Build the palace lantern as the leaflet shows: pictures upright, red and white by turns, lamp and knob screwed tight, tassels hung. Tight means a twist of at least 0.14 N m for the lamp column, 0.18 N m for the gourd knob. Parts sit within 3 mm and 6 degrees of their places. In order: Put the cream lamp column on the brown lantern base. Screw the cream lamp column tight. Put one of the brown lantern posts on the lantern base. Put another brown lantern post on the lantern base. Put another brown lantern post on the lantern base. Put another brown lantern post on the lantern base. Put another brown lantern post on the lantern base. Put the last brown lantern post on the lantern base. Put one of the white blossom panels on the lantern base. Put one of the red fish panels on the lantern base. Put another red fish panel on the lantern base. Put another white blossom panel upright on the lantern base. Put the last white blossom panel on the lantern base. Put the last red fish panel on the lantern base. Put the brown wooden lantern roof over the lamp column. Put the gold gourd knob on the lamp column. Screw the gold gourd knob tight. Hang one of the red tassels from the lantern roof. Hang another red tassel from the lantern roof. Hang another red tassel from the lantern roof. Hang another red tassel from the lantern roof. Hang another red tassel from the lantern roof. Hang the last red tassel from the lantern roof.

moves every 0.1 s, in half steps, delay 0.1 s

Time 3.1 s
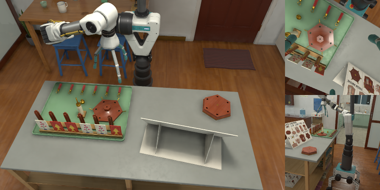C549 R462689455500600500599500488175t500404700i583548700m417548700e388656485

R503498502
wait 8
R497498501
R475498494t500506500i495497500m505497500e472492527
R447498487t500512500i490494500m510494500e457480547
R426496483t500511500i490494500m510494500e446476561
R424496482t500511500i491495500m509495500e450474563
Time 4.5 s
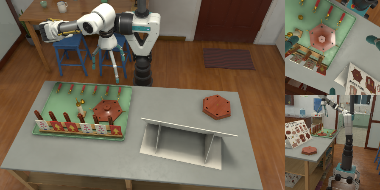C549 R458689454500600500599500488165t500411700i577544700m423544700e385655488

R449498488t500511500i490495500m510495500e467484543
R476498493t500511500i491495500m509495500e483490525
Rt500511500i491495500m509495500e493500507
Rt500511500i491494500m509494500
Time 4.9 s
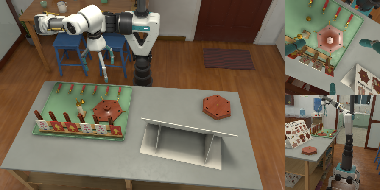C549 R447689451501600500599499488134t500427700i564537700m436537700e379651496

Rt500511500i491494500m509494500
Rt500511500i490494500m510494500
Rt500511500i490495500m510495500
R504496505t500511500i490495500m510495500
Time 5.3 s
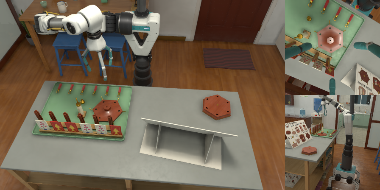C549 R447689451500600500599500488105t500442700i552529700m448529700e379651496

R506496506t500512500i490494500m510494500
Rt500512500i490494500m510494500
Rt500512500i490494500m510494500
Rt500512500i489494500m511494500
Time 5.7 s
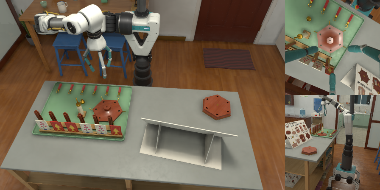C549 R447689452500600500599500488074t500458700i538522700m462522700e379651496

Rt500506500i489494500m511494500
Rt500505500i495497500m505497500
Rt500503499i498499499m502499499
Rt500509498i493496498m507496498
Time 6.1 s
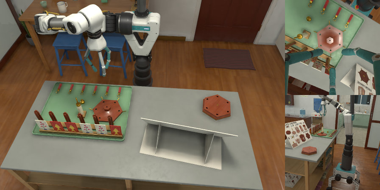C549 R447689452500600500599500488048t500469700i526515700m474515700e379651496

R503500502t500501500i499499500m501499500
Re494496506
Re493490507
R503498502e492484509
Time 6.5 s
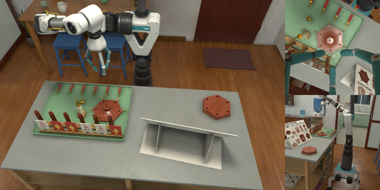C549 R447689452500600500599500488042t500473699i524514699m476514699e379650496

Re491484511
Re491482511
Re490478513
Re490474513
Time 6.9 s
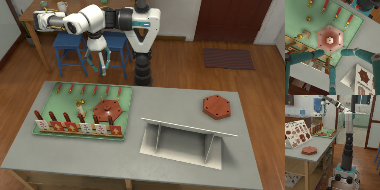C549 R447689452500600500599500488044t500472700i525514700m475514700e378647498

Re490472513
Re490472513
Re491474511
Re490476508
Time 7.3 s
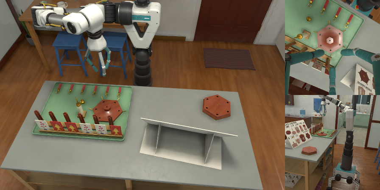C549 R447689452500600500599500488044t500472700i525514700m475514700e377641499

Re490476508
R503496502e490478508
Re493480507
hold
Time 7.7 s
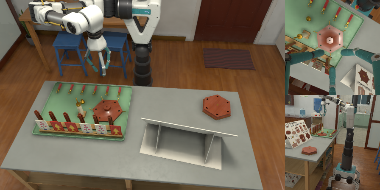C549 R447689452500600500599500488044t500472700i525514700m475514700e376636500

R502496501e494492506
hold
hold
hold
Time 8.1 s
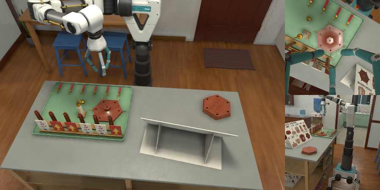C549 R447689452500600500599500488044t500472700i525514700m475514700e376634501

hold
hold
B499505504
B496517514
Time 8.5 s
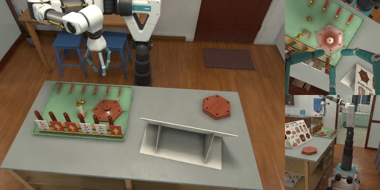C549 R447689452500600500599500488044t500472700i525514700m475514700e376634501

B492531525
B489543534
B487552542
B485558547
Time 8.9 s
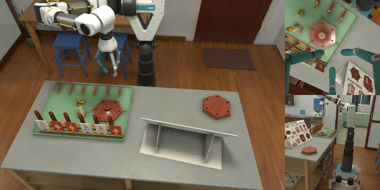C549 R465689450501600500600499495044t500472700i525514700m475514700e394633493

B484559549
B484557548
B485552545
B488544538
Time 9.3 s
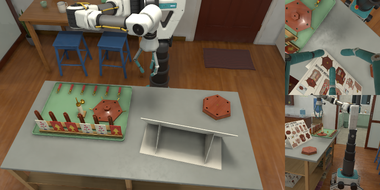C549 R511689451499600500600500509044t500472700i525514700m475514700e430633484

B491533529
B494521518
B498509508
hold
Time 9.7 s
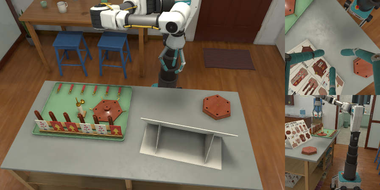C549 R536689456499600500598501518044t500472700i525514700m475514700e451634482

hold
hold
hold
hold
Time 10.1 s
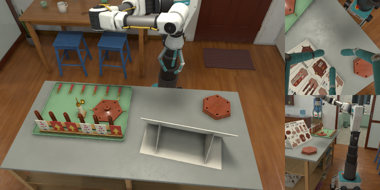C549 R534689455500600500598499518044t500472700i525514700m475514700e451634481

hold
hold
hold
hold
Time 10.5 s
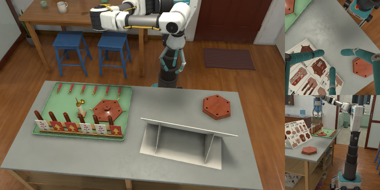C549 R536689455500600500598500519044t500472700i525514700m475514700e453634481

hold
hold
R498498499500496500500
R494498494500492500500
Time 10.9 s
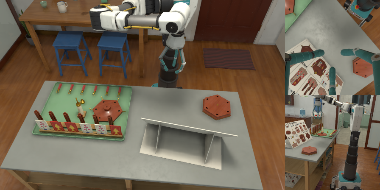C549 R535689455500600500598500519044t500472700i525514700m475514700e453634481

R488498488498488499500
R484500483499484497500
R479500480499480497500
R473500474499476497500
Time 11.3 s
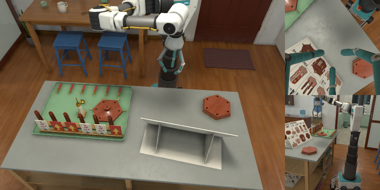C549 R533689453501600500597499525044t500472700i525514700m475514700e451635482

R467500470498472496500
R460500466498468496500
R454502465498466496500
R447504460497462498500
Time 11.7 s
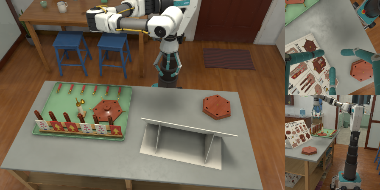C549 R528690448503600500591497540044t500472700i525514700m475514700e447637484

R441506459495458497500
R433506459495456497500
R426508460495454497500
R419510460494452499500
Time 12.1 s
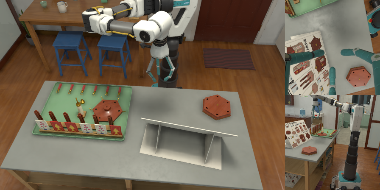C549 R517691440506600499579496562044t500472700i525514700m475514700e441641487

R412512460494450499500
R405514463493448500500
R400516467493446500500
R396518471492444502500
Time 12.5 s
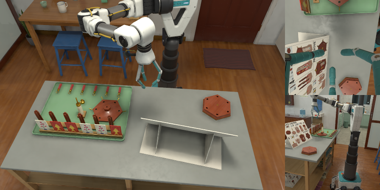C549 R502693433508600498557497582044t500472700i525514700m475514700e434645493

R389518474493444503500
R385520481493444503500
R382520486495446504500
R380520492494446506500
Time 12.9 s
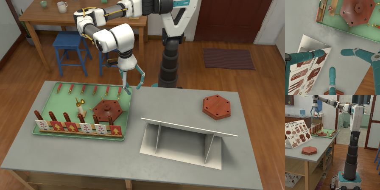C549 R482697427508600497526501597044t500472700i525514700m475514700e427648500

R379520499494446506500
R380522504496446507500
R382522510497448505500
R383520515497448505500
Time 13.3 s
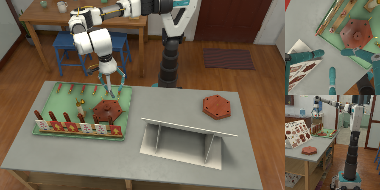C549 R460701426506600496494504600044t500472700i525514700m475514700e421651508

R387518520499450506500
R391516525499454506500
R399516527499456506500
R404514530500460504500
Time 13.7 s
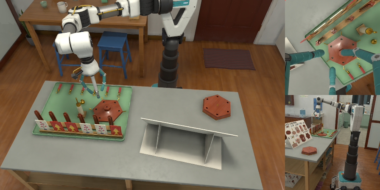C549 R440705429504600497464504593044t500472700i525514700m475514700e416653516

R410512532501462505500
R417510532501464505500
R427510531501468505500
R437508530502472504500
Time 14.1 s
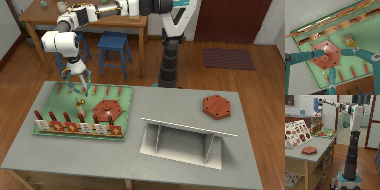C549 R423708434502600498442503582044t500472700i525514700m475514700e413654523

R446506528502476504500
R455504524501480503500
R464504520501484503500
R473502517501488503500
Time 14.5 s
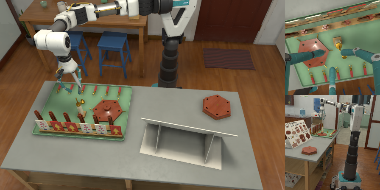C549 R412710439501600500430501572044t500472700i525514700m475514700e411655527

R485500512502492501500
R493498507
R500496504
hold
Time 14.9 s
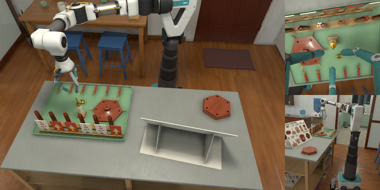C549 R408711441500600500426500568044t500472700i525514700m475514700e411655529

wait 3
R503496502
hold
hold
R503514502
R503536502
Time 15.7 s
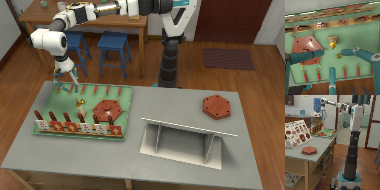C549 R408711441500600500426500568044t500472700i525514700m475514700e411655529

R502562504
R501580503
R500594504497500501500
R498602503
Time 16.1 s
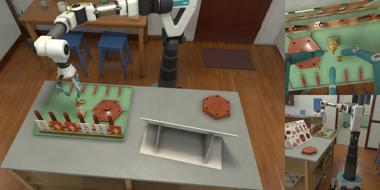C549 R408722441500600501426499567044t500472700i525514700m475514700e410656530

R500596504
R501584503
R501564503
R501546503
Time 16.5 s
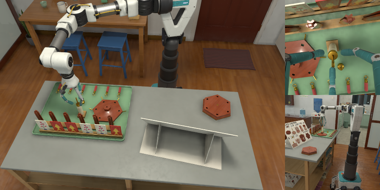C549 R408739441500600500426500567044t500472700i525514700m475514700e410658531

R501524503
hold
hold
hold
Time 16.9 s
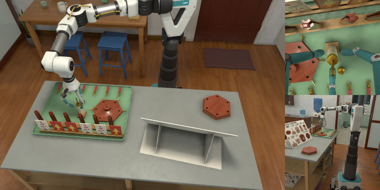C549 R408744441500600500426500568044t500472700i525514700m475514700e410659530

Rt500503500i497499500m503499500
Rt500505500i496498500m504498500
Rt500505500i496498500m504498500
Rt500505500i496497500m504497500
Rt500505500i496497500m504497500
Rt500505500i496497500m504497500
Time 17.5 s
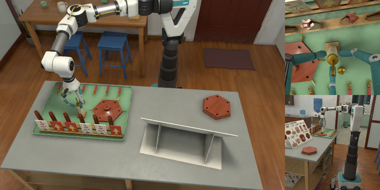C549 R408744441500600500426500568032t500478700i520512699m480512699e410659531

Rt500505500i496498500m504498500
Rt500505500i496498500m504498500
Rt500501500i499500500m501500500
Rt500504498i494496497m506496497
Rt500508497i489493496m512493496
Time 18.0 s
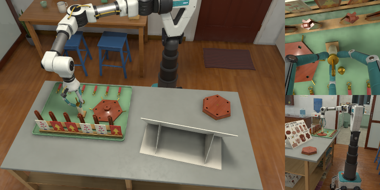C549 R408744441500600500426500568023t500484700i516509700m484510700e410659531

Rt500511496i486492495m515491495
hold
hold
R503476502
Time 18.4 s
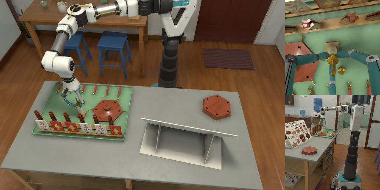C549 R408744441500600500426500568021t500485699i515508699m485509699e410659531

R503454502500498500500
R508428502500492500500
R518416504500482500500
R546424505500470500500
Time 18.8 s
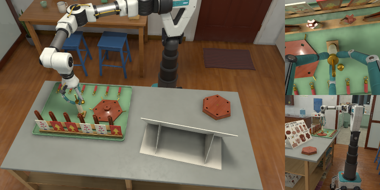C549 R408736441500600500424500565021t500485699i515508699m485509699e410658531

R575444508500462500500
R596468512500456500500
R603482512500452500500
R608492512500452500500
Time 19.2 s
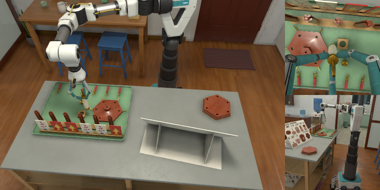C549 R421727442500600499411500546021t500485699i515508699m485509699e410657532

R607496509500452500500
R609498510501454498500
R606498511503452499500
R608498512501452498500
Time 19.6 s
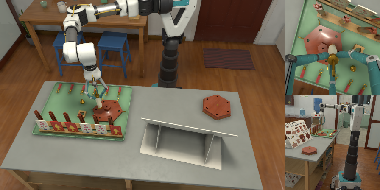C549 R439727443500600499402500519021t500485699i515508699m485509699e411658529

R606496511500452500500
R608496512500454500500
R606496511500454500500
R608498512501452498500
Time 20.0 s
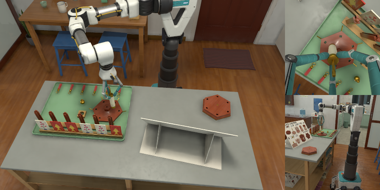C549 R458727444499600499401499490021t500485699i515508699m485509699e413659523

R606498511501452498500e525502452
R608498512501452498500i486494495m514491494e525496452
R606496511501454498500e529496449
R606498511500452500500
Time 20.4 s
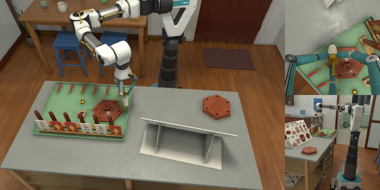C549 R477727446500600500408500461020t500485699i515509699m485509699e417659514

R606498511500452500500
R608498512500452500500
R606496511500454500500
R606496511500454500500
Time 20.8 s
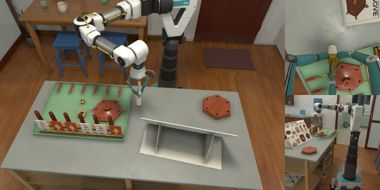C549 R495728447500600500423500436021t500485699i515509699m485509699e424659503

R606498511499452497500
R608498512499452497500
R606498511498452499500
R606498511500454500500
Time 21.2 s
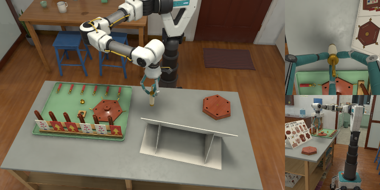C549 R514728448500600500445500417021t500485699i515509699m485509699e434660492

R606498511500454500500e575498443
R608498512500452500500
R608496512498452499500t500509497i487492495
R606498511498452499500
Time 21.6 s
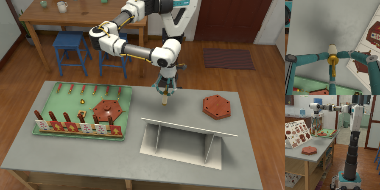C549 R532728450500600500471500404021t500485699i515509699m485509699e447660481

R606498511500454500500
R606498511500452500500
R606496511500452500500
R606496511498452499500
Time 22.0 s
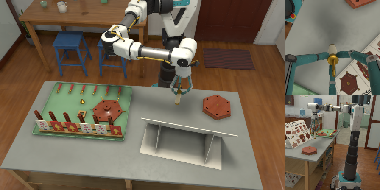C549 R551728451500600500500500400021t500485699i515508699m485509699e463661472

R606498511498454499500
R606498511499454497500
R606498511500452500500
R606498511500452500500
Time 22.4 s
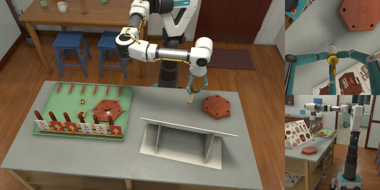C549 R569728452500600500528500404021t500485699i515508699m485509699e480661466

R608498512498452499500
R605498513498454499500
R605498513498454499500
R606498511498452499500
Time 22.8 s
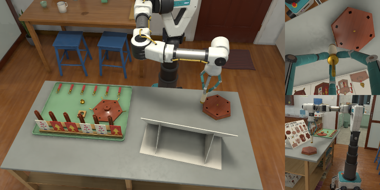C549 R588728454500600500555500416021t500485699i515508699m485509699e498661464

R606500511498452499500
R599504511498456499500
R585510510498460499500
R557520507500470500500
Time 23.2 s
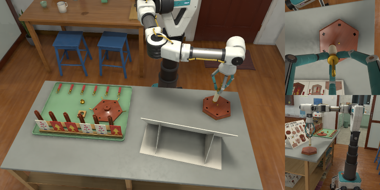C549 R606729455500600500576500435021t500485699i515508699m485509699e516660465

R527528505501482498500
R508522502
R501510503498498499500
hold
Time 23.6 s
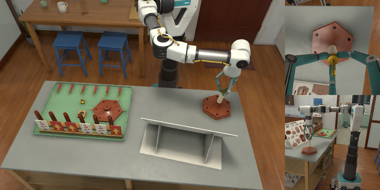C549 R611733455500600501583500444021t500485699i515508699m485509699e522662466

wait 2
R501498503500500500500
hold
R501500503
R501500503
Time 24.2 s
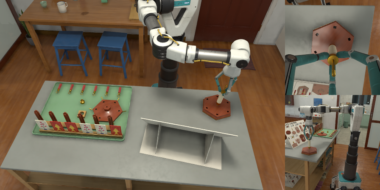C549 R611733455500600500583500444021t500485699i515508699m485509699e522662466

hold
hold
R501498503
R498500503
R498504503
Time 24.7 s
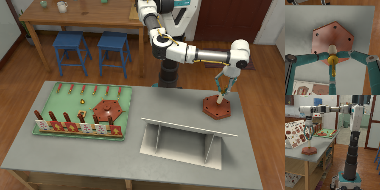C549 R611733455500600500583500444021t500485699i515508699m485509699e522663466

R498506503
R498506503499500497500
R499506502
R501506503
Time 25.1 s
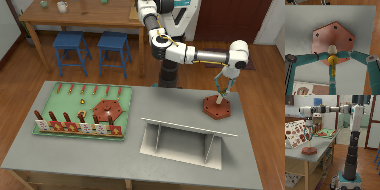C549 R610735455501600500583499444021t500485699i515508699m485509699e521663466

R501508503
R502508504
R501508503
R501508503
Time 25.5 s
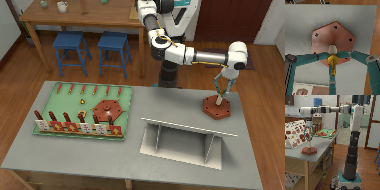C549 R610736455501600500583499444021t500485699i515508699m485509699e521664466

hold
R501498503
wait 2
Rt500509498i486493495m514490494
hold
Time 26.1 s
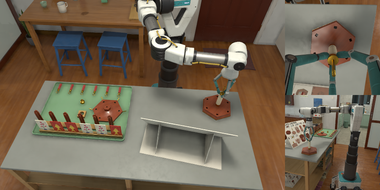C549 R610737455502600500583499444021t500485699i515508699m485509699e521665466

hold
R502498504500544500500
R502498504502588501500
R505498503502620501500
R505498503502630501500
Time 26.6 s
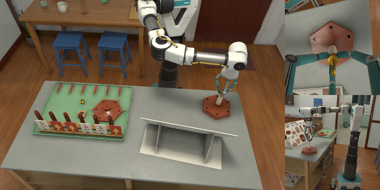C549 R610737455501600500561499421021t500485699i515508699m485509699e521665466

R503498502500632500500
R503498502501632498500
R503498502501632498500
R503498502501632498500
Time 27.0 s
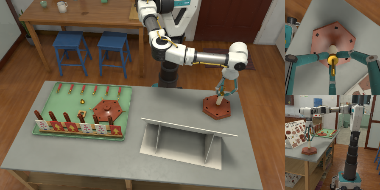C549 R611737455501600500486500401021t500484699i515508699m485508699e521665466

R504498500502632501500
R504498500502632501500
R504498500502632501500
R502498501500632500500
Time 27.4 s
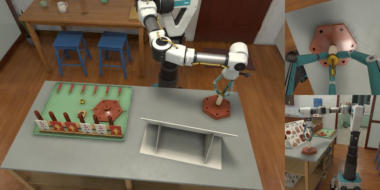C549 R611737455501600500419501441021t500485699i515508699m484508699e522666466

R502498501500632500500e499516502
R502498501500632500500
R502498501500632500500
R500498500502632501500
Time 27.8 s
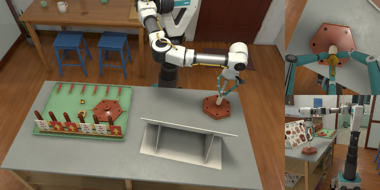C549 R611737455501600500402501518021t500485699i515508699m484509699e522668466

R500498500502632501500
R500498500503632499500
R500498500500632500500
R499498502500632500500
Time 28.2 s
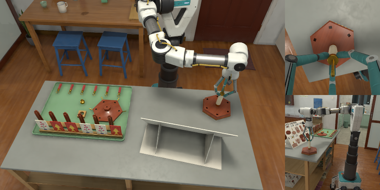C549 R611737455501600500444501583020t500485699i515508699m485509699e522670467

R501498503500632500500
R501498503502632501500
R499498502503632499500
R501498503503632499500
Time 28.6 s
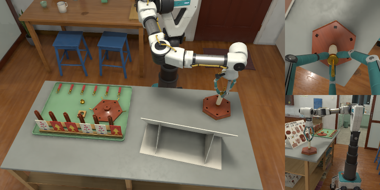C549 R610737455501600500521500598020t500485699i515508699m485509699e522672467

R500498504500632500500
R500498504502632501500e504522505
R501498503502632501500
R502498504503624499500
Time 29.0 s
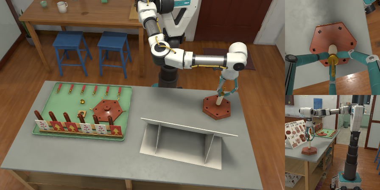C549 R610737455501600500585499553020t500485699i515508699m485509699e522674467

R501498503500588500500
R501498503
hold
hold
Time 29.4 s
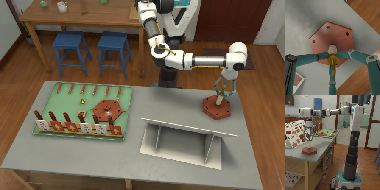C549 R610737455501600500600499507020t500485699i515508699m485509699e522677468

Ri485494495
hold
hold
hold
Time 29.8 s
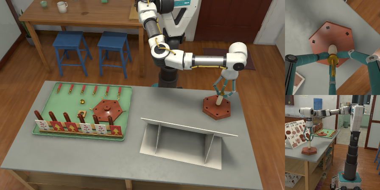C549 R610737455501600500600499507021t500484699i515509699m485509699e522677468

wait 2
R500500500t500505499i493497498m507495498
Rt500499500i500500501m500500501
Ri501500500m499500500
Rt500498500i501500500m499500500
Rt500498500i501501499m498501499
Rt500497500i501501500m497501500
Rt500495500i503502500m497502500
Ri504503500m498501500
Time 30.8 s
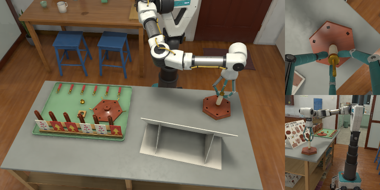C549 R610737455501600500600499507028t500481699i518510699m482510699e522677468

Rt500497500i502501500
hold
R502496504500476500500i499499500
R502496504500434500500i499500500
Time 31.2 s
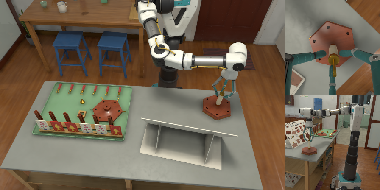C549 R610737455501600500600499507034t500477699i521512699m480511699e522677468

R503498502498396499500
R503498502497376501500
R503498502497368501500
R503498502497366501500
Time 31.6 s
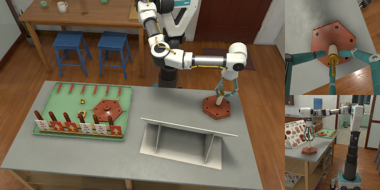C549 R610737455501600500583499555034t500477699i520512699m480511699e521675467

R503498502499366502500
R501498503499368502500
R502498504498368499500
R501498503498368499500
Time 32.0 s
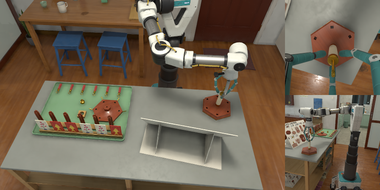C549 R610737455501600500517500599034t500477699i520512699m480511699e522672467

R502498501498366499500
R502498501497366501500
R502500504497366501500
R501498503497368501500
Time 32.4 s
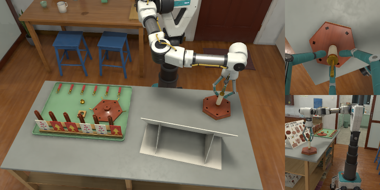C549 R610737455501600500440501580034t500477699i520512699m480511699e521670467

R501498503499368502500
R501498503500368500500
R502498504500366500500
R502498501498366499500
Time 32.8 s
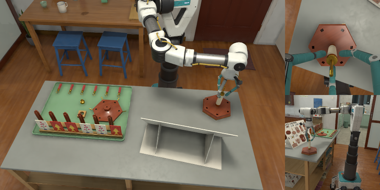C549 R610737455501600500401501512034t500477699i520512699m480511699e521668466

R502498501498366499500
R501498503497368501500
R501498503497368501500
R501498503497368501500
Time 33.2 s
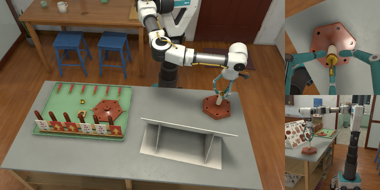C549 R610737455501600500423501436034t500477699i520512699m480511699e521666466

R501498503500366500500
R502498501500366500500
R502498501500368500500
R501498503497368501500
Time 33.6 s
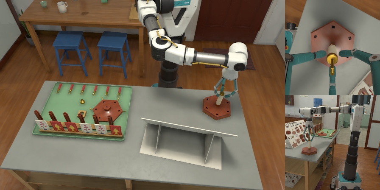C549 R610737455501600500493500400034t500477699i520512699m480511699e521665466

R502498504497368501500
R502498504497366501500
R501498503500390500500
R502498501500434500500
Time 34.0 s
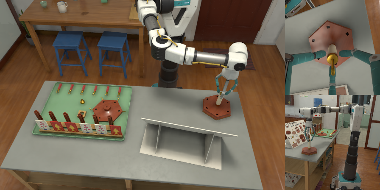C549 R610737455501600500567499426034t500477699i520512699m480511699e521664466

hold
hold
hold
R501498503
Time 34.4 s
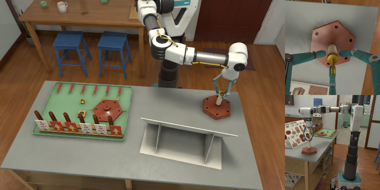C549 R610737455501600500586499448034t500477699i520512699m480511699e521663466

Rt500505500i496497500m504498500
hold
Rt500505500i496498500
Rt500505500i496498500m504498500
Rt500501500i499500500
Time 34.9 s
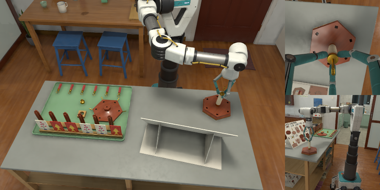C549 R610737455501600500585499448025t500481700i517510700m484510699e521663466

Rm503498501
Rt500505498i495497498m503498499
Rt500510497i489493496m508495497
Rt500511497i487492496m510494496
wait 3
R502498504500546500500e502514501
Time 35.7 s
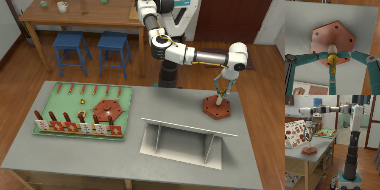C549 R610737455501600500585499448021t500483699i516509700m486508699e521663466

R502498504500592500500
R502500504500624500500
R502498504502632501500
R502498504502636501500
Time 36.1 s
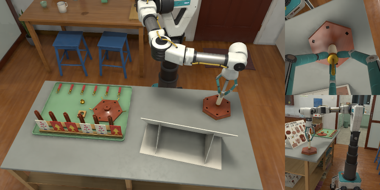C549 R610737455501600500548499412021t500483699i516509700m486508699e521665466

R502500504503636499500
R502500504500636500500m510493496
R502498504500636500500t500511497i486492495m512492495
R503498502500636500500t500512496i485491494m514491494
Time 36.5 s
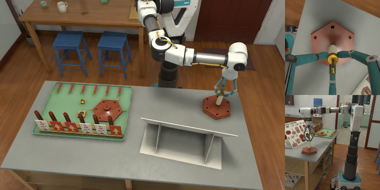C549 R610737455501600500468500405021t500483699i515509700m486508699e521666466

R503498502501636498500t500513496i484490494m515491494
R503498502501636498500
R503498502503636499500
R503498502502636501500
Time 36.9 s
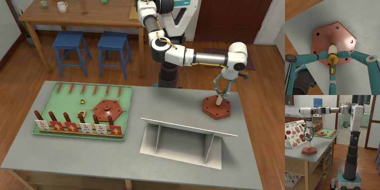C549 R611737455502600500408501460021t500484699i515509699m486508699e521667466

R503498502502636501500
R504498500502636501500
R504498500500636500500
R502498501500636500500
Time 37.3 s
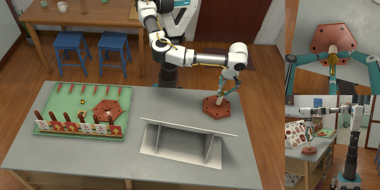C549 R611737455501600500408501540020t500484699i515509699m486509699e522668466

R502498501500636500500
R502500501503636499500e501518503
R502500501503636499500
R502498501503636499500
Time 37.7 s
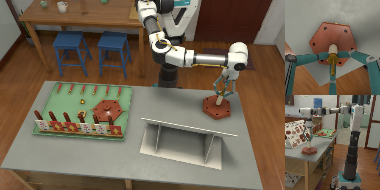C549 R611737455501600500467500595020t500484699i516509699m487509699e522670467

R502498501500636500500
R502498501500636500500
R502500501502636501500
R500500500502636501500
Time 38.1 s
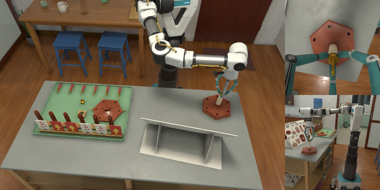C549 R611737455501600500548500588020t500484699i516509700m487508699e522672467

R501498503502636501500
R501498503500636500500e500522504
R501498503501630498500
R501498503501592498500
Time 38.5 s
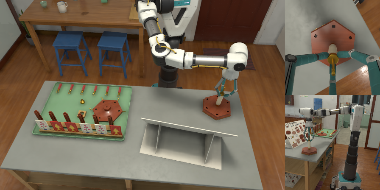C549 R611737455501600500597499525020t500484699i516509700m487508699e522675468

Rt500512496i483492494m514490494
hold
hold
hold
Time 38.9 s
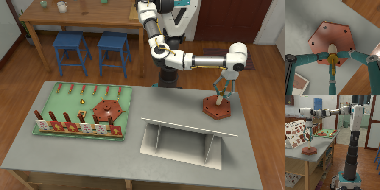C549 R610737455502600500600498495020t500484699i515509700m487508699e522677468

Rt500508498i489494496m509494496
Rt500503499i496498499m503498499
Rt500499500i501500500m499500500
Rt500499500i501501500m499500500
Rt500499500i501501500m499501500
Rt500498500i502501500m498501500
Rt500495500i504502500m496503500
Ri503501500
Rm497502500
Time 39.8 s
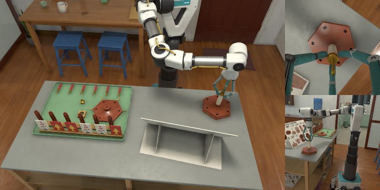C549 R611737455502600500600498495029t500479700i519511700m483510699e522677468

hold
R501500503499494502500
R501500503499458502500
R503498502499416502500
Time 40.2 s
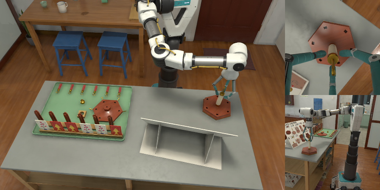C549 R610737455501600500600499498034t500476700i521512700m480512699e522677468

R503498502498386499500
R502496504498376499500
R501498503498372499500
R501498503497372501500
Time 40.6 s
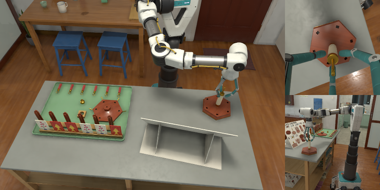C549 R611737455502600500580499560034t500476700i521512700m480512699e522675468

R501498503497372501500
R502498504497372501500
R502498504499372502500
R501498503499372502500
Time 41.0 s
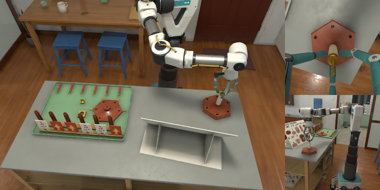C549 R611737455501600500515500599034t500476700i521512700m480512699e521672467

R501498503499372502500
R502498501498372499500
R501498503498372499500
R501498503498372499500
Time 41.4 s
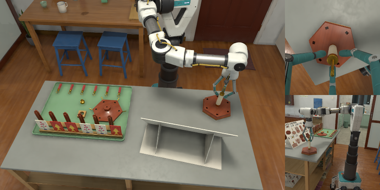C549 R611737455501600500441501581034t500476700i521512700m480512699e522670467

R501498503497372501500
R501498503497372501500
R503498502497372501500
R503498502500372500500
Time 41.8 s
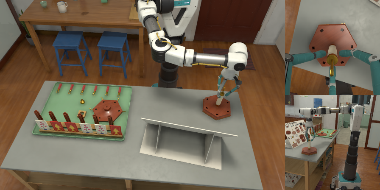C549 R610737455501600499401501516034t500476700i521512700m480512699e521668466

R501498503500372500500
R501498503500372500500
R501498503497372501500
R501498503497372501500e500502500
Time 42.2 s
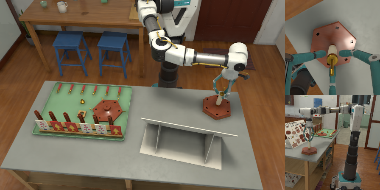C549 R611737455501600500419501442034t500476700i521512700m480512699e521666466

R503498502497372501500
R502498501500372500500
R502498501500372500500
R501498503498372499500
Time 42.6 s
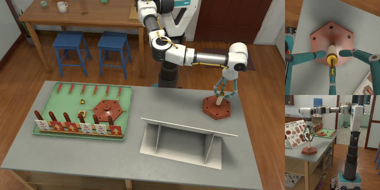C549 R611737455501600500483500401034t500476700i521512700m480512699e521666466

R501498503497372501500
R501498503497374501500
R502498504499374502500
R502498504500380500500
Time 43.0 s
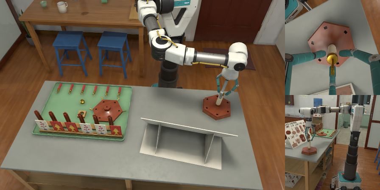C549 R611737455501600499557499418034t500476700i521512700m480512699e521665466

R502498504500414500500
hold
hold
hold
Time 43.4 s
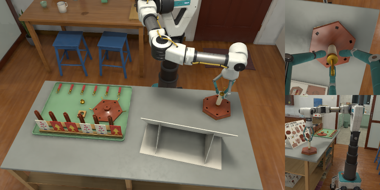C549 R611737455501600500588499453034t500476700i521512700m480512699e521664466

hold
Rt500503500i497498500m502498500
Rt500505500i495497500m504497500
Rt500505500i495497500m504498500
Rt500505500i495497500m504498500
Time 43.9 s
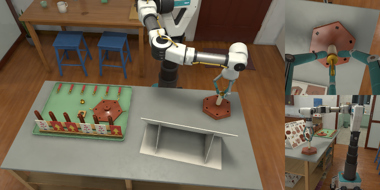C549 R611737455501600500588499453026t500480700i517509700m483510699e521664466

Rt500501500i495497500m504498500
Ri499500500m501500500
Rt500506498i493496497m506497498
Rt500511497i487493495m512493496
Rt500514495i483490493m516491494
hold
Rm515491494
R502498501t500512496
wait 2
R502498501500546500500
R502498501500592500500
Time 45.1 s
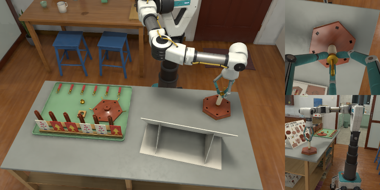C549 R611737455501600500588499453020t500483699i514508700m486509699e521664466

R502498501500624500500
R502498501502632501500
R502498501502634501500
R502498501503636499500m513490494
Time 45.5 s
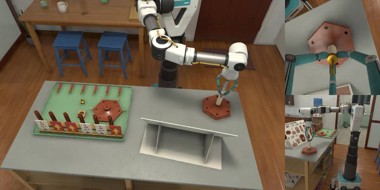C549 R611737455501600500543499410020t500483699i515507700m486509699e521665466

R502498501500636500500
R501498503500636500500
R501498503500636500500e502514501
R502498501501636498500
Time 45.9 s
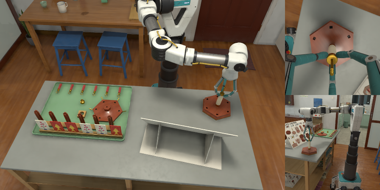C549 R611737455501600500463500407020t500483699i514507699m486508699e521665466

R502498501501636498500t500511497i487493495m512492495
R502498501502636501500t500512497i486492495m514491495
R502498501502638501500t500513496i485491494m515490494
R502498501502638501500
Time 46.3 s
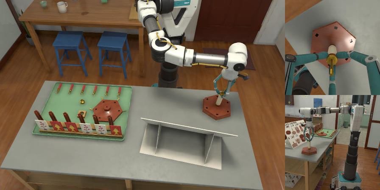C549 R610737455501600500407501464021t500483699i513508699m485508699e521668466

R502498501500636500500i485490494
R502498501500636500500
R502498501500636500500
R502498501501636498500
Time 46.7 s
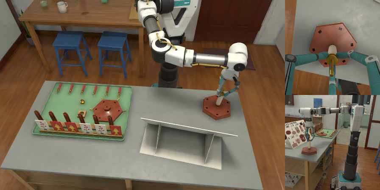C549 R610737455501600500411501545020t500483699i513508699m485508699e521669466

R502498501501636498500
R502498501502636501500
R502498501502636501500
R502498501502636501500e502518504
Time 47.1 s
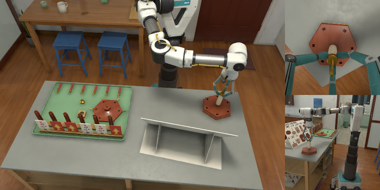C549 R610737455501600500473501596020t500484699i514508699m485509699e521670467

R502498501500636500500
R502498501500636500500
R502498501500636500500
R502498501501636498500
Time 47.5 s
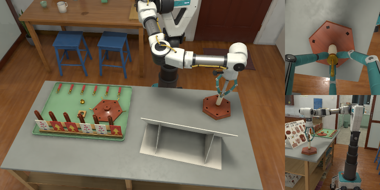C549 R610737455501600500552500585020t500484699i514508699m486509699e522673467

R502498501503636499500
R502498501502628501500
R502498501502590501500
R501498503500548500500
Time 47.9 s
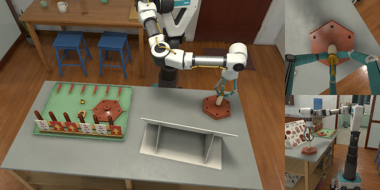C549 R611737455501600500598499520020t500484699i515508700m486509699e522676468

R501498503
hold
hold
Rt500509498i487493496m510491496
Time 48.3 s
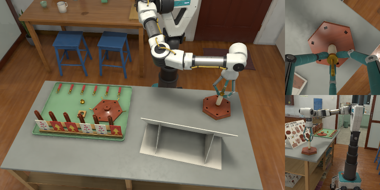C549 R611738455502600500600499499021t500483699i515508700m486509699e522676468

Rt500503499i496498499m503497499
Rt500499500i501500500m500501500
Rt500499500i501501500m499501500
Rt500499500i501501500m498501500
Rt500498500i502501500
Rt500496500i503501500m497501500
Rt500497500i504502500
Rm497501500
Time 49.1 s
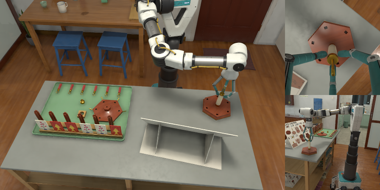C549 R611737455501600500600499500030t500478699i519510700m482511699e522676468

Rt500499500i501501499
R501498503499492502500
R502498501499454502500
R502498501497412501500
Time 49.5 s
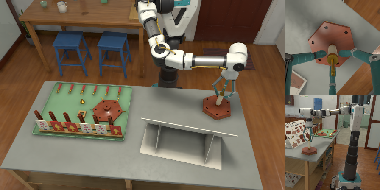C549 R610738455501600500600499503034t500477699i520511699m480512699e522676468

R502498501498382499500
R501498503498372499500
R501498503498370499500
R502498504497368501500
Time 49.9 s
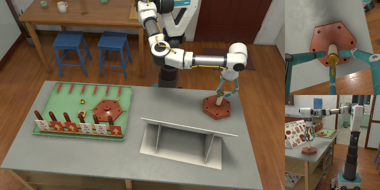C549 R610737455502600500575499566034t500477699i521511699m480512699e522674467

R503498502497368501500
R502498504499368502500
R501498503499368502500
R501498503497368501500
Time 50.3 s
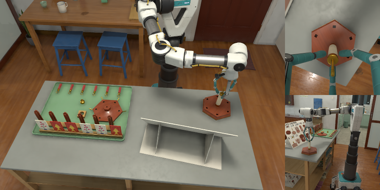C549 R611738455501600500505500600034t500477699i521511699m480512699e522671467

R501498503498368499500
R501498503498368499500
R502498501498368499500
R502498501497368501500
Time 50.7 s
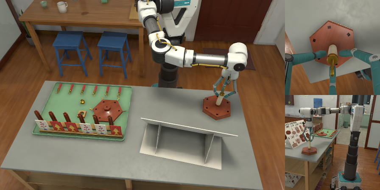C549 R611737455501600500432501573034t500477699i521511699m480512699e521669466

R502498504497368501500
R502498504497368501500e500500500
R502498504498368499500
R501498503499368502500
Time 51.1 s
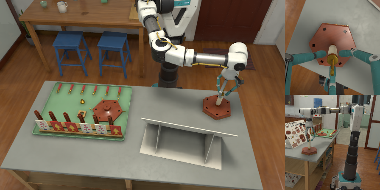C549 R611737455501600500400501501034t500477699i521511699m480512699e521668466

R502498501499368502500
R502498501497368501500
R501498503498368499500
R501498503498368499500
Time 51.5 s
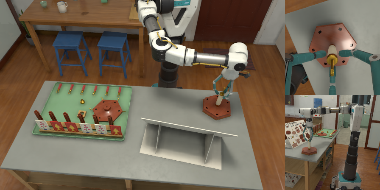C549 R611737455501600499430500429034t500477699i521511699m480512699e522667466

R501498503500368500500
R502498501499368502500
R502498501497368501500
R501498503497368501500
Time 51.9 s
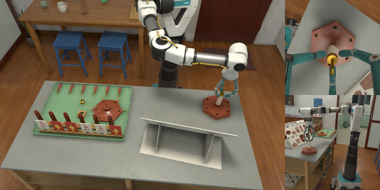C549 R611737455501600500503500400034t500477699i521511699m480512699e521665466

R501498503498368499500
R502498504499376502500
R502498504499412502500
hold
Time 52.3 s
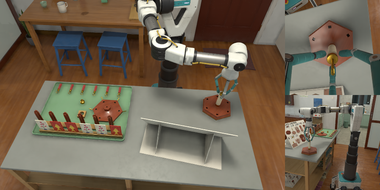C549 R611737455501600500572499430034t500477699i521511699m480512699e521664466

R501498503500486500500
hold
hold
Rt500502500i498499500m502499500
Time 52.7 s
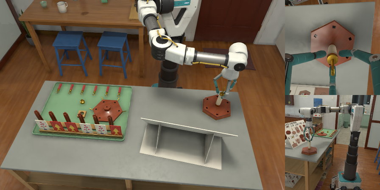C549 R611737455501600500579499439034t500477699i521511699m480512699e521664466

Rt500504500i496498500m504498500
Rt500504500m504497500
Rt500504500i496498500m504497500
Rt500504500i496498500m504498500
Rt500499500m501500500
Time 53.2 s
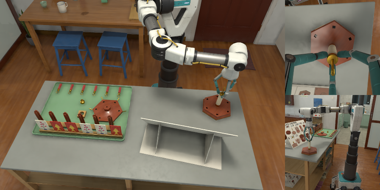C549 R611737455501600500579499439024t500482699i516509699m484509700e521664466

Rt500504499i495497499m506496498
Rt500514495i484491493m517490493
Rt500517494i480489491m521488491
Ri480489492
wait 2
R502498501500542500500
R502498501500584500500
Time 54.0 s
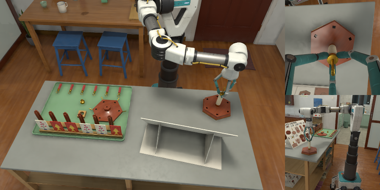C549 R611737455501600500579499438020t500484698i514508699m486508699e521664466

R503498502500616500500
R503498502502624501500
R503498502503626499500
R503498502501626498500t500517494i477488490m523487490
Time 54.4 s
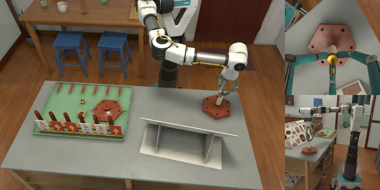C549 R610737455501600500523500403020t500483699i514508699m486508699e521664466

R503498502500626500500t500519493i475486489m526486489e499514502
R503498502500626500500t500522492i472485487m528484487
R503498502502626501500
R503498502501626498500
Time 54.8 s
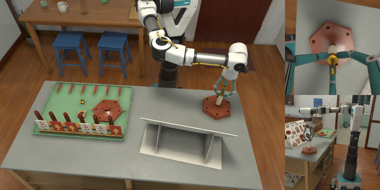C549 R611737455501600500449500414019t500484698i514508699m486509699e522666466

R503498502501626498500
R502498501500626500500
R502498501502626501500
R503498499502626501500
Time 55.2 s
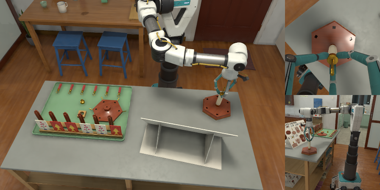C549 R611737455501600500404501473019t500484698i514508699m486509699e521667466

R502498501501626498500
R502498501500626500500
R502498501500626500500
R502498501500626500500
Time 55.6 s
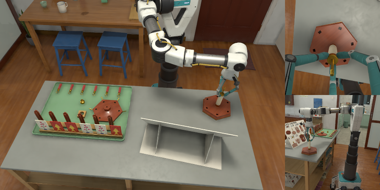C549 R611738455501600500412501548019t500484698i514509699m486509699e521669466

R502498501500626500500
R502498501500618500500
R502498501500584500500
hold
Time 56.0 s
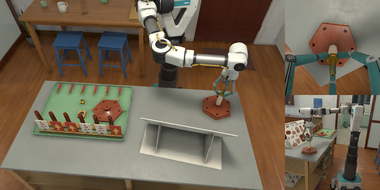C549 R611738455501600500467501594019t500485698i514509699m486509699e522670467

hold
hold
R502498501500500500500
R502498501500502500500
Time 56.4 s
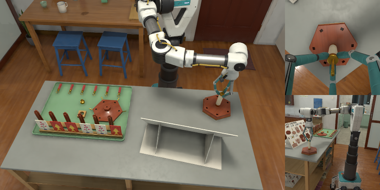C549 R611738455501600500478501598019t500485698i514509699m486509699e522670467

R502498501500508500500
R502498501500518500500
R502498501500524500500
R502498501500528500500
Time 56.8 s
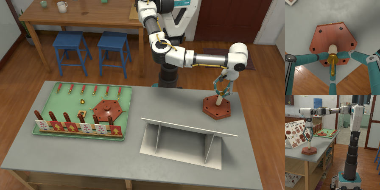C549 R611738455501600500485500599019t500485698i514509699m486509699e522670467

R502498501500528500500
R502498501500528500500
R502498501500528500500e499510502
R502498501500528500500
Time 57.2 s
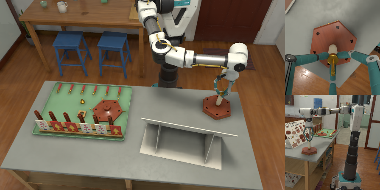C549 R611738455501600500502500600019t500485698i514509699m487509699e522671467

R502498501500528500500
R502498501498528499500t500520493m529484487
R502498501498528499500
R501498503500528500500
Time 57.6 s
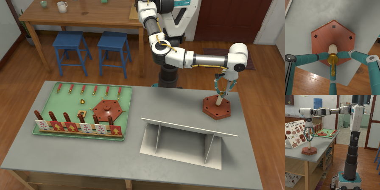C549 R611738455501600500520500598019t500485698i515509699m487509699e522672467

R501498503500528500500
R501498503500528500500
R501498503500528500500t500513496i479490492m519487492
R501498503500528500500t500512496i479491492
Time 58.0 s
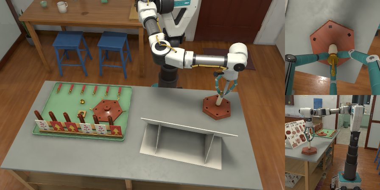C549 R611738455501600500536500593019t500485698i515508699m487510699e522672467

R502498501500528500500i477490491
R502498501500528500500t500514495i476490490m520486491
R501498503500528500500t500516494i473488489m523485489
R501498503500528500500t500519493i470487487m525482488
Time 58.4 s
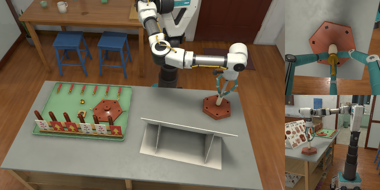C549 R611738455501600500552499586020t500485698i516508699m488510699e522673467

R501498503500528500500i468487486m526481487
R501498503500528500500m526480487
R501498503500522500500i467489486
R501498503500516500500i468490487m525479487
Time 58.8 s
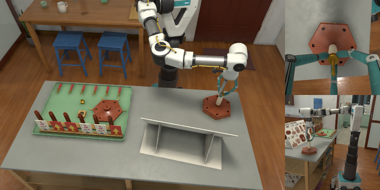C549 R611738455501600500565499576020t500485698i516507699m489511699e522673467

R501498503500512500500
R501498503500512500500t501519493i467491487m524478487
R501498503500510500500
R501498503500510500500
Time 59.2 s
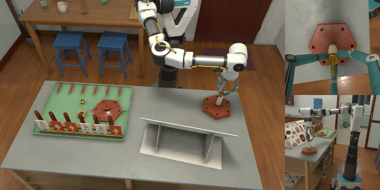C549 R611738455501600500571499571019t500485698i516507699m489511699e522674467

R501498503499510502500t501519493i466492487m524477487
R501498503499510502500
R501498503500510500500t501519493i466493487m523476487
R501498503500512500500
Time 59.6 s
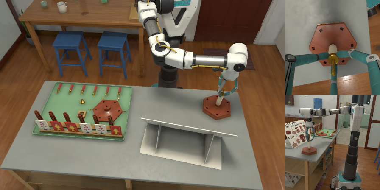C549 R611738455501600500574499567019t500485698i516507699m489511699e522674467

R501498503500500500500
Rt501519493i465494486m523475486
hold
hold
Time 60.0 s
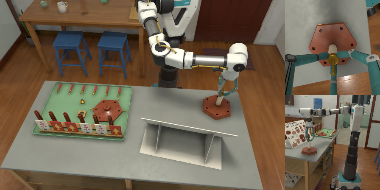C549 R610738455501600500574499567019t500485698i515508699m488510699e522674467

hold
Rt501515495i474491490m520482490
Rt500506498i489498497m507492497
Rt500499500i500501500m499500500
Rt500499500i501501500m499500500
Rt500499500i501501500m499500500
Rt500498500i501502500m498500500
Rt500496500i502502500m497501500
Rt500497500
Rt500498500m497501500
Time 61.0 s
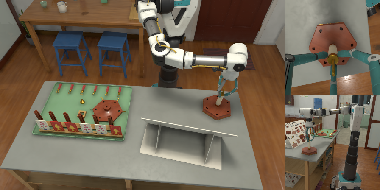C549 R610738455501600500575499567027t500481698i518510699m484512699e522674467

Rt500498501i501501500m497500500
Rt500498501m497499500
Ri501501500
Rt500499500
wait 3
R501480503t500499500i500501500m499500500
R501458503
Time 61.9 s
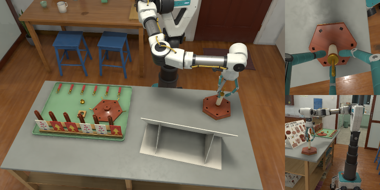C549 R610738455501600500575499567034t500476699i521511699m480512699e522674467

R502430501
R499414502500498500500
R487402499500496500500
R466402494499492502500e471432489
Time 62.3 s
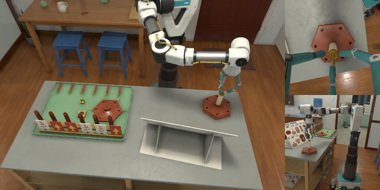C549 R610728455501600500574499567036t500476699i521512699m479512699e522668467

R431426486499488502500e438442486
R401458477500484500500
R382488475502484501500
R375502470502484501500
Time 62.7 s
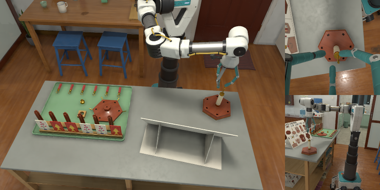C549 R600715452501600499570500571036t500476699i521512699m479512699e513659464

R375508470502484501500
R375512470500482500500
R377512472499482502500
R377512472501482503500
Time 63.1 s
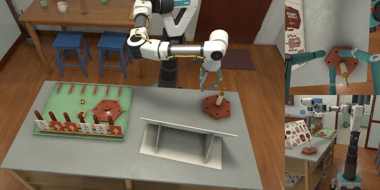C549 R578716447502600500562499578036t500476699i521512699m479512699e491661464

R377510472501484503500
R376510473501484503500
R374510472499484502500
R376510473500482500500
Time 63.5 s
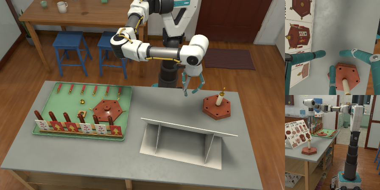C549 R555718441501600500554500584036t500476699i521512699m479512699e472662469

R375510470500482500500
R375508470502482501500
R375508470501484503500
R377510472499484502500
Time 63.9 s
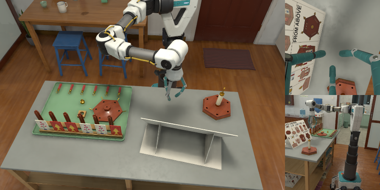C549 R533720436501600500544499590036t500476699i521512699m479512699e455663476

R377510472499484502500
R377510472499482502500
R375508470499482502500
R375510470499482502500
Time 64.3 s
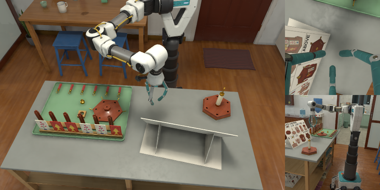C549 R510722431501600500535500594036t500476699i521512699m479512699e441664485

R375510470499484502500
R375510470499484502500
R377508472500484500500
R377508472500482500500e464490539
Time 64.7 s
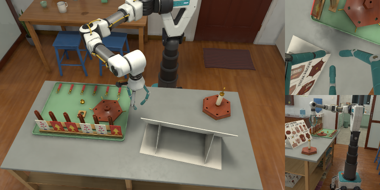C549 R488725425500600500525500597036t500476699i521512699m479512699e432663494

R378508473499484502500
R383508473499484502500
R397512477499486502500
R415518481499488502500
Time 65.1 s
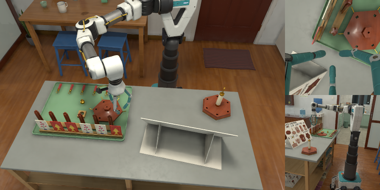C549 R466726420501600501515499599036t500476699i521512699m479512699e427662500

R448526489499492502500
R477530495499494502500
R496522502
hold
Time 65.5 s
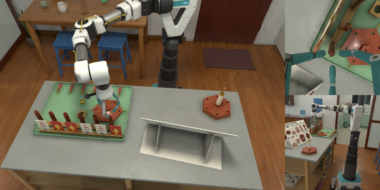C549 R454731417500600501509499600036t500476699i521512699m479512699e426663501

hold
hold
hold
hold
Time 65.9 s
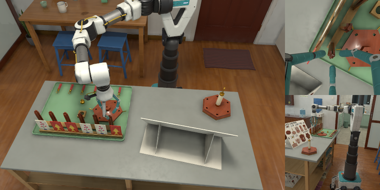C549 R454733417500600500508500600036t500476699i521512699m479512699e426663502

hold
R503496502
R503494502
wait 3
R502516504
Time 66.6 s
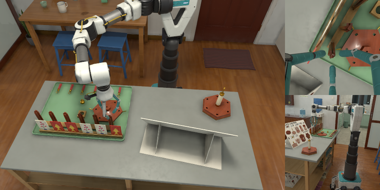C549 R454732417500600500508500600036t500476699i521512699m479512699e426663502

R502536504
R501546505498500499500
R502540504
R502526504
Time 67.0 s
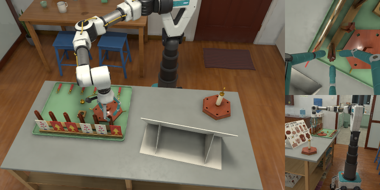C549 R455739417500600500508500600036t500476699i521512699m479512699e426665502

hold
hold
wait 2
Rt500504500i497498500m504498500
hold
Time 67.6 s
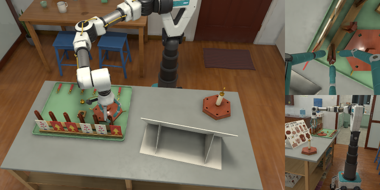C549 R455741417500600500508500600036t500476699i521512699m479512699e425666502

Rt500504500i497498500m504498500
Rt500504500i497498500m504498500
Rt500504500i497498500m504498500
Rt500504500i497498500m504498500
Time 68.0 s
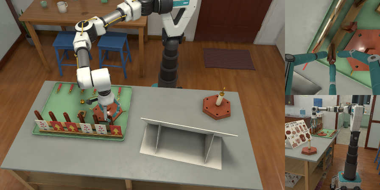C549 R455741417500600500508500600025t500481699i517510699m484510699e425666502

Rt500504500i497498500m504497500
Rt500504500i497498500m504497500
Rt500501500i497498500m500499500
Ri499500500m501499500
Rt500505498i495497498m507496497
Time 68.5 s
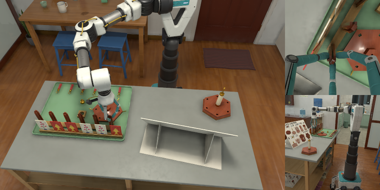C549 R455741417500600500508500600016t500485700i513507699m488507700e425666502

Rt500510497i490494496m512493495
Rt500512496i488492495m514491494
Rm512491495
hold
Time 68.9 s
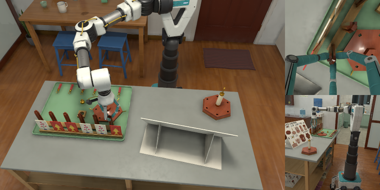C549 R455741417500600500508500600013t500487699i511507699m491507699e425666502

hold
R502476504m511490495
R504454505
R519434507500504500500
R541430513500508500500
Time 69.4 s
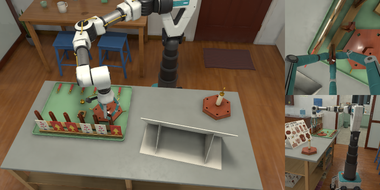C549 R455737417500600500508500600012t500487699i511507699m490507699e425665503

R576436521500514500500
R604446529502518501500
R621452532502520501500
R626456535502522501500
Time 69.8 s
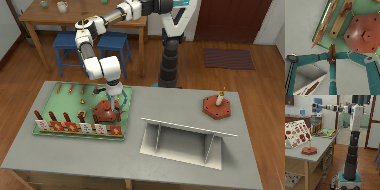C549 R468727421500600500517500599012t500487699i511507699m490507699e426663500

R628456536500522500500e532490463
R628458536500522500500m510489496
R628458536501520498500
R629458534501520498500
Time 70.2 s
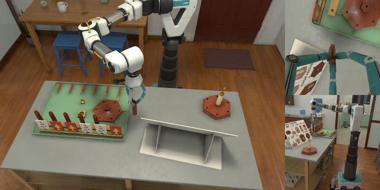C549 R490719426500600499530501595012t500487699i511507699m490506699e432661494

R629458534501522498500
R628458536500522500500
R628458536500522500500
R628458536500520500500e570480451
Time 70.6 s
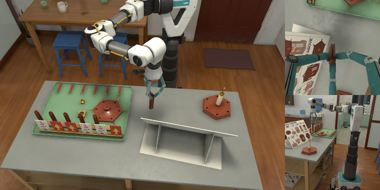C549 R513713432500600500542500591012t500487699i511507698m490506699e442660485

R628458536501520498500e576462453
R628458536501522498500i491492496m511489495e578458456
R628458536501522498500e583450460
R628458536500522500500e586450463
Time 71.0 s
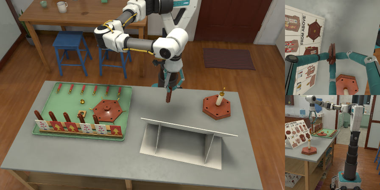C549 R536705437500600500554500584012t500487699i511506699m490506699e456654476

R626458535500522500500e593454468
R626458535500522500500
R628460536501520498500
R628462536501520498500e602456483
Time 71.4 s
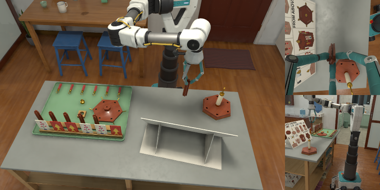C549 R558699443500600500564500576012t500487699i511506699m490506699e473646469

R629464534498520499500e607446490
R629464534498522499500e611452495
R630468537498522499500e616470498
R631472535498522499500
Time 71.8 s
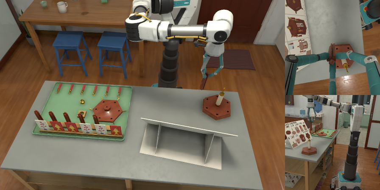C549 R581692449500600500574500568012t500487699i511506699m490506699e493638466

R632478536498522499500
R632484536498522499500
R631496538501522498500
R630510537499520497500
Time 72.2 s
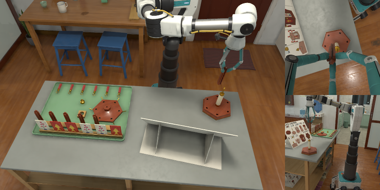C549 R604689454500600500582501557012t500487699i511506699m490506699e515634468

R620536534498520499500
R603564530498520499500
R572594521498522499500
R539616512498522499500
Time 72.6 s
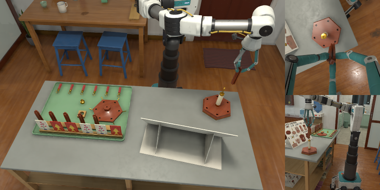C549 R624697460499600500589500546012t500487699i511506699m490506699e536636472

R516626505499522497500
R504626505499520497500
R500614504499518497500i492492496m510488494
R498598503500514500500
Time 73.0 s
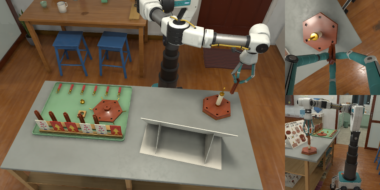C549 R628719460500600500594500534012t500487699i511506699m490506699e539646472

R499576502500510500500
R501556503
R501530503
hold
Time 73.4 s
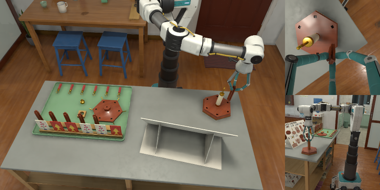C549 R627732460500600500596500529012t500486699i511506698m490505699e539654471

R501500503
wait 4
R501500503
hold
hold
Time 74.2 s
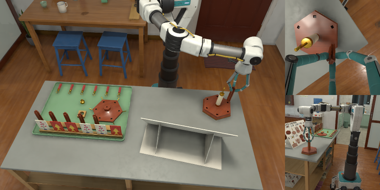C549 R627733460500600500596500529012t500486699i511506698m490505699e539655471

R502500501499502502500
R502502501496504502500i493493497m509489495
R503504502496504502500
R503506502496506502500
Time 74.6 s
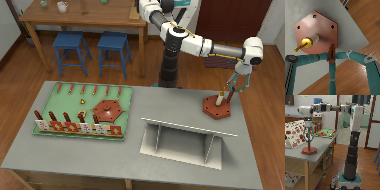C549 R627734460499600499596501528013t500486699i511506698m490505699e539655471

R503508502
R503510502
R501510503499502502500
R501510503
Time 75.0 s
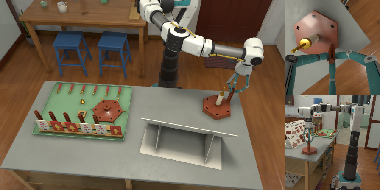C549 R628735460498600498597502525013t500486699i511506698m490505699e540656472

R501510503
R501512503
R501510503
hold
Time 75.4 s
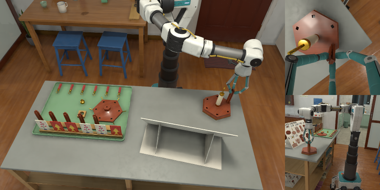C549 R627738460498600498597503525013t500486699i511506698m490505699e541657472

hold
Rt500509497i495495498m507491497
Rt500503499i498498499m502497499
Rt500499500i501500500m499500500
Rt500499500i501501500m499501500
Rt500499500i502501500m498501500
Rt500498500i502501500m498501500
Rt500495500i505503500m494503500
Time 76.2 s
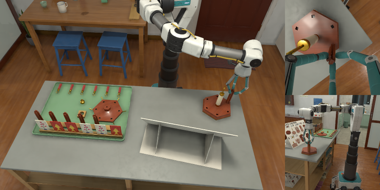C549 R627738460498600498597503525017t500484699i513507699m488507699e541657472

hold
Ri503502501m496502500
Ri501501501m498501500
hold
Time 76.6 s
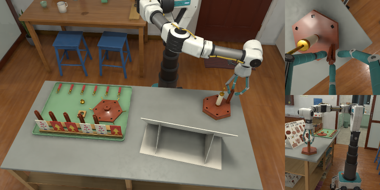C549 R627738460498600498597503525029t500479699i518510700m482510699e541657472

Ri500501500
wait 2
R501478503t500497500i503502500m497502500
R501456503500498500500
R497428501500490500500i502501500
R493414500500478500500
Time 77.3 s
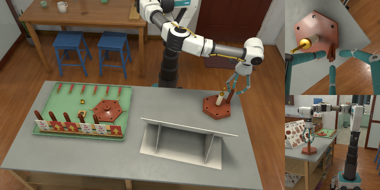C549 R627734460498600498597503526036t500476699i521512700m479512699e540656472

R479406496502466501500
R459410494502458501500
R437426487502454501500
R421442484502454501500
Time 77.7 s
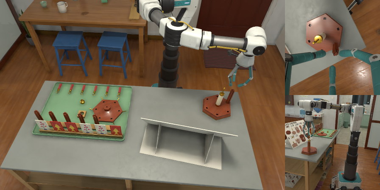C549 R623718459498600498589502545036t500476699i521512700m479512699e536648471

R408462481501454503500
R402474480501452503500
R399488481502452501500
R399496481502452501500
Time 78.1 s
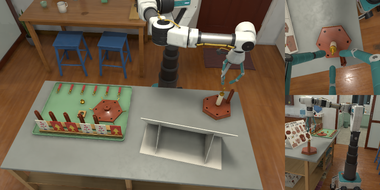C549 R607712455499600498573503569036t500476699i521512700m479512699e521644467

R399504481502452501500
R399506481501452503500
R399508481502452504500
R401508482502454504500
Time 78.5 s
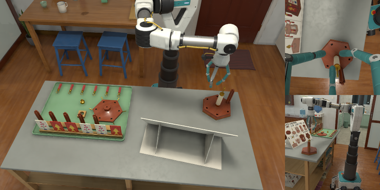C549 R588712452499600498550502587036t500476699i521512700m479512699e503645465

R402508480502454501500
R402508480502452501500
R399508481502452501500
R399508481501452503500
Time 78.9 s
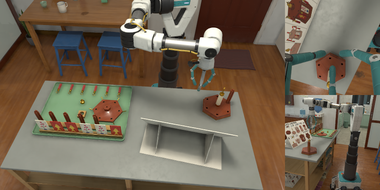C549 R570714448499600499523502597036t500476699i521512700m479512699e486647466

R400508479501454503500
R400508479502452501500
R399508481502452501500
R399508481500452500500
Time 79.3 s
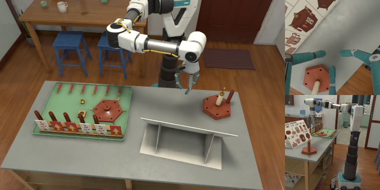C549 R552716444499600499494501600036t500476699i521512700m479512699e470649470

R401508482499452502500
R402508480499452502500
R402508480502452501500
R400508479502452501500
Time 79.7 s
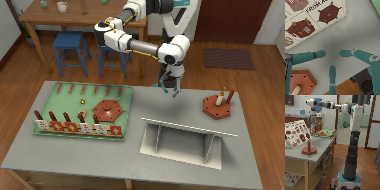C549 R534718440499600498465501594036t500476699i521512700m479512699e455651476

R399508481502454501500e430506546
R399508481499454502500e437502546
R399506481499452502500
R400506479500452500500
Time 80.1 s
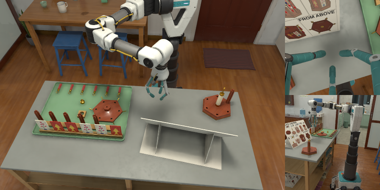C549 R516720436499600499440500580036t500476699i521512700m479512699e443653484

R399508481502452501500
R400508479502452501500
R400506479500452500500
R402508480500452500500
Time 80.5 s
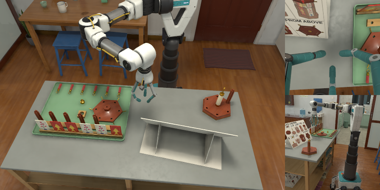C549 R498722432500600500419500559036t500476699i521512700m479512699e434654492

R399508481499452502500
R399508481499452502500
R399508481499452502500
R399506481500452500500
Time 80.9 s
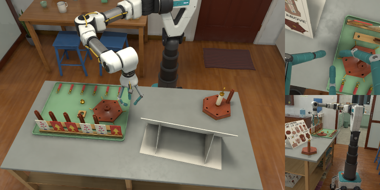C549 R480723428500600500406500533036t500476699i521512700m479512699e427655499

R402506480500452500500
R402506480500452500500e480496525
R399508481499452502500
R399506481499452502500
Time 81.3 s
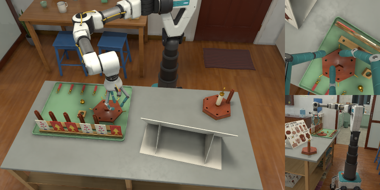C549 R462725425500600500400500504036t500476699i521512700m479512699e423656505

R399506481499452502500
R402508480500452500500
R407512480500454500500
R416516484500458500500
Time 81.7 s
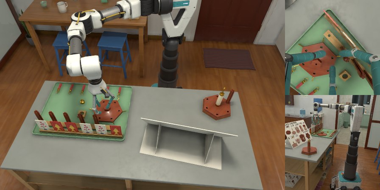C549 R444727421501600500403501475036t500476699i521512700m479512699e421656507

R442524491499468502500
R473530498499480502500
R495524501499490502500
hold
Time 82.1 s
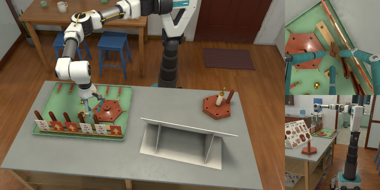C549 R434732419500600500409501458036t500476699i521512700m479512699e421657508

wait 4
R503496502
hold
hold
R503514502
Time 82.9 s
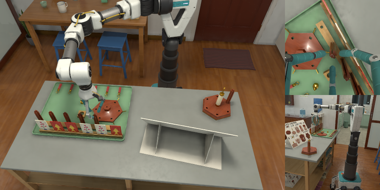C549 R434733419500600500409500457036t500476699i521512700m479512699e421658508

R503532502
R504542505500498500500
R502538504
R502524504
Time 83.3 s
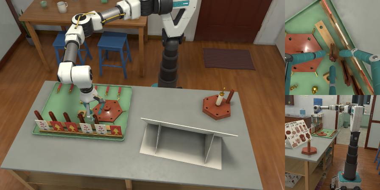C549 R435738419500600500410500457036t500476699i521512700m479512699e421659507

hold
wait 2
Rt500502500i498498500m502499500
Rt500505500i496497500m504498500
Ri496497500m504498500
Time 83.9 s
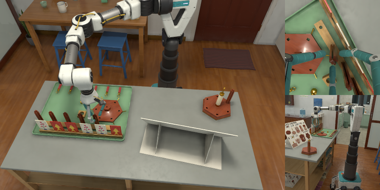C549 R435741419500600500410500457035t500476699i520512700m479512699e421660507

Rt500505500i495498500m504498500
Rt500505500i495498500m504498500
Rt500505500i496498500m504498500
Rt500505500i496497500m504498500
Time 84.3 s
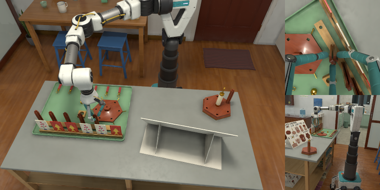C549 R435741419500600500410500457021t500484699i514508700m484509699e421660507

Rt500505500i496497500m504498500
Rt500499500i500499500m504497500
Rt500503499i495497498m504498499
Rt500508497i489494496m508495497
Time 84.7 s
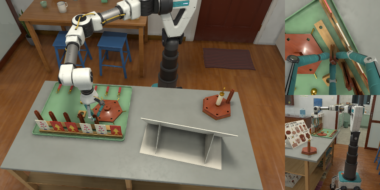C549 R435741419500600500410500457016t500486700i513507700m488507700e421660507

Rt500513495i484492493m512493494
Rt500511496i485491494
Ri485490494
Rt500509497i486490494m512496496
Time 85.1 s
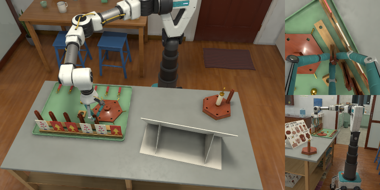C549 R435741419500600500410500457012t500489698i511508700m489505699e421660507

hold
hold
R502476504
R505454503500502500500
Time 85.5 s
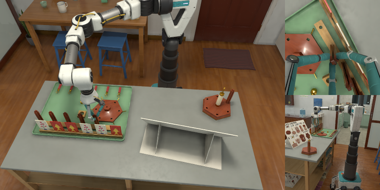C549 R435741419500600500410500457012t500489698i512508700m489506699e421660507

R516430505500508500500
R534422506500518500500i486489494m512497496
R570434512500530500500
R604454517500538500500e510484483
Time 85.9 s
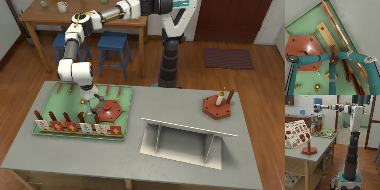C549 R437732419500600500408500461012t500489698i512507700m489506699e421658508

R628474520502542501500
R636486520500544500500
R636496522500544500500
R636498522500546500500
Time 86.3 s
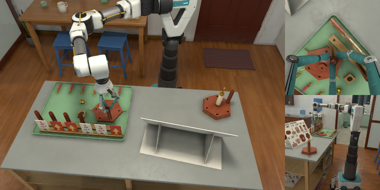C549 R456726421500600500401500484012t500489698i512507700m490506698e423656504

R636498522501546498500
R639498522501546498500
R637498521501546498500
R637498521500544500500e550496449
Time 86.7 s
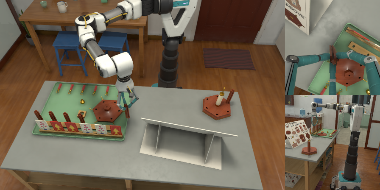C549 R480726425500600500401500512012t500489698i512507700m490506698e429656497

R636496522500544500500e552496450
R636496522498544499500e557496448
R636498522499546497500e567502445
R636498520501546498500i485489493m512498496e570502447
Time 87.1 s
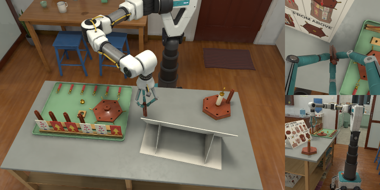C549 R504726428500600500407500538012t500489698i512507700m490506698e439655487

R636498522500546500500e577502446
R636498522500546500500e583500448
R636498522498544499500e586498452
R637498521498544499500t501508498i484490493m510496497
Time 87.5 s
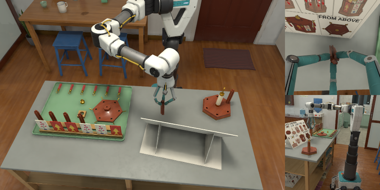C549 R528726431500600500422500562012t500489698i513507700m491508698e453655477

R636498522498544499500
R636496522500546500500
R636498522501546498500
R636498522499546497500
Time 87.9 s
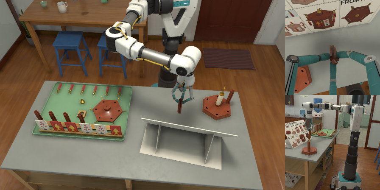C549 R552726434500600500441500581012t500489699i513507700m491507699e471654469

R637498521498544499500i483491493m509496497
R637498521498544499500
R636498522498544499500
R636498522498546499500
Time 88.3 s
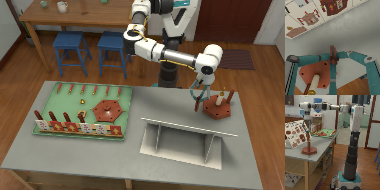C549 R576726437500600500466500594012t500489699i513507700m490507699e492655464

R635498521498546499500
R635498521498544499500
R633498520498544499500
R628500520498542499500
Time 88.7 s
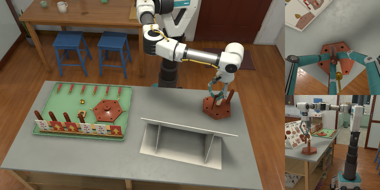C549 R600726440500600500493500600012t500489699i513507700m490507699e515655465

R611508518498538499500
R588518517498532499500
R552530511498522499500
R525534506
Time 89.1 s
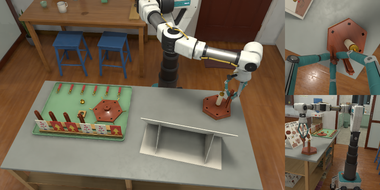C549 R620728443500600500517500599012t500489699i513507700m490507699e535656470

R505526503
R499512502
hold
hold
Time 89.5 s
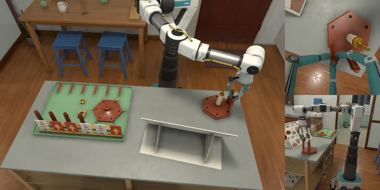C549 R623733443500600499522501598012t500489699i513507700m490507699e538658471

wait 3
R501498503
hold
hold
R501500503502502501500
R502502501503506502500
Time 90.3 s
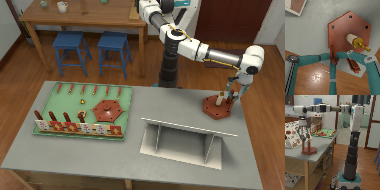C549 R623733443500600499521501598012t500489699i513507700m490507699e538658471

R502504501502508504500
R503504499502510504500
R502504501502508504500
R502504501504508505500
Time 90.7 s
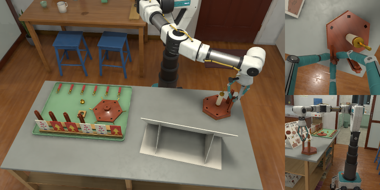C549 R623734443498600501526499597012t500489699i513507700m490507699e539659471

R502506501502508504500
R503508502
R503510502500502500500
R501510503t501507498i482490493m510498497
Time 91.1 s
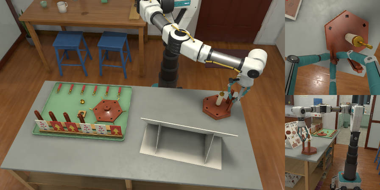C549 R623735443497600503530498595012t500489699i513507700m490507699e542660472

R501510503
R501510503
R501508503
hold
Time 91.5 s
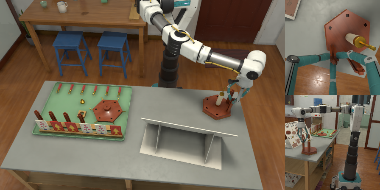C549 R623737443497600503530498595012t500489699i512507700m490507699e542661472

hold
Rt501506498i487493494m507498497
Rt500502499i495497498m503499499
Rt500499500i501500500m499500500
Rt500498500i501500500m499501500
Rt500498500i501501500m498501500
Rt500498500i501501500m498502500
Rt500494500i504503500m495503500
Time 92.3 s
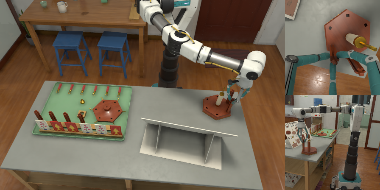C549 R623738443497600503530498595017t500487699i515508700m488508699e542661472

Rt500493501m495502501
Ri503501500
Rt500498500m498500500
hold
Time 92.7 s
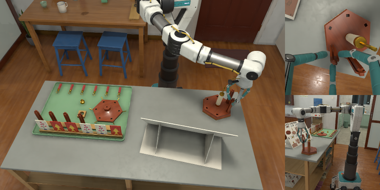C549 R623738443497600503530498595029t500479699i519511700m482510699e542661472

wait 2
R501478503t500497500i502502499m497502500
R501458503
R492432502i502501500
R477424500500498500500t500499500
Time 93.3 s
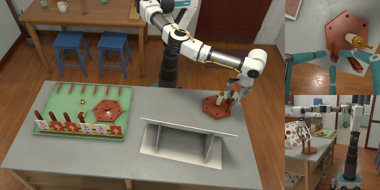C549 R623734443497600503530498595035t500476699i521512699m479512699e542659472

R442432495
R406452492500498500500
R378476489500496500500
R367490487
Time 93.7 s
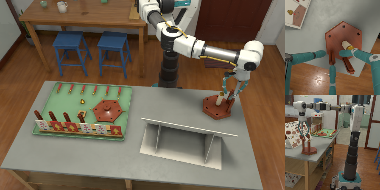C549 R612723441497600502529499596036t500476699i521512699m479512699e532653469

R367498487502496501500
R369502488502496501500
R369502488502496501500
R369502488500496500500
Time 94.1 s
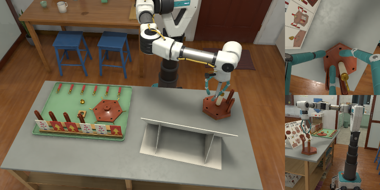C549 R588723439498600502526499596036t500476699i521512699m479512699e508653464

R369502488500496500500
R368502490500496500500
R369502488502496501500
R369500488502496501500
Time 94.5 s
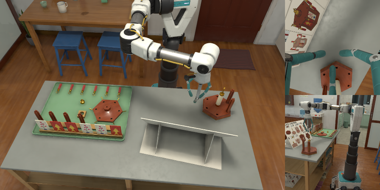C549 R565724436498600502524499597036t500476699i521512699m479512699e485654465

R369502488502496501500e393498533
R369502488500496500500
R369500488500496500500
R369502488500496500500
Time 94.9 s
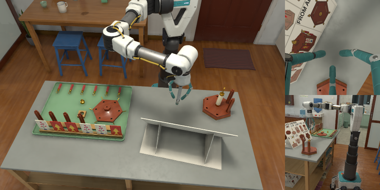C549 R541724434499600502521498598036t500476699i521512699m479512699e465654471

R369502488499496502500
R369502488499496502500
R371500489
R369500488500496500500
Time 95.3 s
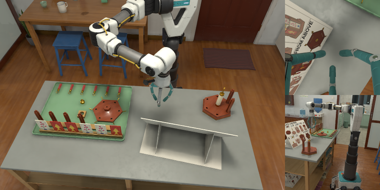C549 R518725431499600501519499598036t500476699i521512699m479512699e448655480

R370500486500496500500
R369500488500496500500
R369500488499496502500e441498558
R369500488499496502500
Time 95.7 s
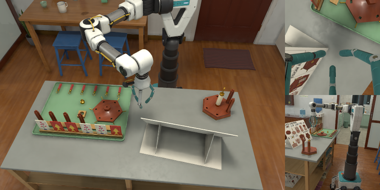C549 R494726429499600502517499599036t500476699i521512699m479512699e435656491

R369500488
R369502488498496499500
R369502488498496499500
R369500488498496499500
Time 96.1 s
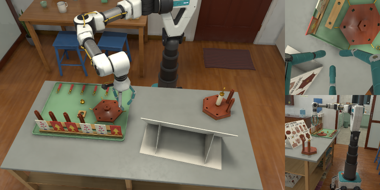C549 R471726426500600501514499599036t500476699i521512699m479512699e426656501

R370500486499496502500
R370500486499496502500
R369502488499496502500
R369500488
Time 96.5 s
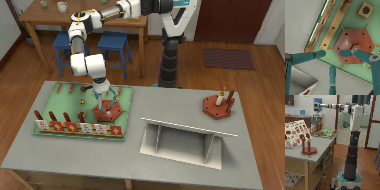C549 R447727424500600501512499599036t500476699i521512699m479512699e421657508

R371500489497496501500
R378500489e496494502
R390504492499496502500
R409508491
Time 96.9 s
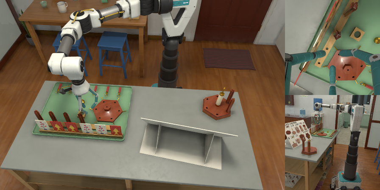C549 R424728421501600500510500600036t500476699i521512699m479512699e419657511

R444520496499498502500
R474528500
R495522501
hold
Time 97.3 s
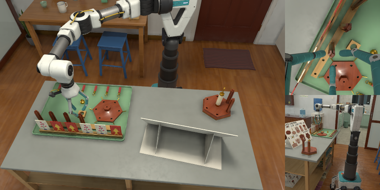C549 R414732420500600500509500600036t500476699i521512699m479512699e419657510

hold
hold
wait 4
R505496503
hold
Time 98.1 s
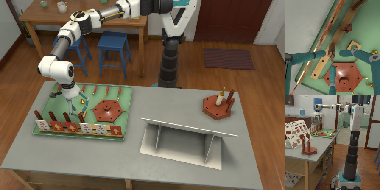C549 R414733420500600500509500600036t500476699i521512699m479512699e419657510

hold
R502496504
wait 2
R502514504
R502532504500498500500
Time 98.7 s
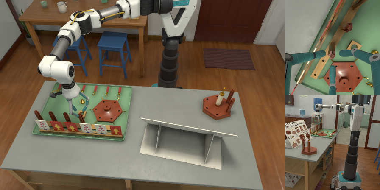C549 R415733420500600500509500600036t500476699i521512699m479512699e419657511

R502542504
R502540504
R502524504
hold
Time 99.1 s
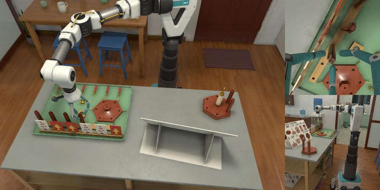C549 R415740420500600500508500600036t500476699i521512699m479512699e420659510

hold
hold
Rt500502500i497499500m502499500
Rt500504500i496498500m504498500
Rt500504500i496498500
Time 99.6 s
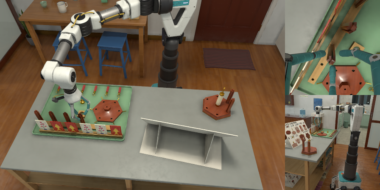C549 R415741420500600500508500600035t500476699i521512699m480512699e419660510

Rt500504500i496497500m504498500
Rt500504500i496497500m503498500
Rt500504500i496498500m503498500
Rt500504500i496498500m503498500
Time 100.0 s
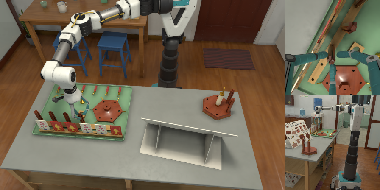C549 R415741420500600500508500600023t500482699i515508699m485509699e419660510

Rt500504500i496498500m503498500
Rt500504500i496497500m503498500
Rt500499500i500500499m504498500
Rt500504499i495497498m504497499
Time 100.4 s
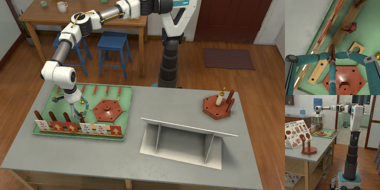C549 R415741420500600500508500600016t500486700i512507700m487508699e419660510

Rt500508497i490494496m508495496
Rt500513496i486491495m512493495
hold
Rt500511496
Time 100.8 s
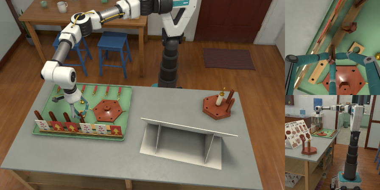C549 R415741420500600500508500600013t500486699i510507699m490507699e419660510

Ri489490495m510492495
hold
hold
R502476504
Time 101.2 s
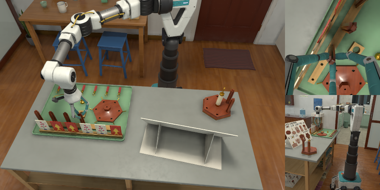C549 R415741420500600500508500600012t500487699i510506699m490507699e419660510

R507456504
R525440508
R548440518
R583456525500502500500
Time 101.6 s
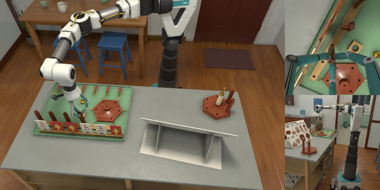C549 R416736421500600500508500600012t500486699i510506699m490506698e419658511

R609474532
R628488536501504498500i490489495m509492496
R634492538
R635494540501504498500
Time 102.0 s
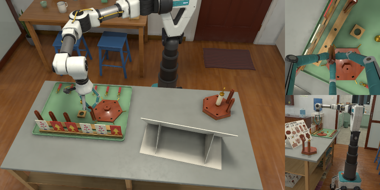C549 R432730425500600500509501600012t500486699i510506699m490506698e417657514

R636494539
R636496539e510494480
R636496539501502498500
R633494539501504498500
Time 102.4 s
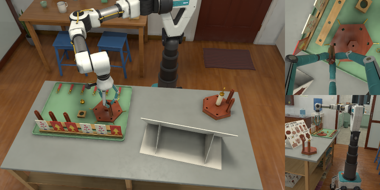C549 R456730431500600500511500599012t500486699i510506699m490506698e418657512

R633492539
R633494539
R636496539501502498500
R636496539501504498500
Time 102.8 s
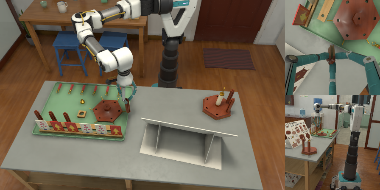C549 R479729437500600500512500599012t500486699i510506699m490506698e422657506

R636494539
R634494538
R634494538500502500500m508492496e562496437
R634494538500504500500e570494435
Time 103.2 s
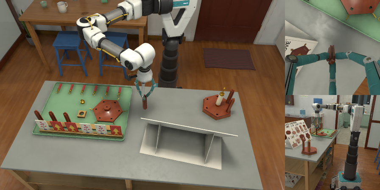C549 R503729443500600500514500599012t500486699i510506699m490506698e431657495

R635494540e577494435
R635496540e581500437
R633496539501502498500e586500440
R634494538
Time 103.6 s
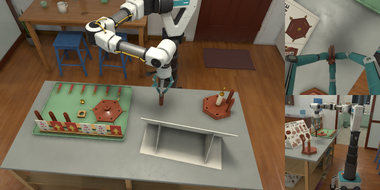C549 R527728450500600500516500599012t500486699i510506699m490506698e445656482

R634494538501504498500
R634496538i491489495m508492497
R634496538500504500500
R633496539
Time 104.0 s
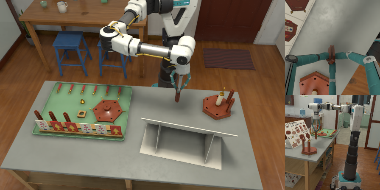C549 R550728456500600501518499598012t500486699i510506699m490506698e464656472

R633494539498502499500
R633494539498502499500
R633494539498504499500e625492483
R634496538
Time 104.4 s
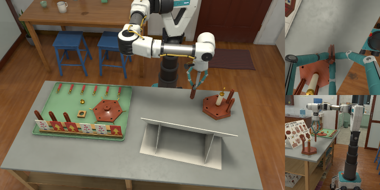C549 R574727462500600500519500598012t500486699i510505699m490506699e486656465

R634496538
R631496538499502497500
R627496538
R608504534499504497500
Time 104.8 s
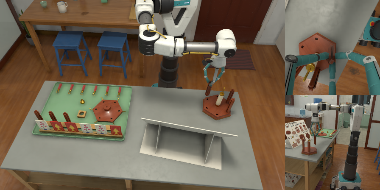C549 R598727468500600500521500598012t500486699i510505699m490506699e509655464

R587516527i491489496m507492497
R553528516
R524536507
R505526503500500500500
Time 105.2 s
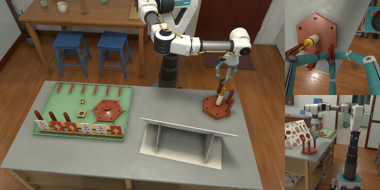C549 R614729472500600501523499597012t500486699i510505699m489505699e525656467

hold
R501500503
hold
hold
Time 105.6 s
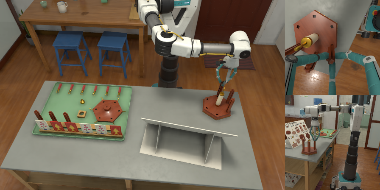C549 R614733472500600501523499597012t500486699i510505699m489505699e525658467

hold
hold
R501500503
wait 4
R502502504499500502500
R503504502
R503506502498498503500
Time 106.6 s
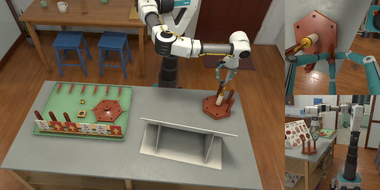C549 R614733472500600501523499597012t500486699i510505699m489505699e525658467

R503506502
R501508503
R501510503
R501510503i492489496m506492497
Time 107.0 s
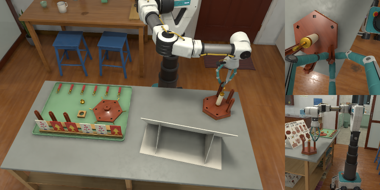C549 R615735472499600500522500598012t500486699i510505699m489505699e527658467

R501510503
R502512501
R501512503
hold
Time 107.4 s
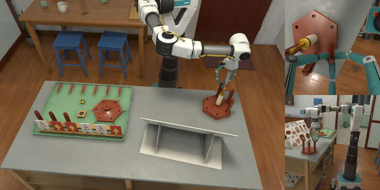C549 R615737472499600500522500598012t500485699i510505699m489505699e527660467

hold
R502500501
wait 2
Rt500509497i494492497m505494497
Rt500503499i498497499m502498499
Rt500499500i501500500m499500500
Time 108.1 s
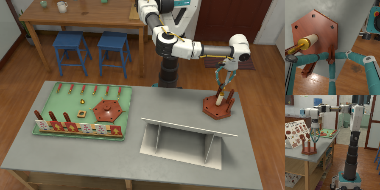C549 R614738472499600500522501598013t500485699i510505699m489505699e527660467

Rt500499500i501501500m499501500
Rt500499500i502501500m498501500
Rt500498500i502501500m498501500
Rt500494500i506503500m494503500
Rt500496500i506504500m495503500
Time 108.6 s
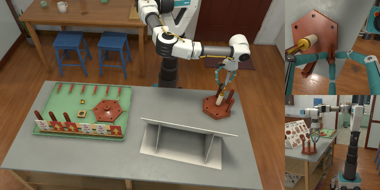C549 R614738472499600500522501598019t500482699i513507699m487507699e527660467

hold
Rm498502501
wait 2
R501478503t500497500i503502500m498502500
R499458502
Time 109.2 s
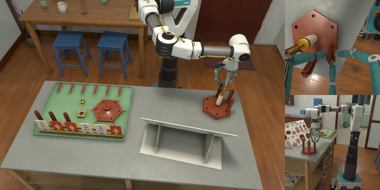C549 R615738472499600500522501598030t500478699i519510699m481511700e527660467

R485440498m498501500
R464440494
R428454487502498501500
R398476480
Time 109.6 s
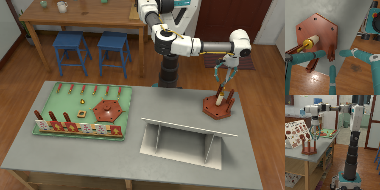C549 R612730472499600500522501598036t500475699i521512699m479512700e524656466

R378492473
R372496471500498500500
R370498472
R371498473
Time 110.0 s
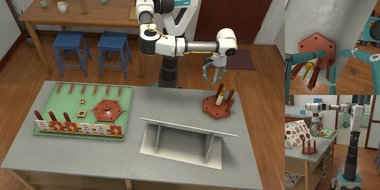C549 R592727467499600500521500598036t500475699i521512699m479512700e504654464

R371500473501498503500
R372500471501496503500
R372500471
R371498473
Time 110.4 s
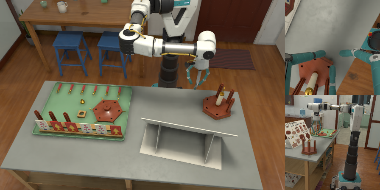C549 R569727462499600500519500598036t500475699i521512699m479512700e481655466

R371498473500498500500
R371498473e378498554
R371498470500496500500
R372498471
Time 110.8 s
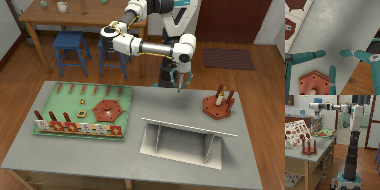C549 R546727457500600500518500598036t500475699i521512699m479512700e459656474

R372500471
R371500473501498503500
R371498473
R371498473499498502500
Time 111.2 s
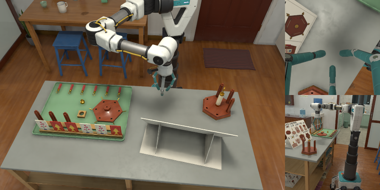C549 R523727451500600500516500599036t500475699i521512699m479512700e441656485

R371498473500498500500
R370498472500498500500
R371498470
R372498471499498502500
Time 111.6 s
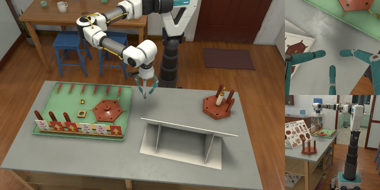C549 R499727446500600500515500599036t500475699i521512699m479512700e428657499

R372498471499498502500
R371498473499496502500
R370498472
R370498472
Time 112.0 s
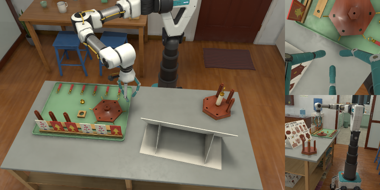C549 R476727441500600500514500599036t500475699i521512699m479512700e420657509

R371498470499498502500
R372496471
R372498471499498502500
R371498473500498500500
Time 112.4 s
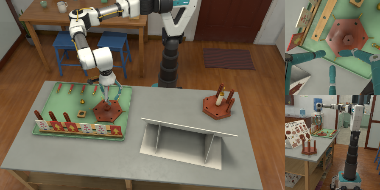C549 R453728435500600500512500599036t500475699i521512699m479512700e416657516

R371498473
R372496471497498501500e498496499
R372496471e502492489
R372496471499498502500
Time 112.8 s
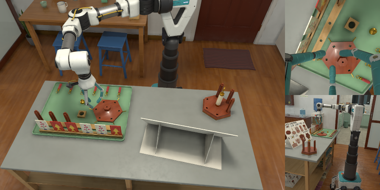C549 R430728430501600501511499599036t500475699i521512699m479512700e415657518

R374498472499496502500
R380498474
R391502478
R412506483
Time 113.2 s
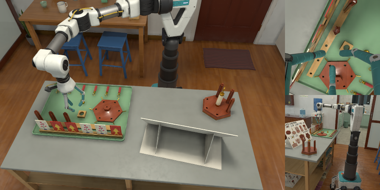C549 R407728425501600501509499600036t500475699i521512699m479512700e417656514

R445518490
R474528496
R495522501
hold
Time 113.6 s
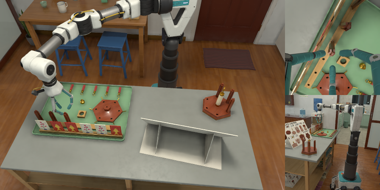C549 R395731422501600500509499600036t500475699i521512699m479512700e420657509

R504500505
hold
hold
hold
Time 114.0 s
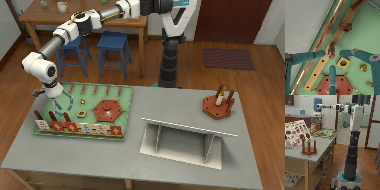C549 R394733422500600500509500600036t500475699i521512699m479512700e420658509

hold
hold
R504494505
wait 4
R503516502500498500500
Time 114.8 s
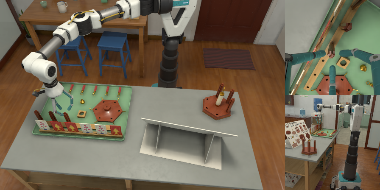C549 R395733422500600500509500600036t500475699i521512699m479512700e420658509

R505534503
R505544503500498500500
R502538504500498500500
R502522504
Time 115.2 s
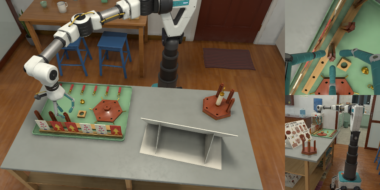C549 R395739422500600500508500600036t500475699i521512699m479512700e420659509

R502508504
hold
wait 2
Rt500505500i496498500m505497500
hold
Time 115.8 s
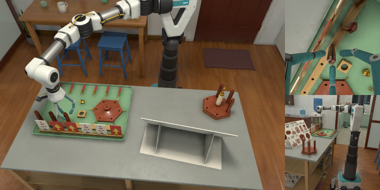C549 R395741422500600500507500600036t500475699i521512699m479512700e421661509

Rt500505500i496498500m505497500
Rt500505500i496498500m505497500
Rt500505500i496498500m505497500
Rt500505500i496497500m505497500
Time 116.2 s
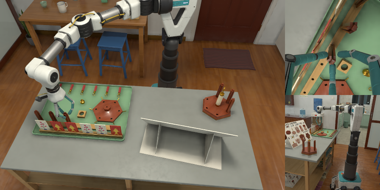C549 R395741422500600500507500600023t500482699i516510699m486508700e421661509

Rt500505500i496497500m505497500
Rt500499500i496497500m500499499
Rt500502499i498499499m503497498
Rt500507497i494496497m509494496
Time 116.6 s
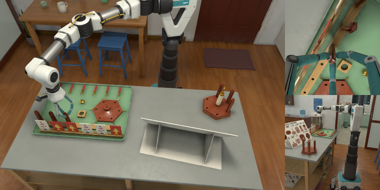C549 R395741422500600500507500600016t500485700i513507700m489507700e421661509

Rt500512496i489494495m514492495
Rt500513496i488493495m514491495
hold
Rm512490495
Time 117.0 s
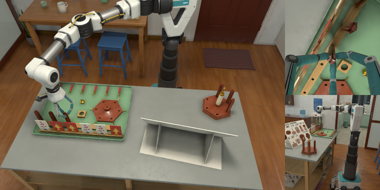C549 R395741422500600500507500600012t500487699i511507699m491507699e421661509

Ri488492495
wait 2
R502476504m512489494
R507456504500498500500
R525440506500490500500
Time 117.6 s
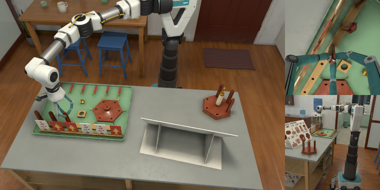C549 R395739422500600500507500600012t500487699i511507699m491507699e421660509

R550440507500478500500
R581456510500466500500i489492496m511488495
R603474512500458500500
R615488514500454500500
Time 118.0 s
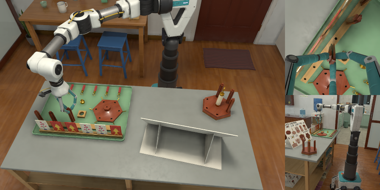C549 R404731423500600500493500600012t500487699i511506699m490506699e419658511

R621492513500452500500
R623494514501452498500
R623494514501452498500
R621494513501452498500e507496485
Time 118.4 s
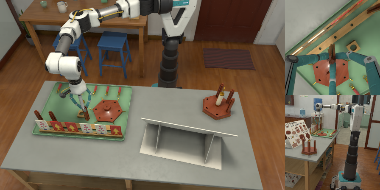C549 R425730424499600500465500594012t500487699i510506699m490506699e417658514

R621494513501454498500
R621494513501454498500
R621496513501454498500i490491495
R621496513500452500500
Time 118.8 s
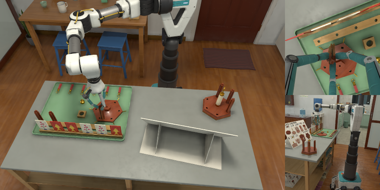C549 R446729426500600500439500580012t500487699i510506699m490506699e419657512

R621496513500452500500
R621494513500452500500
R621494513501452498500
R619494512501452498500e530494459
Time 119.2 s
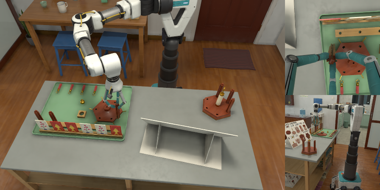C549 R467729428499600500419499559012t500486699i511506699m490506699e422657506

R619494512501452498500
R619494512500454500500i491492496m511488494
R621494513500454500500
R620496515500454500500
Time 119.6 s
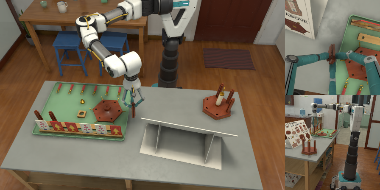C549 R488729429499600500406499533012t500486699i511506699m490506699e429656497

R620496515501452498500
R620496515499452497500
R621494513499452497500
R621494513498452499500
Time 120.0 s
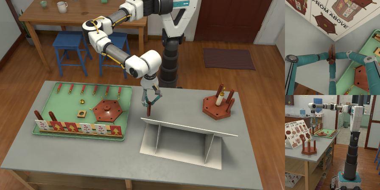C549 R509729431500600500400500504012t500486699i511506699m490506699e439656488

R619494512500452500500
R619496512500452500500
R619496512500454500500e579496455
R621494513500454500500e585494456
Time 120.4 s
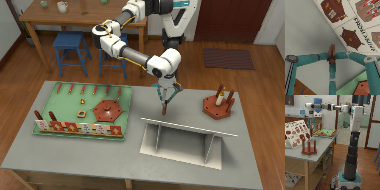C549 R530728432500600500403500475012t500486699i511506699m490506699e452657478

R621494513498454499500e588494460
R620496515498452499500i492492496m510488495
R619496512498452499500
R619496512500452500500
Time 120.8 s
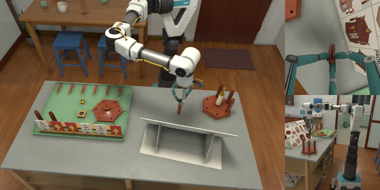C549 R551728434499600500414499448012t500486699i511506699m490506699e468655470

R621496513500452500500
R621496513501452498500
R620494515499454497500
R618494514498454499500
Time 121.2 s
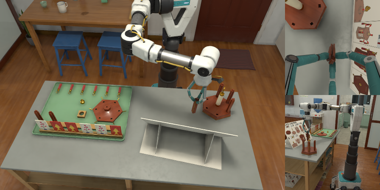C549 R572727436500600500433500426012t500486699i511506699m490506699e486655465

R618494514498452499500
R619496512498452499500
R617498513498454499500
R605506513498458499500
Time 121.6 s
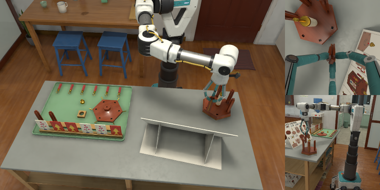C549 R593727437500600500457500410012t500486699i511506699m490506699e506655464

R587516511498462499500
R554528507498474499500
R526534504
R506526501
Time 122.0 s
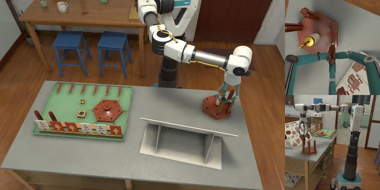C549 R607730438500600500477500403012t500486699i511506699m490506699e521657466

R499512502
R499502502500500500500
hold
hold
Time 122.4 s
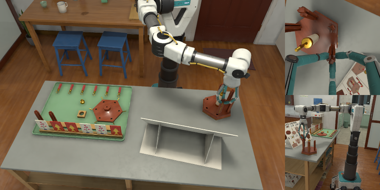C549 R607733438500600500478500403012t500486699i511506699m490506699e522659466

hold
R501500503502500501500
R501502503502502501500i493492497
R500506500503504502500
R500506500503506502500
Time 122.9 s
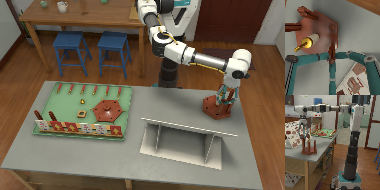C549 R607733438500600501477501403012t500486699i511506699m490506699e522659466

R500508500
R502508501
R501510503
R501510503
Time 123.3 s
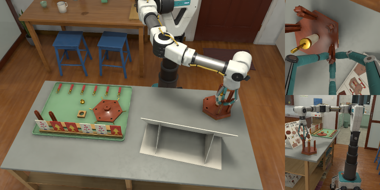C549 R607735438499600502475502403012t500486699i511505699m490506699e523660466

R501510503
R501510503
hold
hold
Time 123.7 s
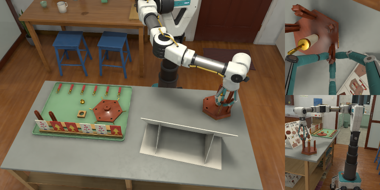C549 R606738438499600502475502403012t500486699i511505699m490506699e523661466

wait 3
R501500503
hold
hold
Rt500507498i496496499m505494498
Rt500499500i500500501m500500501
Ri501500500m499500500
Rt500499500i501501500m499500500
Rt500499500i502501499m498501499
Rt500498500i503501500m497501500
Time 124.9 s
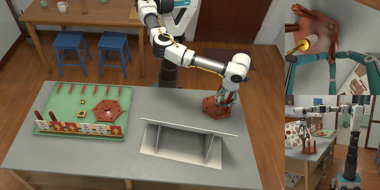C549 R606738438499600502475502403016t500484700i513507699m489507700e523661466

Rt500494500i505503500m493504500
Rt500496500
Rm496502500
Ri501501500
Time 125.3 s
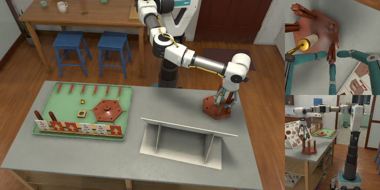C549 R606738438499600502475502403028t500479700i517509699m483510700e523662466

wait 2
R502478501
R502456501
R501428503
R500412504
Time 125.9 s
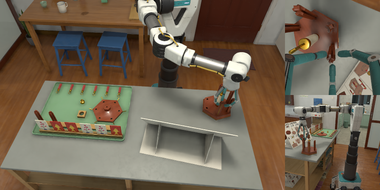C549 R606735438499600502475502403030t500479700i518510699m482511700e523660466

R501406503
R501408503
R502424504
R502442504
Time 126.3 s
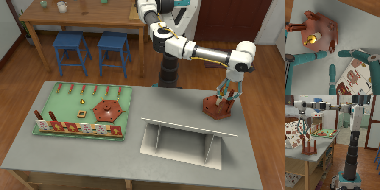C549 R606720438499600502475502403030t500479700i518510699m482511700e523652466

R501464503
hold
hold
hold
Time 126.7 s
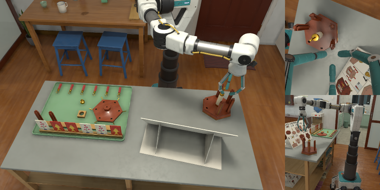C549 R606712438499600502475502403030t500479700i518510699m482511700e523648467

B500499501
B496493506
B489482515
B482468525
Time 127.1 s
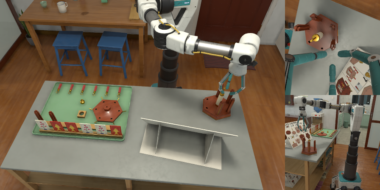C549 R607713439498600502476502403030t500479700i518510699m482511700e523648467

B477457533
B473451539
B472449541
R499498502 B473452539
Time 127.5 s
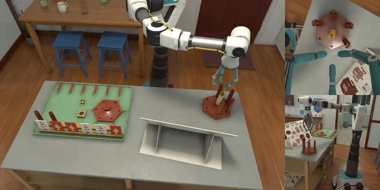C549 R599712452499600502486502401030t500479700i518510699m482511700e513648470

B476459534
B482469527
B489481517
hold
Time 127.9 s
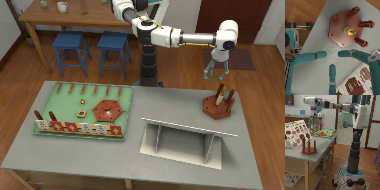C549 R591712463499600502495502400030t500479700i518510699m482511700e506648474

hold
hold
hold
hold
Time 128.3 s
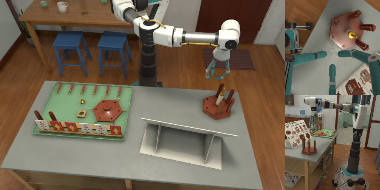C549 R594712464498600502496502400030t500479700i518510699m482511700e508648475

hold
hold
hold
hold
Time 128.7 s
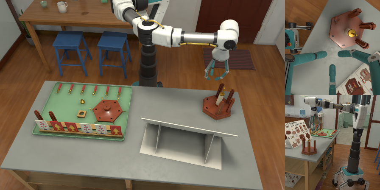C549 R592712463499600502496502400030t500479700i518510699m482511700e505648474

hold
R487488502500502500500t500497500i503502500m497502500
R469480497500506500500
R440482491500510500500m498501500
R417492487500512500500
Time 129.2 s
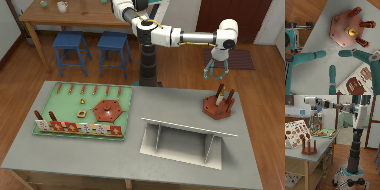C549 R590711463499600502494502400035t500476700i521512699m479512700e503647473

R396502483500514500500
R381506479499516502500
R373508478499518502500
R370508479499520502500
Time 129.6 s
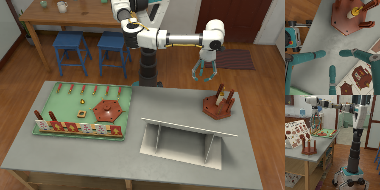C549 R574711460499600501486501401036t500476700i521512699m479512700e486648467

R370510479502520501500
R370510479502518501500
R370510479502518501500
R370508479501518503500
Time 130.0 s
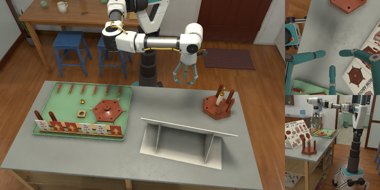C549 R550713455500600501475501403036t500476700i521512699m479512700e463650465

R370508479499520502500
R370508479499520502500
R370510479499518502500
R370510479501518503500e385506538
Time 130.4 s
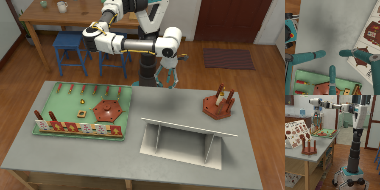C549 R527714451500600501464501407036t500476700i521512699m479512700e440652468

R371510477502518501500e388506544
R371508477500518500500e389506552
R371508477500518500500e396506556
R370508479499520502500e403508558
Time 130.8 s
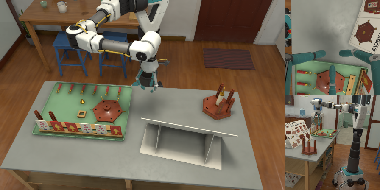C549 R504717447500600501454501411036t500476700i521512699m479512700e420653475

R370508479499520502500
R370510479499518502500
R370508479500518500500
R370508479500518500500
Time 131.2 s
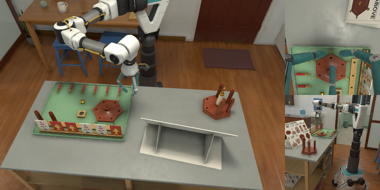C549 R480719443500600501444500417036t500476700i521512699m479512700e403655486

R371508477499520502500
R371508477499520502500
R371508477499520502500
R370510479499518502500
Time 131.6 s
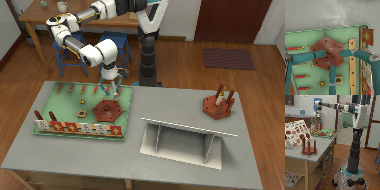C549 R457721439500600501434500425036t500476700i521512699m479512700e391656498

R370510479499518502500
R370508479499518502500
R371506477500518500500
R368508478500518500500
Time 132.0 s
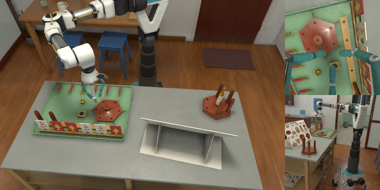C549 R434723434500600501426500433036t500476700i521512699m479512700e384657508

R368508478499518502500
R370508479499520502500
R370508479499520502500
R371508477497520501500
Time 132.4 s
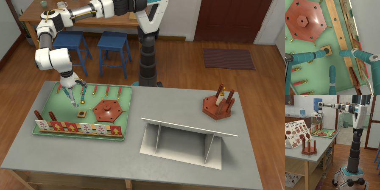C549 R410725430500600501419501441036t500476700i521512699m479512700e380657514

R373508478497518501500
R379508480499518502500
R393510484499516502500
R411514485499512502500
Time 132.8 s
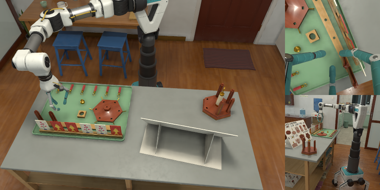C549 R387727426501600501413501451036t500476700i521512699m479512700e379657515

R443524493499508502500
R473530498499506502500
R495524501
hold
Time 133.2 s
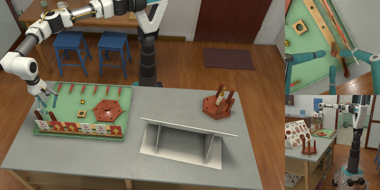C549 R375731424501600501410501457036t500476700i521512699m479512700e380658514

R502500504
hold
hold
hold
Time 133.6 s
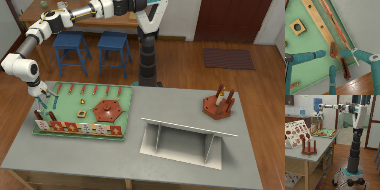C549 R375733424500600500409500457036t500476700i521512699m479512700e380658514

hold
hold
R502494504
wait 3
R503516502
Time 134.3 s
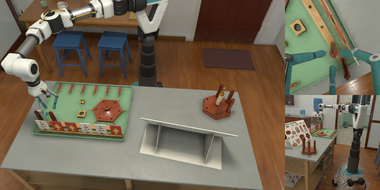C549 R375732424500600500409500457036t500476700i521512699m479512700e380658514

R502536501499498502500
R502546501
R501540503
R502524504
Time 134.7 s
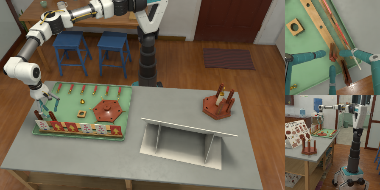C549 R375739423500600500410500457036t500476700i521512699m479512700e380658514

hold
R502500504
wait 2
Rt500505500i496498500m505497500
hold
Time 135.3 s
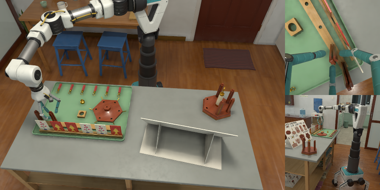C549 R375741424500600500410500457036t500476700i521512699m479512700e380659514

Rt500505500i496498500m505497500
Rt500505500i496498500m505497500
Rt500505500i496498500m505497500
Rt500505500i496498500m505497500
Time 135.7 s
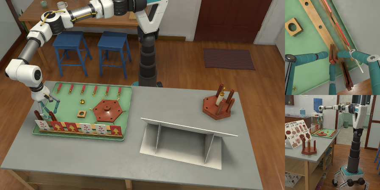C549 R375741424500600500410500457022t500483700i516509699m485508700e380659514

Rt500505500i496498500m505497500
Rt500506500i500499500m501499500
Rt500504498i495497498m505497497
Rt500506497i489493496m511494495
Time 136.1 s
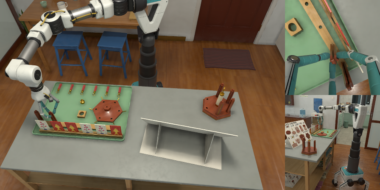C549 R375741424500600500410500457014t500488700i514508700m489506700e380659514

Rt500509496i483490493m515493494
Rm514495495
hold
Ri486492494m513496495
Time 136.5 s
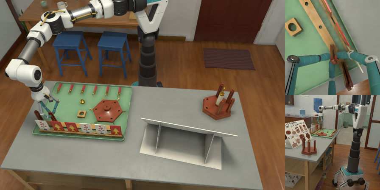C549 R375741423500600500410500457011t500490699i513508699m491504699e380659514

Rm513497495
hold
hold
R502476504
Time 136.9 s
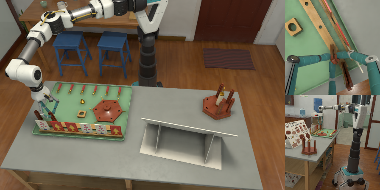C549 R375741424500600500410500457011t500490699i514508699m491504699e380659514

R505454503
R516430505500498500500i486491494m514497495
R533422511500494500500
R568434516500490500500
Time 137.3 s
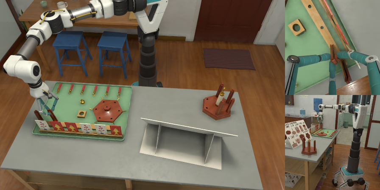C549 R376733424500600500410500456011t500490698i514508699m492505699e380658514

R600454524500486500500
R625476530500486500500t500507498i484492495m513497496
R634488530501484498500
R637496530501484498500
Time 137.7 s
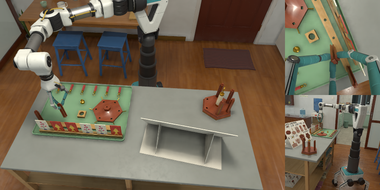C549 R393726427499600499414499449011t500491699i514508699m492505699e379657516

R637496530501484498500
R638498531501486498500
R636498531501486498500
R636498531501484498500
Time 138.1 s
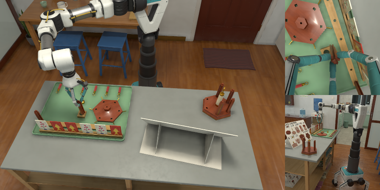C549 R417726432499600499419499441011t500491699i514508700m492506699e380657514

R636496531501484498500t501506498i483492494m513497496
R636496531500484500500e531504453
R636498531500486500500e534500448
R637498530500486500500e541500445
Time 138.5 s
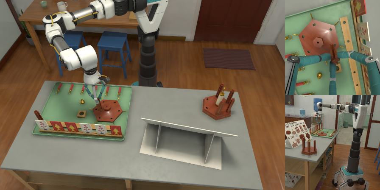C549 R441726436499600500425499434011t500491699i514508700m492506699e385659507

R635498529501484498500e547510442
R634496530501484498500e554510439
R634498530501484498500
R636496531501484498500
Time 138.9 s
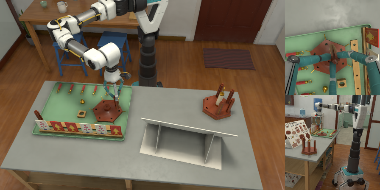C549 R465726441500600500432500427011t500491699i514508700m492506699e393659496

R636498531501486498500t501505498i483491493m513498496
R636498531500486500500
R636498531500484500500
R636498531500484500500e592502441
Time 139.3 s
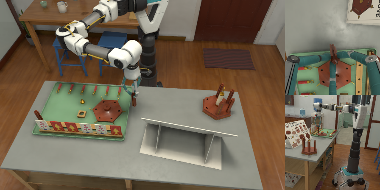C549 R489726446500600500438500421011t500490698i514508699m492506699e407661484

R634498530499484497500
R634498530498486499500
R634496530498486499500
R636498531500484500500
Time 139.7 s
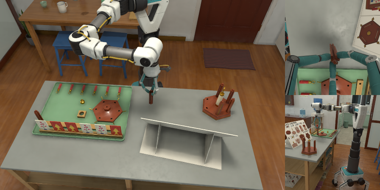C549 R512726450500600500446500416011t500490698i514508699m492506699e425662473

R637498530501484498500
R634498530499484497500
R634498530498486499500t501505499i482492493
R634498530498484499500
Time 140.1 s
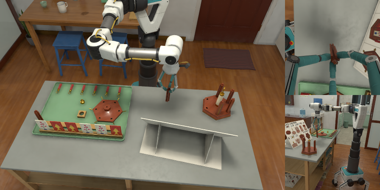C549 R536726455500600500455500411011t500490698i514508699m492506699e446662466

R636498531498484499500
R636498531498484499500
R634496530498486499500
R634496530498486499500
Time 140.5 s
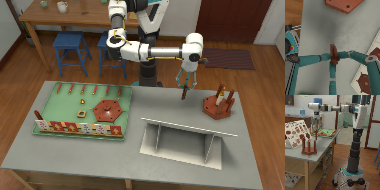C549 R560727460500600500463500407011t500490699i514508699m491506699e469662465

R634496530499484497500
R632498529499484497500
R628500529498486499500
R609508525498488499500
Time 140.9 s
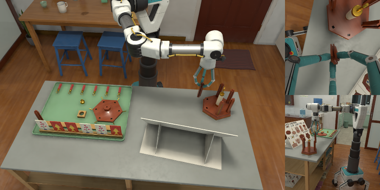C549 R584726464500600501472501404011t500490699i514508699m491506699e492661469

R587518523498490499500
R552530515499492497500
R524536507
R503526502
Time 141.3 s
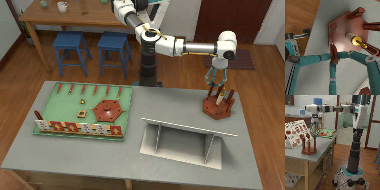C549 R598730467500600500478500403011t500490699i514508699m491506699e509661475

R499512502498500499500
hold
hold
hold
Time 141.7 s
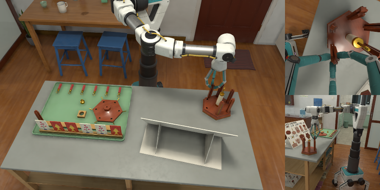C549 R598733467500600500478500402011t500490699i514508699m491506699e509663475

hold
hold
R501498503
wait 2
R500500504499502502500
R499502506497504501500
R498506508496508500500
R498506508496508500500
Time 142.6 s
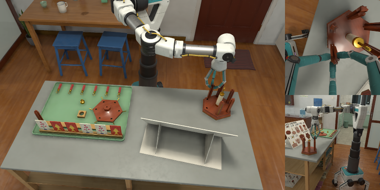C549 R598734467500600499476499403011t500490699i514508699m491506699e509663475

R498508508496508500500
R499508506
R500510504
R499510502
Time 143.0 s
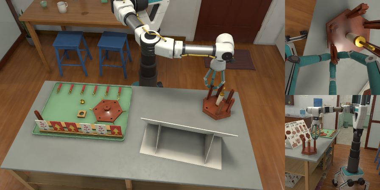C549 R597735468500600497473497404011t500490699i514508699m491506699e508664475

R501512503
R501512503
R501508503
hold
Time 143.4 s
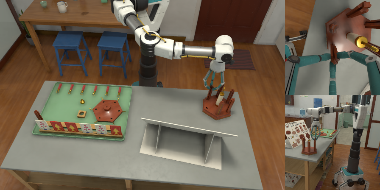C549 R597738468500600497472497404011t500490699i514508699m491506699e508665475

hold
Rt501504499i487494495m510498497
Rt500501500i495498499m503499499
Rt500499500i501500500m499500500
Rt500499500i501501500m499501500
Rt500498500i501501500m499502500
Rt500497500i501501500m498502500
Rt500493500i504503500m494504500
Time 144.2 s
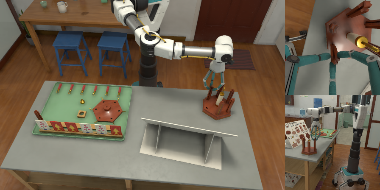C549 R597738468500600497473497404016t500488699i516510700m489507700e508665475

Rt500492500i505503500m493504500
Ri503501500
Ri500499500m497501500
Rt500499500i498499500
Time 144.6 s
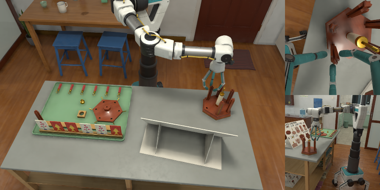C549 R597738468500600497472497404031t500479699i520512700m482511700e508665475

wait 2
R501480503t500497500i502501500m497501500
R499460502
R486440501500508500500i502501500m498501500
R464438497500516500500
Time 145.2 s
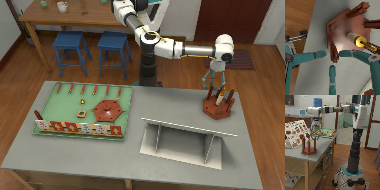C549 R597735468500600497473497404035t500476699i520512700m479512700e508664475

R429454489500528500500
R398474482500536500500
R377490479503542499500
R370496479503544499500
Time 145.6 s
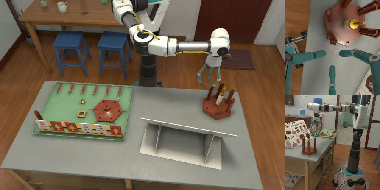C549 R587727466500600496459497409036t500476699i521512700m479512700e497660470

R369500481503544499500
R372500480502546501500
R372498480502546501500
R372498480502546501500
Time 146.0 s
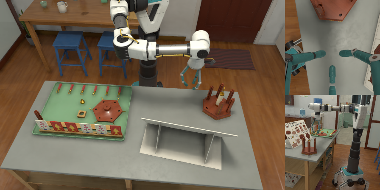C549 R564727462501600497436499423036t500476699i521512700m479512700e474662465

R370498479502544501500
R370498479502544501500
R370498479502544501500
R372500480500546500500
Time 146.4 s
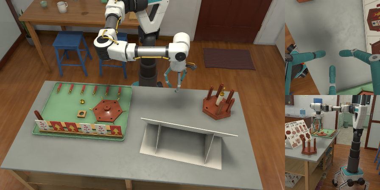C549 R540727458501600498417499444036t500476699i521512700m479512700e452663465

R373498478500546500500
R373498478500546500500
R371498477502544501500
R370498479502544501500
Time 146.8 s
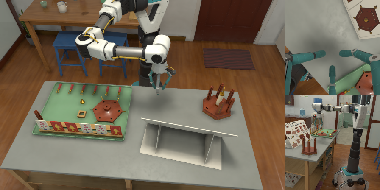C549 R517727454501600498405500469036t500476699i521512700m479512700e430663471

R372498480502544501500
R372498480502546501500
R372498480500546500500e405488566
R370498479500546500500e407484572
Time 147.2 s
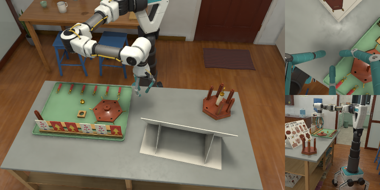C549 R494727450501600498400501496036t500476699i521512700m479512700e411663481

R370498479500544500500
R371498477500544500500
R372498480502546501500
R372498480502546501500
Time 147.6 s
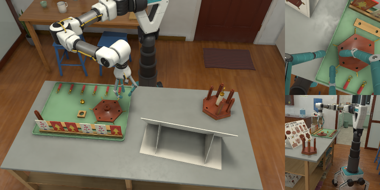C549 R471727445501600498403501523036t500476699i521512700m479512700e395660494

R370496479502546501500
R371498477499544502500
R371498477499544502500
R370498479499544502500
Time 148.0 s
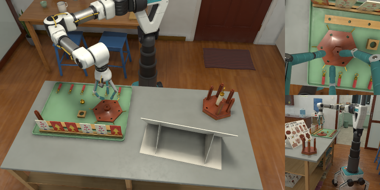C549 R448727442501600499413501549036t500476699i521512700m479512700e385659506

R372498480500546500500
R372498480500546500500
R373498478500546500500
R371496477499544502500
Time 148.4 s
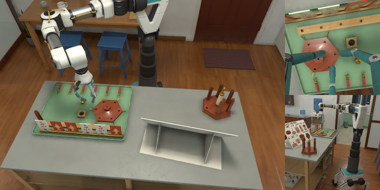C549 R424728438501600500430501571036t500476699i521512700m479512700e379657515

R370496479499544502500
R370496479499544502500
R372498480500546500500
R372498480500546500500
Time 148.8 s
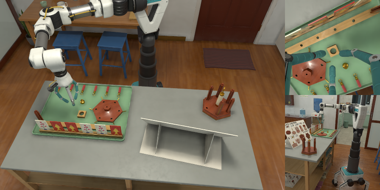C549 R401728433501600500452501588036t500476699i521512700m479512700e377656520

R370498479501546503500
R372496480501544503500
R374498479499544502500
R380498481499542502500
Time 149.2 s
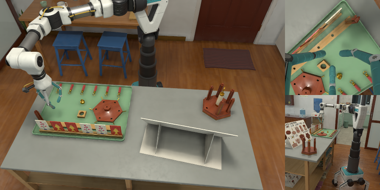C549 R378728429501600500478500598036t500476699i521512700m479512700e378656519

R393502484499538502500
R411508488501532503500
R446520493498522503500
R476526497498514503500
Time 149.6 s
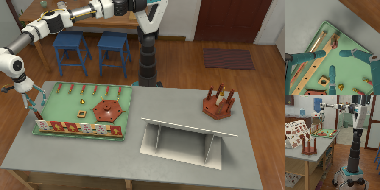C549 R358729426502600501502499600036t500476699i521512700m479512700e381658513

R493520503
hold
R502500504
hold
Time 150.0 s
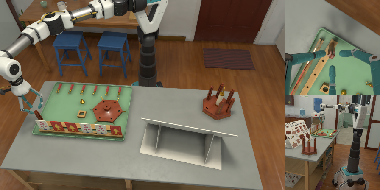C549 R354733425500600500508500600036t500476699i521512700m479512700e381659512

hold
hold
hold
R504496505
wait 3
R504514505
R505532503
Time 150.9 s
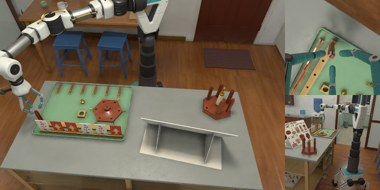C549 R355733425500600500508500600036t500476699i521512700m479512700e381659512

R504542505
R503538502500500500500
R502522504
hold
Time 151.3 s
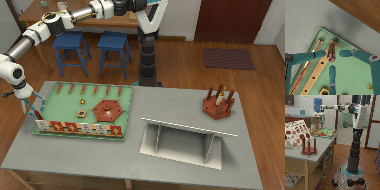C549 R355739425500600500508500600036t500476699i521512700m479512700e381660512

hold
hold
R502498504t500502500i497498500m503499500
Rt500505500i495497500m505498500
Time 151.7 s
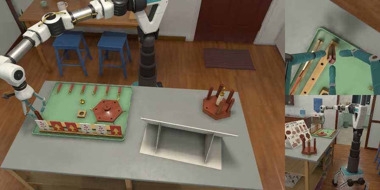C549 R355741425500600500508500600036t500476699i521512700m479512700e381660512

Ri495497500m505497500
Rt500505500i495497500m504497500
Rt500505500i495497500m504497500
Rt500505500i495497500m505497500
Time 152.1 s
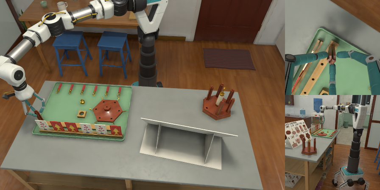C549 R355741425500600500508500600021t500482699i514508700m485509700e381660512

Rt500505500i495497500m505498500
Rt500499500i499499500m505497500
Rt500503499i495497498m504497498
Rt500508497i490494495m508494496
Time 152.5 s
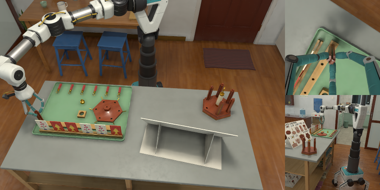C549 R355741425500600500508500600015t500484700i511507700m489507700e381660512

Rt500513495i486491493m512493494
Ri488491495m512493495
Rm511492495
Rt500510497
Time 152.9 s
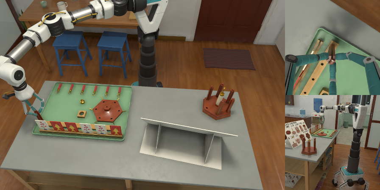C549 R355741425500600500508500600012t500486699i509507699m491506699e381660512

Ri489490495
hold
hold
R502476504
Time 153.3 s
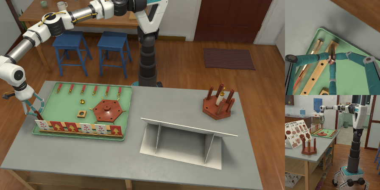C549 R355741425500600500508500600012t500486699i509506699m491506699e381660512

R507456504500498500500
R524440507500494500500i490490495m510491495
R549440509500488500500
R583454513500480500500
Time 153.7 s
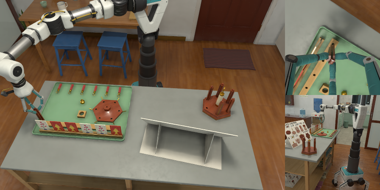C549 R357734425500600500506500600012t500486699i509506699m491506699e381659513

R613472515500474500500
R630486518500470500500i490490495m509491496
R637494518501468498500
R637496521501468498500
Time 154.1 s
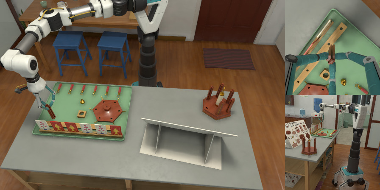C549 R376730427499600500490500600012t500485699i509506699m490505699e378657518

R638496519501468498500
R638494519501470498500
R638494519501470498500
R637494518501468498500t500512496i491489496m509491496
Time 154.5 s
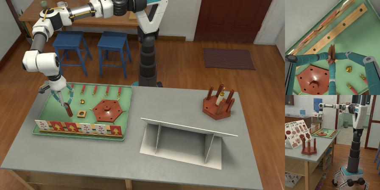C549 R400730430499600500471500596012t500485699i509506699m490505699e378657518

R636496520501468498500
R637494518501468498500
R637494518501470498500
R637494518501470498500e531512449
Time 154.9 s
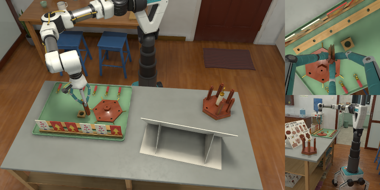C549 R424729433500600500453500588012t500485699i509505699m490505699e381659512

R637496518501468498500
R636494520500468500500
R636494520500468500500m508491496
R637494518501468498500
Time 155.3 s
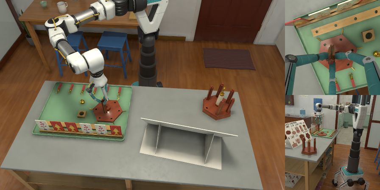C549 R448729435500600500437499578012t500485699i509505699m490505699e388661502

R637494518501470498500
R637496518501470498500
R637496518498470499500
R636494520498468499500
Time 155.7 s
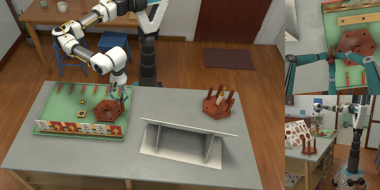C549 R472728438500600501424499565012t500485699i509505699m490505699e399665490

R636494520498468499500
R636494520500468500500e592508441
R637496518500468500500i492489495m507492496e597504445
R637494518500470500500
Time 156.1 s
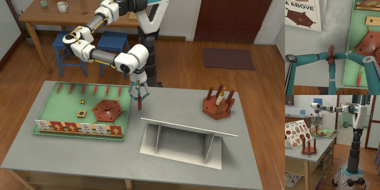C549 R496728440500600501413500549012t500485699i509505699m490505699e415667479

R637496518498470499500
R637494518498470499500
R636496520498468499500
R636494520501468498500
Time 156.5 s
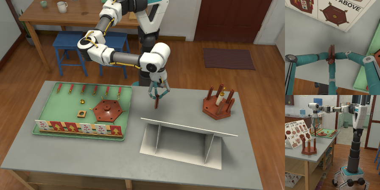C549 R520728442500600500405500532012t500485699i509505699m490505698e434668470

R636494520499468497500
R635494517498470499500i492489496m506491497
R634496519498470499500
R637496518498468499500
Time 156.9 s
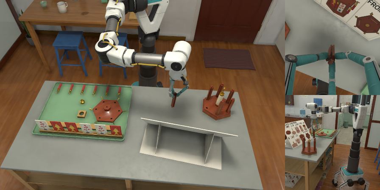C549 R544727445500600501401500513012t500485699i509505699m490504699e456668465

R637496518498468499500
R636494520498468499500
R636494520498470499500
R633496520498470499500
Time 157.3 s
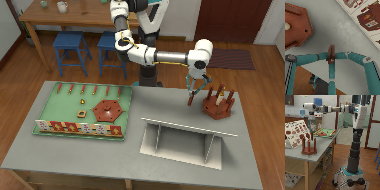C549 R568727448499600501400499493012t500485699i509505699m489504699e479666466

R628498517498470499500
R608506515498474499500
R586516513499478497500
R551528508499486497500
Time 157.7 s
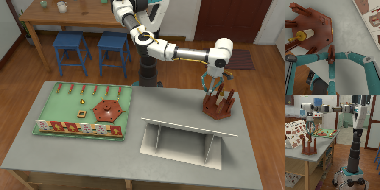C549 R589728450499600501403499476012t500485699i509505699m489504699e502663472

R523532505
R505526503
R501512503498498499500
hold
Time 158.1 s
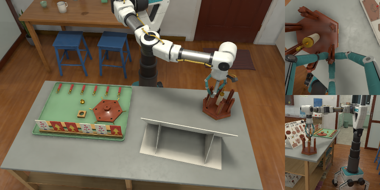C549 R594733450500600501404500472012t500485699i509505699m489504699e508665475

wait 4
R499498502
hold
hold
R499500502
R497502501499500497500
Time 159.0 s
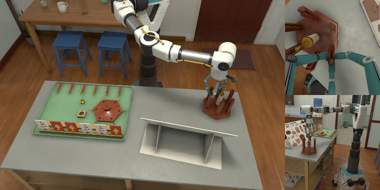C549 R594733450500600500404500471012t500485699i509505699m489504699e508665475

R496504500499498497500
R494506499500498496500
R496506500500498496500
R498508503
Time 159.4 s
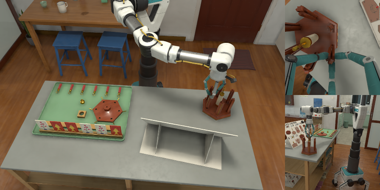C549 R593734450502600500405502470012t500485699i509505699m489504699e506666474

R498510503
R501512503
R501512503
R501510503
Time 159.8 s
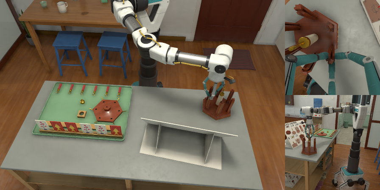C549 R593736449503600500405503470012t500485699i509505699m489504699e505668474

R501508503
hold
hold
hold
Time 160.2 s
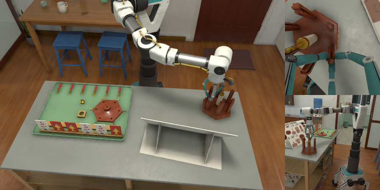C549 R593738449503600501405503470012t500485699i509505699m489504699e505668474

Rt500510497i495492497m505494498
Rt500503499i498497499m502498499
Rt500499500i501500500m499500500
Rt500499500i501501500m499501500
Rt500499500i502501500m498501500
Rt500498500i502501500m498501500
Rt500495500i506503500m494503500
Ri507504500m495504500
Rt500499500m496503500
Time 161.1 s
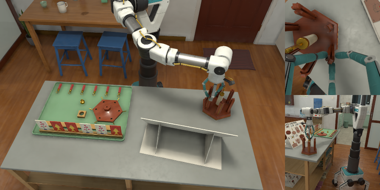C549 R593738449503600501405503470022t500480699i513507699m486507699e505668474

hold
Rm499501500
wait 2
R501476503
R498456503t500508498i490494497m510495497
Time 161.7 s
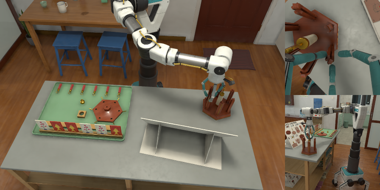C549 R593738449503600501405503470030t500479699i519510699m481510699e505668474

R481438500500506500500t500502500i498499500m501500500
R457440497500512500500t500503499i496498499m504498499
R422456490500520500500t500513496i485491494m515491494
R390478484502526501500t500501500i499499500m501499500
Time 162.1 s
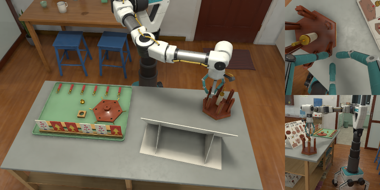C549 R590729449503600500404503473021t500483699i514508698m485509698e501665472

R370494482502532501500t500506499i492496498m507496498
R364500480502532501500t500492503i509506504m491506504
R364502480502534501500
R366502481502534504500
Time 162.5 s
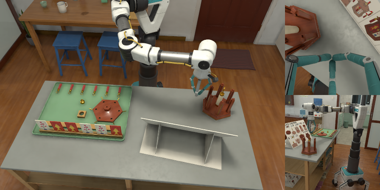C549 R569727446504600500401504490005t500489697i507504697m492504696e480665466

R366502481502534504500m498501501
R366502481502532504500
R364500480502532501500
R363500482502532501500
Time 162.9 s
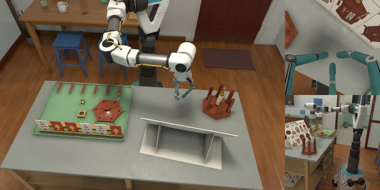C549 R545728442503600500401503511022t500483699i515508699m485509699e458667465

R363502482502532501500
R366502481501532503500
R367500480501534503500
R366500481501534503500
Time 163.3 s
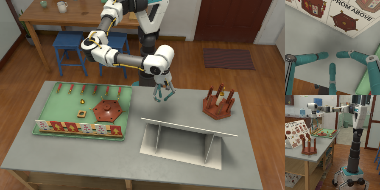C549 R521728438503600500405503530022t500483699i515508699m485509699e436668469

R366502481502534501500
R364502480502532501500
R364500480502532501500
R364500480501532503500
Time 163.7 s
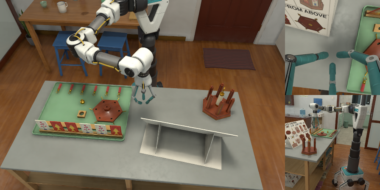C549 R497729434502600500413502549022t500483699i515508699m485509699e418667477

R366500481501534503500
R366500481501534503500
R366500481500534500500
R364502480500532500500
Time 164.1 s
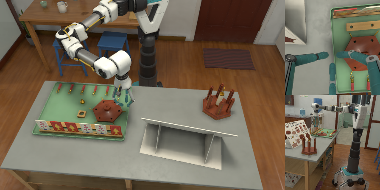C549 R472730431502600500425501566022t500483699i515508699m485509699e403666487

R364502480499532502500
R366500481501532503500
R366500481501534503500
R366500481499534502500
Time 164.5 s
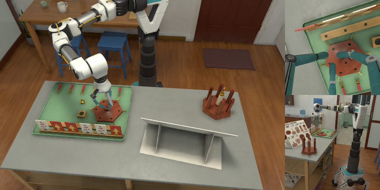C549 R448730427501600500439501579022t500483699i515508699m485509699e392664497

R364500480499534502500
R364500480499532502500
R364500480499532502500
R366500481499532502500
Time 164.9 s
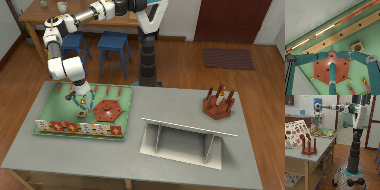C549 R424731423501600500457500590022t500483699i515508699m485509699e386662505

R366500481499534502500
R366500481499534502500
R364500480499534502500
R366500481499532502500
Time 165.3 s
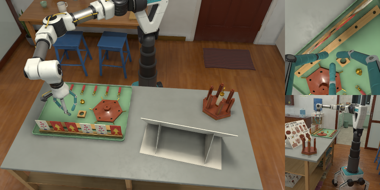C549 R400732419501600500476500597022t500483699i515508699m485509699e384661508

R368500482499532502500
R373500481499530502500
R386504484499528502500
R407510488501524503500
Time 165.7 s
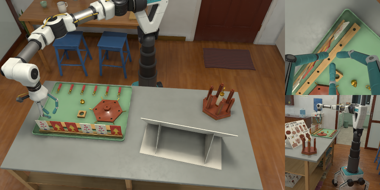C549 R376732416501600500495500600022t500483699i515508699m485509699e386661505

R440522494500518504500
R472528499
R493522503498504503500
R501510505499502502500
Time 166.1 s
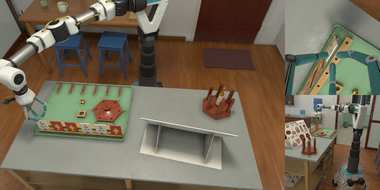C549 R363736413501600501507499600022t500483699i515508699m485509699e390663500

hold
hold
hold
hold
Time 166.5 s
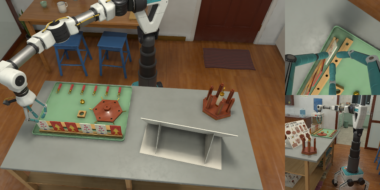C549 R362738413500600500508500600022t500483699i515508699m485509699e390663500

hold
hold
R503496507
hold
hold
R504496505
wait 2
R504510505
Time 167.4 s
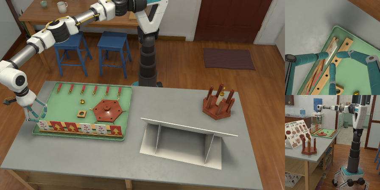C549 R363738414500600500508500600022t500483699i515508699m485509699e389663501

R504524505
R506534506
R507530504
R504518505
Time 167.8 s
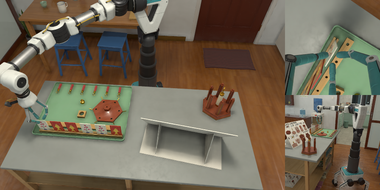C549 R363741414500600500508500600022t500483699i515508699m485509699e390664500

hold
hold
hold
Rt500502500i498499500m502499500
Rt500504500i496498500m504498500
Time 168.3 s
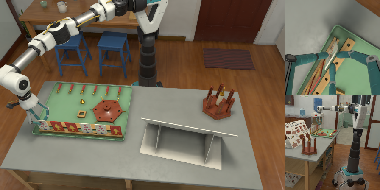C549 R363744414500600500508500600021t500483699i515508699m485509699e390665500

Rt500505500i496498500m504497500
Rt500504500i496498500m504497500
Rt500504500i496498500m504498500
Rt500504500i496498500m504498500
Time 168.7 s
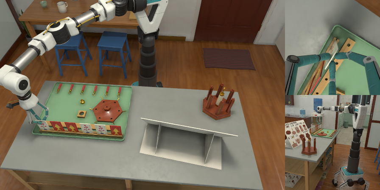C549 R363744414500600500508500600010t500489699i510506699m490505699e390665500

Rt500504500i496497500m504498500
Rt500499500i496497500m504497500
Rt500499500i496497500m500499500
Rt500504499i498498499m503498499
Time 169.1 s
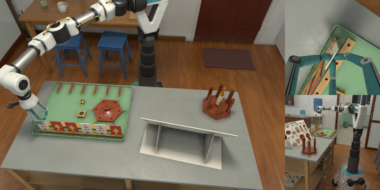C549 R363744414500600500508500600004t500489700i506504700m494504700e390665500

Rt500509497i493495496m508495496
Rt500513496i488492494m514492494
Ri487492493m514491493
Rt500511496m513492494
hold
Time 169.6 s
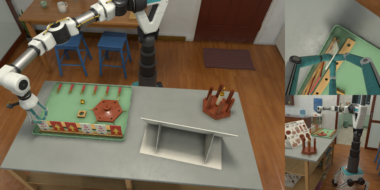C549 R363744414500600500508500600000t500492699i504503699m495503699e390665500

Ri488492494
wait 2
R502476504
R502454504
R504428505
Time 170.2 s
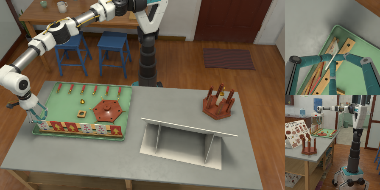C549 R363743414500600500508500600000t500492699i504503699m495503699e390665500

R504408505500498500500
R507390507500492500500
R515376507500484500500
R529372511500480500500e505460491
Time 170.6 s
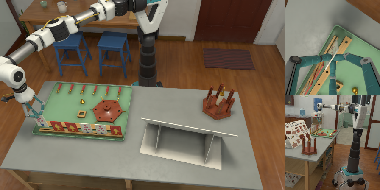C549 R363729414500600500507500600000t500492699i504503699m495503699e389661501

R546374514500478500500
R570394519500478500500
R594418522500480500500
R615450526502480501500
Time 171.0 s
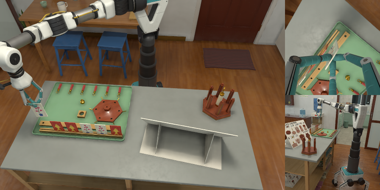C549 R370708415500600500494500600000t500492699i504503699m495503699e388655502

R627474531502480501500
R633492532500478500500i489492495
R633496532501478498500
R634498530501478498500
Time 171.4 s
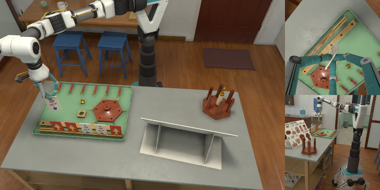C549 R391702419499600499481500598000t500492699i504503699m495503699e385655506

R635498529502478497500t500511496i488492494
R635498529501478498500
R632498529501480498500
R631496531501480498500e519502472
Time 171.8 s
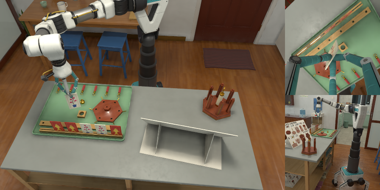C549 R415702424499600500468500595000t500492699i504503699m495504699e386656504

R633498532501480498500e524500468
R634496530501478498500e529500464
R634498530501478498500e534500460
R632496529501478498500e541504457
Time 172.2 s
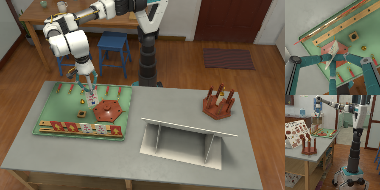C549 R438702428499600500457500590000t500492699i504503699m495504699e391656499

R632496529501480498500
R631496531501480498500
R631498531500478500500
R631498531500478500500
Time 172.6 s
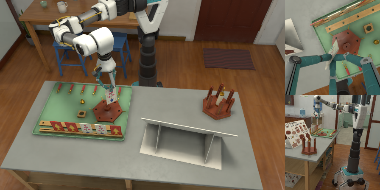C549 R461702433500600500445500584000t500492699i504503699m495504699e399657490

R634498530501478498500e569496448
R634498530501478498500e569484453
R632498529501478498500e579482452
R632496529500480500500e578478456
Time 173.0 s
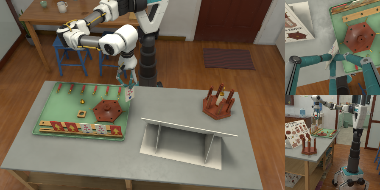C549 R484702437500600500434499575000t500492699i504503699m495504699e412656480

R631496531500480500500e583474460
R631496531498480499500
R631496531499478497500
R632498529499478497500
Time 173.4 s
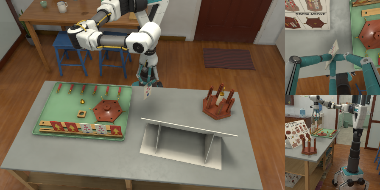C549 R508702442499600500425499567000t500492699i504503699m495504699e428651472

R632498529500478500500
R632498529500480500500
R633498532500480500500
R631498531498478499500
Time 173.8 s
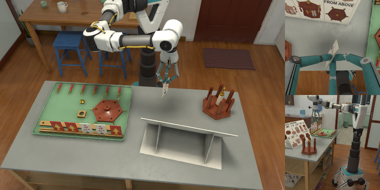C549 R531702446499600501417499556000t500492699i504503699m495504699e448650466

R631498531498478499500
R632496529498478499500
R632496529499480497500
R632498529499480497500
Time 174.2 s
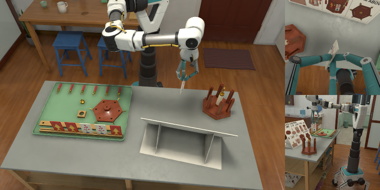C549 R554702451499600501411499545000t500492699i504503699m495504699e470649465

R631498531498478499500
R628498532498478499500
R622498530498480499500
R608502526498484499500
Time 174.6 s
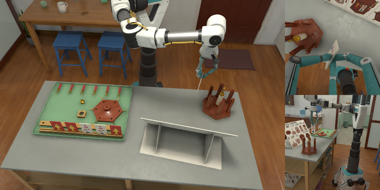C549 R577702455499600501405499533000t500492699i504503699m495504699e492647469

R588506521498486499500
R557516514498490499500
R529524506499492497500
R510520504
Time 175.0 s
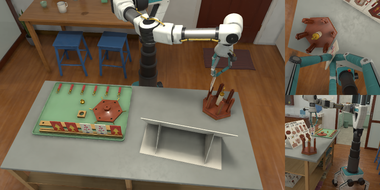C549 R594703459499600501403499524000t500492699i504503699m495504699e508646476

hold
hold
hold
hold
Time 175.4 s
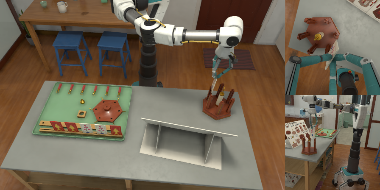C549 R595706459500600500402500522000t500492699i504503699m495504699e509648476

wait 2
R499500502
hold
R499500502499500502500
hold
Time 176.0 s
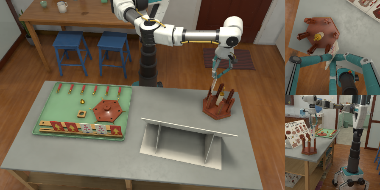C549 R595706459500600500402500522000t500492699i504503699m495504699e508648475

hold
R501502503501500498500
R502504501504500498500
R500508500
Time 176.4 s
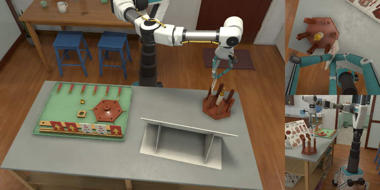C549 R595707459500600501402500522000t500492699i504503699m495504699e509648475

R502510501
R501512503501500498500
R501512503
R501508503
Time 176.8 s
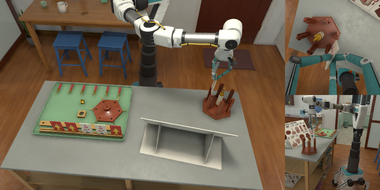C549 R595709459501600502402500522000t500492699i504503699m495504699e508650475

hold
hold
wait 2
R501500503
R500502504
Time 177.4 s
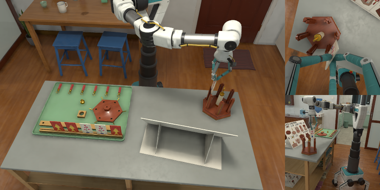C549 R595710459501600502402501522000t500492699i504503699m495504699e508650475

R500506504
R498508503
hold
R501502503
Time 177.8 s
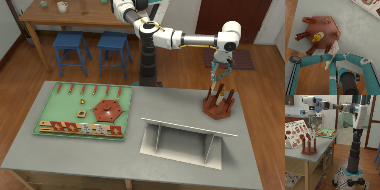C549 R595711459501600502402501522000t500492699i504503699m495504699e507651475

hold
hold
R502516504
R501532503
R501550503
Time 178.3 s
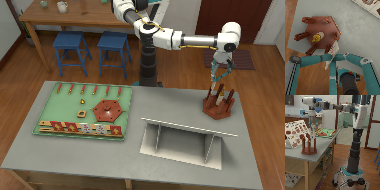C549 R595713459501600502402501522000t500492699i504503699m495504699e507652475

R501556503498500499500
R502560504
R502560504
R501558503
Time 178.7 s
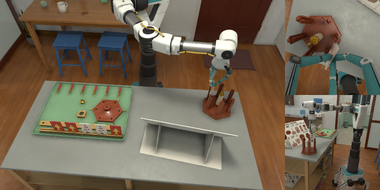C549 R595723459501600502402501522000t500492699i504503699m495504699e507657474

R501558503
R501548503
R502538504
R502526504
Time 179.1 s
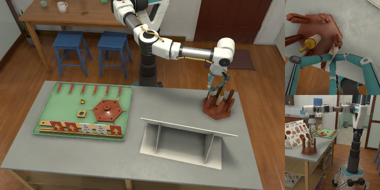C549 R595733459501600502402501522000t500492699i504503699m495504699e506662474

R501520503
R501516503
R501514503
hold
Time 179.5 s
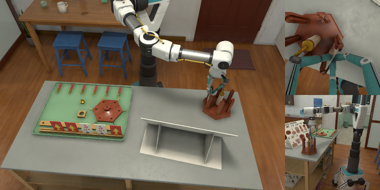C549 R595737459502600502402501522000t500492699i504503699m495504699e506664474

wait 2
Rt500508497i491494496m510494496
Rt500503499i497498499m503498499
Rt500499500i501500500m499500500
Rt500499500i501500500m499500500
Rt500498500i502501500m499501500
Rt500498500m498501500
Rt500497500i503502500m496502500
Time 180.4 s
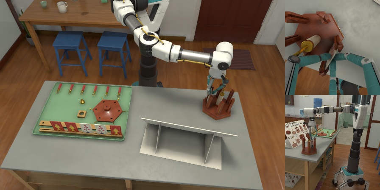C549 R595738459502600502402501522005t500489699i506505699m494505700e506665474

Ri504502500m496502500
Rm497501500
Ri502500500
Rm499500500
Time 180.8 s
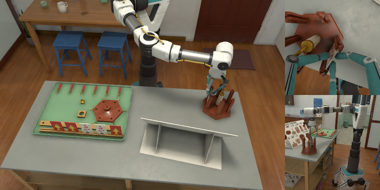C549 R595738459502600502402501522013t500487700i510507699m489507700e506665474

Ri501500500
hold
hold
hold
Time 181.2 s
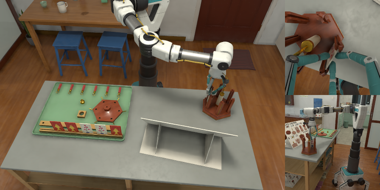C549 R595738459502600502402501522014t500487700i511507699m489507700e506665474

R500478504t500496500i504502500m496502500
R495460501
R470452496499506502500
R439462489499512502500
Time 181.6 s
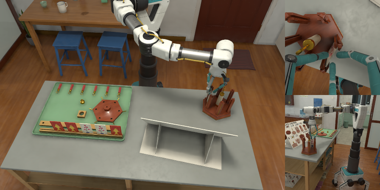C549 R595734458502600502402501522021t500483700i515509699m485509700e506664474

R407476480500520500500
R385488477500522500500
R373496474502524501500
R370498475501524503500
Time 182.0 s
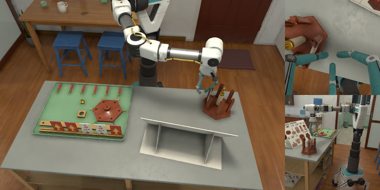C549 R578730455502600501406501533022t500483700i515509699m485509700e491662468

R370500475501526503500
R370500475501526503500
R369500473502526501500
R370498472502526501500
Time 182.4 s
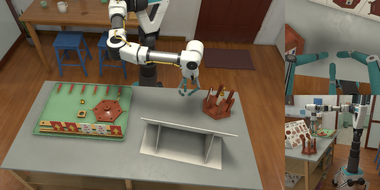C549 R555730450501600501412501547022t500483700i515509699m485509700e469663465

R371498473502524501500
R370500475501524503500
R370500475501524503500
R370500475501526503500
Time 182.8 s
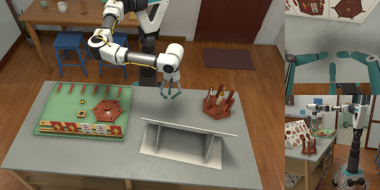C549 R532731445502600501420501560022t500483700i515509699m485509700e447663466

R371498473501526503500
R371498473501526503500
R371498473500526500500
R369500473500524500500
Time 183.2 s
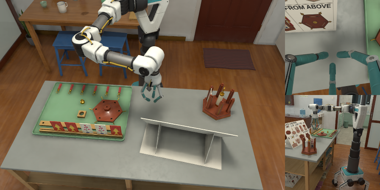C549 R508731439501600501431500572022t500483700i515509699m485509700e428663472

R369500473499524502500e409492550
R369500473501524503500e415488551
R371498473501526503500
R371498473500526500500
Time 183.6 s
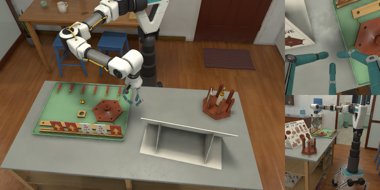C549 R485731434501600501442500582022t500483700i515509699m485509700e411662481

R371498473500526500500
R370498475499526502500
R369498473499524502500
R370498472499524502500
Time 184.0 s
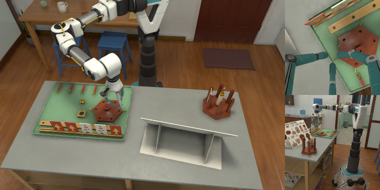C549 R462732429501600501456500590022t500483700i515509699m485509700e399661490

R369500473499524502500
R370500475499526502500
R370498475499526502500
R371498473499526502500
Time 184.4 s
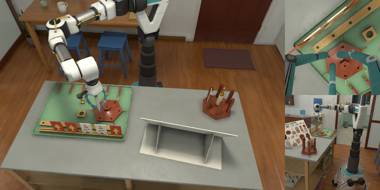C549 R438732424501600501470500596022t500483700i515509699m485509700e391660499

R371498473499526502500
R371500473499524502500
R370498475499524502500
R370498475499524502500
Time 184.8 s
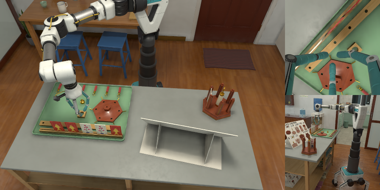C549 R415732419501600501485500599022t500483700i515509699m485509700e387660504

R373498474499526502500
R377500474499524502500e508498491
R391502478499522502500e513496482
R410506482499518502500
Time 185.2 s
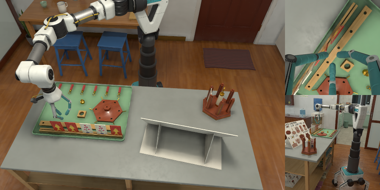C549 R392733414501600501500499600022t500483700i515509699m485509700e386660504

R442518491499512502500
R474528496499508502500
R493524503
R501510503
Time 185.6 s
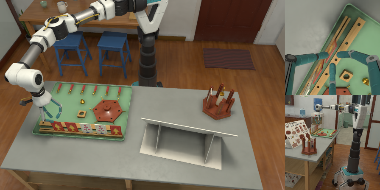C549 R382737412501600501508499600022t500483700i515509699m485509700e388660502

hold
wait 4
R504494505
hold
hold
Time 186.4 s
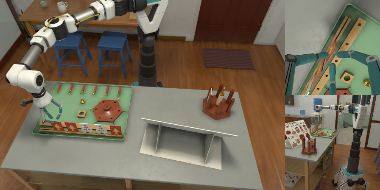C549 R382738412500600500508500600022t500483700i515509699m485509700e388660502

hold
hold
R502512504
R502526504499500502500
R504536505
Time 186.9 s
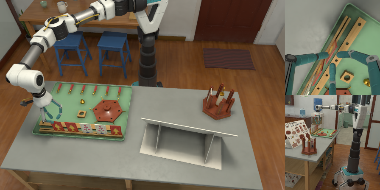C549 R383738412500600500508500600022t500483700i515509699m485509700e388660502

R505530503
R502518504
R502506504
hold
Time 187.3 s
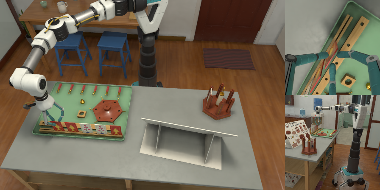C549 R383744412500600500508500600022t500483700i515509699m485509700e388662502

hold
hold
Rt500503500i498499500m503498500
Rt500505500i496498500m505497500
Rt500505500i496498500
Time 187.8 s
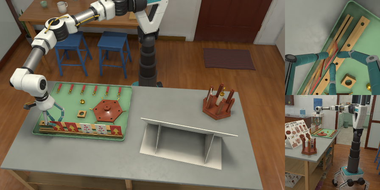C549 R383744412500600500508500600021t500484700i515509699m486508700e388662502

Rt500505500i496497500m505497500
Rt500505500i496497500m505497500
Rt500505500i496498500m505497500
Rt500501500i496498500m501499500
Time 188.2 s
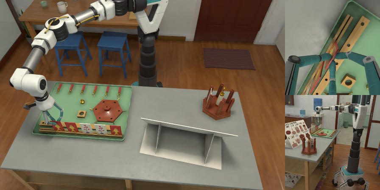C549 R383744412500600500508500600007t500491700i509505699m492505700e388662502

Ri495497500
hold
Rt500503499i498498499m503498499
Rt500508498i494496497m508495497
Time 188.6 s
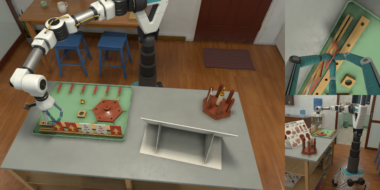C549 R383744412500600500508500600003t500491700i505504700m494504700e388662502

Rt500511495i489493494m513492494
Rt500512495i487491493m514491493
Rm513491494
Ri488491494
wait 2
R501476503
R501452503
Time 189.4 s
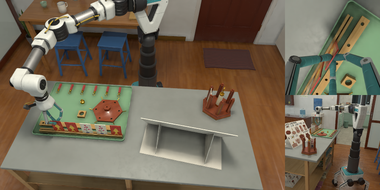C549 R383744412500600500508500600000t500492699i504504699m495504699e388662502

R502424504
R504404505
R509386505500504500500
R516372505500508500500
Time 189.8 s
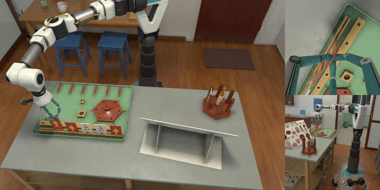C549 R383734412500600500508500600000t500492699i504504699m495504699e388659503

R533368508500510500500
R552374511500512500500
R579398516500512500500
R603424519502512501500
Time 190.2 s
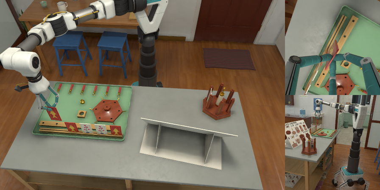C549 R387712413500600499514501599000t500492699i504503699m495504699e388655502

R622456523502510501500
R632478522502510501500i488492494
R637492525501510498500
R639496526501510498500
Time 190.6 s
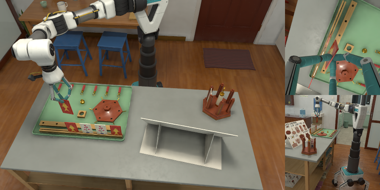C549 R407702416499600499521501598000t500492699i504504699m496504699e389654501

R637498525501512498500
R637498525501512498500e527496467
R637498525501512498500e531494465
R639496526501510498500e536492461
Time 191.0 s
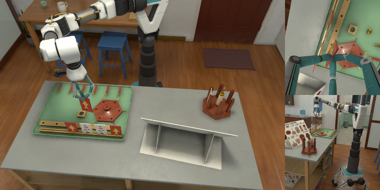C549 R431702419499600500527501596000t500492699i504504699m496504699e393654496

R637496525501510498500
R638496523501510498500
R638496523501510498500
R637498525500510500500
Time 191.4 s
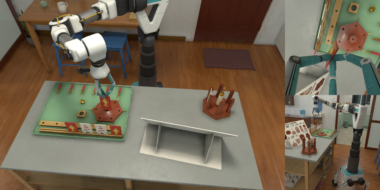C549 R455702423499600500534500594000t500492699i504504699m496504699e401653489

R637498525500512500500
R637498525500512500500
R637498525501512498500
R637498525499510497500e581494456
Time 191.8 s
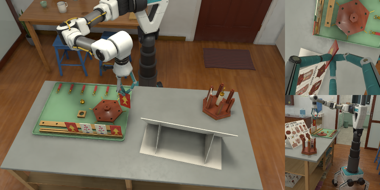C549 R479702426499600500540500592000t500492699i504504699m496504699e413653479

R637498525499510497500
R636496527500510500500
R637496525500512500500
R637496525500510500500
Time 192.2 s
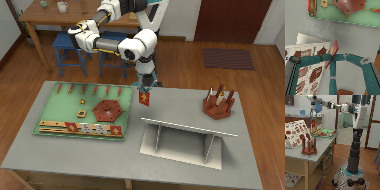C549 R504702430500600500546500589000t500492699i504504699m496504699e429652471

R637496525499510497500
R637496525499510497500
R637498525498512499500
R637498525500512500500
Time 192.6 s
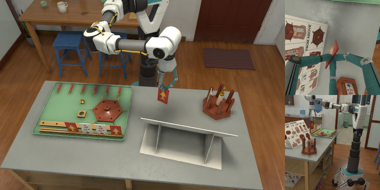C549 R528702434500600501551499586000t500492699i504504699m496504699e448651466

R637498525500512500500
R635498524498510499500
R635498524498510499500
R635498524498510499500
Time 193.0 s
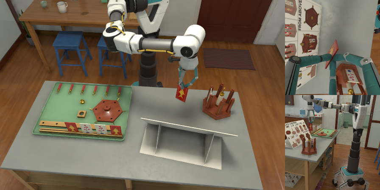C549 R552702437500600501557499582000t500492699i504504699m496504699e470649465

R637496525498512499500
R636496527498512499500
R634496526498510499500
R628498524498510499500
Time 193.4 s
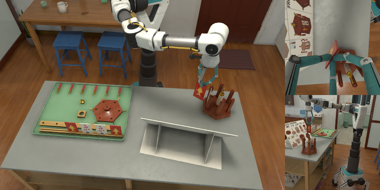C549 R576702441500600501563499578000t500492699i504504699m496504699e494647470

R613502522498508499500
R595506518498508499500
R563516513
R533524508497504498500
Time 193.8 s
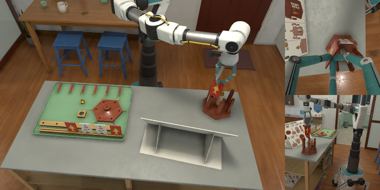C549 R597703444499600502567499574000t500492699i504504699m496504699e517645481

R510520504
R499510502
hold
hold
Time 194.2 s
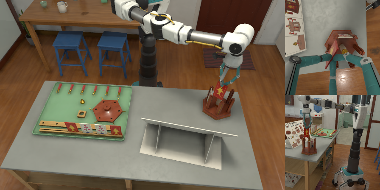C549 R601706444500600501568500573000t500492699i504504699m496504699e521646483

hold
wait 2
R500500504
hold
hold
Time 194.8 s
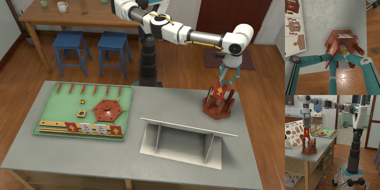C549 R601706445500600500568500573000t500492699i504504699m496504699e521647483

R498498503
hold
hold
hold
R500502504
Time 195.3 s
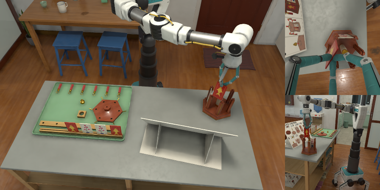C549 R601707444500600500568500573000t500492699i504504699m496504699e520647483

R498504503
R498508503501498498500
R498508503
R500506504
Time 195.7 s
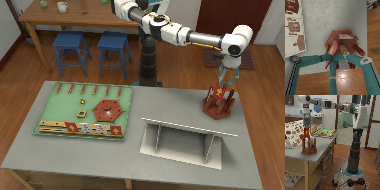C549 R600708444501600501568499573000t500492699i504504699m496504699e520647482

hold
hold
R501498503
hold
hold
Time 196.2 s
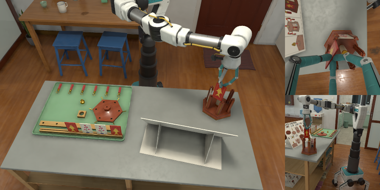C549 R600708445501600501568499574000t500492699i504504699m496504699e519648482

hold
R500502504
R501506503
R501508503499502502500
R501508503
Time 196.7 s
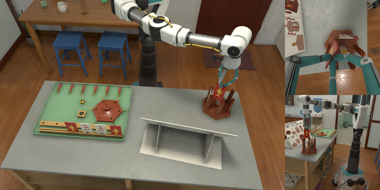C549 R600709444501600501568499574000t500492699i504504699m496504699e519648482

hold
hold
hold
R501518503
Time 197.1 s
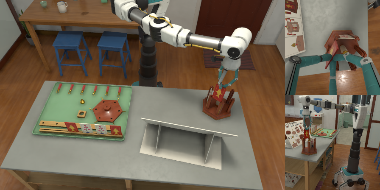C549 R600710444500600501568499573000t500492699i504504699m496504699e519649482

R501540503
R501560503
R501566503
R500568504
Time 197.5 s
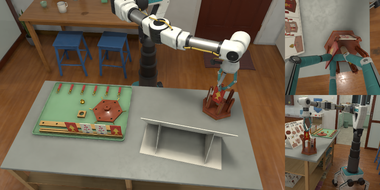C549 R600716444500600501568499573000t500492699i504504699m496504699e519652481

R500568504
R500564504
R501556503
R501542503
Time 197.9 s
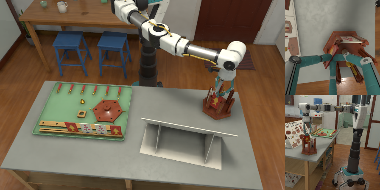C549 R600729444500600501568499573000t500492699i504504699m496504699e518659481

R501528503
R500520504
R500516504
hold
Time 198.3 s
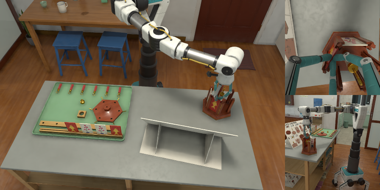C549 R601735444500600501568499573000t500492699i504504699m496504699e518662481

hold
hold
Rt500508497i491494496m510494496
Rt500503499i497498499m503498499
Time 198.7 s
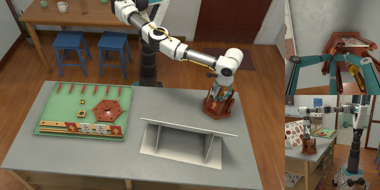C549 R601737444500600501568499573000t500492699i504504699m496504699e518663481

Rt500499500i501500500m499500500
Rt500499500i501500500m499500500
Rt500499500i501501500m498501500
Rt500498500i502501500
Rt500496500i503502500m497501500
Rt500497500i504502500m496502500
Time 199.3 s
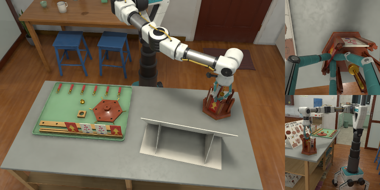C549 R601736444500600501568499573005t500490699i506505699m493505700e518663481

Rt500499500
Ri502500500
Ri502500500m499500500
hold
Ri501500500
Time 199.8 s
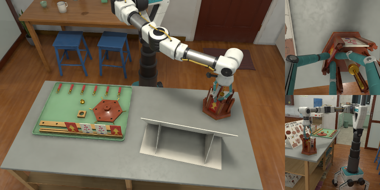C549 R600736444500600501568499573014t500487699i511507699m489507700e518663481

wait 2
R501480503t500496500i503502500m496502500
R496462502500498500500
R471452498500496500500
R440460494500494500500
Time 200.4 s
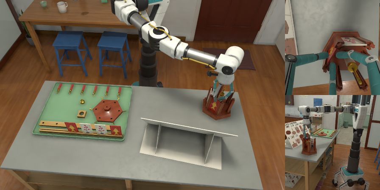C549 R600733444501600501568499574021t500483699i514509699m486509700e518661481

R408476486500492500500i501500500
R387488482500488500500
R373498481500488500500
R370500482502488501500
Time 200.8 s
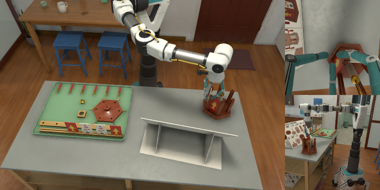C549 R584729441501600500564500577022t500483699i515509699m485509700e502660472

R372500480502488501500
R373500481502488501500
R372500480502486501500
R370502482502488501500
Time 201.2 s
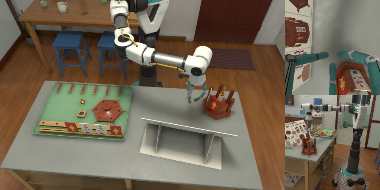C549 R561729437501600500558499582022t500483699i515509699m485509700e478661465

R372500480501488503500
R372500480501488503500
R372500480501488503500
R372500480500488500500
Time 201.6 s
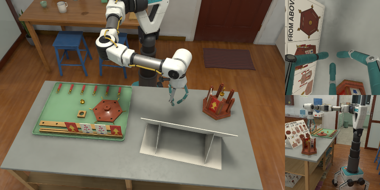C549 R538730434501600500551500586022t500483699i515509699m485509700e457662465

R372500480500488500500
R372500480500486500500
R372500480501486503500
R372500480501488503500
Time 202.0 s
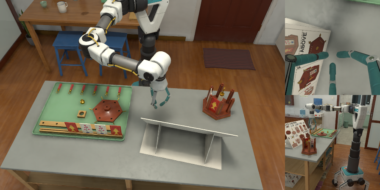C549 R515730430501600500544500590022t500483699i515509699m485509700e437663469

R372500480502488501500
R372500480500488500500
R372500480500488500500
R372500480499488502500
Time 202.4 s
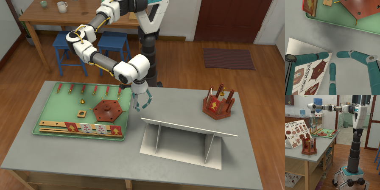C549 R492731426501600500537499593022t500483699i515509699m485509700e420663475

R372500480499488502500e427490547
R372500480499488502500
R372498480500488500500
R373498478500488500500
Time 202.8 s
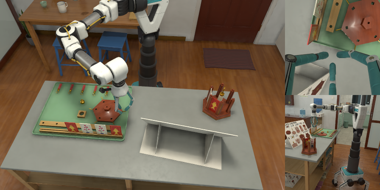C549 R469731422500600500530500595022t500483699i515509699m485509700e407661484

R373498478499488502500
R372500480499488502500
R372500480499488502500
R372500480499488502500
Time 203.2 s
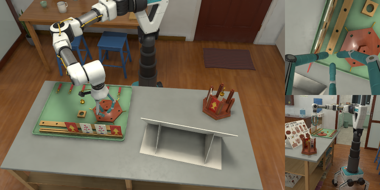C549 R446732418501600500523500597022t500483699i515509699m485509700e397661492

R372500480499488502500
R372500480499488502500
R373498481500488500500
R379500483500488500500
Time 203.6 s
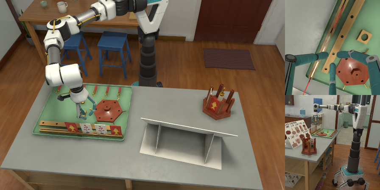C549 R423732414500600500516500599022t500483699i515509699m485509700e392660498

R394504485499490502500
R414510487499492502500
R446520493499494502500
R473526498499496502500
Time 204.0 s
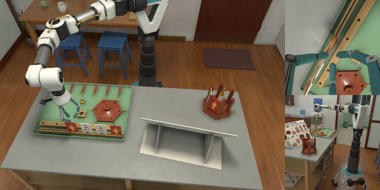C549 R404734411501600501510499600022t500483699i515509699m485509700e390661500

R495522501
hold
R502500504
hold
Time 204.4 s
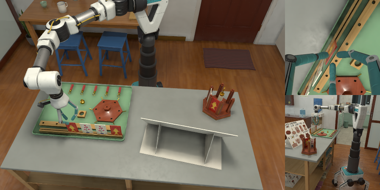C549 R402738410500600501508499600022t500483699i515509699m485509700e390661500

hold
hold
hold
R503494502
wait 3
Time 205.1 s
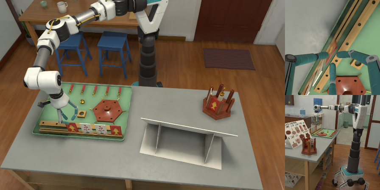C549 R403737410500600500509500600022t500483699i515509699m485509700e390661500

R502512504
R502528504
R504536505498498499500
R504532505
R502518504
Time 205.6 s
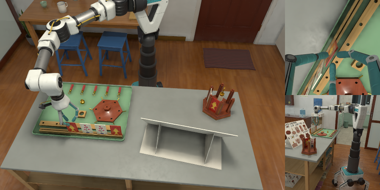C549 R403742410500600500508500600022t500483699i515509699m485509700e390662499

hold
hold
hold
hold
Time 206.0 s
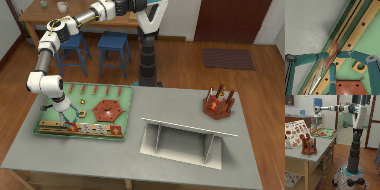C549 R403744410500600500508500600022t500483699i515509699m485509700e390663500

Rt500505500i496498500m505497500
hold
Rt500505500i496498500m505497500
Rt500505500i496498500m505497500
Ri496498500m505497500
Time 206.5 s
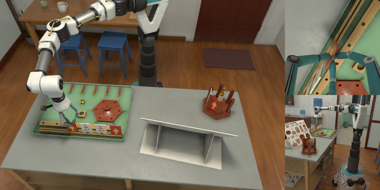C549 R403744410500600500508500600010t500489699i511506699m491506700e390663500

Rt500505500i496497500m505497500
Rt500499500i496497500m500499500
Rt500499500i495497500
Ri495497499
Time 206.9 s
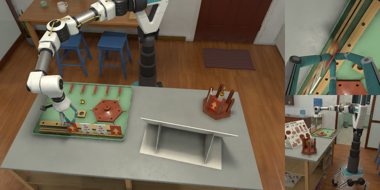C549 R403744410500600500508500600004t500490700i507504700m493504700e390663500

Rt500506498i496497497m507496497
Rt500510496i492495495m512493495
Rt500513495i487492493m516491493
hold
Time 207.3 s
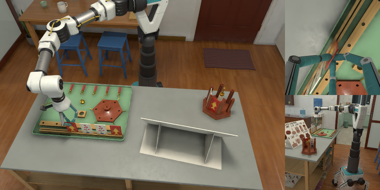C549 R403744410500600500508500600000t500492699i505503699m495503699e390663500

hold
R502476504i488492495
R502454504
R502426504500496500500e502482497
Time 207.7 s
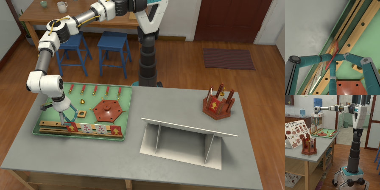C549 R403743410500600500508500600000t500492699i504503699m496503699e390663500

R502410504500492500500e503476495
R505396503502478501500
R510390506502466501500
R518390509502456501500
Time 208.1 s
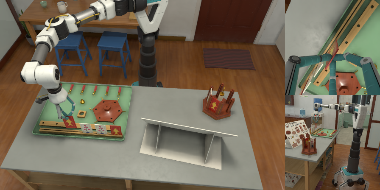C549 R403727410500600500500500600000t500492699i504503699m496503699e390659500

R529392511500454500500
R544400515500452500500
R560412520500452500500
R578434526499452502500
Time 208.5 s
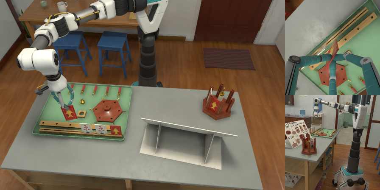C549 R409709412501600500472500596000t500492699i504503699m496503699e391655499

R592456530500454500500
R602476532500454500500
R606490534502454501500
R606496534502452501500
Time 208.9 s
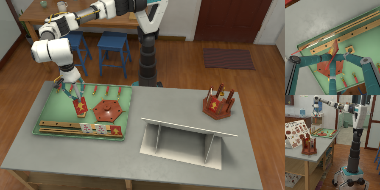C549 R424702416500600499446500584000t500492699i504503699m496503699e392654497

R607496535501452498500
R607496535501452498500e517498480
R606498534501454498500e521496478
R606498534500454500500e526496473
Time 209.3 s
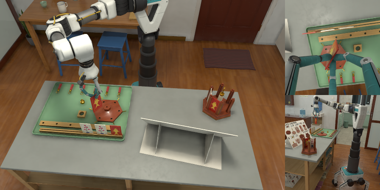C549 R443702422500600500424500565000t500492699i504503699m496503699e395654494

R606498534500454500500e528498473
R607496535501452498500
R606496534501452498500
R606498534501452498500
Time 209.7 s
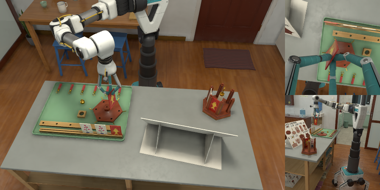C549 R462702427500600500408500540000t500492699i504503699m496503699e401653489

R606498534500454500500
R607498535500454500500
R606496537500454500500
R606496534501452498500
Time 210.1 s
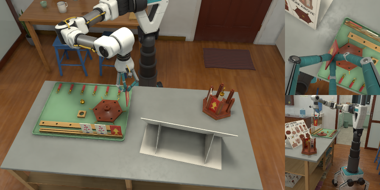C549 R481702433500600500401500512000t500492699i504503699m496503699e409653482

R606496534501452498500
R606498534501452498500e563496466
R606498534500454500500e566490468
R605498536500454500500e571496468
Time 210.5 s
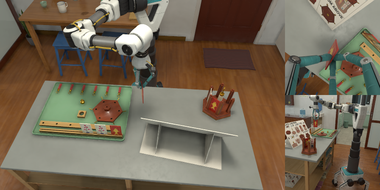C549 R499702438500600500401500483000t500492699i504503699m496503699e420653475

R606496534498454499500e574496470
R606498534499452497500
R606496534499452497500
R605498536500452500500
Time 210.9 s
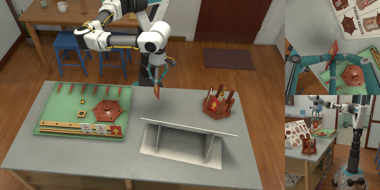C549 R518702443500600500410500456000t500492699i504503699m496503699e434651470

R606498534500454500500
R606498534500454500500
R606498534498454499500
R605498536498454499500
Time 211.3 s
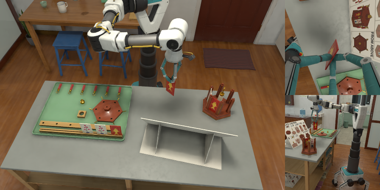C549 R536702449500600500427500432000t500492699i504503699m496503699e450651466

R606496534498452499500
R606496534500452500500
R606498534500452500500
R606498534501454498500
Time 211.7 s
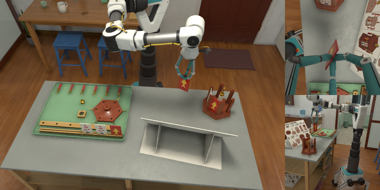C549 R555702454499600500449500414000t500492699i504503699m496503699e467650465

R606498534499454497500
R606498534498454499500
R606498534498452499500
R606498534498452499500
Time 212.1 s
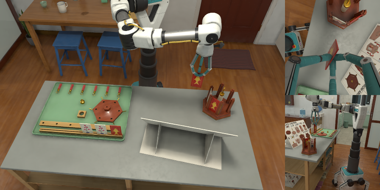C549 R574702459500600500476500403000t500492699i504503699m496503699e485648467

R606498534498454499500
R605498536498454499500
R605498536498454499500
R597500533500456500500
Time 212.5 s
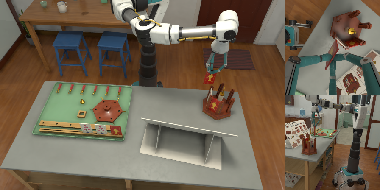C549 R592702465499600500504500400000t500492699i504503699m496503699e503647473

R586506529501460498500
R558516519499470497500
R530524512498480499500
R509520505
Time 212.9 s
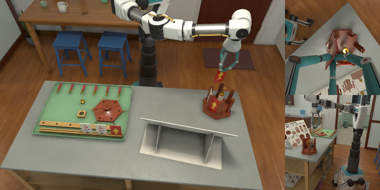C549 R606704469500600501527501404000t500492699i504503699m496503699e518646482

R501512503
hold
hold
hold
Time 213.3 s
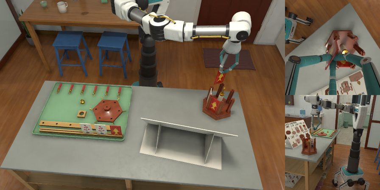C549 R606706469499600500529500404000t500492699i504503699m496503699e519648482

hold
hold
hold
R498498503
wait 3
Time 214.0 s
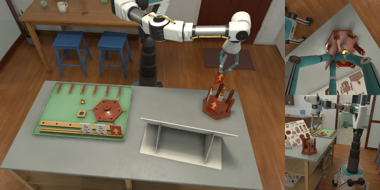C549 R606706469500600500529500404000t500492699i504503699m496503699e519648482

hold
R504502505496500502500
R504504505495500504500
R505508508
R503510507
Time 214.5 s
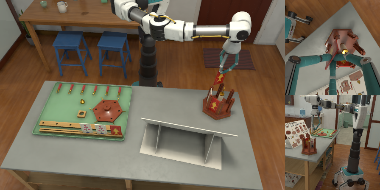C549 R606707469498600498529499404000t500492699i504503699m496503699e520647482

R501512503
R499510502
R501506503
hold
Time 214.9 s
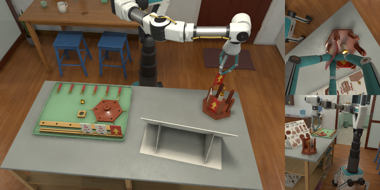C549 R606709469498600498529499404000t500492699i504503699m496503699e520648482

hold
hold
R498498503498502499500
hold
hold
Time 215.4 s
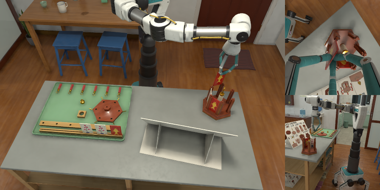C549 R606710469498600498529498404000t500492699i504503699m496503699e520649482

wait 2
R501500503
R501504503
R501508503
R501508503497500501500
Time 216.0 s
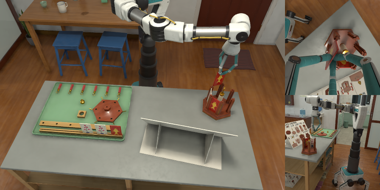C549 R606710469498600498528498404000t500492699i504503699m496503699e519649482

R501506503
hold
hold
R501500503
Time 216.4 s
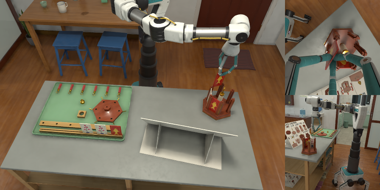C549 R606711469498600496528497404000t500492699i504503699m496503699e519649482

hold
hold
R501518503
R500538504
R500558504
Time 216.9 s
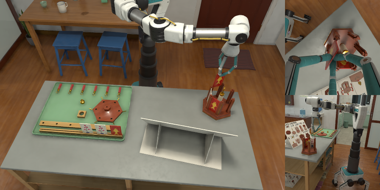C549 R606713469498600496528497404000t500492699i504503699m496503699e519650482

R501566503
R501570503
R501570503
R501564503
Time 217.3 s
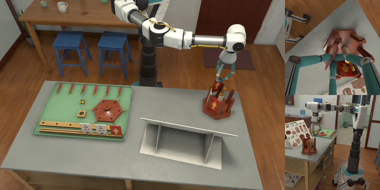C549 R606725469498600496528497404000t500492699i504503699m496503699e519656481

R502554504
R500542504
R500530504
R501520503
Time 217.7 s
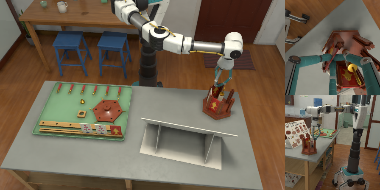C549 R606735469498600497528497404000t500492699i504503699m496503699e519661481

R501516503
hold
hold
hold
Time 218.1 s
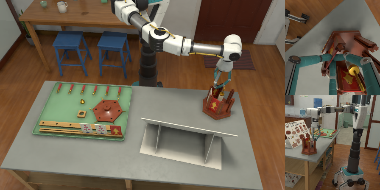C549 R606738469498600496528497404000t500492699i504503699m496503699e519663481

R501498503
hold
Rt500508498i491494496m511493496
Rt500503499i497498499m504498499
Rt500499500i501500500m499500500
Ri501501500m499501500
Rt500499500i501501500m498501500
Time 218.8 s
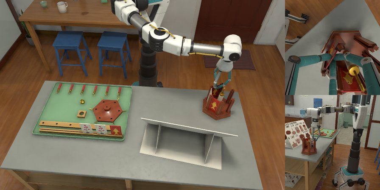C549 R606738469498600496528497404003t500490699i506504699m494504700e519663481

Rt500498500i502501500
Rt500496499i503501499m497501499
Rt500498500i504502500m496502500
Rm496502500
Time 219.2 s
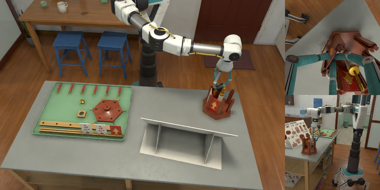C549 R606738469498600496528497404009t500487699i508505699m492506699e519663481

Ri502501501
Rm499500500
Ri501500500
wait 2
R501480503
R501460503
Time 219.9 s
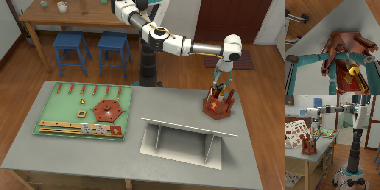C549 R606738469498600496528497404013t500487699i511507699m489507700e519663481

R501436503
R500424504
R501418503
R501422503
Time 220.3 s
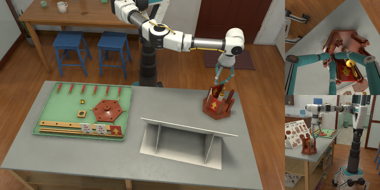C549 R606727469498600496528497404013t500487699i511507699m489507700e519658481

R501434503
R501450503
R500470504
hold
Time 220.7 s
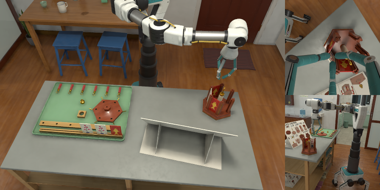C549 R606716469498600496528497404013t500487699i511507699m489507700e519652481

R501494503
hold
hold
B500500499
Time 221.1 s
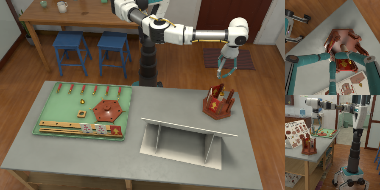C549 R606715469498600497528497404013t500487699i511507699m489507700e519651481

B504506494
B510516483
B517528471
B523538461
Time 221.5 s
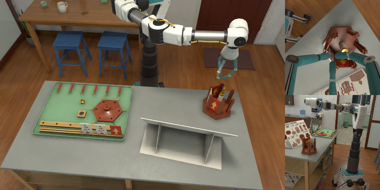C549 R606715464499600497525497403013t500487699i511507699m489507700e520651481

B528546453
B532551447
B534553444
B533551445
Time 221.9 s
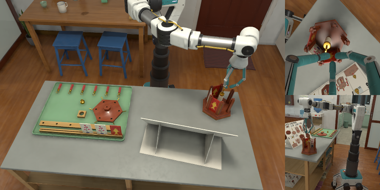C549 R613715448497600497511497401013t500487699i511507699m489507700e530651477

B531548449
B528542455
B522534463
B515525473
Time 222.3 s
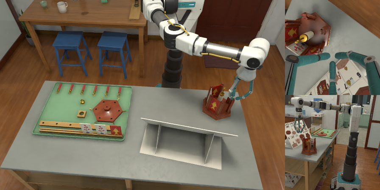C549 R615715429497600497496497400013t500487699i511507699m489507700e535651469

B508514485
hold
hold
hold
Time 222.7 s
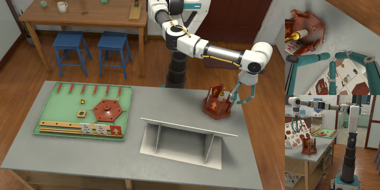C549 R614715424497600497492497400013t500487699i511507699m489507700e535651467

hold
hold
hold
hold
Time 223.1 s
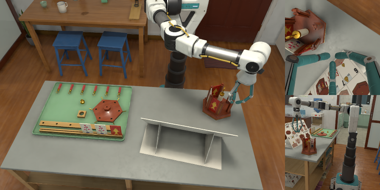C549 R613715425497600497492497400013t500487699i511507699m489507700e536651467

hold
hold
R486488501500508500500t500497500i503501500m497501500
R468482499500518500500t500496500i504502500m496502500
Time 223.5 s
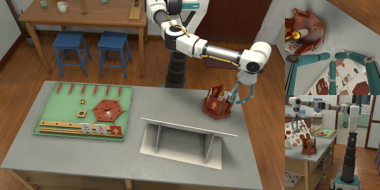C549 R614715425497600497492497400014t500487699i511507699m489507700e537651467

R441484497498532499500
R420494496498540499500t500498500
R405502494499544497500
R401506493501546498500
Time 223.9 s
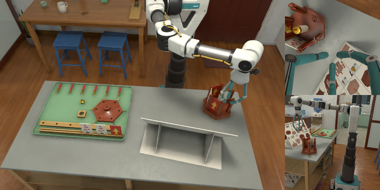C549 R603713424497600497473496404022t500483699i515509699m485509700e527650466

R401508493501546498500
R401508493500548500500
R401510493500548500500
R401510493500548500500
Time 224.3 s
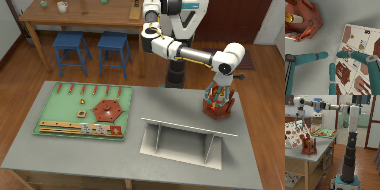C549 R585715422498600497447497415022t500482699i515509699m485509700e510652465

R401510493500546500500
R401508493500546500500
R401508493500548500500
R401508493498548499500
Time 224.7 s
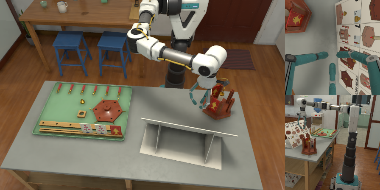C549 R567717421498600498425497434022t500482699i515509699m485509700e494654467

R401508493498548499500
R400508495500546500500
R400508495501546498500
R401510493501548498500
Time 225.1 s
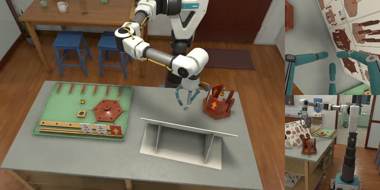C549 R549719419498600498409497458022t500482699i515509699m485509700e479656471

R401510493500548500500
R401508493500548500500
R401508493500548500500
R401508493500546500500
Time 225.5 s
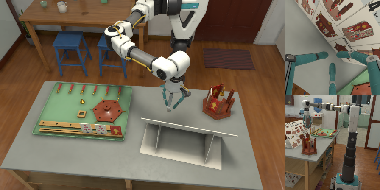C549 R531721418499600499401498487022t500482699i515509699m485509700e467657477

R401508493500546500500
R401508493500546500500
R401508493500548500500
R401508493500548500500
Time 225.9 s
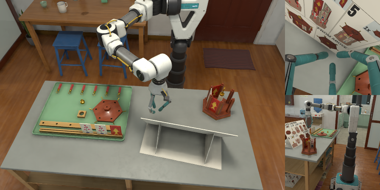C549 R513723416499600499401499515022t500482699i515509699m485509700e457658483

R400508491498548499500
R400508491498548499500
R401508493500548500500
R401508493500546500500
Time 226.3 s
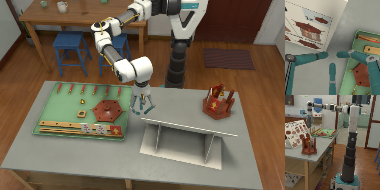C549 R495725415500600499410500543022t500482699i515509699m485509700e449660490

R401508493500546500500
R401508493499546502500
R401508493499548502500
R401508493500548500500
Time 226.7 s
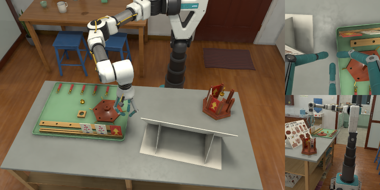C549 R477727413500600499426500567022t500482699i515509699m485509700e443660495

R401508493500548500500
R401508493500548500500
R401506493499546502500
R401506493499546502500
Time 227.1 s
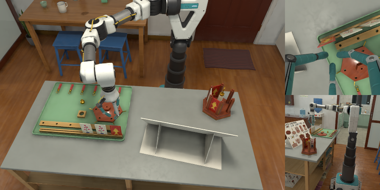C549 R459729412500600500449500586022t500482699i515509699m485509700e440661499

R401506493500546500500
R401508493500548500500
R401508493500548500500
R403510494499548502500
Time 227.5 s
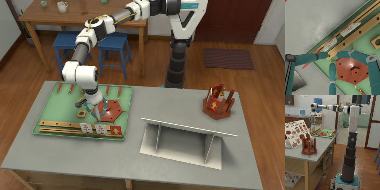C549 R441730410501600500475500597022t500482699i515509699m485509700e439661500

R407512495499544502500
R418516497499540502500
R444524499499532502500
R474530500499520502500
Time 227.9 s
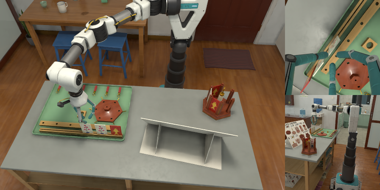C549 R424733409501600500502500600022t500482699i515509699m485509700e441661498

R495524501499510502500
hold
hold
hold
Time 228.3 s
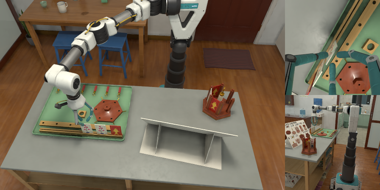C549 R422738408500600500509500600022t500482699i515509699m485509700e442663497

hold
hold
R504496505
R507494504
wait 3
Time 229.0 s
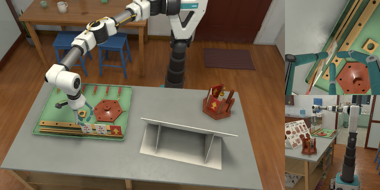C549 R423737409500600500508500600022t500482699i515509699m485509700e441663497

R504512505
R504528505
R503536507
R502530504
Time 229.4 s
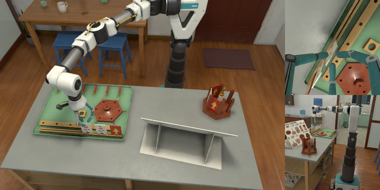C549 R423741409500600500508500600022t500482699i515509699m485509700e441664497

R502518504
hold
hold
hold
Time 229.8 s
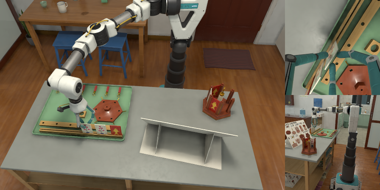C549 R423744409500600500508500600022t500482699i515509699m485509700e442666497

Rt500502500i498499500m503498500
Rt500505500i496498500m505497500
Ri496498500
Rt500505500i496498500m505497500
Rt500505500i496498500m505497500
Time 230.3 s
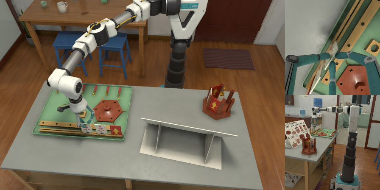C549 R423744409500600500508500600013t500487699i511507699m490506700e442666497

Rt500505500i496498500m505497500
Rt500505500i496497500m505497500
Rt500499500i496497500m500500499
Ri495497500
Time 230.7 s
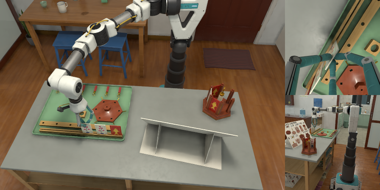C549 R423744409500600500508500600004t500491700i507505700m494504701e442666497

Rt500504499i498498499m504497499
Rt500510497i495496497m510494497
Rt500514495i490493494m515491494
Rt500513495i487491493m514490493
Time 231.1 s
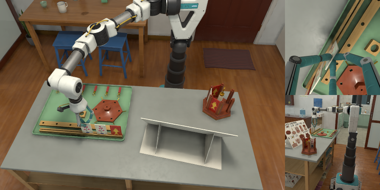C549 R423744409500600500508500600001t500492700i506504700m496504700e442666497

hold
hold
R504476505i488492494m513490494
R504454505
R502426504502498501500
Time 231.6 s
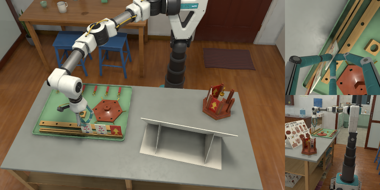C549 R423743409500600500508500600000t500492699i505503699m496504699e442666498

R505408503502494501500
R510388504500482500500
R515374507500470500500i488491495m512489494
R528368512500464500500
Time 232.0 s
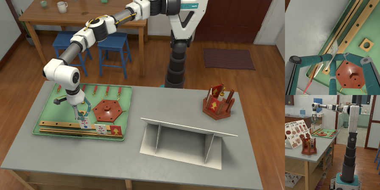C549 R423727409500600500502500600000t500492699i505503699m496503699e441660497

R544374515500460500500
R571392522500460500500e496458510
R592414530502460501500
R613444538502460501500
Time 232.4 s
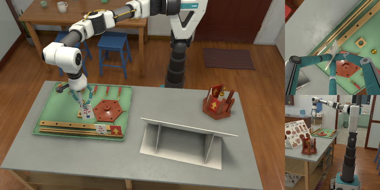C549 R432706411500600500478500598000t500492699i505503699m496503699e440651499

R625470541503460499500t500511496i489491494m512488493
R630484540501460498500
R632490541501460498500
R632490541501460498500
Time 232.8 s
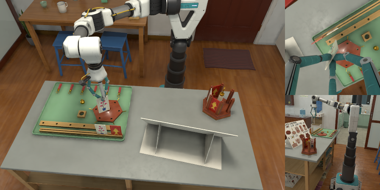C549 R453700417499600500455500589000t500492699i505503699m496503699e437650503

R634490542501458498500
R632490541501458498500
R632490541501460498500
R631490543501460498500
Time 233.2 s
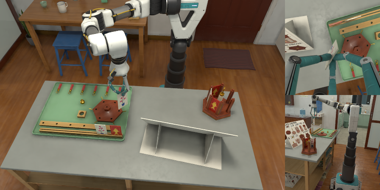C549 R476699424499600500434500575000t500492699i505503699m496502699e438651502

R632490541501460498500
R632492541501460498500
R632490541501460498500
R630490540501460498500t500512496i490491495m511488494
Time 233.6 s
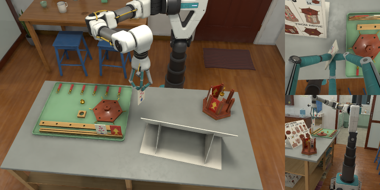C549 R499698431499600500418500557000t500492699i505503699m496502699e443651496

R630490540501460498500
R631490543503460499500
R631490543500460500500t500511496i487495494m514494494
R632490541500460500500
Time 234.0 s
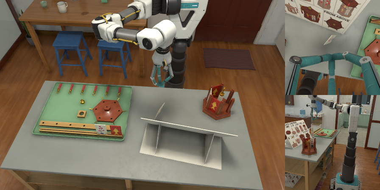C549 R522697437500600500406500535000t500493699i505500699m496500699e452650487

R628492541501460498500
R590494529501472498500
Re514454497
Re494454510
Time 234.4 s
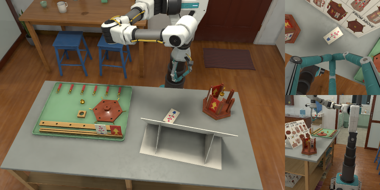C549 R542696443499600500401499515000t500494699i505502699m497502699e464650478

Rt500509497i488495495m512493495e487454513
Rt500503499i497499499m504497499
R503498502
Rt500503499m504497498
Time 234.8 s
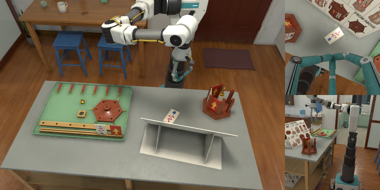C549 R542696443500600500401500514000t500494699i506502699m496502700e465650478

R503494502500498500500t500501499i497499499m503498498
R500486500500494500500t500489501i509506501m491505500e496490502
R499488497503488499500t500474501i525515501m474515501e491482506
R497518493505476496500t500464500i532519500m466520500
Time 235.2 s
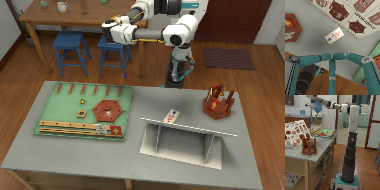C549 R542695443500600500401500512013t500485700i511506700m490505699e465649478

R496552491509466494500i523514499e479498511
R494578487510460492500m489507499e479516511
R493582484508458491500t500498500i503502500
R494584487506456490500
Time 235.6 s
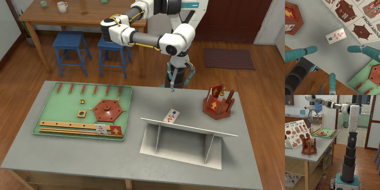C549 R541704441503600506400504492079t500454699i539523699m461523699e463648479

R494584487506456490500
R494586487507456488500
R494586487507458488500
R494584487506458487500
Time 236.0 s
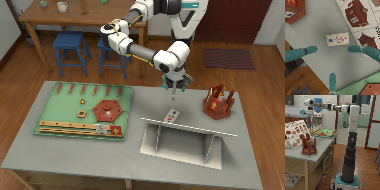C549 R540719439508599512407511466079t500454699i540523699m460523699e462657480

R494584487504458486500
R496584488504458486500
R496586488504458486500
R497584486504458486500
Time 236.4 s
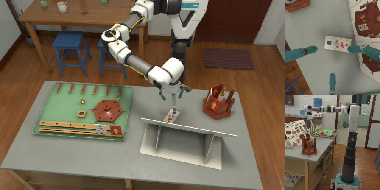C549 R539734436512598518420520444079t500454699i540523699m460523699e461666480

R495584485502458485500
R494580487502460485500
R494576491502464485500
R498562496500472488500
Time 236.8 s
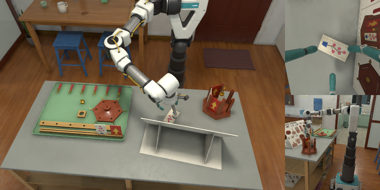C549 R537749434516596524439528426079t500454699i540523699m460523699e464674480

R500546500500482493500
R502524501
hold
hold
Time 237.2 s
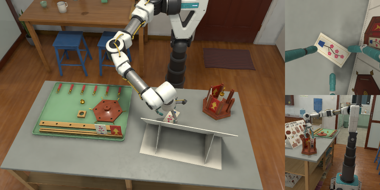C549 R537757434517595526448531421079t500454699i540523699m460523699e465679481

hold
hold
hold
R500498500
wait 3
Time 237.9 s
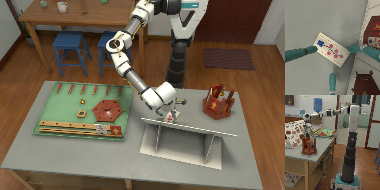C549 R537757433517595526448531421079t500454699i540523699m460523699e465679481

R502510504
R502522504
R502534504
R503538502
R503536502
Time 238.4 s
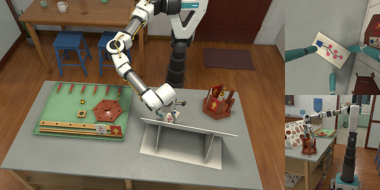C549 R537761433517595526448531421079t500454699i540523699m460523699e466680481

R503528502
hold
R502504504
hold
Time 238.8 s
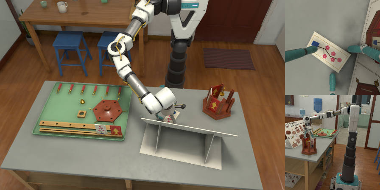C549 R537766434517595526448531421079t500454699i540523699m460523699e467683481

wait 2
R502500501
R502502501
R502504501
hold
R502498501
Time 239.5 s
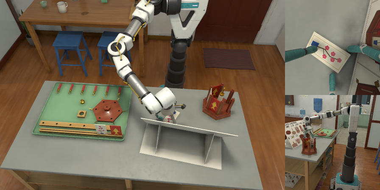C549 R537767433517595526448531421078t500454699i539522699m460522699e467683481

Rm500501501
hold
R502498504i500502501
hold
Rm500501500
Rt500502500i499500500m502500500
Rt500505500i496497500m505498500
Rt500505500
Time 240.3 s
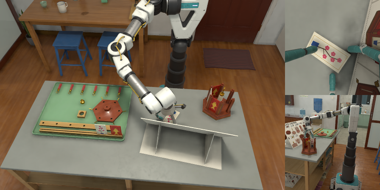C549 R537766433517595526448531420078t500455699i539523700m460523700e467683481

Rt500505500i496497500m504497500
Rt500505500i495498500m504497500
Rt500505500i495498500m504497500
Rt500505500i495498500m505498500
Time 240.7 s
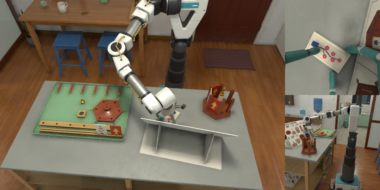C549 R537767434517595526448531421065t500462699i534520700m466520700e467683481

Rt500505500i495497500m505498500
Rt500505500i495497500m505498500
Rt500505500i495497500m505497500
Rt500505500i499500499m501500499
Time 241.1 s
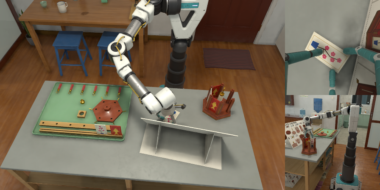C549 R537766434517595526448531421054t500469699i530517700m469517700e467683481

Rt500505500i499501499m501501499
Rt500505500
Rt500505500
Rt500505500i499500500m500501500
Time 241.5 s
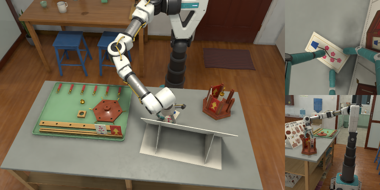C549 R537767434517595526448531421050t500476699i530517700m469517699e467683481

Rt500505500
Rt500505500
Rt500505500
Rt500505500
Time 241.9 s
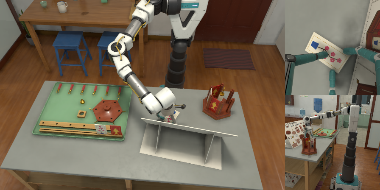C549 R537767434517595526448531421046t500482699i530517700m469518699e467683481

Rt500505500
Rt500505500
Rt500505500
Rt500505500
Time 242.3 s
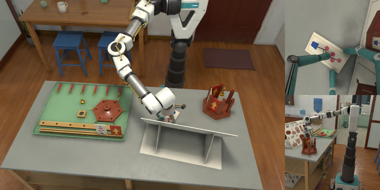C549 R537767434517595526448531421041t500489699i530517700m469518699e467683481

Rt500505500
Rt500505500
Rt500502499i494497499m505497499
Rt500503497i490495498m509495498
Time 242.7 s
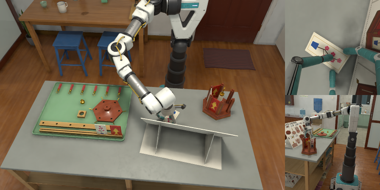C549 R537767434517595526448531421037t500496699i530517700m469518699e467683481

Rt500503498
Rt500502499
hold
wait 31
R501486503
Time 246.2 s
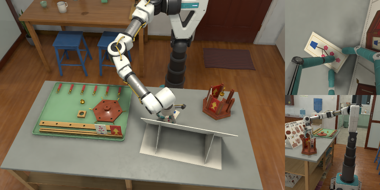C549 R537767434517595526448531421032t500500697i529514699m469515699e467683481

R502476504499498502500
R504466505
R505466508496500502500
R505466508
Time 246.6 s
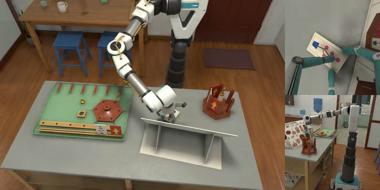C549 R538763434516595526448530420032t500500697i529514699m469515699e466682481

R505466510
R507466511499500502500
R509468512
R511468513496500502500
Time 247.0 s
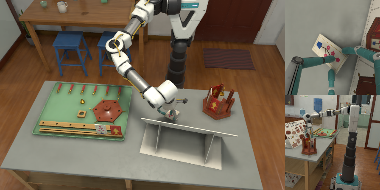C549 R538757435516596524448529420032t500500697i529514699m469515699e464679481

R509470515
R510470518
R512472519499500502500
R514472520
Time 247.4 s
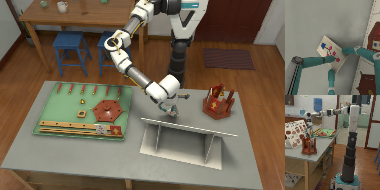C549 R540753438515596522447527419032t500500697i529514699m469515699e463677481

R514472520496500502500
R515474521
R514476523
R516478524499500502500
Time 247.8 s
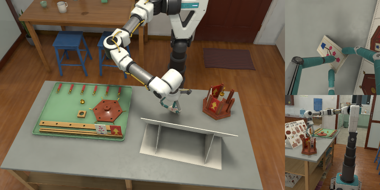C549 R542748441514597521447525419032t500500697i529514699m469515699e462675481

R516478524
R518480525496500502500
R518482528
R518484528
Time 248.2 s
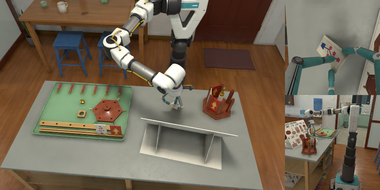C549 R544745444513597519447523419032t500500697i529514699m469515699e462674481

R518486528499500502500
R518488528
R518488528498498503500
R514484520
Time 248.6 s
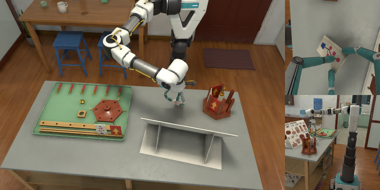C549 R547743449512598518447522418032t500500697i529514699m469515699e462673481

R507478511
R502472504
R501470503
R502470501
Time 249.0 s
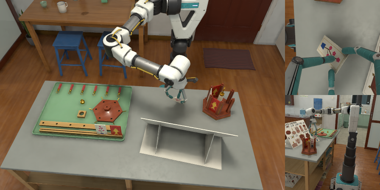C549 R548740451511598518447521418032t500500697i529514699m469515699e463671480

R503474502
R503480502
hold
hold
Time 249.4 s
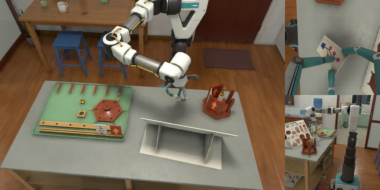C549 R548736451511598518447521418032t500500697i529514699m469515699e463670480

hold
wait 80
B499498502
B495490510
B490479521
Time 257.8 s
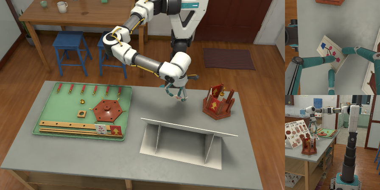C549 R548735451511598518447521418032t500500697i529514699m469515699e463670480

R495498504 B488473526
B491478520
hold
hold
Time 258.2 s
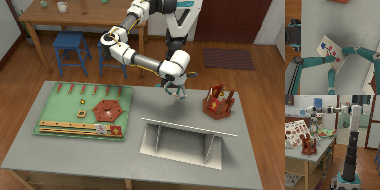C549 R546735454510598518452521415032t500500697i529514699m469515699e458670478

hold
R517494506499500502500
hold
hold
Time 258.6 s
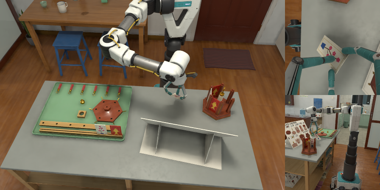C549 R547735454510598518452521414032t500500697i529514699m469515699e460669477

hold
hold
hold
hold
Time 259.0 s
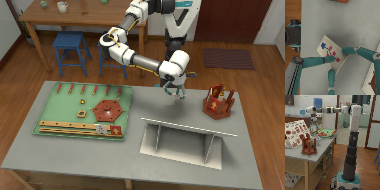C549 R546735454510598518452521415032t500500697i529514699m469515699e459670478

R503498502
hold
hold
hold
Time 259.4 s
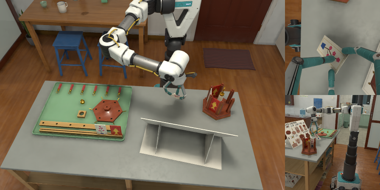C549 R546735454510598518452521415032t500500697i529514699m469515699e459670478

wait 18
R496484502497500501500
R487472499496498502500
R467464492492496505500
R450468486490494505500
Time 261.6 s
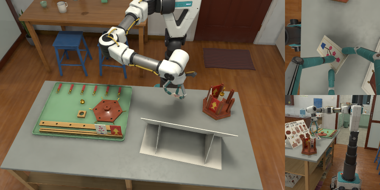C549 R545734453510598517452520414032t500500697i529514699m469515699e458668478

R434474481487494506500
R425480480487494506500
R422482478487494506500
R420482477486494508500
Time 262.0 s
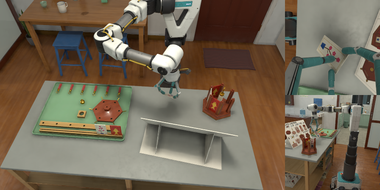C549 R534729450506599511455512412032t500500697i529514699m469515699e451665482

R420482477486494508500
R420482477486494508500
R422484478486492508500
R423484476486492508500
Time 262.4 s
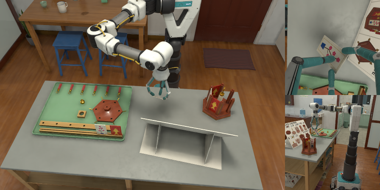C549 R520727445502600502458503409032t500500697i529514699m469515699e442662488

R422484478486494508500
R422482478485494505500
R422482478485494505500
R420482477485494505500
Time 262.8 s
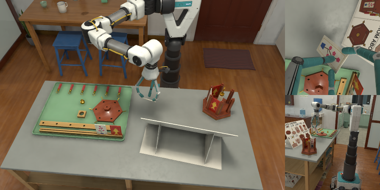C549 R505724440498600494462493408032t500500697i529514699m469515699e435660495

R420484477486494508500
R420484477484494507500e459488552
R422484478484492507500e460486553
R422482478485492505500
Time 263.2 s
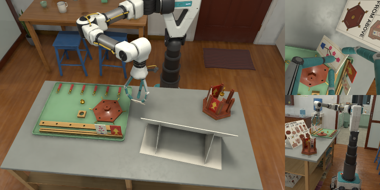C549 R490722435495599485466484407032t500500697i529514699m469515699e427659504

R422482478485494505500
R420484477485494505500
R420484477485494505500
R419484479485494505500
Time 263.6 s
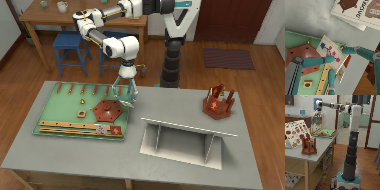C549 R476719430493597476470475408032t500500697i529514699m469515699e421657513

R420484477484494504500
R420484477484494504500
R420484477484494504500
R420484477485494505500
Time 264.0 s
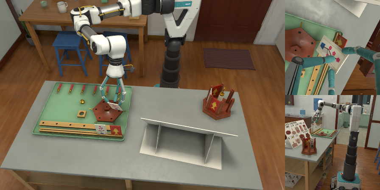C549 R461717425492594467475466410032t500500697i529514699m469515699e417657522

R419486479485492505500
R419490479484492504500
R419492479484494504500
R420494477484494504500
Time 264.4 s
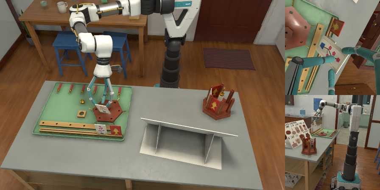C549 R447715420491590458480457412032t500500697i529514699m469515699e414657530

R420498477484494504500
R420504477485494502500
R420512477485494502500
R424524479485494502500
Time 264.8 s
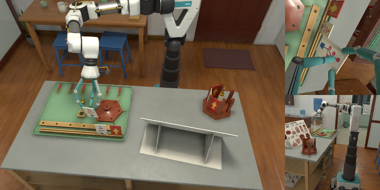C549 R432714415491586450484449416032t500500697i529514699m469515699e411657537

R438542483482492503500
R451558489482494503500
R472570497483494501500
R487576502485494502500
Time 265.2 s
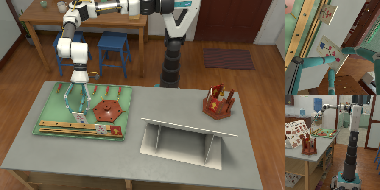C549 R420721411493581441488441420032t500500697i529514699m469515699e410658542

R500576504485494502500
R503570507487494502500
R504556505490496501500
R502544504493498500500
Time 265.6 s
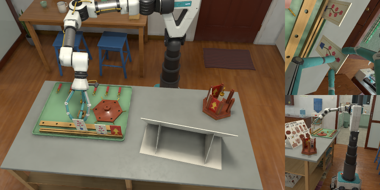C549 R418734410494575434491434426032t500500697i529514699m469515699e410659545

R503524502
hold
hold
hold
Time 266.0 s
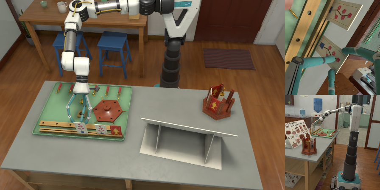C549 R418740410494573432492432428032t500500697i529514699m469515699e410659544

hold
hold
R505496503
R507496504
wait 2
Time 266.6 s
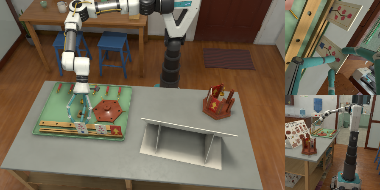C549 R418740410495573432492432427032t500500697i529514699m469515699e410659544

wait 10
R504498500
R503498495
R504502493
R503504495
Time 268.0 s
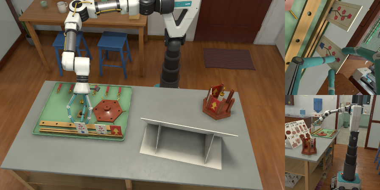C549 R418740410494573432492432427032t500500697i529514699m469515699e410659544

R503508499
R502510501
R503510502
R503510502
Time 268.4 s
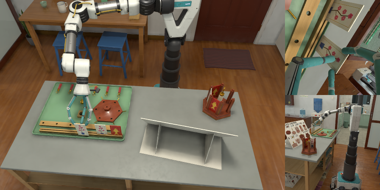C549 R418742409495573432492432427032t500500697i529514699m469515699e410660543

R503510502
R502510504
R503510502
R505510503
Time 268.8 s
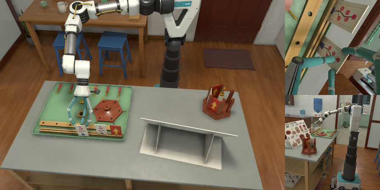C549 R418745409494573432492432427032t500500697i529514699m469515699e410661542

R504508505
R504506509
R504502512
R505500515
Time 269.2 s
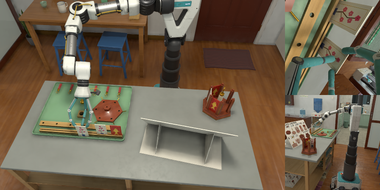C549 R418747409494573432492432428032t500500697i529514699m469515699e410661542

R507500516
R504500516
R504500516
R504502516
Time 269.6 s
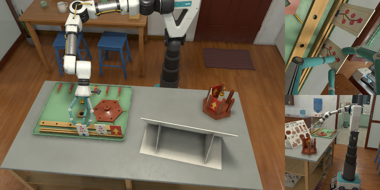C549 R418747411494573432492431428032t500500697i529514699m469515699e410660543

R505502515
R506502513
R504502512
R504502512
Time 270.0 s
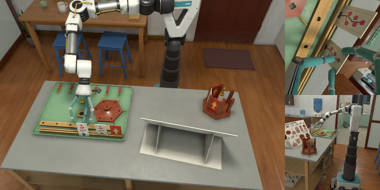C549 R419748414494573432492431428032t500500697i529514699m469515699e410660545

R503496502
hold
R503494495t500502500i492497499m508497499
Rt500503500i496498500m504498500
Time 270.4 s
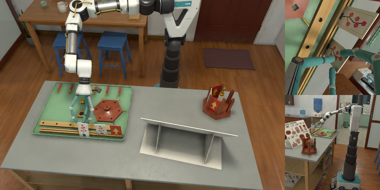C549 R419748414494573432492432427022t500500697i521512698m477513698e410660545

Rt500504500i497498500m504498500
Ri497498500m504498500
Ri497498500m504498500
Ri497498500m503498500
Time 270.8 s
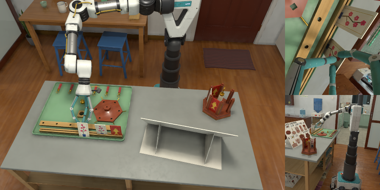C549 R419748414494573432492432427017t500504697i517510698m482510697e410660545

Rt500493503i500500502m499500502
Ri499500502m500500502
Ri498499501m502499501
Rt500499500i496498500m504498500
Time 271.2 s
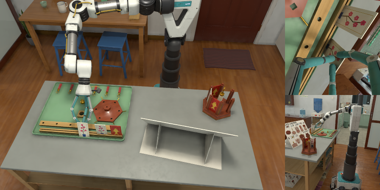C549 R418748414494573432492432427013t500498699i515509699m483510699e410660545

Ri496498500m504498500
R504498505t500491500m504498500
R504498512t500485500i503502500m498501500
R505500519
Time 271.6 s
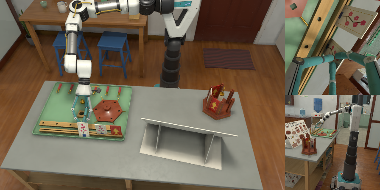C549 R419748414494573432492432428008t500495700i511506699m488507699e410660545

R504500524i504502500
R505500526
R507502527
R507500527
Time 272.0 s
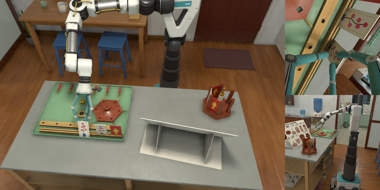C549 R419748417494573432492431428022t500483700i515509699m485509699e409659548

R506482525
R506462520
R506446518
R505442515
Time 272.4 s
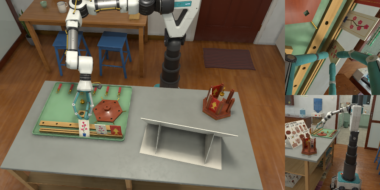C549 R419746421494573432492432428022t500483700i515509699m485509699e409657552

R505454510502502501500
R505468503504508500500
R508482498508520498500
R509490496513532498500
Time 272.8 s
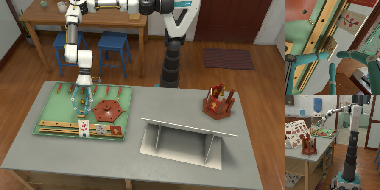C549 R419738423493573433491432427022t500483700i515509699m485509699e409655555

R509492496514540497500
R507492497515544498500
R507490497515546495500
R508492495516546493500
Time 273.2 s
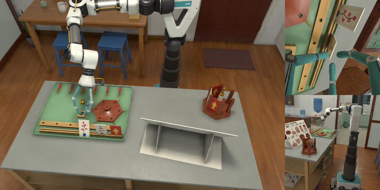C549 R419738423481579441474438426022t500483700i515509699m485508699e409657548

R506494494516546493500
R506494494516544493500
R505492496514544492500
R505492496512544491500
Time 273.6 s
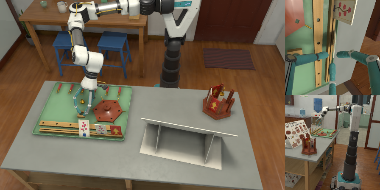C549 R419737422471585456451447431022t500483700i515509699m485509699e411660538

R503494495512546488500
R503494495512546488500
R501494494510544487500e523506444
R503494495510544487500
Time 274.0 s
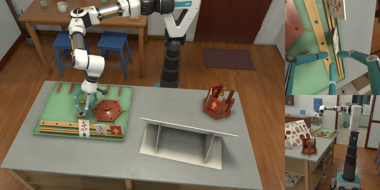C549 R419737422467590471430456443022t500483700i515509699m485509699e415663527

R500494496508544486500
R500496496508544486500
R500494496507544485500
R499496497507544485500
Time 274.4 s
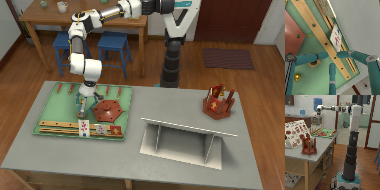C549 R419737422469594485414466462022t500483700i515509699m485509699e418663519

R501496498504544486500
R499496497502544485500
R499496497500544484500
R499496497500544484500
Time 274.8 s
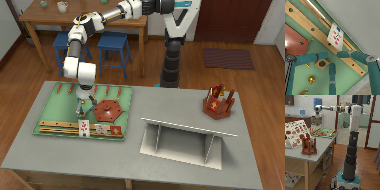C549 R419737421475597496404475486022t500483700i515509699m485509699e422664513

R498496499500544484500
R498496499499544483500
R497496501498544485500
R499496502496546484500
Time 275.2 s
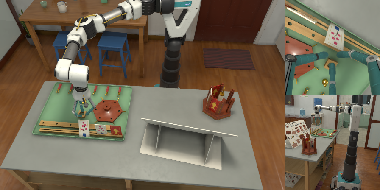C549 R419737421485599501402485513022t500483700i515509699m485509699e424665510

R499496502495544485500
R500496500493544484500
R497496501492544486500
R498496503492544486500
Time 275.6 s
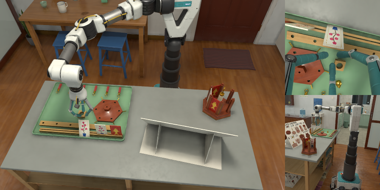C549 R420737420496600501408495539022t500483700i515509699m485509699e424666510

R498496503492544486500
R501496503489544487500
R501498503488544488500
R501498503488544488500
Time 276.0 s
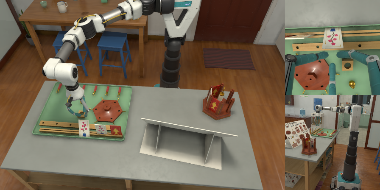C549 R419737420504600497422505563022t500483700i515509699m485509699e422667513

R501496503488544488500
R502496504486544489500
R502496504485544491500
R501496505485544491500
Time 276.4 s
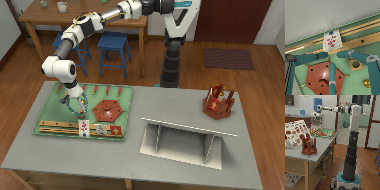C549 R420737419509599488443515580022t500483700i515509699m485509699e419667519

R504498505485544491500
R502498504485544493500
R504498505484544495500
R504496505484544495500
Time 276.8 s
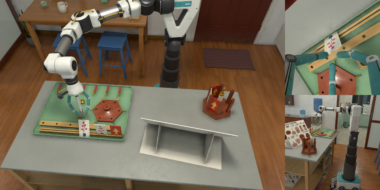C549 R420737419508597476467525591022t500483700i515509699m485509699e415666527

R506498506483544497500
R504498505483544497500
R505500503485540498500
R506500501487534499500
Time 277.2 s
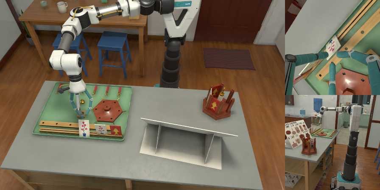C549 R419737419502594465493535593022t500483700i515509699m485509699e413663534

R504508498491522499500
R503516495
R503514495
hold
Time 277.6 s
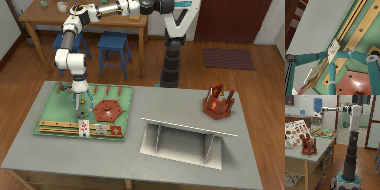C549 R419739418497591460508541591022t500483700i515509699m485509699e412663536

hold
hold
R501506510489500503500
R501516517480500502500
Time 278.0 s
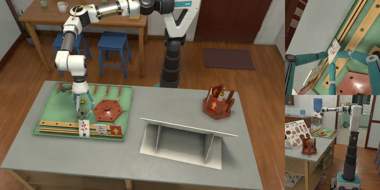C549 R420740417497591459508541591022t500483700i515509699m485509699e412663535

R502526513480500502500
R502530501
R502532489
R501528487
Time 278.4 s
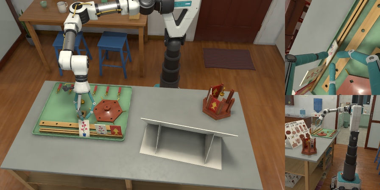C549 R419744418496587451508549587022t500483700i515509699m485509699e411661540

R502514492
hold
hold
hold
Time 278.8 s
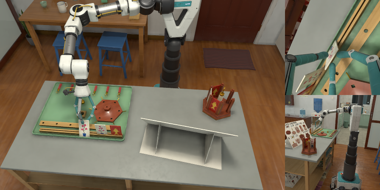C549 R419748416496587451508550587022t500483700i515509699m485509699e411663538

hold
Rt500505500i496498500m504498500
hold
Rt500505500i496498500m504498500
R501498503t500505500i496497500m504498500
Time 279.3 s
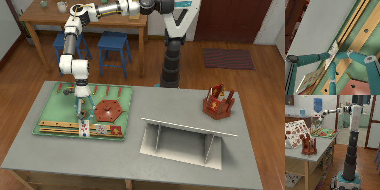C549 R419748416496587451508550587014t500487700i512507699m488507699e411663538

Rt500505500i496497500m504498500
Rt500505500i496498500m504498500
Rt500500499i495498500m504498500
Ri500500499m504497500
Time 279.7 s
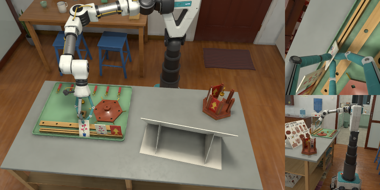C549 R419748416496587451508550586005t500491700i508505700m493505700e411663538

Ri501500500m504497500
R503496502t500502500i497497499m502498499
Rt500507498i491494497m506495496
Rt500511496i486492494m511493494
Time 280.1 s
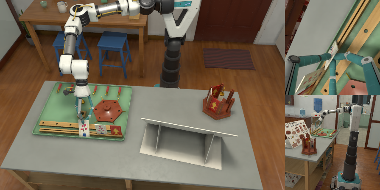C549 R419748416496587451508550587003t500490699i506504699m495503700e411663538

Rt500511496i486492494m513492494
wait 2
R503476502
R503454502
R503424502502498501500
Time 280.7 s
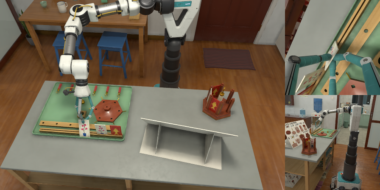C549 R419747416496587451507549587000t500492699i504503699m496503699e411663539

R503406502502494504500
R508386502504484509500
R514374504506474513500
R528368508508468517500
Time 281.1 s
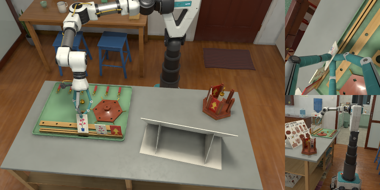C549 R419733416496587451503549587000t500492699i504503699m496503699e411660540

R545372511510464518500
R571390518510464518500
R596412523510464518500e508496467
R615442530510464518500e509498466
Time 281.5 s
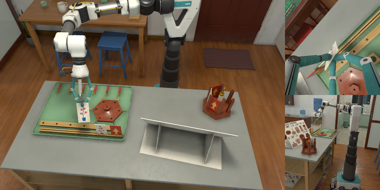C549 R426711418496589455480543588000t500492699i504503699m496503699e411659537

R627466533511464516500e511500462
R632482534511462516500
R635486533512462515500
R635488533511462513500
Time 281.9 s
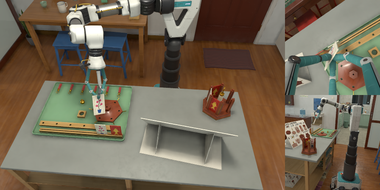C549 R447704423496592460457535583000t500492699i504503699m496503699e414659530

R633488535511462513500
R632486534511462513500
R633486535511462513500
R633488535509462512500e542500427
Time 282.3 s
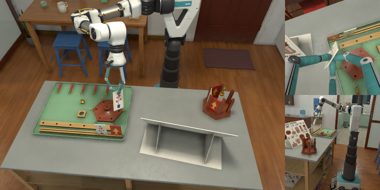C549 R470702429497594465436525573000t500492699i504503699m496503699e418661518

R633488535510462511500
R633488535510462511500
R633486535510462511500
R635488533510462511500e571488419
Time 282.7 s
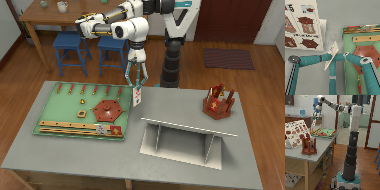C549 R494700434498595470419516557000t500492699i504503699m496503699e428661504

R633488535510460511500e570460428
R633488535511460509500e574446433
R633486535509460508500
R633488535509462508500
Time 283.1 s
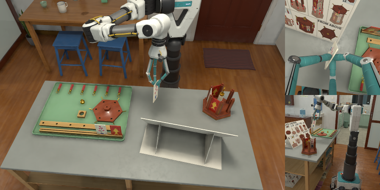C549 R517699440497597475407507536000t500494698i504502699m496502699e441655489

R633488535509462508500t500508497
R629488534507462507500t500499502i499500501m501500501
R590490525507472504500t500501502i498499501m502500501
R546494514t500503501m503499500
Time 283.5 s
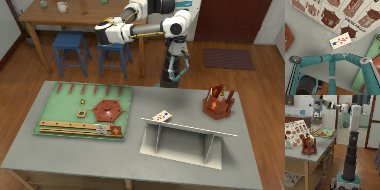C549 R541697446498598480401501514000t500493699i505502699m495502699e459651477

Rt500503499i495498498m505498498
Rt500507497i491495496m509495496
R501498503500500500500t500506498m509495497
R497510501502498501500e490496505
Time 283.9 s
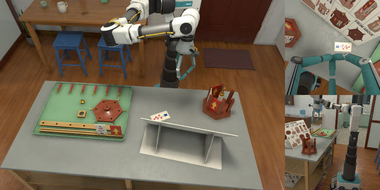C549 R546697447498598482400500508000t500494700i505503700m495502700e464651474

R492526498502494501500m508496497e482492510
R483546494503490502500e467504515
R477562491506486501500
R471580487508482502500
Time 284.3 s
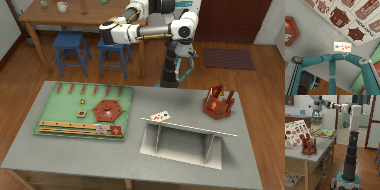C549 R545701447498599483400499505000t500494700i505503700m495502700e462650475

R466594486509478501500
R461606483509476501500i493496497
R458610484509476501500m507496497
R457612483511476502500
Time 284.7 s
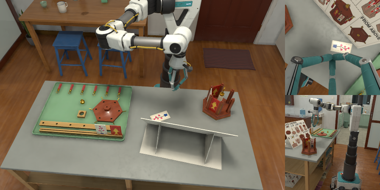C549 R539717444499599488400498492000t500494700i505503700m495502700e456658478

R458612484511474502500t500505498
R459612482509474501500
R459612482509474501500
R461608483507476500500
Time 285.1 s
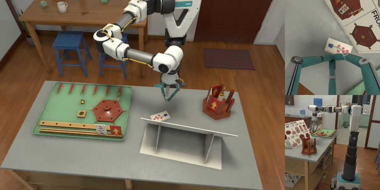C549 R531737441499600495403498477000t500494700i505503700m495502700e451667482

R466604486507478500500
R477594491505484499500
R486580496
R494562499
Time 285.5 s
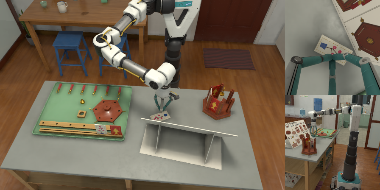C549 R525756439500600500407500464000t500494700i505503700m495502700e449675485

R499546502
R501528503i494495497
Rm506496497
hold
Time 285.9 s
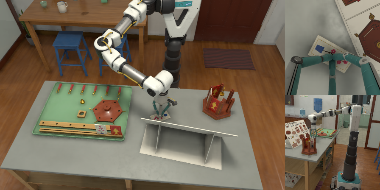C549 R524766438500600500407500463000t500494700i505502700m495502700e449679485

R502498501
hold
Ri494496497
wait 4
R501498503
R502502501
R502504501
R502506501
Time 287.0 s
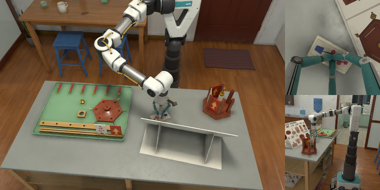C549 R524767438500600500407500463000t500494700i505502700m495502700e449679486

R503506502
R503506502
R503506502
R501498503
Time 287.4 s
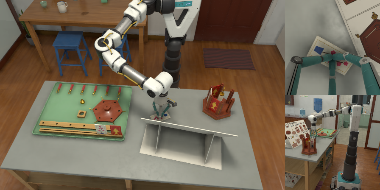C549 R524767438500600500407500463000t500494700i505502700m495502700e450680485

hold
hold
hold
Rt500504498
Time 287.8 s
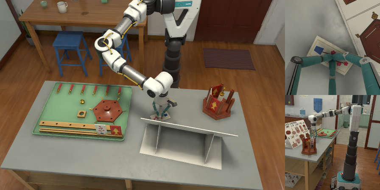C549 R524767438500600500407500463000t500494700i505502700m495502700e450680486

hold
R501498505
R497498512
R493500519
R491502523
R492502525
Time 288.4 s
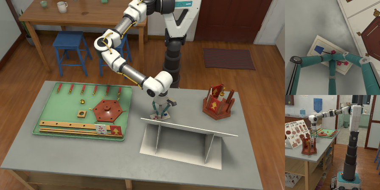C549 R523767440500600500407500463000t500494699i505502700m495502700e449680486

R492502525
R492502525
R489500526
R491502523
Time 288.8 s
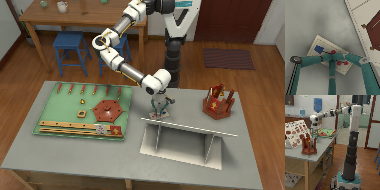C549 R521768443500600500407500463000t500493699i505502700m495502700e446680488

R495502516
hold
Rm505497498
Ri494497498
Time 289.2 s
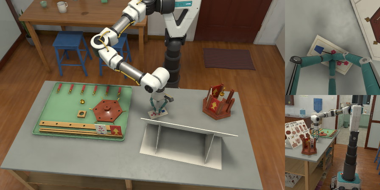C549 R520768446500600500407500463000t500493699i505502700m495502700e444679490

hold
R500498504501500498500t500502499i497498498m503498498
R500492504504500493500t500488501i510506501m489506501
R496484502507500485500t500469501i528516501m471516501
R494478499509500482500t500464500i535520500m465520500
R490478496507500481500t500476499i524514499
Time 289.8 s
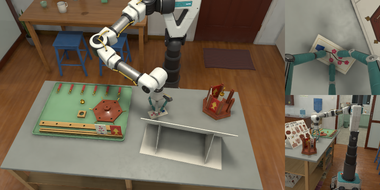C549 R520766446506600502407506463045t500469701i525513701m475513701e442679491

R485482493507500481500m490506499
R482486491507500481500t500498500i502502500m498502500
R479488492508500479500
R482488491508500479500m501500500
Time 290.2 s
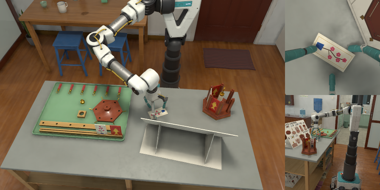C549 R518763445517598507409519463081t500453700i541523700m459523700e438679496

R481490493507500481500i499500500
R485492493507500485500t500501500
R490492496504500490500m501500500
hold
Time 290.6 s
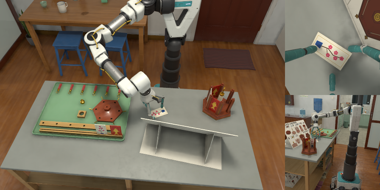C549 R515762444528595511412530464080t500454700i540523700m460523700e434680499

hold
hold
R503510502
R502522501
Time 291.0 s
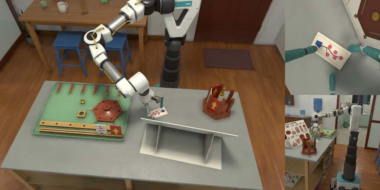C549 R515762444529595512412531465080t500454700i540523700m460523700e434680500

R502526501500502500500
R502522501
R502512501
hold
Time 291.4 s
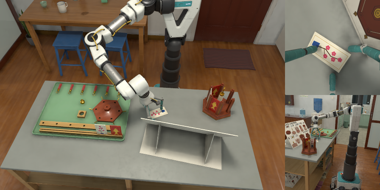C549 R515766444529595512412531465080t500454700i540523700m460523700e435682500

hold
R502502504
hold
R501504503
R501506503
R502498501500500500500i499500500
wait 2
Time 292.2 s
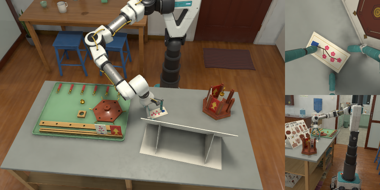C549 R515766443529595511411531465079t500454700i540522699m460522699e435682500

Rm501501500
R502498504i500501500
Rm501501500
Rt500501500i499500500m502501500
Rt500505500i496498500m504498500
hold
Rt500505500i496497500m504497500
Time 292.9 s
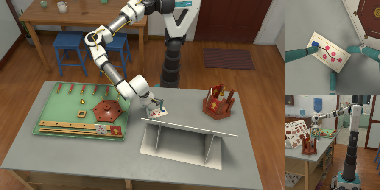C549 R515766444529595511412531465073t500458700i537522699m463522699e435682500

Rt500505500i496497500m504497500
Rt500505500i496497500m504498500
Rt500505500i496498500m504498500
Rt500506500i496498500m504498500
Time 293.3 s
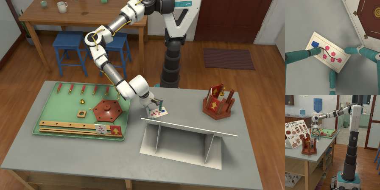C549 R515767444529595511412531465061t500464700i532518699m467519699e435682500

Rt500506500i496498500m504498500
Rt500506500i496498500m504498500
Rt500506500i499500500m501500500
Rt500506500i500501500m500501500
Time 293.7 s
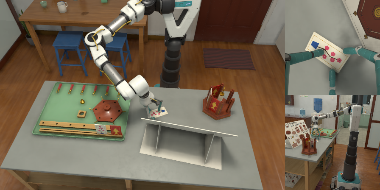C549 R515766444529595511412531465052t500472700i530517700m470517700e435682500

Rt500506500
Rt500506500
Rt500506500
Rt500506500
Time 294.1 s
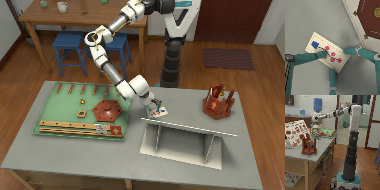C549 R515766444529595511412531465047t500480700i530517700m469518700e435682500

Rt500506500
Rt500506500
Rt500506500
Rt500506500
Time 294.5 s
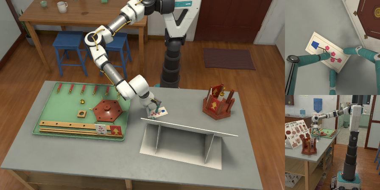C549 R515766444529595511412531465042t500489700i530517700m469518700e435682500

Rt500506500
Rt500506500
Rt500503499i494497499m506496499
Rt500506497i488493498m511493498
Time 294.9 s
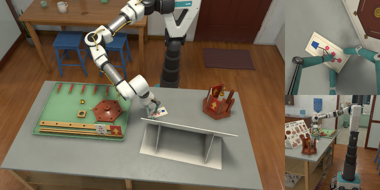C549 R515766444529595511412531465036t500497700i530517700m470518700e435682500

Rm512494498
hold
hold
hold
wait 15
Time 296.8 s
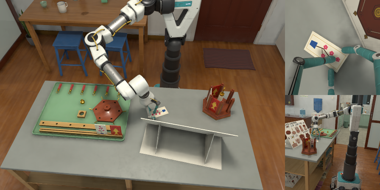C549 R515767444529595511412531465032t500502697i530513700m470513700e435682500

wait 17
R503486502499500502500
R503474502
R505466503
R507466504498498503500
R509466505
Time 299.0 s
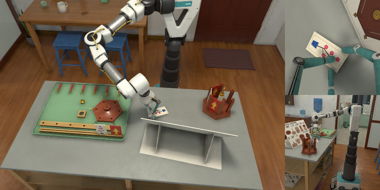C549 R515764444528595511411530465032t500502697i530513700m470513700e434681500

R510466506500500504500
R513466506
R515466507
R516468508498500503500
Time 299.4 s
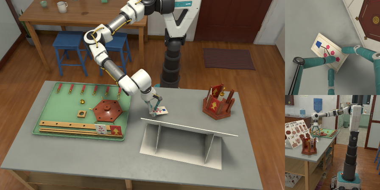C549 R516758444527596510411529465032t500502697i530513700m470513700e434679499

R516470508
R518470509
R518472509501500503500
R520472510500500504500
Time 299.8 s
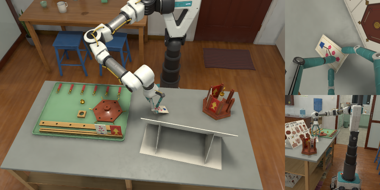C549 R519753445525596509410527465032t500502697i530513700m470513700e435677498

R522474511
R525474513
R526476511499500502500
R526478511
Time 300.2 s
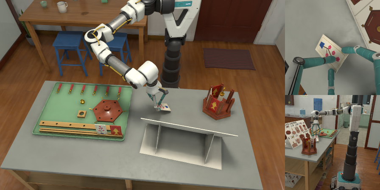C549 R522749447523597509410525465032t500502697i530513700m470513700e436676496

R526480511498500503500
R527480514
R529482513498500503500
R529484513
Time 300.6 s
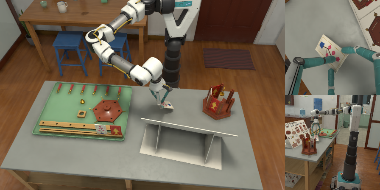C549 R526745448522597508410524464032t500502697i530513700m470513700e438675494

R529486513500500504500
R529488513
R529488513
R522482511499500502500
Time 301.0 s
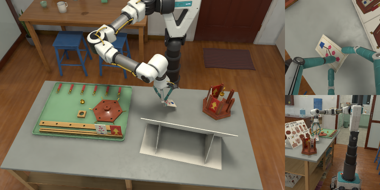C549 R531743450520598508409522464032t500502697i530513700m470513700e441674491

R512476507
R505472503
R503472502
R501472503
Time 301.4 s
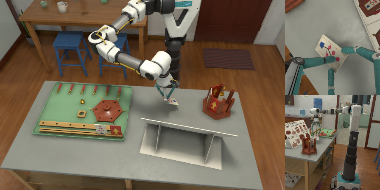C549 R534740451519598507409521464032t500502697i530513700m470513700e443673489

R502472504
R501480503
R502488501
hold
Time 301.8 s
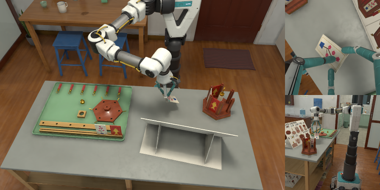C549 R534736451519598508409521464032t500502697i530513700m470513700e443672489

hold
hold
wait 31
R505500503496498510500
R508502502492498521500
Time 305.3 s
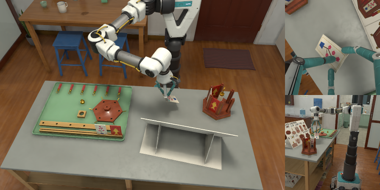C549 R533736451519598508409521464032t500502697i530513700m470513700e443672489

R510504504488498528500
R510504504487498529500e541478467
R510504504487498529500e540478468
R508506502487498529500
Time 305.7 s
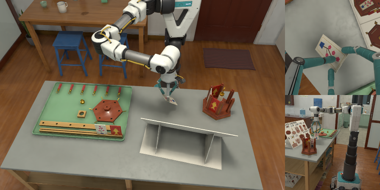C549 R534737451504600501408504462032t500502697i530513700m470513700e448669484

R508506502487500529500
R508506502487500529500
R509506505486498531500
R509506505486498531500
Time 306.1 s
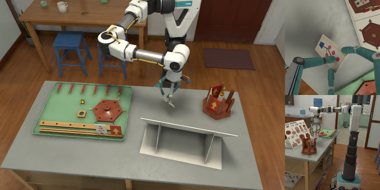C549 R534738450486599494409484462032t500502697i530513700m470513700e457666478

R509506505487498529500e560478471
R509508505487498529500e557464472
R508508502487498529500e566456472
R508508502487498529500e570454475
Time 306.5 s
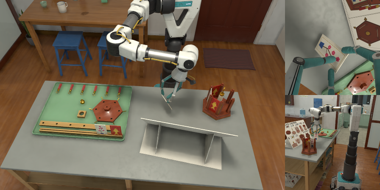C549 R534740450468594485414465463032t500502697i530513700m470513700e468663472

R508508502487500529500e573452477
R507508504487500529500e578456480
R507508504487498529500e583460483
R508508502487498529500e586464487
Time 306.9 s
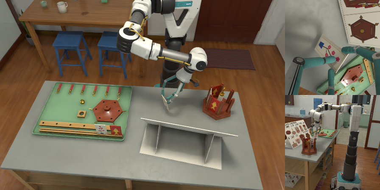C549 R534741450452585478422447466032t500502697i530513700m470513700e482655468

R508510502485498528500e586466489
R508510502485498528500e593468494
R507512504485498528500e597478498
R505508503488498528500e593480501
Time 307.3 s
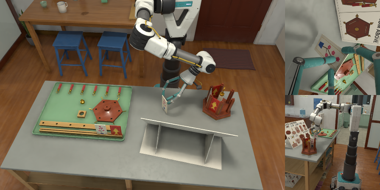C549 R534743449438573471433432470032t500502697i530513700m470513700e498648466

R505510503489500522500e571494503
R503512502493500515500
R501516503496500507500
R499518502
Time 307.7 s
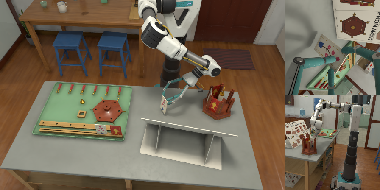C549 R534744449430563467443422474032t500502697i530513700m470513700e512647466

R501512503
hold
hold
hold
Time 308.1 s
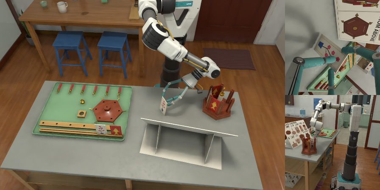C549 R533746449430562466443422475032t500502697i530513700m470513700e513648466

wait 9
R502500501499500502500
R502504501498500503500
R501506503
R502506504498500503500
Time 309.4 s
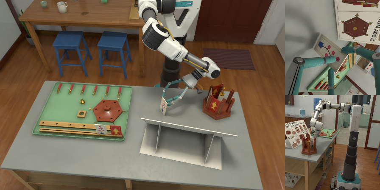C549 R533747449429562466443421475032t500502697i530513700m470513700e513649466

R501504503498500503500
R503504502499500506500
R502504501
R503504502498500503500
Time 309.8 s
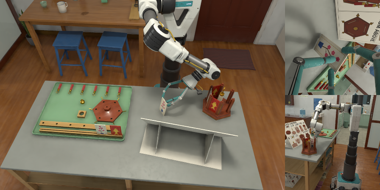C549 R533748449428560465445420476032t500502697i530513700m470513700e515650466

R501502503
R501500503499500502500
hold
hold
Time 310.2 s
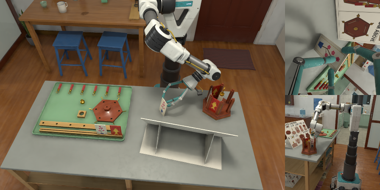C549 R533748449427559465446419476032t500502697i530513700m470513700e517651466

hold
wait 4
Ri505503501m495503501
hold
Ri506503501m494503501
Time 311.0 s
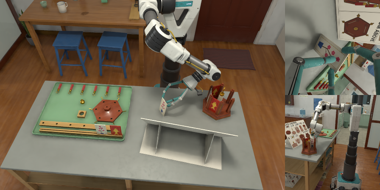C549 R533748449427558465447419476035t500502697i531514700m468515700e517651466

Rt500499500i504504500m496504500
Ri502504500m497504500
Ri502504500m498504500
Ri502504500m497503500
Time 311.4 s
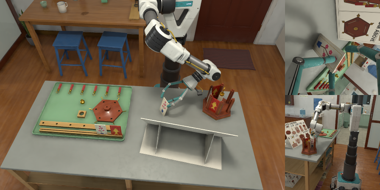C549 R533748449427558465447419476043t500501697i537519701m463520701e517651466

Ri502503499m497503499
Ri503502499
Ri503502499m497502499
Ri504503500m496503500
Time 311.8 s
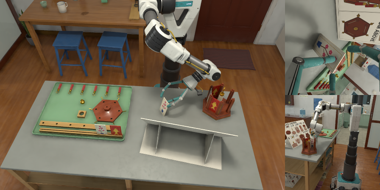C549 R533748449427558465447419476049t500501697i540522700m460523700e517651466

Ri504503500
hold
hold
R501496503504500493500
R501494503509500482500
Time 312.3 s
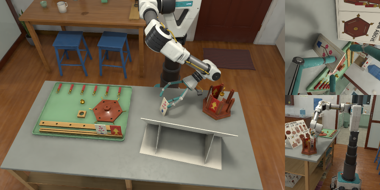C549 R533748449427558465447419476055t500501697i544525700m456525700e517651466

R497492501514500473500
R496492500516498465500
R496490500519498462500
R496490500520500460500
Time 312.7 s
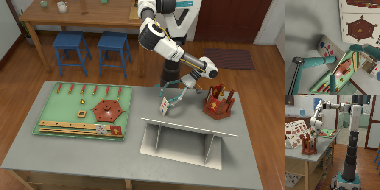C549 R533749449436570469436429471056t500501697i544526700m456525700e506648465

R496490500520500460500
R496492500520500460500
R497492498520498460500
R496492500520498463500
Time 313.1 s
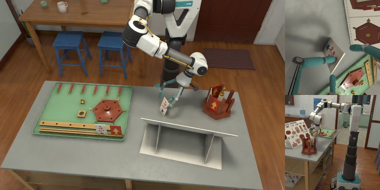C549 R534748449455587478422450463056t500501697i544526700m456525700e487645467

R496492500517500468500
R496494500515500472500
R498496499509500482500
R500496500504500490500
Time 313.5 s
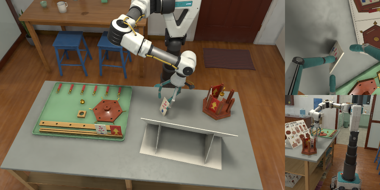C549 R534748450474596488414471458056t500501697i544526700m456525700e471647472

R503498502
hold
hold
hold
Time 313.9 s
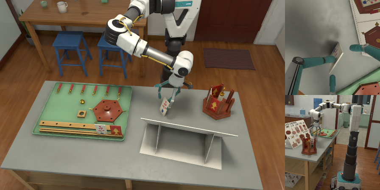C549 R534748449478597489413476458056t500501697i544526700m456525700e468647473

hold
hold
R501500503
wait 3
R501496503t500484503i498499500m502499500
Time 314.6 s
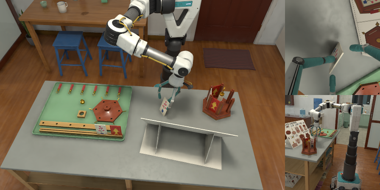C549 R534749450478597489413476458056t500501697i544526700m456525700e468647473

R499496502i493496500m507496500
R497494501i490494500m510494500
R496494500i490494500m510494500
R496494500i489494500m511494500
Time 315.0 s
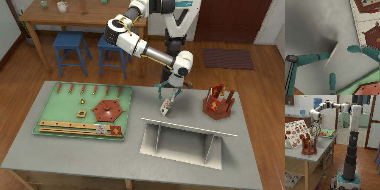C549 R534748449478597489413476458055t500485700i537522700m463522700e468647473

R497494501i489494500m511494500
R497494501i489494500m511494500
R497494501i489493500m511493500
R495494501t500501499i498499499m502499499
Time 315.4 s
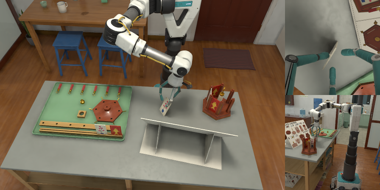C549 R533748449478597489413476458034t500485700i523514700m477514700e467647473

R496494502t500508497i491495497m509495497
R497494501t500499500i497498500m503498500
R497494501
Rt500497501i501500501m499500501
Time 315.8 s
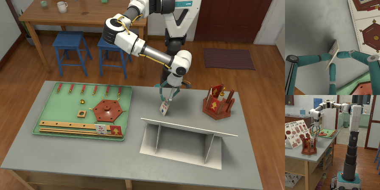C549 R532747449478597489413476458017t500489698i514508698m486508698e466647474

Rt500508498i491495497m509495497
Rt500499500i498499500m502499500
Rt500497501
hold
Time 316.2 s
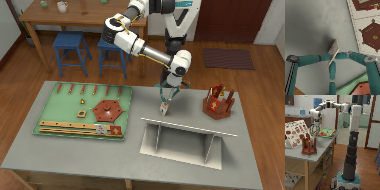C549 R531747449478597489413476458010t500489698i510506698m490506698e465646474

hold
Rt500503500i498499500m502499500
Rt500505500i496498500m504498500
Rt500505500i496498500m504498500
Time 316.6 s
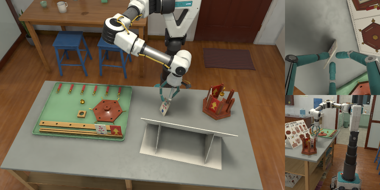C549 R531747449478597489413476458016t500486700i513507699m487507699e465646474

Rt500505500i496498500m504498500
Rt500505500i496498500m504498500
Rt500501500i496497500m504497500
Ri501500500m504497500
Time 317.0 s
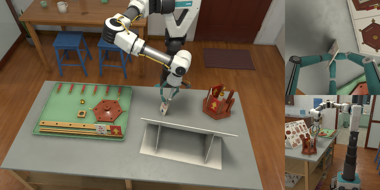C549 R531747449478597489413476458006t500492700i508505700m492505700e465646474

Rm505496499
Rt500506498i495496498m504497498
Rt500511496i489493495m508494495
Rt500514495i485491494m512492494
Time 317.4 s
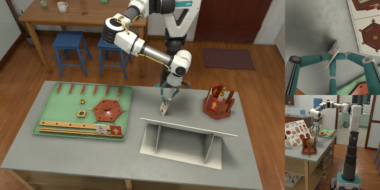C549 R531747449478597489413476458003t500491700i507505699m495504700e465646474

Ri488492495m512491494
Rm512491494
hold
Ri489491495
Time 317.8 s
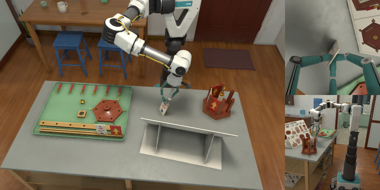C549 R531747449478597489413476458000t500493699i505504699m496504699e465646474

hold
R502494501
R502482501
R502464501
R502444504
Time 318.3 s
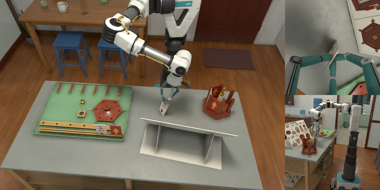C549 R531746449478597489413476458000t500493699i505504699m496504699e465646474

R505432503m511490495
R517428506501498498500e498462508
R533430508504496498500
R555436513504492498500
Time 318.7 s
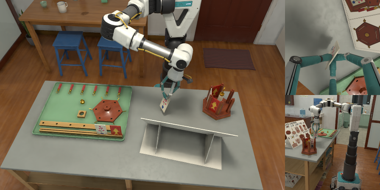C549 R532736449479597489413476458000t500493699i505504699m496504699e464641475

R575442515505490496500
R587446518505490496500
R592448521505490496500
R592448521505490496500
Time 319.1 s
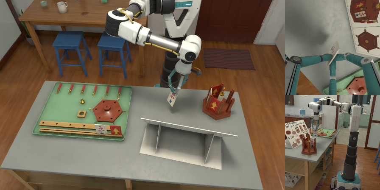C549 R543725451482598491414479453000t500493699i505504699m496504699e472636473

R593450520504490493500
R593450520504490493500m510489494
R593450520504490493500e564478492
R593448520503488495500
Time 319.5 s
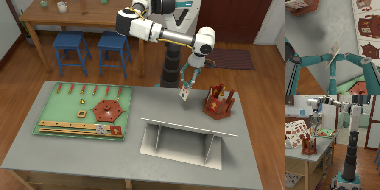C549 R560717454485599493417484447000t500493699i505504699m496503699e484633470

R593448520504488493500
R592450521504488493500
R592450521504490493500
R592450521503490495500t499512495i490491495
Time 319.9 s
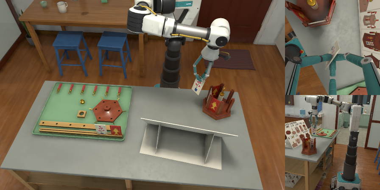C549 R576708457489599495420488441000t500493699i505504699m496503699e496629469

R592450521503490495500
R592450521503490495500
R593452520504488493500
R595454521502488492500
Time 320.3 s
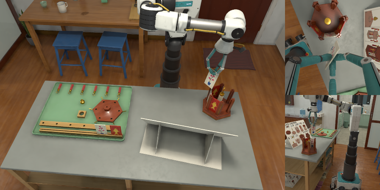C549 R593700461492600496424492436000t500492699i505504699m496503699e510627470

R597460522502488492500
R599470523501490494500
R597486522503490495500t499513496i491491496
R577518516501490494500i488492495m510491495
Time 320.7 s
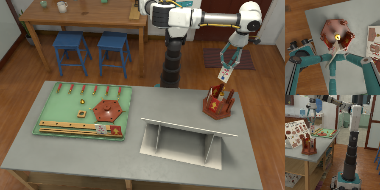C549 R610693464496600498428496430000t500492699i504503699m496503699e524626472

R549548511501490494500i490493496m510490495
R522564506501492494500i488492494
R507564504501494494500
R502554501500496496500e490528489
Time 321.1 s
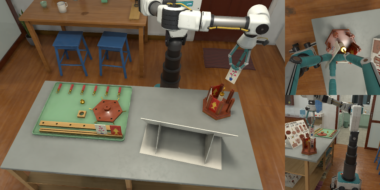C549 R621699466499600500432499426000t500492700i504504699m496503699e532630473

R501542503500496496500e494522491
R501524503e496512495
R501510503
hold
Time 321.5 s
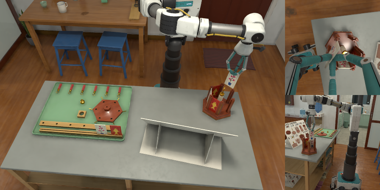C549 R621707466502600500434501425000t500492700i504504699m495503699e530634471

hold
hold
R499500502500498500500
R498502503501496498500
R496502502503494499500
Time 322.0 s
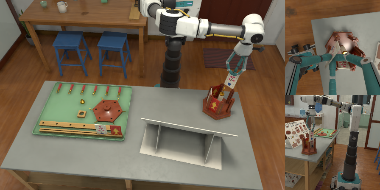C549 R621707466502600500435502424000t500492700i504504699m495503699e530634471

R495502504503494499500
R498504503
R500508504501498498500
R502508504
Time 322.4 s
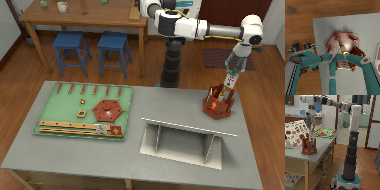C549 R620708466503600502437503422000t500492700i504504699m495503699e529635471

R502508504t499513495m510491495
R503506502
hold
hold
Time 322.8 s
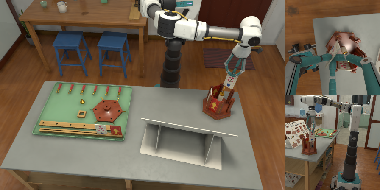C549 R620710466504600502437504422000t500492700i504504699m495503699e528637470

R501498503
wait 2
R501500503
R501504503
R501508503497500501500
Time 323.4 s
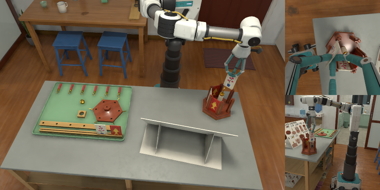C549 R620710466504600502437504422000t500492700i504504699m495503699e528637470

R502508504
hold
R502502504
hold
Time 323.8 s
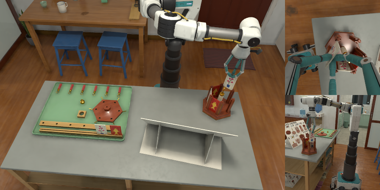C549 R620712466503600501437503422000t500492700i504504699m495503699e528637470

hold
hold
R501518503
R501538503
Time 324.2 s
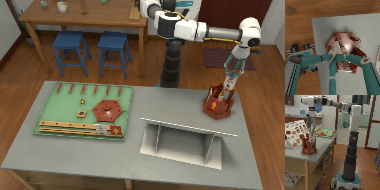C549 R620712466503600501437503422000t500492700i504504699m495503699e528637470

R501560503
R503568502
R503570502
R502570504
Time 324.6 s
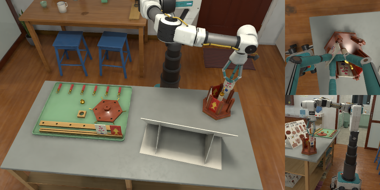C549 R620722466503600501437503422000t500492700i504504699m495503699e528642469

R501564503
R502556504
R502542501t499513495m511492495
R503530502
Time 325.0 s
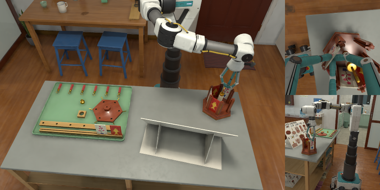C549 R620734466503600501437503422000t500492700i504504699m495503699e529648469

R501520503
R501516503t499513495m512492494
Rt499513495
Rt499513495
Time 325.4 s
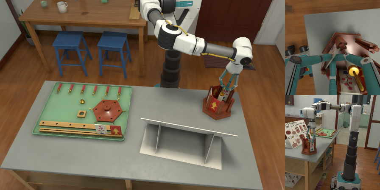C549 R620738466503600501437503422000t500493699i504504699m496503699e529651468

hold
Rt499512495
Rt499512495
Rt499509497i491494496m509494496
Rt500503499i497498499m503498499
Rt500499500i501500500m499500500
Rt500499500i501500500m499500500
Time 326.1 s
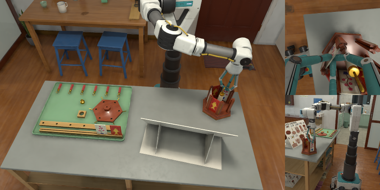C549 R620738466503600501437503422001t500492699i504505699m495504699e529651468

Rt500499500i502501500m499501500
Rt500498500i502501500m498501500
Rt500496500i504502500m495502500
Ri504501500
hold
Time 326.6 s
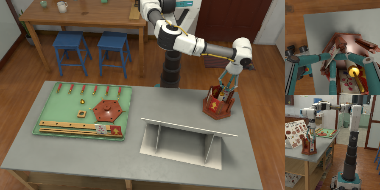C549 R620738466503600501437503422011t500487700i509507699m491506699e529651468

Ri502500500
Rm499500500
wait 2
R501480503t500496500i504502500m496502500
R501458503500502500500
R496430500500514500500
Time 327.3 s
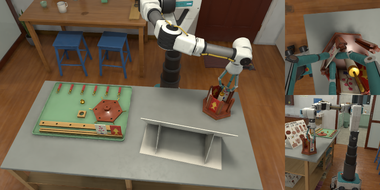C549 R620737466503600501437503422016t500485700i512508699m487507700e529651468

R483414497502526501500
R459408487502536501500
R432416477502542501500
R407436469502546501500e411456492
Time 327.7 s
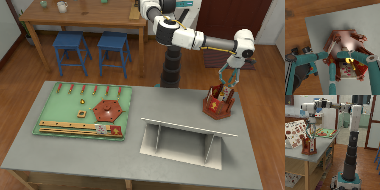C549 R617724465503600501428503431022t500482700i515509699m485509700e525643468

R390458465501548503500
R382480463501548503500
R380494462502546501500
R381504460502546501500
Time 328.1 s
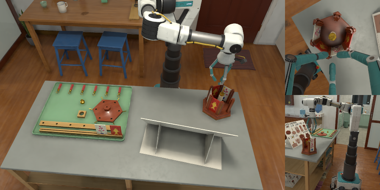C549 R599715459503600500411503454022t500482700i515509699m485509700e508637467

R381510460503546502500
R383514461502548504500
R382514463502548504500e400504518
R382514463501546503500e401502524
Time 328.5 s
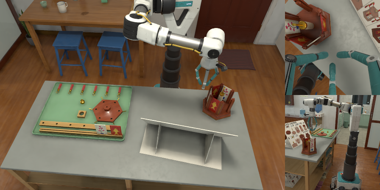C549 R577717452503600501402503481022t500482700i515509699m485509700e488638469

R383512461501546503500
R382514463501546503500
R383512461501548503500
R381512460501546503500
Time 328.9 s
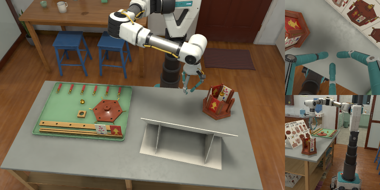C549 R556720445503600501401502510022t500482700i515509699m485509700e470638473

R381512460501546503500
R381514460501546503500e420510543
R382514463502548501500
R382512463500548500500
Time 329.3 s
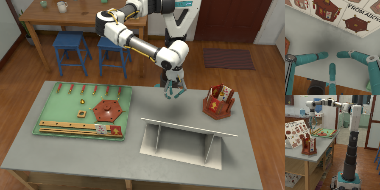C549 R534722437502600501407501537022t500482700i515509699m485509700e456640480

R383512461499548502500
R381512460501546503500
R381512460501546503500
R381512460501546503500e458510535
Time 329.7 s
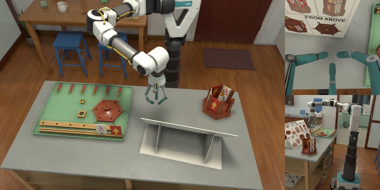C549 R513725430502600501422501563022t500482700i515509699m485509700e444643488

R382512463499546502500
R383512461499546502500
R383512461499548502500
R381512460499548502500
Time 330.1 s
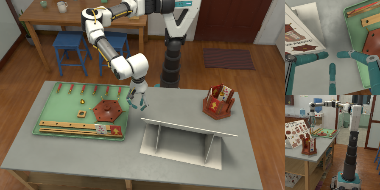C549 R492728423502600501443500582022t500482700i515509699m485509700e437645494

R381512460499548502500
R382512463499546502500
R382512463499546502500e495508504
R385512462501546503500
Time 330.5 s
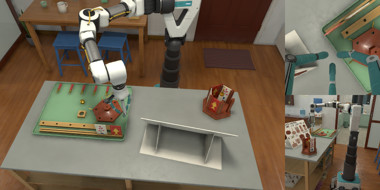C549 R470730416502600500469500595022t500482700i515509699m485509700e433648497

R385510462500546504500
R399512466498540503500
R415518474498534503500
R447526484499524502500
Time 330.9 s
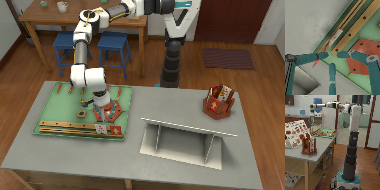C549 R450733409501600501496499600022t500482700i515509699m485509700e434649497

R474530493499516502500
R496524500
R501510503
hold
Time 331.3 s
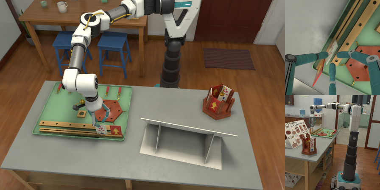C549 R442738407500600501508499600022t500482700i515509699m485509700e435652495

hold
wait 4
R505496503
hold
hold
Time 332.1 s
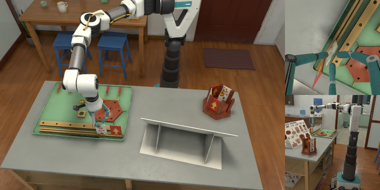C549 R442739407500600500508500600022t500482700i515509699m485509700e434652496

hold
hold
R502510504
R501524505500502500500
R501534505
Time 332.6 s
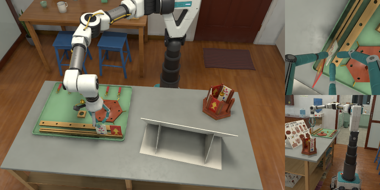C549 R443740407500600500508500600022t500482700i515509699m485509700e434652496

R502530504
R502518504
hold
hold
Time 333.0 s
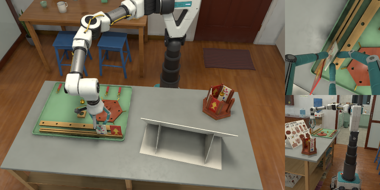C549 R443745407500600500509500600022t500482700i515509699m485509700e435655495

hold
Rt500503500i498499500m503499500
R503496502t500505500i497498500m505498500
Rt500505500i497498500m504497500
Rt500505500i497498500m504497500
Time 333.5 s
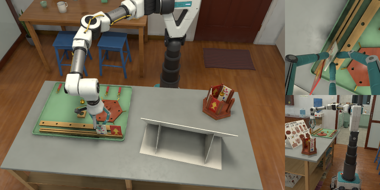C549 R443745407500600500509500600017t500486700i513508699m487508700e435655495

Rt500505500i497498500m504497500
Rt500505500i497498500m505498500
Rt500506500i497498501m505497500
Rt500500499i496498500m500500499
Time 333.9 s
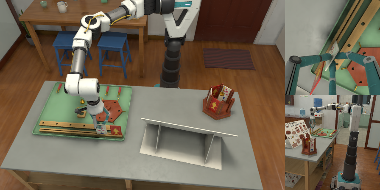C549 R443745407500600500509500600007t500491700i510506699m492505700e435655495

Rt500504498i497498499m504497498
Rt500508497i494495497m509493496
Rt500513496i490493495m513491495
Rt500513495i489492494m512491494
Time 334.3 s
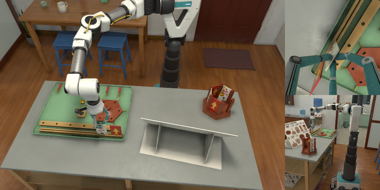C549 R443745407500600500509500600003t500493699i507505699m495505699e435655495

Rm510490495
Rt500511496
Ri491492495
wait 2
R502480504
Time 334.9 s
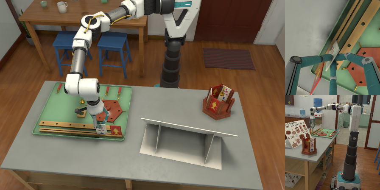C549 R443745407500600500509500600000t500494699i506505698m496505699e435655495

R502460504i491491496m509489495
R502438504
R502426504
R505414503500498500500
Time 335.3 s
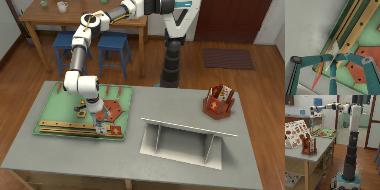C549 R443740407500600500509500600000t500493699i506504698m496504699e434653496

R507406504500496500500
R513396506
R519392507500494500500e507458500
R534394509502494501500i492491495m508489495
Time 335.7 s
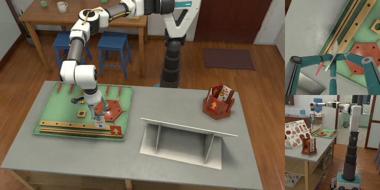C549 R443725407500600500507500600000t500493699i506504699m496504699e434647497

R548402513502494501500
R568418516502494501500
R580438519500494500500
R589462519500494500500
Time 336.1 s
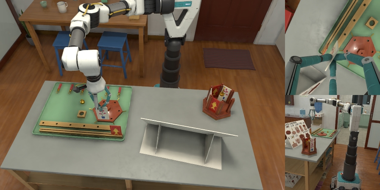C549 R451708409500600500504500600000t500493699i506504698m496504699e435639497

R591480523500494500500
R591492520i493491496
R588496521501494498500m507489495
R588498521e516494486
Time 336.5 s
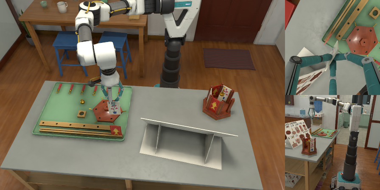C549 R466703412500600500500500600000t500493699i506504698m496504699e436637496

R588498521501494498500e518490485
R588496521e519490484
R588496521500494500500t500513495i494492496m506489496
R588498521
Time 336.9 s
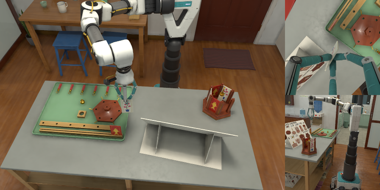C549 R481703415500600500497500600000t500493700i506503698m496503698e440635494

R588498521500494500500
R588498521
R588496521501494498500
R586496520
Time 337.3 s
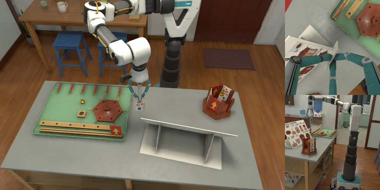C549 R497703418500600500494500600000t500493699i506504698m496503698e444634490

R586496520500494500500
R588498521
R588498521500496500500e541490476
R588498521501496498500
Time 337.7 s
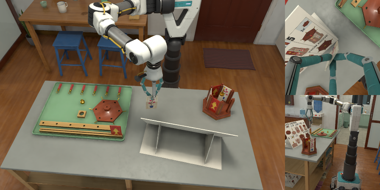C549 R512703421500600500491500600000t500493699i506504698m496503698e451633485

R586498520501494498500
R586498520i494491497
R588498521500496500500
R588496521498496499500
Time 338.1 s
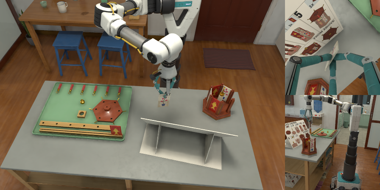C549 R527703424500600501488499599000t500493699i506503698m496503698e459631481

R588496521498494499500
R588496521500494500500
R588498521500494500500
R587498518500496500500
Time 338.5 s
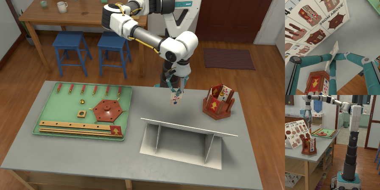C549 R542703427500600500485500599000t500493699i506503698m496503698e468630476

R586498520498496499500e560490483
R586498520498496499500e562492484
R588498521500494500500
R588498521500494500500
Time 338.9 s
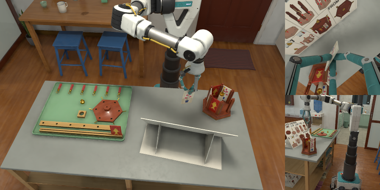C549 R557703430500600500482500598000t500493699i506503698m496503698e479629473

R586498520i495490496m505490497
R586498520498496499500
R585498522498496499500
R588498521500494500500
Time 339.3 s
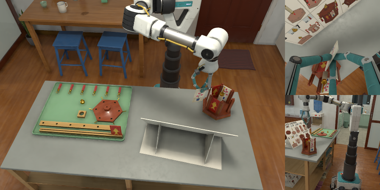C549 R572703433500600500479500598001t500493699i506503698m496503699e492629470

R588498521500494500500
R588498521
R588498521498496499500
R586496520498496499500
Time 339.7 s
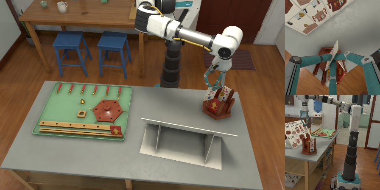C549 R588703436500600501476499597001t500492699i506503698m496503699e505629469

R586498520498494499500
R586498520500494500500
R584500521
R576502518500496500500
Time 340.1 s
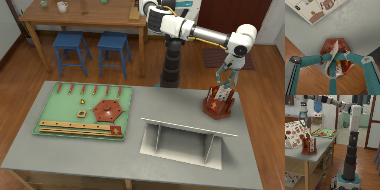C549 R603703439500600500473499596001t500492699i506503698m496503699e519630470

R562508517498496499500
R540516511
R519524507
R505520503
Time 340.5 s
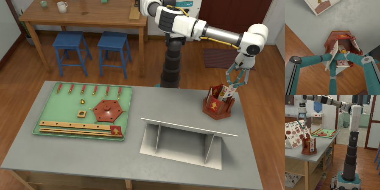C549 R614705441500600501471499596001t500492699i506503698m496503699e530632472

hold
hold
hold
hold
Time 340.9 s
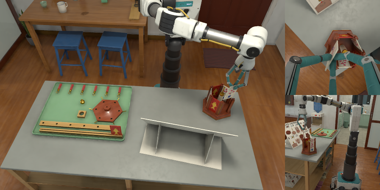C549 R615707441500600500471500596001t500492699i506503698m496503699e530633472

hold
hold
R501500503
hold
hold
R502498501
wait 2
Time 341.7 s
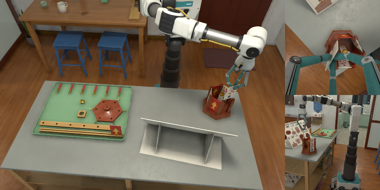C549 R615708441500600500471500596001t500492699i506503698m496503699e530633471

R502500504498500499500
R501500505495502497500
R501502505494504494500
R501502503494504494500
R501506503496502495500
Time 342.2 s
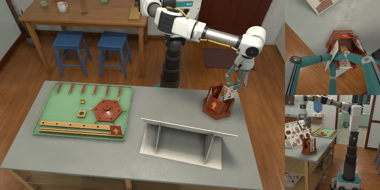C549 R615708441502600498472502596001t500492699i506503698m496503699e529633471

R503508502
R503512502t500514495i495491497m505489497
R502512501
R501508503
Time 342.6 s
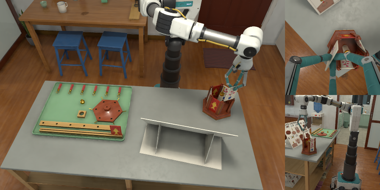C549 R615709441504600496473505596001t500493699i506503698m496503699e527633471

hold
hold
hold
R502500504
R502504504
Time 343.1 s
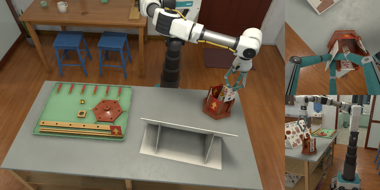C549 R615711441504600496473505596001t500493700i506503698m496503699e527634470

R502508504
R502510501
R502508501
hold
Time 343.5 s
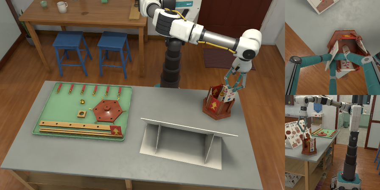C549 R615712441504600496473505596001t500493700i506503698m496503699e527635470

hold
hold
R502518504
R502538504
R501558503
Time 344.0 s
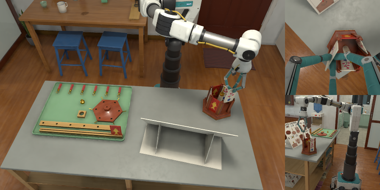C549 R615713441504600496473505596001t500493700i506503698m496503699e527635470

R501566503e506530494
R501570503
R502570504
R502566504
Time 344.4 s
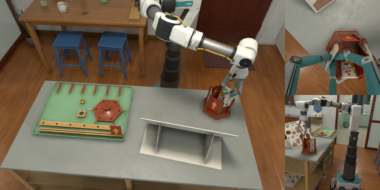C549 R615725441504600496473504596001t500493700i506503698m496503699e527640469

R501556503
R501540503
R501528503
R502520504
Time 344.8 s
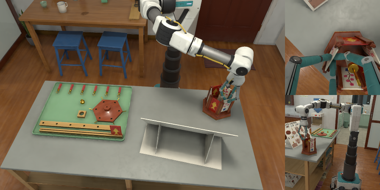C549 R615735441504600496473504596001t500493700i506503698m496503699e528646468

R501516503
R502510501
hold
hold
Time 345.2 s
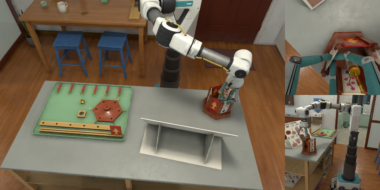C549 R615739441504600496473504596001t500493700i506503698m496503699e528648468

hold
Rt500511495i496493497m504492497
Rt500504498i499498499m501497499
Rt500499500i501500500m499500500
Rt500499500i501501500m499501500
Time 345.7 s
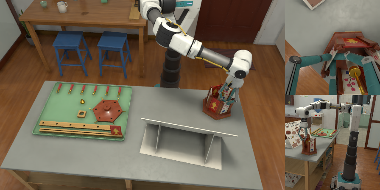C549 R615739441504600496473505596001t500492699i507503698m496504699e528648468

Rt500499500i502501500m498501500
Rt500498500i503501500m497501500
Rt500496500i504501500m496501500
Rt500497500i502501500
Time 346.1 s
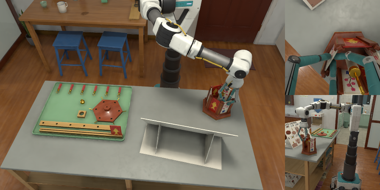C549 R615739441504600496473505596007t500489700i509505698m493505699e528648468

Rm497501500
Ri500501501
Rm498501500
R502498504
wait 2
R501478503t500496500i504502500m496502500
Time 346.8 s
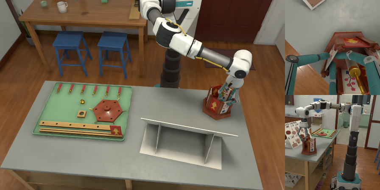C549 R615739441504600496473505596014t500486700i511507699m489507699e528648468

R499458502
R483438497500504500500
R462432493
R428438484502506501500
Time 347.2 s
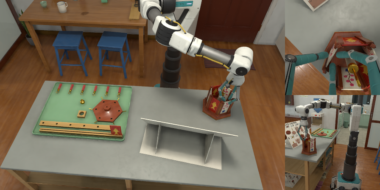C549 R614733441504600496473505596022t500483700i515508700m485509699e527645468

R401452477502506501500
R383468473502508501500
R374476472502508501500
R374480472502508501500
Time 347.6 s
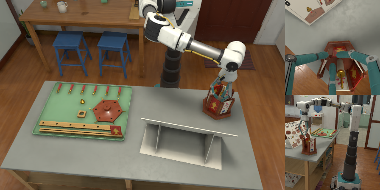C549 R599724437504600496477504597022t500482700i515509700m485509699e512639467

R374480472501508503500
R375480470501506503500e398488513
R375482470501506503500e400488518
R374482472503508502500e399492523
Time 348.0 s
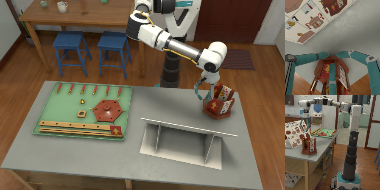C549 R576721432503600496482504598022t500482700i515509700m485509699e492636468

R374480472503508502500
R374480472502508501500
R375482470501506503500
R375482470501508503500
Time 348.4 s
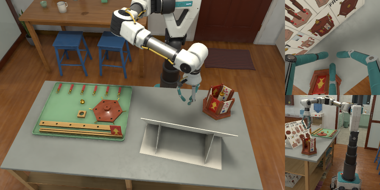C549 R553718427503600498486503599022t500482700i515509700m485509699e474635473

R375480470501508503500
R375480470502508501500
R374480472502508501500e433500536
R374482472502508501500
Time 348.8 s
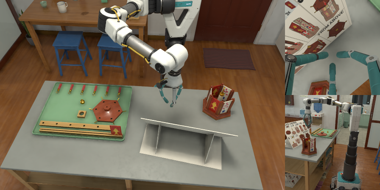C549 R530715421502600498491502600022t500482700i515509700m485509699e460636479

R377480472501508503500
R375480470501506503500
R374482472501506503500
R374486472501508503500
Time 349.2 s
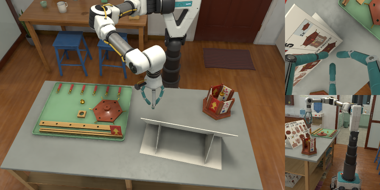C549 R508712416502600499495501600022t500482700i515509700m485509699e449636485

R374490472499508502500
R375496470499508502500
R374504472501508503500e475514518
R378522473501508503500e483514513
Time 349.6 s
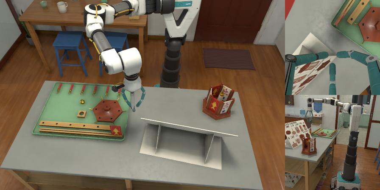C549 R485711411501600499500501600022t500482700i515509700m485509699e442638491

R389542474501508503500
R420572481499506502500
R454592491499506502500
R482598498499506502500
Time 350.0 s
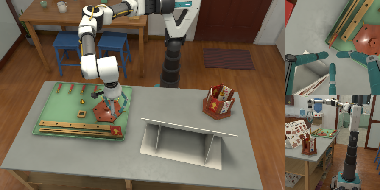C549 R465718406501600500505500600022t500482700i515509700m485509699e439641492

R495590501499506502500
R501570503
R502552504500502500500
R503528502
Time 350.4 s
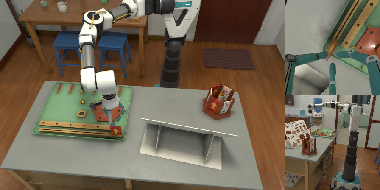C549 R462734405500600500508500600022t500482700i515509700m485509699e439648491

R503512502
hold
hold
R502496504
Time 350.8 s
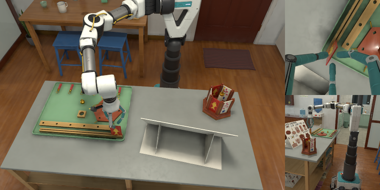C549 R462739405500600500508500600022t500482700i515509700m485509699e439650491

hold
hold
R502494504
hold
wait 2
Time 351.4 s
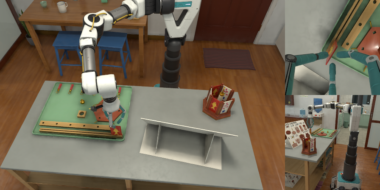C549 R462738405500600500508500600022t500482700i515509700m485509699e439650491

R503512502
R502528504
R502536504
R502532504499500502500
R503520502
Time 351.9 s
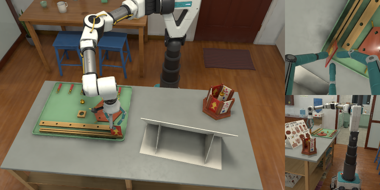C549 R462742406500600500508500600022t500482700i515509700m485509699e439652491

hold
hold
hold
R502496504t500503500i497499500m502499500
Rt500505500i496498500m504498500
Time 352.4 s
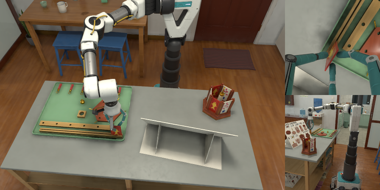C549 R463745405500600500508500600022t500482700i515509700m485509699e440653490

Rt500505500i496497500m504498500
Rt500505500i496497500m504498500
Rt500505500i496497500m504498500
Rt500505500i495498500m504498500
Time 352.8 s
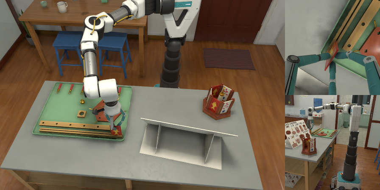C549 R463745406500600500508500600011t500489700i510506700m489507699e440653490

Rt500502500i499500500m504497500
Rt500500499m504497500
Rm504497500
Rt500504499i497498499m502498499
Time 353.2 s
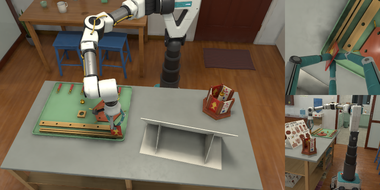C549 R463745406500600500508500600005t500491700i508505700m493505700e440653490

Rt500509498i492495497m505496497
Rt500512496i488492495m510493495
Rt500512495i487491494m512491494
Ri489491495
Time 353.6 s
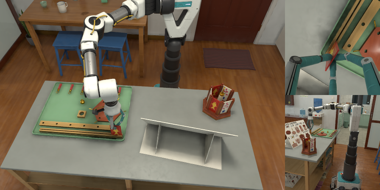C549 R463745405500600500508500600001t500493699i505504699m495504699e440653490

hold
Rt500510496
hold
hold
R502480504
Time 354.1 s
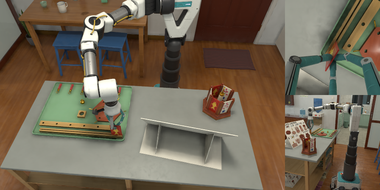C549 R463745406500600500508500600000t500493699i505504699m495504699e440653490

R502460504
R502438501i490491495m511490495
R502426504500498500500
R507414504500494500500e500468504
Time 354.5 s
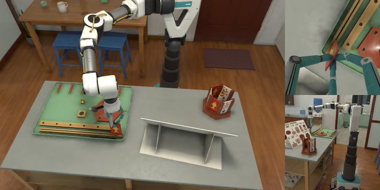C549 R463738405500600500508500600000t500493699i505504699m495504699e439651491

R515406507500486500500e503460502
R533402511500480500500
R551408517502478501500
R571418522502478501500i490491495m510490495
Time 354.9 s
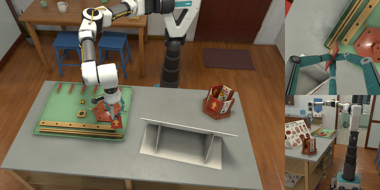C549 R466723406500600499500501600000t500492699i505504699m496503699e439644492

R584432528502476501500
R594446530500476500500
R601458531500476500500
R604468533501476498500
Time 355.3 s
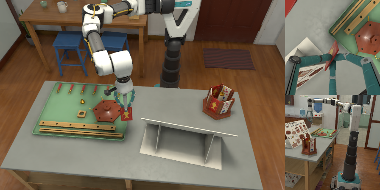C549 R480711410499600500485500599000t500492699i505503699m495503699e441638491

R606474534501476498500
R606480534501476498500
R606482534500476500500e535482477
R607484532500476500500
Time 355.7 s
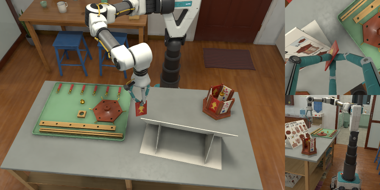C549 R499707416500600500471500596000t500492699i505503699m495503699e445636489

R607484532500478500500
R607486535501478498500i491490495m509490495
R606486534501476498500
R606486534501476498500
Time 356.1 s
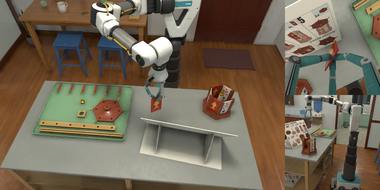C549 R517705421500600500458500591000t500492699i505503699m495503699e453632484

R607486532500476500500
R608486534500476500500
R607486535500476500500e560486475
R606484534498476499500
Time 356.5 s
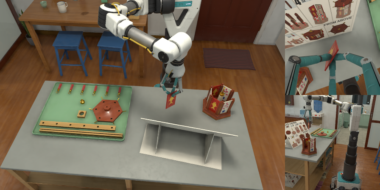C549 R536703426500600500445500583000t500492699i505503699m495503699e463631479

R606482534498478499500
R606484534498478499500
R607486532501476498500
R607486532501476498500
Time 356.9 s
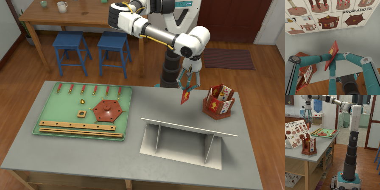C549 R554701432500600499434500575000t500492699i505503699m495503699e475628475

R608486534500476500500i492491495m509489494
R606484534500476500500
R607486535498476499500e585488491
R606484534498476499500e586490494
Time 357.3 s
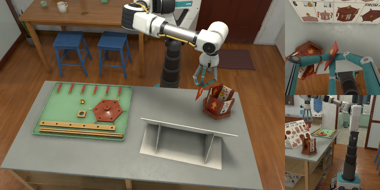C549 R573699437500600500423500564000t500491699i505502698m495502699e489627471

R606484534498478499500
R606484534500478500500
R606486534500478500500
R607488532498476499500
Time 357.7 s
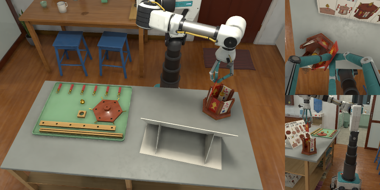C549 R592696442500600500415500553000t500491699i505502698m495502698e505625470

R606488534498476499500
R606490534498476499500t500512496i493491496m508490495
R606496534500476500500
R602510532500476500500
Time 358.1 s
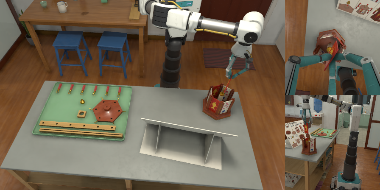C549 R610695448500600500408500540000t500491699i505502698m495502698e522626472

R590526529498478499500
R560544520498480499500
R530554512499484497500
R509554505499488497500
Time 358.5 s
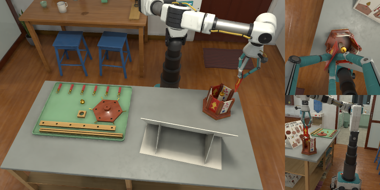C549 R625700452500600500404500527000t500491699i505502698m495502698e538629475

R501544503
R499526502500496500500
hold
hold
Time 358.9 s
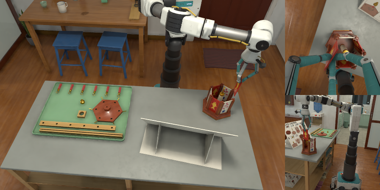C549 R625707452501600500403501523000t500491699i505502698m495502698e538634474

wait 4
R499500502
hold
hold
hold
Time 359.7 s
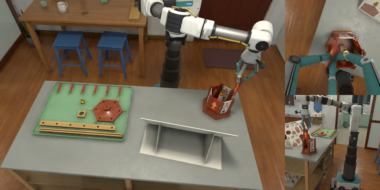C549 R625708452500600500403500523000t500491699i505502698m495502698e538634474

R501500503498500499500i494491497m507490496
R500502504498498496500
R498502503499498495500
R498502503499498495500
R499506502
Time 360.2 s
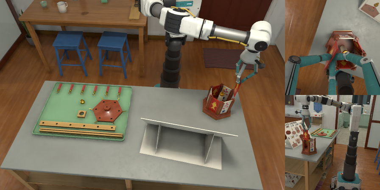C549 R625708452502600499402502522000t500491699i505502699m495502699e536634473

R501510503
R501512503
R501512503
hold
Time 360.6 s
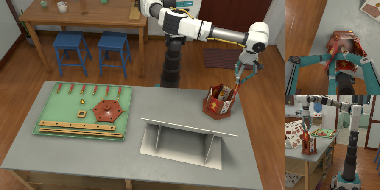C549 R624710452503600499402504522000t500491699i505502699m495502699e535635472

hold
hold
R502498504497500501500
hold
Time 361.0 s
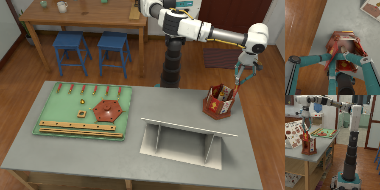C549 R624711452504600499402504522000t500491699i505502699m495502699e534636472

hold
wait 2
R502500504
R502504504
R502506504499500502500
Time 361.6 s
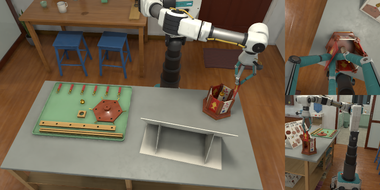C549 R624711452503600498402504522000t500491699i505502699m495502699e535635472

R502508501
hold
hold
hold
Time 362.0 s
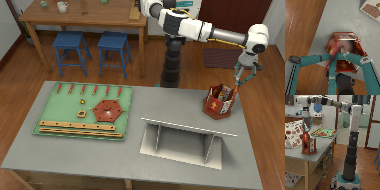C549 R625712452503600497402503522000t500491699i505502699m495502699e535636472

R501514503
R501532503
R501550503
R501558503
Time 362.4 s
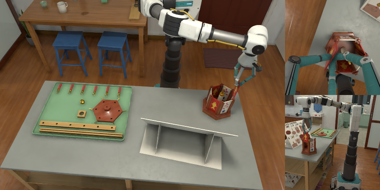C549 R624715452503600497402503522000t500491699i505502699m495502699e535637472

R501560503
R501560503e502528497
R502560504
R501558503
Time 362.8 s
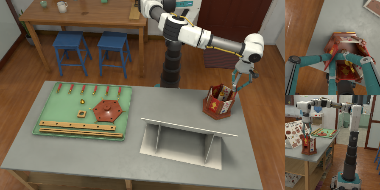C549 R624725452503600497402503522000t500491699i505502699m495502699e536642471

R501548503
R501538503
R501526503498500499500
R501520503
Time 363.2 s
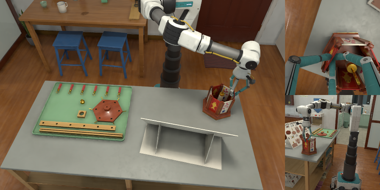C549 R624735452503600497402503522000t500491699i505502699m495502699e536647471

R501516503
R502514501
hold
hold
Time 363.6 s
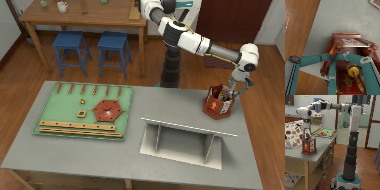C549 R624738452503600497402503522000t500491699i505502699m495502699e536648471

hold
Rt500510497i495493497m505493497
Rt500503499i498498499m502498499
Rt500499500i501500500m499500500
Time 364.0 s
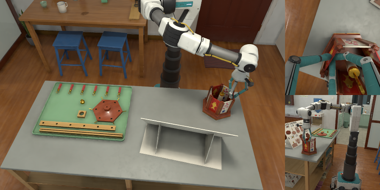C549 R624739452503600497402504522001t500491699i505502699m495502699e536649471

R501498503t500499500i501501500m499500500
Rt500499500i502501500m498501500
Rt500498500i502501500m498501500
Rt500497500i503501500m497501500
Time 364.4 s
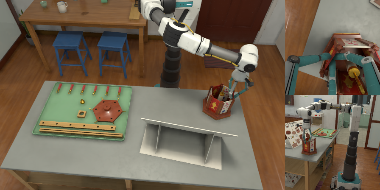C549 R624739452503600497402504522005t500488700i507504699m493503699e536649471

Ri503501500m497502500
Rt500500499i503502500m497502500
hold
hold
Rm499501500
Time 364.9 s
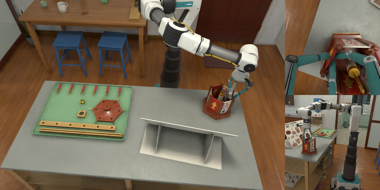C549 R624739452503600497402504522013t500487699i511506699m489506699e536649471

Rt500500501
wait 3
R501478503t500497500i503502501m498502501
R501456503t500491500i508505501m493504501
R498426503500502500500t500487500i512507500m488507500
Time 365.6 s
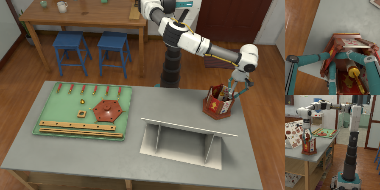C549 R624738452503600497402503522015t500486700i512507699m488507699e536648471

R491410504500504500500t500485500i514508500m486508500
R468400502502506501500t500489500m490506500
R442402500502508501500i505503500
R409432499502508501500
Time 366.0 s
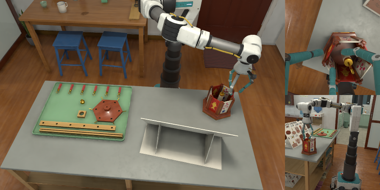C549 R622724452503600497403504523050t500468700i527515700m473516700e533641471

R383468499502508501500
R369500500502506501500
R365514499502506501500e372492490
R366520500502508501500
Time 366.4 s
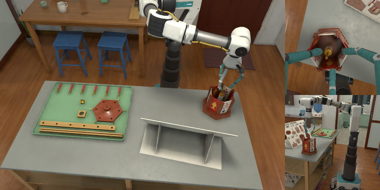C549 R604716451503600497404504528054t500466700i529516700m472517700e514635468

R368522501502508501500
R368524501503508502500
R367522499502508504500
R367522499501508503500
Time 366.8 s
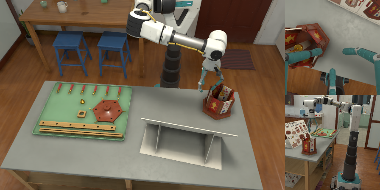C549 R580720451503600498405504532054t500466700i529516700m472517700e491634469

R368522501501508503500
R368522501502506501500e380514539
R369520500502506501500e386516545
R367520499502508501500e385514554
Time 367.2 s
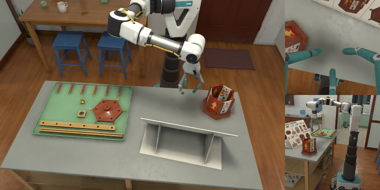C549 R556724451502600498407503537054t500466700i529516700m472517700e469637474

R369520500501508503500
R369520500501508503500
R369520500501508503500
R367522499502508501500
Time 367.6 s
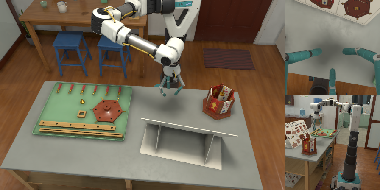C549 R532728450502600498409502541054t500466700i529516700m472517700e450640484

R366522500502508501500e409522580
R366522500501506503500
R369520500501506503500
R369520500501508503500
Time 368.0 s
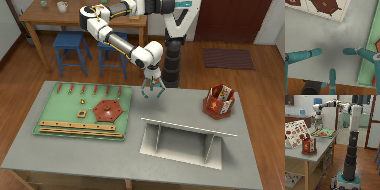C549 R508733450502600499411502545054t500466700i529516700m472517700e433644498

R369520500502508501500
R367520499501508503500
R367520499501508503500
R367520499501508503500e459522575
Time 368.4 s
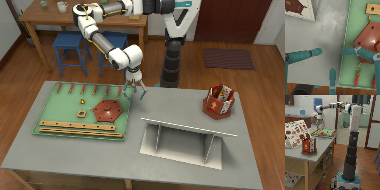C549 R484737450501600500413501549054t500466700i529516700m472517700e422649513

R367520499501508503500e464520570
R371522501499506502500e472518565
R378526500499506502500
R404536500499506502500
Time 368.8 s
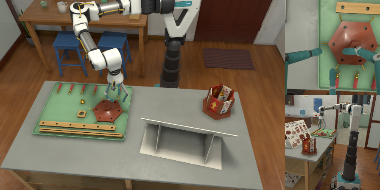C549 R461741449501600500415501553054t500466700i529516700m472517700e415653525

R432548500501506503500
R464552501
R486546501
R499528502
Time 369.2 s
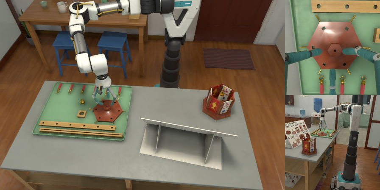C549 R446749449500600500417500556054t500466700i529516700m472517700e414655530

hold
R502500504498502499500
R502498504
hold
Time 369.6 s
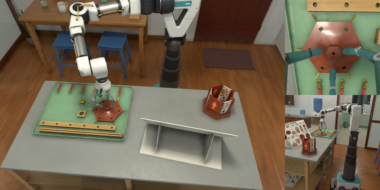C549 R446753449500600500417500556054t500466700i529516700m472517700e414656529

R502500501
R499512497
R496526495
R496536495
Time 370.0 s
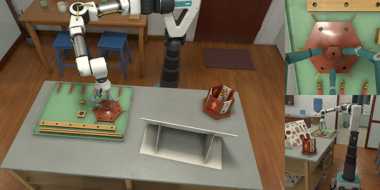C549 R446754449500600500418500557054t500466700i529516700m472517700e414656529

R498536499
R502524501
hold
hold
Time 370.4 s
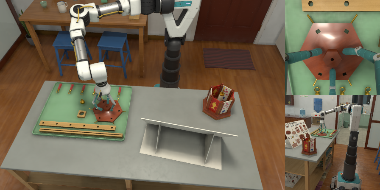C549 R445760448500600500418500557054t500466700i529516700m472517700e415657527

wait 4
R503496502
hold
hold
Rt500506500i495497500m505497500
hold
Rt500506500i495497500m505497500
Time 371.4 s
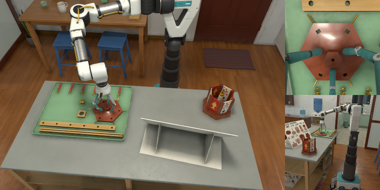C549 R445760448500600500418500557051t500468700i528516700m473516700e415657527

Rt500506500i495498500m505497500
Rt500506500i495498500m505497500
Rt500506500i495497500m505497500
Rt500504498i495497498m505497498
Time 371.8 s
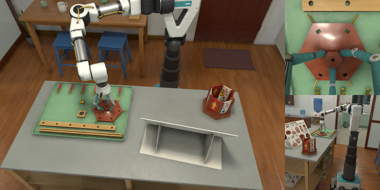C549 R445760448500600500418500557035t500477700i521512700m479512700e415657527

Rt500511496i486492495m514492495
Rt500518494i477487491m523487491
Rt500520493i475486490m525485490
hold
Rt500519494
Rm525485490
R502494504500502500500t500518494
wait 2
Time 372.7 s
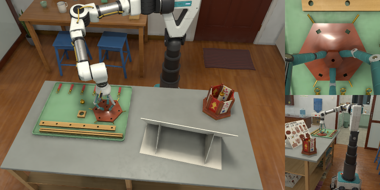C549 R445760448500600500418500557032t500479699i520512699m480512699e415657527

hold
R502476501
R502452501500498500500
R503424502500496500500
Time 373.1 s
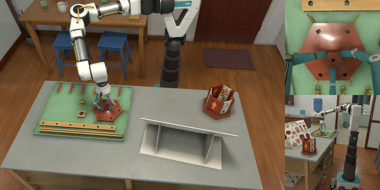C549 R445758448500600500418500557032t500479698i520512699m480512699e415657527

R505404503500496500500
R510384504500494500500
R517370503500494500500
R526364504502492501500e502474501
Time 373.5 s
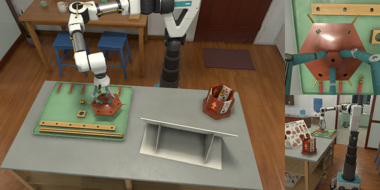C549 R446742448501600500416501555032t500479698i520512699m480512699e413655530

R535364505502492501500e505470491
R549368504502492501500e509470482
R562376505500494500500e513466475
R583392506500494500500e516468465
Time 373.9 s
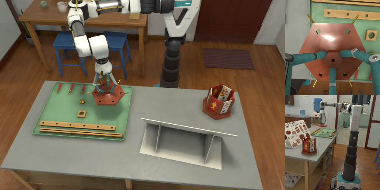C549 R452719449500600500414500551032t500479698i520512699m480512699e414651530

R601408508500494500500e523464455
R619438509502492501500e528464447
R631460508502492501500
R637478509500492500500t500517495i475485490m526486490
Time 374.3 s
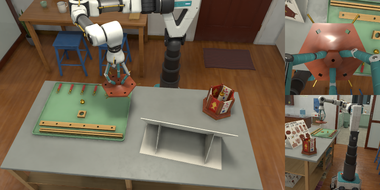C549 R470704449500600500412500547032t500479698i520512699m480512699e418644522

R639486510500494500500
R639490510500494500500e549472431
R639490510501494498500e557468429
R639490510501492498500e561468432
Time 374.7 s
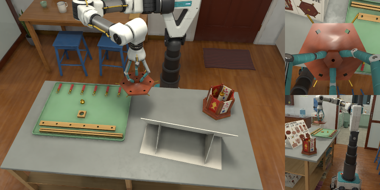C549 R494702450499600500410499544032t500479698i520512699m480512699e426638509

R639490510499492497500e571468431
R639490510498492499500
R639490510498494499500
R639488510500494500500
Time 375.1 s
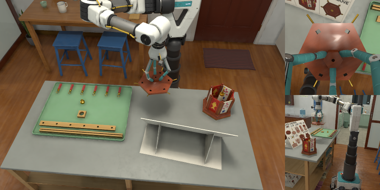C549 R518701451500600500408500539032t500479698i520512699m480512699e439631495

R639488510501494498500
R639490510501492498500e601478442
R637490509499492497500e604480449
R637488509498492499500e608482454
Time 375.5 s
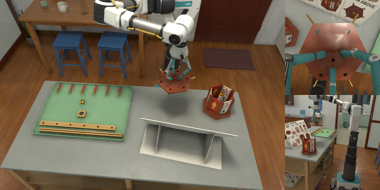C549 R543700452500600501407499536032t500479698i520512699m480512699e457627483

R639488510498494499500e612486458
R639490510498494499500e615488465
R639490510498494499500e618492472
R639490510498492499500e620496477
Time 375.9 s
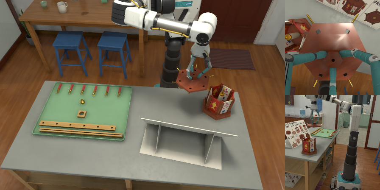C549 R567699453500600500405500532032t500479698i520512699m480512699e479624475

R639490510498492499500e623498484
R639490510499492497500e626500490
R636494511499494497500i474486490m526485489
R630506509498494499500
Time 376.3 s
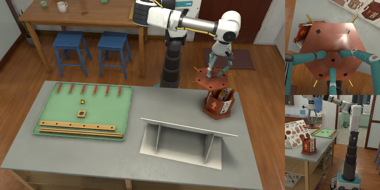C549 R591697454500600500404500527032t500479698i520512699m480512699e502623471

R617522508498494499500
R582546508498494499500
R544564506498494499500
R514564504
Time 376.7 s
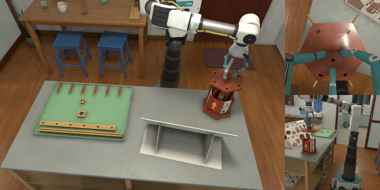C549 R610703455500600500403500524032t500479698i520512699m480512699e522626472

R501552503
R501528503
hold
hold
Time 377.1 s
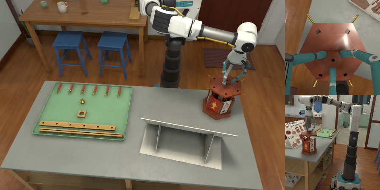C549 R611712455500600500403500523032t500479698i520512699m480512699e523631470

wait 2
R502500501
R503502502502498501500
R503504502
R503506502501500503500
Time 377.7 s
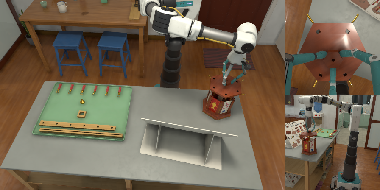C549 R611712455500600500403500522032t500479698i520512699m480512699e523632470

R503508502t500516496i474487490m525485490
R501508503
R501510503
R501510503
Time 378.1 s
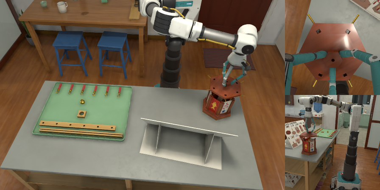C549 R611714455499600500403499522032t500479699i520512699m480512699e524632470

R503510502
R503510502
R502510504
R501510503
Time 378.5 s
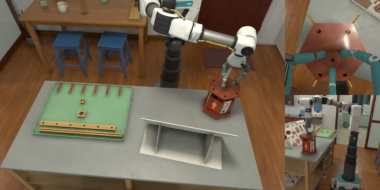C549 R611716455499600500403499522032t500479699i520512699m480512699e524634470

R501510503
R501510503i474486490m527486489
R501510503
R502510504
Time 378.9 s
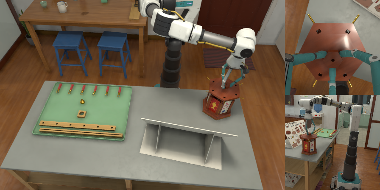C549 R611718455499600500403499522032t500479699i520512699m480512699e524635470

R503510502
R503510502
R502510501
R501510503
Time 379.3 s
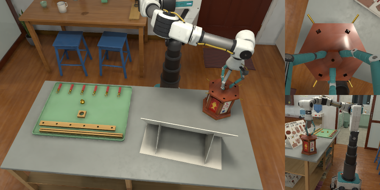C549 R611721455499600500403499522032t500479699i520512699m480512699e524636469

R501510503
R501510503
R501510503
R502510504
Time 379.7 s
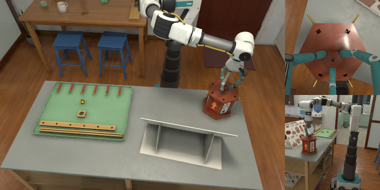C549 R611723455499600500403499522032t500479699i520512699m480512699e524637469

R502510504
R502510504
R501510503
R501510503
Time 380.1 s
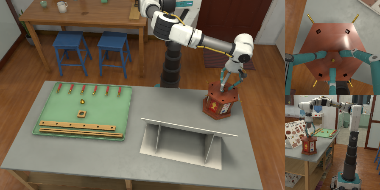C549 R611725455499600500403499522032t500479699i520512699m480512699e525638469

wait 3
R503500502t500508498i487493496m513493496
Rt500499500i500500501m500500501
Ri501500500m499500500
Rt500498500i501501500m499500500
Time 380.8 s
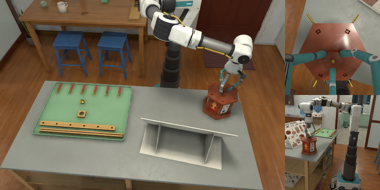C549 R611727455499600500403499522035t500477699i521513700m479513700e525639469

Rt500498500i501501499m499501499
Rt500498500i502501500m498501500
Rt500494500i504502500m495502500
Rm496502500
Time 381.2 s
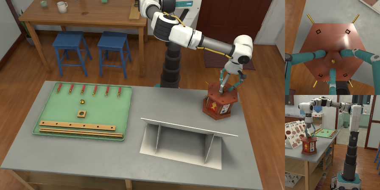C549 R611727455499600500403499522040t500475699i523514699m477514699e525639469

Rm498501500
hold
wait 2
R501480503t500501500i498498500m502499500
R498460503t500507499i491494498m509495498
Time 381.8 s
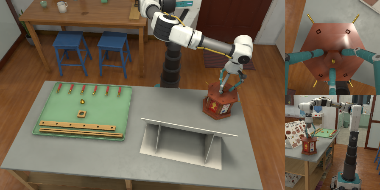C549 R611727455499600500403499522048t500470699i526516700m474515700e525639469

R482442503t500501500i498498500m502499500
R457440504t500499501i502501501m498501501e455462501
R422460504500502500500m496502501e420468496
R395484506i502501500e396482493
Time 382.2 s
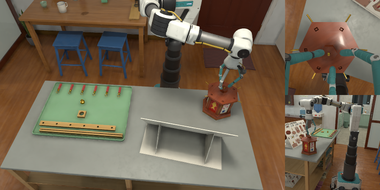C549 R607718455499600500403499522043t500472700i524513700m476514700e521635469

R376506506e379494494
R372516506502502501500e376500499
R371522508
R373524509502502501500
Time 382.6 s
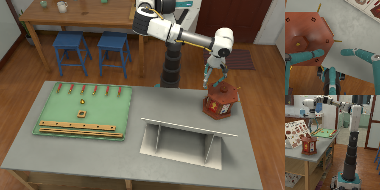C549 R585719456500600500403500524044t500472700i525514699m475514700e501632468

R373524509502502501500
R373524509
R373524509501502503500e381510533
R374522507499504502500
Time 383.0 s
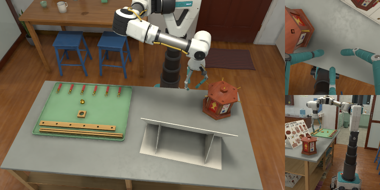C549 R562723457500600500403500525044t500472700i525514699m475514700e479634472

R374522507
R374522507
R373524509502502501500
R373524509e393522568
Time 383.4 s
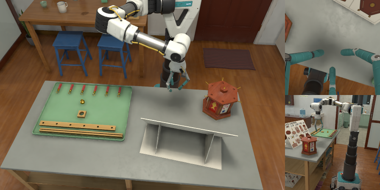C549 R539728458500600500403500526044t500472700i525514699m475514700e458636480

R373524509502502501500
R374522507
R374522507499502502500
R374522507499504502500
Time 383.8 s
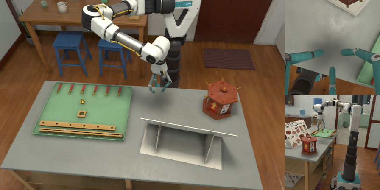C549 R516732459500600500404500527044t500472700i525514699m475514700e439640493

R374522507
R374522507e426530598
R373522509e434528600
R372522506499502502500
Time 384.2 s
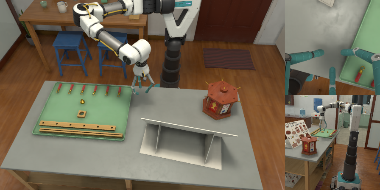C549 R493737460500600500404500529044t500472700i525514699m475514700e424647509

R373522509
R374522507502504501500
R374522507
R372522506
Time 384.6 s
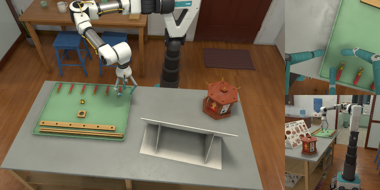C549 R470741462500600500405500530044t500472700i525514699m475514700e415652527

R371524508499502502500
R371522508
R373522509499502502500
R374522507499502502500
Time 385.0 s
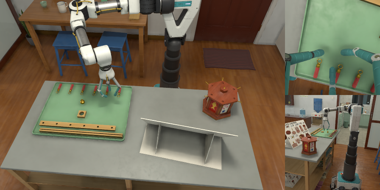C549 R447745463500600500405500531044t500472700i525514699m475514700e410657541

R374522507
R374522507499502502500
R375520508499504502500
R381520507e500510519
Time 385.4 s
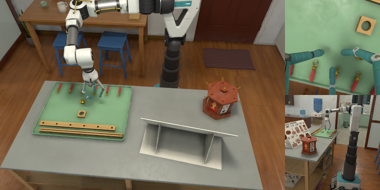C549 R425750464500600500405500532044t500472700i525514699m475514700e409660550

R395522506e501508510
R414524506e502508501
R446530504
R475532503
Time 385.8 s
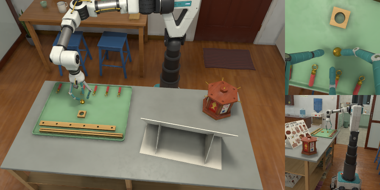C549 R406755465500600500406500534044t500472700i525514699m475514700e409661552

R495524501
hold
hold
R502498504500502500500
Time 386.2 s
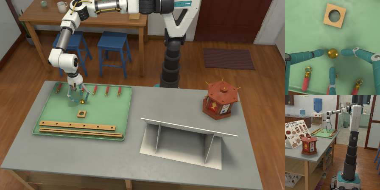C549 R404759465500600500406500533044t500472700i525514699m475514700e409661551

hold
hold
R503514502
R502530501
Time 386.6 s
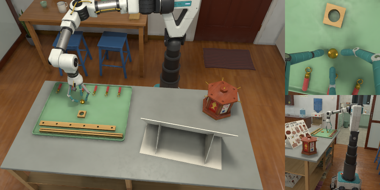C549 R404759465500600500406500534044t500472700i525514699m475514700e409661551

R501540503
R502536501
R503522502
hold
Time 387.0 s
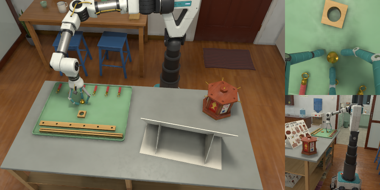C549 R404766464500600501406500534044t500472700i525514699m475514700e409661549

hold
hold
Rt500504500i497499500m503499500
Rt500506500i496498500m505498500
Rt500506500i496498500m505497500
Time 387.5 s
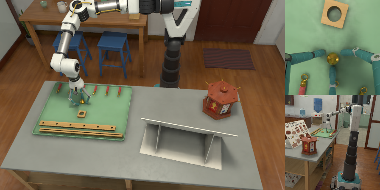C549 R404767464500600500406500534040t500474700i523513699m477513700e409661548

Rt500506500i496498500m504497500
Rt500506500i496498500m504497500
R501498503t500506500i496498500m504497500
Rt500506500i496498500m504498500
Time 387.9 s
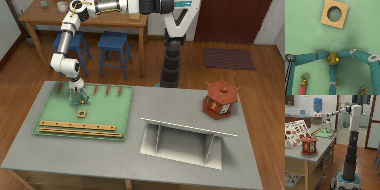C549 R404767464500600500406500534026t500482700i518510699m483510700e409661548

Rt500501500i496497500m505498500
Rt500503499i497498499m503498499
Rt500509496i491495496m510494496
Rt500514495i485491494m516491494
hold
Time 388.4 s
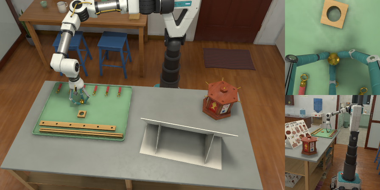C549 R404767464500600500406500534021t500486699i516510699m485508699e409661548

Rt500509497i488492495m512493495
Ri488492496
hold
hold
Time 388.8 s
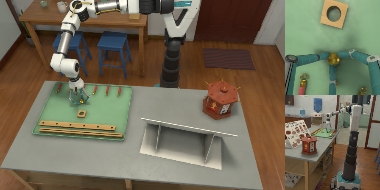C549 R404767464500600500406500534020t500486699i516509699m485508699e409661548

R508478502500496500500
R518460502500490500500
R544450501500480500500
R573454500500470500500
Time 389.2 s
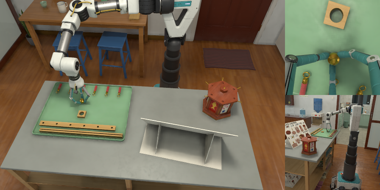C549 R406763464500600500405500531020t500486699i516509699m485508699e409661549

R600460498500460500500
R614464497500456500500t500510497i486492495m513493496
R620466499500454500500t500511497i485491495m514492495
R622466500500452500500t500513496i483490494m516491494
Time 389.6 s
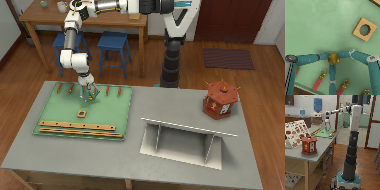C549 R422757463500600500400500508020t500486699i516510699m485508699e409661550

R623466498501452498500i482489493m517490493
R623466498501454498500
R623466498501454498500m517491493
R622468500500454500500t500509497i487492495m512494496
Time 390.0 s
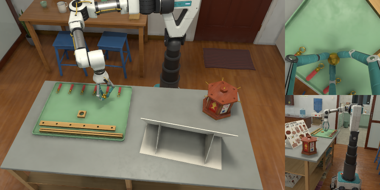C549 R444751463500600500402500479020t500486699i516510699m486508699e410659544

R623466498500452500500
R623466498500452500500m513493496
R623466498501454498500t500511497i485490494m515492495
R621468497501454498500t500512496i483489493m517491493
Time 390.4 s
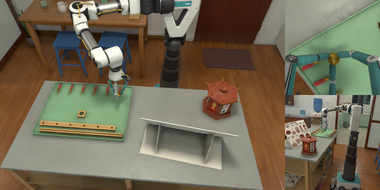C549 R465746462499600500412499452020t500486699i516510699m485509699e413656533

R620468499501454498500t500513496i482489493
R622468500501452498500
R622466500500452500500e547460419
R623466498500454500500t500509497i487493495m511494496e556456412
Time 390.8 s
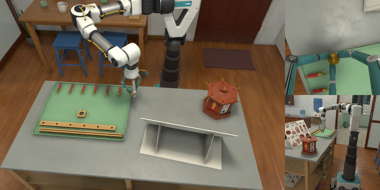C549 R486741461500600500430500429020t500486699i516509699m486508699e418653518

R621466497500454500500i486492495m512493496e562460414
R623468498501454498500t500511497i484491494m514492495e563470419
R622468500499452497500t500509497i486492495m513493495
R621466497498452499500i487492495
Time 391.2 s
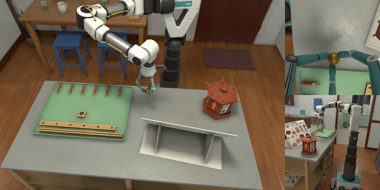C549 R508735460500600500453500412020t500486699i516510699m486508699e430646502

R620466499500454500500t500510497i485491494m514493495
R621468497500454500500t500511496i483490493m516492494
R623468498501454498500t500513496i482489493m517491494e588476437
R623468498499452497500m517491493
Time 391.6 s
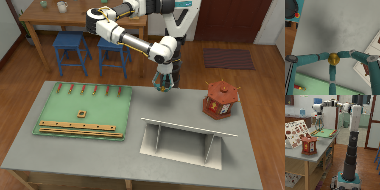C549 R529730459499600500480500402020t500486699i516510699m486508699e445642487

R622466500499452497500
R622468500498454499500
R622468500500454500500
R620468499500454500500
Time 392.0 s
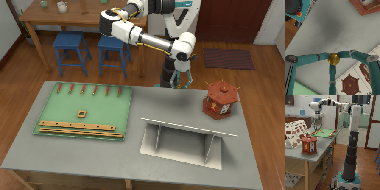C549 R550724458500600500509500400020t500486699i516509699m486508699e463638477

R621468497500454500500e607488467
R621468497498454499500
R623466498498452499500
R622468500499452497500
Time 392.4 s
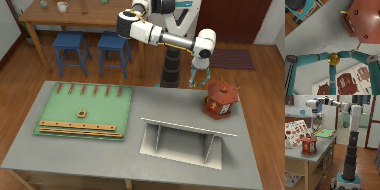C549 R572719457499600500536501407020t500486699i516509699m486508699e483636470

R622468500499452497500
R620468499498454499500
R620470499498454499500e614496502
R618476499498456499500e611498507
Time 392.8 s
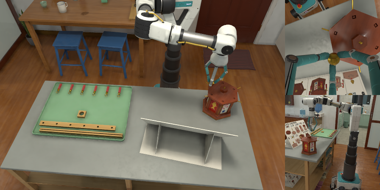C549 R593714456500600500562501421020t500486699i516509699m486508699e503635467

R599496499498460499500
R574516501498464499500
R542534500498474499500
R519536500498484499500
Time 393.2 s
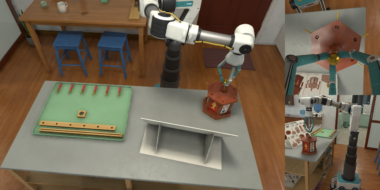C549 R609714455500600500579501439020t500486699i516509699m486508699e520636469

R505524503498492499500
hold
R501502503t501508498i487493495m512495496
hold
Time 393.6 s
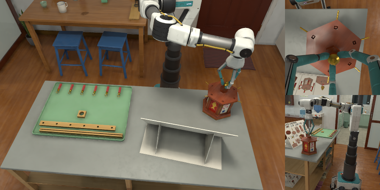C549 R611718455500600500582500443020t500486699i516509699m486508699e522639468

Ri486492495
hold
R502498504
hold
hold
R502500504
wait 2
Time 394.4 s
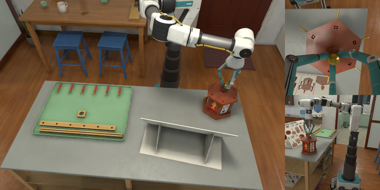C549 R610719455500600500582500443020t500486699i516509699m486509699e522639468

hold
R500500504502500501500
R500502504
R498502503
R498504503
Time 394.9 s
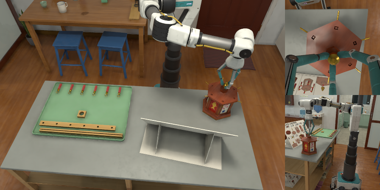C549 R610719456500600500582500443020t500486699i516509699m486509699e522640468

R501506503t501509497m511494496
R501508503
R501508503
R501508503
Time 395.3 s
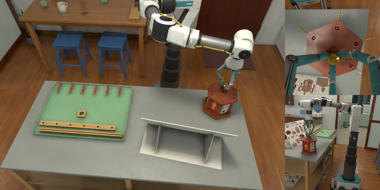C549 R610720456500600501582500443020t500486699i516510699m486509699e522641468

R502508504
R502506504
hold
Rt501509497i484491494m514493495
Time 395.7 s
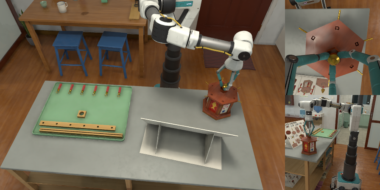C549 R610722455500600500582500443020t500486699i516510699m485509699e522641468

Rt501511496i483490493m516492494
Rt501512496i481489492m518491493
Rt501512496
R502502504500524500500t501511497i482489493
R504502505500564500500t501511497m518491494
R504500505500602500500
R506500506500622500500e510486504
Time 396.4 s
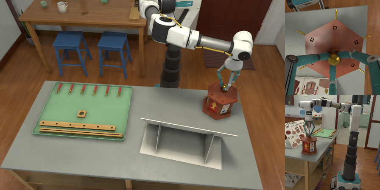C549 R610722456500600500573500432020t500486699i515510699m485509699e522641468

R507502504500628500500
R507502504500628500500
R507502504500628500500
R506502501500630500500
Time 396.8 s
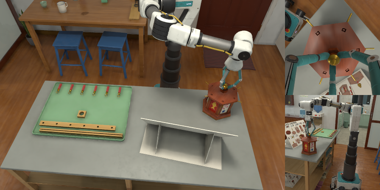C549 R610722456500600500508500400020t500486699i515510699m485509699e523638469

R506500501502630501500
R506502501502630501500e509484505
R505502499499630502500
R505502499499630502500
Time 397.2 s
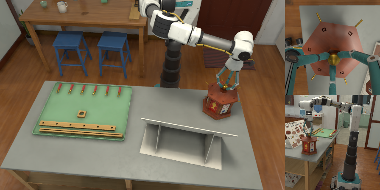C549 R611722456500600501435501424020t500486699i516510699m486509699e524636469

R505502499499630502500
R504502498500630500500
R501502498500630500500
R501502498499628502500e505478508
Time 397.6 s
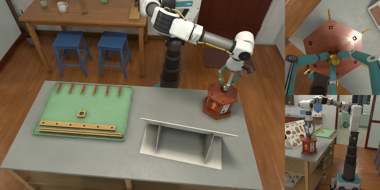C549 R611722455500600501400500491020t500486699i516510699m486509699e525633470

R501502498499628502500
R501502498499630502500
R498502499499630502500
R498502499500630500500
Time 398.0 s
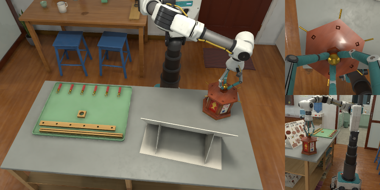C549 R611722455500600501423500564020t500486699i516509699m486509699e526628472

R498502499500630500500e505476510
R497502501500630500500
R496500502501630503500
R496502502501630503500
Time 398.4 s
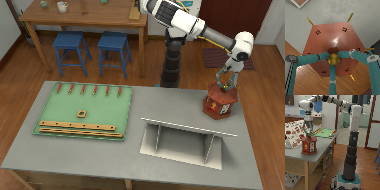C549 R611722454500600500490500600020t500486699i516509699m486509699e527624474

R498502503501630503500t501512496i481491493m517490494
R498502503499628502500
R497502505499628502500
R499502506500630500500e516468519
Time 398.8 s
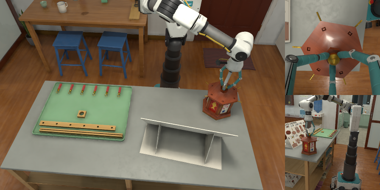C549 R610722454500600501563500578020t500486699i515510699m486508699e529619476

R499500506500630500500
R500502507500630500500
R501502505500606500500
R501500505500564500500
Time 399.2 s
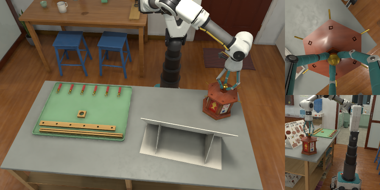C549 R610722455500600500599500511020t500486699i515510699m485508699e532613480

hold
hold
hold
hold
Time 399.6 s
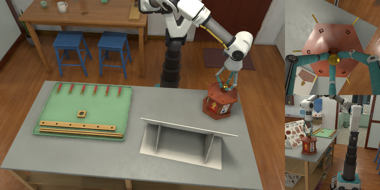C549 R610722455500600500598500483020t500486699i515510699m485508699e533611482

Rt500506498i491495497m509496497
Rt500499500i500500501m501500500
R502502504i501500500m499500500
Rt500499500i501501500m499500500
Rt500498500i502501500m499501500
Rt500497500i502501500m499501500
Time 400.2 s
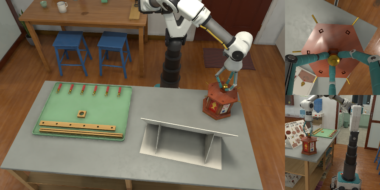C549 R610723455500600500598500483024t500484699i517511699m483509700e533611482

Rt500494500i503501500m497503500
Rt500495500m497502500
Ri501499500m499501500
Rt500499500i500499500
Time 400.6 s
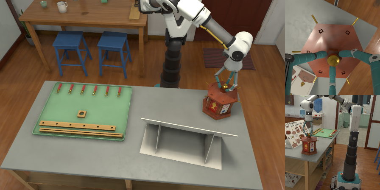C549 R610723455500600500599500483033t500478699i520512699m480512700e533611482

R502498501500478500500
R503498499500436500500
R504498500500398500500
R504498500500378500500
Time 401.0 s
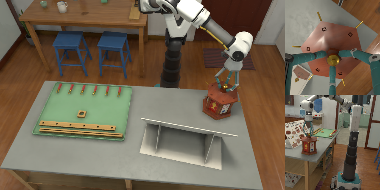C549 R610722455500600501600500505033t500478699i520511699m480512700e532612481

R505498503500374500500
R505498503500372500500
R502498504500372500500
R502498504500372500500
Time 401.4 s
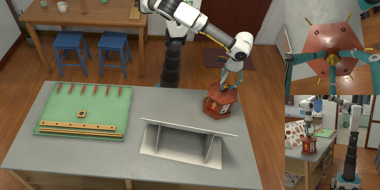C549 R611722455500600501568499573033t500478699i520511699m480512700e529618477

R502498504498372499500
R503498502498372499500e491526488
R501498503500372500500
R501498503500374500500
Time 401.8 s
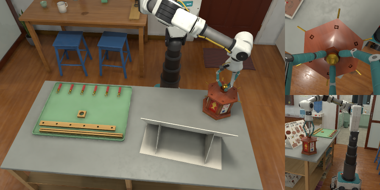C549 R611722455500600501497499600033t500478699i520511699m480512700e527623474

R502498504500374500500
R502498501500372500500
R502498501500372500500
R502498501501372498500e494522491
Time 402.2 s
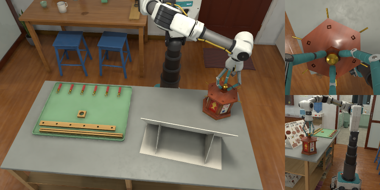C549 R610722455500600501428499569033t500478699i520511699m480512700e526628472

R501500503501372498500
R502498504499372497500
R502498504498372499500
R502498504500372500500
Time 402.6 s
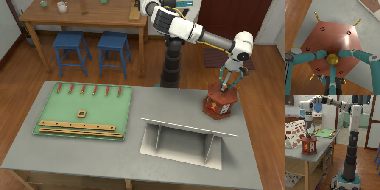C549 R611722455500600501400500499033t500478699i520511699m480512700e524632470

R501498503500372500500
R502500501500372500500
R501498503500372500500
R502498501500372500500e499514497
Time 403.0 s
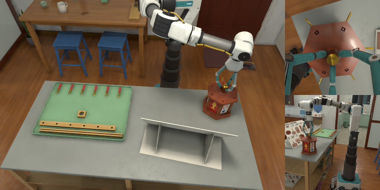C549 R610722455500600501430500429033t500478699i520511699m480512700e524636469

R502498504501372498500
R502498501501372498500
R501498503501372498500
R501498503500372500500
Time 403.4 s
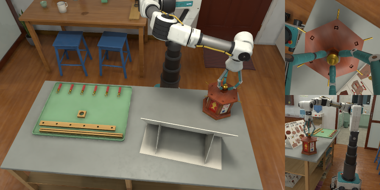C549 R610722455500600501500501400033t500478699i520511699m480512700e523638469

R502498504498372499500
R502498504498372499500
R503498502500396500500
R503498502500438500500
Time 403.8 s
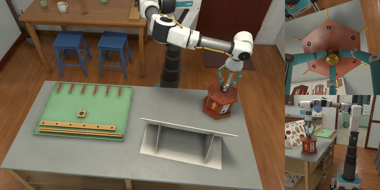C549 R610722455500600500570500429033t500478699i520511699m480512700e522641468

hold
R502498504500494500500
R501498503
hold
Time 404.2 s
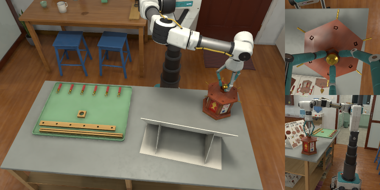C549 R611722455500600501582500443033t500478699i520511699m480512700e523643468

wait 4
R502498501
hold
hold
hold
R501500503t500505500i496498500m504497500
hold
Rt500505500i496498500m505497500
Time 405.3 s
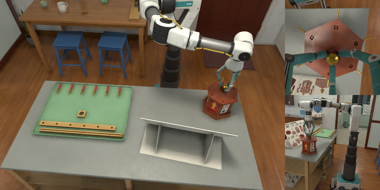C549 R610722455500600501582500442027t500481699i518510699m482510700e523643468

Rt500505500i496498500m505498500
Rt500499500i501500500m501500500
Rt500504499i494496498m506496498
Rt500509496i488493495m512493495
Rt500509497i488493496m511493496
hold
Ri490493497
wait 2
R501498503499542502500e503492502
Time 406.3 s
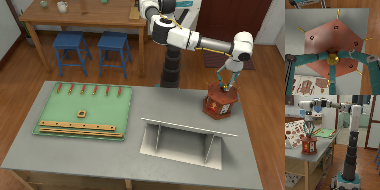C549 R610722455500600501582500442021t500483699i516509699m486508699e522643468

R501498503499586502500
R502498504499618502500
R502498504500626500500i488495496m508492496
R502498504500628500500e502482504
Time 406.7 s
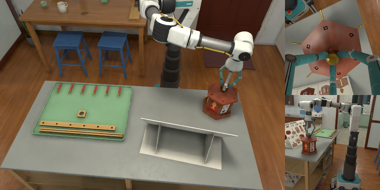C549 R610722455500600500544501410021t500483699i516508699m487509699e523641468

R502498504500628500500
R502498504499628502500
R503498502500628500500
R503496502500628500500
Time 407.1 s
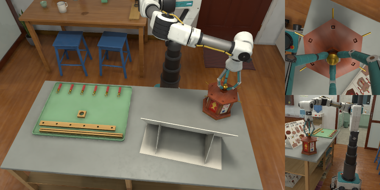C549 R610722455500600501469500405021t500483699i515509699m486509699e523638469

R502498501500628500500
R503498502499628502500
R503498502499628502500e507480507
R503498502499628502500
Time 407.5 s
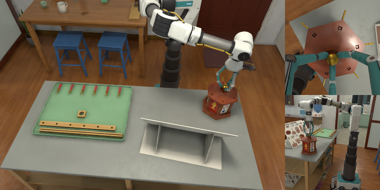C549 R611722455500600501411500455021t500483699i515509699m485508699e524636469

R502498501500628500500i491493497m510492496
R502498501500628500500
R502498501500628500500e505478508
R503498502499628502500t500509497i489493496m511491495
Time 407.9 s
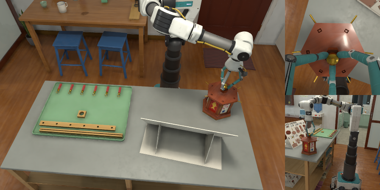C549 R611722455500600501405500530021t500483699i515509699m485508699e525632470

R502498501499628502500t500508498i490494497m510492496
R502498501499628502500t500509498i488493496m511491496
R502496501500628500500t500508498i490494497m509491497
R502498501500628500500m509491496
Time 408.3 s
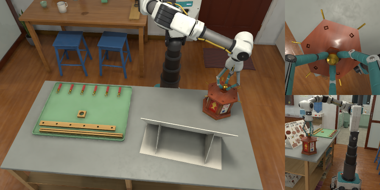C549 R611722455500600500453500588021t500484699i515509699m486509699e526627472

R502498501500628500500e510476511
R502498501500628500500
R502498501499628502500
R501498503501628503500
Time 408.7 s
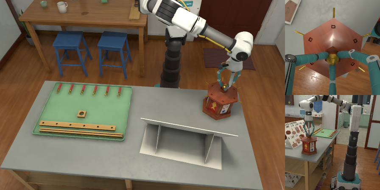C549 R611723455500600500529500596021t500484699i516509699m486508699e528623474

R499498502502628501500
R501498503500628500500e515470518
R501498503500628500500
R501498503499628502500
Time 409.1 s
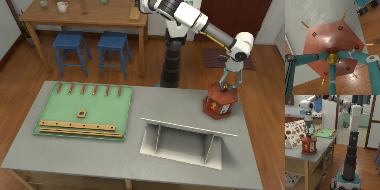C549 R611723455500600501588500548021t500483699i516509699m486508699e530618477

R501498503499620502500
R501498503500584500500i489493496
R501496503500544500500i489494496
hold
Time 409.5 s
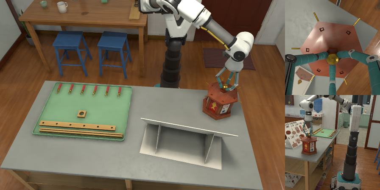C549 R611723455500600501599500486021t500483699i516509699m486508699e533613481

hold
Ri490494496
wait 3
R501496503
hold
hold
Rt500504498i495497498m504496498
Rt500499500i499500500m501500500
Ri501500500m499500500
Rt500499500i501501500m499500500
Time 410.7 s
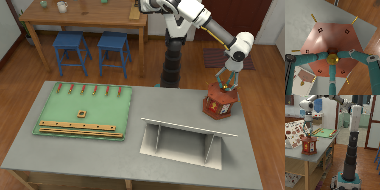C549 R610722455500600501599500483024t500482699i516510699m485509700e533612481

Rt500498500i502501500m498501500
Rt500497500i502501500m498501500
Rt500497500m498501500
Rt500498500m497501500
hold
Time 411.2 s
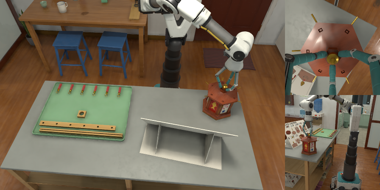C549 R610722455500600501599500483030t500479699i519511699m482510700e533612481

Rt500499500
R501498503500476500500i501500500
R502498504500436500500
R502498504500398500500
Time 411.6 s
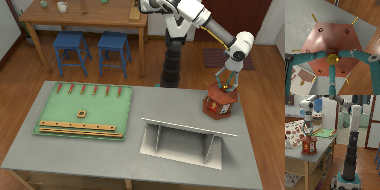C549 R610722455500600501599500486032t500477699i519511700m480511700e533612481

R502498501500380500500
R502498501500374500500
R501498503500372500500
R501498503500372500500
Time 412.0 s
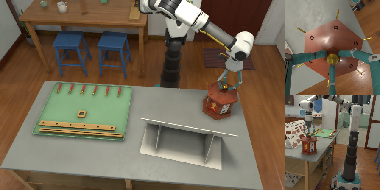C549 R610722455500600501587500550033t500477699i520511700m480511700e530617477

R501498503499372497500
R502498504501372498500e489526487
R503498502500372500500
R502498504500372500500
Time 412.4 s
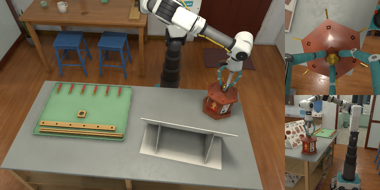C549 R610722455500600501526499596033t500477699i520511700m480511700e527623474

R503498502498372499500
R501498503498372499500
R502498501498372499500
R501498503500374500500
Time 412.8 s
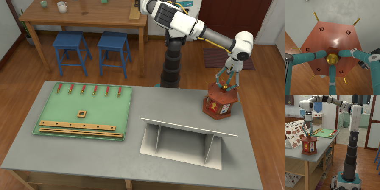C549 R611722455500600501451500587033t500477699i520511700m480511700e526627472

R502498501500374500500
R501498503500372500500
R502498504500372500500e497522493
R502498504500372500500
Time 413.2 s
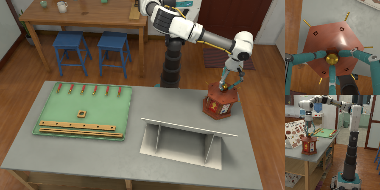C549 R610722455500600500404500528033t500477699i520511700m480511700e524632470

R503498502500372500500
R502498501501372498500
R501498503501372498500e496516495
R501498503500372500500
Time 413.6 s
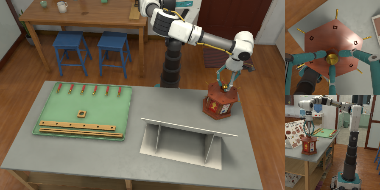C549 R611722455500600501412500452033t500477699i520511700m480511700e524635469

R502498504498372499500
R502498504500372500500
R501500503500372500500
R502498501500372500500
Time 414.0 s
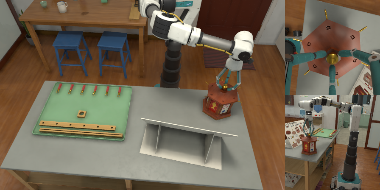C549 R610722455500600500471500404033t500477699i520511700m480511700e523638469

R502498501500372500500
R502498504500372500500
R502498504500372500500
R502498504500396500500e503506499
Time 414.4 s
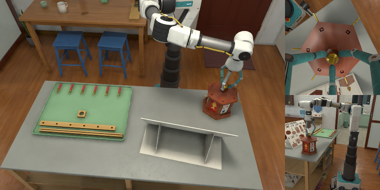C549 R610722455500600500547501412033t500477699i520511700m480511700e523641468

R501498503500438500500
R502498501500474500500
hold
hold
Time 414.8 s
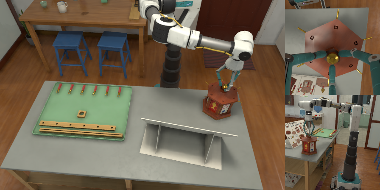C549 R610722455500600500582500442033t500477699i520511700m480511700e523641468

hold
Rt500504500i495498500m505498500
hold
Rt500504500i496498500m505498500
Rt500504500i500499500m505497500
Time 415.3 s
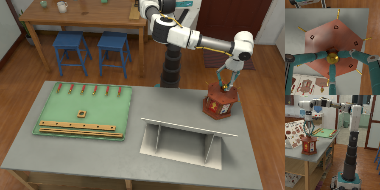C549 R610722455500600501582500443026t500480699i516510700m484509700e523642468

Rt500499500m505497500
Rt500503499i494497498m505497498
R502500504t500508497i488494496m509494496
Rt500507498i490495497m508495496
Rt500507498i489494497m510494496
Rt500508498i489493496m511494496
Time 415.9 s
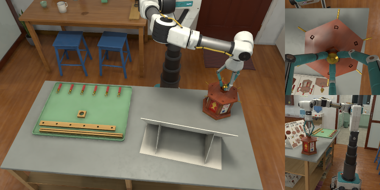C549 R610722455500600500582500443021t500482699i515509699m486508699e523642468

Rm512494496
Ri488493496
hold
Rt500508497m513493495
R502498504500524500500t500509497i487493495
R502498504500564500500
R502498504500602500500i486492495
R502498504499620502500m514492495
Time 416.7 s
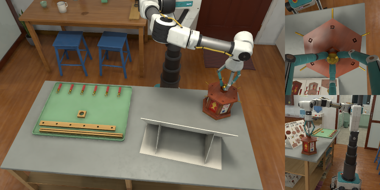C549 R610722455500600501567500426021t500483699i515509699m486508699e523641468

R502498504499626502500
R502498504499628502500t500510497m515492494
R502498504500628500500e502482504
R502498504500628500500i485491494
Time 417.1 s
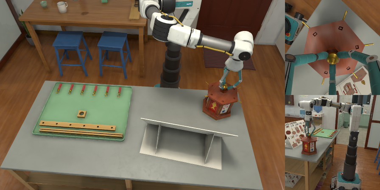C549 R610722455500600500498500400021t500483698i515509699m487508699e523639468

R502498504500628500500t500511497i484491494m516492494
R503498502500630500500
R503498502500630500500
R503498502499628502500
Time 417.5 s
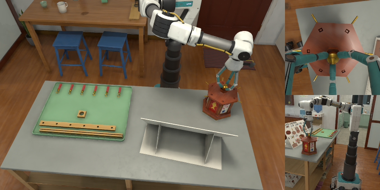C549 R610722455500600501428501431021t500483699i515509699m487508699e523636469

R503498502499628502500
R502498501499628502500e505476508
R502498501500628500500
R502498501500628500500
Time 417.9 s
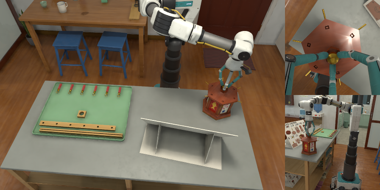C549 R611722455500600501400500501021t500483699i515509699m487508699e524633470

R502498501500628500500
R502498501499628502500
R502498501499628502500
R502498501499628502500
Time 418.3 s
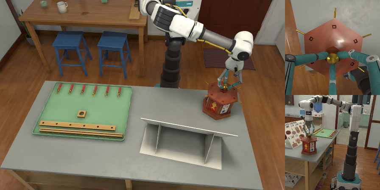C549 R611722455500600500430500571021t500483699i515509699m487508699e525629471

R502498501500628500500e510476511
R501498503500628500500
R501498503500628500500
R501498503500628500500
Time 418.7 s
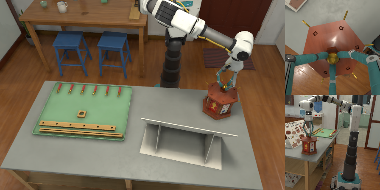C549 R611722455500600500500500600021t500483699i515509699m487508699e527625473

R501498503502628501500
R501498503501628503500
R501498503501628503500e517472518
R501498503499628502500
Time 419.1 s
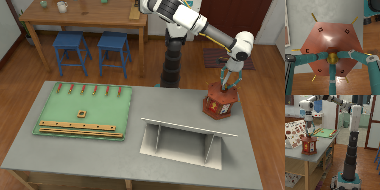C549 R611722455500600501570500571021t500483699i515509699m487508699e529620476

R501498503500628500500
R501498503500628500500
R501498503500606500500
R502498504499564502500i483491493m516493494
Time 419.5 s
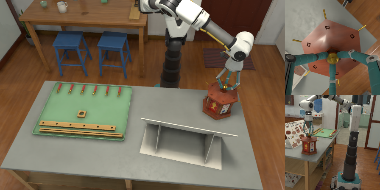C549 R611722455500600501600500501021t500483699i515509699m487508699e531615479

hold
R501498503500506500500
hold
hold
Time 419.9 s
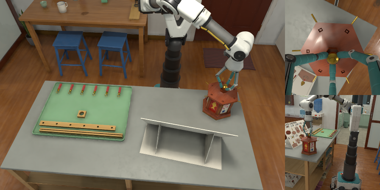C549 R610722455500600501598500482021t500483699i515509699m487508699e533613481

R502498504t500505498i491495497m508496497
Rt500499500i500499500m500499500
Rt500499500i501500500m499500500
Rt500499500i501501500m499501500
Rt500498500i502501500m499501500
Rt500498500i502501500m498501500
Rt500498500i502501500m499501500
Rt500499500m498502500
R502498501500478500500m498502500
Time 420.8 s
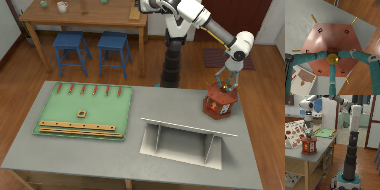C549 R611722455500600501598500483029t500479699i518511699m483510700e533613480

R502498501500436500500t500499501i501500500m498501500
R501498503500398500500
R502498504500378500500
R502498504500374500500
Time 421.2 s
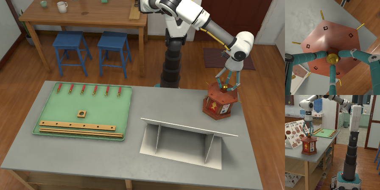C549 R610722455500600501599500514032t500478700i519511699m481511700e531615479

R502498504498372499500
R501500503500372500500
R501500503501372498500e488528485
R502498501500374500500
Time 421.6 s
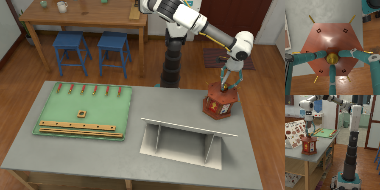C549 R611722455500600500561500579032t500478700i519511699m481511700e528620475

R502498501498372499500
R502498504500372500500
R502498504500372500500
R502500504500372500500
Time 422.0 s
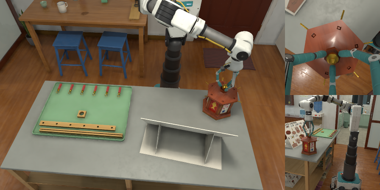C549 R611722455500600501488499599032t500478700i519511699m481511700e526625473

R502498501499372497500
R501498503501372498500
R502498501500372500500e495522492
R502500504500372500500
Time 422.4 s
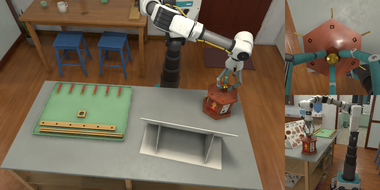C549 R611722455500600501422500562032t500478700i519511699m481511700e525630471

R503498502498372499500
R502500504500374500500
R501498503500372500500
R501498503500372500500
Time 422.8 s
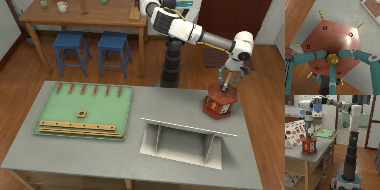C549 R611722455500600501401500489032t500478700i519511699m481511700e524634470

R501498503501372498500e496516495
R502498501501372498500
R502498501501372498500
R502500504500372500500
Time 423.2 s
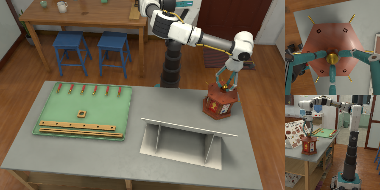C549 R610722455500600501437501422032t500478700i519511699m481511700e523637469

R501498503498372499500
R502498504498372499500
R501498503500372500500
R502500504500372500500
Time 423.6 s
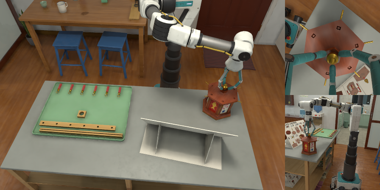C549 R610722455500600500510500400032t500478700i519511699m481511700e523640468

R503500502500372500500
R503498502500396500500
R501498503500438500500
R502498501500474500500
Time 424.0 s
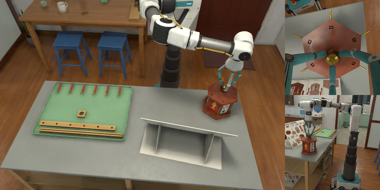C549 R611722455500600501575500434032t500478700i519511699m481511700e523643468

hold
hold
R502498504
hold
hold
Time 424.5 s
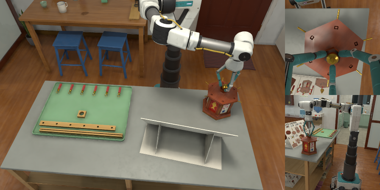C549 R611722455500600501582501443032t500478700i519511699m481511700e523643468

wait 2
Rt500506500i496498500m505497500
R502500504
Rt500506500i496498500m505497500
Rt500501500i496498500m501499500
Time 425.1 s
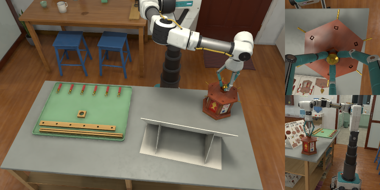C549 R611722455500600501582500443024t500483700i516509700m484510700e523643468

Rt500502499i498499500m503498499
Rt500511496i488493495m514492494
Rt500519493i479487491m524486490
Rt500521492i476485489m527484488
Rt500517494i481488492m521487491
Rm521486491
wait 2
R503498502500542500500e503490502
R503498502500586500500
R503498502499616502500
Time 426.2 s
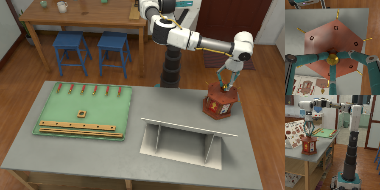C549 R611722455500600501579500438020t500484699i514509699m486509699e523643468

R503498502499624502500
R503498502500624500500
R503498502500626500500
R503498502500626500500t500519494i478486491m523483490
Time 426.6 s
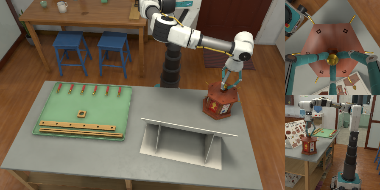C549 R611722455500600500518501402020t500484699i514509699m486509699e523640468

R504498500499626502500t500521493i475485489m526481488e504482505
R503498499499626502500t500516495i481488492m520485491
R502498501500626500500t500518494i479486491m523483490
R502498501500626500500t500521493i476484489m526482488
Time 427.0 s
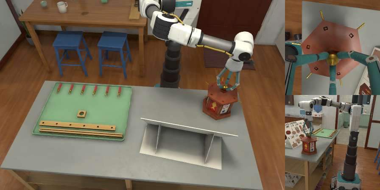C549 R611722455500600501445500417020t500484699i514509699m485509699e524637469

R502498501500626500500t500523491i473483487m529480486
R502498501499626502500t500520493i477485490m525482489e507478507
R502498501499626502500t500516495i482487492m520485491
R502498501499626502500t500518494i479485491m523483490
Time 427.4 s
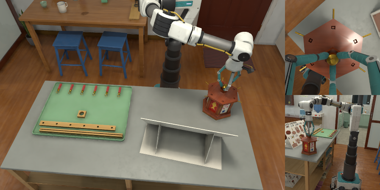C549 R611723455500600501402500478020t500485699i513509699m486509699e524635470

R502498501500626500500t500517494i480486491m521484490
R502498501500626500500t500520493i477485489m524482488
R502498501500626500500t500522492i475483488m527480487
R501498503499626502500t500523492i473482487m528479486
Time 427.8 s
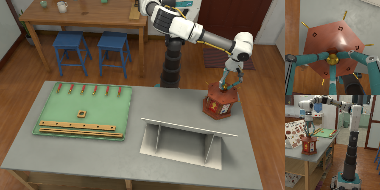C549 R611723455500600501415500552020t500485699i514509699m485509699e525631471

R501498503499626502500
R501498503499626502500e510474511
R501498503500626500500t500516495i482487492m520484491
R501498503500624500500m519484491
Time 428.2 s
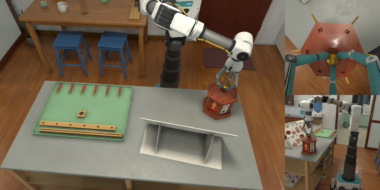C549 R610723455500600500475500597020t500485699i514509699m486509699e526627472

R501498503500618500500
R502498501502582501500
R502498501502544501500
hold
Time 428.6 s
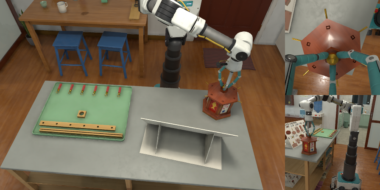C549 R610723455500600501542499591020t500484699i514508699m486509699e527623474

Rt500518494i480487491m520483491
Rt500520493i477485489m523481489
Rt500523491i472483487m527479486
R501498503499508502500
R501498503499518502500
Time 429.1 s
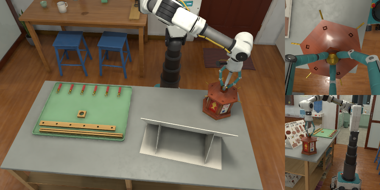C549 R611723455500600501547499588020t500484699i514508699m486509699e527623474

R501496503500526500500m527478486
R501496503500528500500
R501498503500528500500
R501498503499526502500
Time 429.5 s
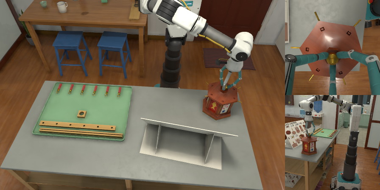C549 R610723455500600501558499581020t500484699i514508699m486509699e528622475

R501498503500526500500
R501496503500528500500
R501496503500528500500
R501498503499528502500t500523492m526477487e507490507
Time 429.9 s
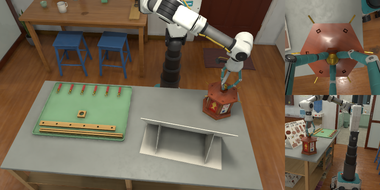C549 R610723455500600501571499571020t500484699i514508699m486509699e528621475

R501498503499528502500
R501498503500528500500
R501498503500528500500
R499498502500528500500
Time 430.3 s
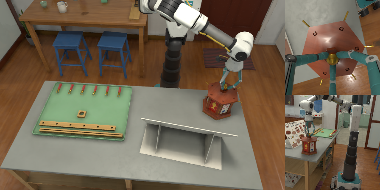C549 R611723455500600501582500558020t500484699i514508699m486509699e529619476

R501498503500528500500
R501498503500526500500i472484486m525476486
R501496503500526500500
R501496503500528500500
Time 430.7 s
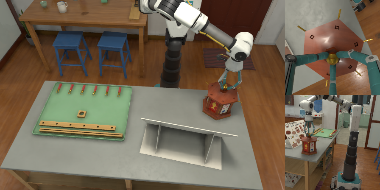C549 R611723455500600501590500543020t500484699i514507699m486509699e530618477

R501498503499528502500
R499498502500528500500
R499498502500528500500
R499496502500528500500i472485487m524475486
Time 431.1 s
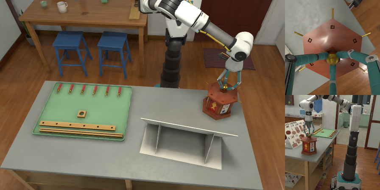C549 R611723455500600501596500528020t500484699i514507699m487509699e530617478

R501496503500528500500
R501496503500528500500
R501498503500528500500
R499498502500528500500
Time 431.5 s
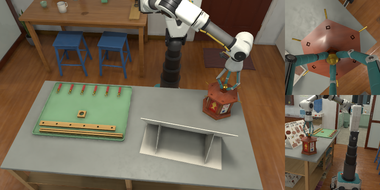C549 R611723455500600501599500512020t500484699i514507699m487509699e531616478

R501498503499528502500
R501496503499528502500i471486487m523474486
R501496503500522500500
R499498502500516500500
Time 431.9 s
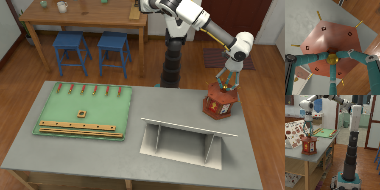C549 R611723455500600500600500495020t500484699i515507699m487509699e532614479

R499498502500512500500
R501498503500510500500
R501496503500510500500i471487487m523473486
R499496502500510500500
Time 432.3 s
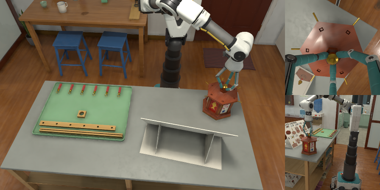C549 R611723455500600501599500487020t500484699i515507699m487509699e532614480

hold
hold
Ri471488487m522472486
hold
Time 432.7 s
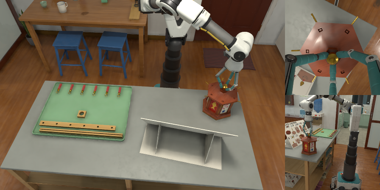C549 R611723455500600501599500483020t500484699i515507699m487509699e532614480

hold
Rt500512496i485494494m513487494
Rt500499500i500499500m502509501
Rt500498500i501499500m501510501
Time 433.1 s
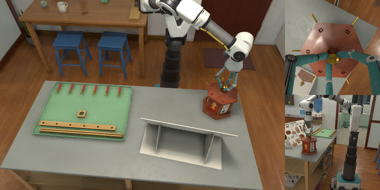C549 R610723455500600501599500483020t500485699i516509699m484500698e532614480

R502498504t500497500i500499500m499506501
Rt500497500i500500499m500505500
Rt500497500i501500499m499504500
Rt500497500i503501500m498505500
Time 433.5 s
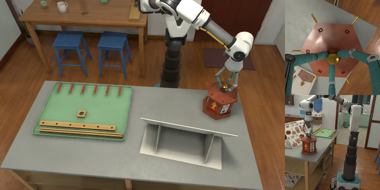C549 R610722455500600501599500483026t500481699i518509699m483509699e532614480

Ri502501500m498502500
R502498504500478500500
R502498504500440500500t500499500i500501500m499499500
R502498501500406500500
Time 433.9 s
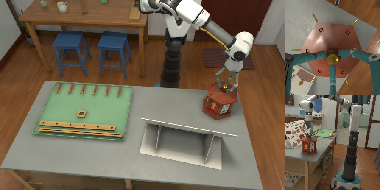C549 R610722455500600501599500490031t500478699i520510699m481512700e532614480

R502498501500388500500i500501501
R502498501500382500500
R501498503500380500500
R501498503500380500500
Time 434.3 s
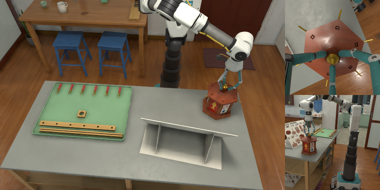C549 R610722455500600501584500554032t500478699i520511700m481511700e529618477

R502498504500380500500
R502498504500380500500e490524489
R502498504501380498500
R502498501498402499500
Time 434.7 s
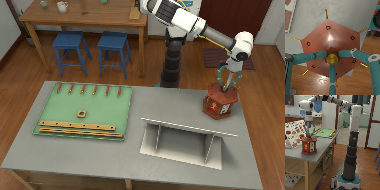C549 R610722455500600501527499596032t500478699i520511700m481511700e527623474

R502498501500442500500
hold
R502498504500494500500
hold
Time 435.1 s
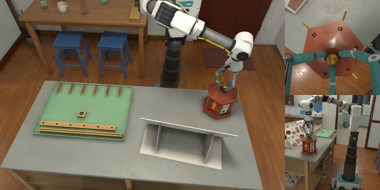C549 R610722455499600501492499600032t500478699i520511700m481511700e526626473

hold
Rt500504501i495497500m504497500
hold
Rt500505500i495497500m504498500
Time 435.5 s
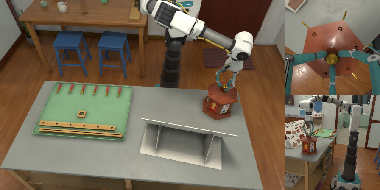C549 R610722455500600501492499600027t500480700i517509700m483510700e526626473

Rt500506500i495497500m501500500
Rt500505498i494497498m505497498
Rt500513495i483491493m517490493
Rt500521492i473485487m527484488
Rt500523491i470483485m530482486
Ri471484486
hold
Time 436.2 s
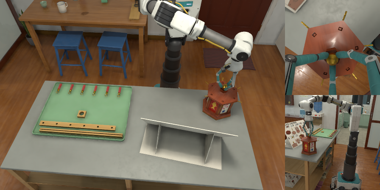C549 R610723455500600501492499600019t500485699i514507699m485509699e526626473

hold
R502496504500510500500
R502496504500520500500
R502496504500528500500i470486486
R502496504500528500500
R502496504499528502500i468488486m527480486
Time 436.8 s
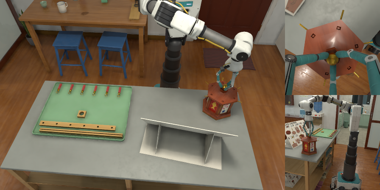C549 R610723455500600501501499600019t500485699i515506699m486510699e526625473

R501496503499528502500i467490486m526479487
R501496503499530502500
R500496504500530500500i466492486m524477487
R500496504500524500500
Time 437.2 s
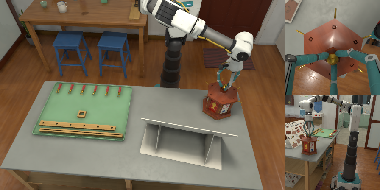C549 R611722455500600501518499598020t500484699i516506699m488511699e527624474

R500496504500516500500m522475487
R500496504500512500500
R500496504500510500500i465491485m522474487
R501496503500510500500
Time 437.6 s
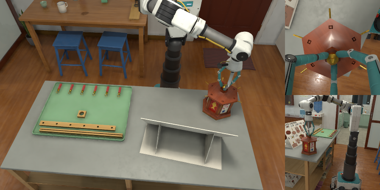C549 R611723455500600501529499596019t500484699i515506699m488511699e527624474

R501496503500510500500
R501496503500512500500i465492485m521473487
R501496503500512500500
R501496503500512500500
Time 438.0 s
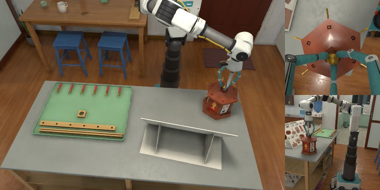C549 R611723455500600501534499594019t500484699i515507699m488510699e527623474

R501496503499510502500
R501496503499510502500i465492485m521472486
R501496503500510500500
R501496503500512500500
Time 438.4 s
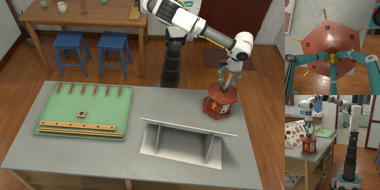C549 R610723455500600501540499592019t500484699i514507699m487510699e527623474

R501496503500512500500
R501496503500512500500i468489486
R501496503500510500500
R501498503500498500500
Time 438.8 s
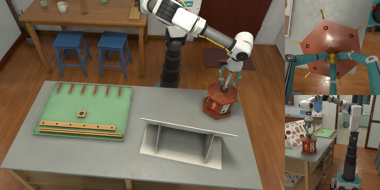C549 R611723455500600501545499589019t500484699i513509699m487509699e527623474

hold
hold
Ri469488486m521473486
hold
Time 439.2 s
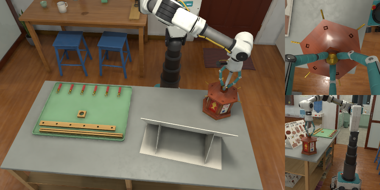C549 R610723455500600501544499590019t500484699i512509699m486509699e527623474

Rt500513496i483493494m514486494
Rt500501500i498499500m501499500
Rt500499500i500501500m499500500
Rt500499500i501501500m499500500
Rt500499499i501501499m498500499
Rt500498500i501501500
Rt500496500i502502500m497501500
Rt500498500
Rt500499500i503501500m498501500
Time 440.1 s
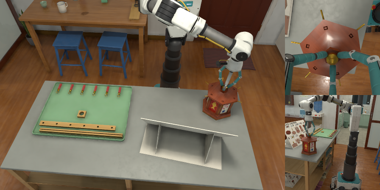C549 R610722455500600501545499589027t500479699i515511699m483511699e527623474

Rt500499500i503500500m498500500
Ri503500500
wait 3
Rt500503499i495496498m504498499
R502498504500496500500t500500501i500499500m500500501
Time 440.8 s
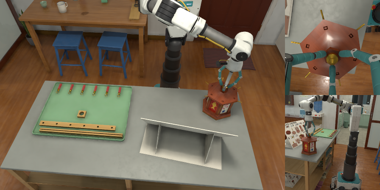C549 R610722455500600501545499589033t500477699i520512699m480511699e527623474

R502498501500472500500t500502500i497498499m503498499
R502498501500442500500t500499501i502502501m498501501
R502498501500422500500
R502498501500416500500
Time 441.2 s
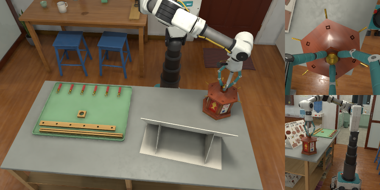C549 R610722455500600501531499595028t500479699i517510699m482510699e527624474

R503498502498438499500
Ri501500500
hold
R501500503
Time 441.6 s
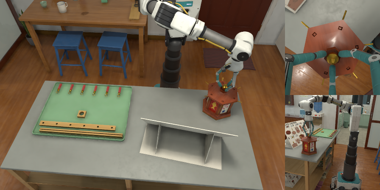C549 R611722455500600501492499600032t500478700i519512699m481511700e526626473

hold
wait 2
Rt500506500i496498500m505497500
hold
Rt500506500i496498500m505497500
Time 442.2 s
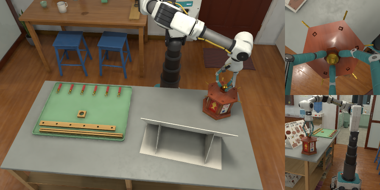C549 R611723455500600501491499600030t500479700i519511699m482510700e526627472

Rt500501499i496498500m501500499
Ri496497500
Rt500506498i496497498m507496498
Rt500515496i486492494m518490494
Rt500519494i480489491m523487491
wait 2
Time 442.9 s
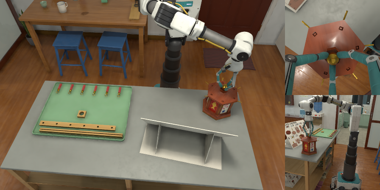C549 R611723455500600501491499600020t500484699i514509699m486508699e526627472

R501496503502510501500i480488492
R501496503502520501500t500518494i479487491m522487491
R501496503500526500500
R500496504499528502500t500521493i475487489m524484489
R500496504499528502500t500523491i471486487m526482487
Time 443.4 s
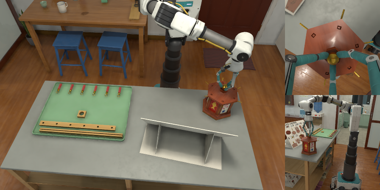C549 R611723455500600501500499600020t500484699i515507699m487509699e526626473

R500496504500528500500t500524491i469486487m527481487
R500496504500530500500i469487487m526480487
R500496504500530500500m525479486
R500496504499530502500i469489486m525477486
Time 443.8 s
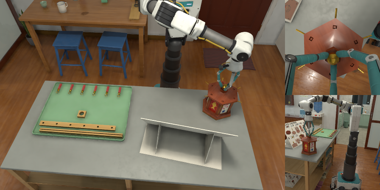C549 R611723455500600501517499598020t500484699i516506699m488510699e526625473

R501496503499528502500i468491486
R501496503500528500500i468492487m524475487
R501496503500528500500i467494487m523474486
R501496503500524500500
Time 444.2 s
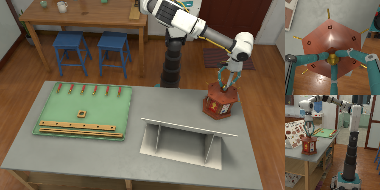C549 R611723455500600501534499594019t500485699i516504699m489512699e527624473

R502496504500518500500i466496487m522471486
R502496504500512500500i465497487m521469486
R502496504500512500500
R501498503500496500500i465499487m520468486
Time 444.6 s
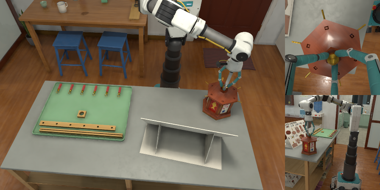C549 R610723455500600501545499590019t500485699i516503699m489512699e527624474

hold
Rt501522492i464500487m519467486
hold
Rt501522492i464501487m520466486
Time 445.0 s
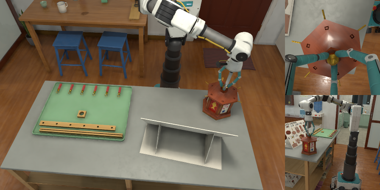C549 R610723455500600501542499591019t500485699i515504699m488512699e527624474

Rt500511496i484497494m513487494
Rt500501500i500499500m501500500
Rt500499500i501501500m499500500
Rt500498500i500501500m498499500
Rt500498500i501502500m498499500
Rt500498500i501502500m498500500
Rt500495500i503505500m494501500
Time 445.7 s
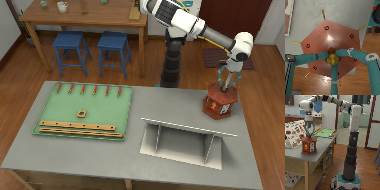C549 R610723455500600501543499590024t500482699i518505699m486513700e527624474

Ri502505500m495500499
Rm496499500
Ri500502500m499498500
hold
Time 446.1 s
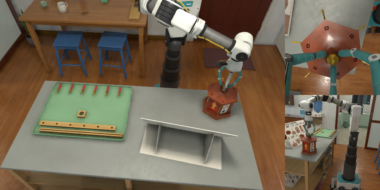C549 R610723455500600501543499590033t500477699i520510699m480513699e527624474

Rt500499501m500499500
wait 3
R503484502
R503466502
R502446501
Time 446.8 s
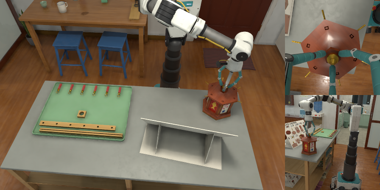C549 R610721455500600501543499590034t500476700i520511699m480512699e527624474

R501434503
R501430503
R501434503
R502444504
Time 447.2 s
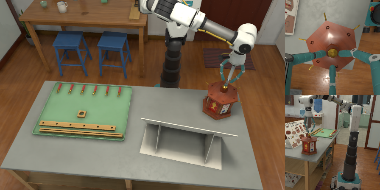C549 R610711455500600501543499590034t500476700i520511699m480512699e526619475

R501456503
hold
R502486501
R502496504
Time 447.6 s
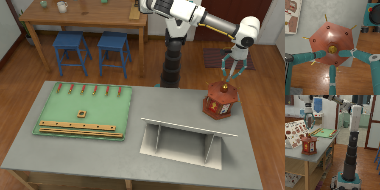C549 R610704455500600501543499590034t500476700i520511699m480512699e525616477

hold
hold
B501503502
B502513507
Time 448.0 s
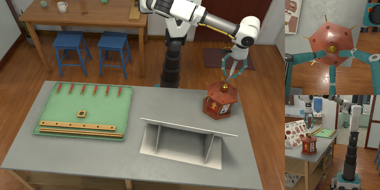C549 R610704455500600501543499590034t500476700i520511699m480512699e525616477

B503527513
B505541520
B507552525
B508558529
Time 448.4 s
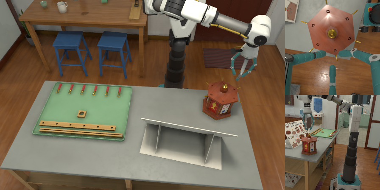C549 R627703457501600501539499592034t500476700i520511699m480512699e541616476

B507560530
B507558530
B507552527
B506543523
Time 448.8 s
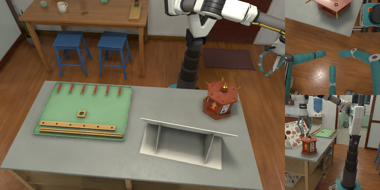C549 R667704465499600501530499595034t500476700i520511699m480512699e576616475

B504532517
B502519511
hold
hold
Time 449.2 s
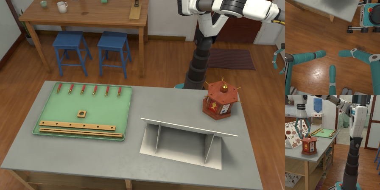C549 R684704470499600501526499597034t500476700i520511699m480512699e593615475

hold
hold
hold
hold
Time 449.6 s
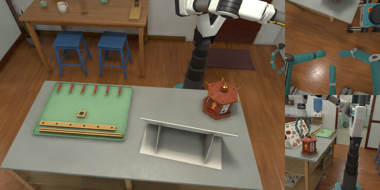C549 R680703469500600501526499597034t500476700i520511699m480512699e592615475

hold
hold
hold
hold
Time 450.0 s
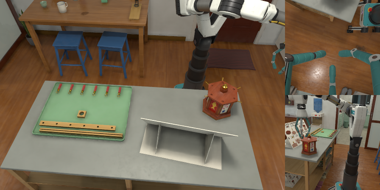C549 R682704469500600501526499597034t500476700i520511699m480512699e594616475

R493482503502502501500t500505500i497499501m504498500
R481468505504504500500t500506498i495498499m506497498
R453468504507506500500t500515495i483490494m517490494
R425480503510508499500t500503499i497498499m502498499
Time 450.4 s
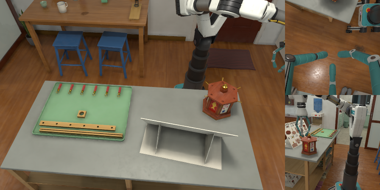C549 R680701469500600503528497596022t500482698i515509698m485509698e592615475

R397502503512512500500t500506499i492495498m507495498
R383516503513514501500t500493503i508505504m492505504
R375528505513514501500
R372532506516514500500
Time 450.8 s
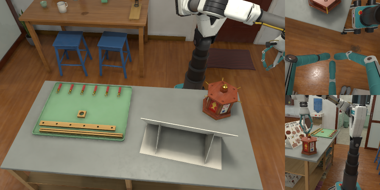C549 R662701470501600509534491594016t500485699i512507698m488507698e576613471

R372534506515514502500
R374534507515514502500i501500500e380524490
R374532507515514502500e382524498
R375532508517512503500e380526504
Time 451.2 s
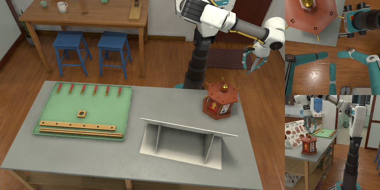C549 R639707471502598518542483589024t500482700i516509700m484509700e554616468

R374532507517514503500e380534509
R375534505516514505500
R375532505516514505500
R372534506516512505500
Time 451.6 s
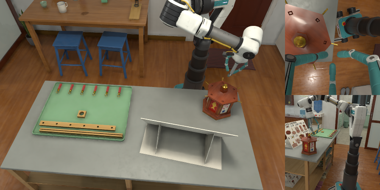C549 R616713473503596527550475583024t500482700i516509700m484509700e532621469

R374534507514512504500
R374534507514512504500e386562541
R374532507516512505500e389564547
R372534506515512507500e396572551
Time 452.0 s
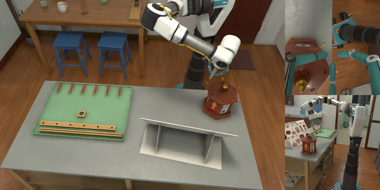C549 R594719474504593536556469576024t500482700i516509700m484509700e511630475

R372534506515512507500e402572557
R374534507515512507500e410560562
R375532505515512507500
R375532505516512508500
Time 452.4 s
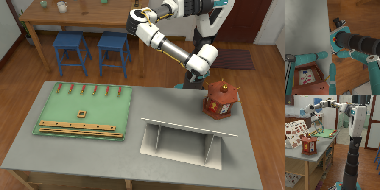C549 R571725476504590544563463568024t500482700i516509700m484509700e493642485

R375532505516512508500
R374534507515512509500
R374534507514512508500
R372534506514512508500
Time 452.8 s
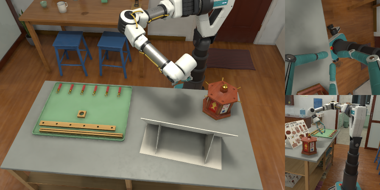C549 R548731477505585552570460559024t500482700i516509700m484509700e482649497

R372534506515512509500
R372534506515510509500
R374534507515510509500
R374534507514510508500
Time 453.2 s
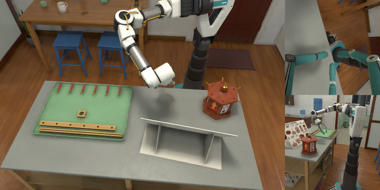C549 R525737478505580560575458550024t500482700i516509700m484509700e475655507

R374532507515510509500
R374532507515510509500
R375532505515508509500
R375534505514508511500
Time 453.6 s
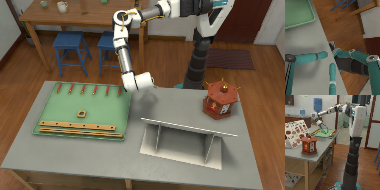C549 R503743480506574567580457541024t500482700i516509700m484509700e472658511

R374534507514508511500
R374534507514508511500
R376532506513508510500
R382530505513508510500
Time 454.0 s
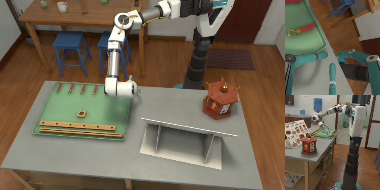C549 R480750481507568573585457532024t500482700i516509700m484509700e473660510

R395530506511506509500
R414530506511506509500
R446534504
R473534502503502507500
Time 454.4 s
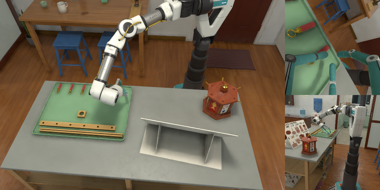C549 R462755482508562578588459524024t500482700i516509700m484509700e478663502

R493524503
R500510504
hold
hold
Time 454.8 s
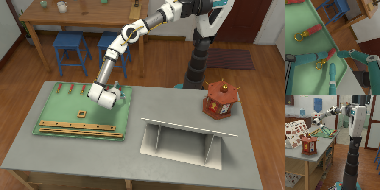C549 R460760482507561579589461523024t500482700i516509700m484509700e481667498

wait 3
R504494505
R506492506
hold
R504494505
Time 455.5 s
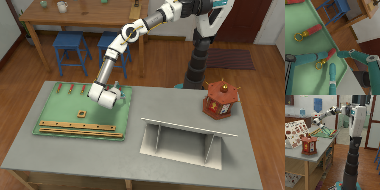C549 R460759482507562578589461523024t500482700i516509700m484509700e481667498

hold
hold
R502512504
R502528504
R502536504501498498500
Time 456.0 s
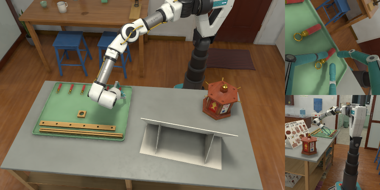C549 R460760482507562578589461523024t500482700i516509700m484509700e481667498

R501532505
R503520507
hold
hold
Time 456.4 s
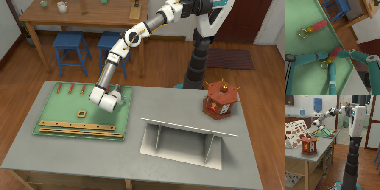C549 R460766482507561579589460524024t500483699i516509700m484509700e484671496

Rt500498501
Rt500497501m499500500
Rt500501501i497498500m502498500
Rt500503501i495497500m504497500
Rt500504501i495497500m504497500
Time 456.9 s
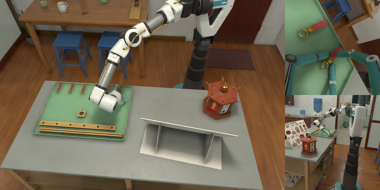C549 R460766482506561579589460524020t500485699i515508700m486509700e484671496

Rt500505500i495497500m504497500
Rt500499500i495497500m500499500
Ri495497500
Rt500501500i499500500m502497499
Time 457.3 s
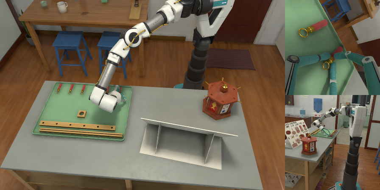C549 R460766482506561579589460524013t500487700i509505700m487509700e484672496

Rt500506498i494497497m507494497
Rt500509497i491495496m511492496
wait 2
R506478501498496496500m509493496
R512458500496490491500
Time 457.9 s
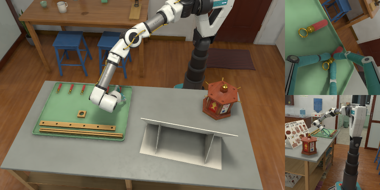C549 R460766482506561579588460524011t500488699i508504700m488508700e484672496

R530440497494482480500t500506498i493497497m508493497
R549434493492476474500t500505499i495498498m506494498
R568440488491470469500
R578450484491468469500
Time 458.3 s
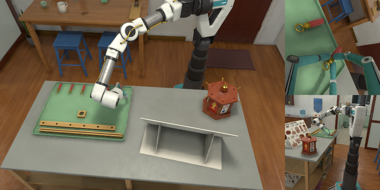C549 R464758481505563577582453533010t500488699i507504699m488508700e479665500

R583458483492468467500m507494497
R583462483494468468500
R586464482494468468500
R586466482494466468500
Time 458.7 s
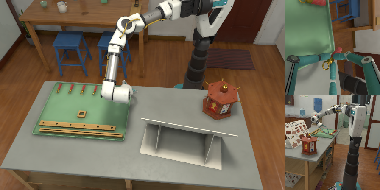C549 R477751477503567574563441551011t500488700i507504699m488508700e477661504

R586468482494466468500
R586468482493466470500
R587468481493466470500
R587466481493466470500
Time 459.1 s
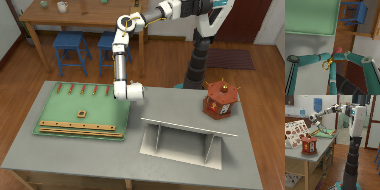C549 R492746473500570572538434564011t500488700i507504699m488508700e477659503

R585466479494466471500
R584466481494466471500
R584468481494464471500
R586468482494464471500t500506498i496497498m506493497
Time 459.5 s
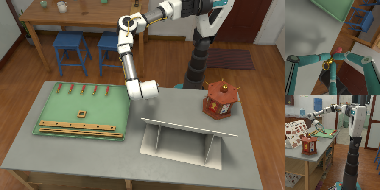C549 R506741469497573568512432573011t500488700i507504699m488508700e480658499

R586468482496464472500
R587466481496464472500
R587468481495462474500e533486462
R584468481495462474500e534482464
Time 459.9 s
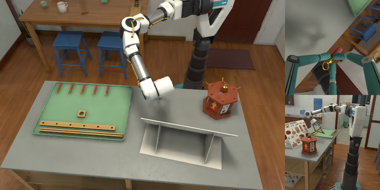C549 R521736464495576565483435574011t500488700i507504699m488508700e484657493

R584468481495462474500
R584466481497462475500
R584468481497462475500
R586468482497462475500
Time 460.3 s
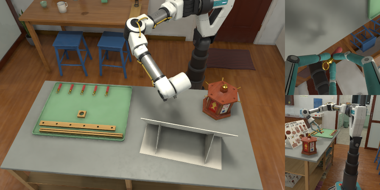C549 R536731460492578562456442569011t500488700i507504699m488508700e491654486

R586468482497462475500
R586468482498460476500
R587468481498460476500i497498499m507494497
R587468481497460477500
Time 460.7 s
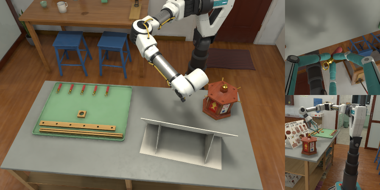C549 R551726456490581558433451556011t500488700i507504699m488508700e499652479

R586466482497460477500
R585466484497460477500
R584466481499460478500
R584468481499460478500
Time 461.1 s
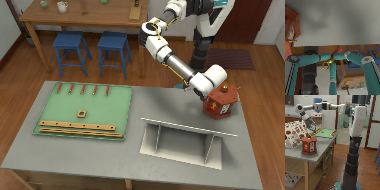C549 R565720452487583554415463537011t500488699i508504699m488508700e509651472

R587468481499458478500
R586470482500458481500e579442474
R586468482500458481500e583438476
R584468481500458481500e581450479
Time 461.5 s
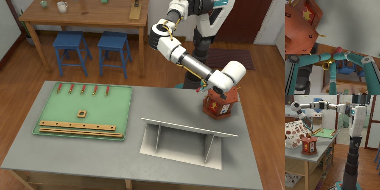C549 R580715448485585551404474514011t500488699i508504699m488508700e522647466

R584470481500458481500e582472480
R584472481500458481500e583476483
R585474479500458481500e587480485
R587472481502458482500
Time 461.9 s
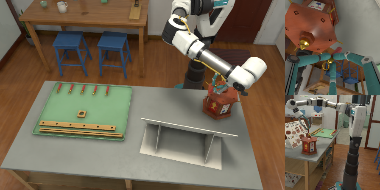C549 R595711443481586547402485489011t500488699i508504699m488508700e537639463

R589476482502456482500
R589480482503456483500
R589484482503456483500e600494498
R589486482502456485500e606488504
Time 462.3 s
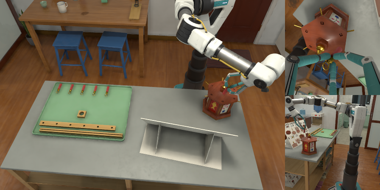C549 R610707439479588543407496463011t500488699i508504699m488508700e553638461

R589492482502456485500
R589500482502456485500
R584518481504456486500
R576534483504456486500
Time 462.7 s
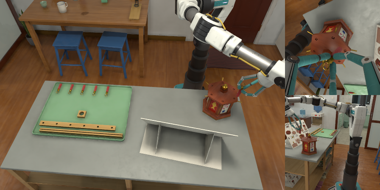C549 R625705435476589539421505439011t500488699i508504699m488508700e572637462

R557556491503456488500
R535570496503456488500
R516582500503456488500
R506586501505456489500
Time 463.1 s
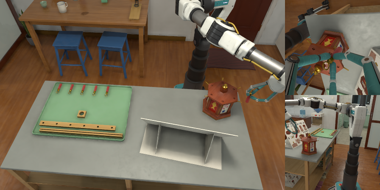C549 R636714431473590535440513421011t500488699i508504699m488508700e586644463

R502586504505456489500t500507498m506493498
R501580505506460490500
R500564507504468493500
R498548508503478495500
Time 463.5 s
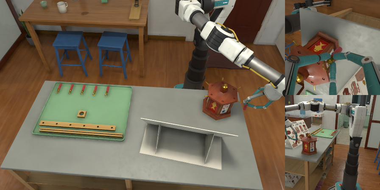C549 R636730431471591530464519409011t500488699i508504699m488508700e587651463

R498524508
R499510506
R500500504498498499500
hold
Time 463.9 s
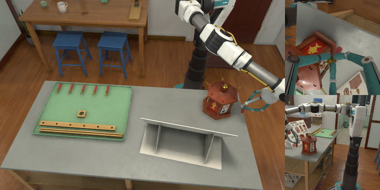C549 R636736432470591529474521406011t500489699i508504699m488508700e586654463

hold
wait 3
R501498503
R499500502
hold
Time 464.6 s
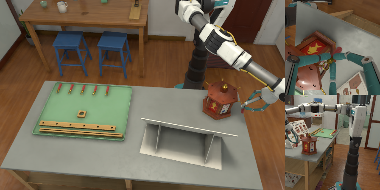C549 R636736432470591528474521406011t500489699i508504699m488508700e586653462

hold
Rt500506498m507492497
hold
hold
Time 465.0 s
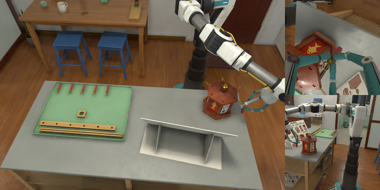C549 R636736431470591528474521406011t500488699i508504699m487508700e586654462

R498498508504498505500t500505498i498498499m506494497
R494498513506498509500
R494500517506498509500
R492502516505498508500
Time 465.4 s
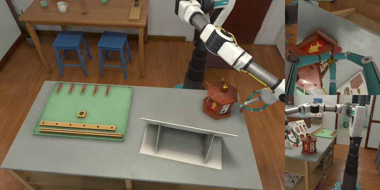C549 R635736433467589530475523406011t500488699i508504699m488508700e587654463

R487504518
R487506518t500505499m505494498
R485506517t500504499i498499499m505495498
R489506514
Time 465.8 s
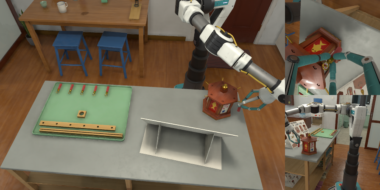C549 R633738435465588532475523406011t500488699i508504699m488508700e586655463

R493506512i499499499
R498506508
R500504504
hold
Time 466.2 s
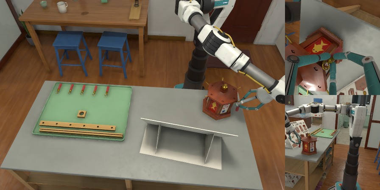C549 R631739437465588532475523406011t500488700i508504699m488508700e584655462

hold
hold
R502496504
R503494502
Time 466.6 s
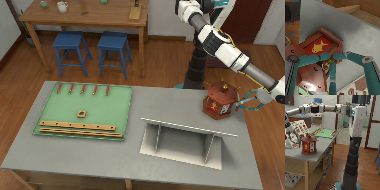C549 R631739436465588532475524406011t500488700i508504699m488508700e584655462

hold
hold
R501498503
R501500503
hold
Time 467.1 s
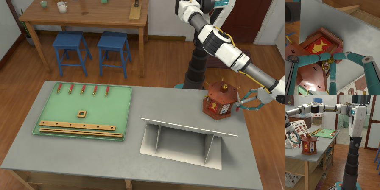C549 R631739436465588532475524406011t500488700i508504699m488508700e584655462

hold
hold
Rt500502499m502497499
Rt500499500i499500500m500500501
Ri501501500m499500500
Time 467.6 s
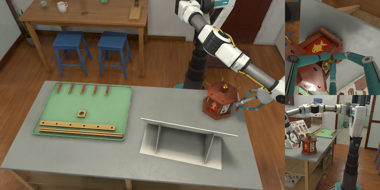C549 R631739436465588532475524406012t500487699i508504699m488508700e584655462

Rt500499500i502501500m499501500
Rt500498500i503501500m498501499
Rt500497500i503502500m498501500
Rt500494500i507505500m495502500
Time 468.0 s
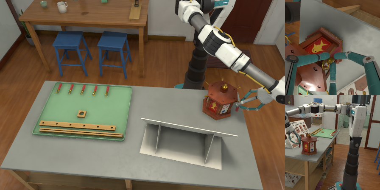C549 R631739436465588532475524406016t500485700i510505699m486509700e584655462

Rm497501500
R501498503
hold
hold
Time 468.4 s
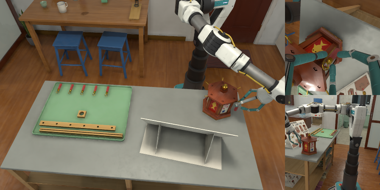C549 R631739436465588532475524406028t500480700i517510699m482511700e584655462

hold
R513486494
R523472486
R524448484
R519428488
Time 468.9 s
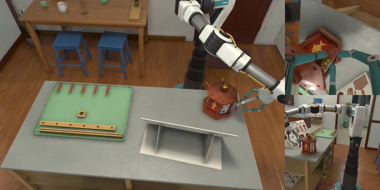C549 R633737435465588532475524406028t500480700i517510699m482511700e587655463

R510416495
R504418500
R501430503
R500446504
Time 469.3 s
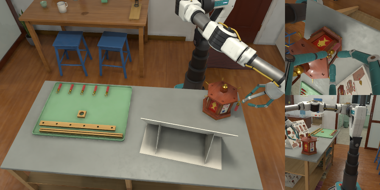C549 R635725433465588531475523406028t500480700i517510699m482511700e590650464

R501466503
hold
hold
hold
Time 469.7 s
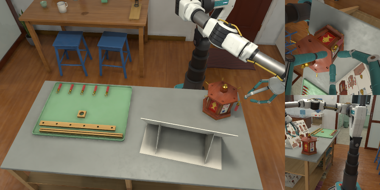C549 R635718433465588531475523406028t500480700i517510699m482511700e589646464

hold
B495494506
B488482516
B480468527
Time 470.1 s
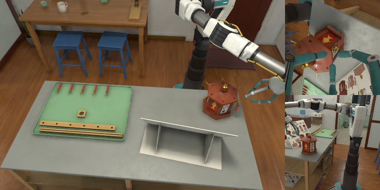C549 R636718434464588531476524406028t500480700i517510699m482511700e589646465

R488496504500500500500 B475457535
B471451540
R487498499 B471450541
B472455538
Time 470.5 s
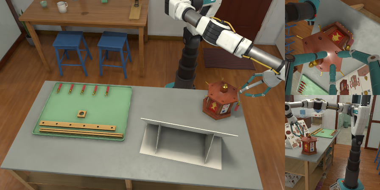C549 R629718443461588527486524404028t500480700i517510699m482511700e580646468

B477464532
B483475523
B492488512
hold
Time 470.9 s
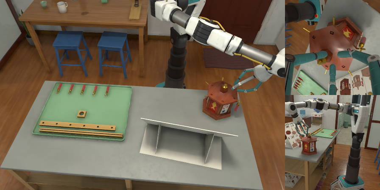C549 R622717450459588524494524403028t500480700i517510699m482511700e574646472

hold
hold
hold
hold
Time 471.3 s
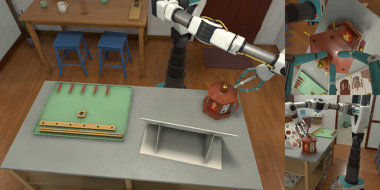C549 R625718451458588524494523403028t500480700i517510699m482511700e575647473

hold
hold
hold
hold
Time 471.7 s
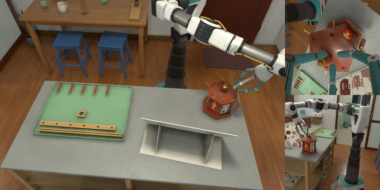C549 R624718450458588524494524403028t500480700i517510699m482511700e573646472

R497478505496510502500t500501500m502499500
R490460505493522503500t500504499i497498499m505497498
R473446507491532504500t500508497i491495497m510494496
R454448510490540505500t500500501i500500501m499500500
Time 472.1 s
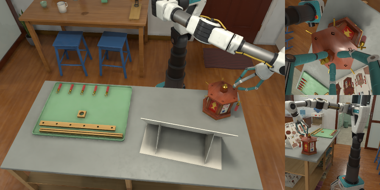C549 R623714450459588525486521403021t500483699i515509698m486508699e572645471

R436460512489544507500t500497502e421458468
R426474513490544508500t500496501e413458470
R421490515489544510500
R420500516490544508500
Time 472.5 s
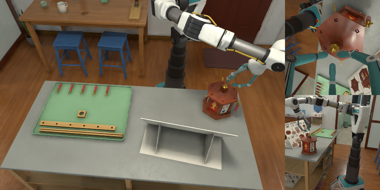C549 R612707452463588529462513409025t500481700i516509700m484509699e558637466

R420508516491546511500
R421512515491546511500
R422514516491544511500
R422514516491544511500
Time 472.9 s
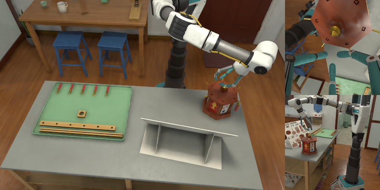C549 R598709455466588533437505422025t500481699i516509700m484509699e541634462

R422514516493544512500
R422514516493544512500
R422516516494544513500e418500499
R422514516494544513500
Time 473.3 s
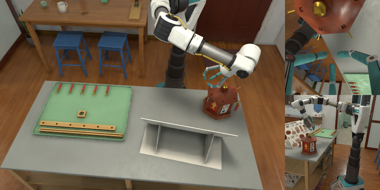C549 R584712457469588537419496442025t500481699i516509700m484509699e525634460

R422514516493544515500
R423514514493544515500e417516505
R423516514493544515500
R422516516495544516500
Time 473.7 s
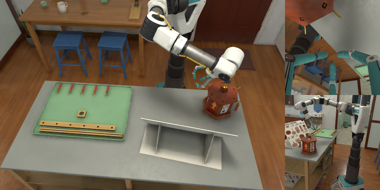C549 R571715460473587542407487466025t500481699i516509700m484509699e511634461

R422514516495544516500
R422514516497542517500
R422516516497542517500
R422516516496542518500
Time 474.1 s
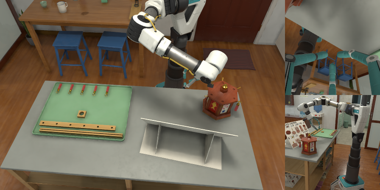C549 R557718462477585546403478492025t500481699i516509700m484509699e496636464

R423514514496542518500
R423514514497542520500e428512529
R423516514497542520500e432510531
R422516516497542520500e431522533
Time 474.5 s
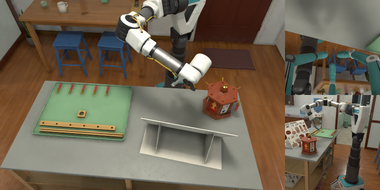C549 R543721465480584550407467518025t500481699i516509700m484509699e483639468

R422514516497542520500
R422514516499542521500
R422516516499542521500e434538539
R422516516500540523500e438538540
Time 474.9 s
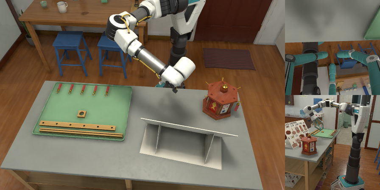C549 R530724467484583554419457541025t500481699i516509700m484509699e470642475

R422516516500540523500
R422514516500540523500
R423514514500540523500
R422516516502540524500
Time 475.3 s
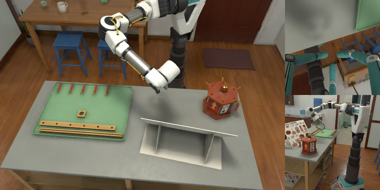C549 R516727470487580558439448559025t500481699i516509700m484509699e459648483

R423516514502540524500
R422516516502540524500
R422514516502538524500
R422516516503538525500
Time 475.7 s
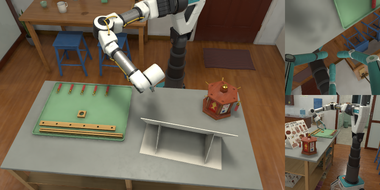C549 R502730472491578562463440571025t500481699i516509700m484509699e451653491

R423516514503538525500
R423516514505538526500
R422514516504538528500
R422514516504536528500
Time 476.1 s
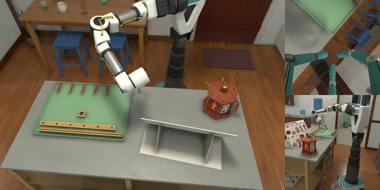C549 R489733475494575565490434575025t500481699i516509700m484509699e444658499

R422516516504536528500
R422516516504536528500
R422516516506536529500e483506525
R422514516506536529500e486500519
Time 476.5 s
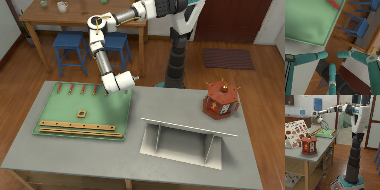C549 R475736477497573569519433572025t500481699i516509700m484509699e440661506

R423514514506536529500e489494514
R423516514506534529500e491494511
R422518516507534530500
R423520514507534530500
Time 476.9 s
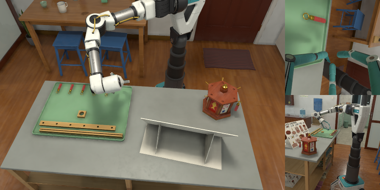C549 R461739480500569572545436562025t500481699i516509700m484509699e438661510

R425522515507534530500
R427526516506534532500
R430532516508532533500
R438542514508532533500
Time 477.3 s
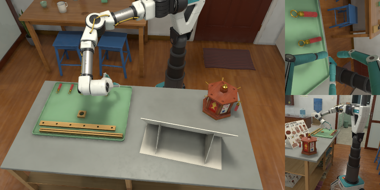C549 R448744482503566575568444547025t500481699i516509700m484509699e437661511

R457554509509532531500
R475564506507530530500
R491560504506524525500
R496550502503516518500
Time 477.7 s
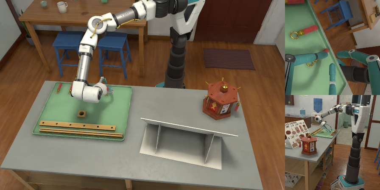C549 R440754484506562578585456528025t500481699i516509700m484509699e440662506

R501530503501508510500
hold
hold
hold
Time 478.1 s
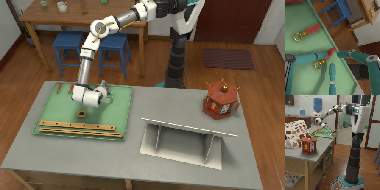C549 R440759484507561579589461523025t500481699i516509700m484509699e443663501

hold
hold
hold
R502494504
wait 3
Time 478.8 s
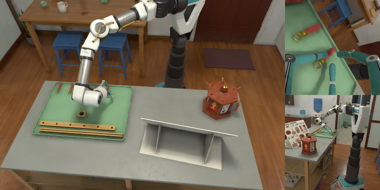C549 R440759484507562579589461523025t500481699i516509700m484509699e443663502

R500512504
R500528504
R498536503
R499532502
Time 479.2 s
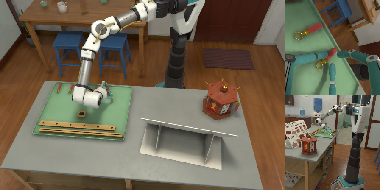C549 R440762484507561579589460523025t500481699i516509700m484509699e444664500

R500520504
hold
hold
Rt500499501
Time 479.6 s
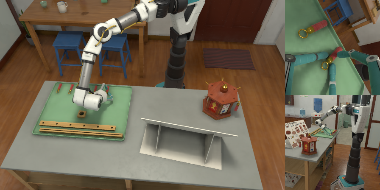C549 R440766484506561579589461523024t500482699i516509700m484510699e446665498

hold
Rt500500501i497498500m501499500
Rt500503501i495497500m503497501
Rt500504501i495497500
Rt500504500i495497500m504497500
Rt500501500i495497500m501499500
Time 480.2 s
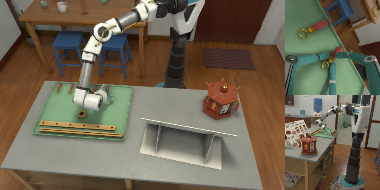C549 R440766484506561579589461523016t500486700i512507700m487508700e446665498

Ri495497500
Rt500501499i499499499m502498499
Rt500506498i494497497m507495497
Rt500509497i491495496m510493496
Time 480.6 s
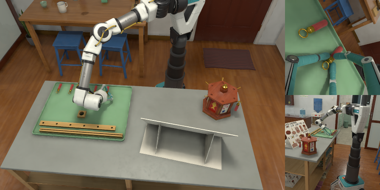C549 R440766484507561579589461524013t500487699i508504700m487508700e446665498

Rt500507498i493496497m508494497
Rt500505499i494497498m507495498
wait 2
Rm506494497
R502492504
R504476505499494495500
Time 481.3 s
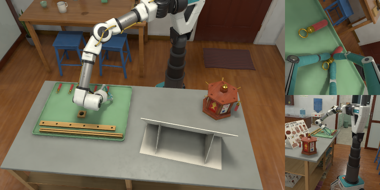C549 R440766484507561579589461523011t500488700i507504699m488508700e446665498

R507456504496488488500
R519440507492480479500
R533432508491474473500
R549436511490470470500
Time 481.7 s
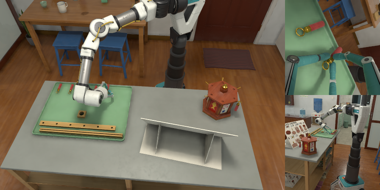C549 R441759484505564577583454532011t500488700i507504699m488508700e442663502

R562444510489468468500
R571456511489466468500
R575464511491466469500i496497498
R577472512491466469500
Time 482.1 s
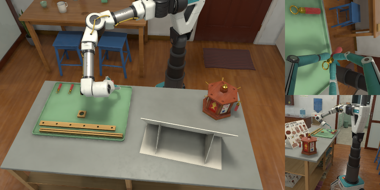C549 R452751485503568573565443551011t500488700i507504699m488508700e437660511

R579476513491466469500
R580480511491466469500
R582484512492466471500
R582486512492466471500
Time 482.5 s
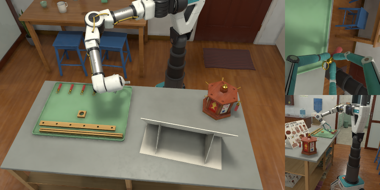C549 R465747486500572569541437566011t500487700i507504699m488508700e436660514

R582486512492464471500
R582484512492464471500
R582484512491464473500
R582484512492464474500
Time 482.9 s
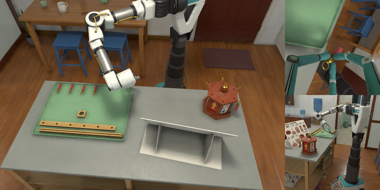C549 R479745487498576565514436575011t500487700i507504699m488508700e437660512

R580484511492462474500
R579486513492462474500
R580486514492460474500t500506498i497498499m506494498
R580486514494460475500
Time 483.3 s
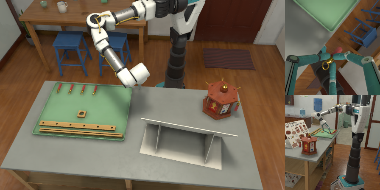C549 R493743488495580560486440579011t500487700i507504699m488508700e439660508

R582486512494460475500
R580486511496460476500
R580484511495460478500
R582484512495460478500
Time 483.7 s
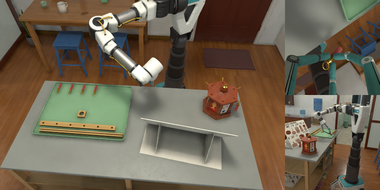C549 R507741490492583556459447574011t500488699i507504699m488508700e443660502

R582486512495460478500
R580486514495460478500
R580486511496460479500e543494449
R580486514495458481500
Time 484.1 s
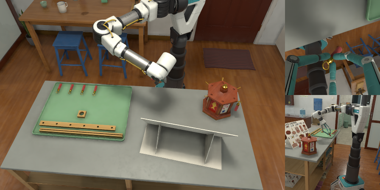C549 R521739491490586550435456562011t500488699i507504699m488508700e449660493

R582486512495458481500m507493497
R580486514497458482500
R579486513497458482500
R582486512497456482500
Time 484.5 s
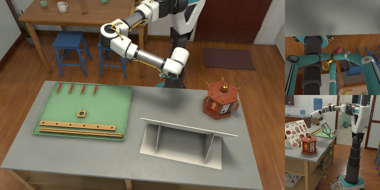C549 R535738492487588545417465543011t500488699i507504699m488508700e459659482

R582486512497456482500
R580486514498456485500e574494452
R580486514498456485500e575488454
R582486512498456485500e580492457
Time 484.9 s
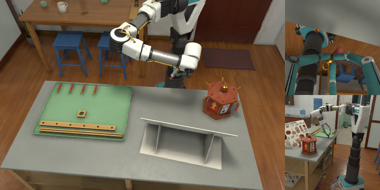C549 R549736494484590540405475519011t500488699i507504699m488508700e472658473

R580486511499456486500e582496461
R580484511498456487500e583496464
R579486513498456487500e585492468
R580486514498456487500e588494472
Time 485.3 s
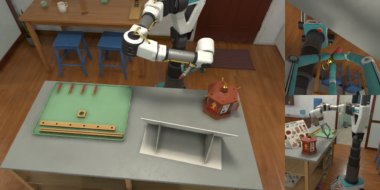C549 R563734495481592534402482493011t500488699i507504699m488508700e487657464

R582486512500456488500
R582486512500454488500
R579488513502454489500
R580488514501454491500
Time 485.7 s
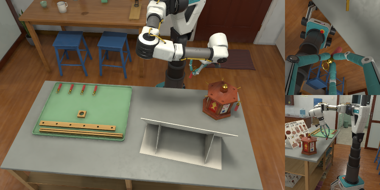C549 R577732496479593529407489466011t500488699i507504699m488508700e504656459

R579488513501454491500
R580486514501454491500
R582486512502454492500
R582486512501454494500
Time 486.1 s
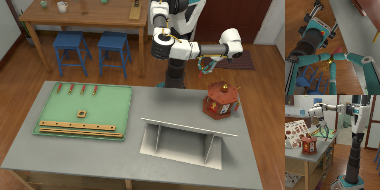C549 R591730497476594523420494441011t500488699i507504699m488508700e521655457

R580488511501454494500e591490509
R580488511501454494500e590486513
R580488511503454495500
R579488509502454497500
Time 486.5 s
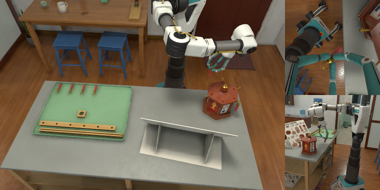C549 R605728498473595517440497420011t500488699i507504699m488508700e539654459

R580490507504454498500i497499499
R581490505504454498500
R581490505504454498500
R581490502504454498500
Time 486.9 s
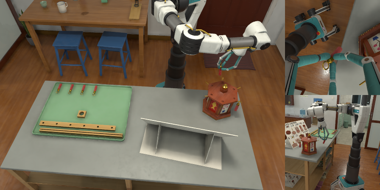C549 R619726498470595512464501407011t500488699i507504699m488508700e555653462

R580492500503454499500e584478539
R580494495504454500500e583470544
R581494491504454500500e580476546
R578498484506454501500e572490547
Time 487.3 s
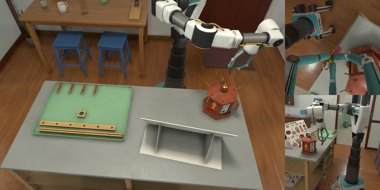C549 R633725497467594506492503400011t500488699i507504699m488508700e570650469

R573500477506454501500
R562508463505454503500
R549512450505452503500t500506498i497498499m507492497
R528520440507452504500t500507497m508492496
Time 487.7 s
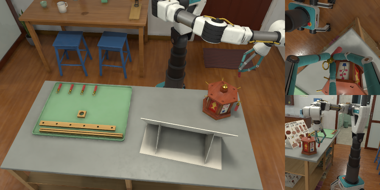C549 R645726491464593500520508402011t500488699i507504699m488508700e582649477

R507524434507454504500t500508497i495497498m509491496
R495526431509454505500i495496498m509492496
R491526431507454507500t500505498i498498499m506493497
R488524432507454507500
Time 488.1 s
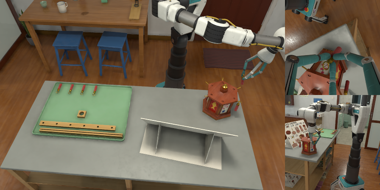C549 R647730479462592495546514412010t500488699i507504699m488508700e586651480

R488524436507458507500
R487522448506466506500m507493497
R488518462504474505500
R494510480
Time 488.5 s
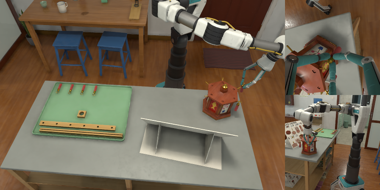C549 R644735467460591490565520426011t500488699i507504699m488507700e585653480

hold
hold
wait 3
R498498503
R498500503
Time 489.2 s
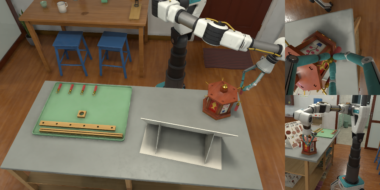C549 R644736465460591489568521429011t500488699i507504699m488507700e585653479

hold
hold
hold
R495500501498498503500t500505499m506494497
R490500501494496506500
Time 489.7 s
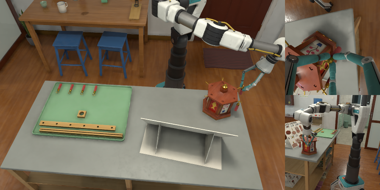C549 R644736465460591489568521429011t500488699i507504699m488507700e585653479

R486502501493496507500
R484502500t500505499m505494498
R482504498496498502500
R480506497t500504499i499499500m505495498
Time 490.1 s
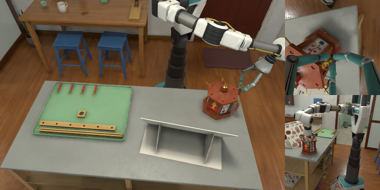C549 R641737465457589485568521430011t500487699i507504699m488507699e585653479

R482506498
R484508500
R490508501
R495508501m504495498
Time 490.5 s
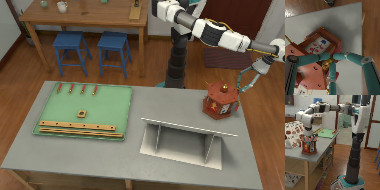C549 R638738464457589484569521430011t500487699i508504700m488507699e582653477

hold
hold
R501500503
hold
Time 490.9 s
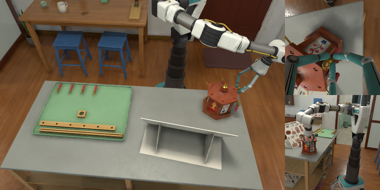C549 R637739464457589484569521430011t500487699i507504700m487507699e581653476

hold
Rt500502500i499500500m502498500
Rt500501500i501500500m500500501
Rt500499500m499500500
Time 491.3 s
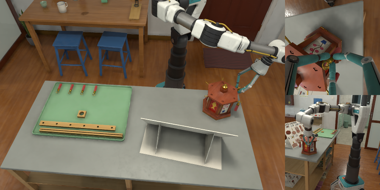C549 R637739464457589484569521430011t500487700i507504700m487507700e581653476

Rt500498500i502501500m499501499
Rt500497500i502502500m498501499
Rt500497500i503502500m498501500
Rt500495500i509505500m495503500
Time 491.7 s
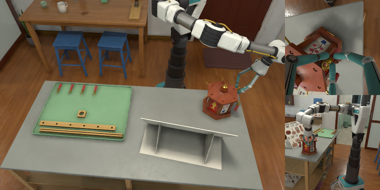C549 R637739464457589484569521430016t500484700i509505700m485508699e581654476

Rm497502500
Rm499501500
hold
hold
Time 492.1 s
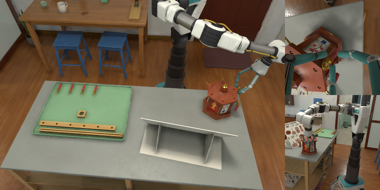C549 R637739464457589484569521430029t500480700i518510700m482511699e581654476

hold
R514486508t500503499i497499499m502498499
R528470512500502500500t500507498i491495498m508495498
R529450513497512498500t500502500i498499500m502499500
R519436511494524494500t500498501i502501501m499501501
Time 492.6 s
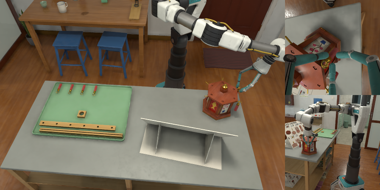C549 R640736465457589485568521430017t500485698i512507698m487507698e583653478

R501426505492536490500
R489420503490542489500
R476422502490544489500i501501500e468444483
R469424505491544492500e463438484
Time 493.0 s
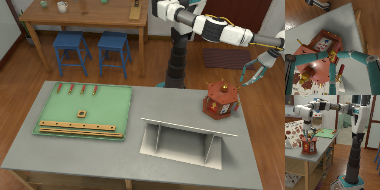C549 R640724465459591489552513416024t500481700i516509700m484509699e582647477

R457430504491544492500e450430481
R449436504493546493500e444442477
R439446505493546493500e435452472
R431456505493546493500
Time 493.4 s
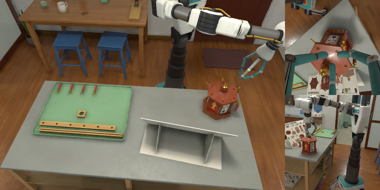C549 R633712466462592494528506404024t500481700i516510700m484509699e573635474

R428466507491546495500
R425474508493546496500
R422484509495546497500
R420490508495546497500
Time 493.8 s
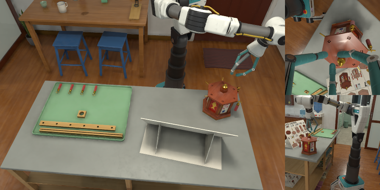C549 R620707467464593500501500400024t500481700i516510700m484509699e559629468

R420496508494546499500
R420500508494546499500
R420504508496546500500e413494485
R420508508496546500500e412500486
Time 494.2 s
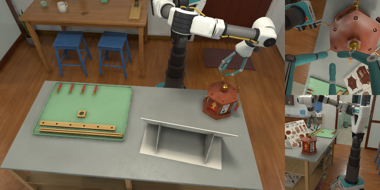C549 R606707469467594506473497404024t500481700i516510700m484509699e543628464

R421510506496546500500e413504489
R423512507495548501500e412508491
R423514507496548502500e414510494
R422516509496546502500e417510498
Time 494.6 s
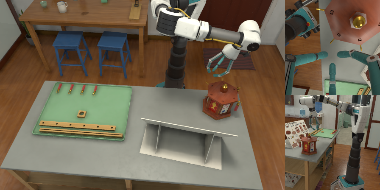C549 R592709470470595512447494416024t500481700i516510700m484509699e527628462

R422518509498546503500
R423518507498546503500
R423518507497546505500
R423520507497546505500
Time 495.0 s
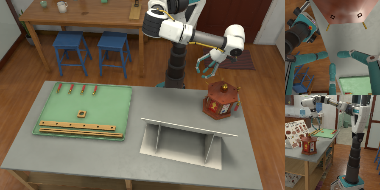C549 R578712471473594519425492434024t500481700i516510700m484509699e512629462

R423518507499546506500
R423518507499546506500
R423518507498546508500
R423520507498546508500
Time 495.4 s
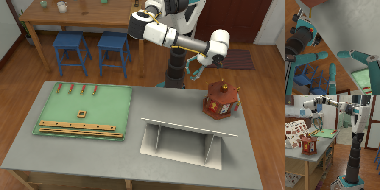C549 R565716472476594525410489458024t500481700i516510700m484509699e497633464

R425518508499546509500
R423518507501546510500
R423518507500544512500
R423520507500544512500
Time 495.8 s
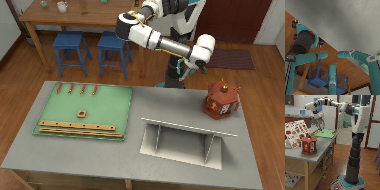C549 R551720473480593531403484485024t500481700i516510700m484509699e482637469

R422520509500544512500
R422518509502544513500
R423518507501546514500
R423520507501544514500
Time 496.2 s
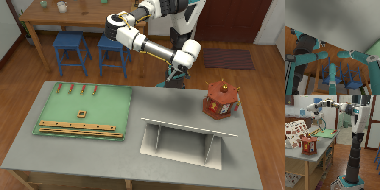C549 R537723475482591537403477511024t500481700i516510700m484509699e468643476

R423520507501544514500
R425520508502544515500
R423518507502544515500
R423520507503544518500
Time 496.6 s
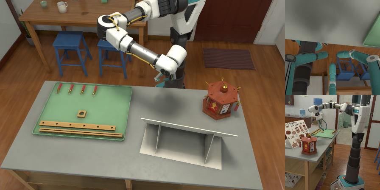C549 R524727476485590542413469537024t500481700i516510700m484509699e457648485

R423520507503542518500
R425520508503542518500
R423518507503542518500
R423518507505542519500
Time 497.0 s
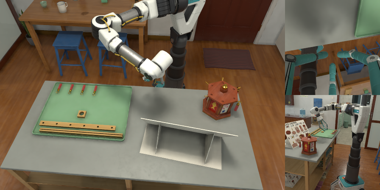C549 R510731477488587547429459557024t500481700i516510700m484509699e448654494

R423518507505542519500
R423520507504542521500
R423518507505540522500
R422520509505540522500
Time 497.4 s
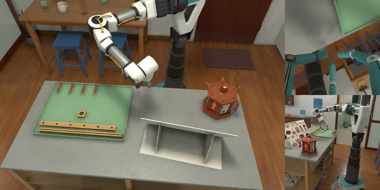C549 R496734478492585553451450572024t500481700i516510700m484509699e442659503

R425518508507540523500
R423520507507540523500
R423520507506540525500
R423520507506538525500
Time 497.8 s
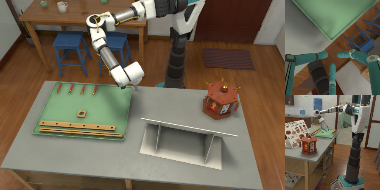C549 R483738480494581558478442578024t500481700i516510700m484509699e438662510

R423518507506538525500e487494520
R423518507506538525500
R422520509508538526500
R423520507508538526500
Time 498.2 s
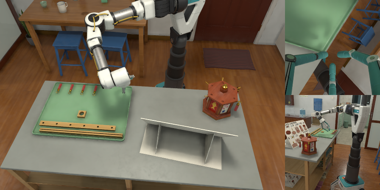C549 R469742481497578563505437578024t500481700i516510700m484509699e436662514

R423520507508536529500
R423518507508536529500
R425518508508536529500
R425518508508536529500
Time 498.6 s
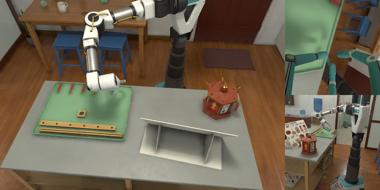C549 R455745482500574567533436570024t500481700i516510700m484509699e435662516

R422520509510534530500
R423520507510534530500
R423520507510532530500
R425518508509532531500
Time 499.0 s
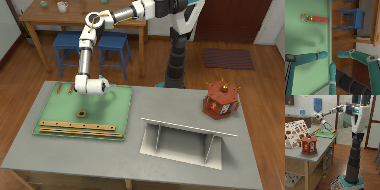C549 R442749483503569572558440556024t500481700i516510700m484509699e436661514

R424520510511532532500
R423520507511532532500
R426522506511532532500
R430524507509528531500
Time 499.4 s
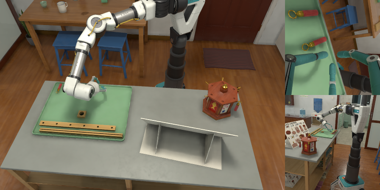C549 R428753484505565576578449538024t500481700i516510700m484509699e439661509

R452530506508522526500
R474532505505516519500
R492522505
hold
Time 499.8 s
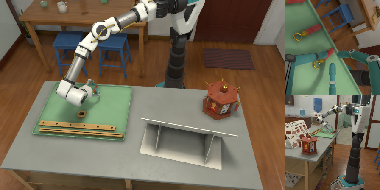C549 R420759485507561579588460524024t500481700i516510700m484509699e444664500

hold
R503496507
hold
R504498505
R504510505
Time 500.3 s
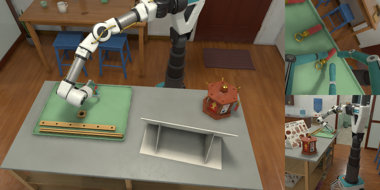C549 R420760485507562578589461524024t500481700i516510700m484509699e445665499

R505522508
R505530508
R505526508
R503516507500500500500
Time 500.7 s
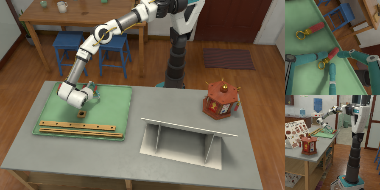C549 R420763485507562578589461523024t500481700i516510700m484509699e446667497

hold
R504498505
hold
Rt500498500
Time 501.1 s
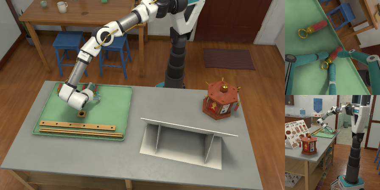C549 R420766485506561579589461523024t500483699i516510700m484509699e448668496

Rt500502500i497498500m502499500
Rt500504500i496497500m504498500
Ri496497500
Rt500504500i495497500m504497500
Rt500499500i495498500m499500500
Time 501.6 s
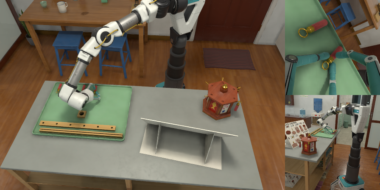C549 R420766485507561579589461523017t500486699i513507700m487508700e448668496

Ri495498500m499500500
Ri495497500
Ri499499499m501498499
Rt500505499i494497497m507495498
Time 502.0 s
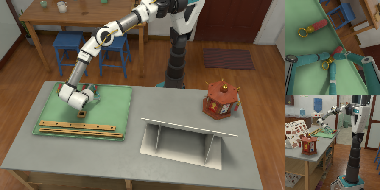C549 R420766485507561579589460523014t500485699i508505700m486508700e448668496

Rt500504499i495497497m506496498
hold
hold
R504476505500496496500t500504499i495497498m505496498e499504506
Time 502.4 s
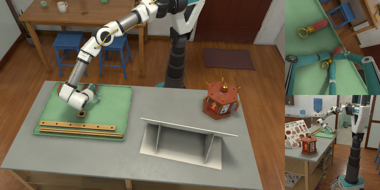C549 R420766485507562579589460523011t500486699i507504699m488507699e448668496

R510454504497492489500
R524432498495486481500
R542424493492480474500i496498499m506496498
R566430484491474469500
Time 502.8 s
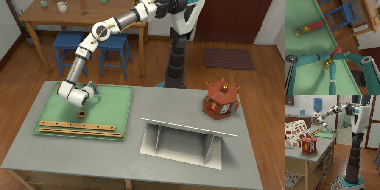C549 R422759484507563578584455529011t500486699i506503699m488507699e444665500

R582442477490472466500
R594456473491472464500
R600468470493472465500
R601478468492470467500
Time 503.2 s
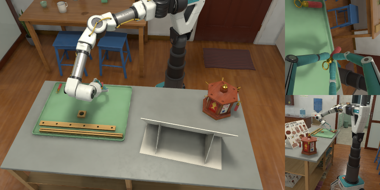C549 R436750479507566575567442546011t500486699i507503699m488507699e440661506

R603482469490470466500
R603484469490470466500
R603486469490470466500
R604488468490470466500
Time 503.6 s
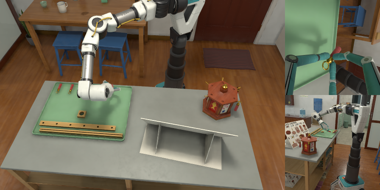C549 R454747473506569572544433560011t500486699i507503699m488507699e441661504

R604488468490470466500
R603486469489470468500
R601486468489468468500
R601486468489468468500
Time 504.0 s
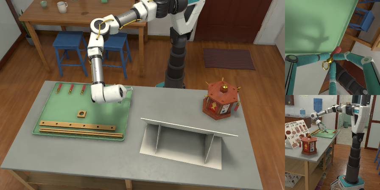C549 R472746467507572569518431570011t500486699i507503699m488507699e444661499

R601486468489468468500
R603486469489468468500
R603486469488468469500e538498453
R603486469488466469500
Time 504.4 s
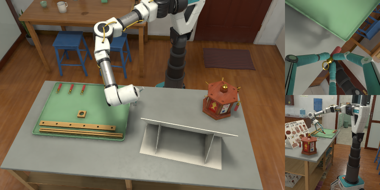C549 R490744460508575566490435575011t500486699i507503699m488507699e449662492

R601486468488466469500i496499499m505495498
R601486468490466470500
R601486468489466472500
R601486468489466472500
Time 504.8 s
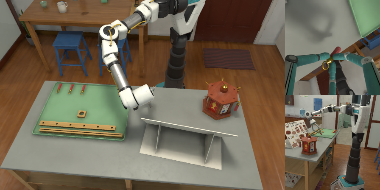C549 R508742453508578562463444574011t500486699i506504699m488507699e457661484

R601486468487466471500
R600488470489466472500
R603488469489464472500
R603488469488464474500
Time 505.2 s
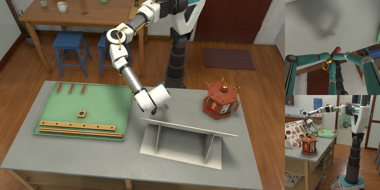C549 R526741447508581559439458567011t500486699i506504699m488507699e466662476

R604486468488464474500
R601486468488464474500
R601486468488464474500
R601486468488462474500
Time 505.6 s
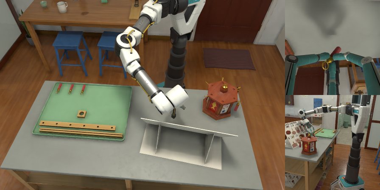C549 R544739440509583555420473553011t500486699i506504699m488507699e478663469

R603486469488462474500
R603486469487462476500
R602488471487462476500e588498472
R601486468487462478500
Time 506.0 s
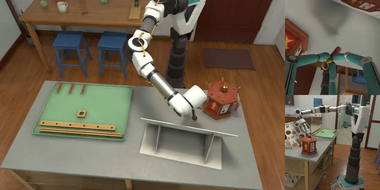C549 R562737434509586551407490534011t500486699i506504699m488507699e492664463

R601486468487462478500
R601488468487462478500
R600488470486462477500
R600486470487462478500
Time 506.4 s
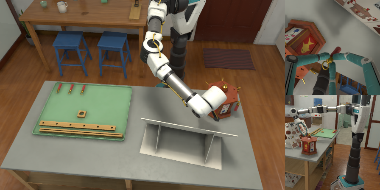C549 R580736427509588547401504511011t500486699i506504699m488507699e509663459

R600486470487460478500
R596488474488462481500
R586494482489468484500i497497499
R559502499491476488500
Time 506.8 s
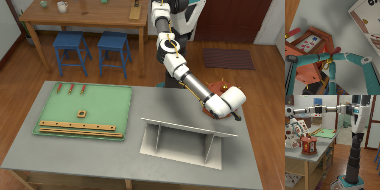C549 R597734421510590544402517487011t500486699i506504699m488507699e529663458

R534510514494484491500
R514510516494490494500
hold
hold
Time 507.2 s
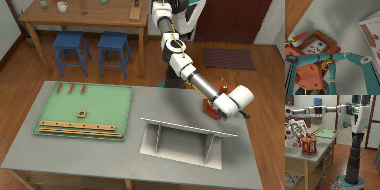C549 R603736422510591541405521477011t500486699i507503699m488507699e535664458

hold
R499500509502504501500i497499499m505496498
R501502514502506501500t500503499m504496498
R500504519
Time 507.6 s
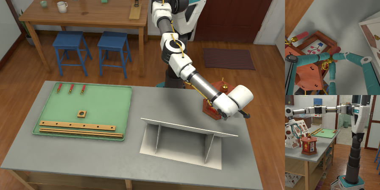C549 R603736422510591541405521477011t500486699i506503699m488507699e534664458

R501502522502502501500
R503504523
R505504522i498499499m504497499
R506506520
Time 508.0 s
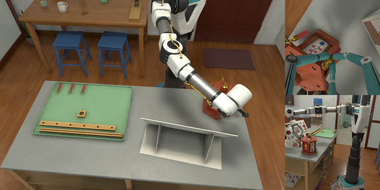C549 R604737425510590542404521479011t500486699i506503699m488507699e532664458

R504506516
R502506513i498500499
R502506508t500502499m503497498
hold
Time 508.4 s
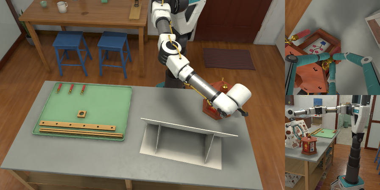C549 R604739427510590542404521479011t500486699i507504699m488507699e531665458

hold
hold
hold
Rt500501500i499500500m502499500
Rt500500501i500499500m500500501
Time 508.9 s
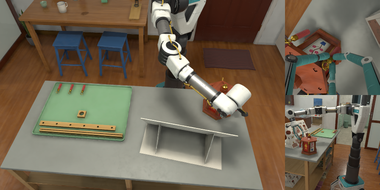C549 R604739428510590542404521479011t500486699i506504699m487507699e531666458

Rt500499500i501500500m499500500
Rt500498500i502501500m499501500
Rt500498499i502502500m498501499
Rt500497500i503502500m497501500
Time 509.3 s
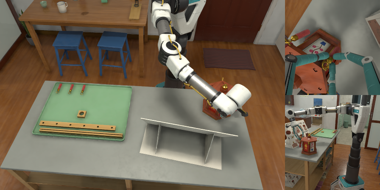C549 R604739428510590542404521479015t500484699i508504699m486508699e531666458

Rt500496500i509505500m497502500
hold
hold
Ri502501500
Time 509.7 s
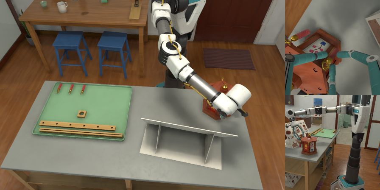C549 R604739428510590542404521479027t500480699i516509699m483510699e531666458

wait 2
R496486491
R493470477
R492446474
R495428481
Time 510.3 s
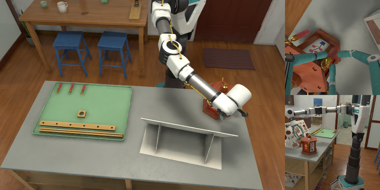C549 R604737426510590542404521479028t500480699i517510699m483510699e532665458

R498416492
R500416500
R501430503
R500446504
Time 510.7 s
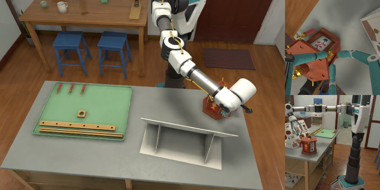C549 R603724423511590542404521479028t500480699i517510699m483510699e533659458

R501466503
hold
hold
hold
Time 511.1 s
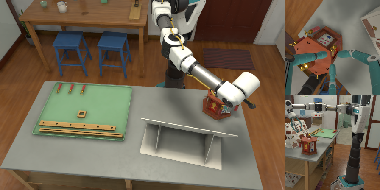C549 R603717423511590542404521479028t500480699i517510699m483510699e534655458

hold
B498496500
B491485499
B483472498
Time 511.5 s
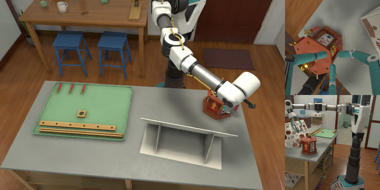C549 R603718423510590542404520479028t500480699i517510699m483510699e533655458

B477462498
B474458497
B476461497
B482472498
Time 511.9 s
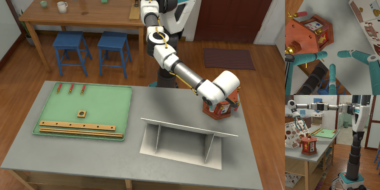C549 R581717423511590542404521480028t500480699i517510699m483510699e514655459

R510498506499500502500 B491487499
hold
hold
hold
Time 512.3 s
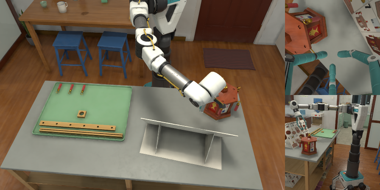C549 R574718424511590542404521480028t500480699i517510699m483510699e506655460

hold
hold
hold
hold
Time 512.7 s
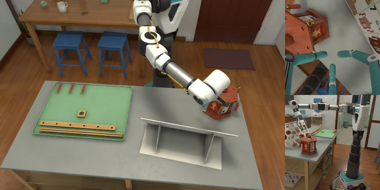C549 R575717424510590541404520480028t500480699i517510699m483510699e506655460

hold
hold
hold
R488490509501512505500i499500500m501500500
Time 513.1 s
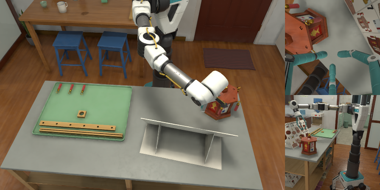C549 R575718424511590542404520480028t500480699i517510699m483510699e506655460

R471484513504524512500t500504499i494497498m507496498
R455486517508536517500t500501500i499500500m501499500
R447496521509540520500t500503500i496497499m504497499
R444506522509540520500t500499501i502501501m497502501
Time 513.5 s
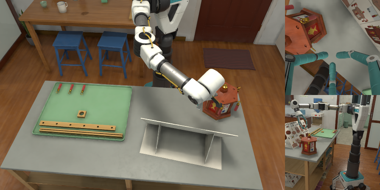C549 R570716426511590543401514495022t500482699i514509699m486508699e501655460

R443510524509540520500i502501501
R443510524511540521500m497502501
R444510522510542522500
R444510522510540522500
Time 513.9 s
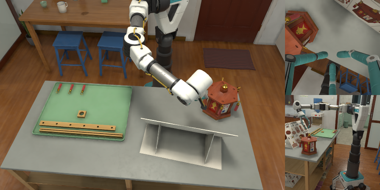C549 R559718429511589545402501520024t500481699i516509699m484510699e489656460

R444512522510540522500
R443512524510540522500
R444512522510540522500
R444510522510540522500
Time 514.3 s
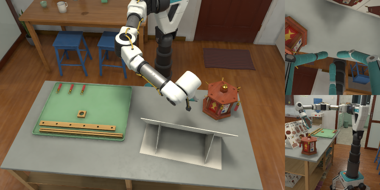C549 R549720433510587548411487544025t500481699i516509699m484510699e479657461

R444510522509540524500
R446510523509540524500
R446510523509538524500
R444510522509538524500
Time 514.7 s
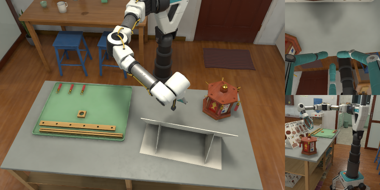C549 R539723437510586550427472563025t500481699i516509699m484510699e470657464

R444512522509538524500
R443512524509540524500
R444512522509540524500
R444510522509538524500e459496517
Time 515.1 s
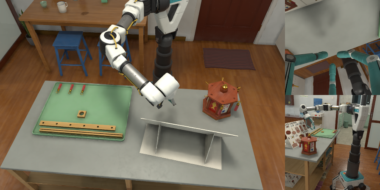C549 R529725440510585552449459576025t500481699i516509699m484510699e461658467

R444510522509538527500
R444510522509538527500
R444512522509538527500
R444512522508538526500
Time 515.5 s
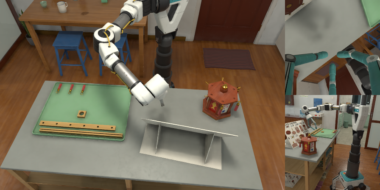C549 R519727444509583554475449582025t500481699i516509699m484510699e453657470

R444510522508538526500
R446510523508538526500
R444510522509538527500
R444512522509536527500
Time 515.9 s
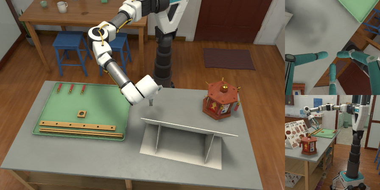C549 R509729447510582556504443582025t500481699i516509699m484510699e446658474

R444512522509536527500
R444512522508536529500
R444510522508536529500
R444510522508536529500
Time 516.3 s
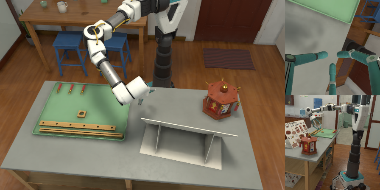C549 R499732451509580559531441575025t500481699i516509699m484510699e440658479

R444512522508536529500
R444512522508536529500
R444510522508536529500
R446510523508536529500
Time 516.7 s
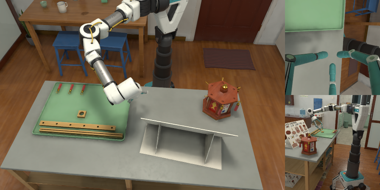C549 R489734455509579561556445562025t500481699i516509699m484510699e434659483

R444510522507536530500
R444512522507536530500
R444512522507534530500
R444512522507534530500
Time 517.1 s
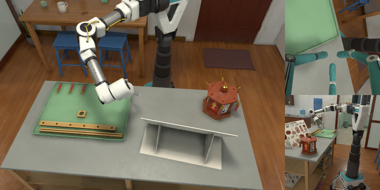C549 R479737458509577563577455544025t500481699i516509699m484510699e429659488

R444510522509534531500
R444510522509536531500
R444510522509534531500
R444512522507534530500
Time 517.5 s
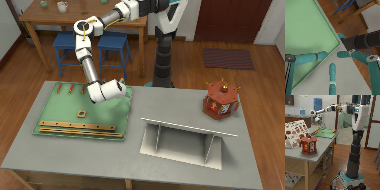C549 R469739462508575565592469524025t500481699i516509699m484510699e425660492

R446512523507534530500
R446510523507534530500
R444510522508534533500
R444510522508532533500
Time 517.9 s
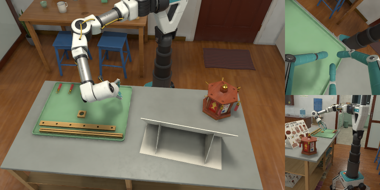C549 R459741466509573567599486503025t500481699i516509699m484510699e421660496

R444512522508532533500
R444512522508532533500
R444512522508532533500
R444510522506532532500
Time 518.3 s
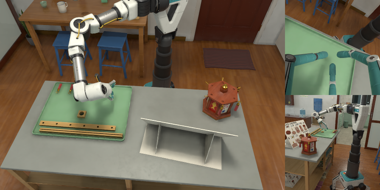C549 R449744469508571570598507482025t500481699i516509699m484510699e419660500

R446510523506532532500
R446510523507532535500
R444510522507532535500
R444512522507532535500
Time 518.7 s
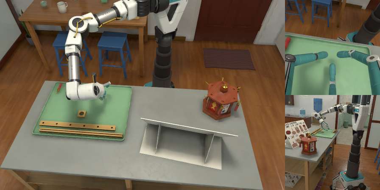C549 R439746473508570571589527464025t500481699i516509699m484510699e417660503

R444512522508532533500
R443512524508532533500
R444510522507530535500
R446510523507530535500
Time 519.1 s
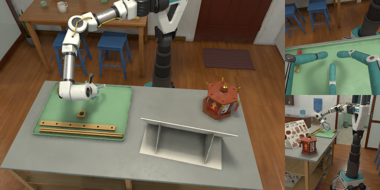C549 R429748477508568573573546450025t500481699i516509699m484510699e415661505

R446510523507530535500
R444512522507530535500
R444510522506530536500
R444510522508530537500
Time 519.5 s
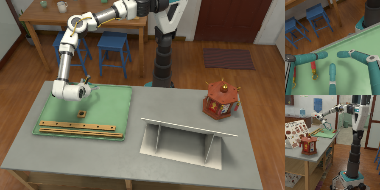C549 R419751480508566575551562441025t500481699i516509699m484510699e414661506

R446510523508528537500
R446512523507528535500
R446512523507528535500
R447514521506528536500
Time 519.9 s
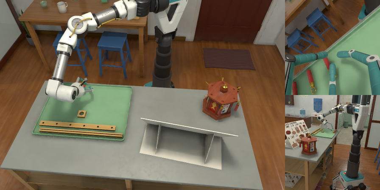C549 R409753484507564577525573437025t500481699i516509699m484510699e414661507

R450518521506528536500
R465524516505522531500
R479530511504516524500
R494522506502510513500
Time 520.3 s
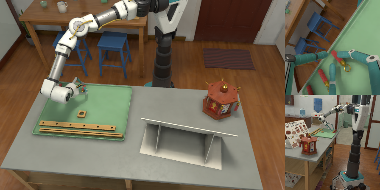C549 R401757487507562578500578438025t500481699i516509699m484510699e415663505

hold
hold
hold
R502496504
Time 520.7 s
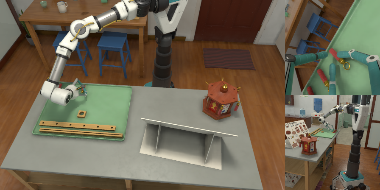C549 R400760487507562578495579439025t500481699i516509699m484510699e417664503

R502498504
R502510504
R502524504
R503530502502498501500
R501528503
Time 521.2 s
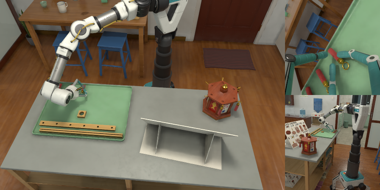C549 R400762487507562578495579439025t500481699i516509699m484510699e418665502

R502516504
R501506505
hold
hold
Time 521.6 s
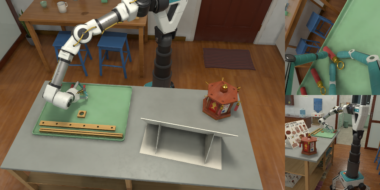C549 R400766487506561579495579439025t500481699i516509699m484509699e420668499

Rt500502500i498499500m502499500
Rt500505500i496498500m504498500
Ri496498500m504498500
Rt500505500i496498500m504498500
Rt500505500i499500500m501500500
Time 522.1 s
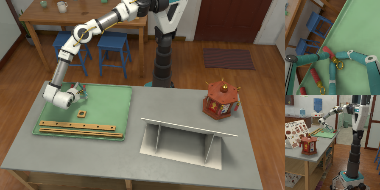C549 R400766487506561579495579439017t500486699i513507699m487507699e420668500

Rt500505500
Rt500505500
Rt500505500
Rt500501499i496498499m504498499
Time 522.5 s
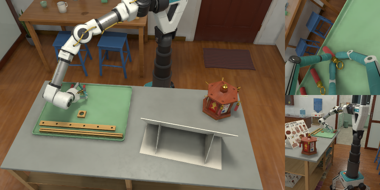C549 R400766487506561579495579439013t500492700i513507700m487507700e420668500

Rt500505498i491495497m509495497
Rt500506497i490494496m510494496
hold
Ri491496497m509496497
hold
hold
Rt500504499
hold
R504494505
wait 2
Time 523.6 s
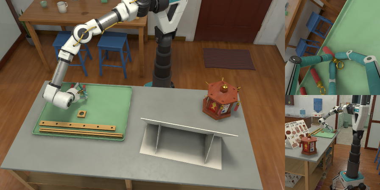C549 R400766487506561579495579439010t500493699i512506699m488506699e420668500

hold
R502476504497494493500
R504456505493488484500
R506440506491480476500
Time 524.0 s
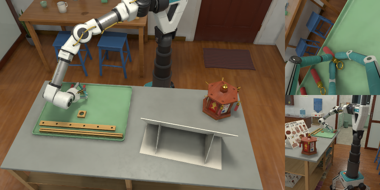C549 R400765487506561579496579439009t500493699i512506699m488506699e419667500

R510434506490476470500
R514432504489472468500
R520432503488470467500
R527436502488468467500m510497497e478492543
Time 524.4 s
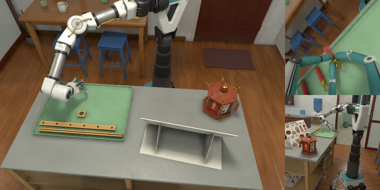C549 R401755487506565575518574435009t500493699i512506699m488506699e413661509

R536440503489468468500e483496539
R547450500489468468500e487502529
R552458499489468468500i490497497
R559472499489468468500
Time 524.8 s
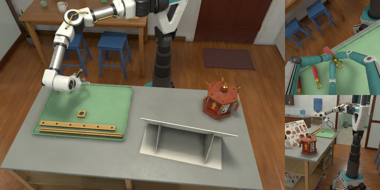C549 R407745486505570571544562435009t500493699i512506699m488507699e408659518

R562480498490466470500
R565486497490466470500
R568488497490466470500
R568490497490466470500
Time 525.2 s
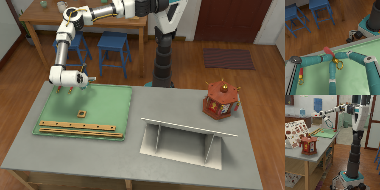C549 R417741485503574567567548443009t500494699i512506699m488507699e407659522

R568490497490466470500
R566490496487466471500
R565490497489464472500
R565492497489464472500
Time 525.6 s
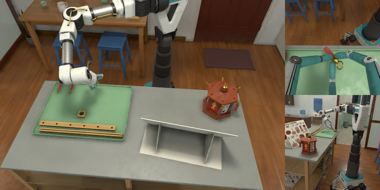C549 R429740483503578562585531457009t500494699i512506699m488507699e407658522

R567492499489464472500
R568490497489464472500
R565490497488462474500e505506491
R565490497490462475500e506506490
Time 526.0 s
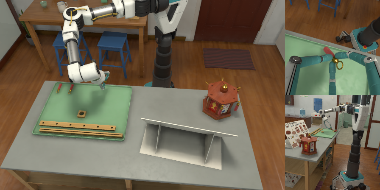C549 R440740482503582557596513476009t500494699i512506699m488507699e407658522

R565492497489462477500e506508490
R567490499489462477500
R567490499489460477500
R567490499490460478500
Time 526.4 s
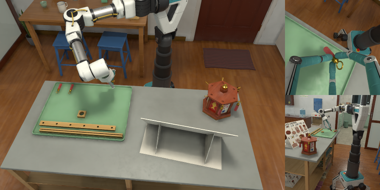C549 R451739481502585552600498500009t500494699i512506699m488507699e408659520

R565492497490460478500
R567492499490460478500
R566492500489460479500
R566490500489460479500
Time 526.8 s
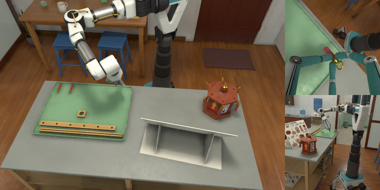C549 R463738479501588547596486525009t500494699i512506699m488507699e409659516

R567490499489460479500
R566490500490458482500
R566490500490458482500
R566492500490458482500
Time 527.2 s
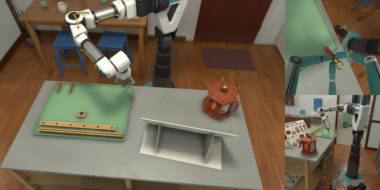C549 R474737478501591541584477549009t500494699i512506699m488507699e412659511

R567492501490458482500
R566492503491458485500
R566490503491456485500
R566490500491456485500i489497497
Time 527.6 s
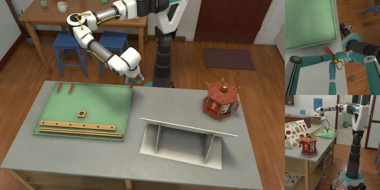C549 R486736477500593536566473570009t500494699i512506699m488507699e415658505

R564490502491456485500
R566492503489456487500t500503499i489497496
R566492503489456487500i490497496m510497497
R565492505490456489500e532490459
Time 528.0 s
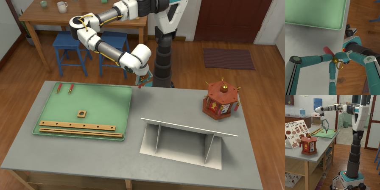C549 R497735477499595530542473587009t500494699i511507700m488507699e421658497

R565490505490456489500
R567490506490456489500
R567490506490456489500
R567492506492456490500
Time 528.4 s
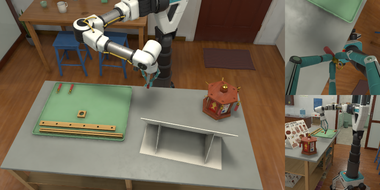C549 R509734477498597524515477596009t500494699i511507699m488507699e427656489

R566492507492454490500
R566492507491454492500
R565490509491454492500
R565490509490454494500
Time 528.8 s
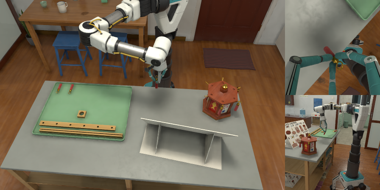C549 R520733477497598518487481597009t500494699i511507699m488507699e436655481

R566492510491454495500e553486462
R566492510491454495500
R565492512491456495500
R564490514493456496500
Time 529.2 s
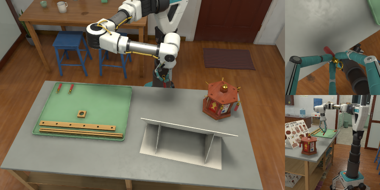C549 R532732477496599512459487590009t500494699i511507699m488507699e447653474

R563492515492454498500
R566492515492454498500
R565492516492454498500
R564490518491454499500
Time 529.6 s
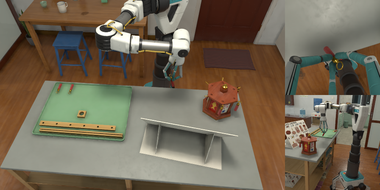C549 R543731479495600506436492576009t500494699i511507699m488507699e459651468

R563492520491454499500
R564492522493454500500
R563492524493454500500
R562490526492454502500m511498496e574486487
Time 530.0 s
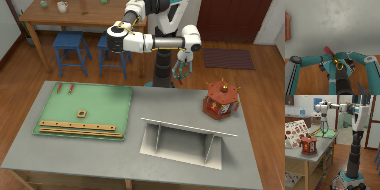C549 R554730481494600500417495555009t500494699i511507699m488507699e472649463

R562490529492454502500e575482489
R560490532493454503500
R558494535492454505500
R556492539492454505500m510497497
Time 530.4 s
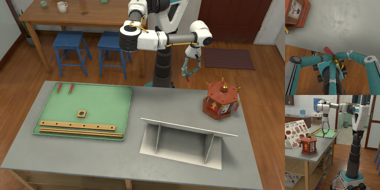C549 R565728485494600494405496530010t500494699i512507699m489507699e487646461

R555492541492454505500
R554492542494454506500
R553492544493454507500
R553492544493454507500
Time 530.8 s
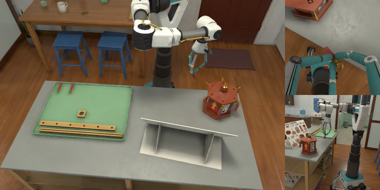C549 R574727491493599488400493502010t500494699i512507699m488507699e502645461

R553492544493454507500
R554492542494454510500
R556494539494454510500
R558496535494456510500
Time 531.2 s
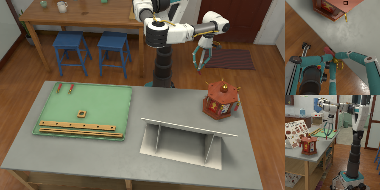C549 R584726498492598482404487475010t500494699i512507699m488507699e517643463

R559498529494456510500e577488528
R561502523494456510500e571486529
R562506514493454512500e567492529
R563508504494454513500
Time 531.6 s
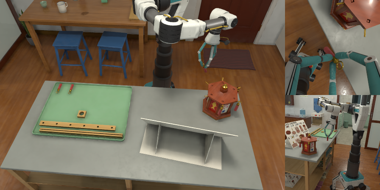C549 R594726502491597476416480450010t500494699i512507699m488507699e531640467

R559510496494458513500
R541508495496472510500
R520504498498486503500
hold
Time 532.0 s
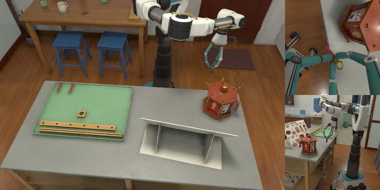C549 R604728502490595470432472432010t500494699i512507699m488507699e541640472

hold
R499498502
hold
hold
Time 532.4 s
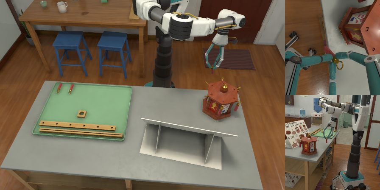C549 R605728501491595470434472431010t500494699i512507699m488507699e541640472

R499500502
hold
R500500500
hold
hold
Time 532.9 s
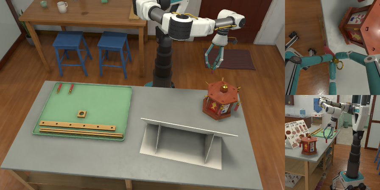C549 R604728501491595470434472431010t500494699i512507699m488507699e541641472

hold
R517506492497484505500
R535514481495470511500
R547520473494460517500i489498497
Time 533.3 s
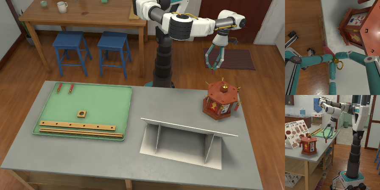C549 R606729500491595469437470428010t500494699i512507699m488507699e541641472

R549522469494458517500
R549522466494456517500
R544520466495458516500
R538520469496464514500
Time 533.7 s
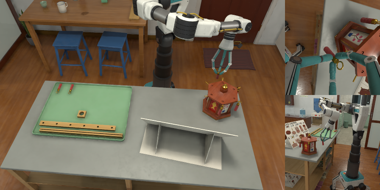C549 R614733493489592463461462416010t500494699i511507699m488507699e548642475

R528518473495472511500
R517510484
Rt500502499
hold
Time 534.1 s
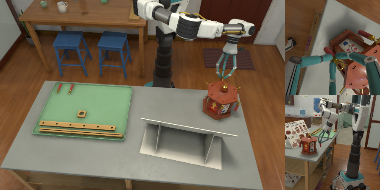C549 R619736488489591460477458412010t500494699i511507699m488507699e552643478

Ri490497496
hold
R501500503i490497497m510497497
R498502499495498501500t500501500i492498498m508498497
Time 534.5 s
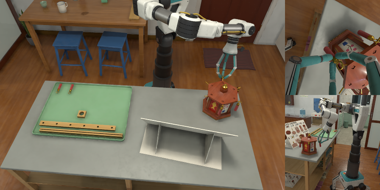C549 R619736488489591460477458412010t500494699i511507699m488507699e551643478

R496506495492496502500i493498498m507498498
R495506492492494502500t500500501i493498498
R496506491493496503500i494498498m506498498
R496506488
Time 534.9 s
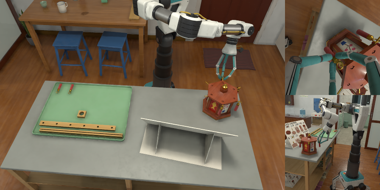C549 R618737487489589456480455413011t500493700i512507699m488507699e552643478

R495508485497500501500t500500499m505499498
R495508485
R496508488i495499499m505499499
R499506495
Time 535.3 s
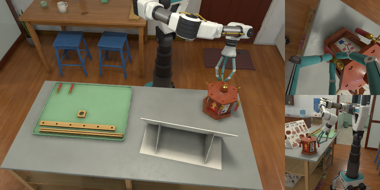C549 R617738484489588455480453414011t500492699i512507699m488507699e551644477

R501506498t500502500i496498499m504498499
hold
R501502503
hold
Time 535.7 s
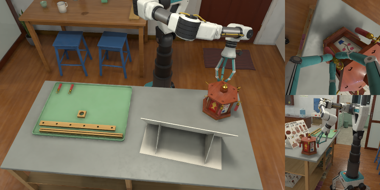C549 R617739483489588455480453414011t500493699i512507699m488507699e551644477

hold
R501498503
R501496503
R502496501
R500498500
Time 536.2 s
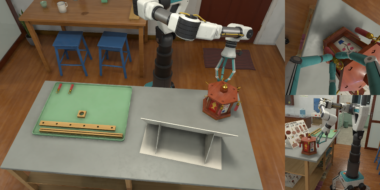C549 R617739483489588455480453414011t500493699i512507699m488507699e551644477

R500500500t500501499
R501502503
hold
R501502503
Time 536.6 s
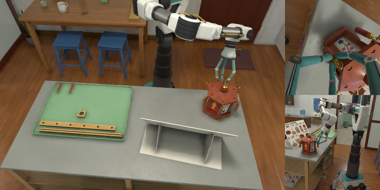C549 R617739482489588455480453414010t500493699i512507699m488507699e551644477

hold
hold
Ri498499499m502499499
Rt500499500i499500500m500499500
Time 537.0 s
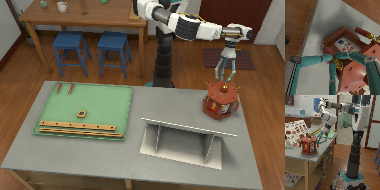C549 R617739482489588455480453414010t500494698i512507699m488507699e551644477

Ri501500500m499500500
Rt500498500i502501500m499501500
Rt500497500i502501500m498501500
Rt500497500i502502500m497502500
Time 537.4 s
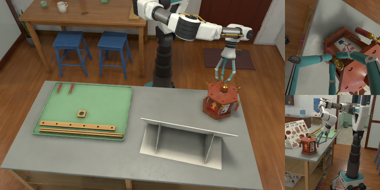C549 R617740482489588455480453414014t500492698i514508699m486508699e551644477

Rt500490500i505503500m494503500
Rt500490501i503502500m497502500
hold
Rm501500500
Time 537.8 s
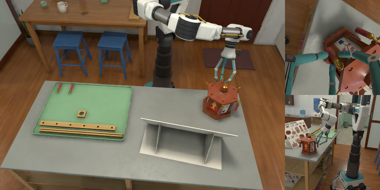C549 R617740482489588455480453414028t500481699i518511700m481511699e551644477

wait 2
R506486518
R507472530
R508448533
R505430526
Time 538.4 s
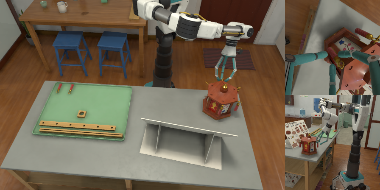C549 R618737485489588455480453414028t500480699i518511700m482510699e552643478

R503418514
R502418508
R501430503
R501446503
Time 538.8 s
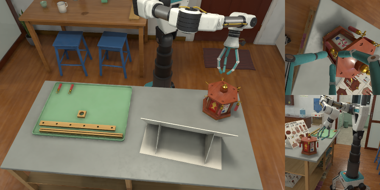C549 R618723487489588455480453414028t500480699i518511700m482510699e551636479

R501468503
R501484503
hold
hold
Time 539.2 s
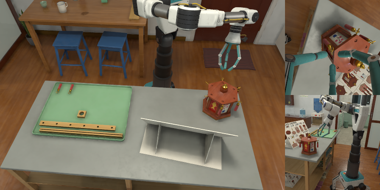C549 R618718487489588455480453414028t500480699i518511700m482510699e550633479

hold
B500498500
B496492499
B489481497
B481468496
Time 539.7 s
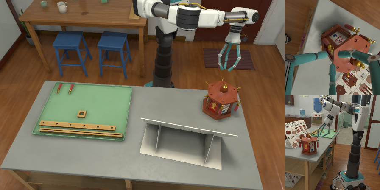C549 R617718487489588455480453414028t500480699i518511700m482510699e548633479

B475457495
B472452493
B472451493
B473455494
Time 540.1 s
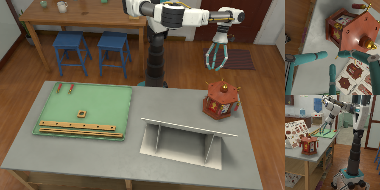C549 R596718487488588455479453414028t500480699i518511700m482510699e526632479

B477463495
B484475496
B492488498
hold
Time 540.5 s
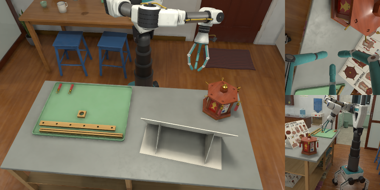C549 R573718487488589455477454414028t500480699i518511700m482510699e507633481

hold
hold
hold
hold
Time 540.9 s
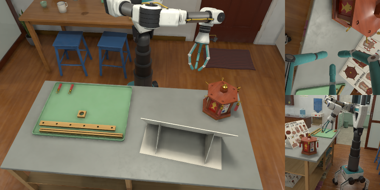C549 R576718488487588455478453415028t500480699i518511700m482510699e508633483

hold
hold
R501498503
hold
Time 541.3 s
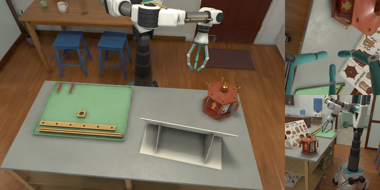C549 R574718487487588455477453415028t500480699i518511700m482510699e505633481

hold
hold
hold
R486490501503510495500t500501500i499499500m501499500
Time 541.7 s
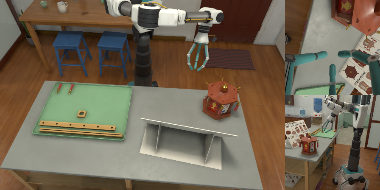C549 R574718487487588455477453414028t500480699i518511700m482510699e506633482

R469484497505520489500t500505498i494496498m506496498
R446486493508532484500t500501500i499499500m501499500
R432498492509536482500
R425508492509540482500
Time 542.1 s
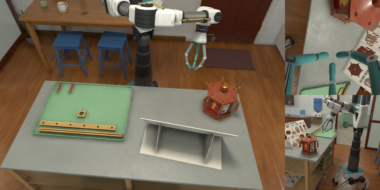C549 R569717487488590458466457416020t500483698i514508699m486508698e500632478

R424512491510542483500
R424514491510544483500
R424514491512544484500
R425514492511544486500
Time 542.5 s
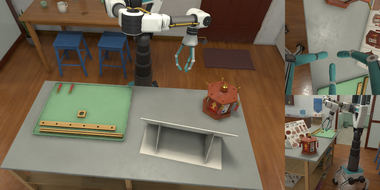C549 R556719485489594467442467426025t500481699i516509699m484509699e485634471

R424514494511544486500
R424514494510544487500
R424514494512544488500
R424512494511544490500
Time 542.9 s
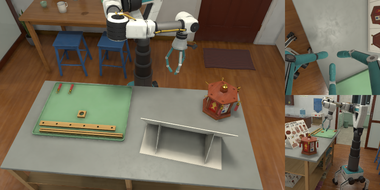C549 R542722484491597476421478442025t500481699i516509699m484509699e469638467

R424514494512544491500
R424514494512544491500
R424514494511544493500e400518502
R426512495511544493500
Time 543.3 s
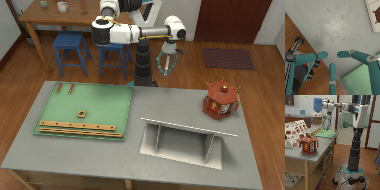C549 R529725483492599485407487464025t500481699i516509699m484509699e452643465

R426514495512546496500
R425514496512546496500
R423514495514546497500
R425514496513544498500
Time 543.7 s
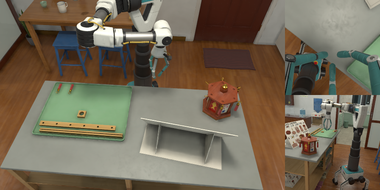C549 R515728483493600495401493491025t500481699i516509699m484509699e435646467

R423514495513544498500
R425514496512544500500
R425514496513546501500
R425514496512546503500
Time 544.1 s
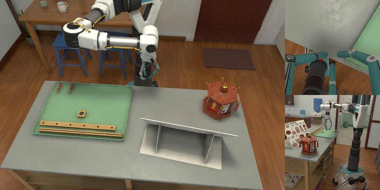C549 R502730482495600504402494517025t500481699i516509699m484509699e418650472

R425514496512546503500e416514545
R424514498514544504500e416512549
R424514498514544504500
R426514499513544506500
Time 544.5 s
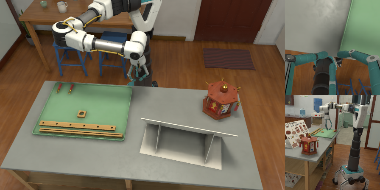C549 R488733482496599513410491543025t500481699i516509699m484509699e403653479

R426516499514544508500
R426514499514544508500
R425514501515544509500
R422514501514544511500
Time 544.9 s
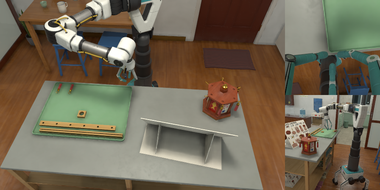C549 R475736482498597523426483565025t500481699i516509699m484509699e392655488

R423514500513542513500
R425514501513542513500
R426514502515542514500
R423516502515542514500
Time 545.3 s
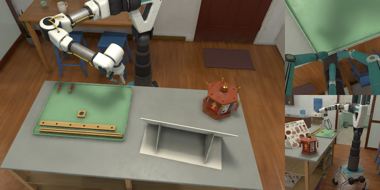C549 R461739482499595532446473580025t500481699i516509699m484509699e383657497

R423514502514542516500
R424514505514542516500
R424514505515542518500
R425514503515540518500
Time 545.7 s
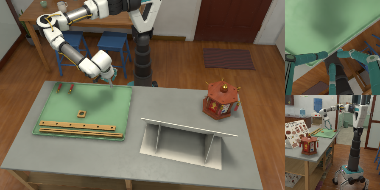C549 R448742483501591541471461588025t500481699i516509699m484509699e376659505

R425514503516540519500
R424514505516538519500
R424514505515538521500
R423516507514538523500
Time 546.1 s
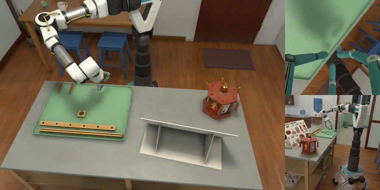C549 R434744484502587549498451587025t500481699i516509699m484509699e373659511

R424516505516538524500
R424514505516538524500
R424514505516536524500
R426514506515536526500
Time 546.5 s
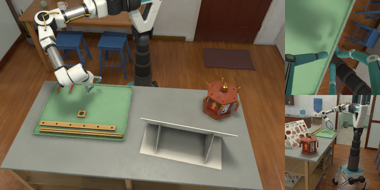C549 R420747485503582557525444579025t500481699i516509699m484509699e371659514

R426516506517534527500
R426514506517534527500
R424514505517534529500
R423514507517534529500
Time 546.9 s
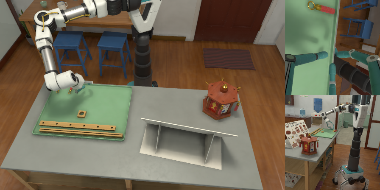C549 R407750486505576565550442565025t500481699i516509699m484509699e370660515

R423516507517532529500
R424516505516530531500
R426516506516530531500
R428518507516530531500
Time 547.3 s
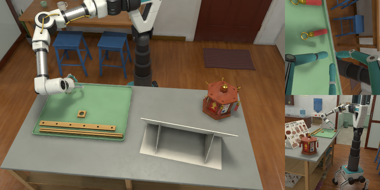C549 R393752487506569572571447546025t500481699i516509699m484509699e371661514

R432522508516528531500
R450528505512522526500
R473532502509514520500
R491524504
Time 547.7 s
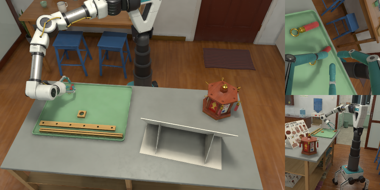C549 R381756488507563577586457527025t500481699i516509699m484509699e373663510

R501510503501502505500
hold
hold
hold
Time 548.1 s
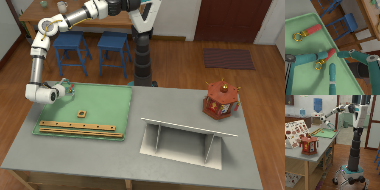C549 R380759488506561579589461523025t500481699i516509699m484509699e375664507

R501498503
hold
R501506503
R501520503
R501530503
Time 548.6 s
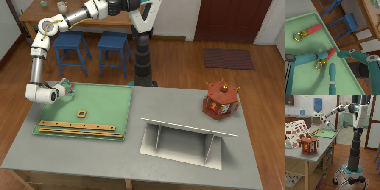C549 R380760488506562578589461524025t500481699i516509699m484509699e375665507

R501532505
R502524504
hold
R501502503
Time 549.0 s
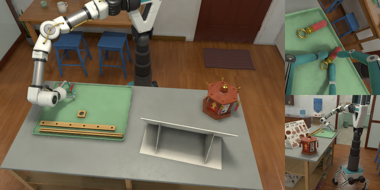C549 R380766488506561579589461523024t500482699i516509699m484509699e377667505

hold
hold
Rt500504500i496498500m504498500
hold
Rt500504500i496498500m504498500
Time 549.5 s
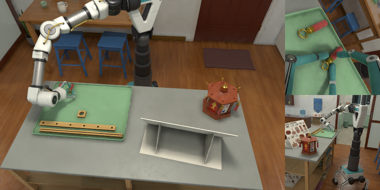C549 R380766488506562579589461524019t500485699i514508699m486508699e377667504

Rt500499500i496497500m499500500
Ri496497500
Ri496498500
Ri496498500
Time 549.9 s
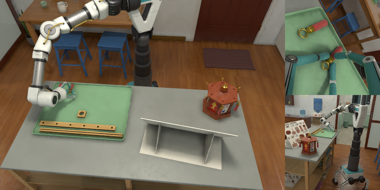C549 R380766488506562579589461524015t500486699i509505699m486509699e377667504

Ri495498500
Rt500502500i496498498m504497499
Rt500503499i495497497m505496498
Rt500503499
Rt500503499i495497498m505497498
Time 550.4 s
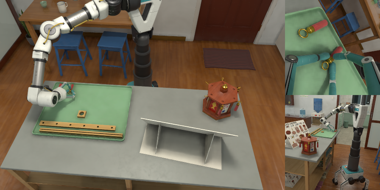C549 R380766488506562579589461524012t500486699i507504699m488508699e377667505

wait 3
R502498504
R504496505
hold
Rt500504499i494498498
Rt500503499i495498498
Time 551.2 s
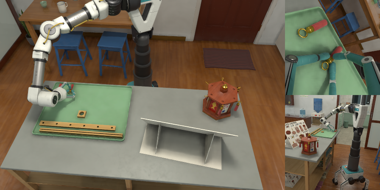C549 R380766489506562579589461524011t500486699i507503699m488508699e377667505

hold
hold
R504478505498500496500
R510456504496498495500
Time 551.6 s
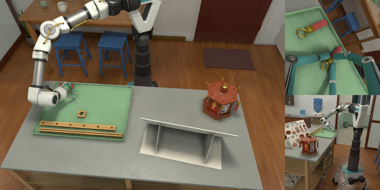C549 R380766489506562579589461524011t500486699i507504699m488508699e377667505

R526432504490498494500
R546422505485496491500
R577426505482494487500
R603438504481492486500
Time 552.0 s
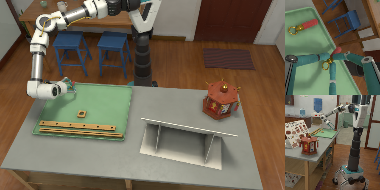C549 R385755488508567574586459528011t500487699i507503699m488508699e372662511

R623456502479492485500
R633468501479492485500t500504499m505496498
R634476503477492484500t500503499
R636480504477492484500t500504499i495498499
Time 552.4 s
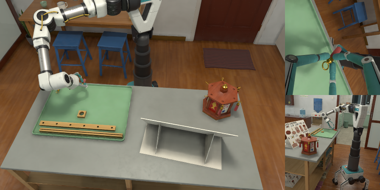C549 R407749488510575565581456539011t500487699i507503699m488508699e369659517

R636482504476492485500t500505499i494497498m506496498
R636482504476490485500m507495498
R634484503476490485500
R634484503476490485500t500505498
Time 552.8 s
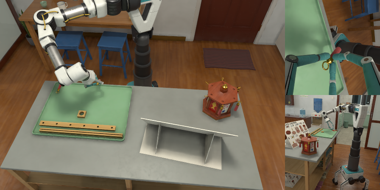C549 R431747487512583554574456550010t500487699i506503699m488507699e370659516

R634484503478490486500t500504499i496498499m506496498
R636482504477490488500t500503499i497499499m504497498
R636484504477490488500
R636484504475488487500e539502444
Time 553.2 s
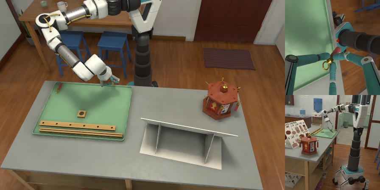C549 R455745486515589543568459561011t500487699i506504699m488508699e374660509

R635484505475488487500e546498439
R633482504474488489500
R633484504476488490500
R634484503476488490500
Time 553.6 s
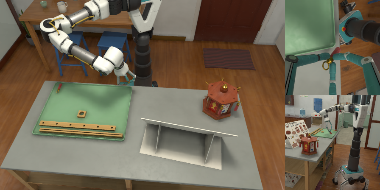C549 R479742485518594530560465572011t500487699i506504699m488508699e383660497

R636486504475488492500
R635486505473488491500e590496429
R635486505473488491500e598492431
R633484504475488492500e605490435
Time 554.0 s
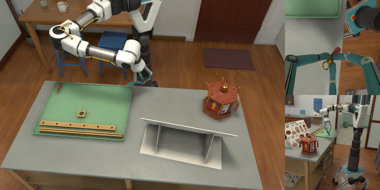C549 R502741484521596517553474581011t500487699i506504699m488508699e398661483

R635484505475488492500e616492440
R636484504474488493500e621488445
R636486504474488493500
R635486505473488495500
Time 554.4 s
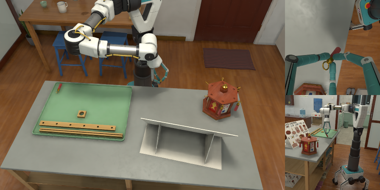C549 R527738483524597504545485588011t500487699i506504699m488508699e419659471

R633486504473488495500
R633486504473486495500
R633486504473486495500e636482489
R633488504474488496500e633480497
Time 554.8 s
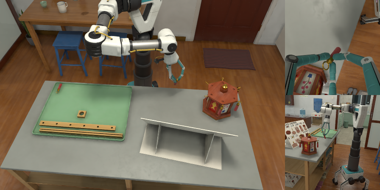C549 R550736482527596491538499593011t500487699i506504699m488508699e444657464

R631488505473488498500i496498498m505495498e632480506
R626488505473488498500t500504498i495497498m506495498e625486513
R613492503476490497500i496498498m505496498e611488518
R596496500480492497500t500503499i498499499
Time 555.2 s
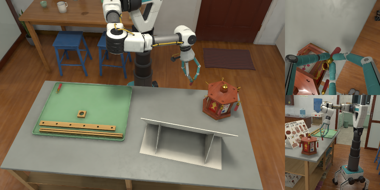C549 R573734481529593478531513594010t500487698i506503699m488507699e469653465

R568504492485494498500i497499499
R544510489489496498500i497499499
R522510490
hold
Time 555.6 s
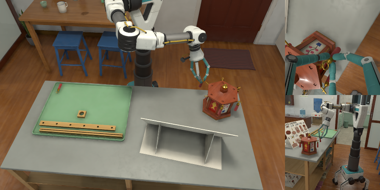C549 R585736479530591471528521594011t500487698i506504699m488507699e482652468

hold
hold
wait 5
R501500498500498500500t500502499i498499499m503497499
R504502493501496498500
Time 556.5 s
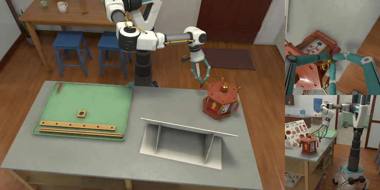C549 R586736479530591471528521594011t500487698i506504699m488507699e483653468

R507504488
R510504487500496500500
R513504489500498500500
R515506491t500502500i499499500m503498499
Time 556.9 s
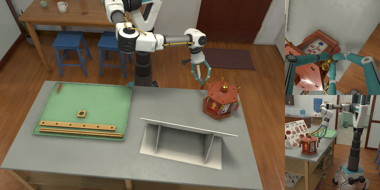C549 R587737476531591472525520595011t500486698i506503699m487507699e482654467

R512506491
R511506493
R508506495
R504506500
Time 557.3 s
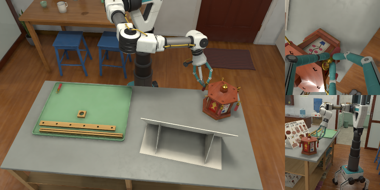C549 R589738474532591472525520595011t500486699i507503699m488508699e483655468

R502504501m502498499
hold
hold
hold
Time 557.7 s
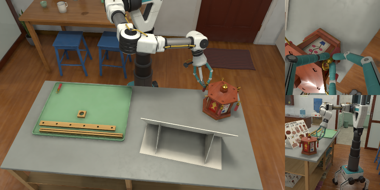C549 R589739474532591472525520595011t500486699i506503699m487508699e483656468

Rt500501500i499500500
Ri499500500m501499500
Rt500499500i501500500m499500500
Rt500499500i502501500m499501500
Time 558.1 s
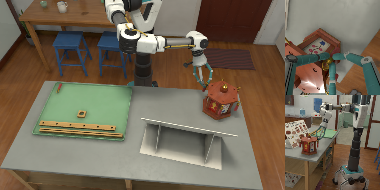C549 R589739474532591472525520595012t500486699i506503699m487508699e483656468

Rt500498500m498501500
Rt500497500i503502500m498501500
Rt500495500i506504500m496502500
Rt500497500i509505500m498502500
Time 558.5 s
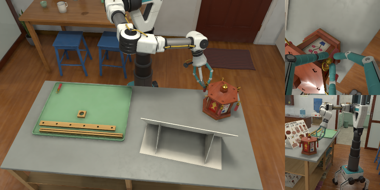C549 R589739474532591472525520595018t500482699i509505699m484509699e483656468

Ri507504500m499501500
hold
Ri501501500
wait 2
R489486514i498499500m501499500
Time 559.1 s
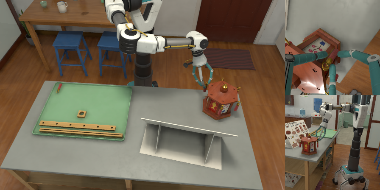C549 R589739474532591472525520595027t500480699i517510699m483510699e483656468

R474474524t500506499i491495498m508495498
R452468529504502500500t500501500i498499500m501499500
R429472527511504502500t500506499i492496498m507496498
R404484519518508502500t500497501i504503501m496502501e407494480
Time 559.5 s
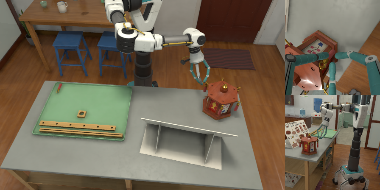C549 R584736478532591473526519595018t500483699i513507698m487508698e480654467

R385496512522510502500t500497501i505503501
R372506506522512502500
R370510505524512503500m499501501
R370510505524512503500
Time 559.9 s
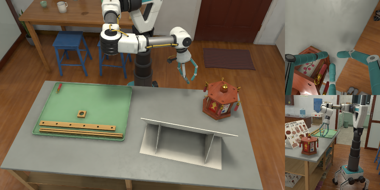C549 R563735480530594483532507594025t500481699i516510699m484509699e462654464

R370510505526512504500e357518511
R370510505526510504500e358514521
R369512504525510506500e362512530
R370512505525512506500
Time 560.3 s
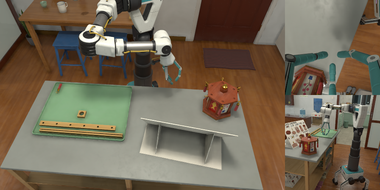C549 R540738481528596495538494592025t500481699i516510699m484510700e437657465

R370510505525512506500
R370510505525512506500
R370510505524512507500
R371510503524512507500
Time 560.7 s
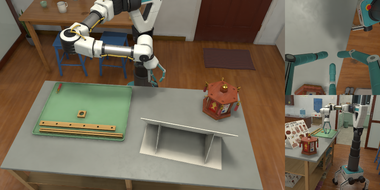C549 R516740482525596507545482587025t500481699i516510699m484510700e413660474

R371512503524512507500
R370512502524512507500
R369512504524512507500
R369512504523512509500
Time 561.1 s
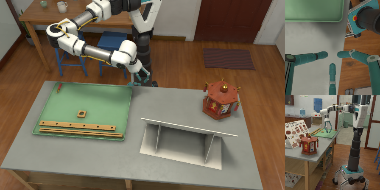C549 R493742483523595519553471580025t500481699i516510699m484509700e393661487

R370512505524510510500
R371512503524510510500
R371512503523510509500
R370512502522512511500
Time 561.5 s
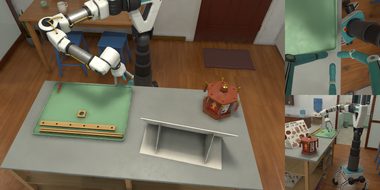C549 R470745485520593532559463571025t500481699i516510699m484509700e379661501

R369512504522512511500
R370512505523510512500
R370512505523510512500
R370512505523510512500
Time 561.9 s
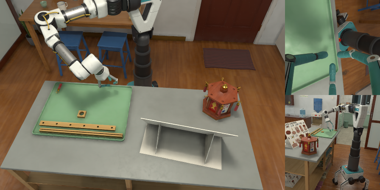C549 R446747486517589543566457562025t500481699i516510699m484509700e371659513

R369512504522510514500
R369512504522510514500
R371512503522510514500
R371512503519510514500
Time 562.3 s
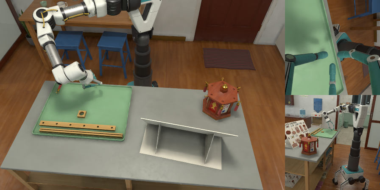C549 R422749487515583554573454551025t500481699i516510699m484509700e368658519

R370514505519508514500
R369512504521508515500
R369514507521508515500
R370512505521508515500
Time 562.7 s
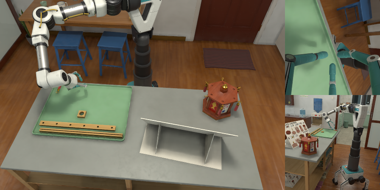C549 R399751488512576564579454540025t500481699i516510699m484509700e367657521

R370512505521508515500
R373512504521506515500
R378514505518506516500
R394514505517504515500
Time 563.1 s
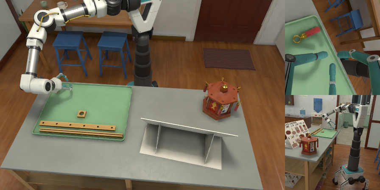C549 R376753489510568573585456530025t500481699i516510699m484509700e369659517

R410516506513504513500
R441524504510502511500e530530451
R470530503
R493520500502498504500
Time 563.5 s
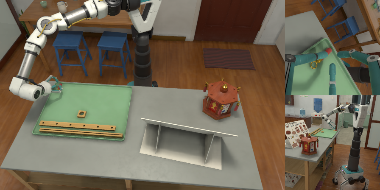C549 R361757491508562578588459523025t500481699i516510699m484509700e373664510

R500508504
hold
hold
hold
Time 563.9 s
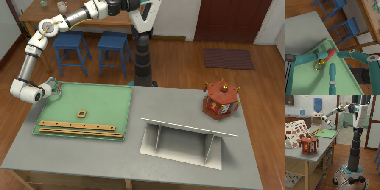C549 R360759490507561579589460524025t500481699i516510699m484509700e375665507

hold
hold
hold
R505494503
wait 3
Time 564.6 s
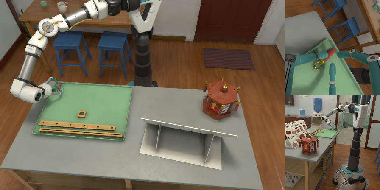C549 R360759490506561579589460524025t500481699i516510699m484509700e375665508

R502512504
R501528503
R501536503
R501532503
R501518505499502502500
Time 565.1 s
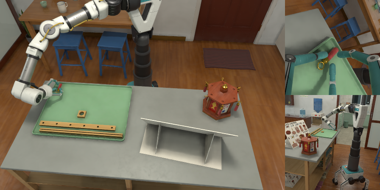C549 R360763490507561579589460524025t500481699i516510699m484509700e377667505

R502508504
R502500504
hold
Rt500498501m499499500
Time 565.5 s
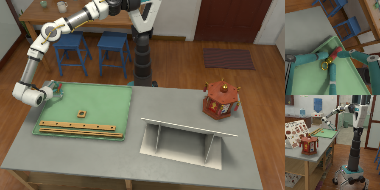C549 R360766490507561579589461523024t500483699i516510699m484510699e378669504

Rt500501501i498499500m502498500
Rt500503501i496498500m504497500
Rt500504500m504497500
Rt500504500i496498500m504497500
Rt500499500i496498500m500499500
Ri496498500
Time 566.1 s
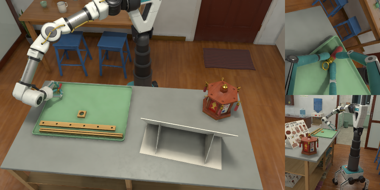C549 R360766490507562579589461523016t500487699i512507699m488508700e378669504

Ri496498500
Ri497497500
Ri496497500
Rt500503499i496498498m505496498
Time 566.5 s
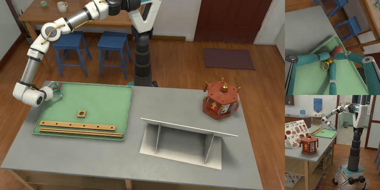C549 R360766490507561579589461523013t500486699i508505700m487508700e378669504

Rt500507498i492496496m510493496
hold
Rt500505499i494497498m507495498
Rt500504499i495497498m506495498
Rt500503499m505495498
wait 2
R511480502498498496500
R523466500495496492500
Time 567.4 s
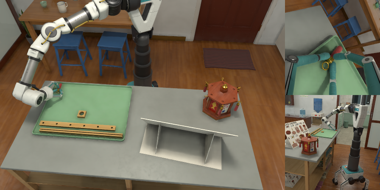C549 R360766490507561579589461523011t500487699i507504699m488508700e378669504

R550460495494492487500t500504499i496498499
R576466490491488480500
R604472484489484477500
R620476480486484473500
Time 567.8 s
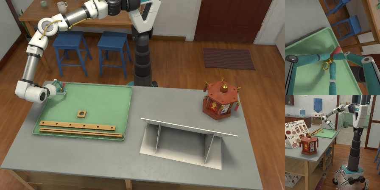C549 R369761488508564576584455530011t500486699i507504699m488507700e374665508

R629476481486482470500
R630476479484482469500
R633478478484480469500i497498499
R631478477483480471500t500505499
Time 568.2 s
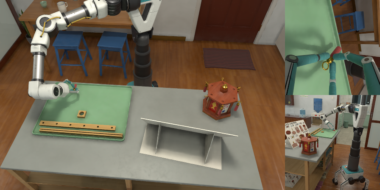C549 R392757483511570571571445544011t500486699i507504699m488507700e373662511

R633478478483480471500
R631478477482480472500
R630478479482480472500
R630478479482480472500
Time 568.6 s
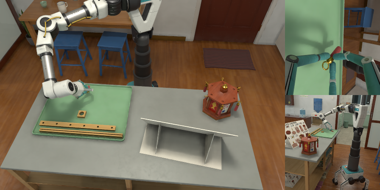C549 R415755478514575564554440559011t500487699i507504699m488507700e374662508

R632478480482478472500
R630478479482478472500e527504463
R632478480481478474500e533502457
R631478477481478474500e537502455
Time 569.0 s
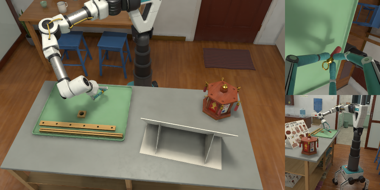C549 R438751473518579558535440571011t500487699i507504699m488507700e378663503

R630480479480476476500e540506454
R630480479480476476500e543506453
R630478479479476478500
R632478480479476478500
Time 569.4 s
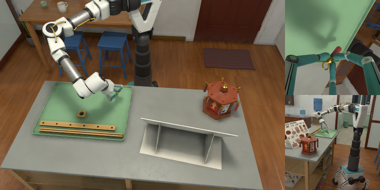C549 R461749468522583551516445582011t500487699i507504699m488507700e385664495

R632478480479476478500
R630480479479476478500
R630480479478476479500
R630478479478474479500
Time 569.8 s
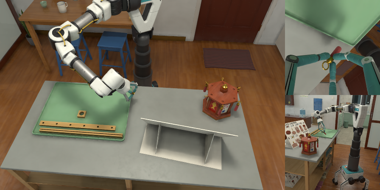C549 R485745464525586544496456589011t500487699i507504699m488507700e395665485

R630478479476474481500e570498454
R631478477476474481500
R630480479476474481500
R632480480476474481500
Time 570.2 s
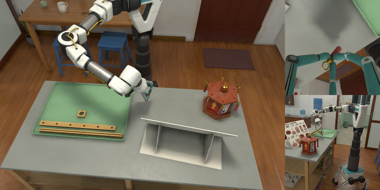C549 R508742458529589537476470592011t500487699i507504699m488507700e408665476

R630480479475474483500
R630478479475474483500t500505498i497499499m504494498
R630478479474474484500
R630480479474474484500
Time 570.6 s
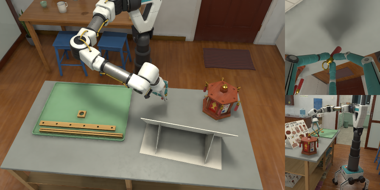C549 R531739453533590529459486590011t500487699i507504699m488507700e424666469

R632480480474474484500
R632480480473474486500
R627480479473476486500e599492488
R622482481475476487500
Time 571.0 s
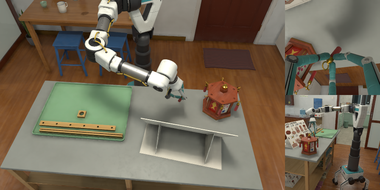C549 R555736448536591521444503583011t500487699i507504699m488507700e443666465

R607486486477478488500i496497498m507495497
R591490490479482492500i497497499m506495498
R568500497485488493500i498498499
R547508503489492495500
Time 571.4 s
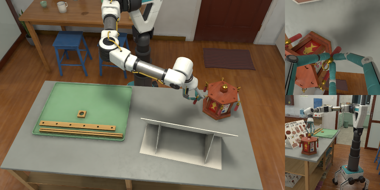C549 R573734445539591514434517574011t500487699i507504699m488507700e459664464

R526510507
R511506505
hold
hold
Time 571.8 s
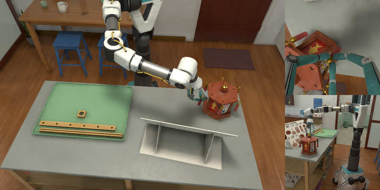C549 R578736445540591512433520571011t500487699i507504699m488507700e464665464

hold
hold
hold
R500498504
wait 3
R505500503502496497500t500504499m505496498
R510502504505494496500t500503499i498499499
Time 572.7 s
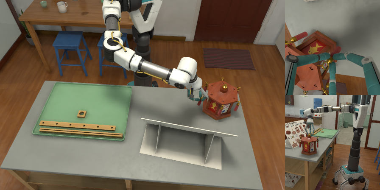C549 R578736445540591512433521571011t500487699i507504699m488507700e464665464

R514504504506496494500
R518504504505498496500
R519504507i499499499m504496498
R520504510
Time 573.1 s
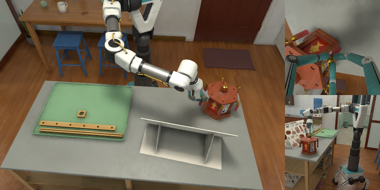C549 R580737445543589516432520570011t500487699i507504699m488507700e465667465

R518506509t500503499i499499500
R516506508
R510506504m503497499
R505506503
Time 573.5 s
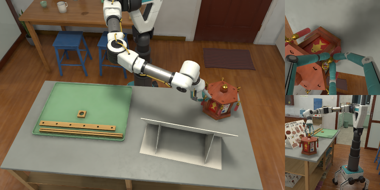C549 R583738447543589516431520570011t500486699i507504699m488507699e468669465

hold
hold
hold
Rt500501500m502498500
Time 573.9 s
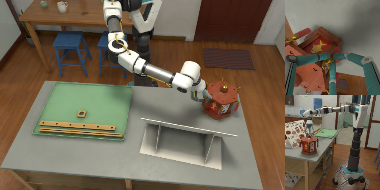C549 R584739447543589516432520570011t500487699i507504699m488507700e469669465

Rt500501500i501500500m501500500
Rt500499500i501501500m499501500
Rt500498500i502501500m499501500
Rt500497500i502501500m498501500
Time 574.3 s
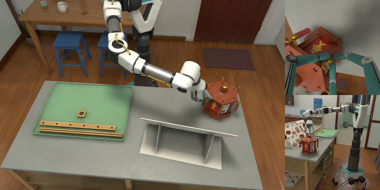C549 R584739447543589516432520570013t500486699i508504699m487508700e469669465

Rt500497500i503502500m498501500
Rt500496500i509505500m496502499
hold
hold
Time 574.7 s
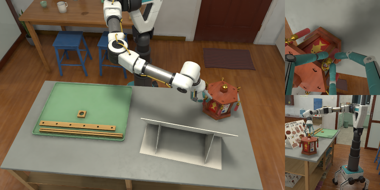C549 R584740446543589516432520570022t500482699i512507699m484510700e469669465

hold
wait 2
R488486497t500493500i505503500m495503500
R472472492t500489500i510506500m491505500
R459452487t500491500
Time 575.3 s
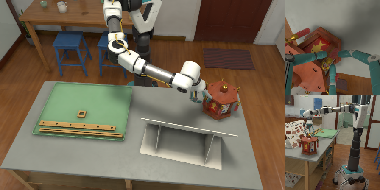C549 R583739446543589516432520570032t500478699i519511699m481512699e468669465

R454438486
R467418489
R483404497
R496400500
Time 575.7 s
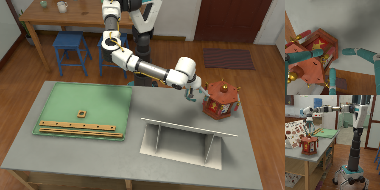C549 R576729444543589516432520570050t500469699i528516699m473516699e461664464

R502410504
R502430504
R501448503
R501468503
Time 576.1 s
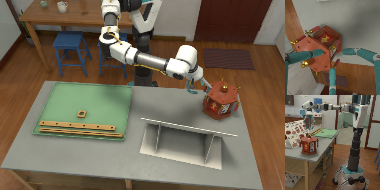C549 R575714443543589516432520570050t500469699i528516699m473516699e461657464

hold
hold
hold
hold
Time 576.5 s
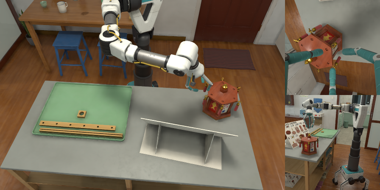C549 R575710443543589516432520570050t500469699i528516699m473516699e462655464

hold
hold
hold
hold
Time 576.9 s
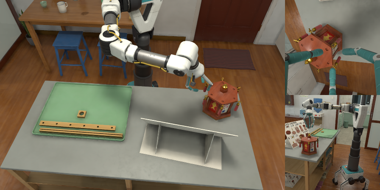C549 R575710443543589516432520570050t500469699i528516699m473516699e462655464

hold
hold
hold
hold
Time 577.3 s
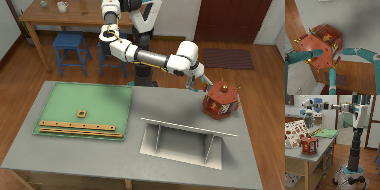C549 R575710443543589516432520570050t500469699i528516699m473516699e462655464

done
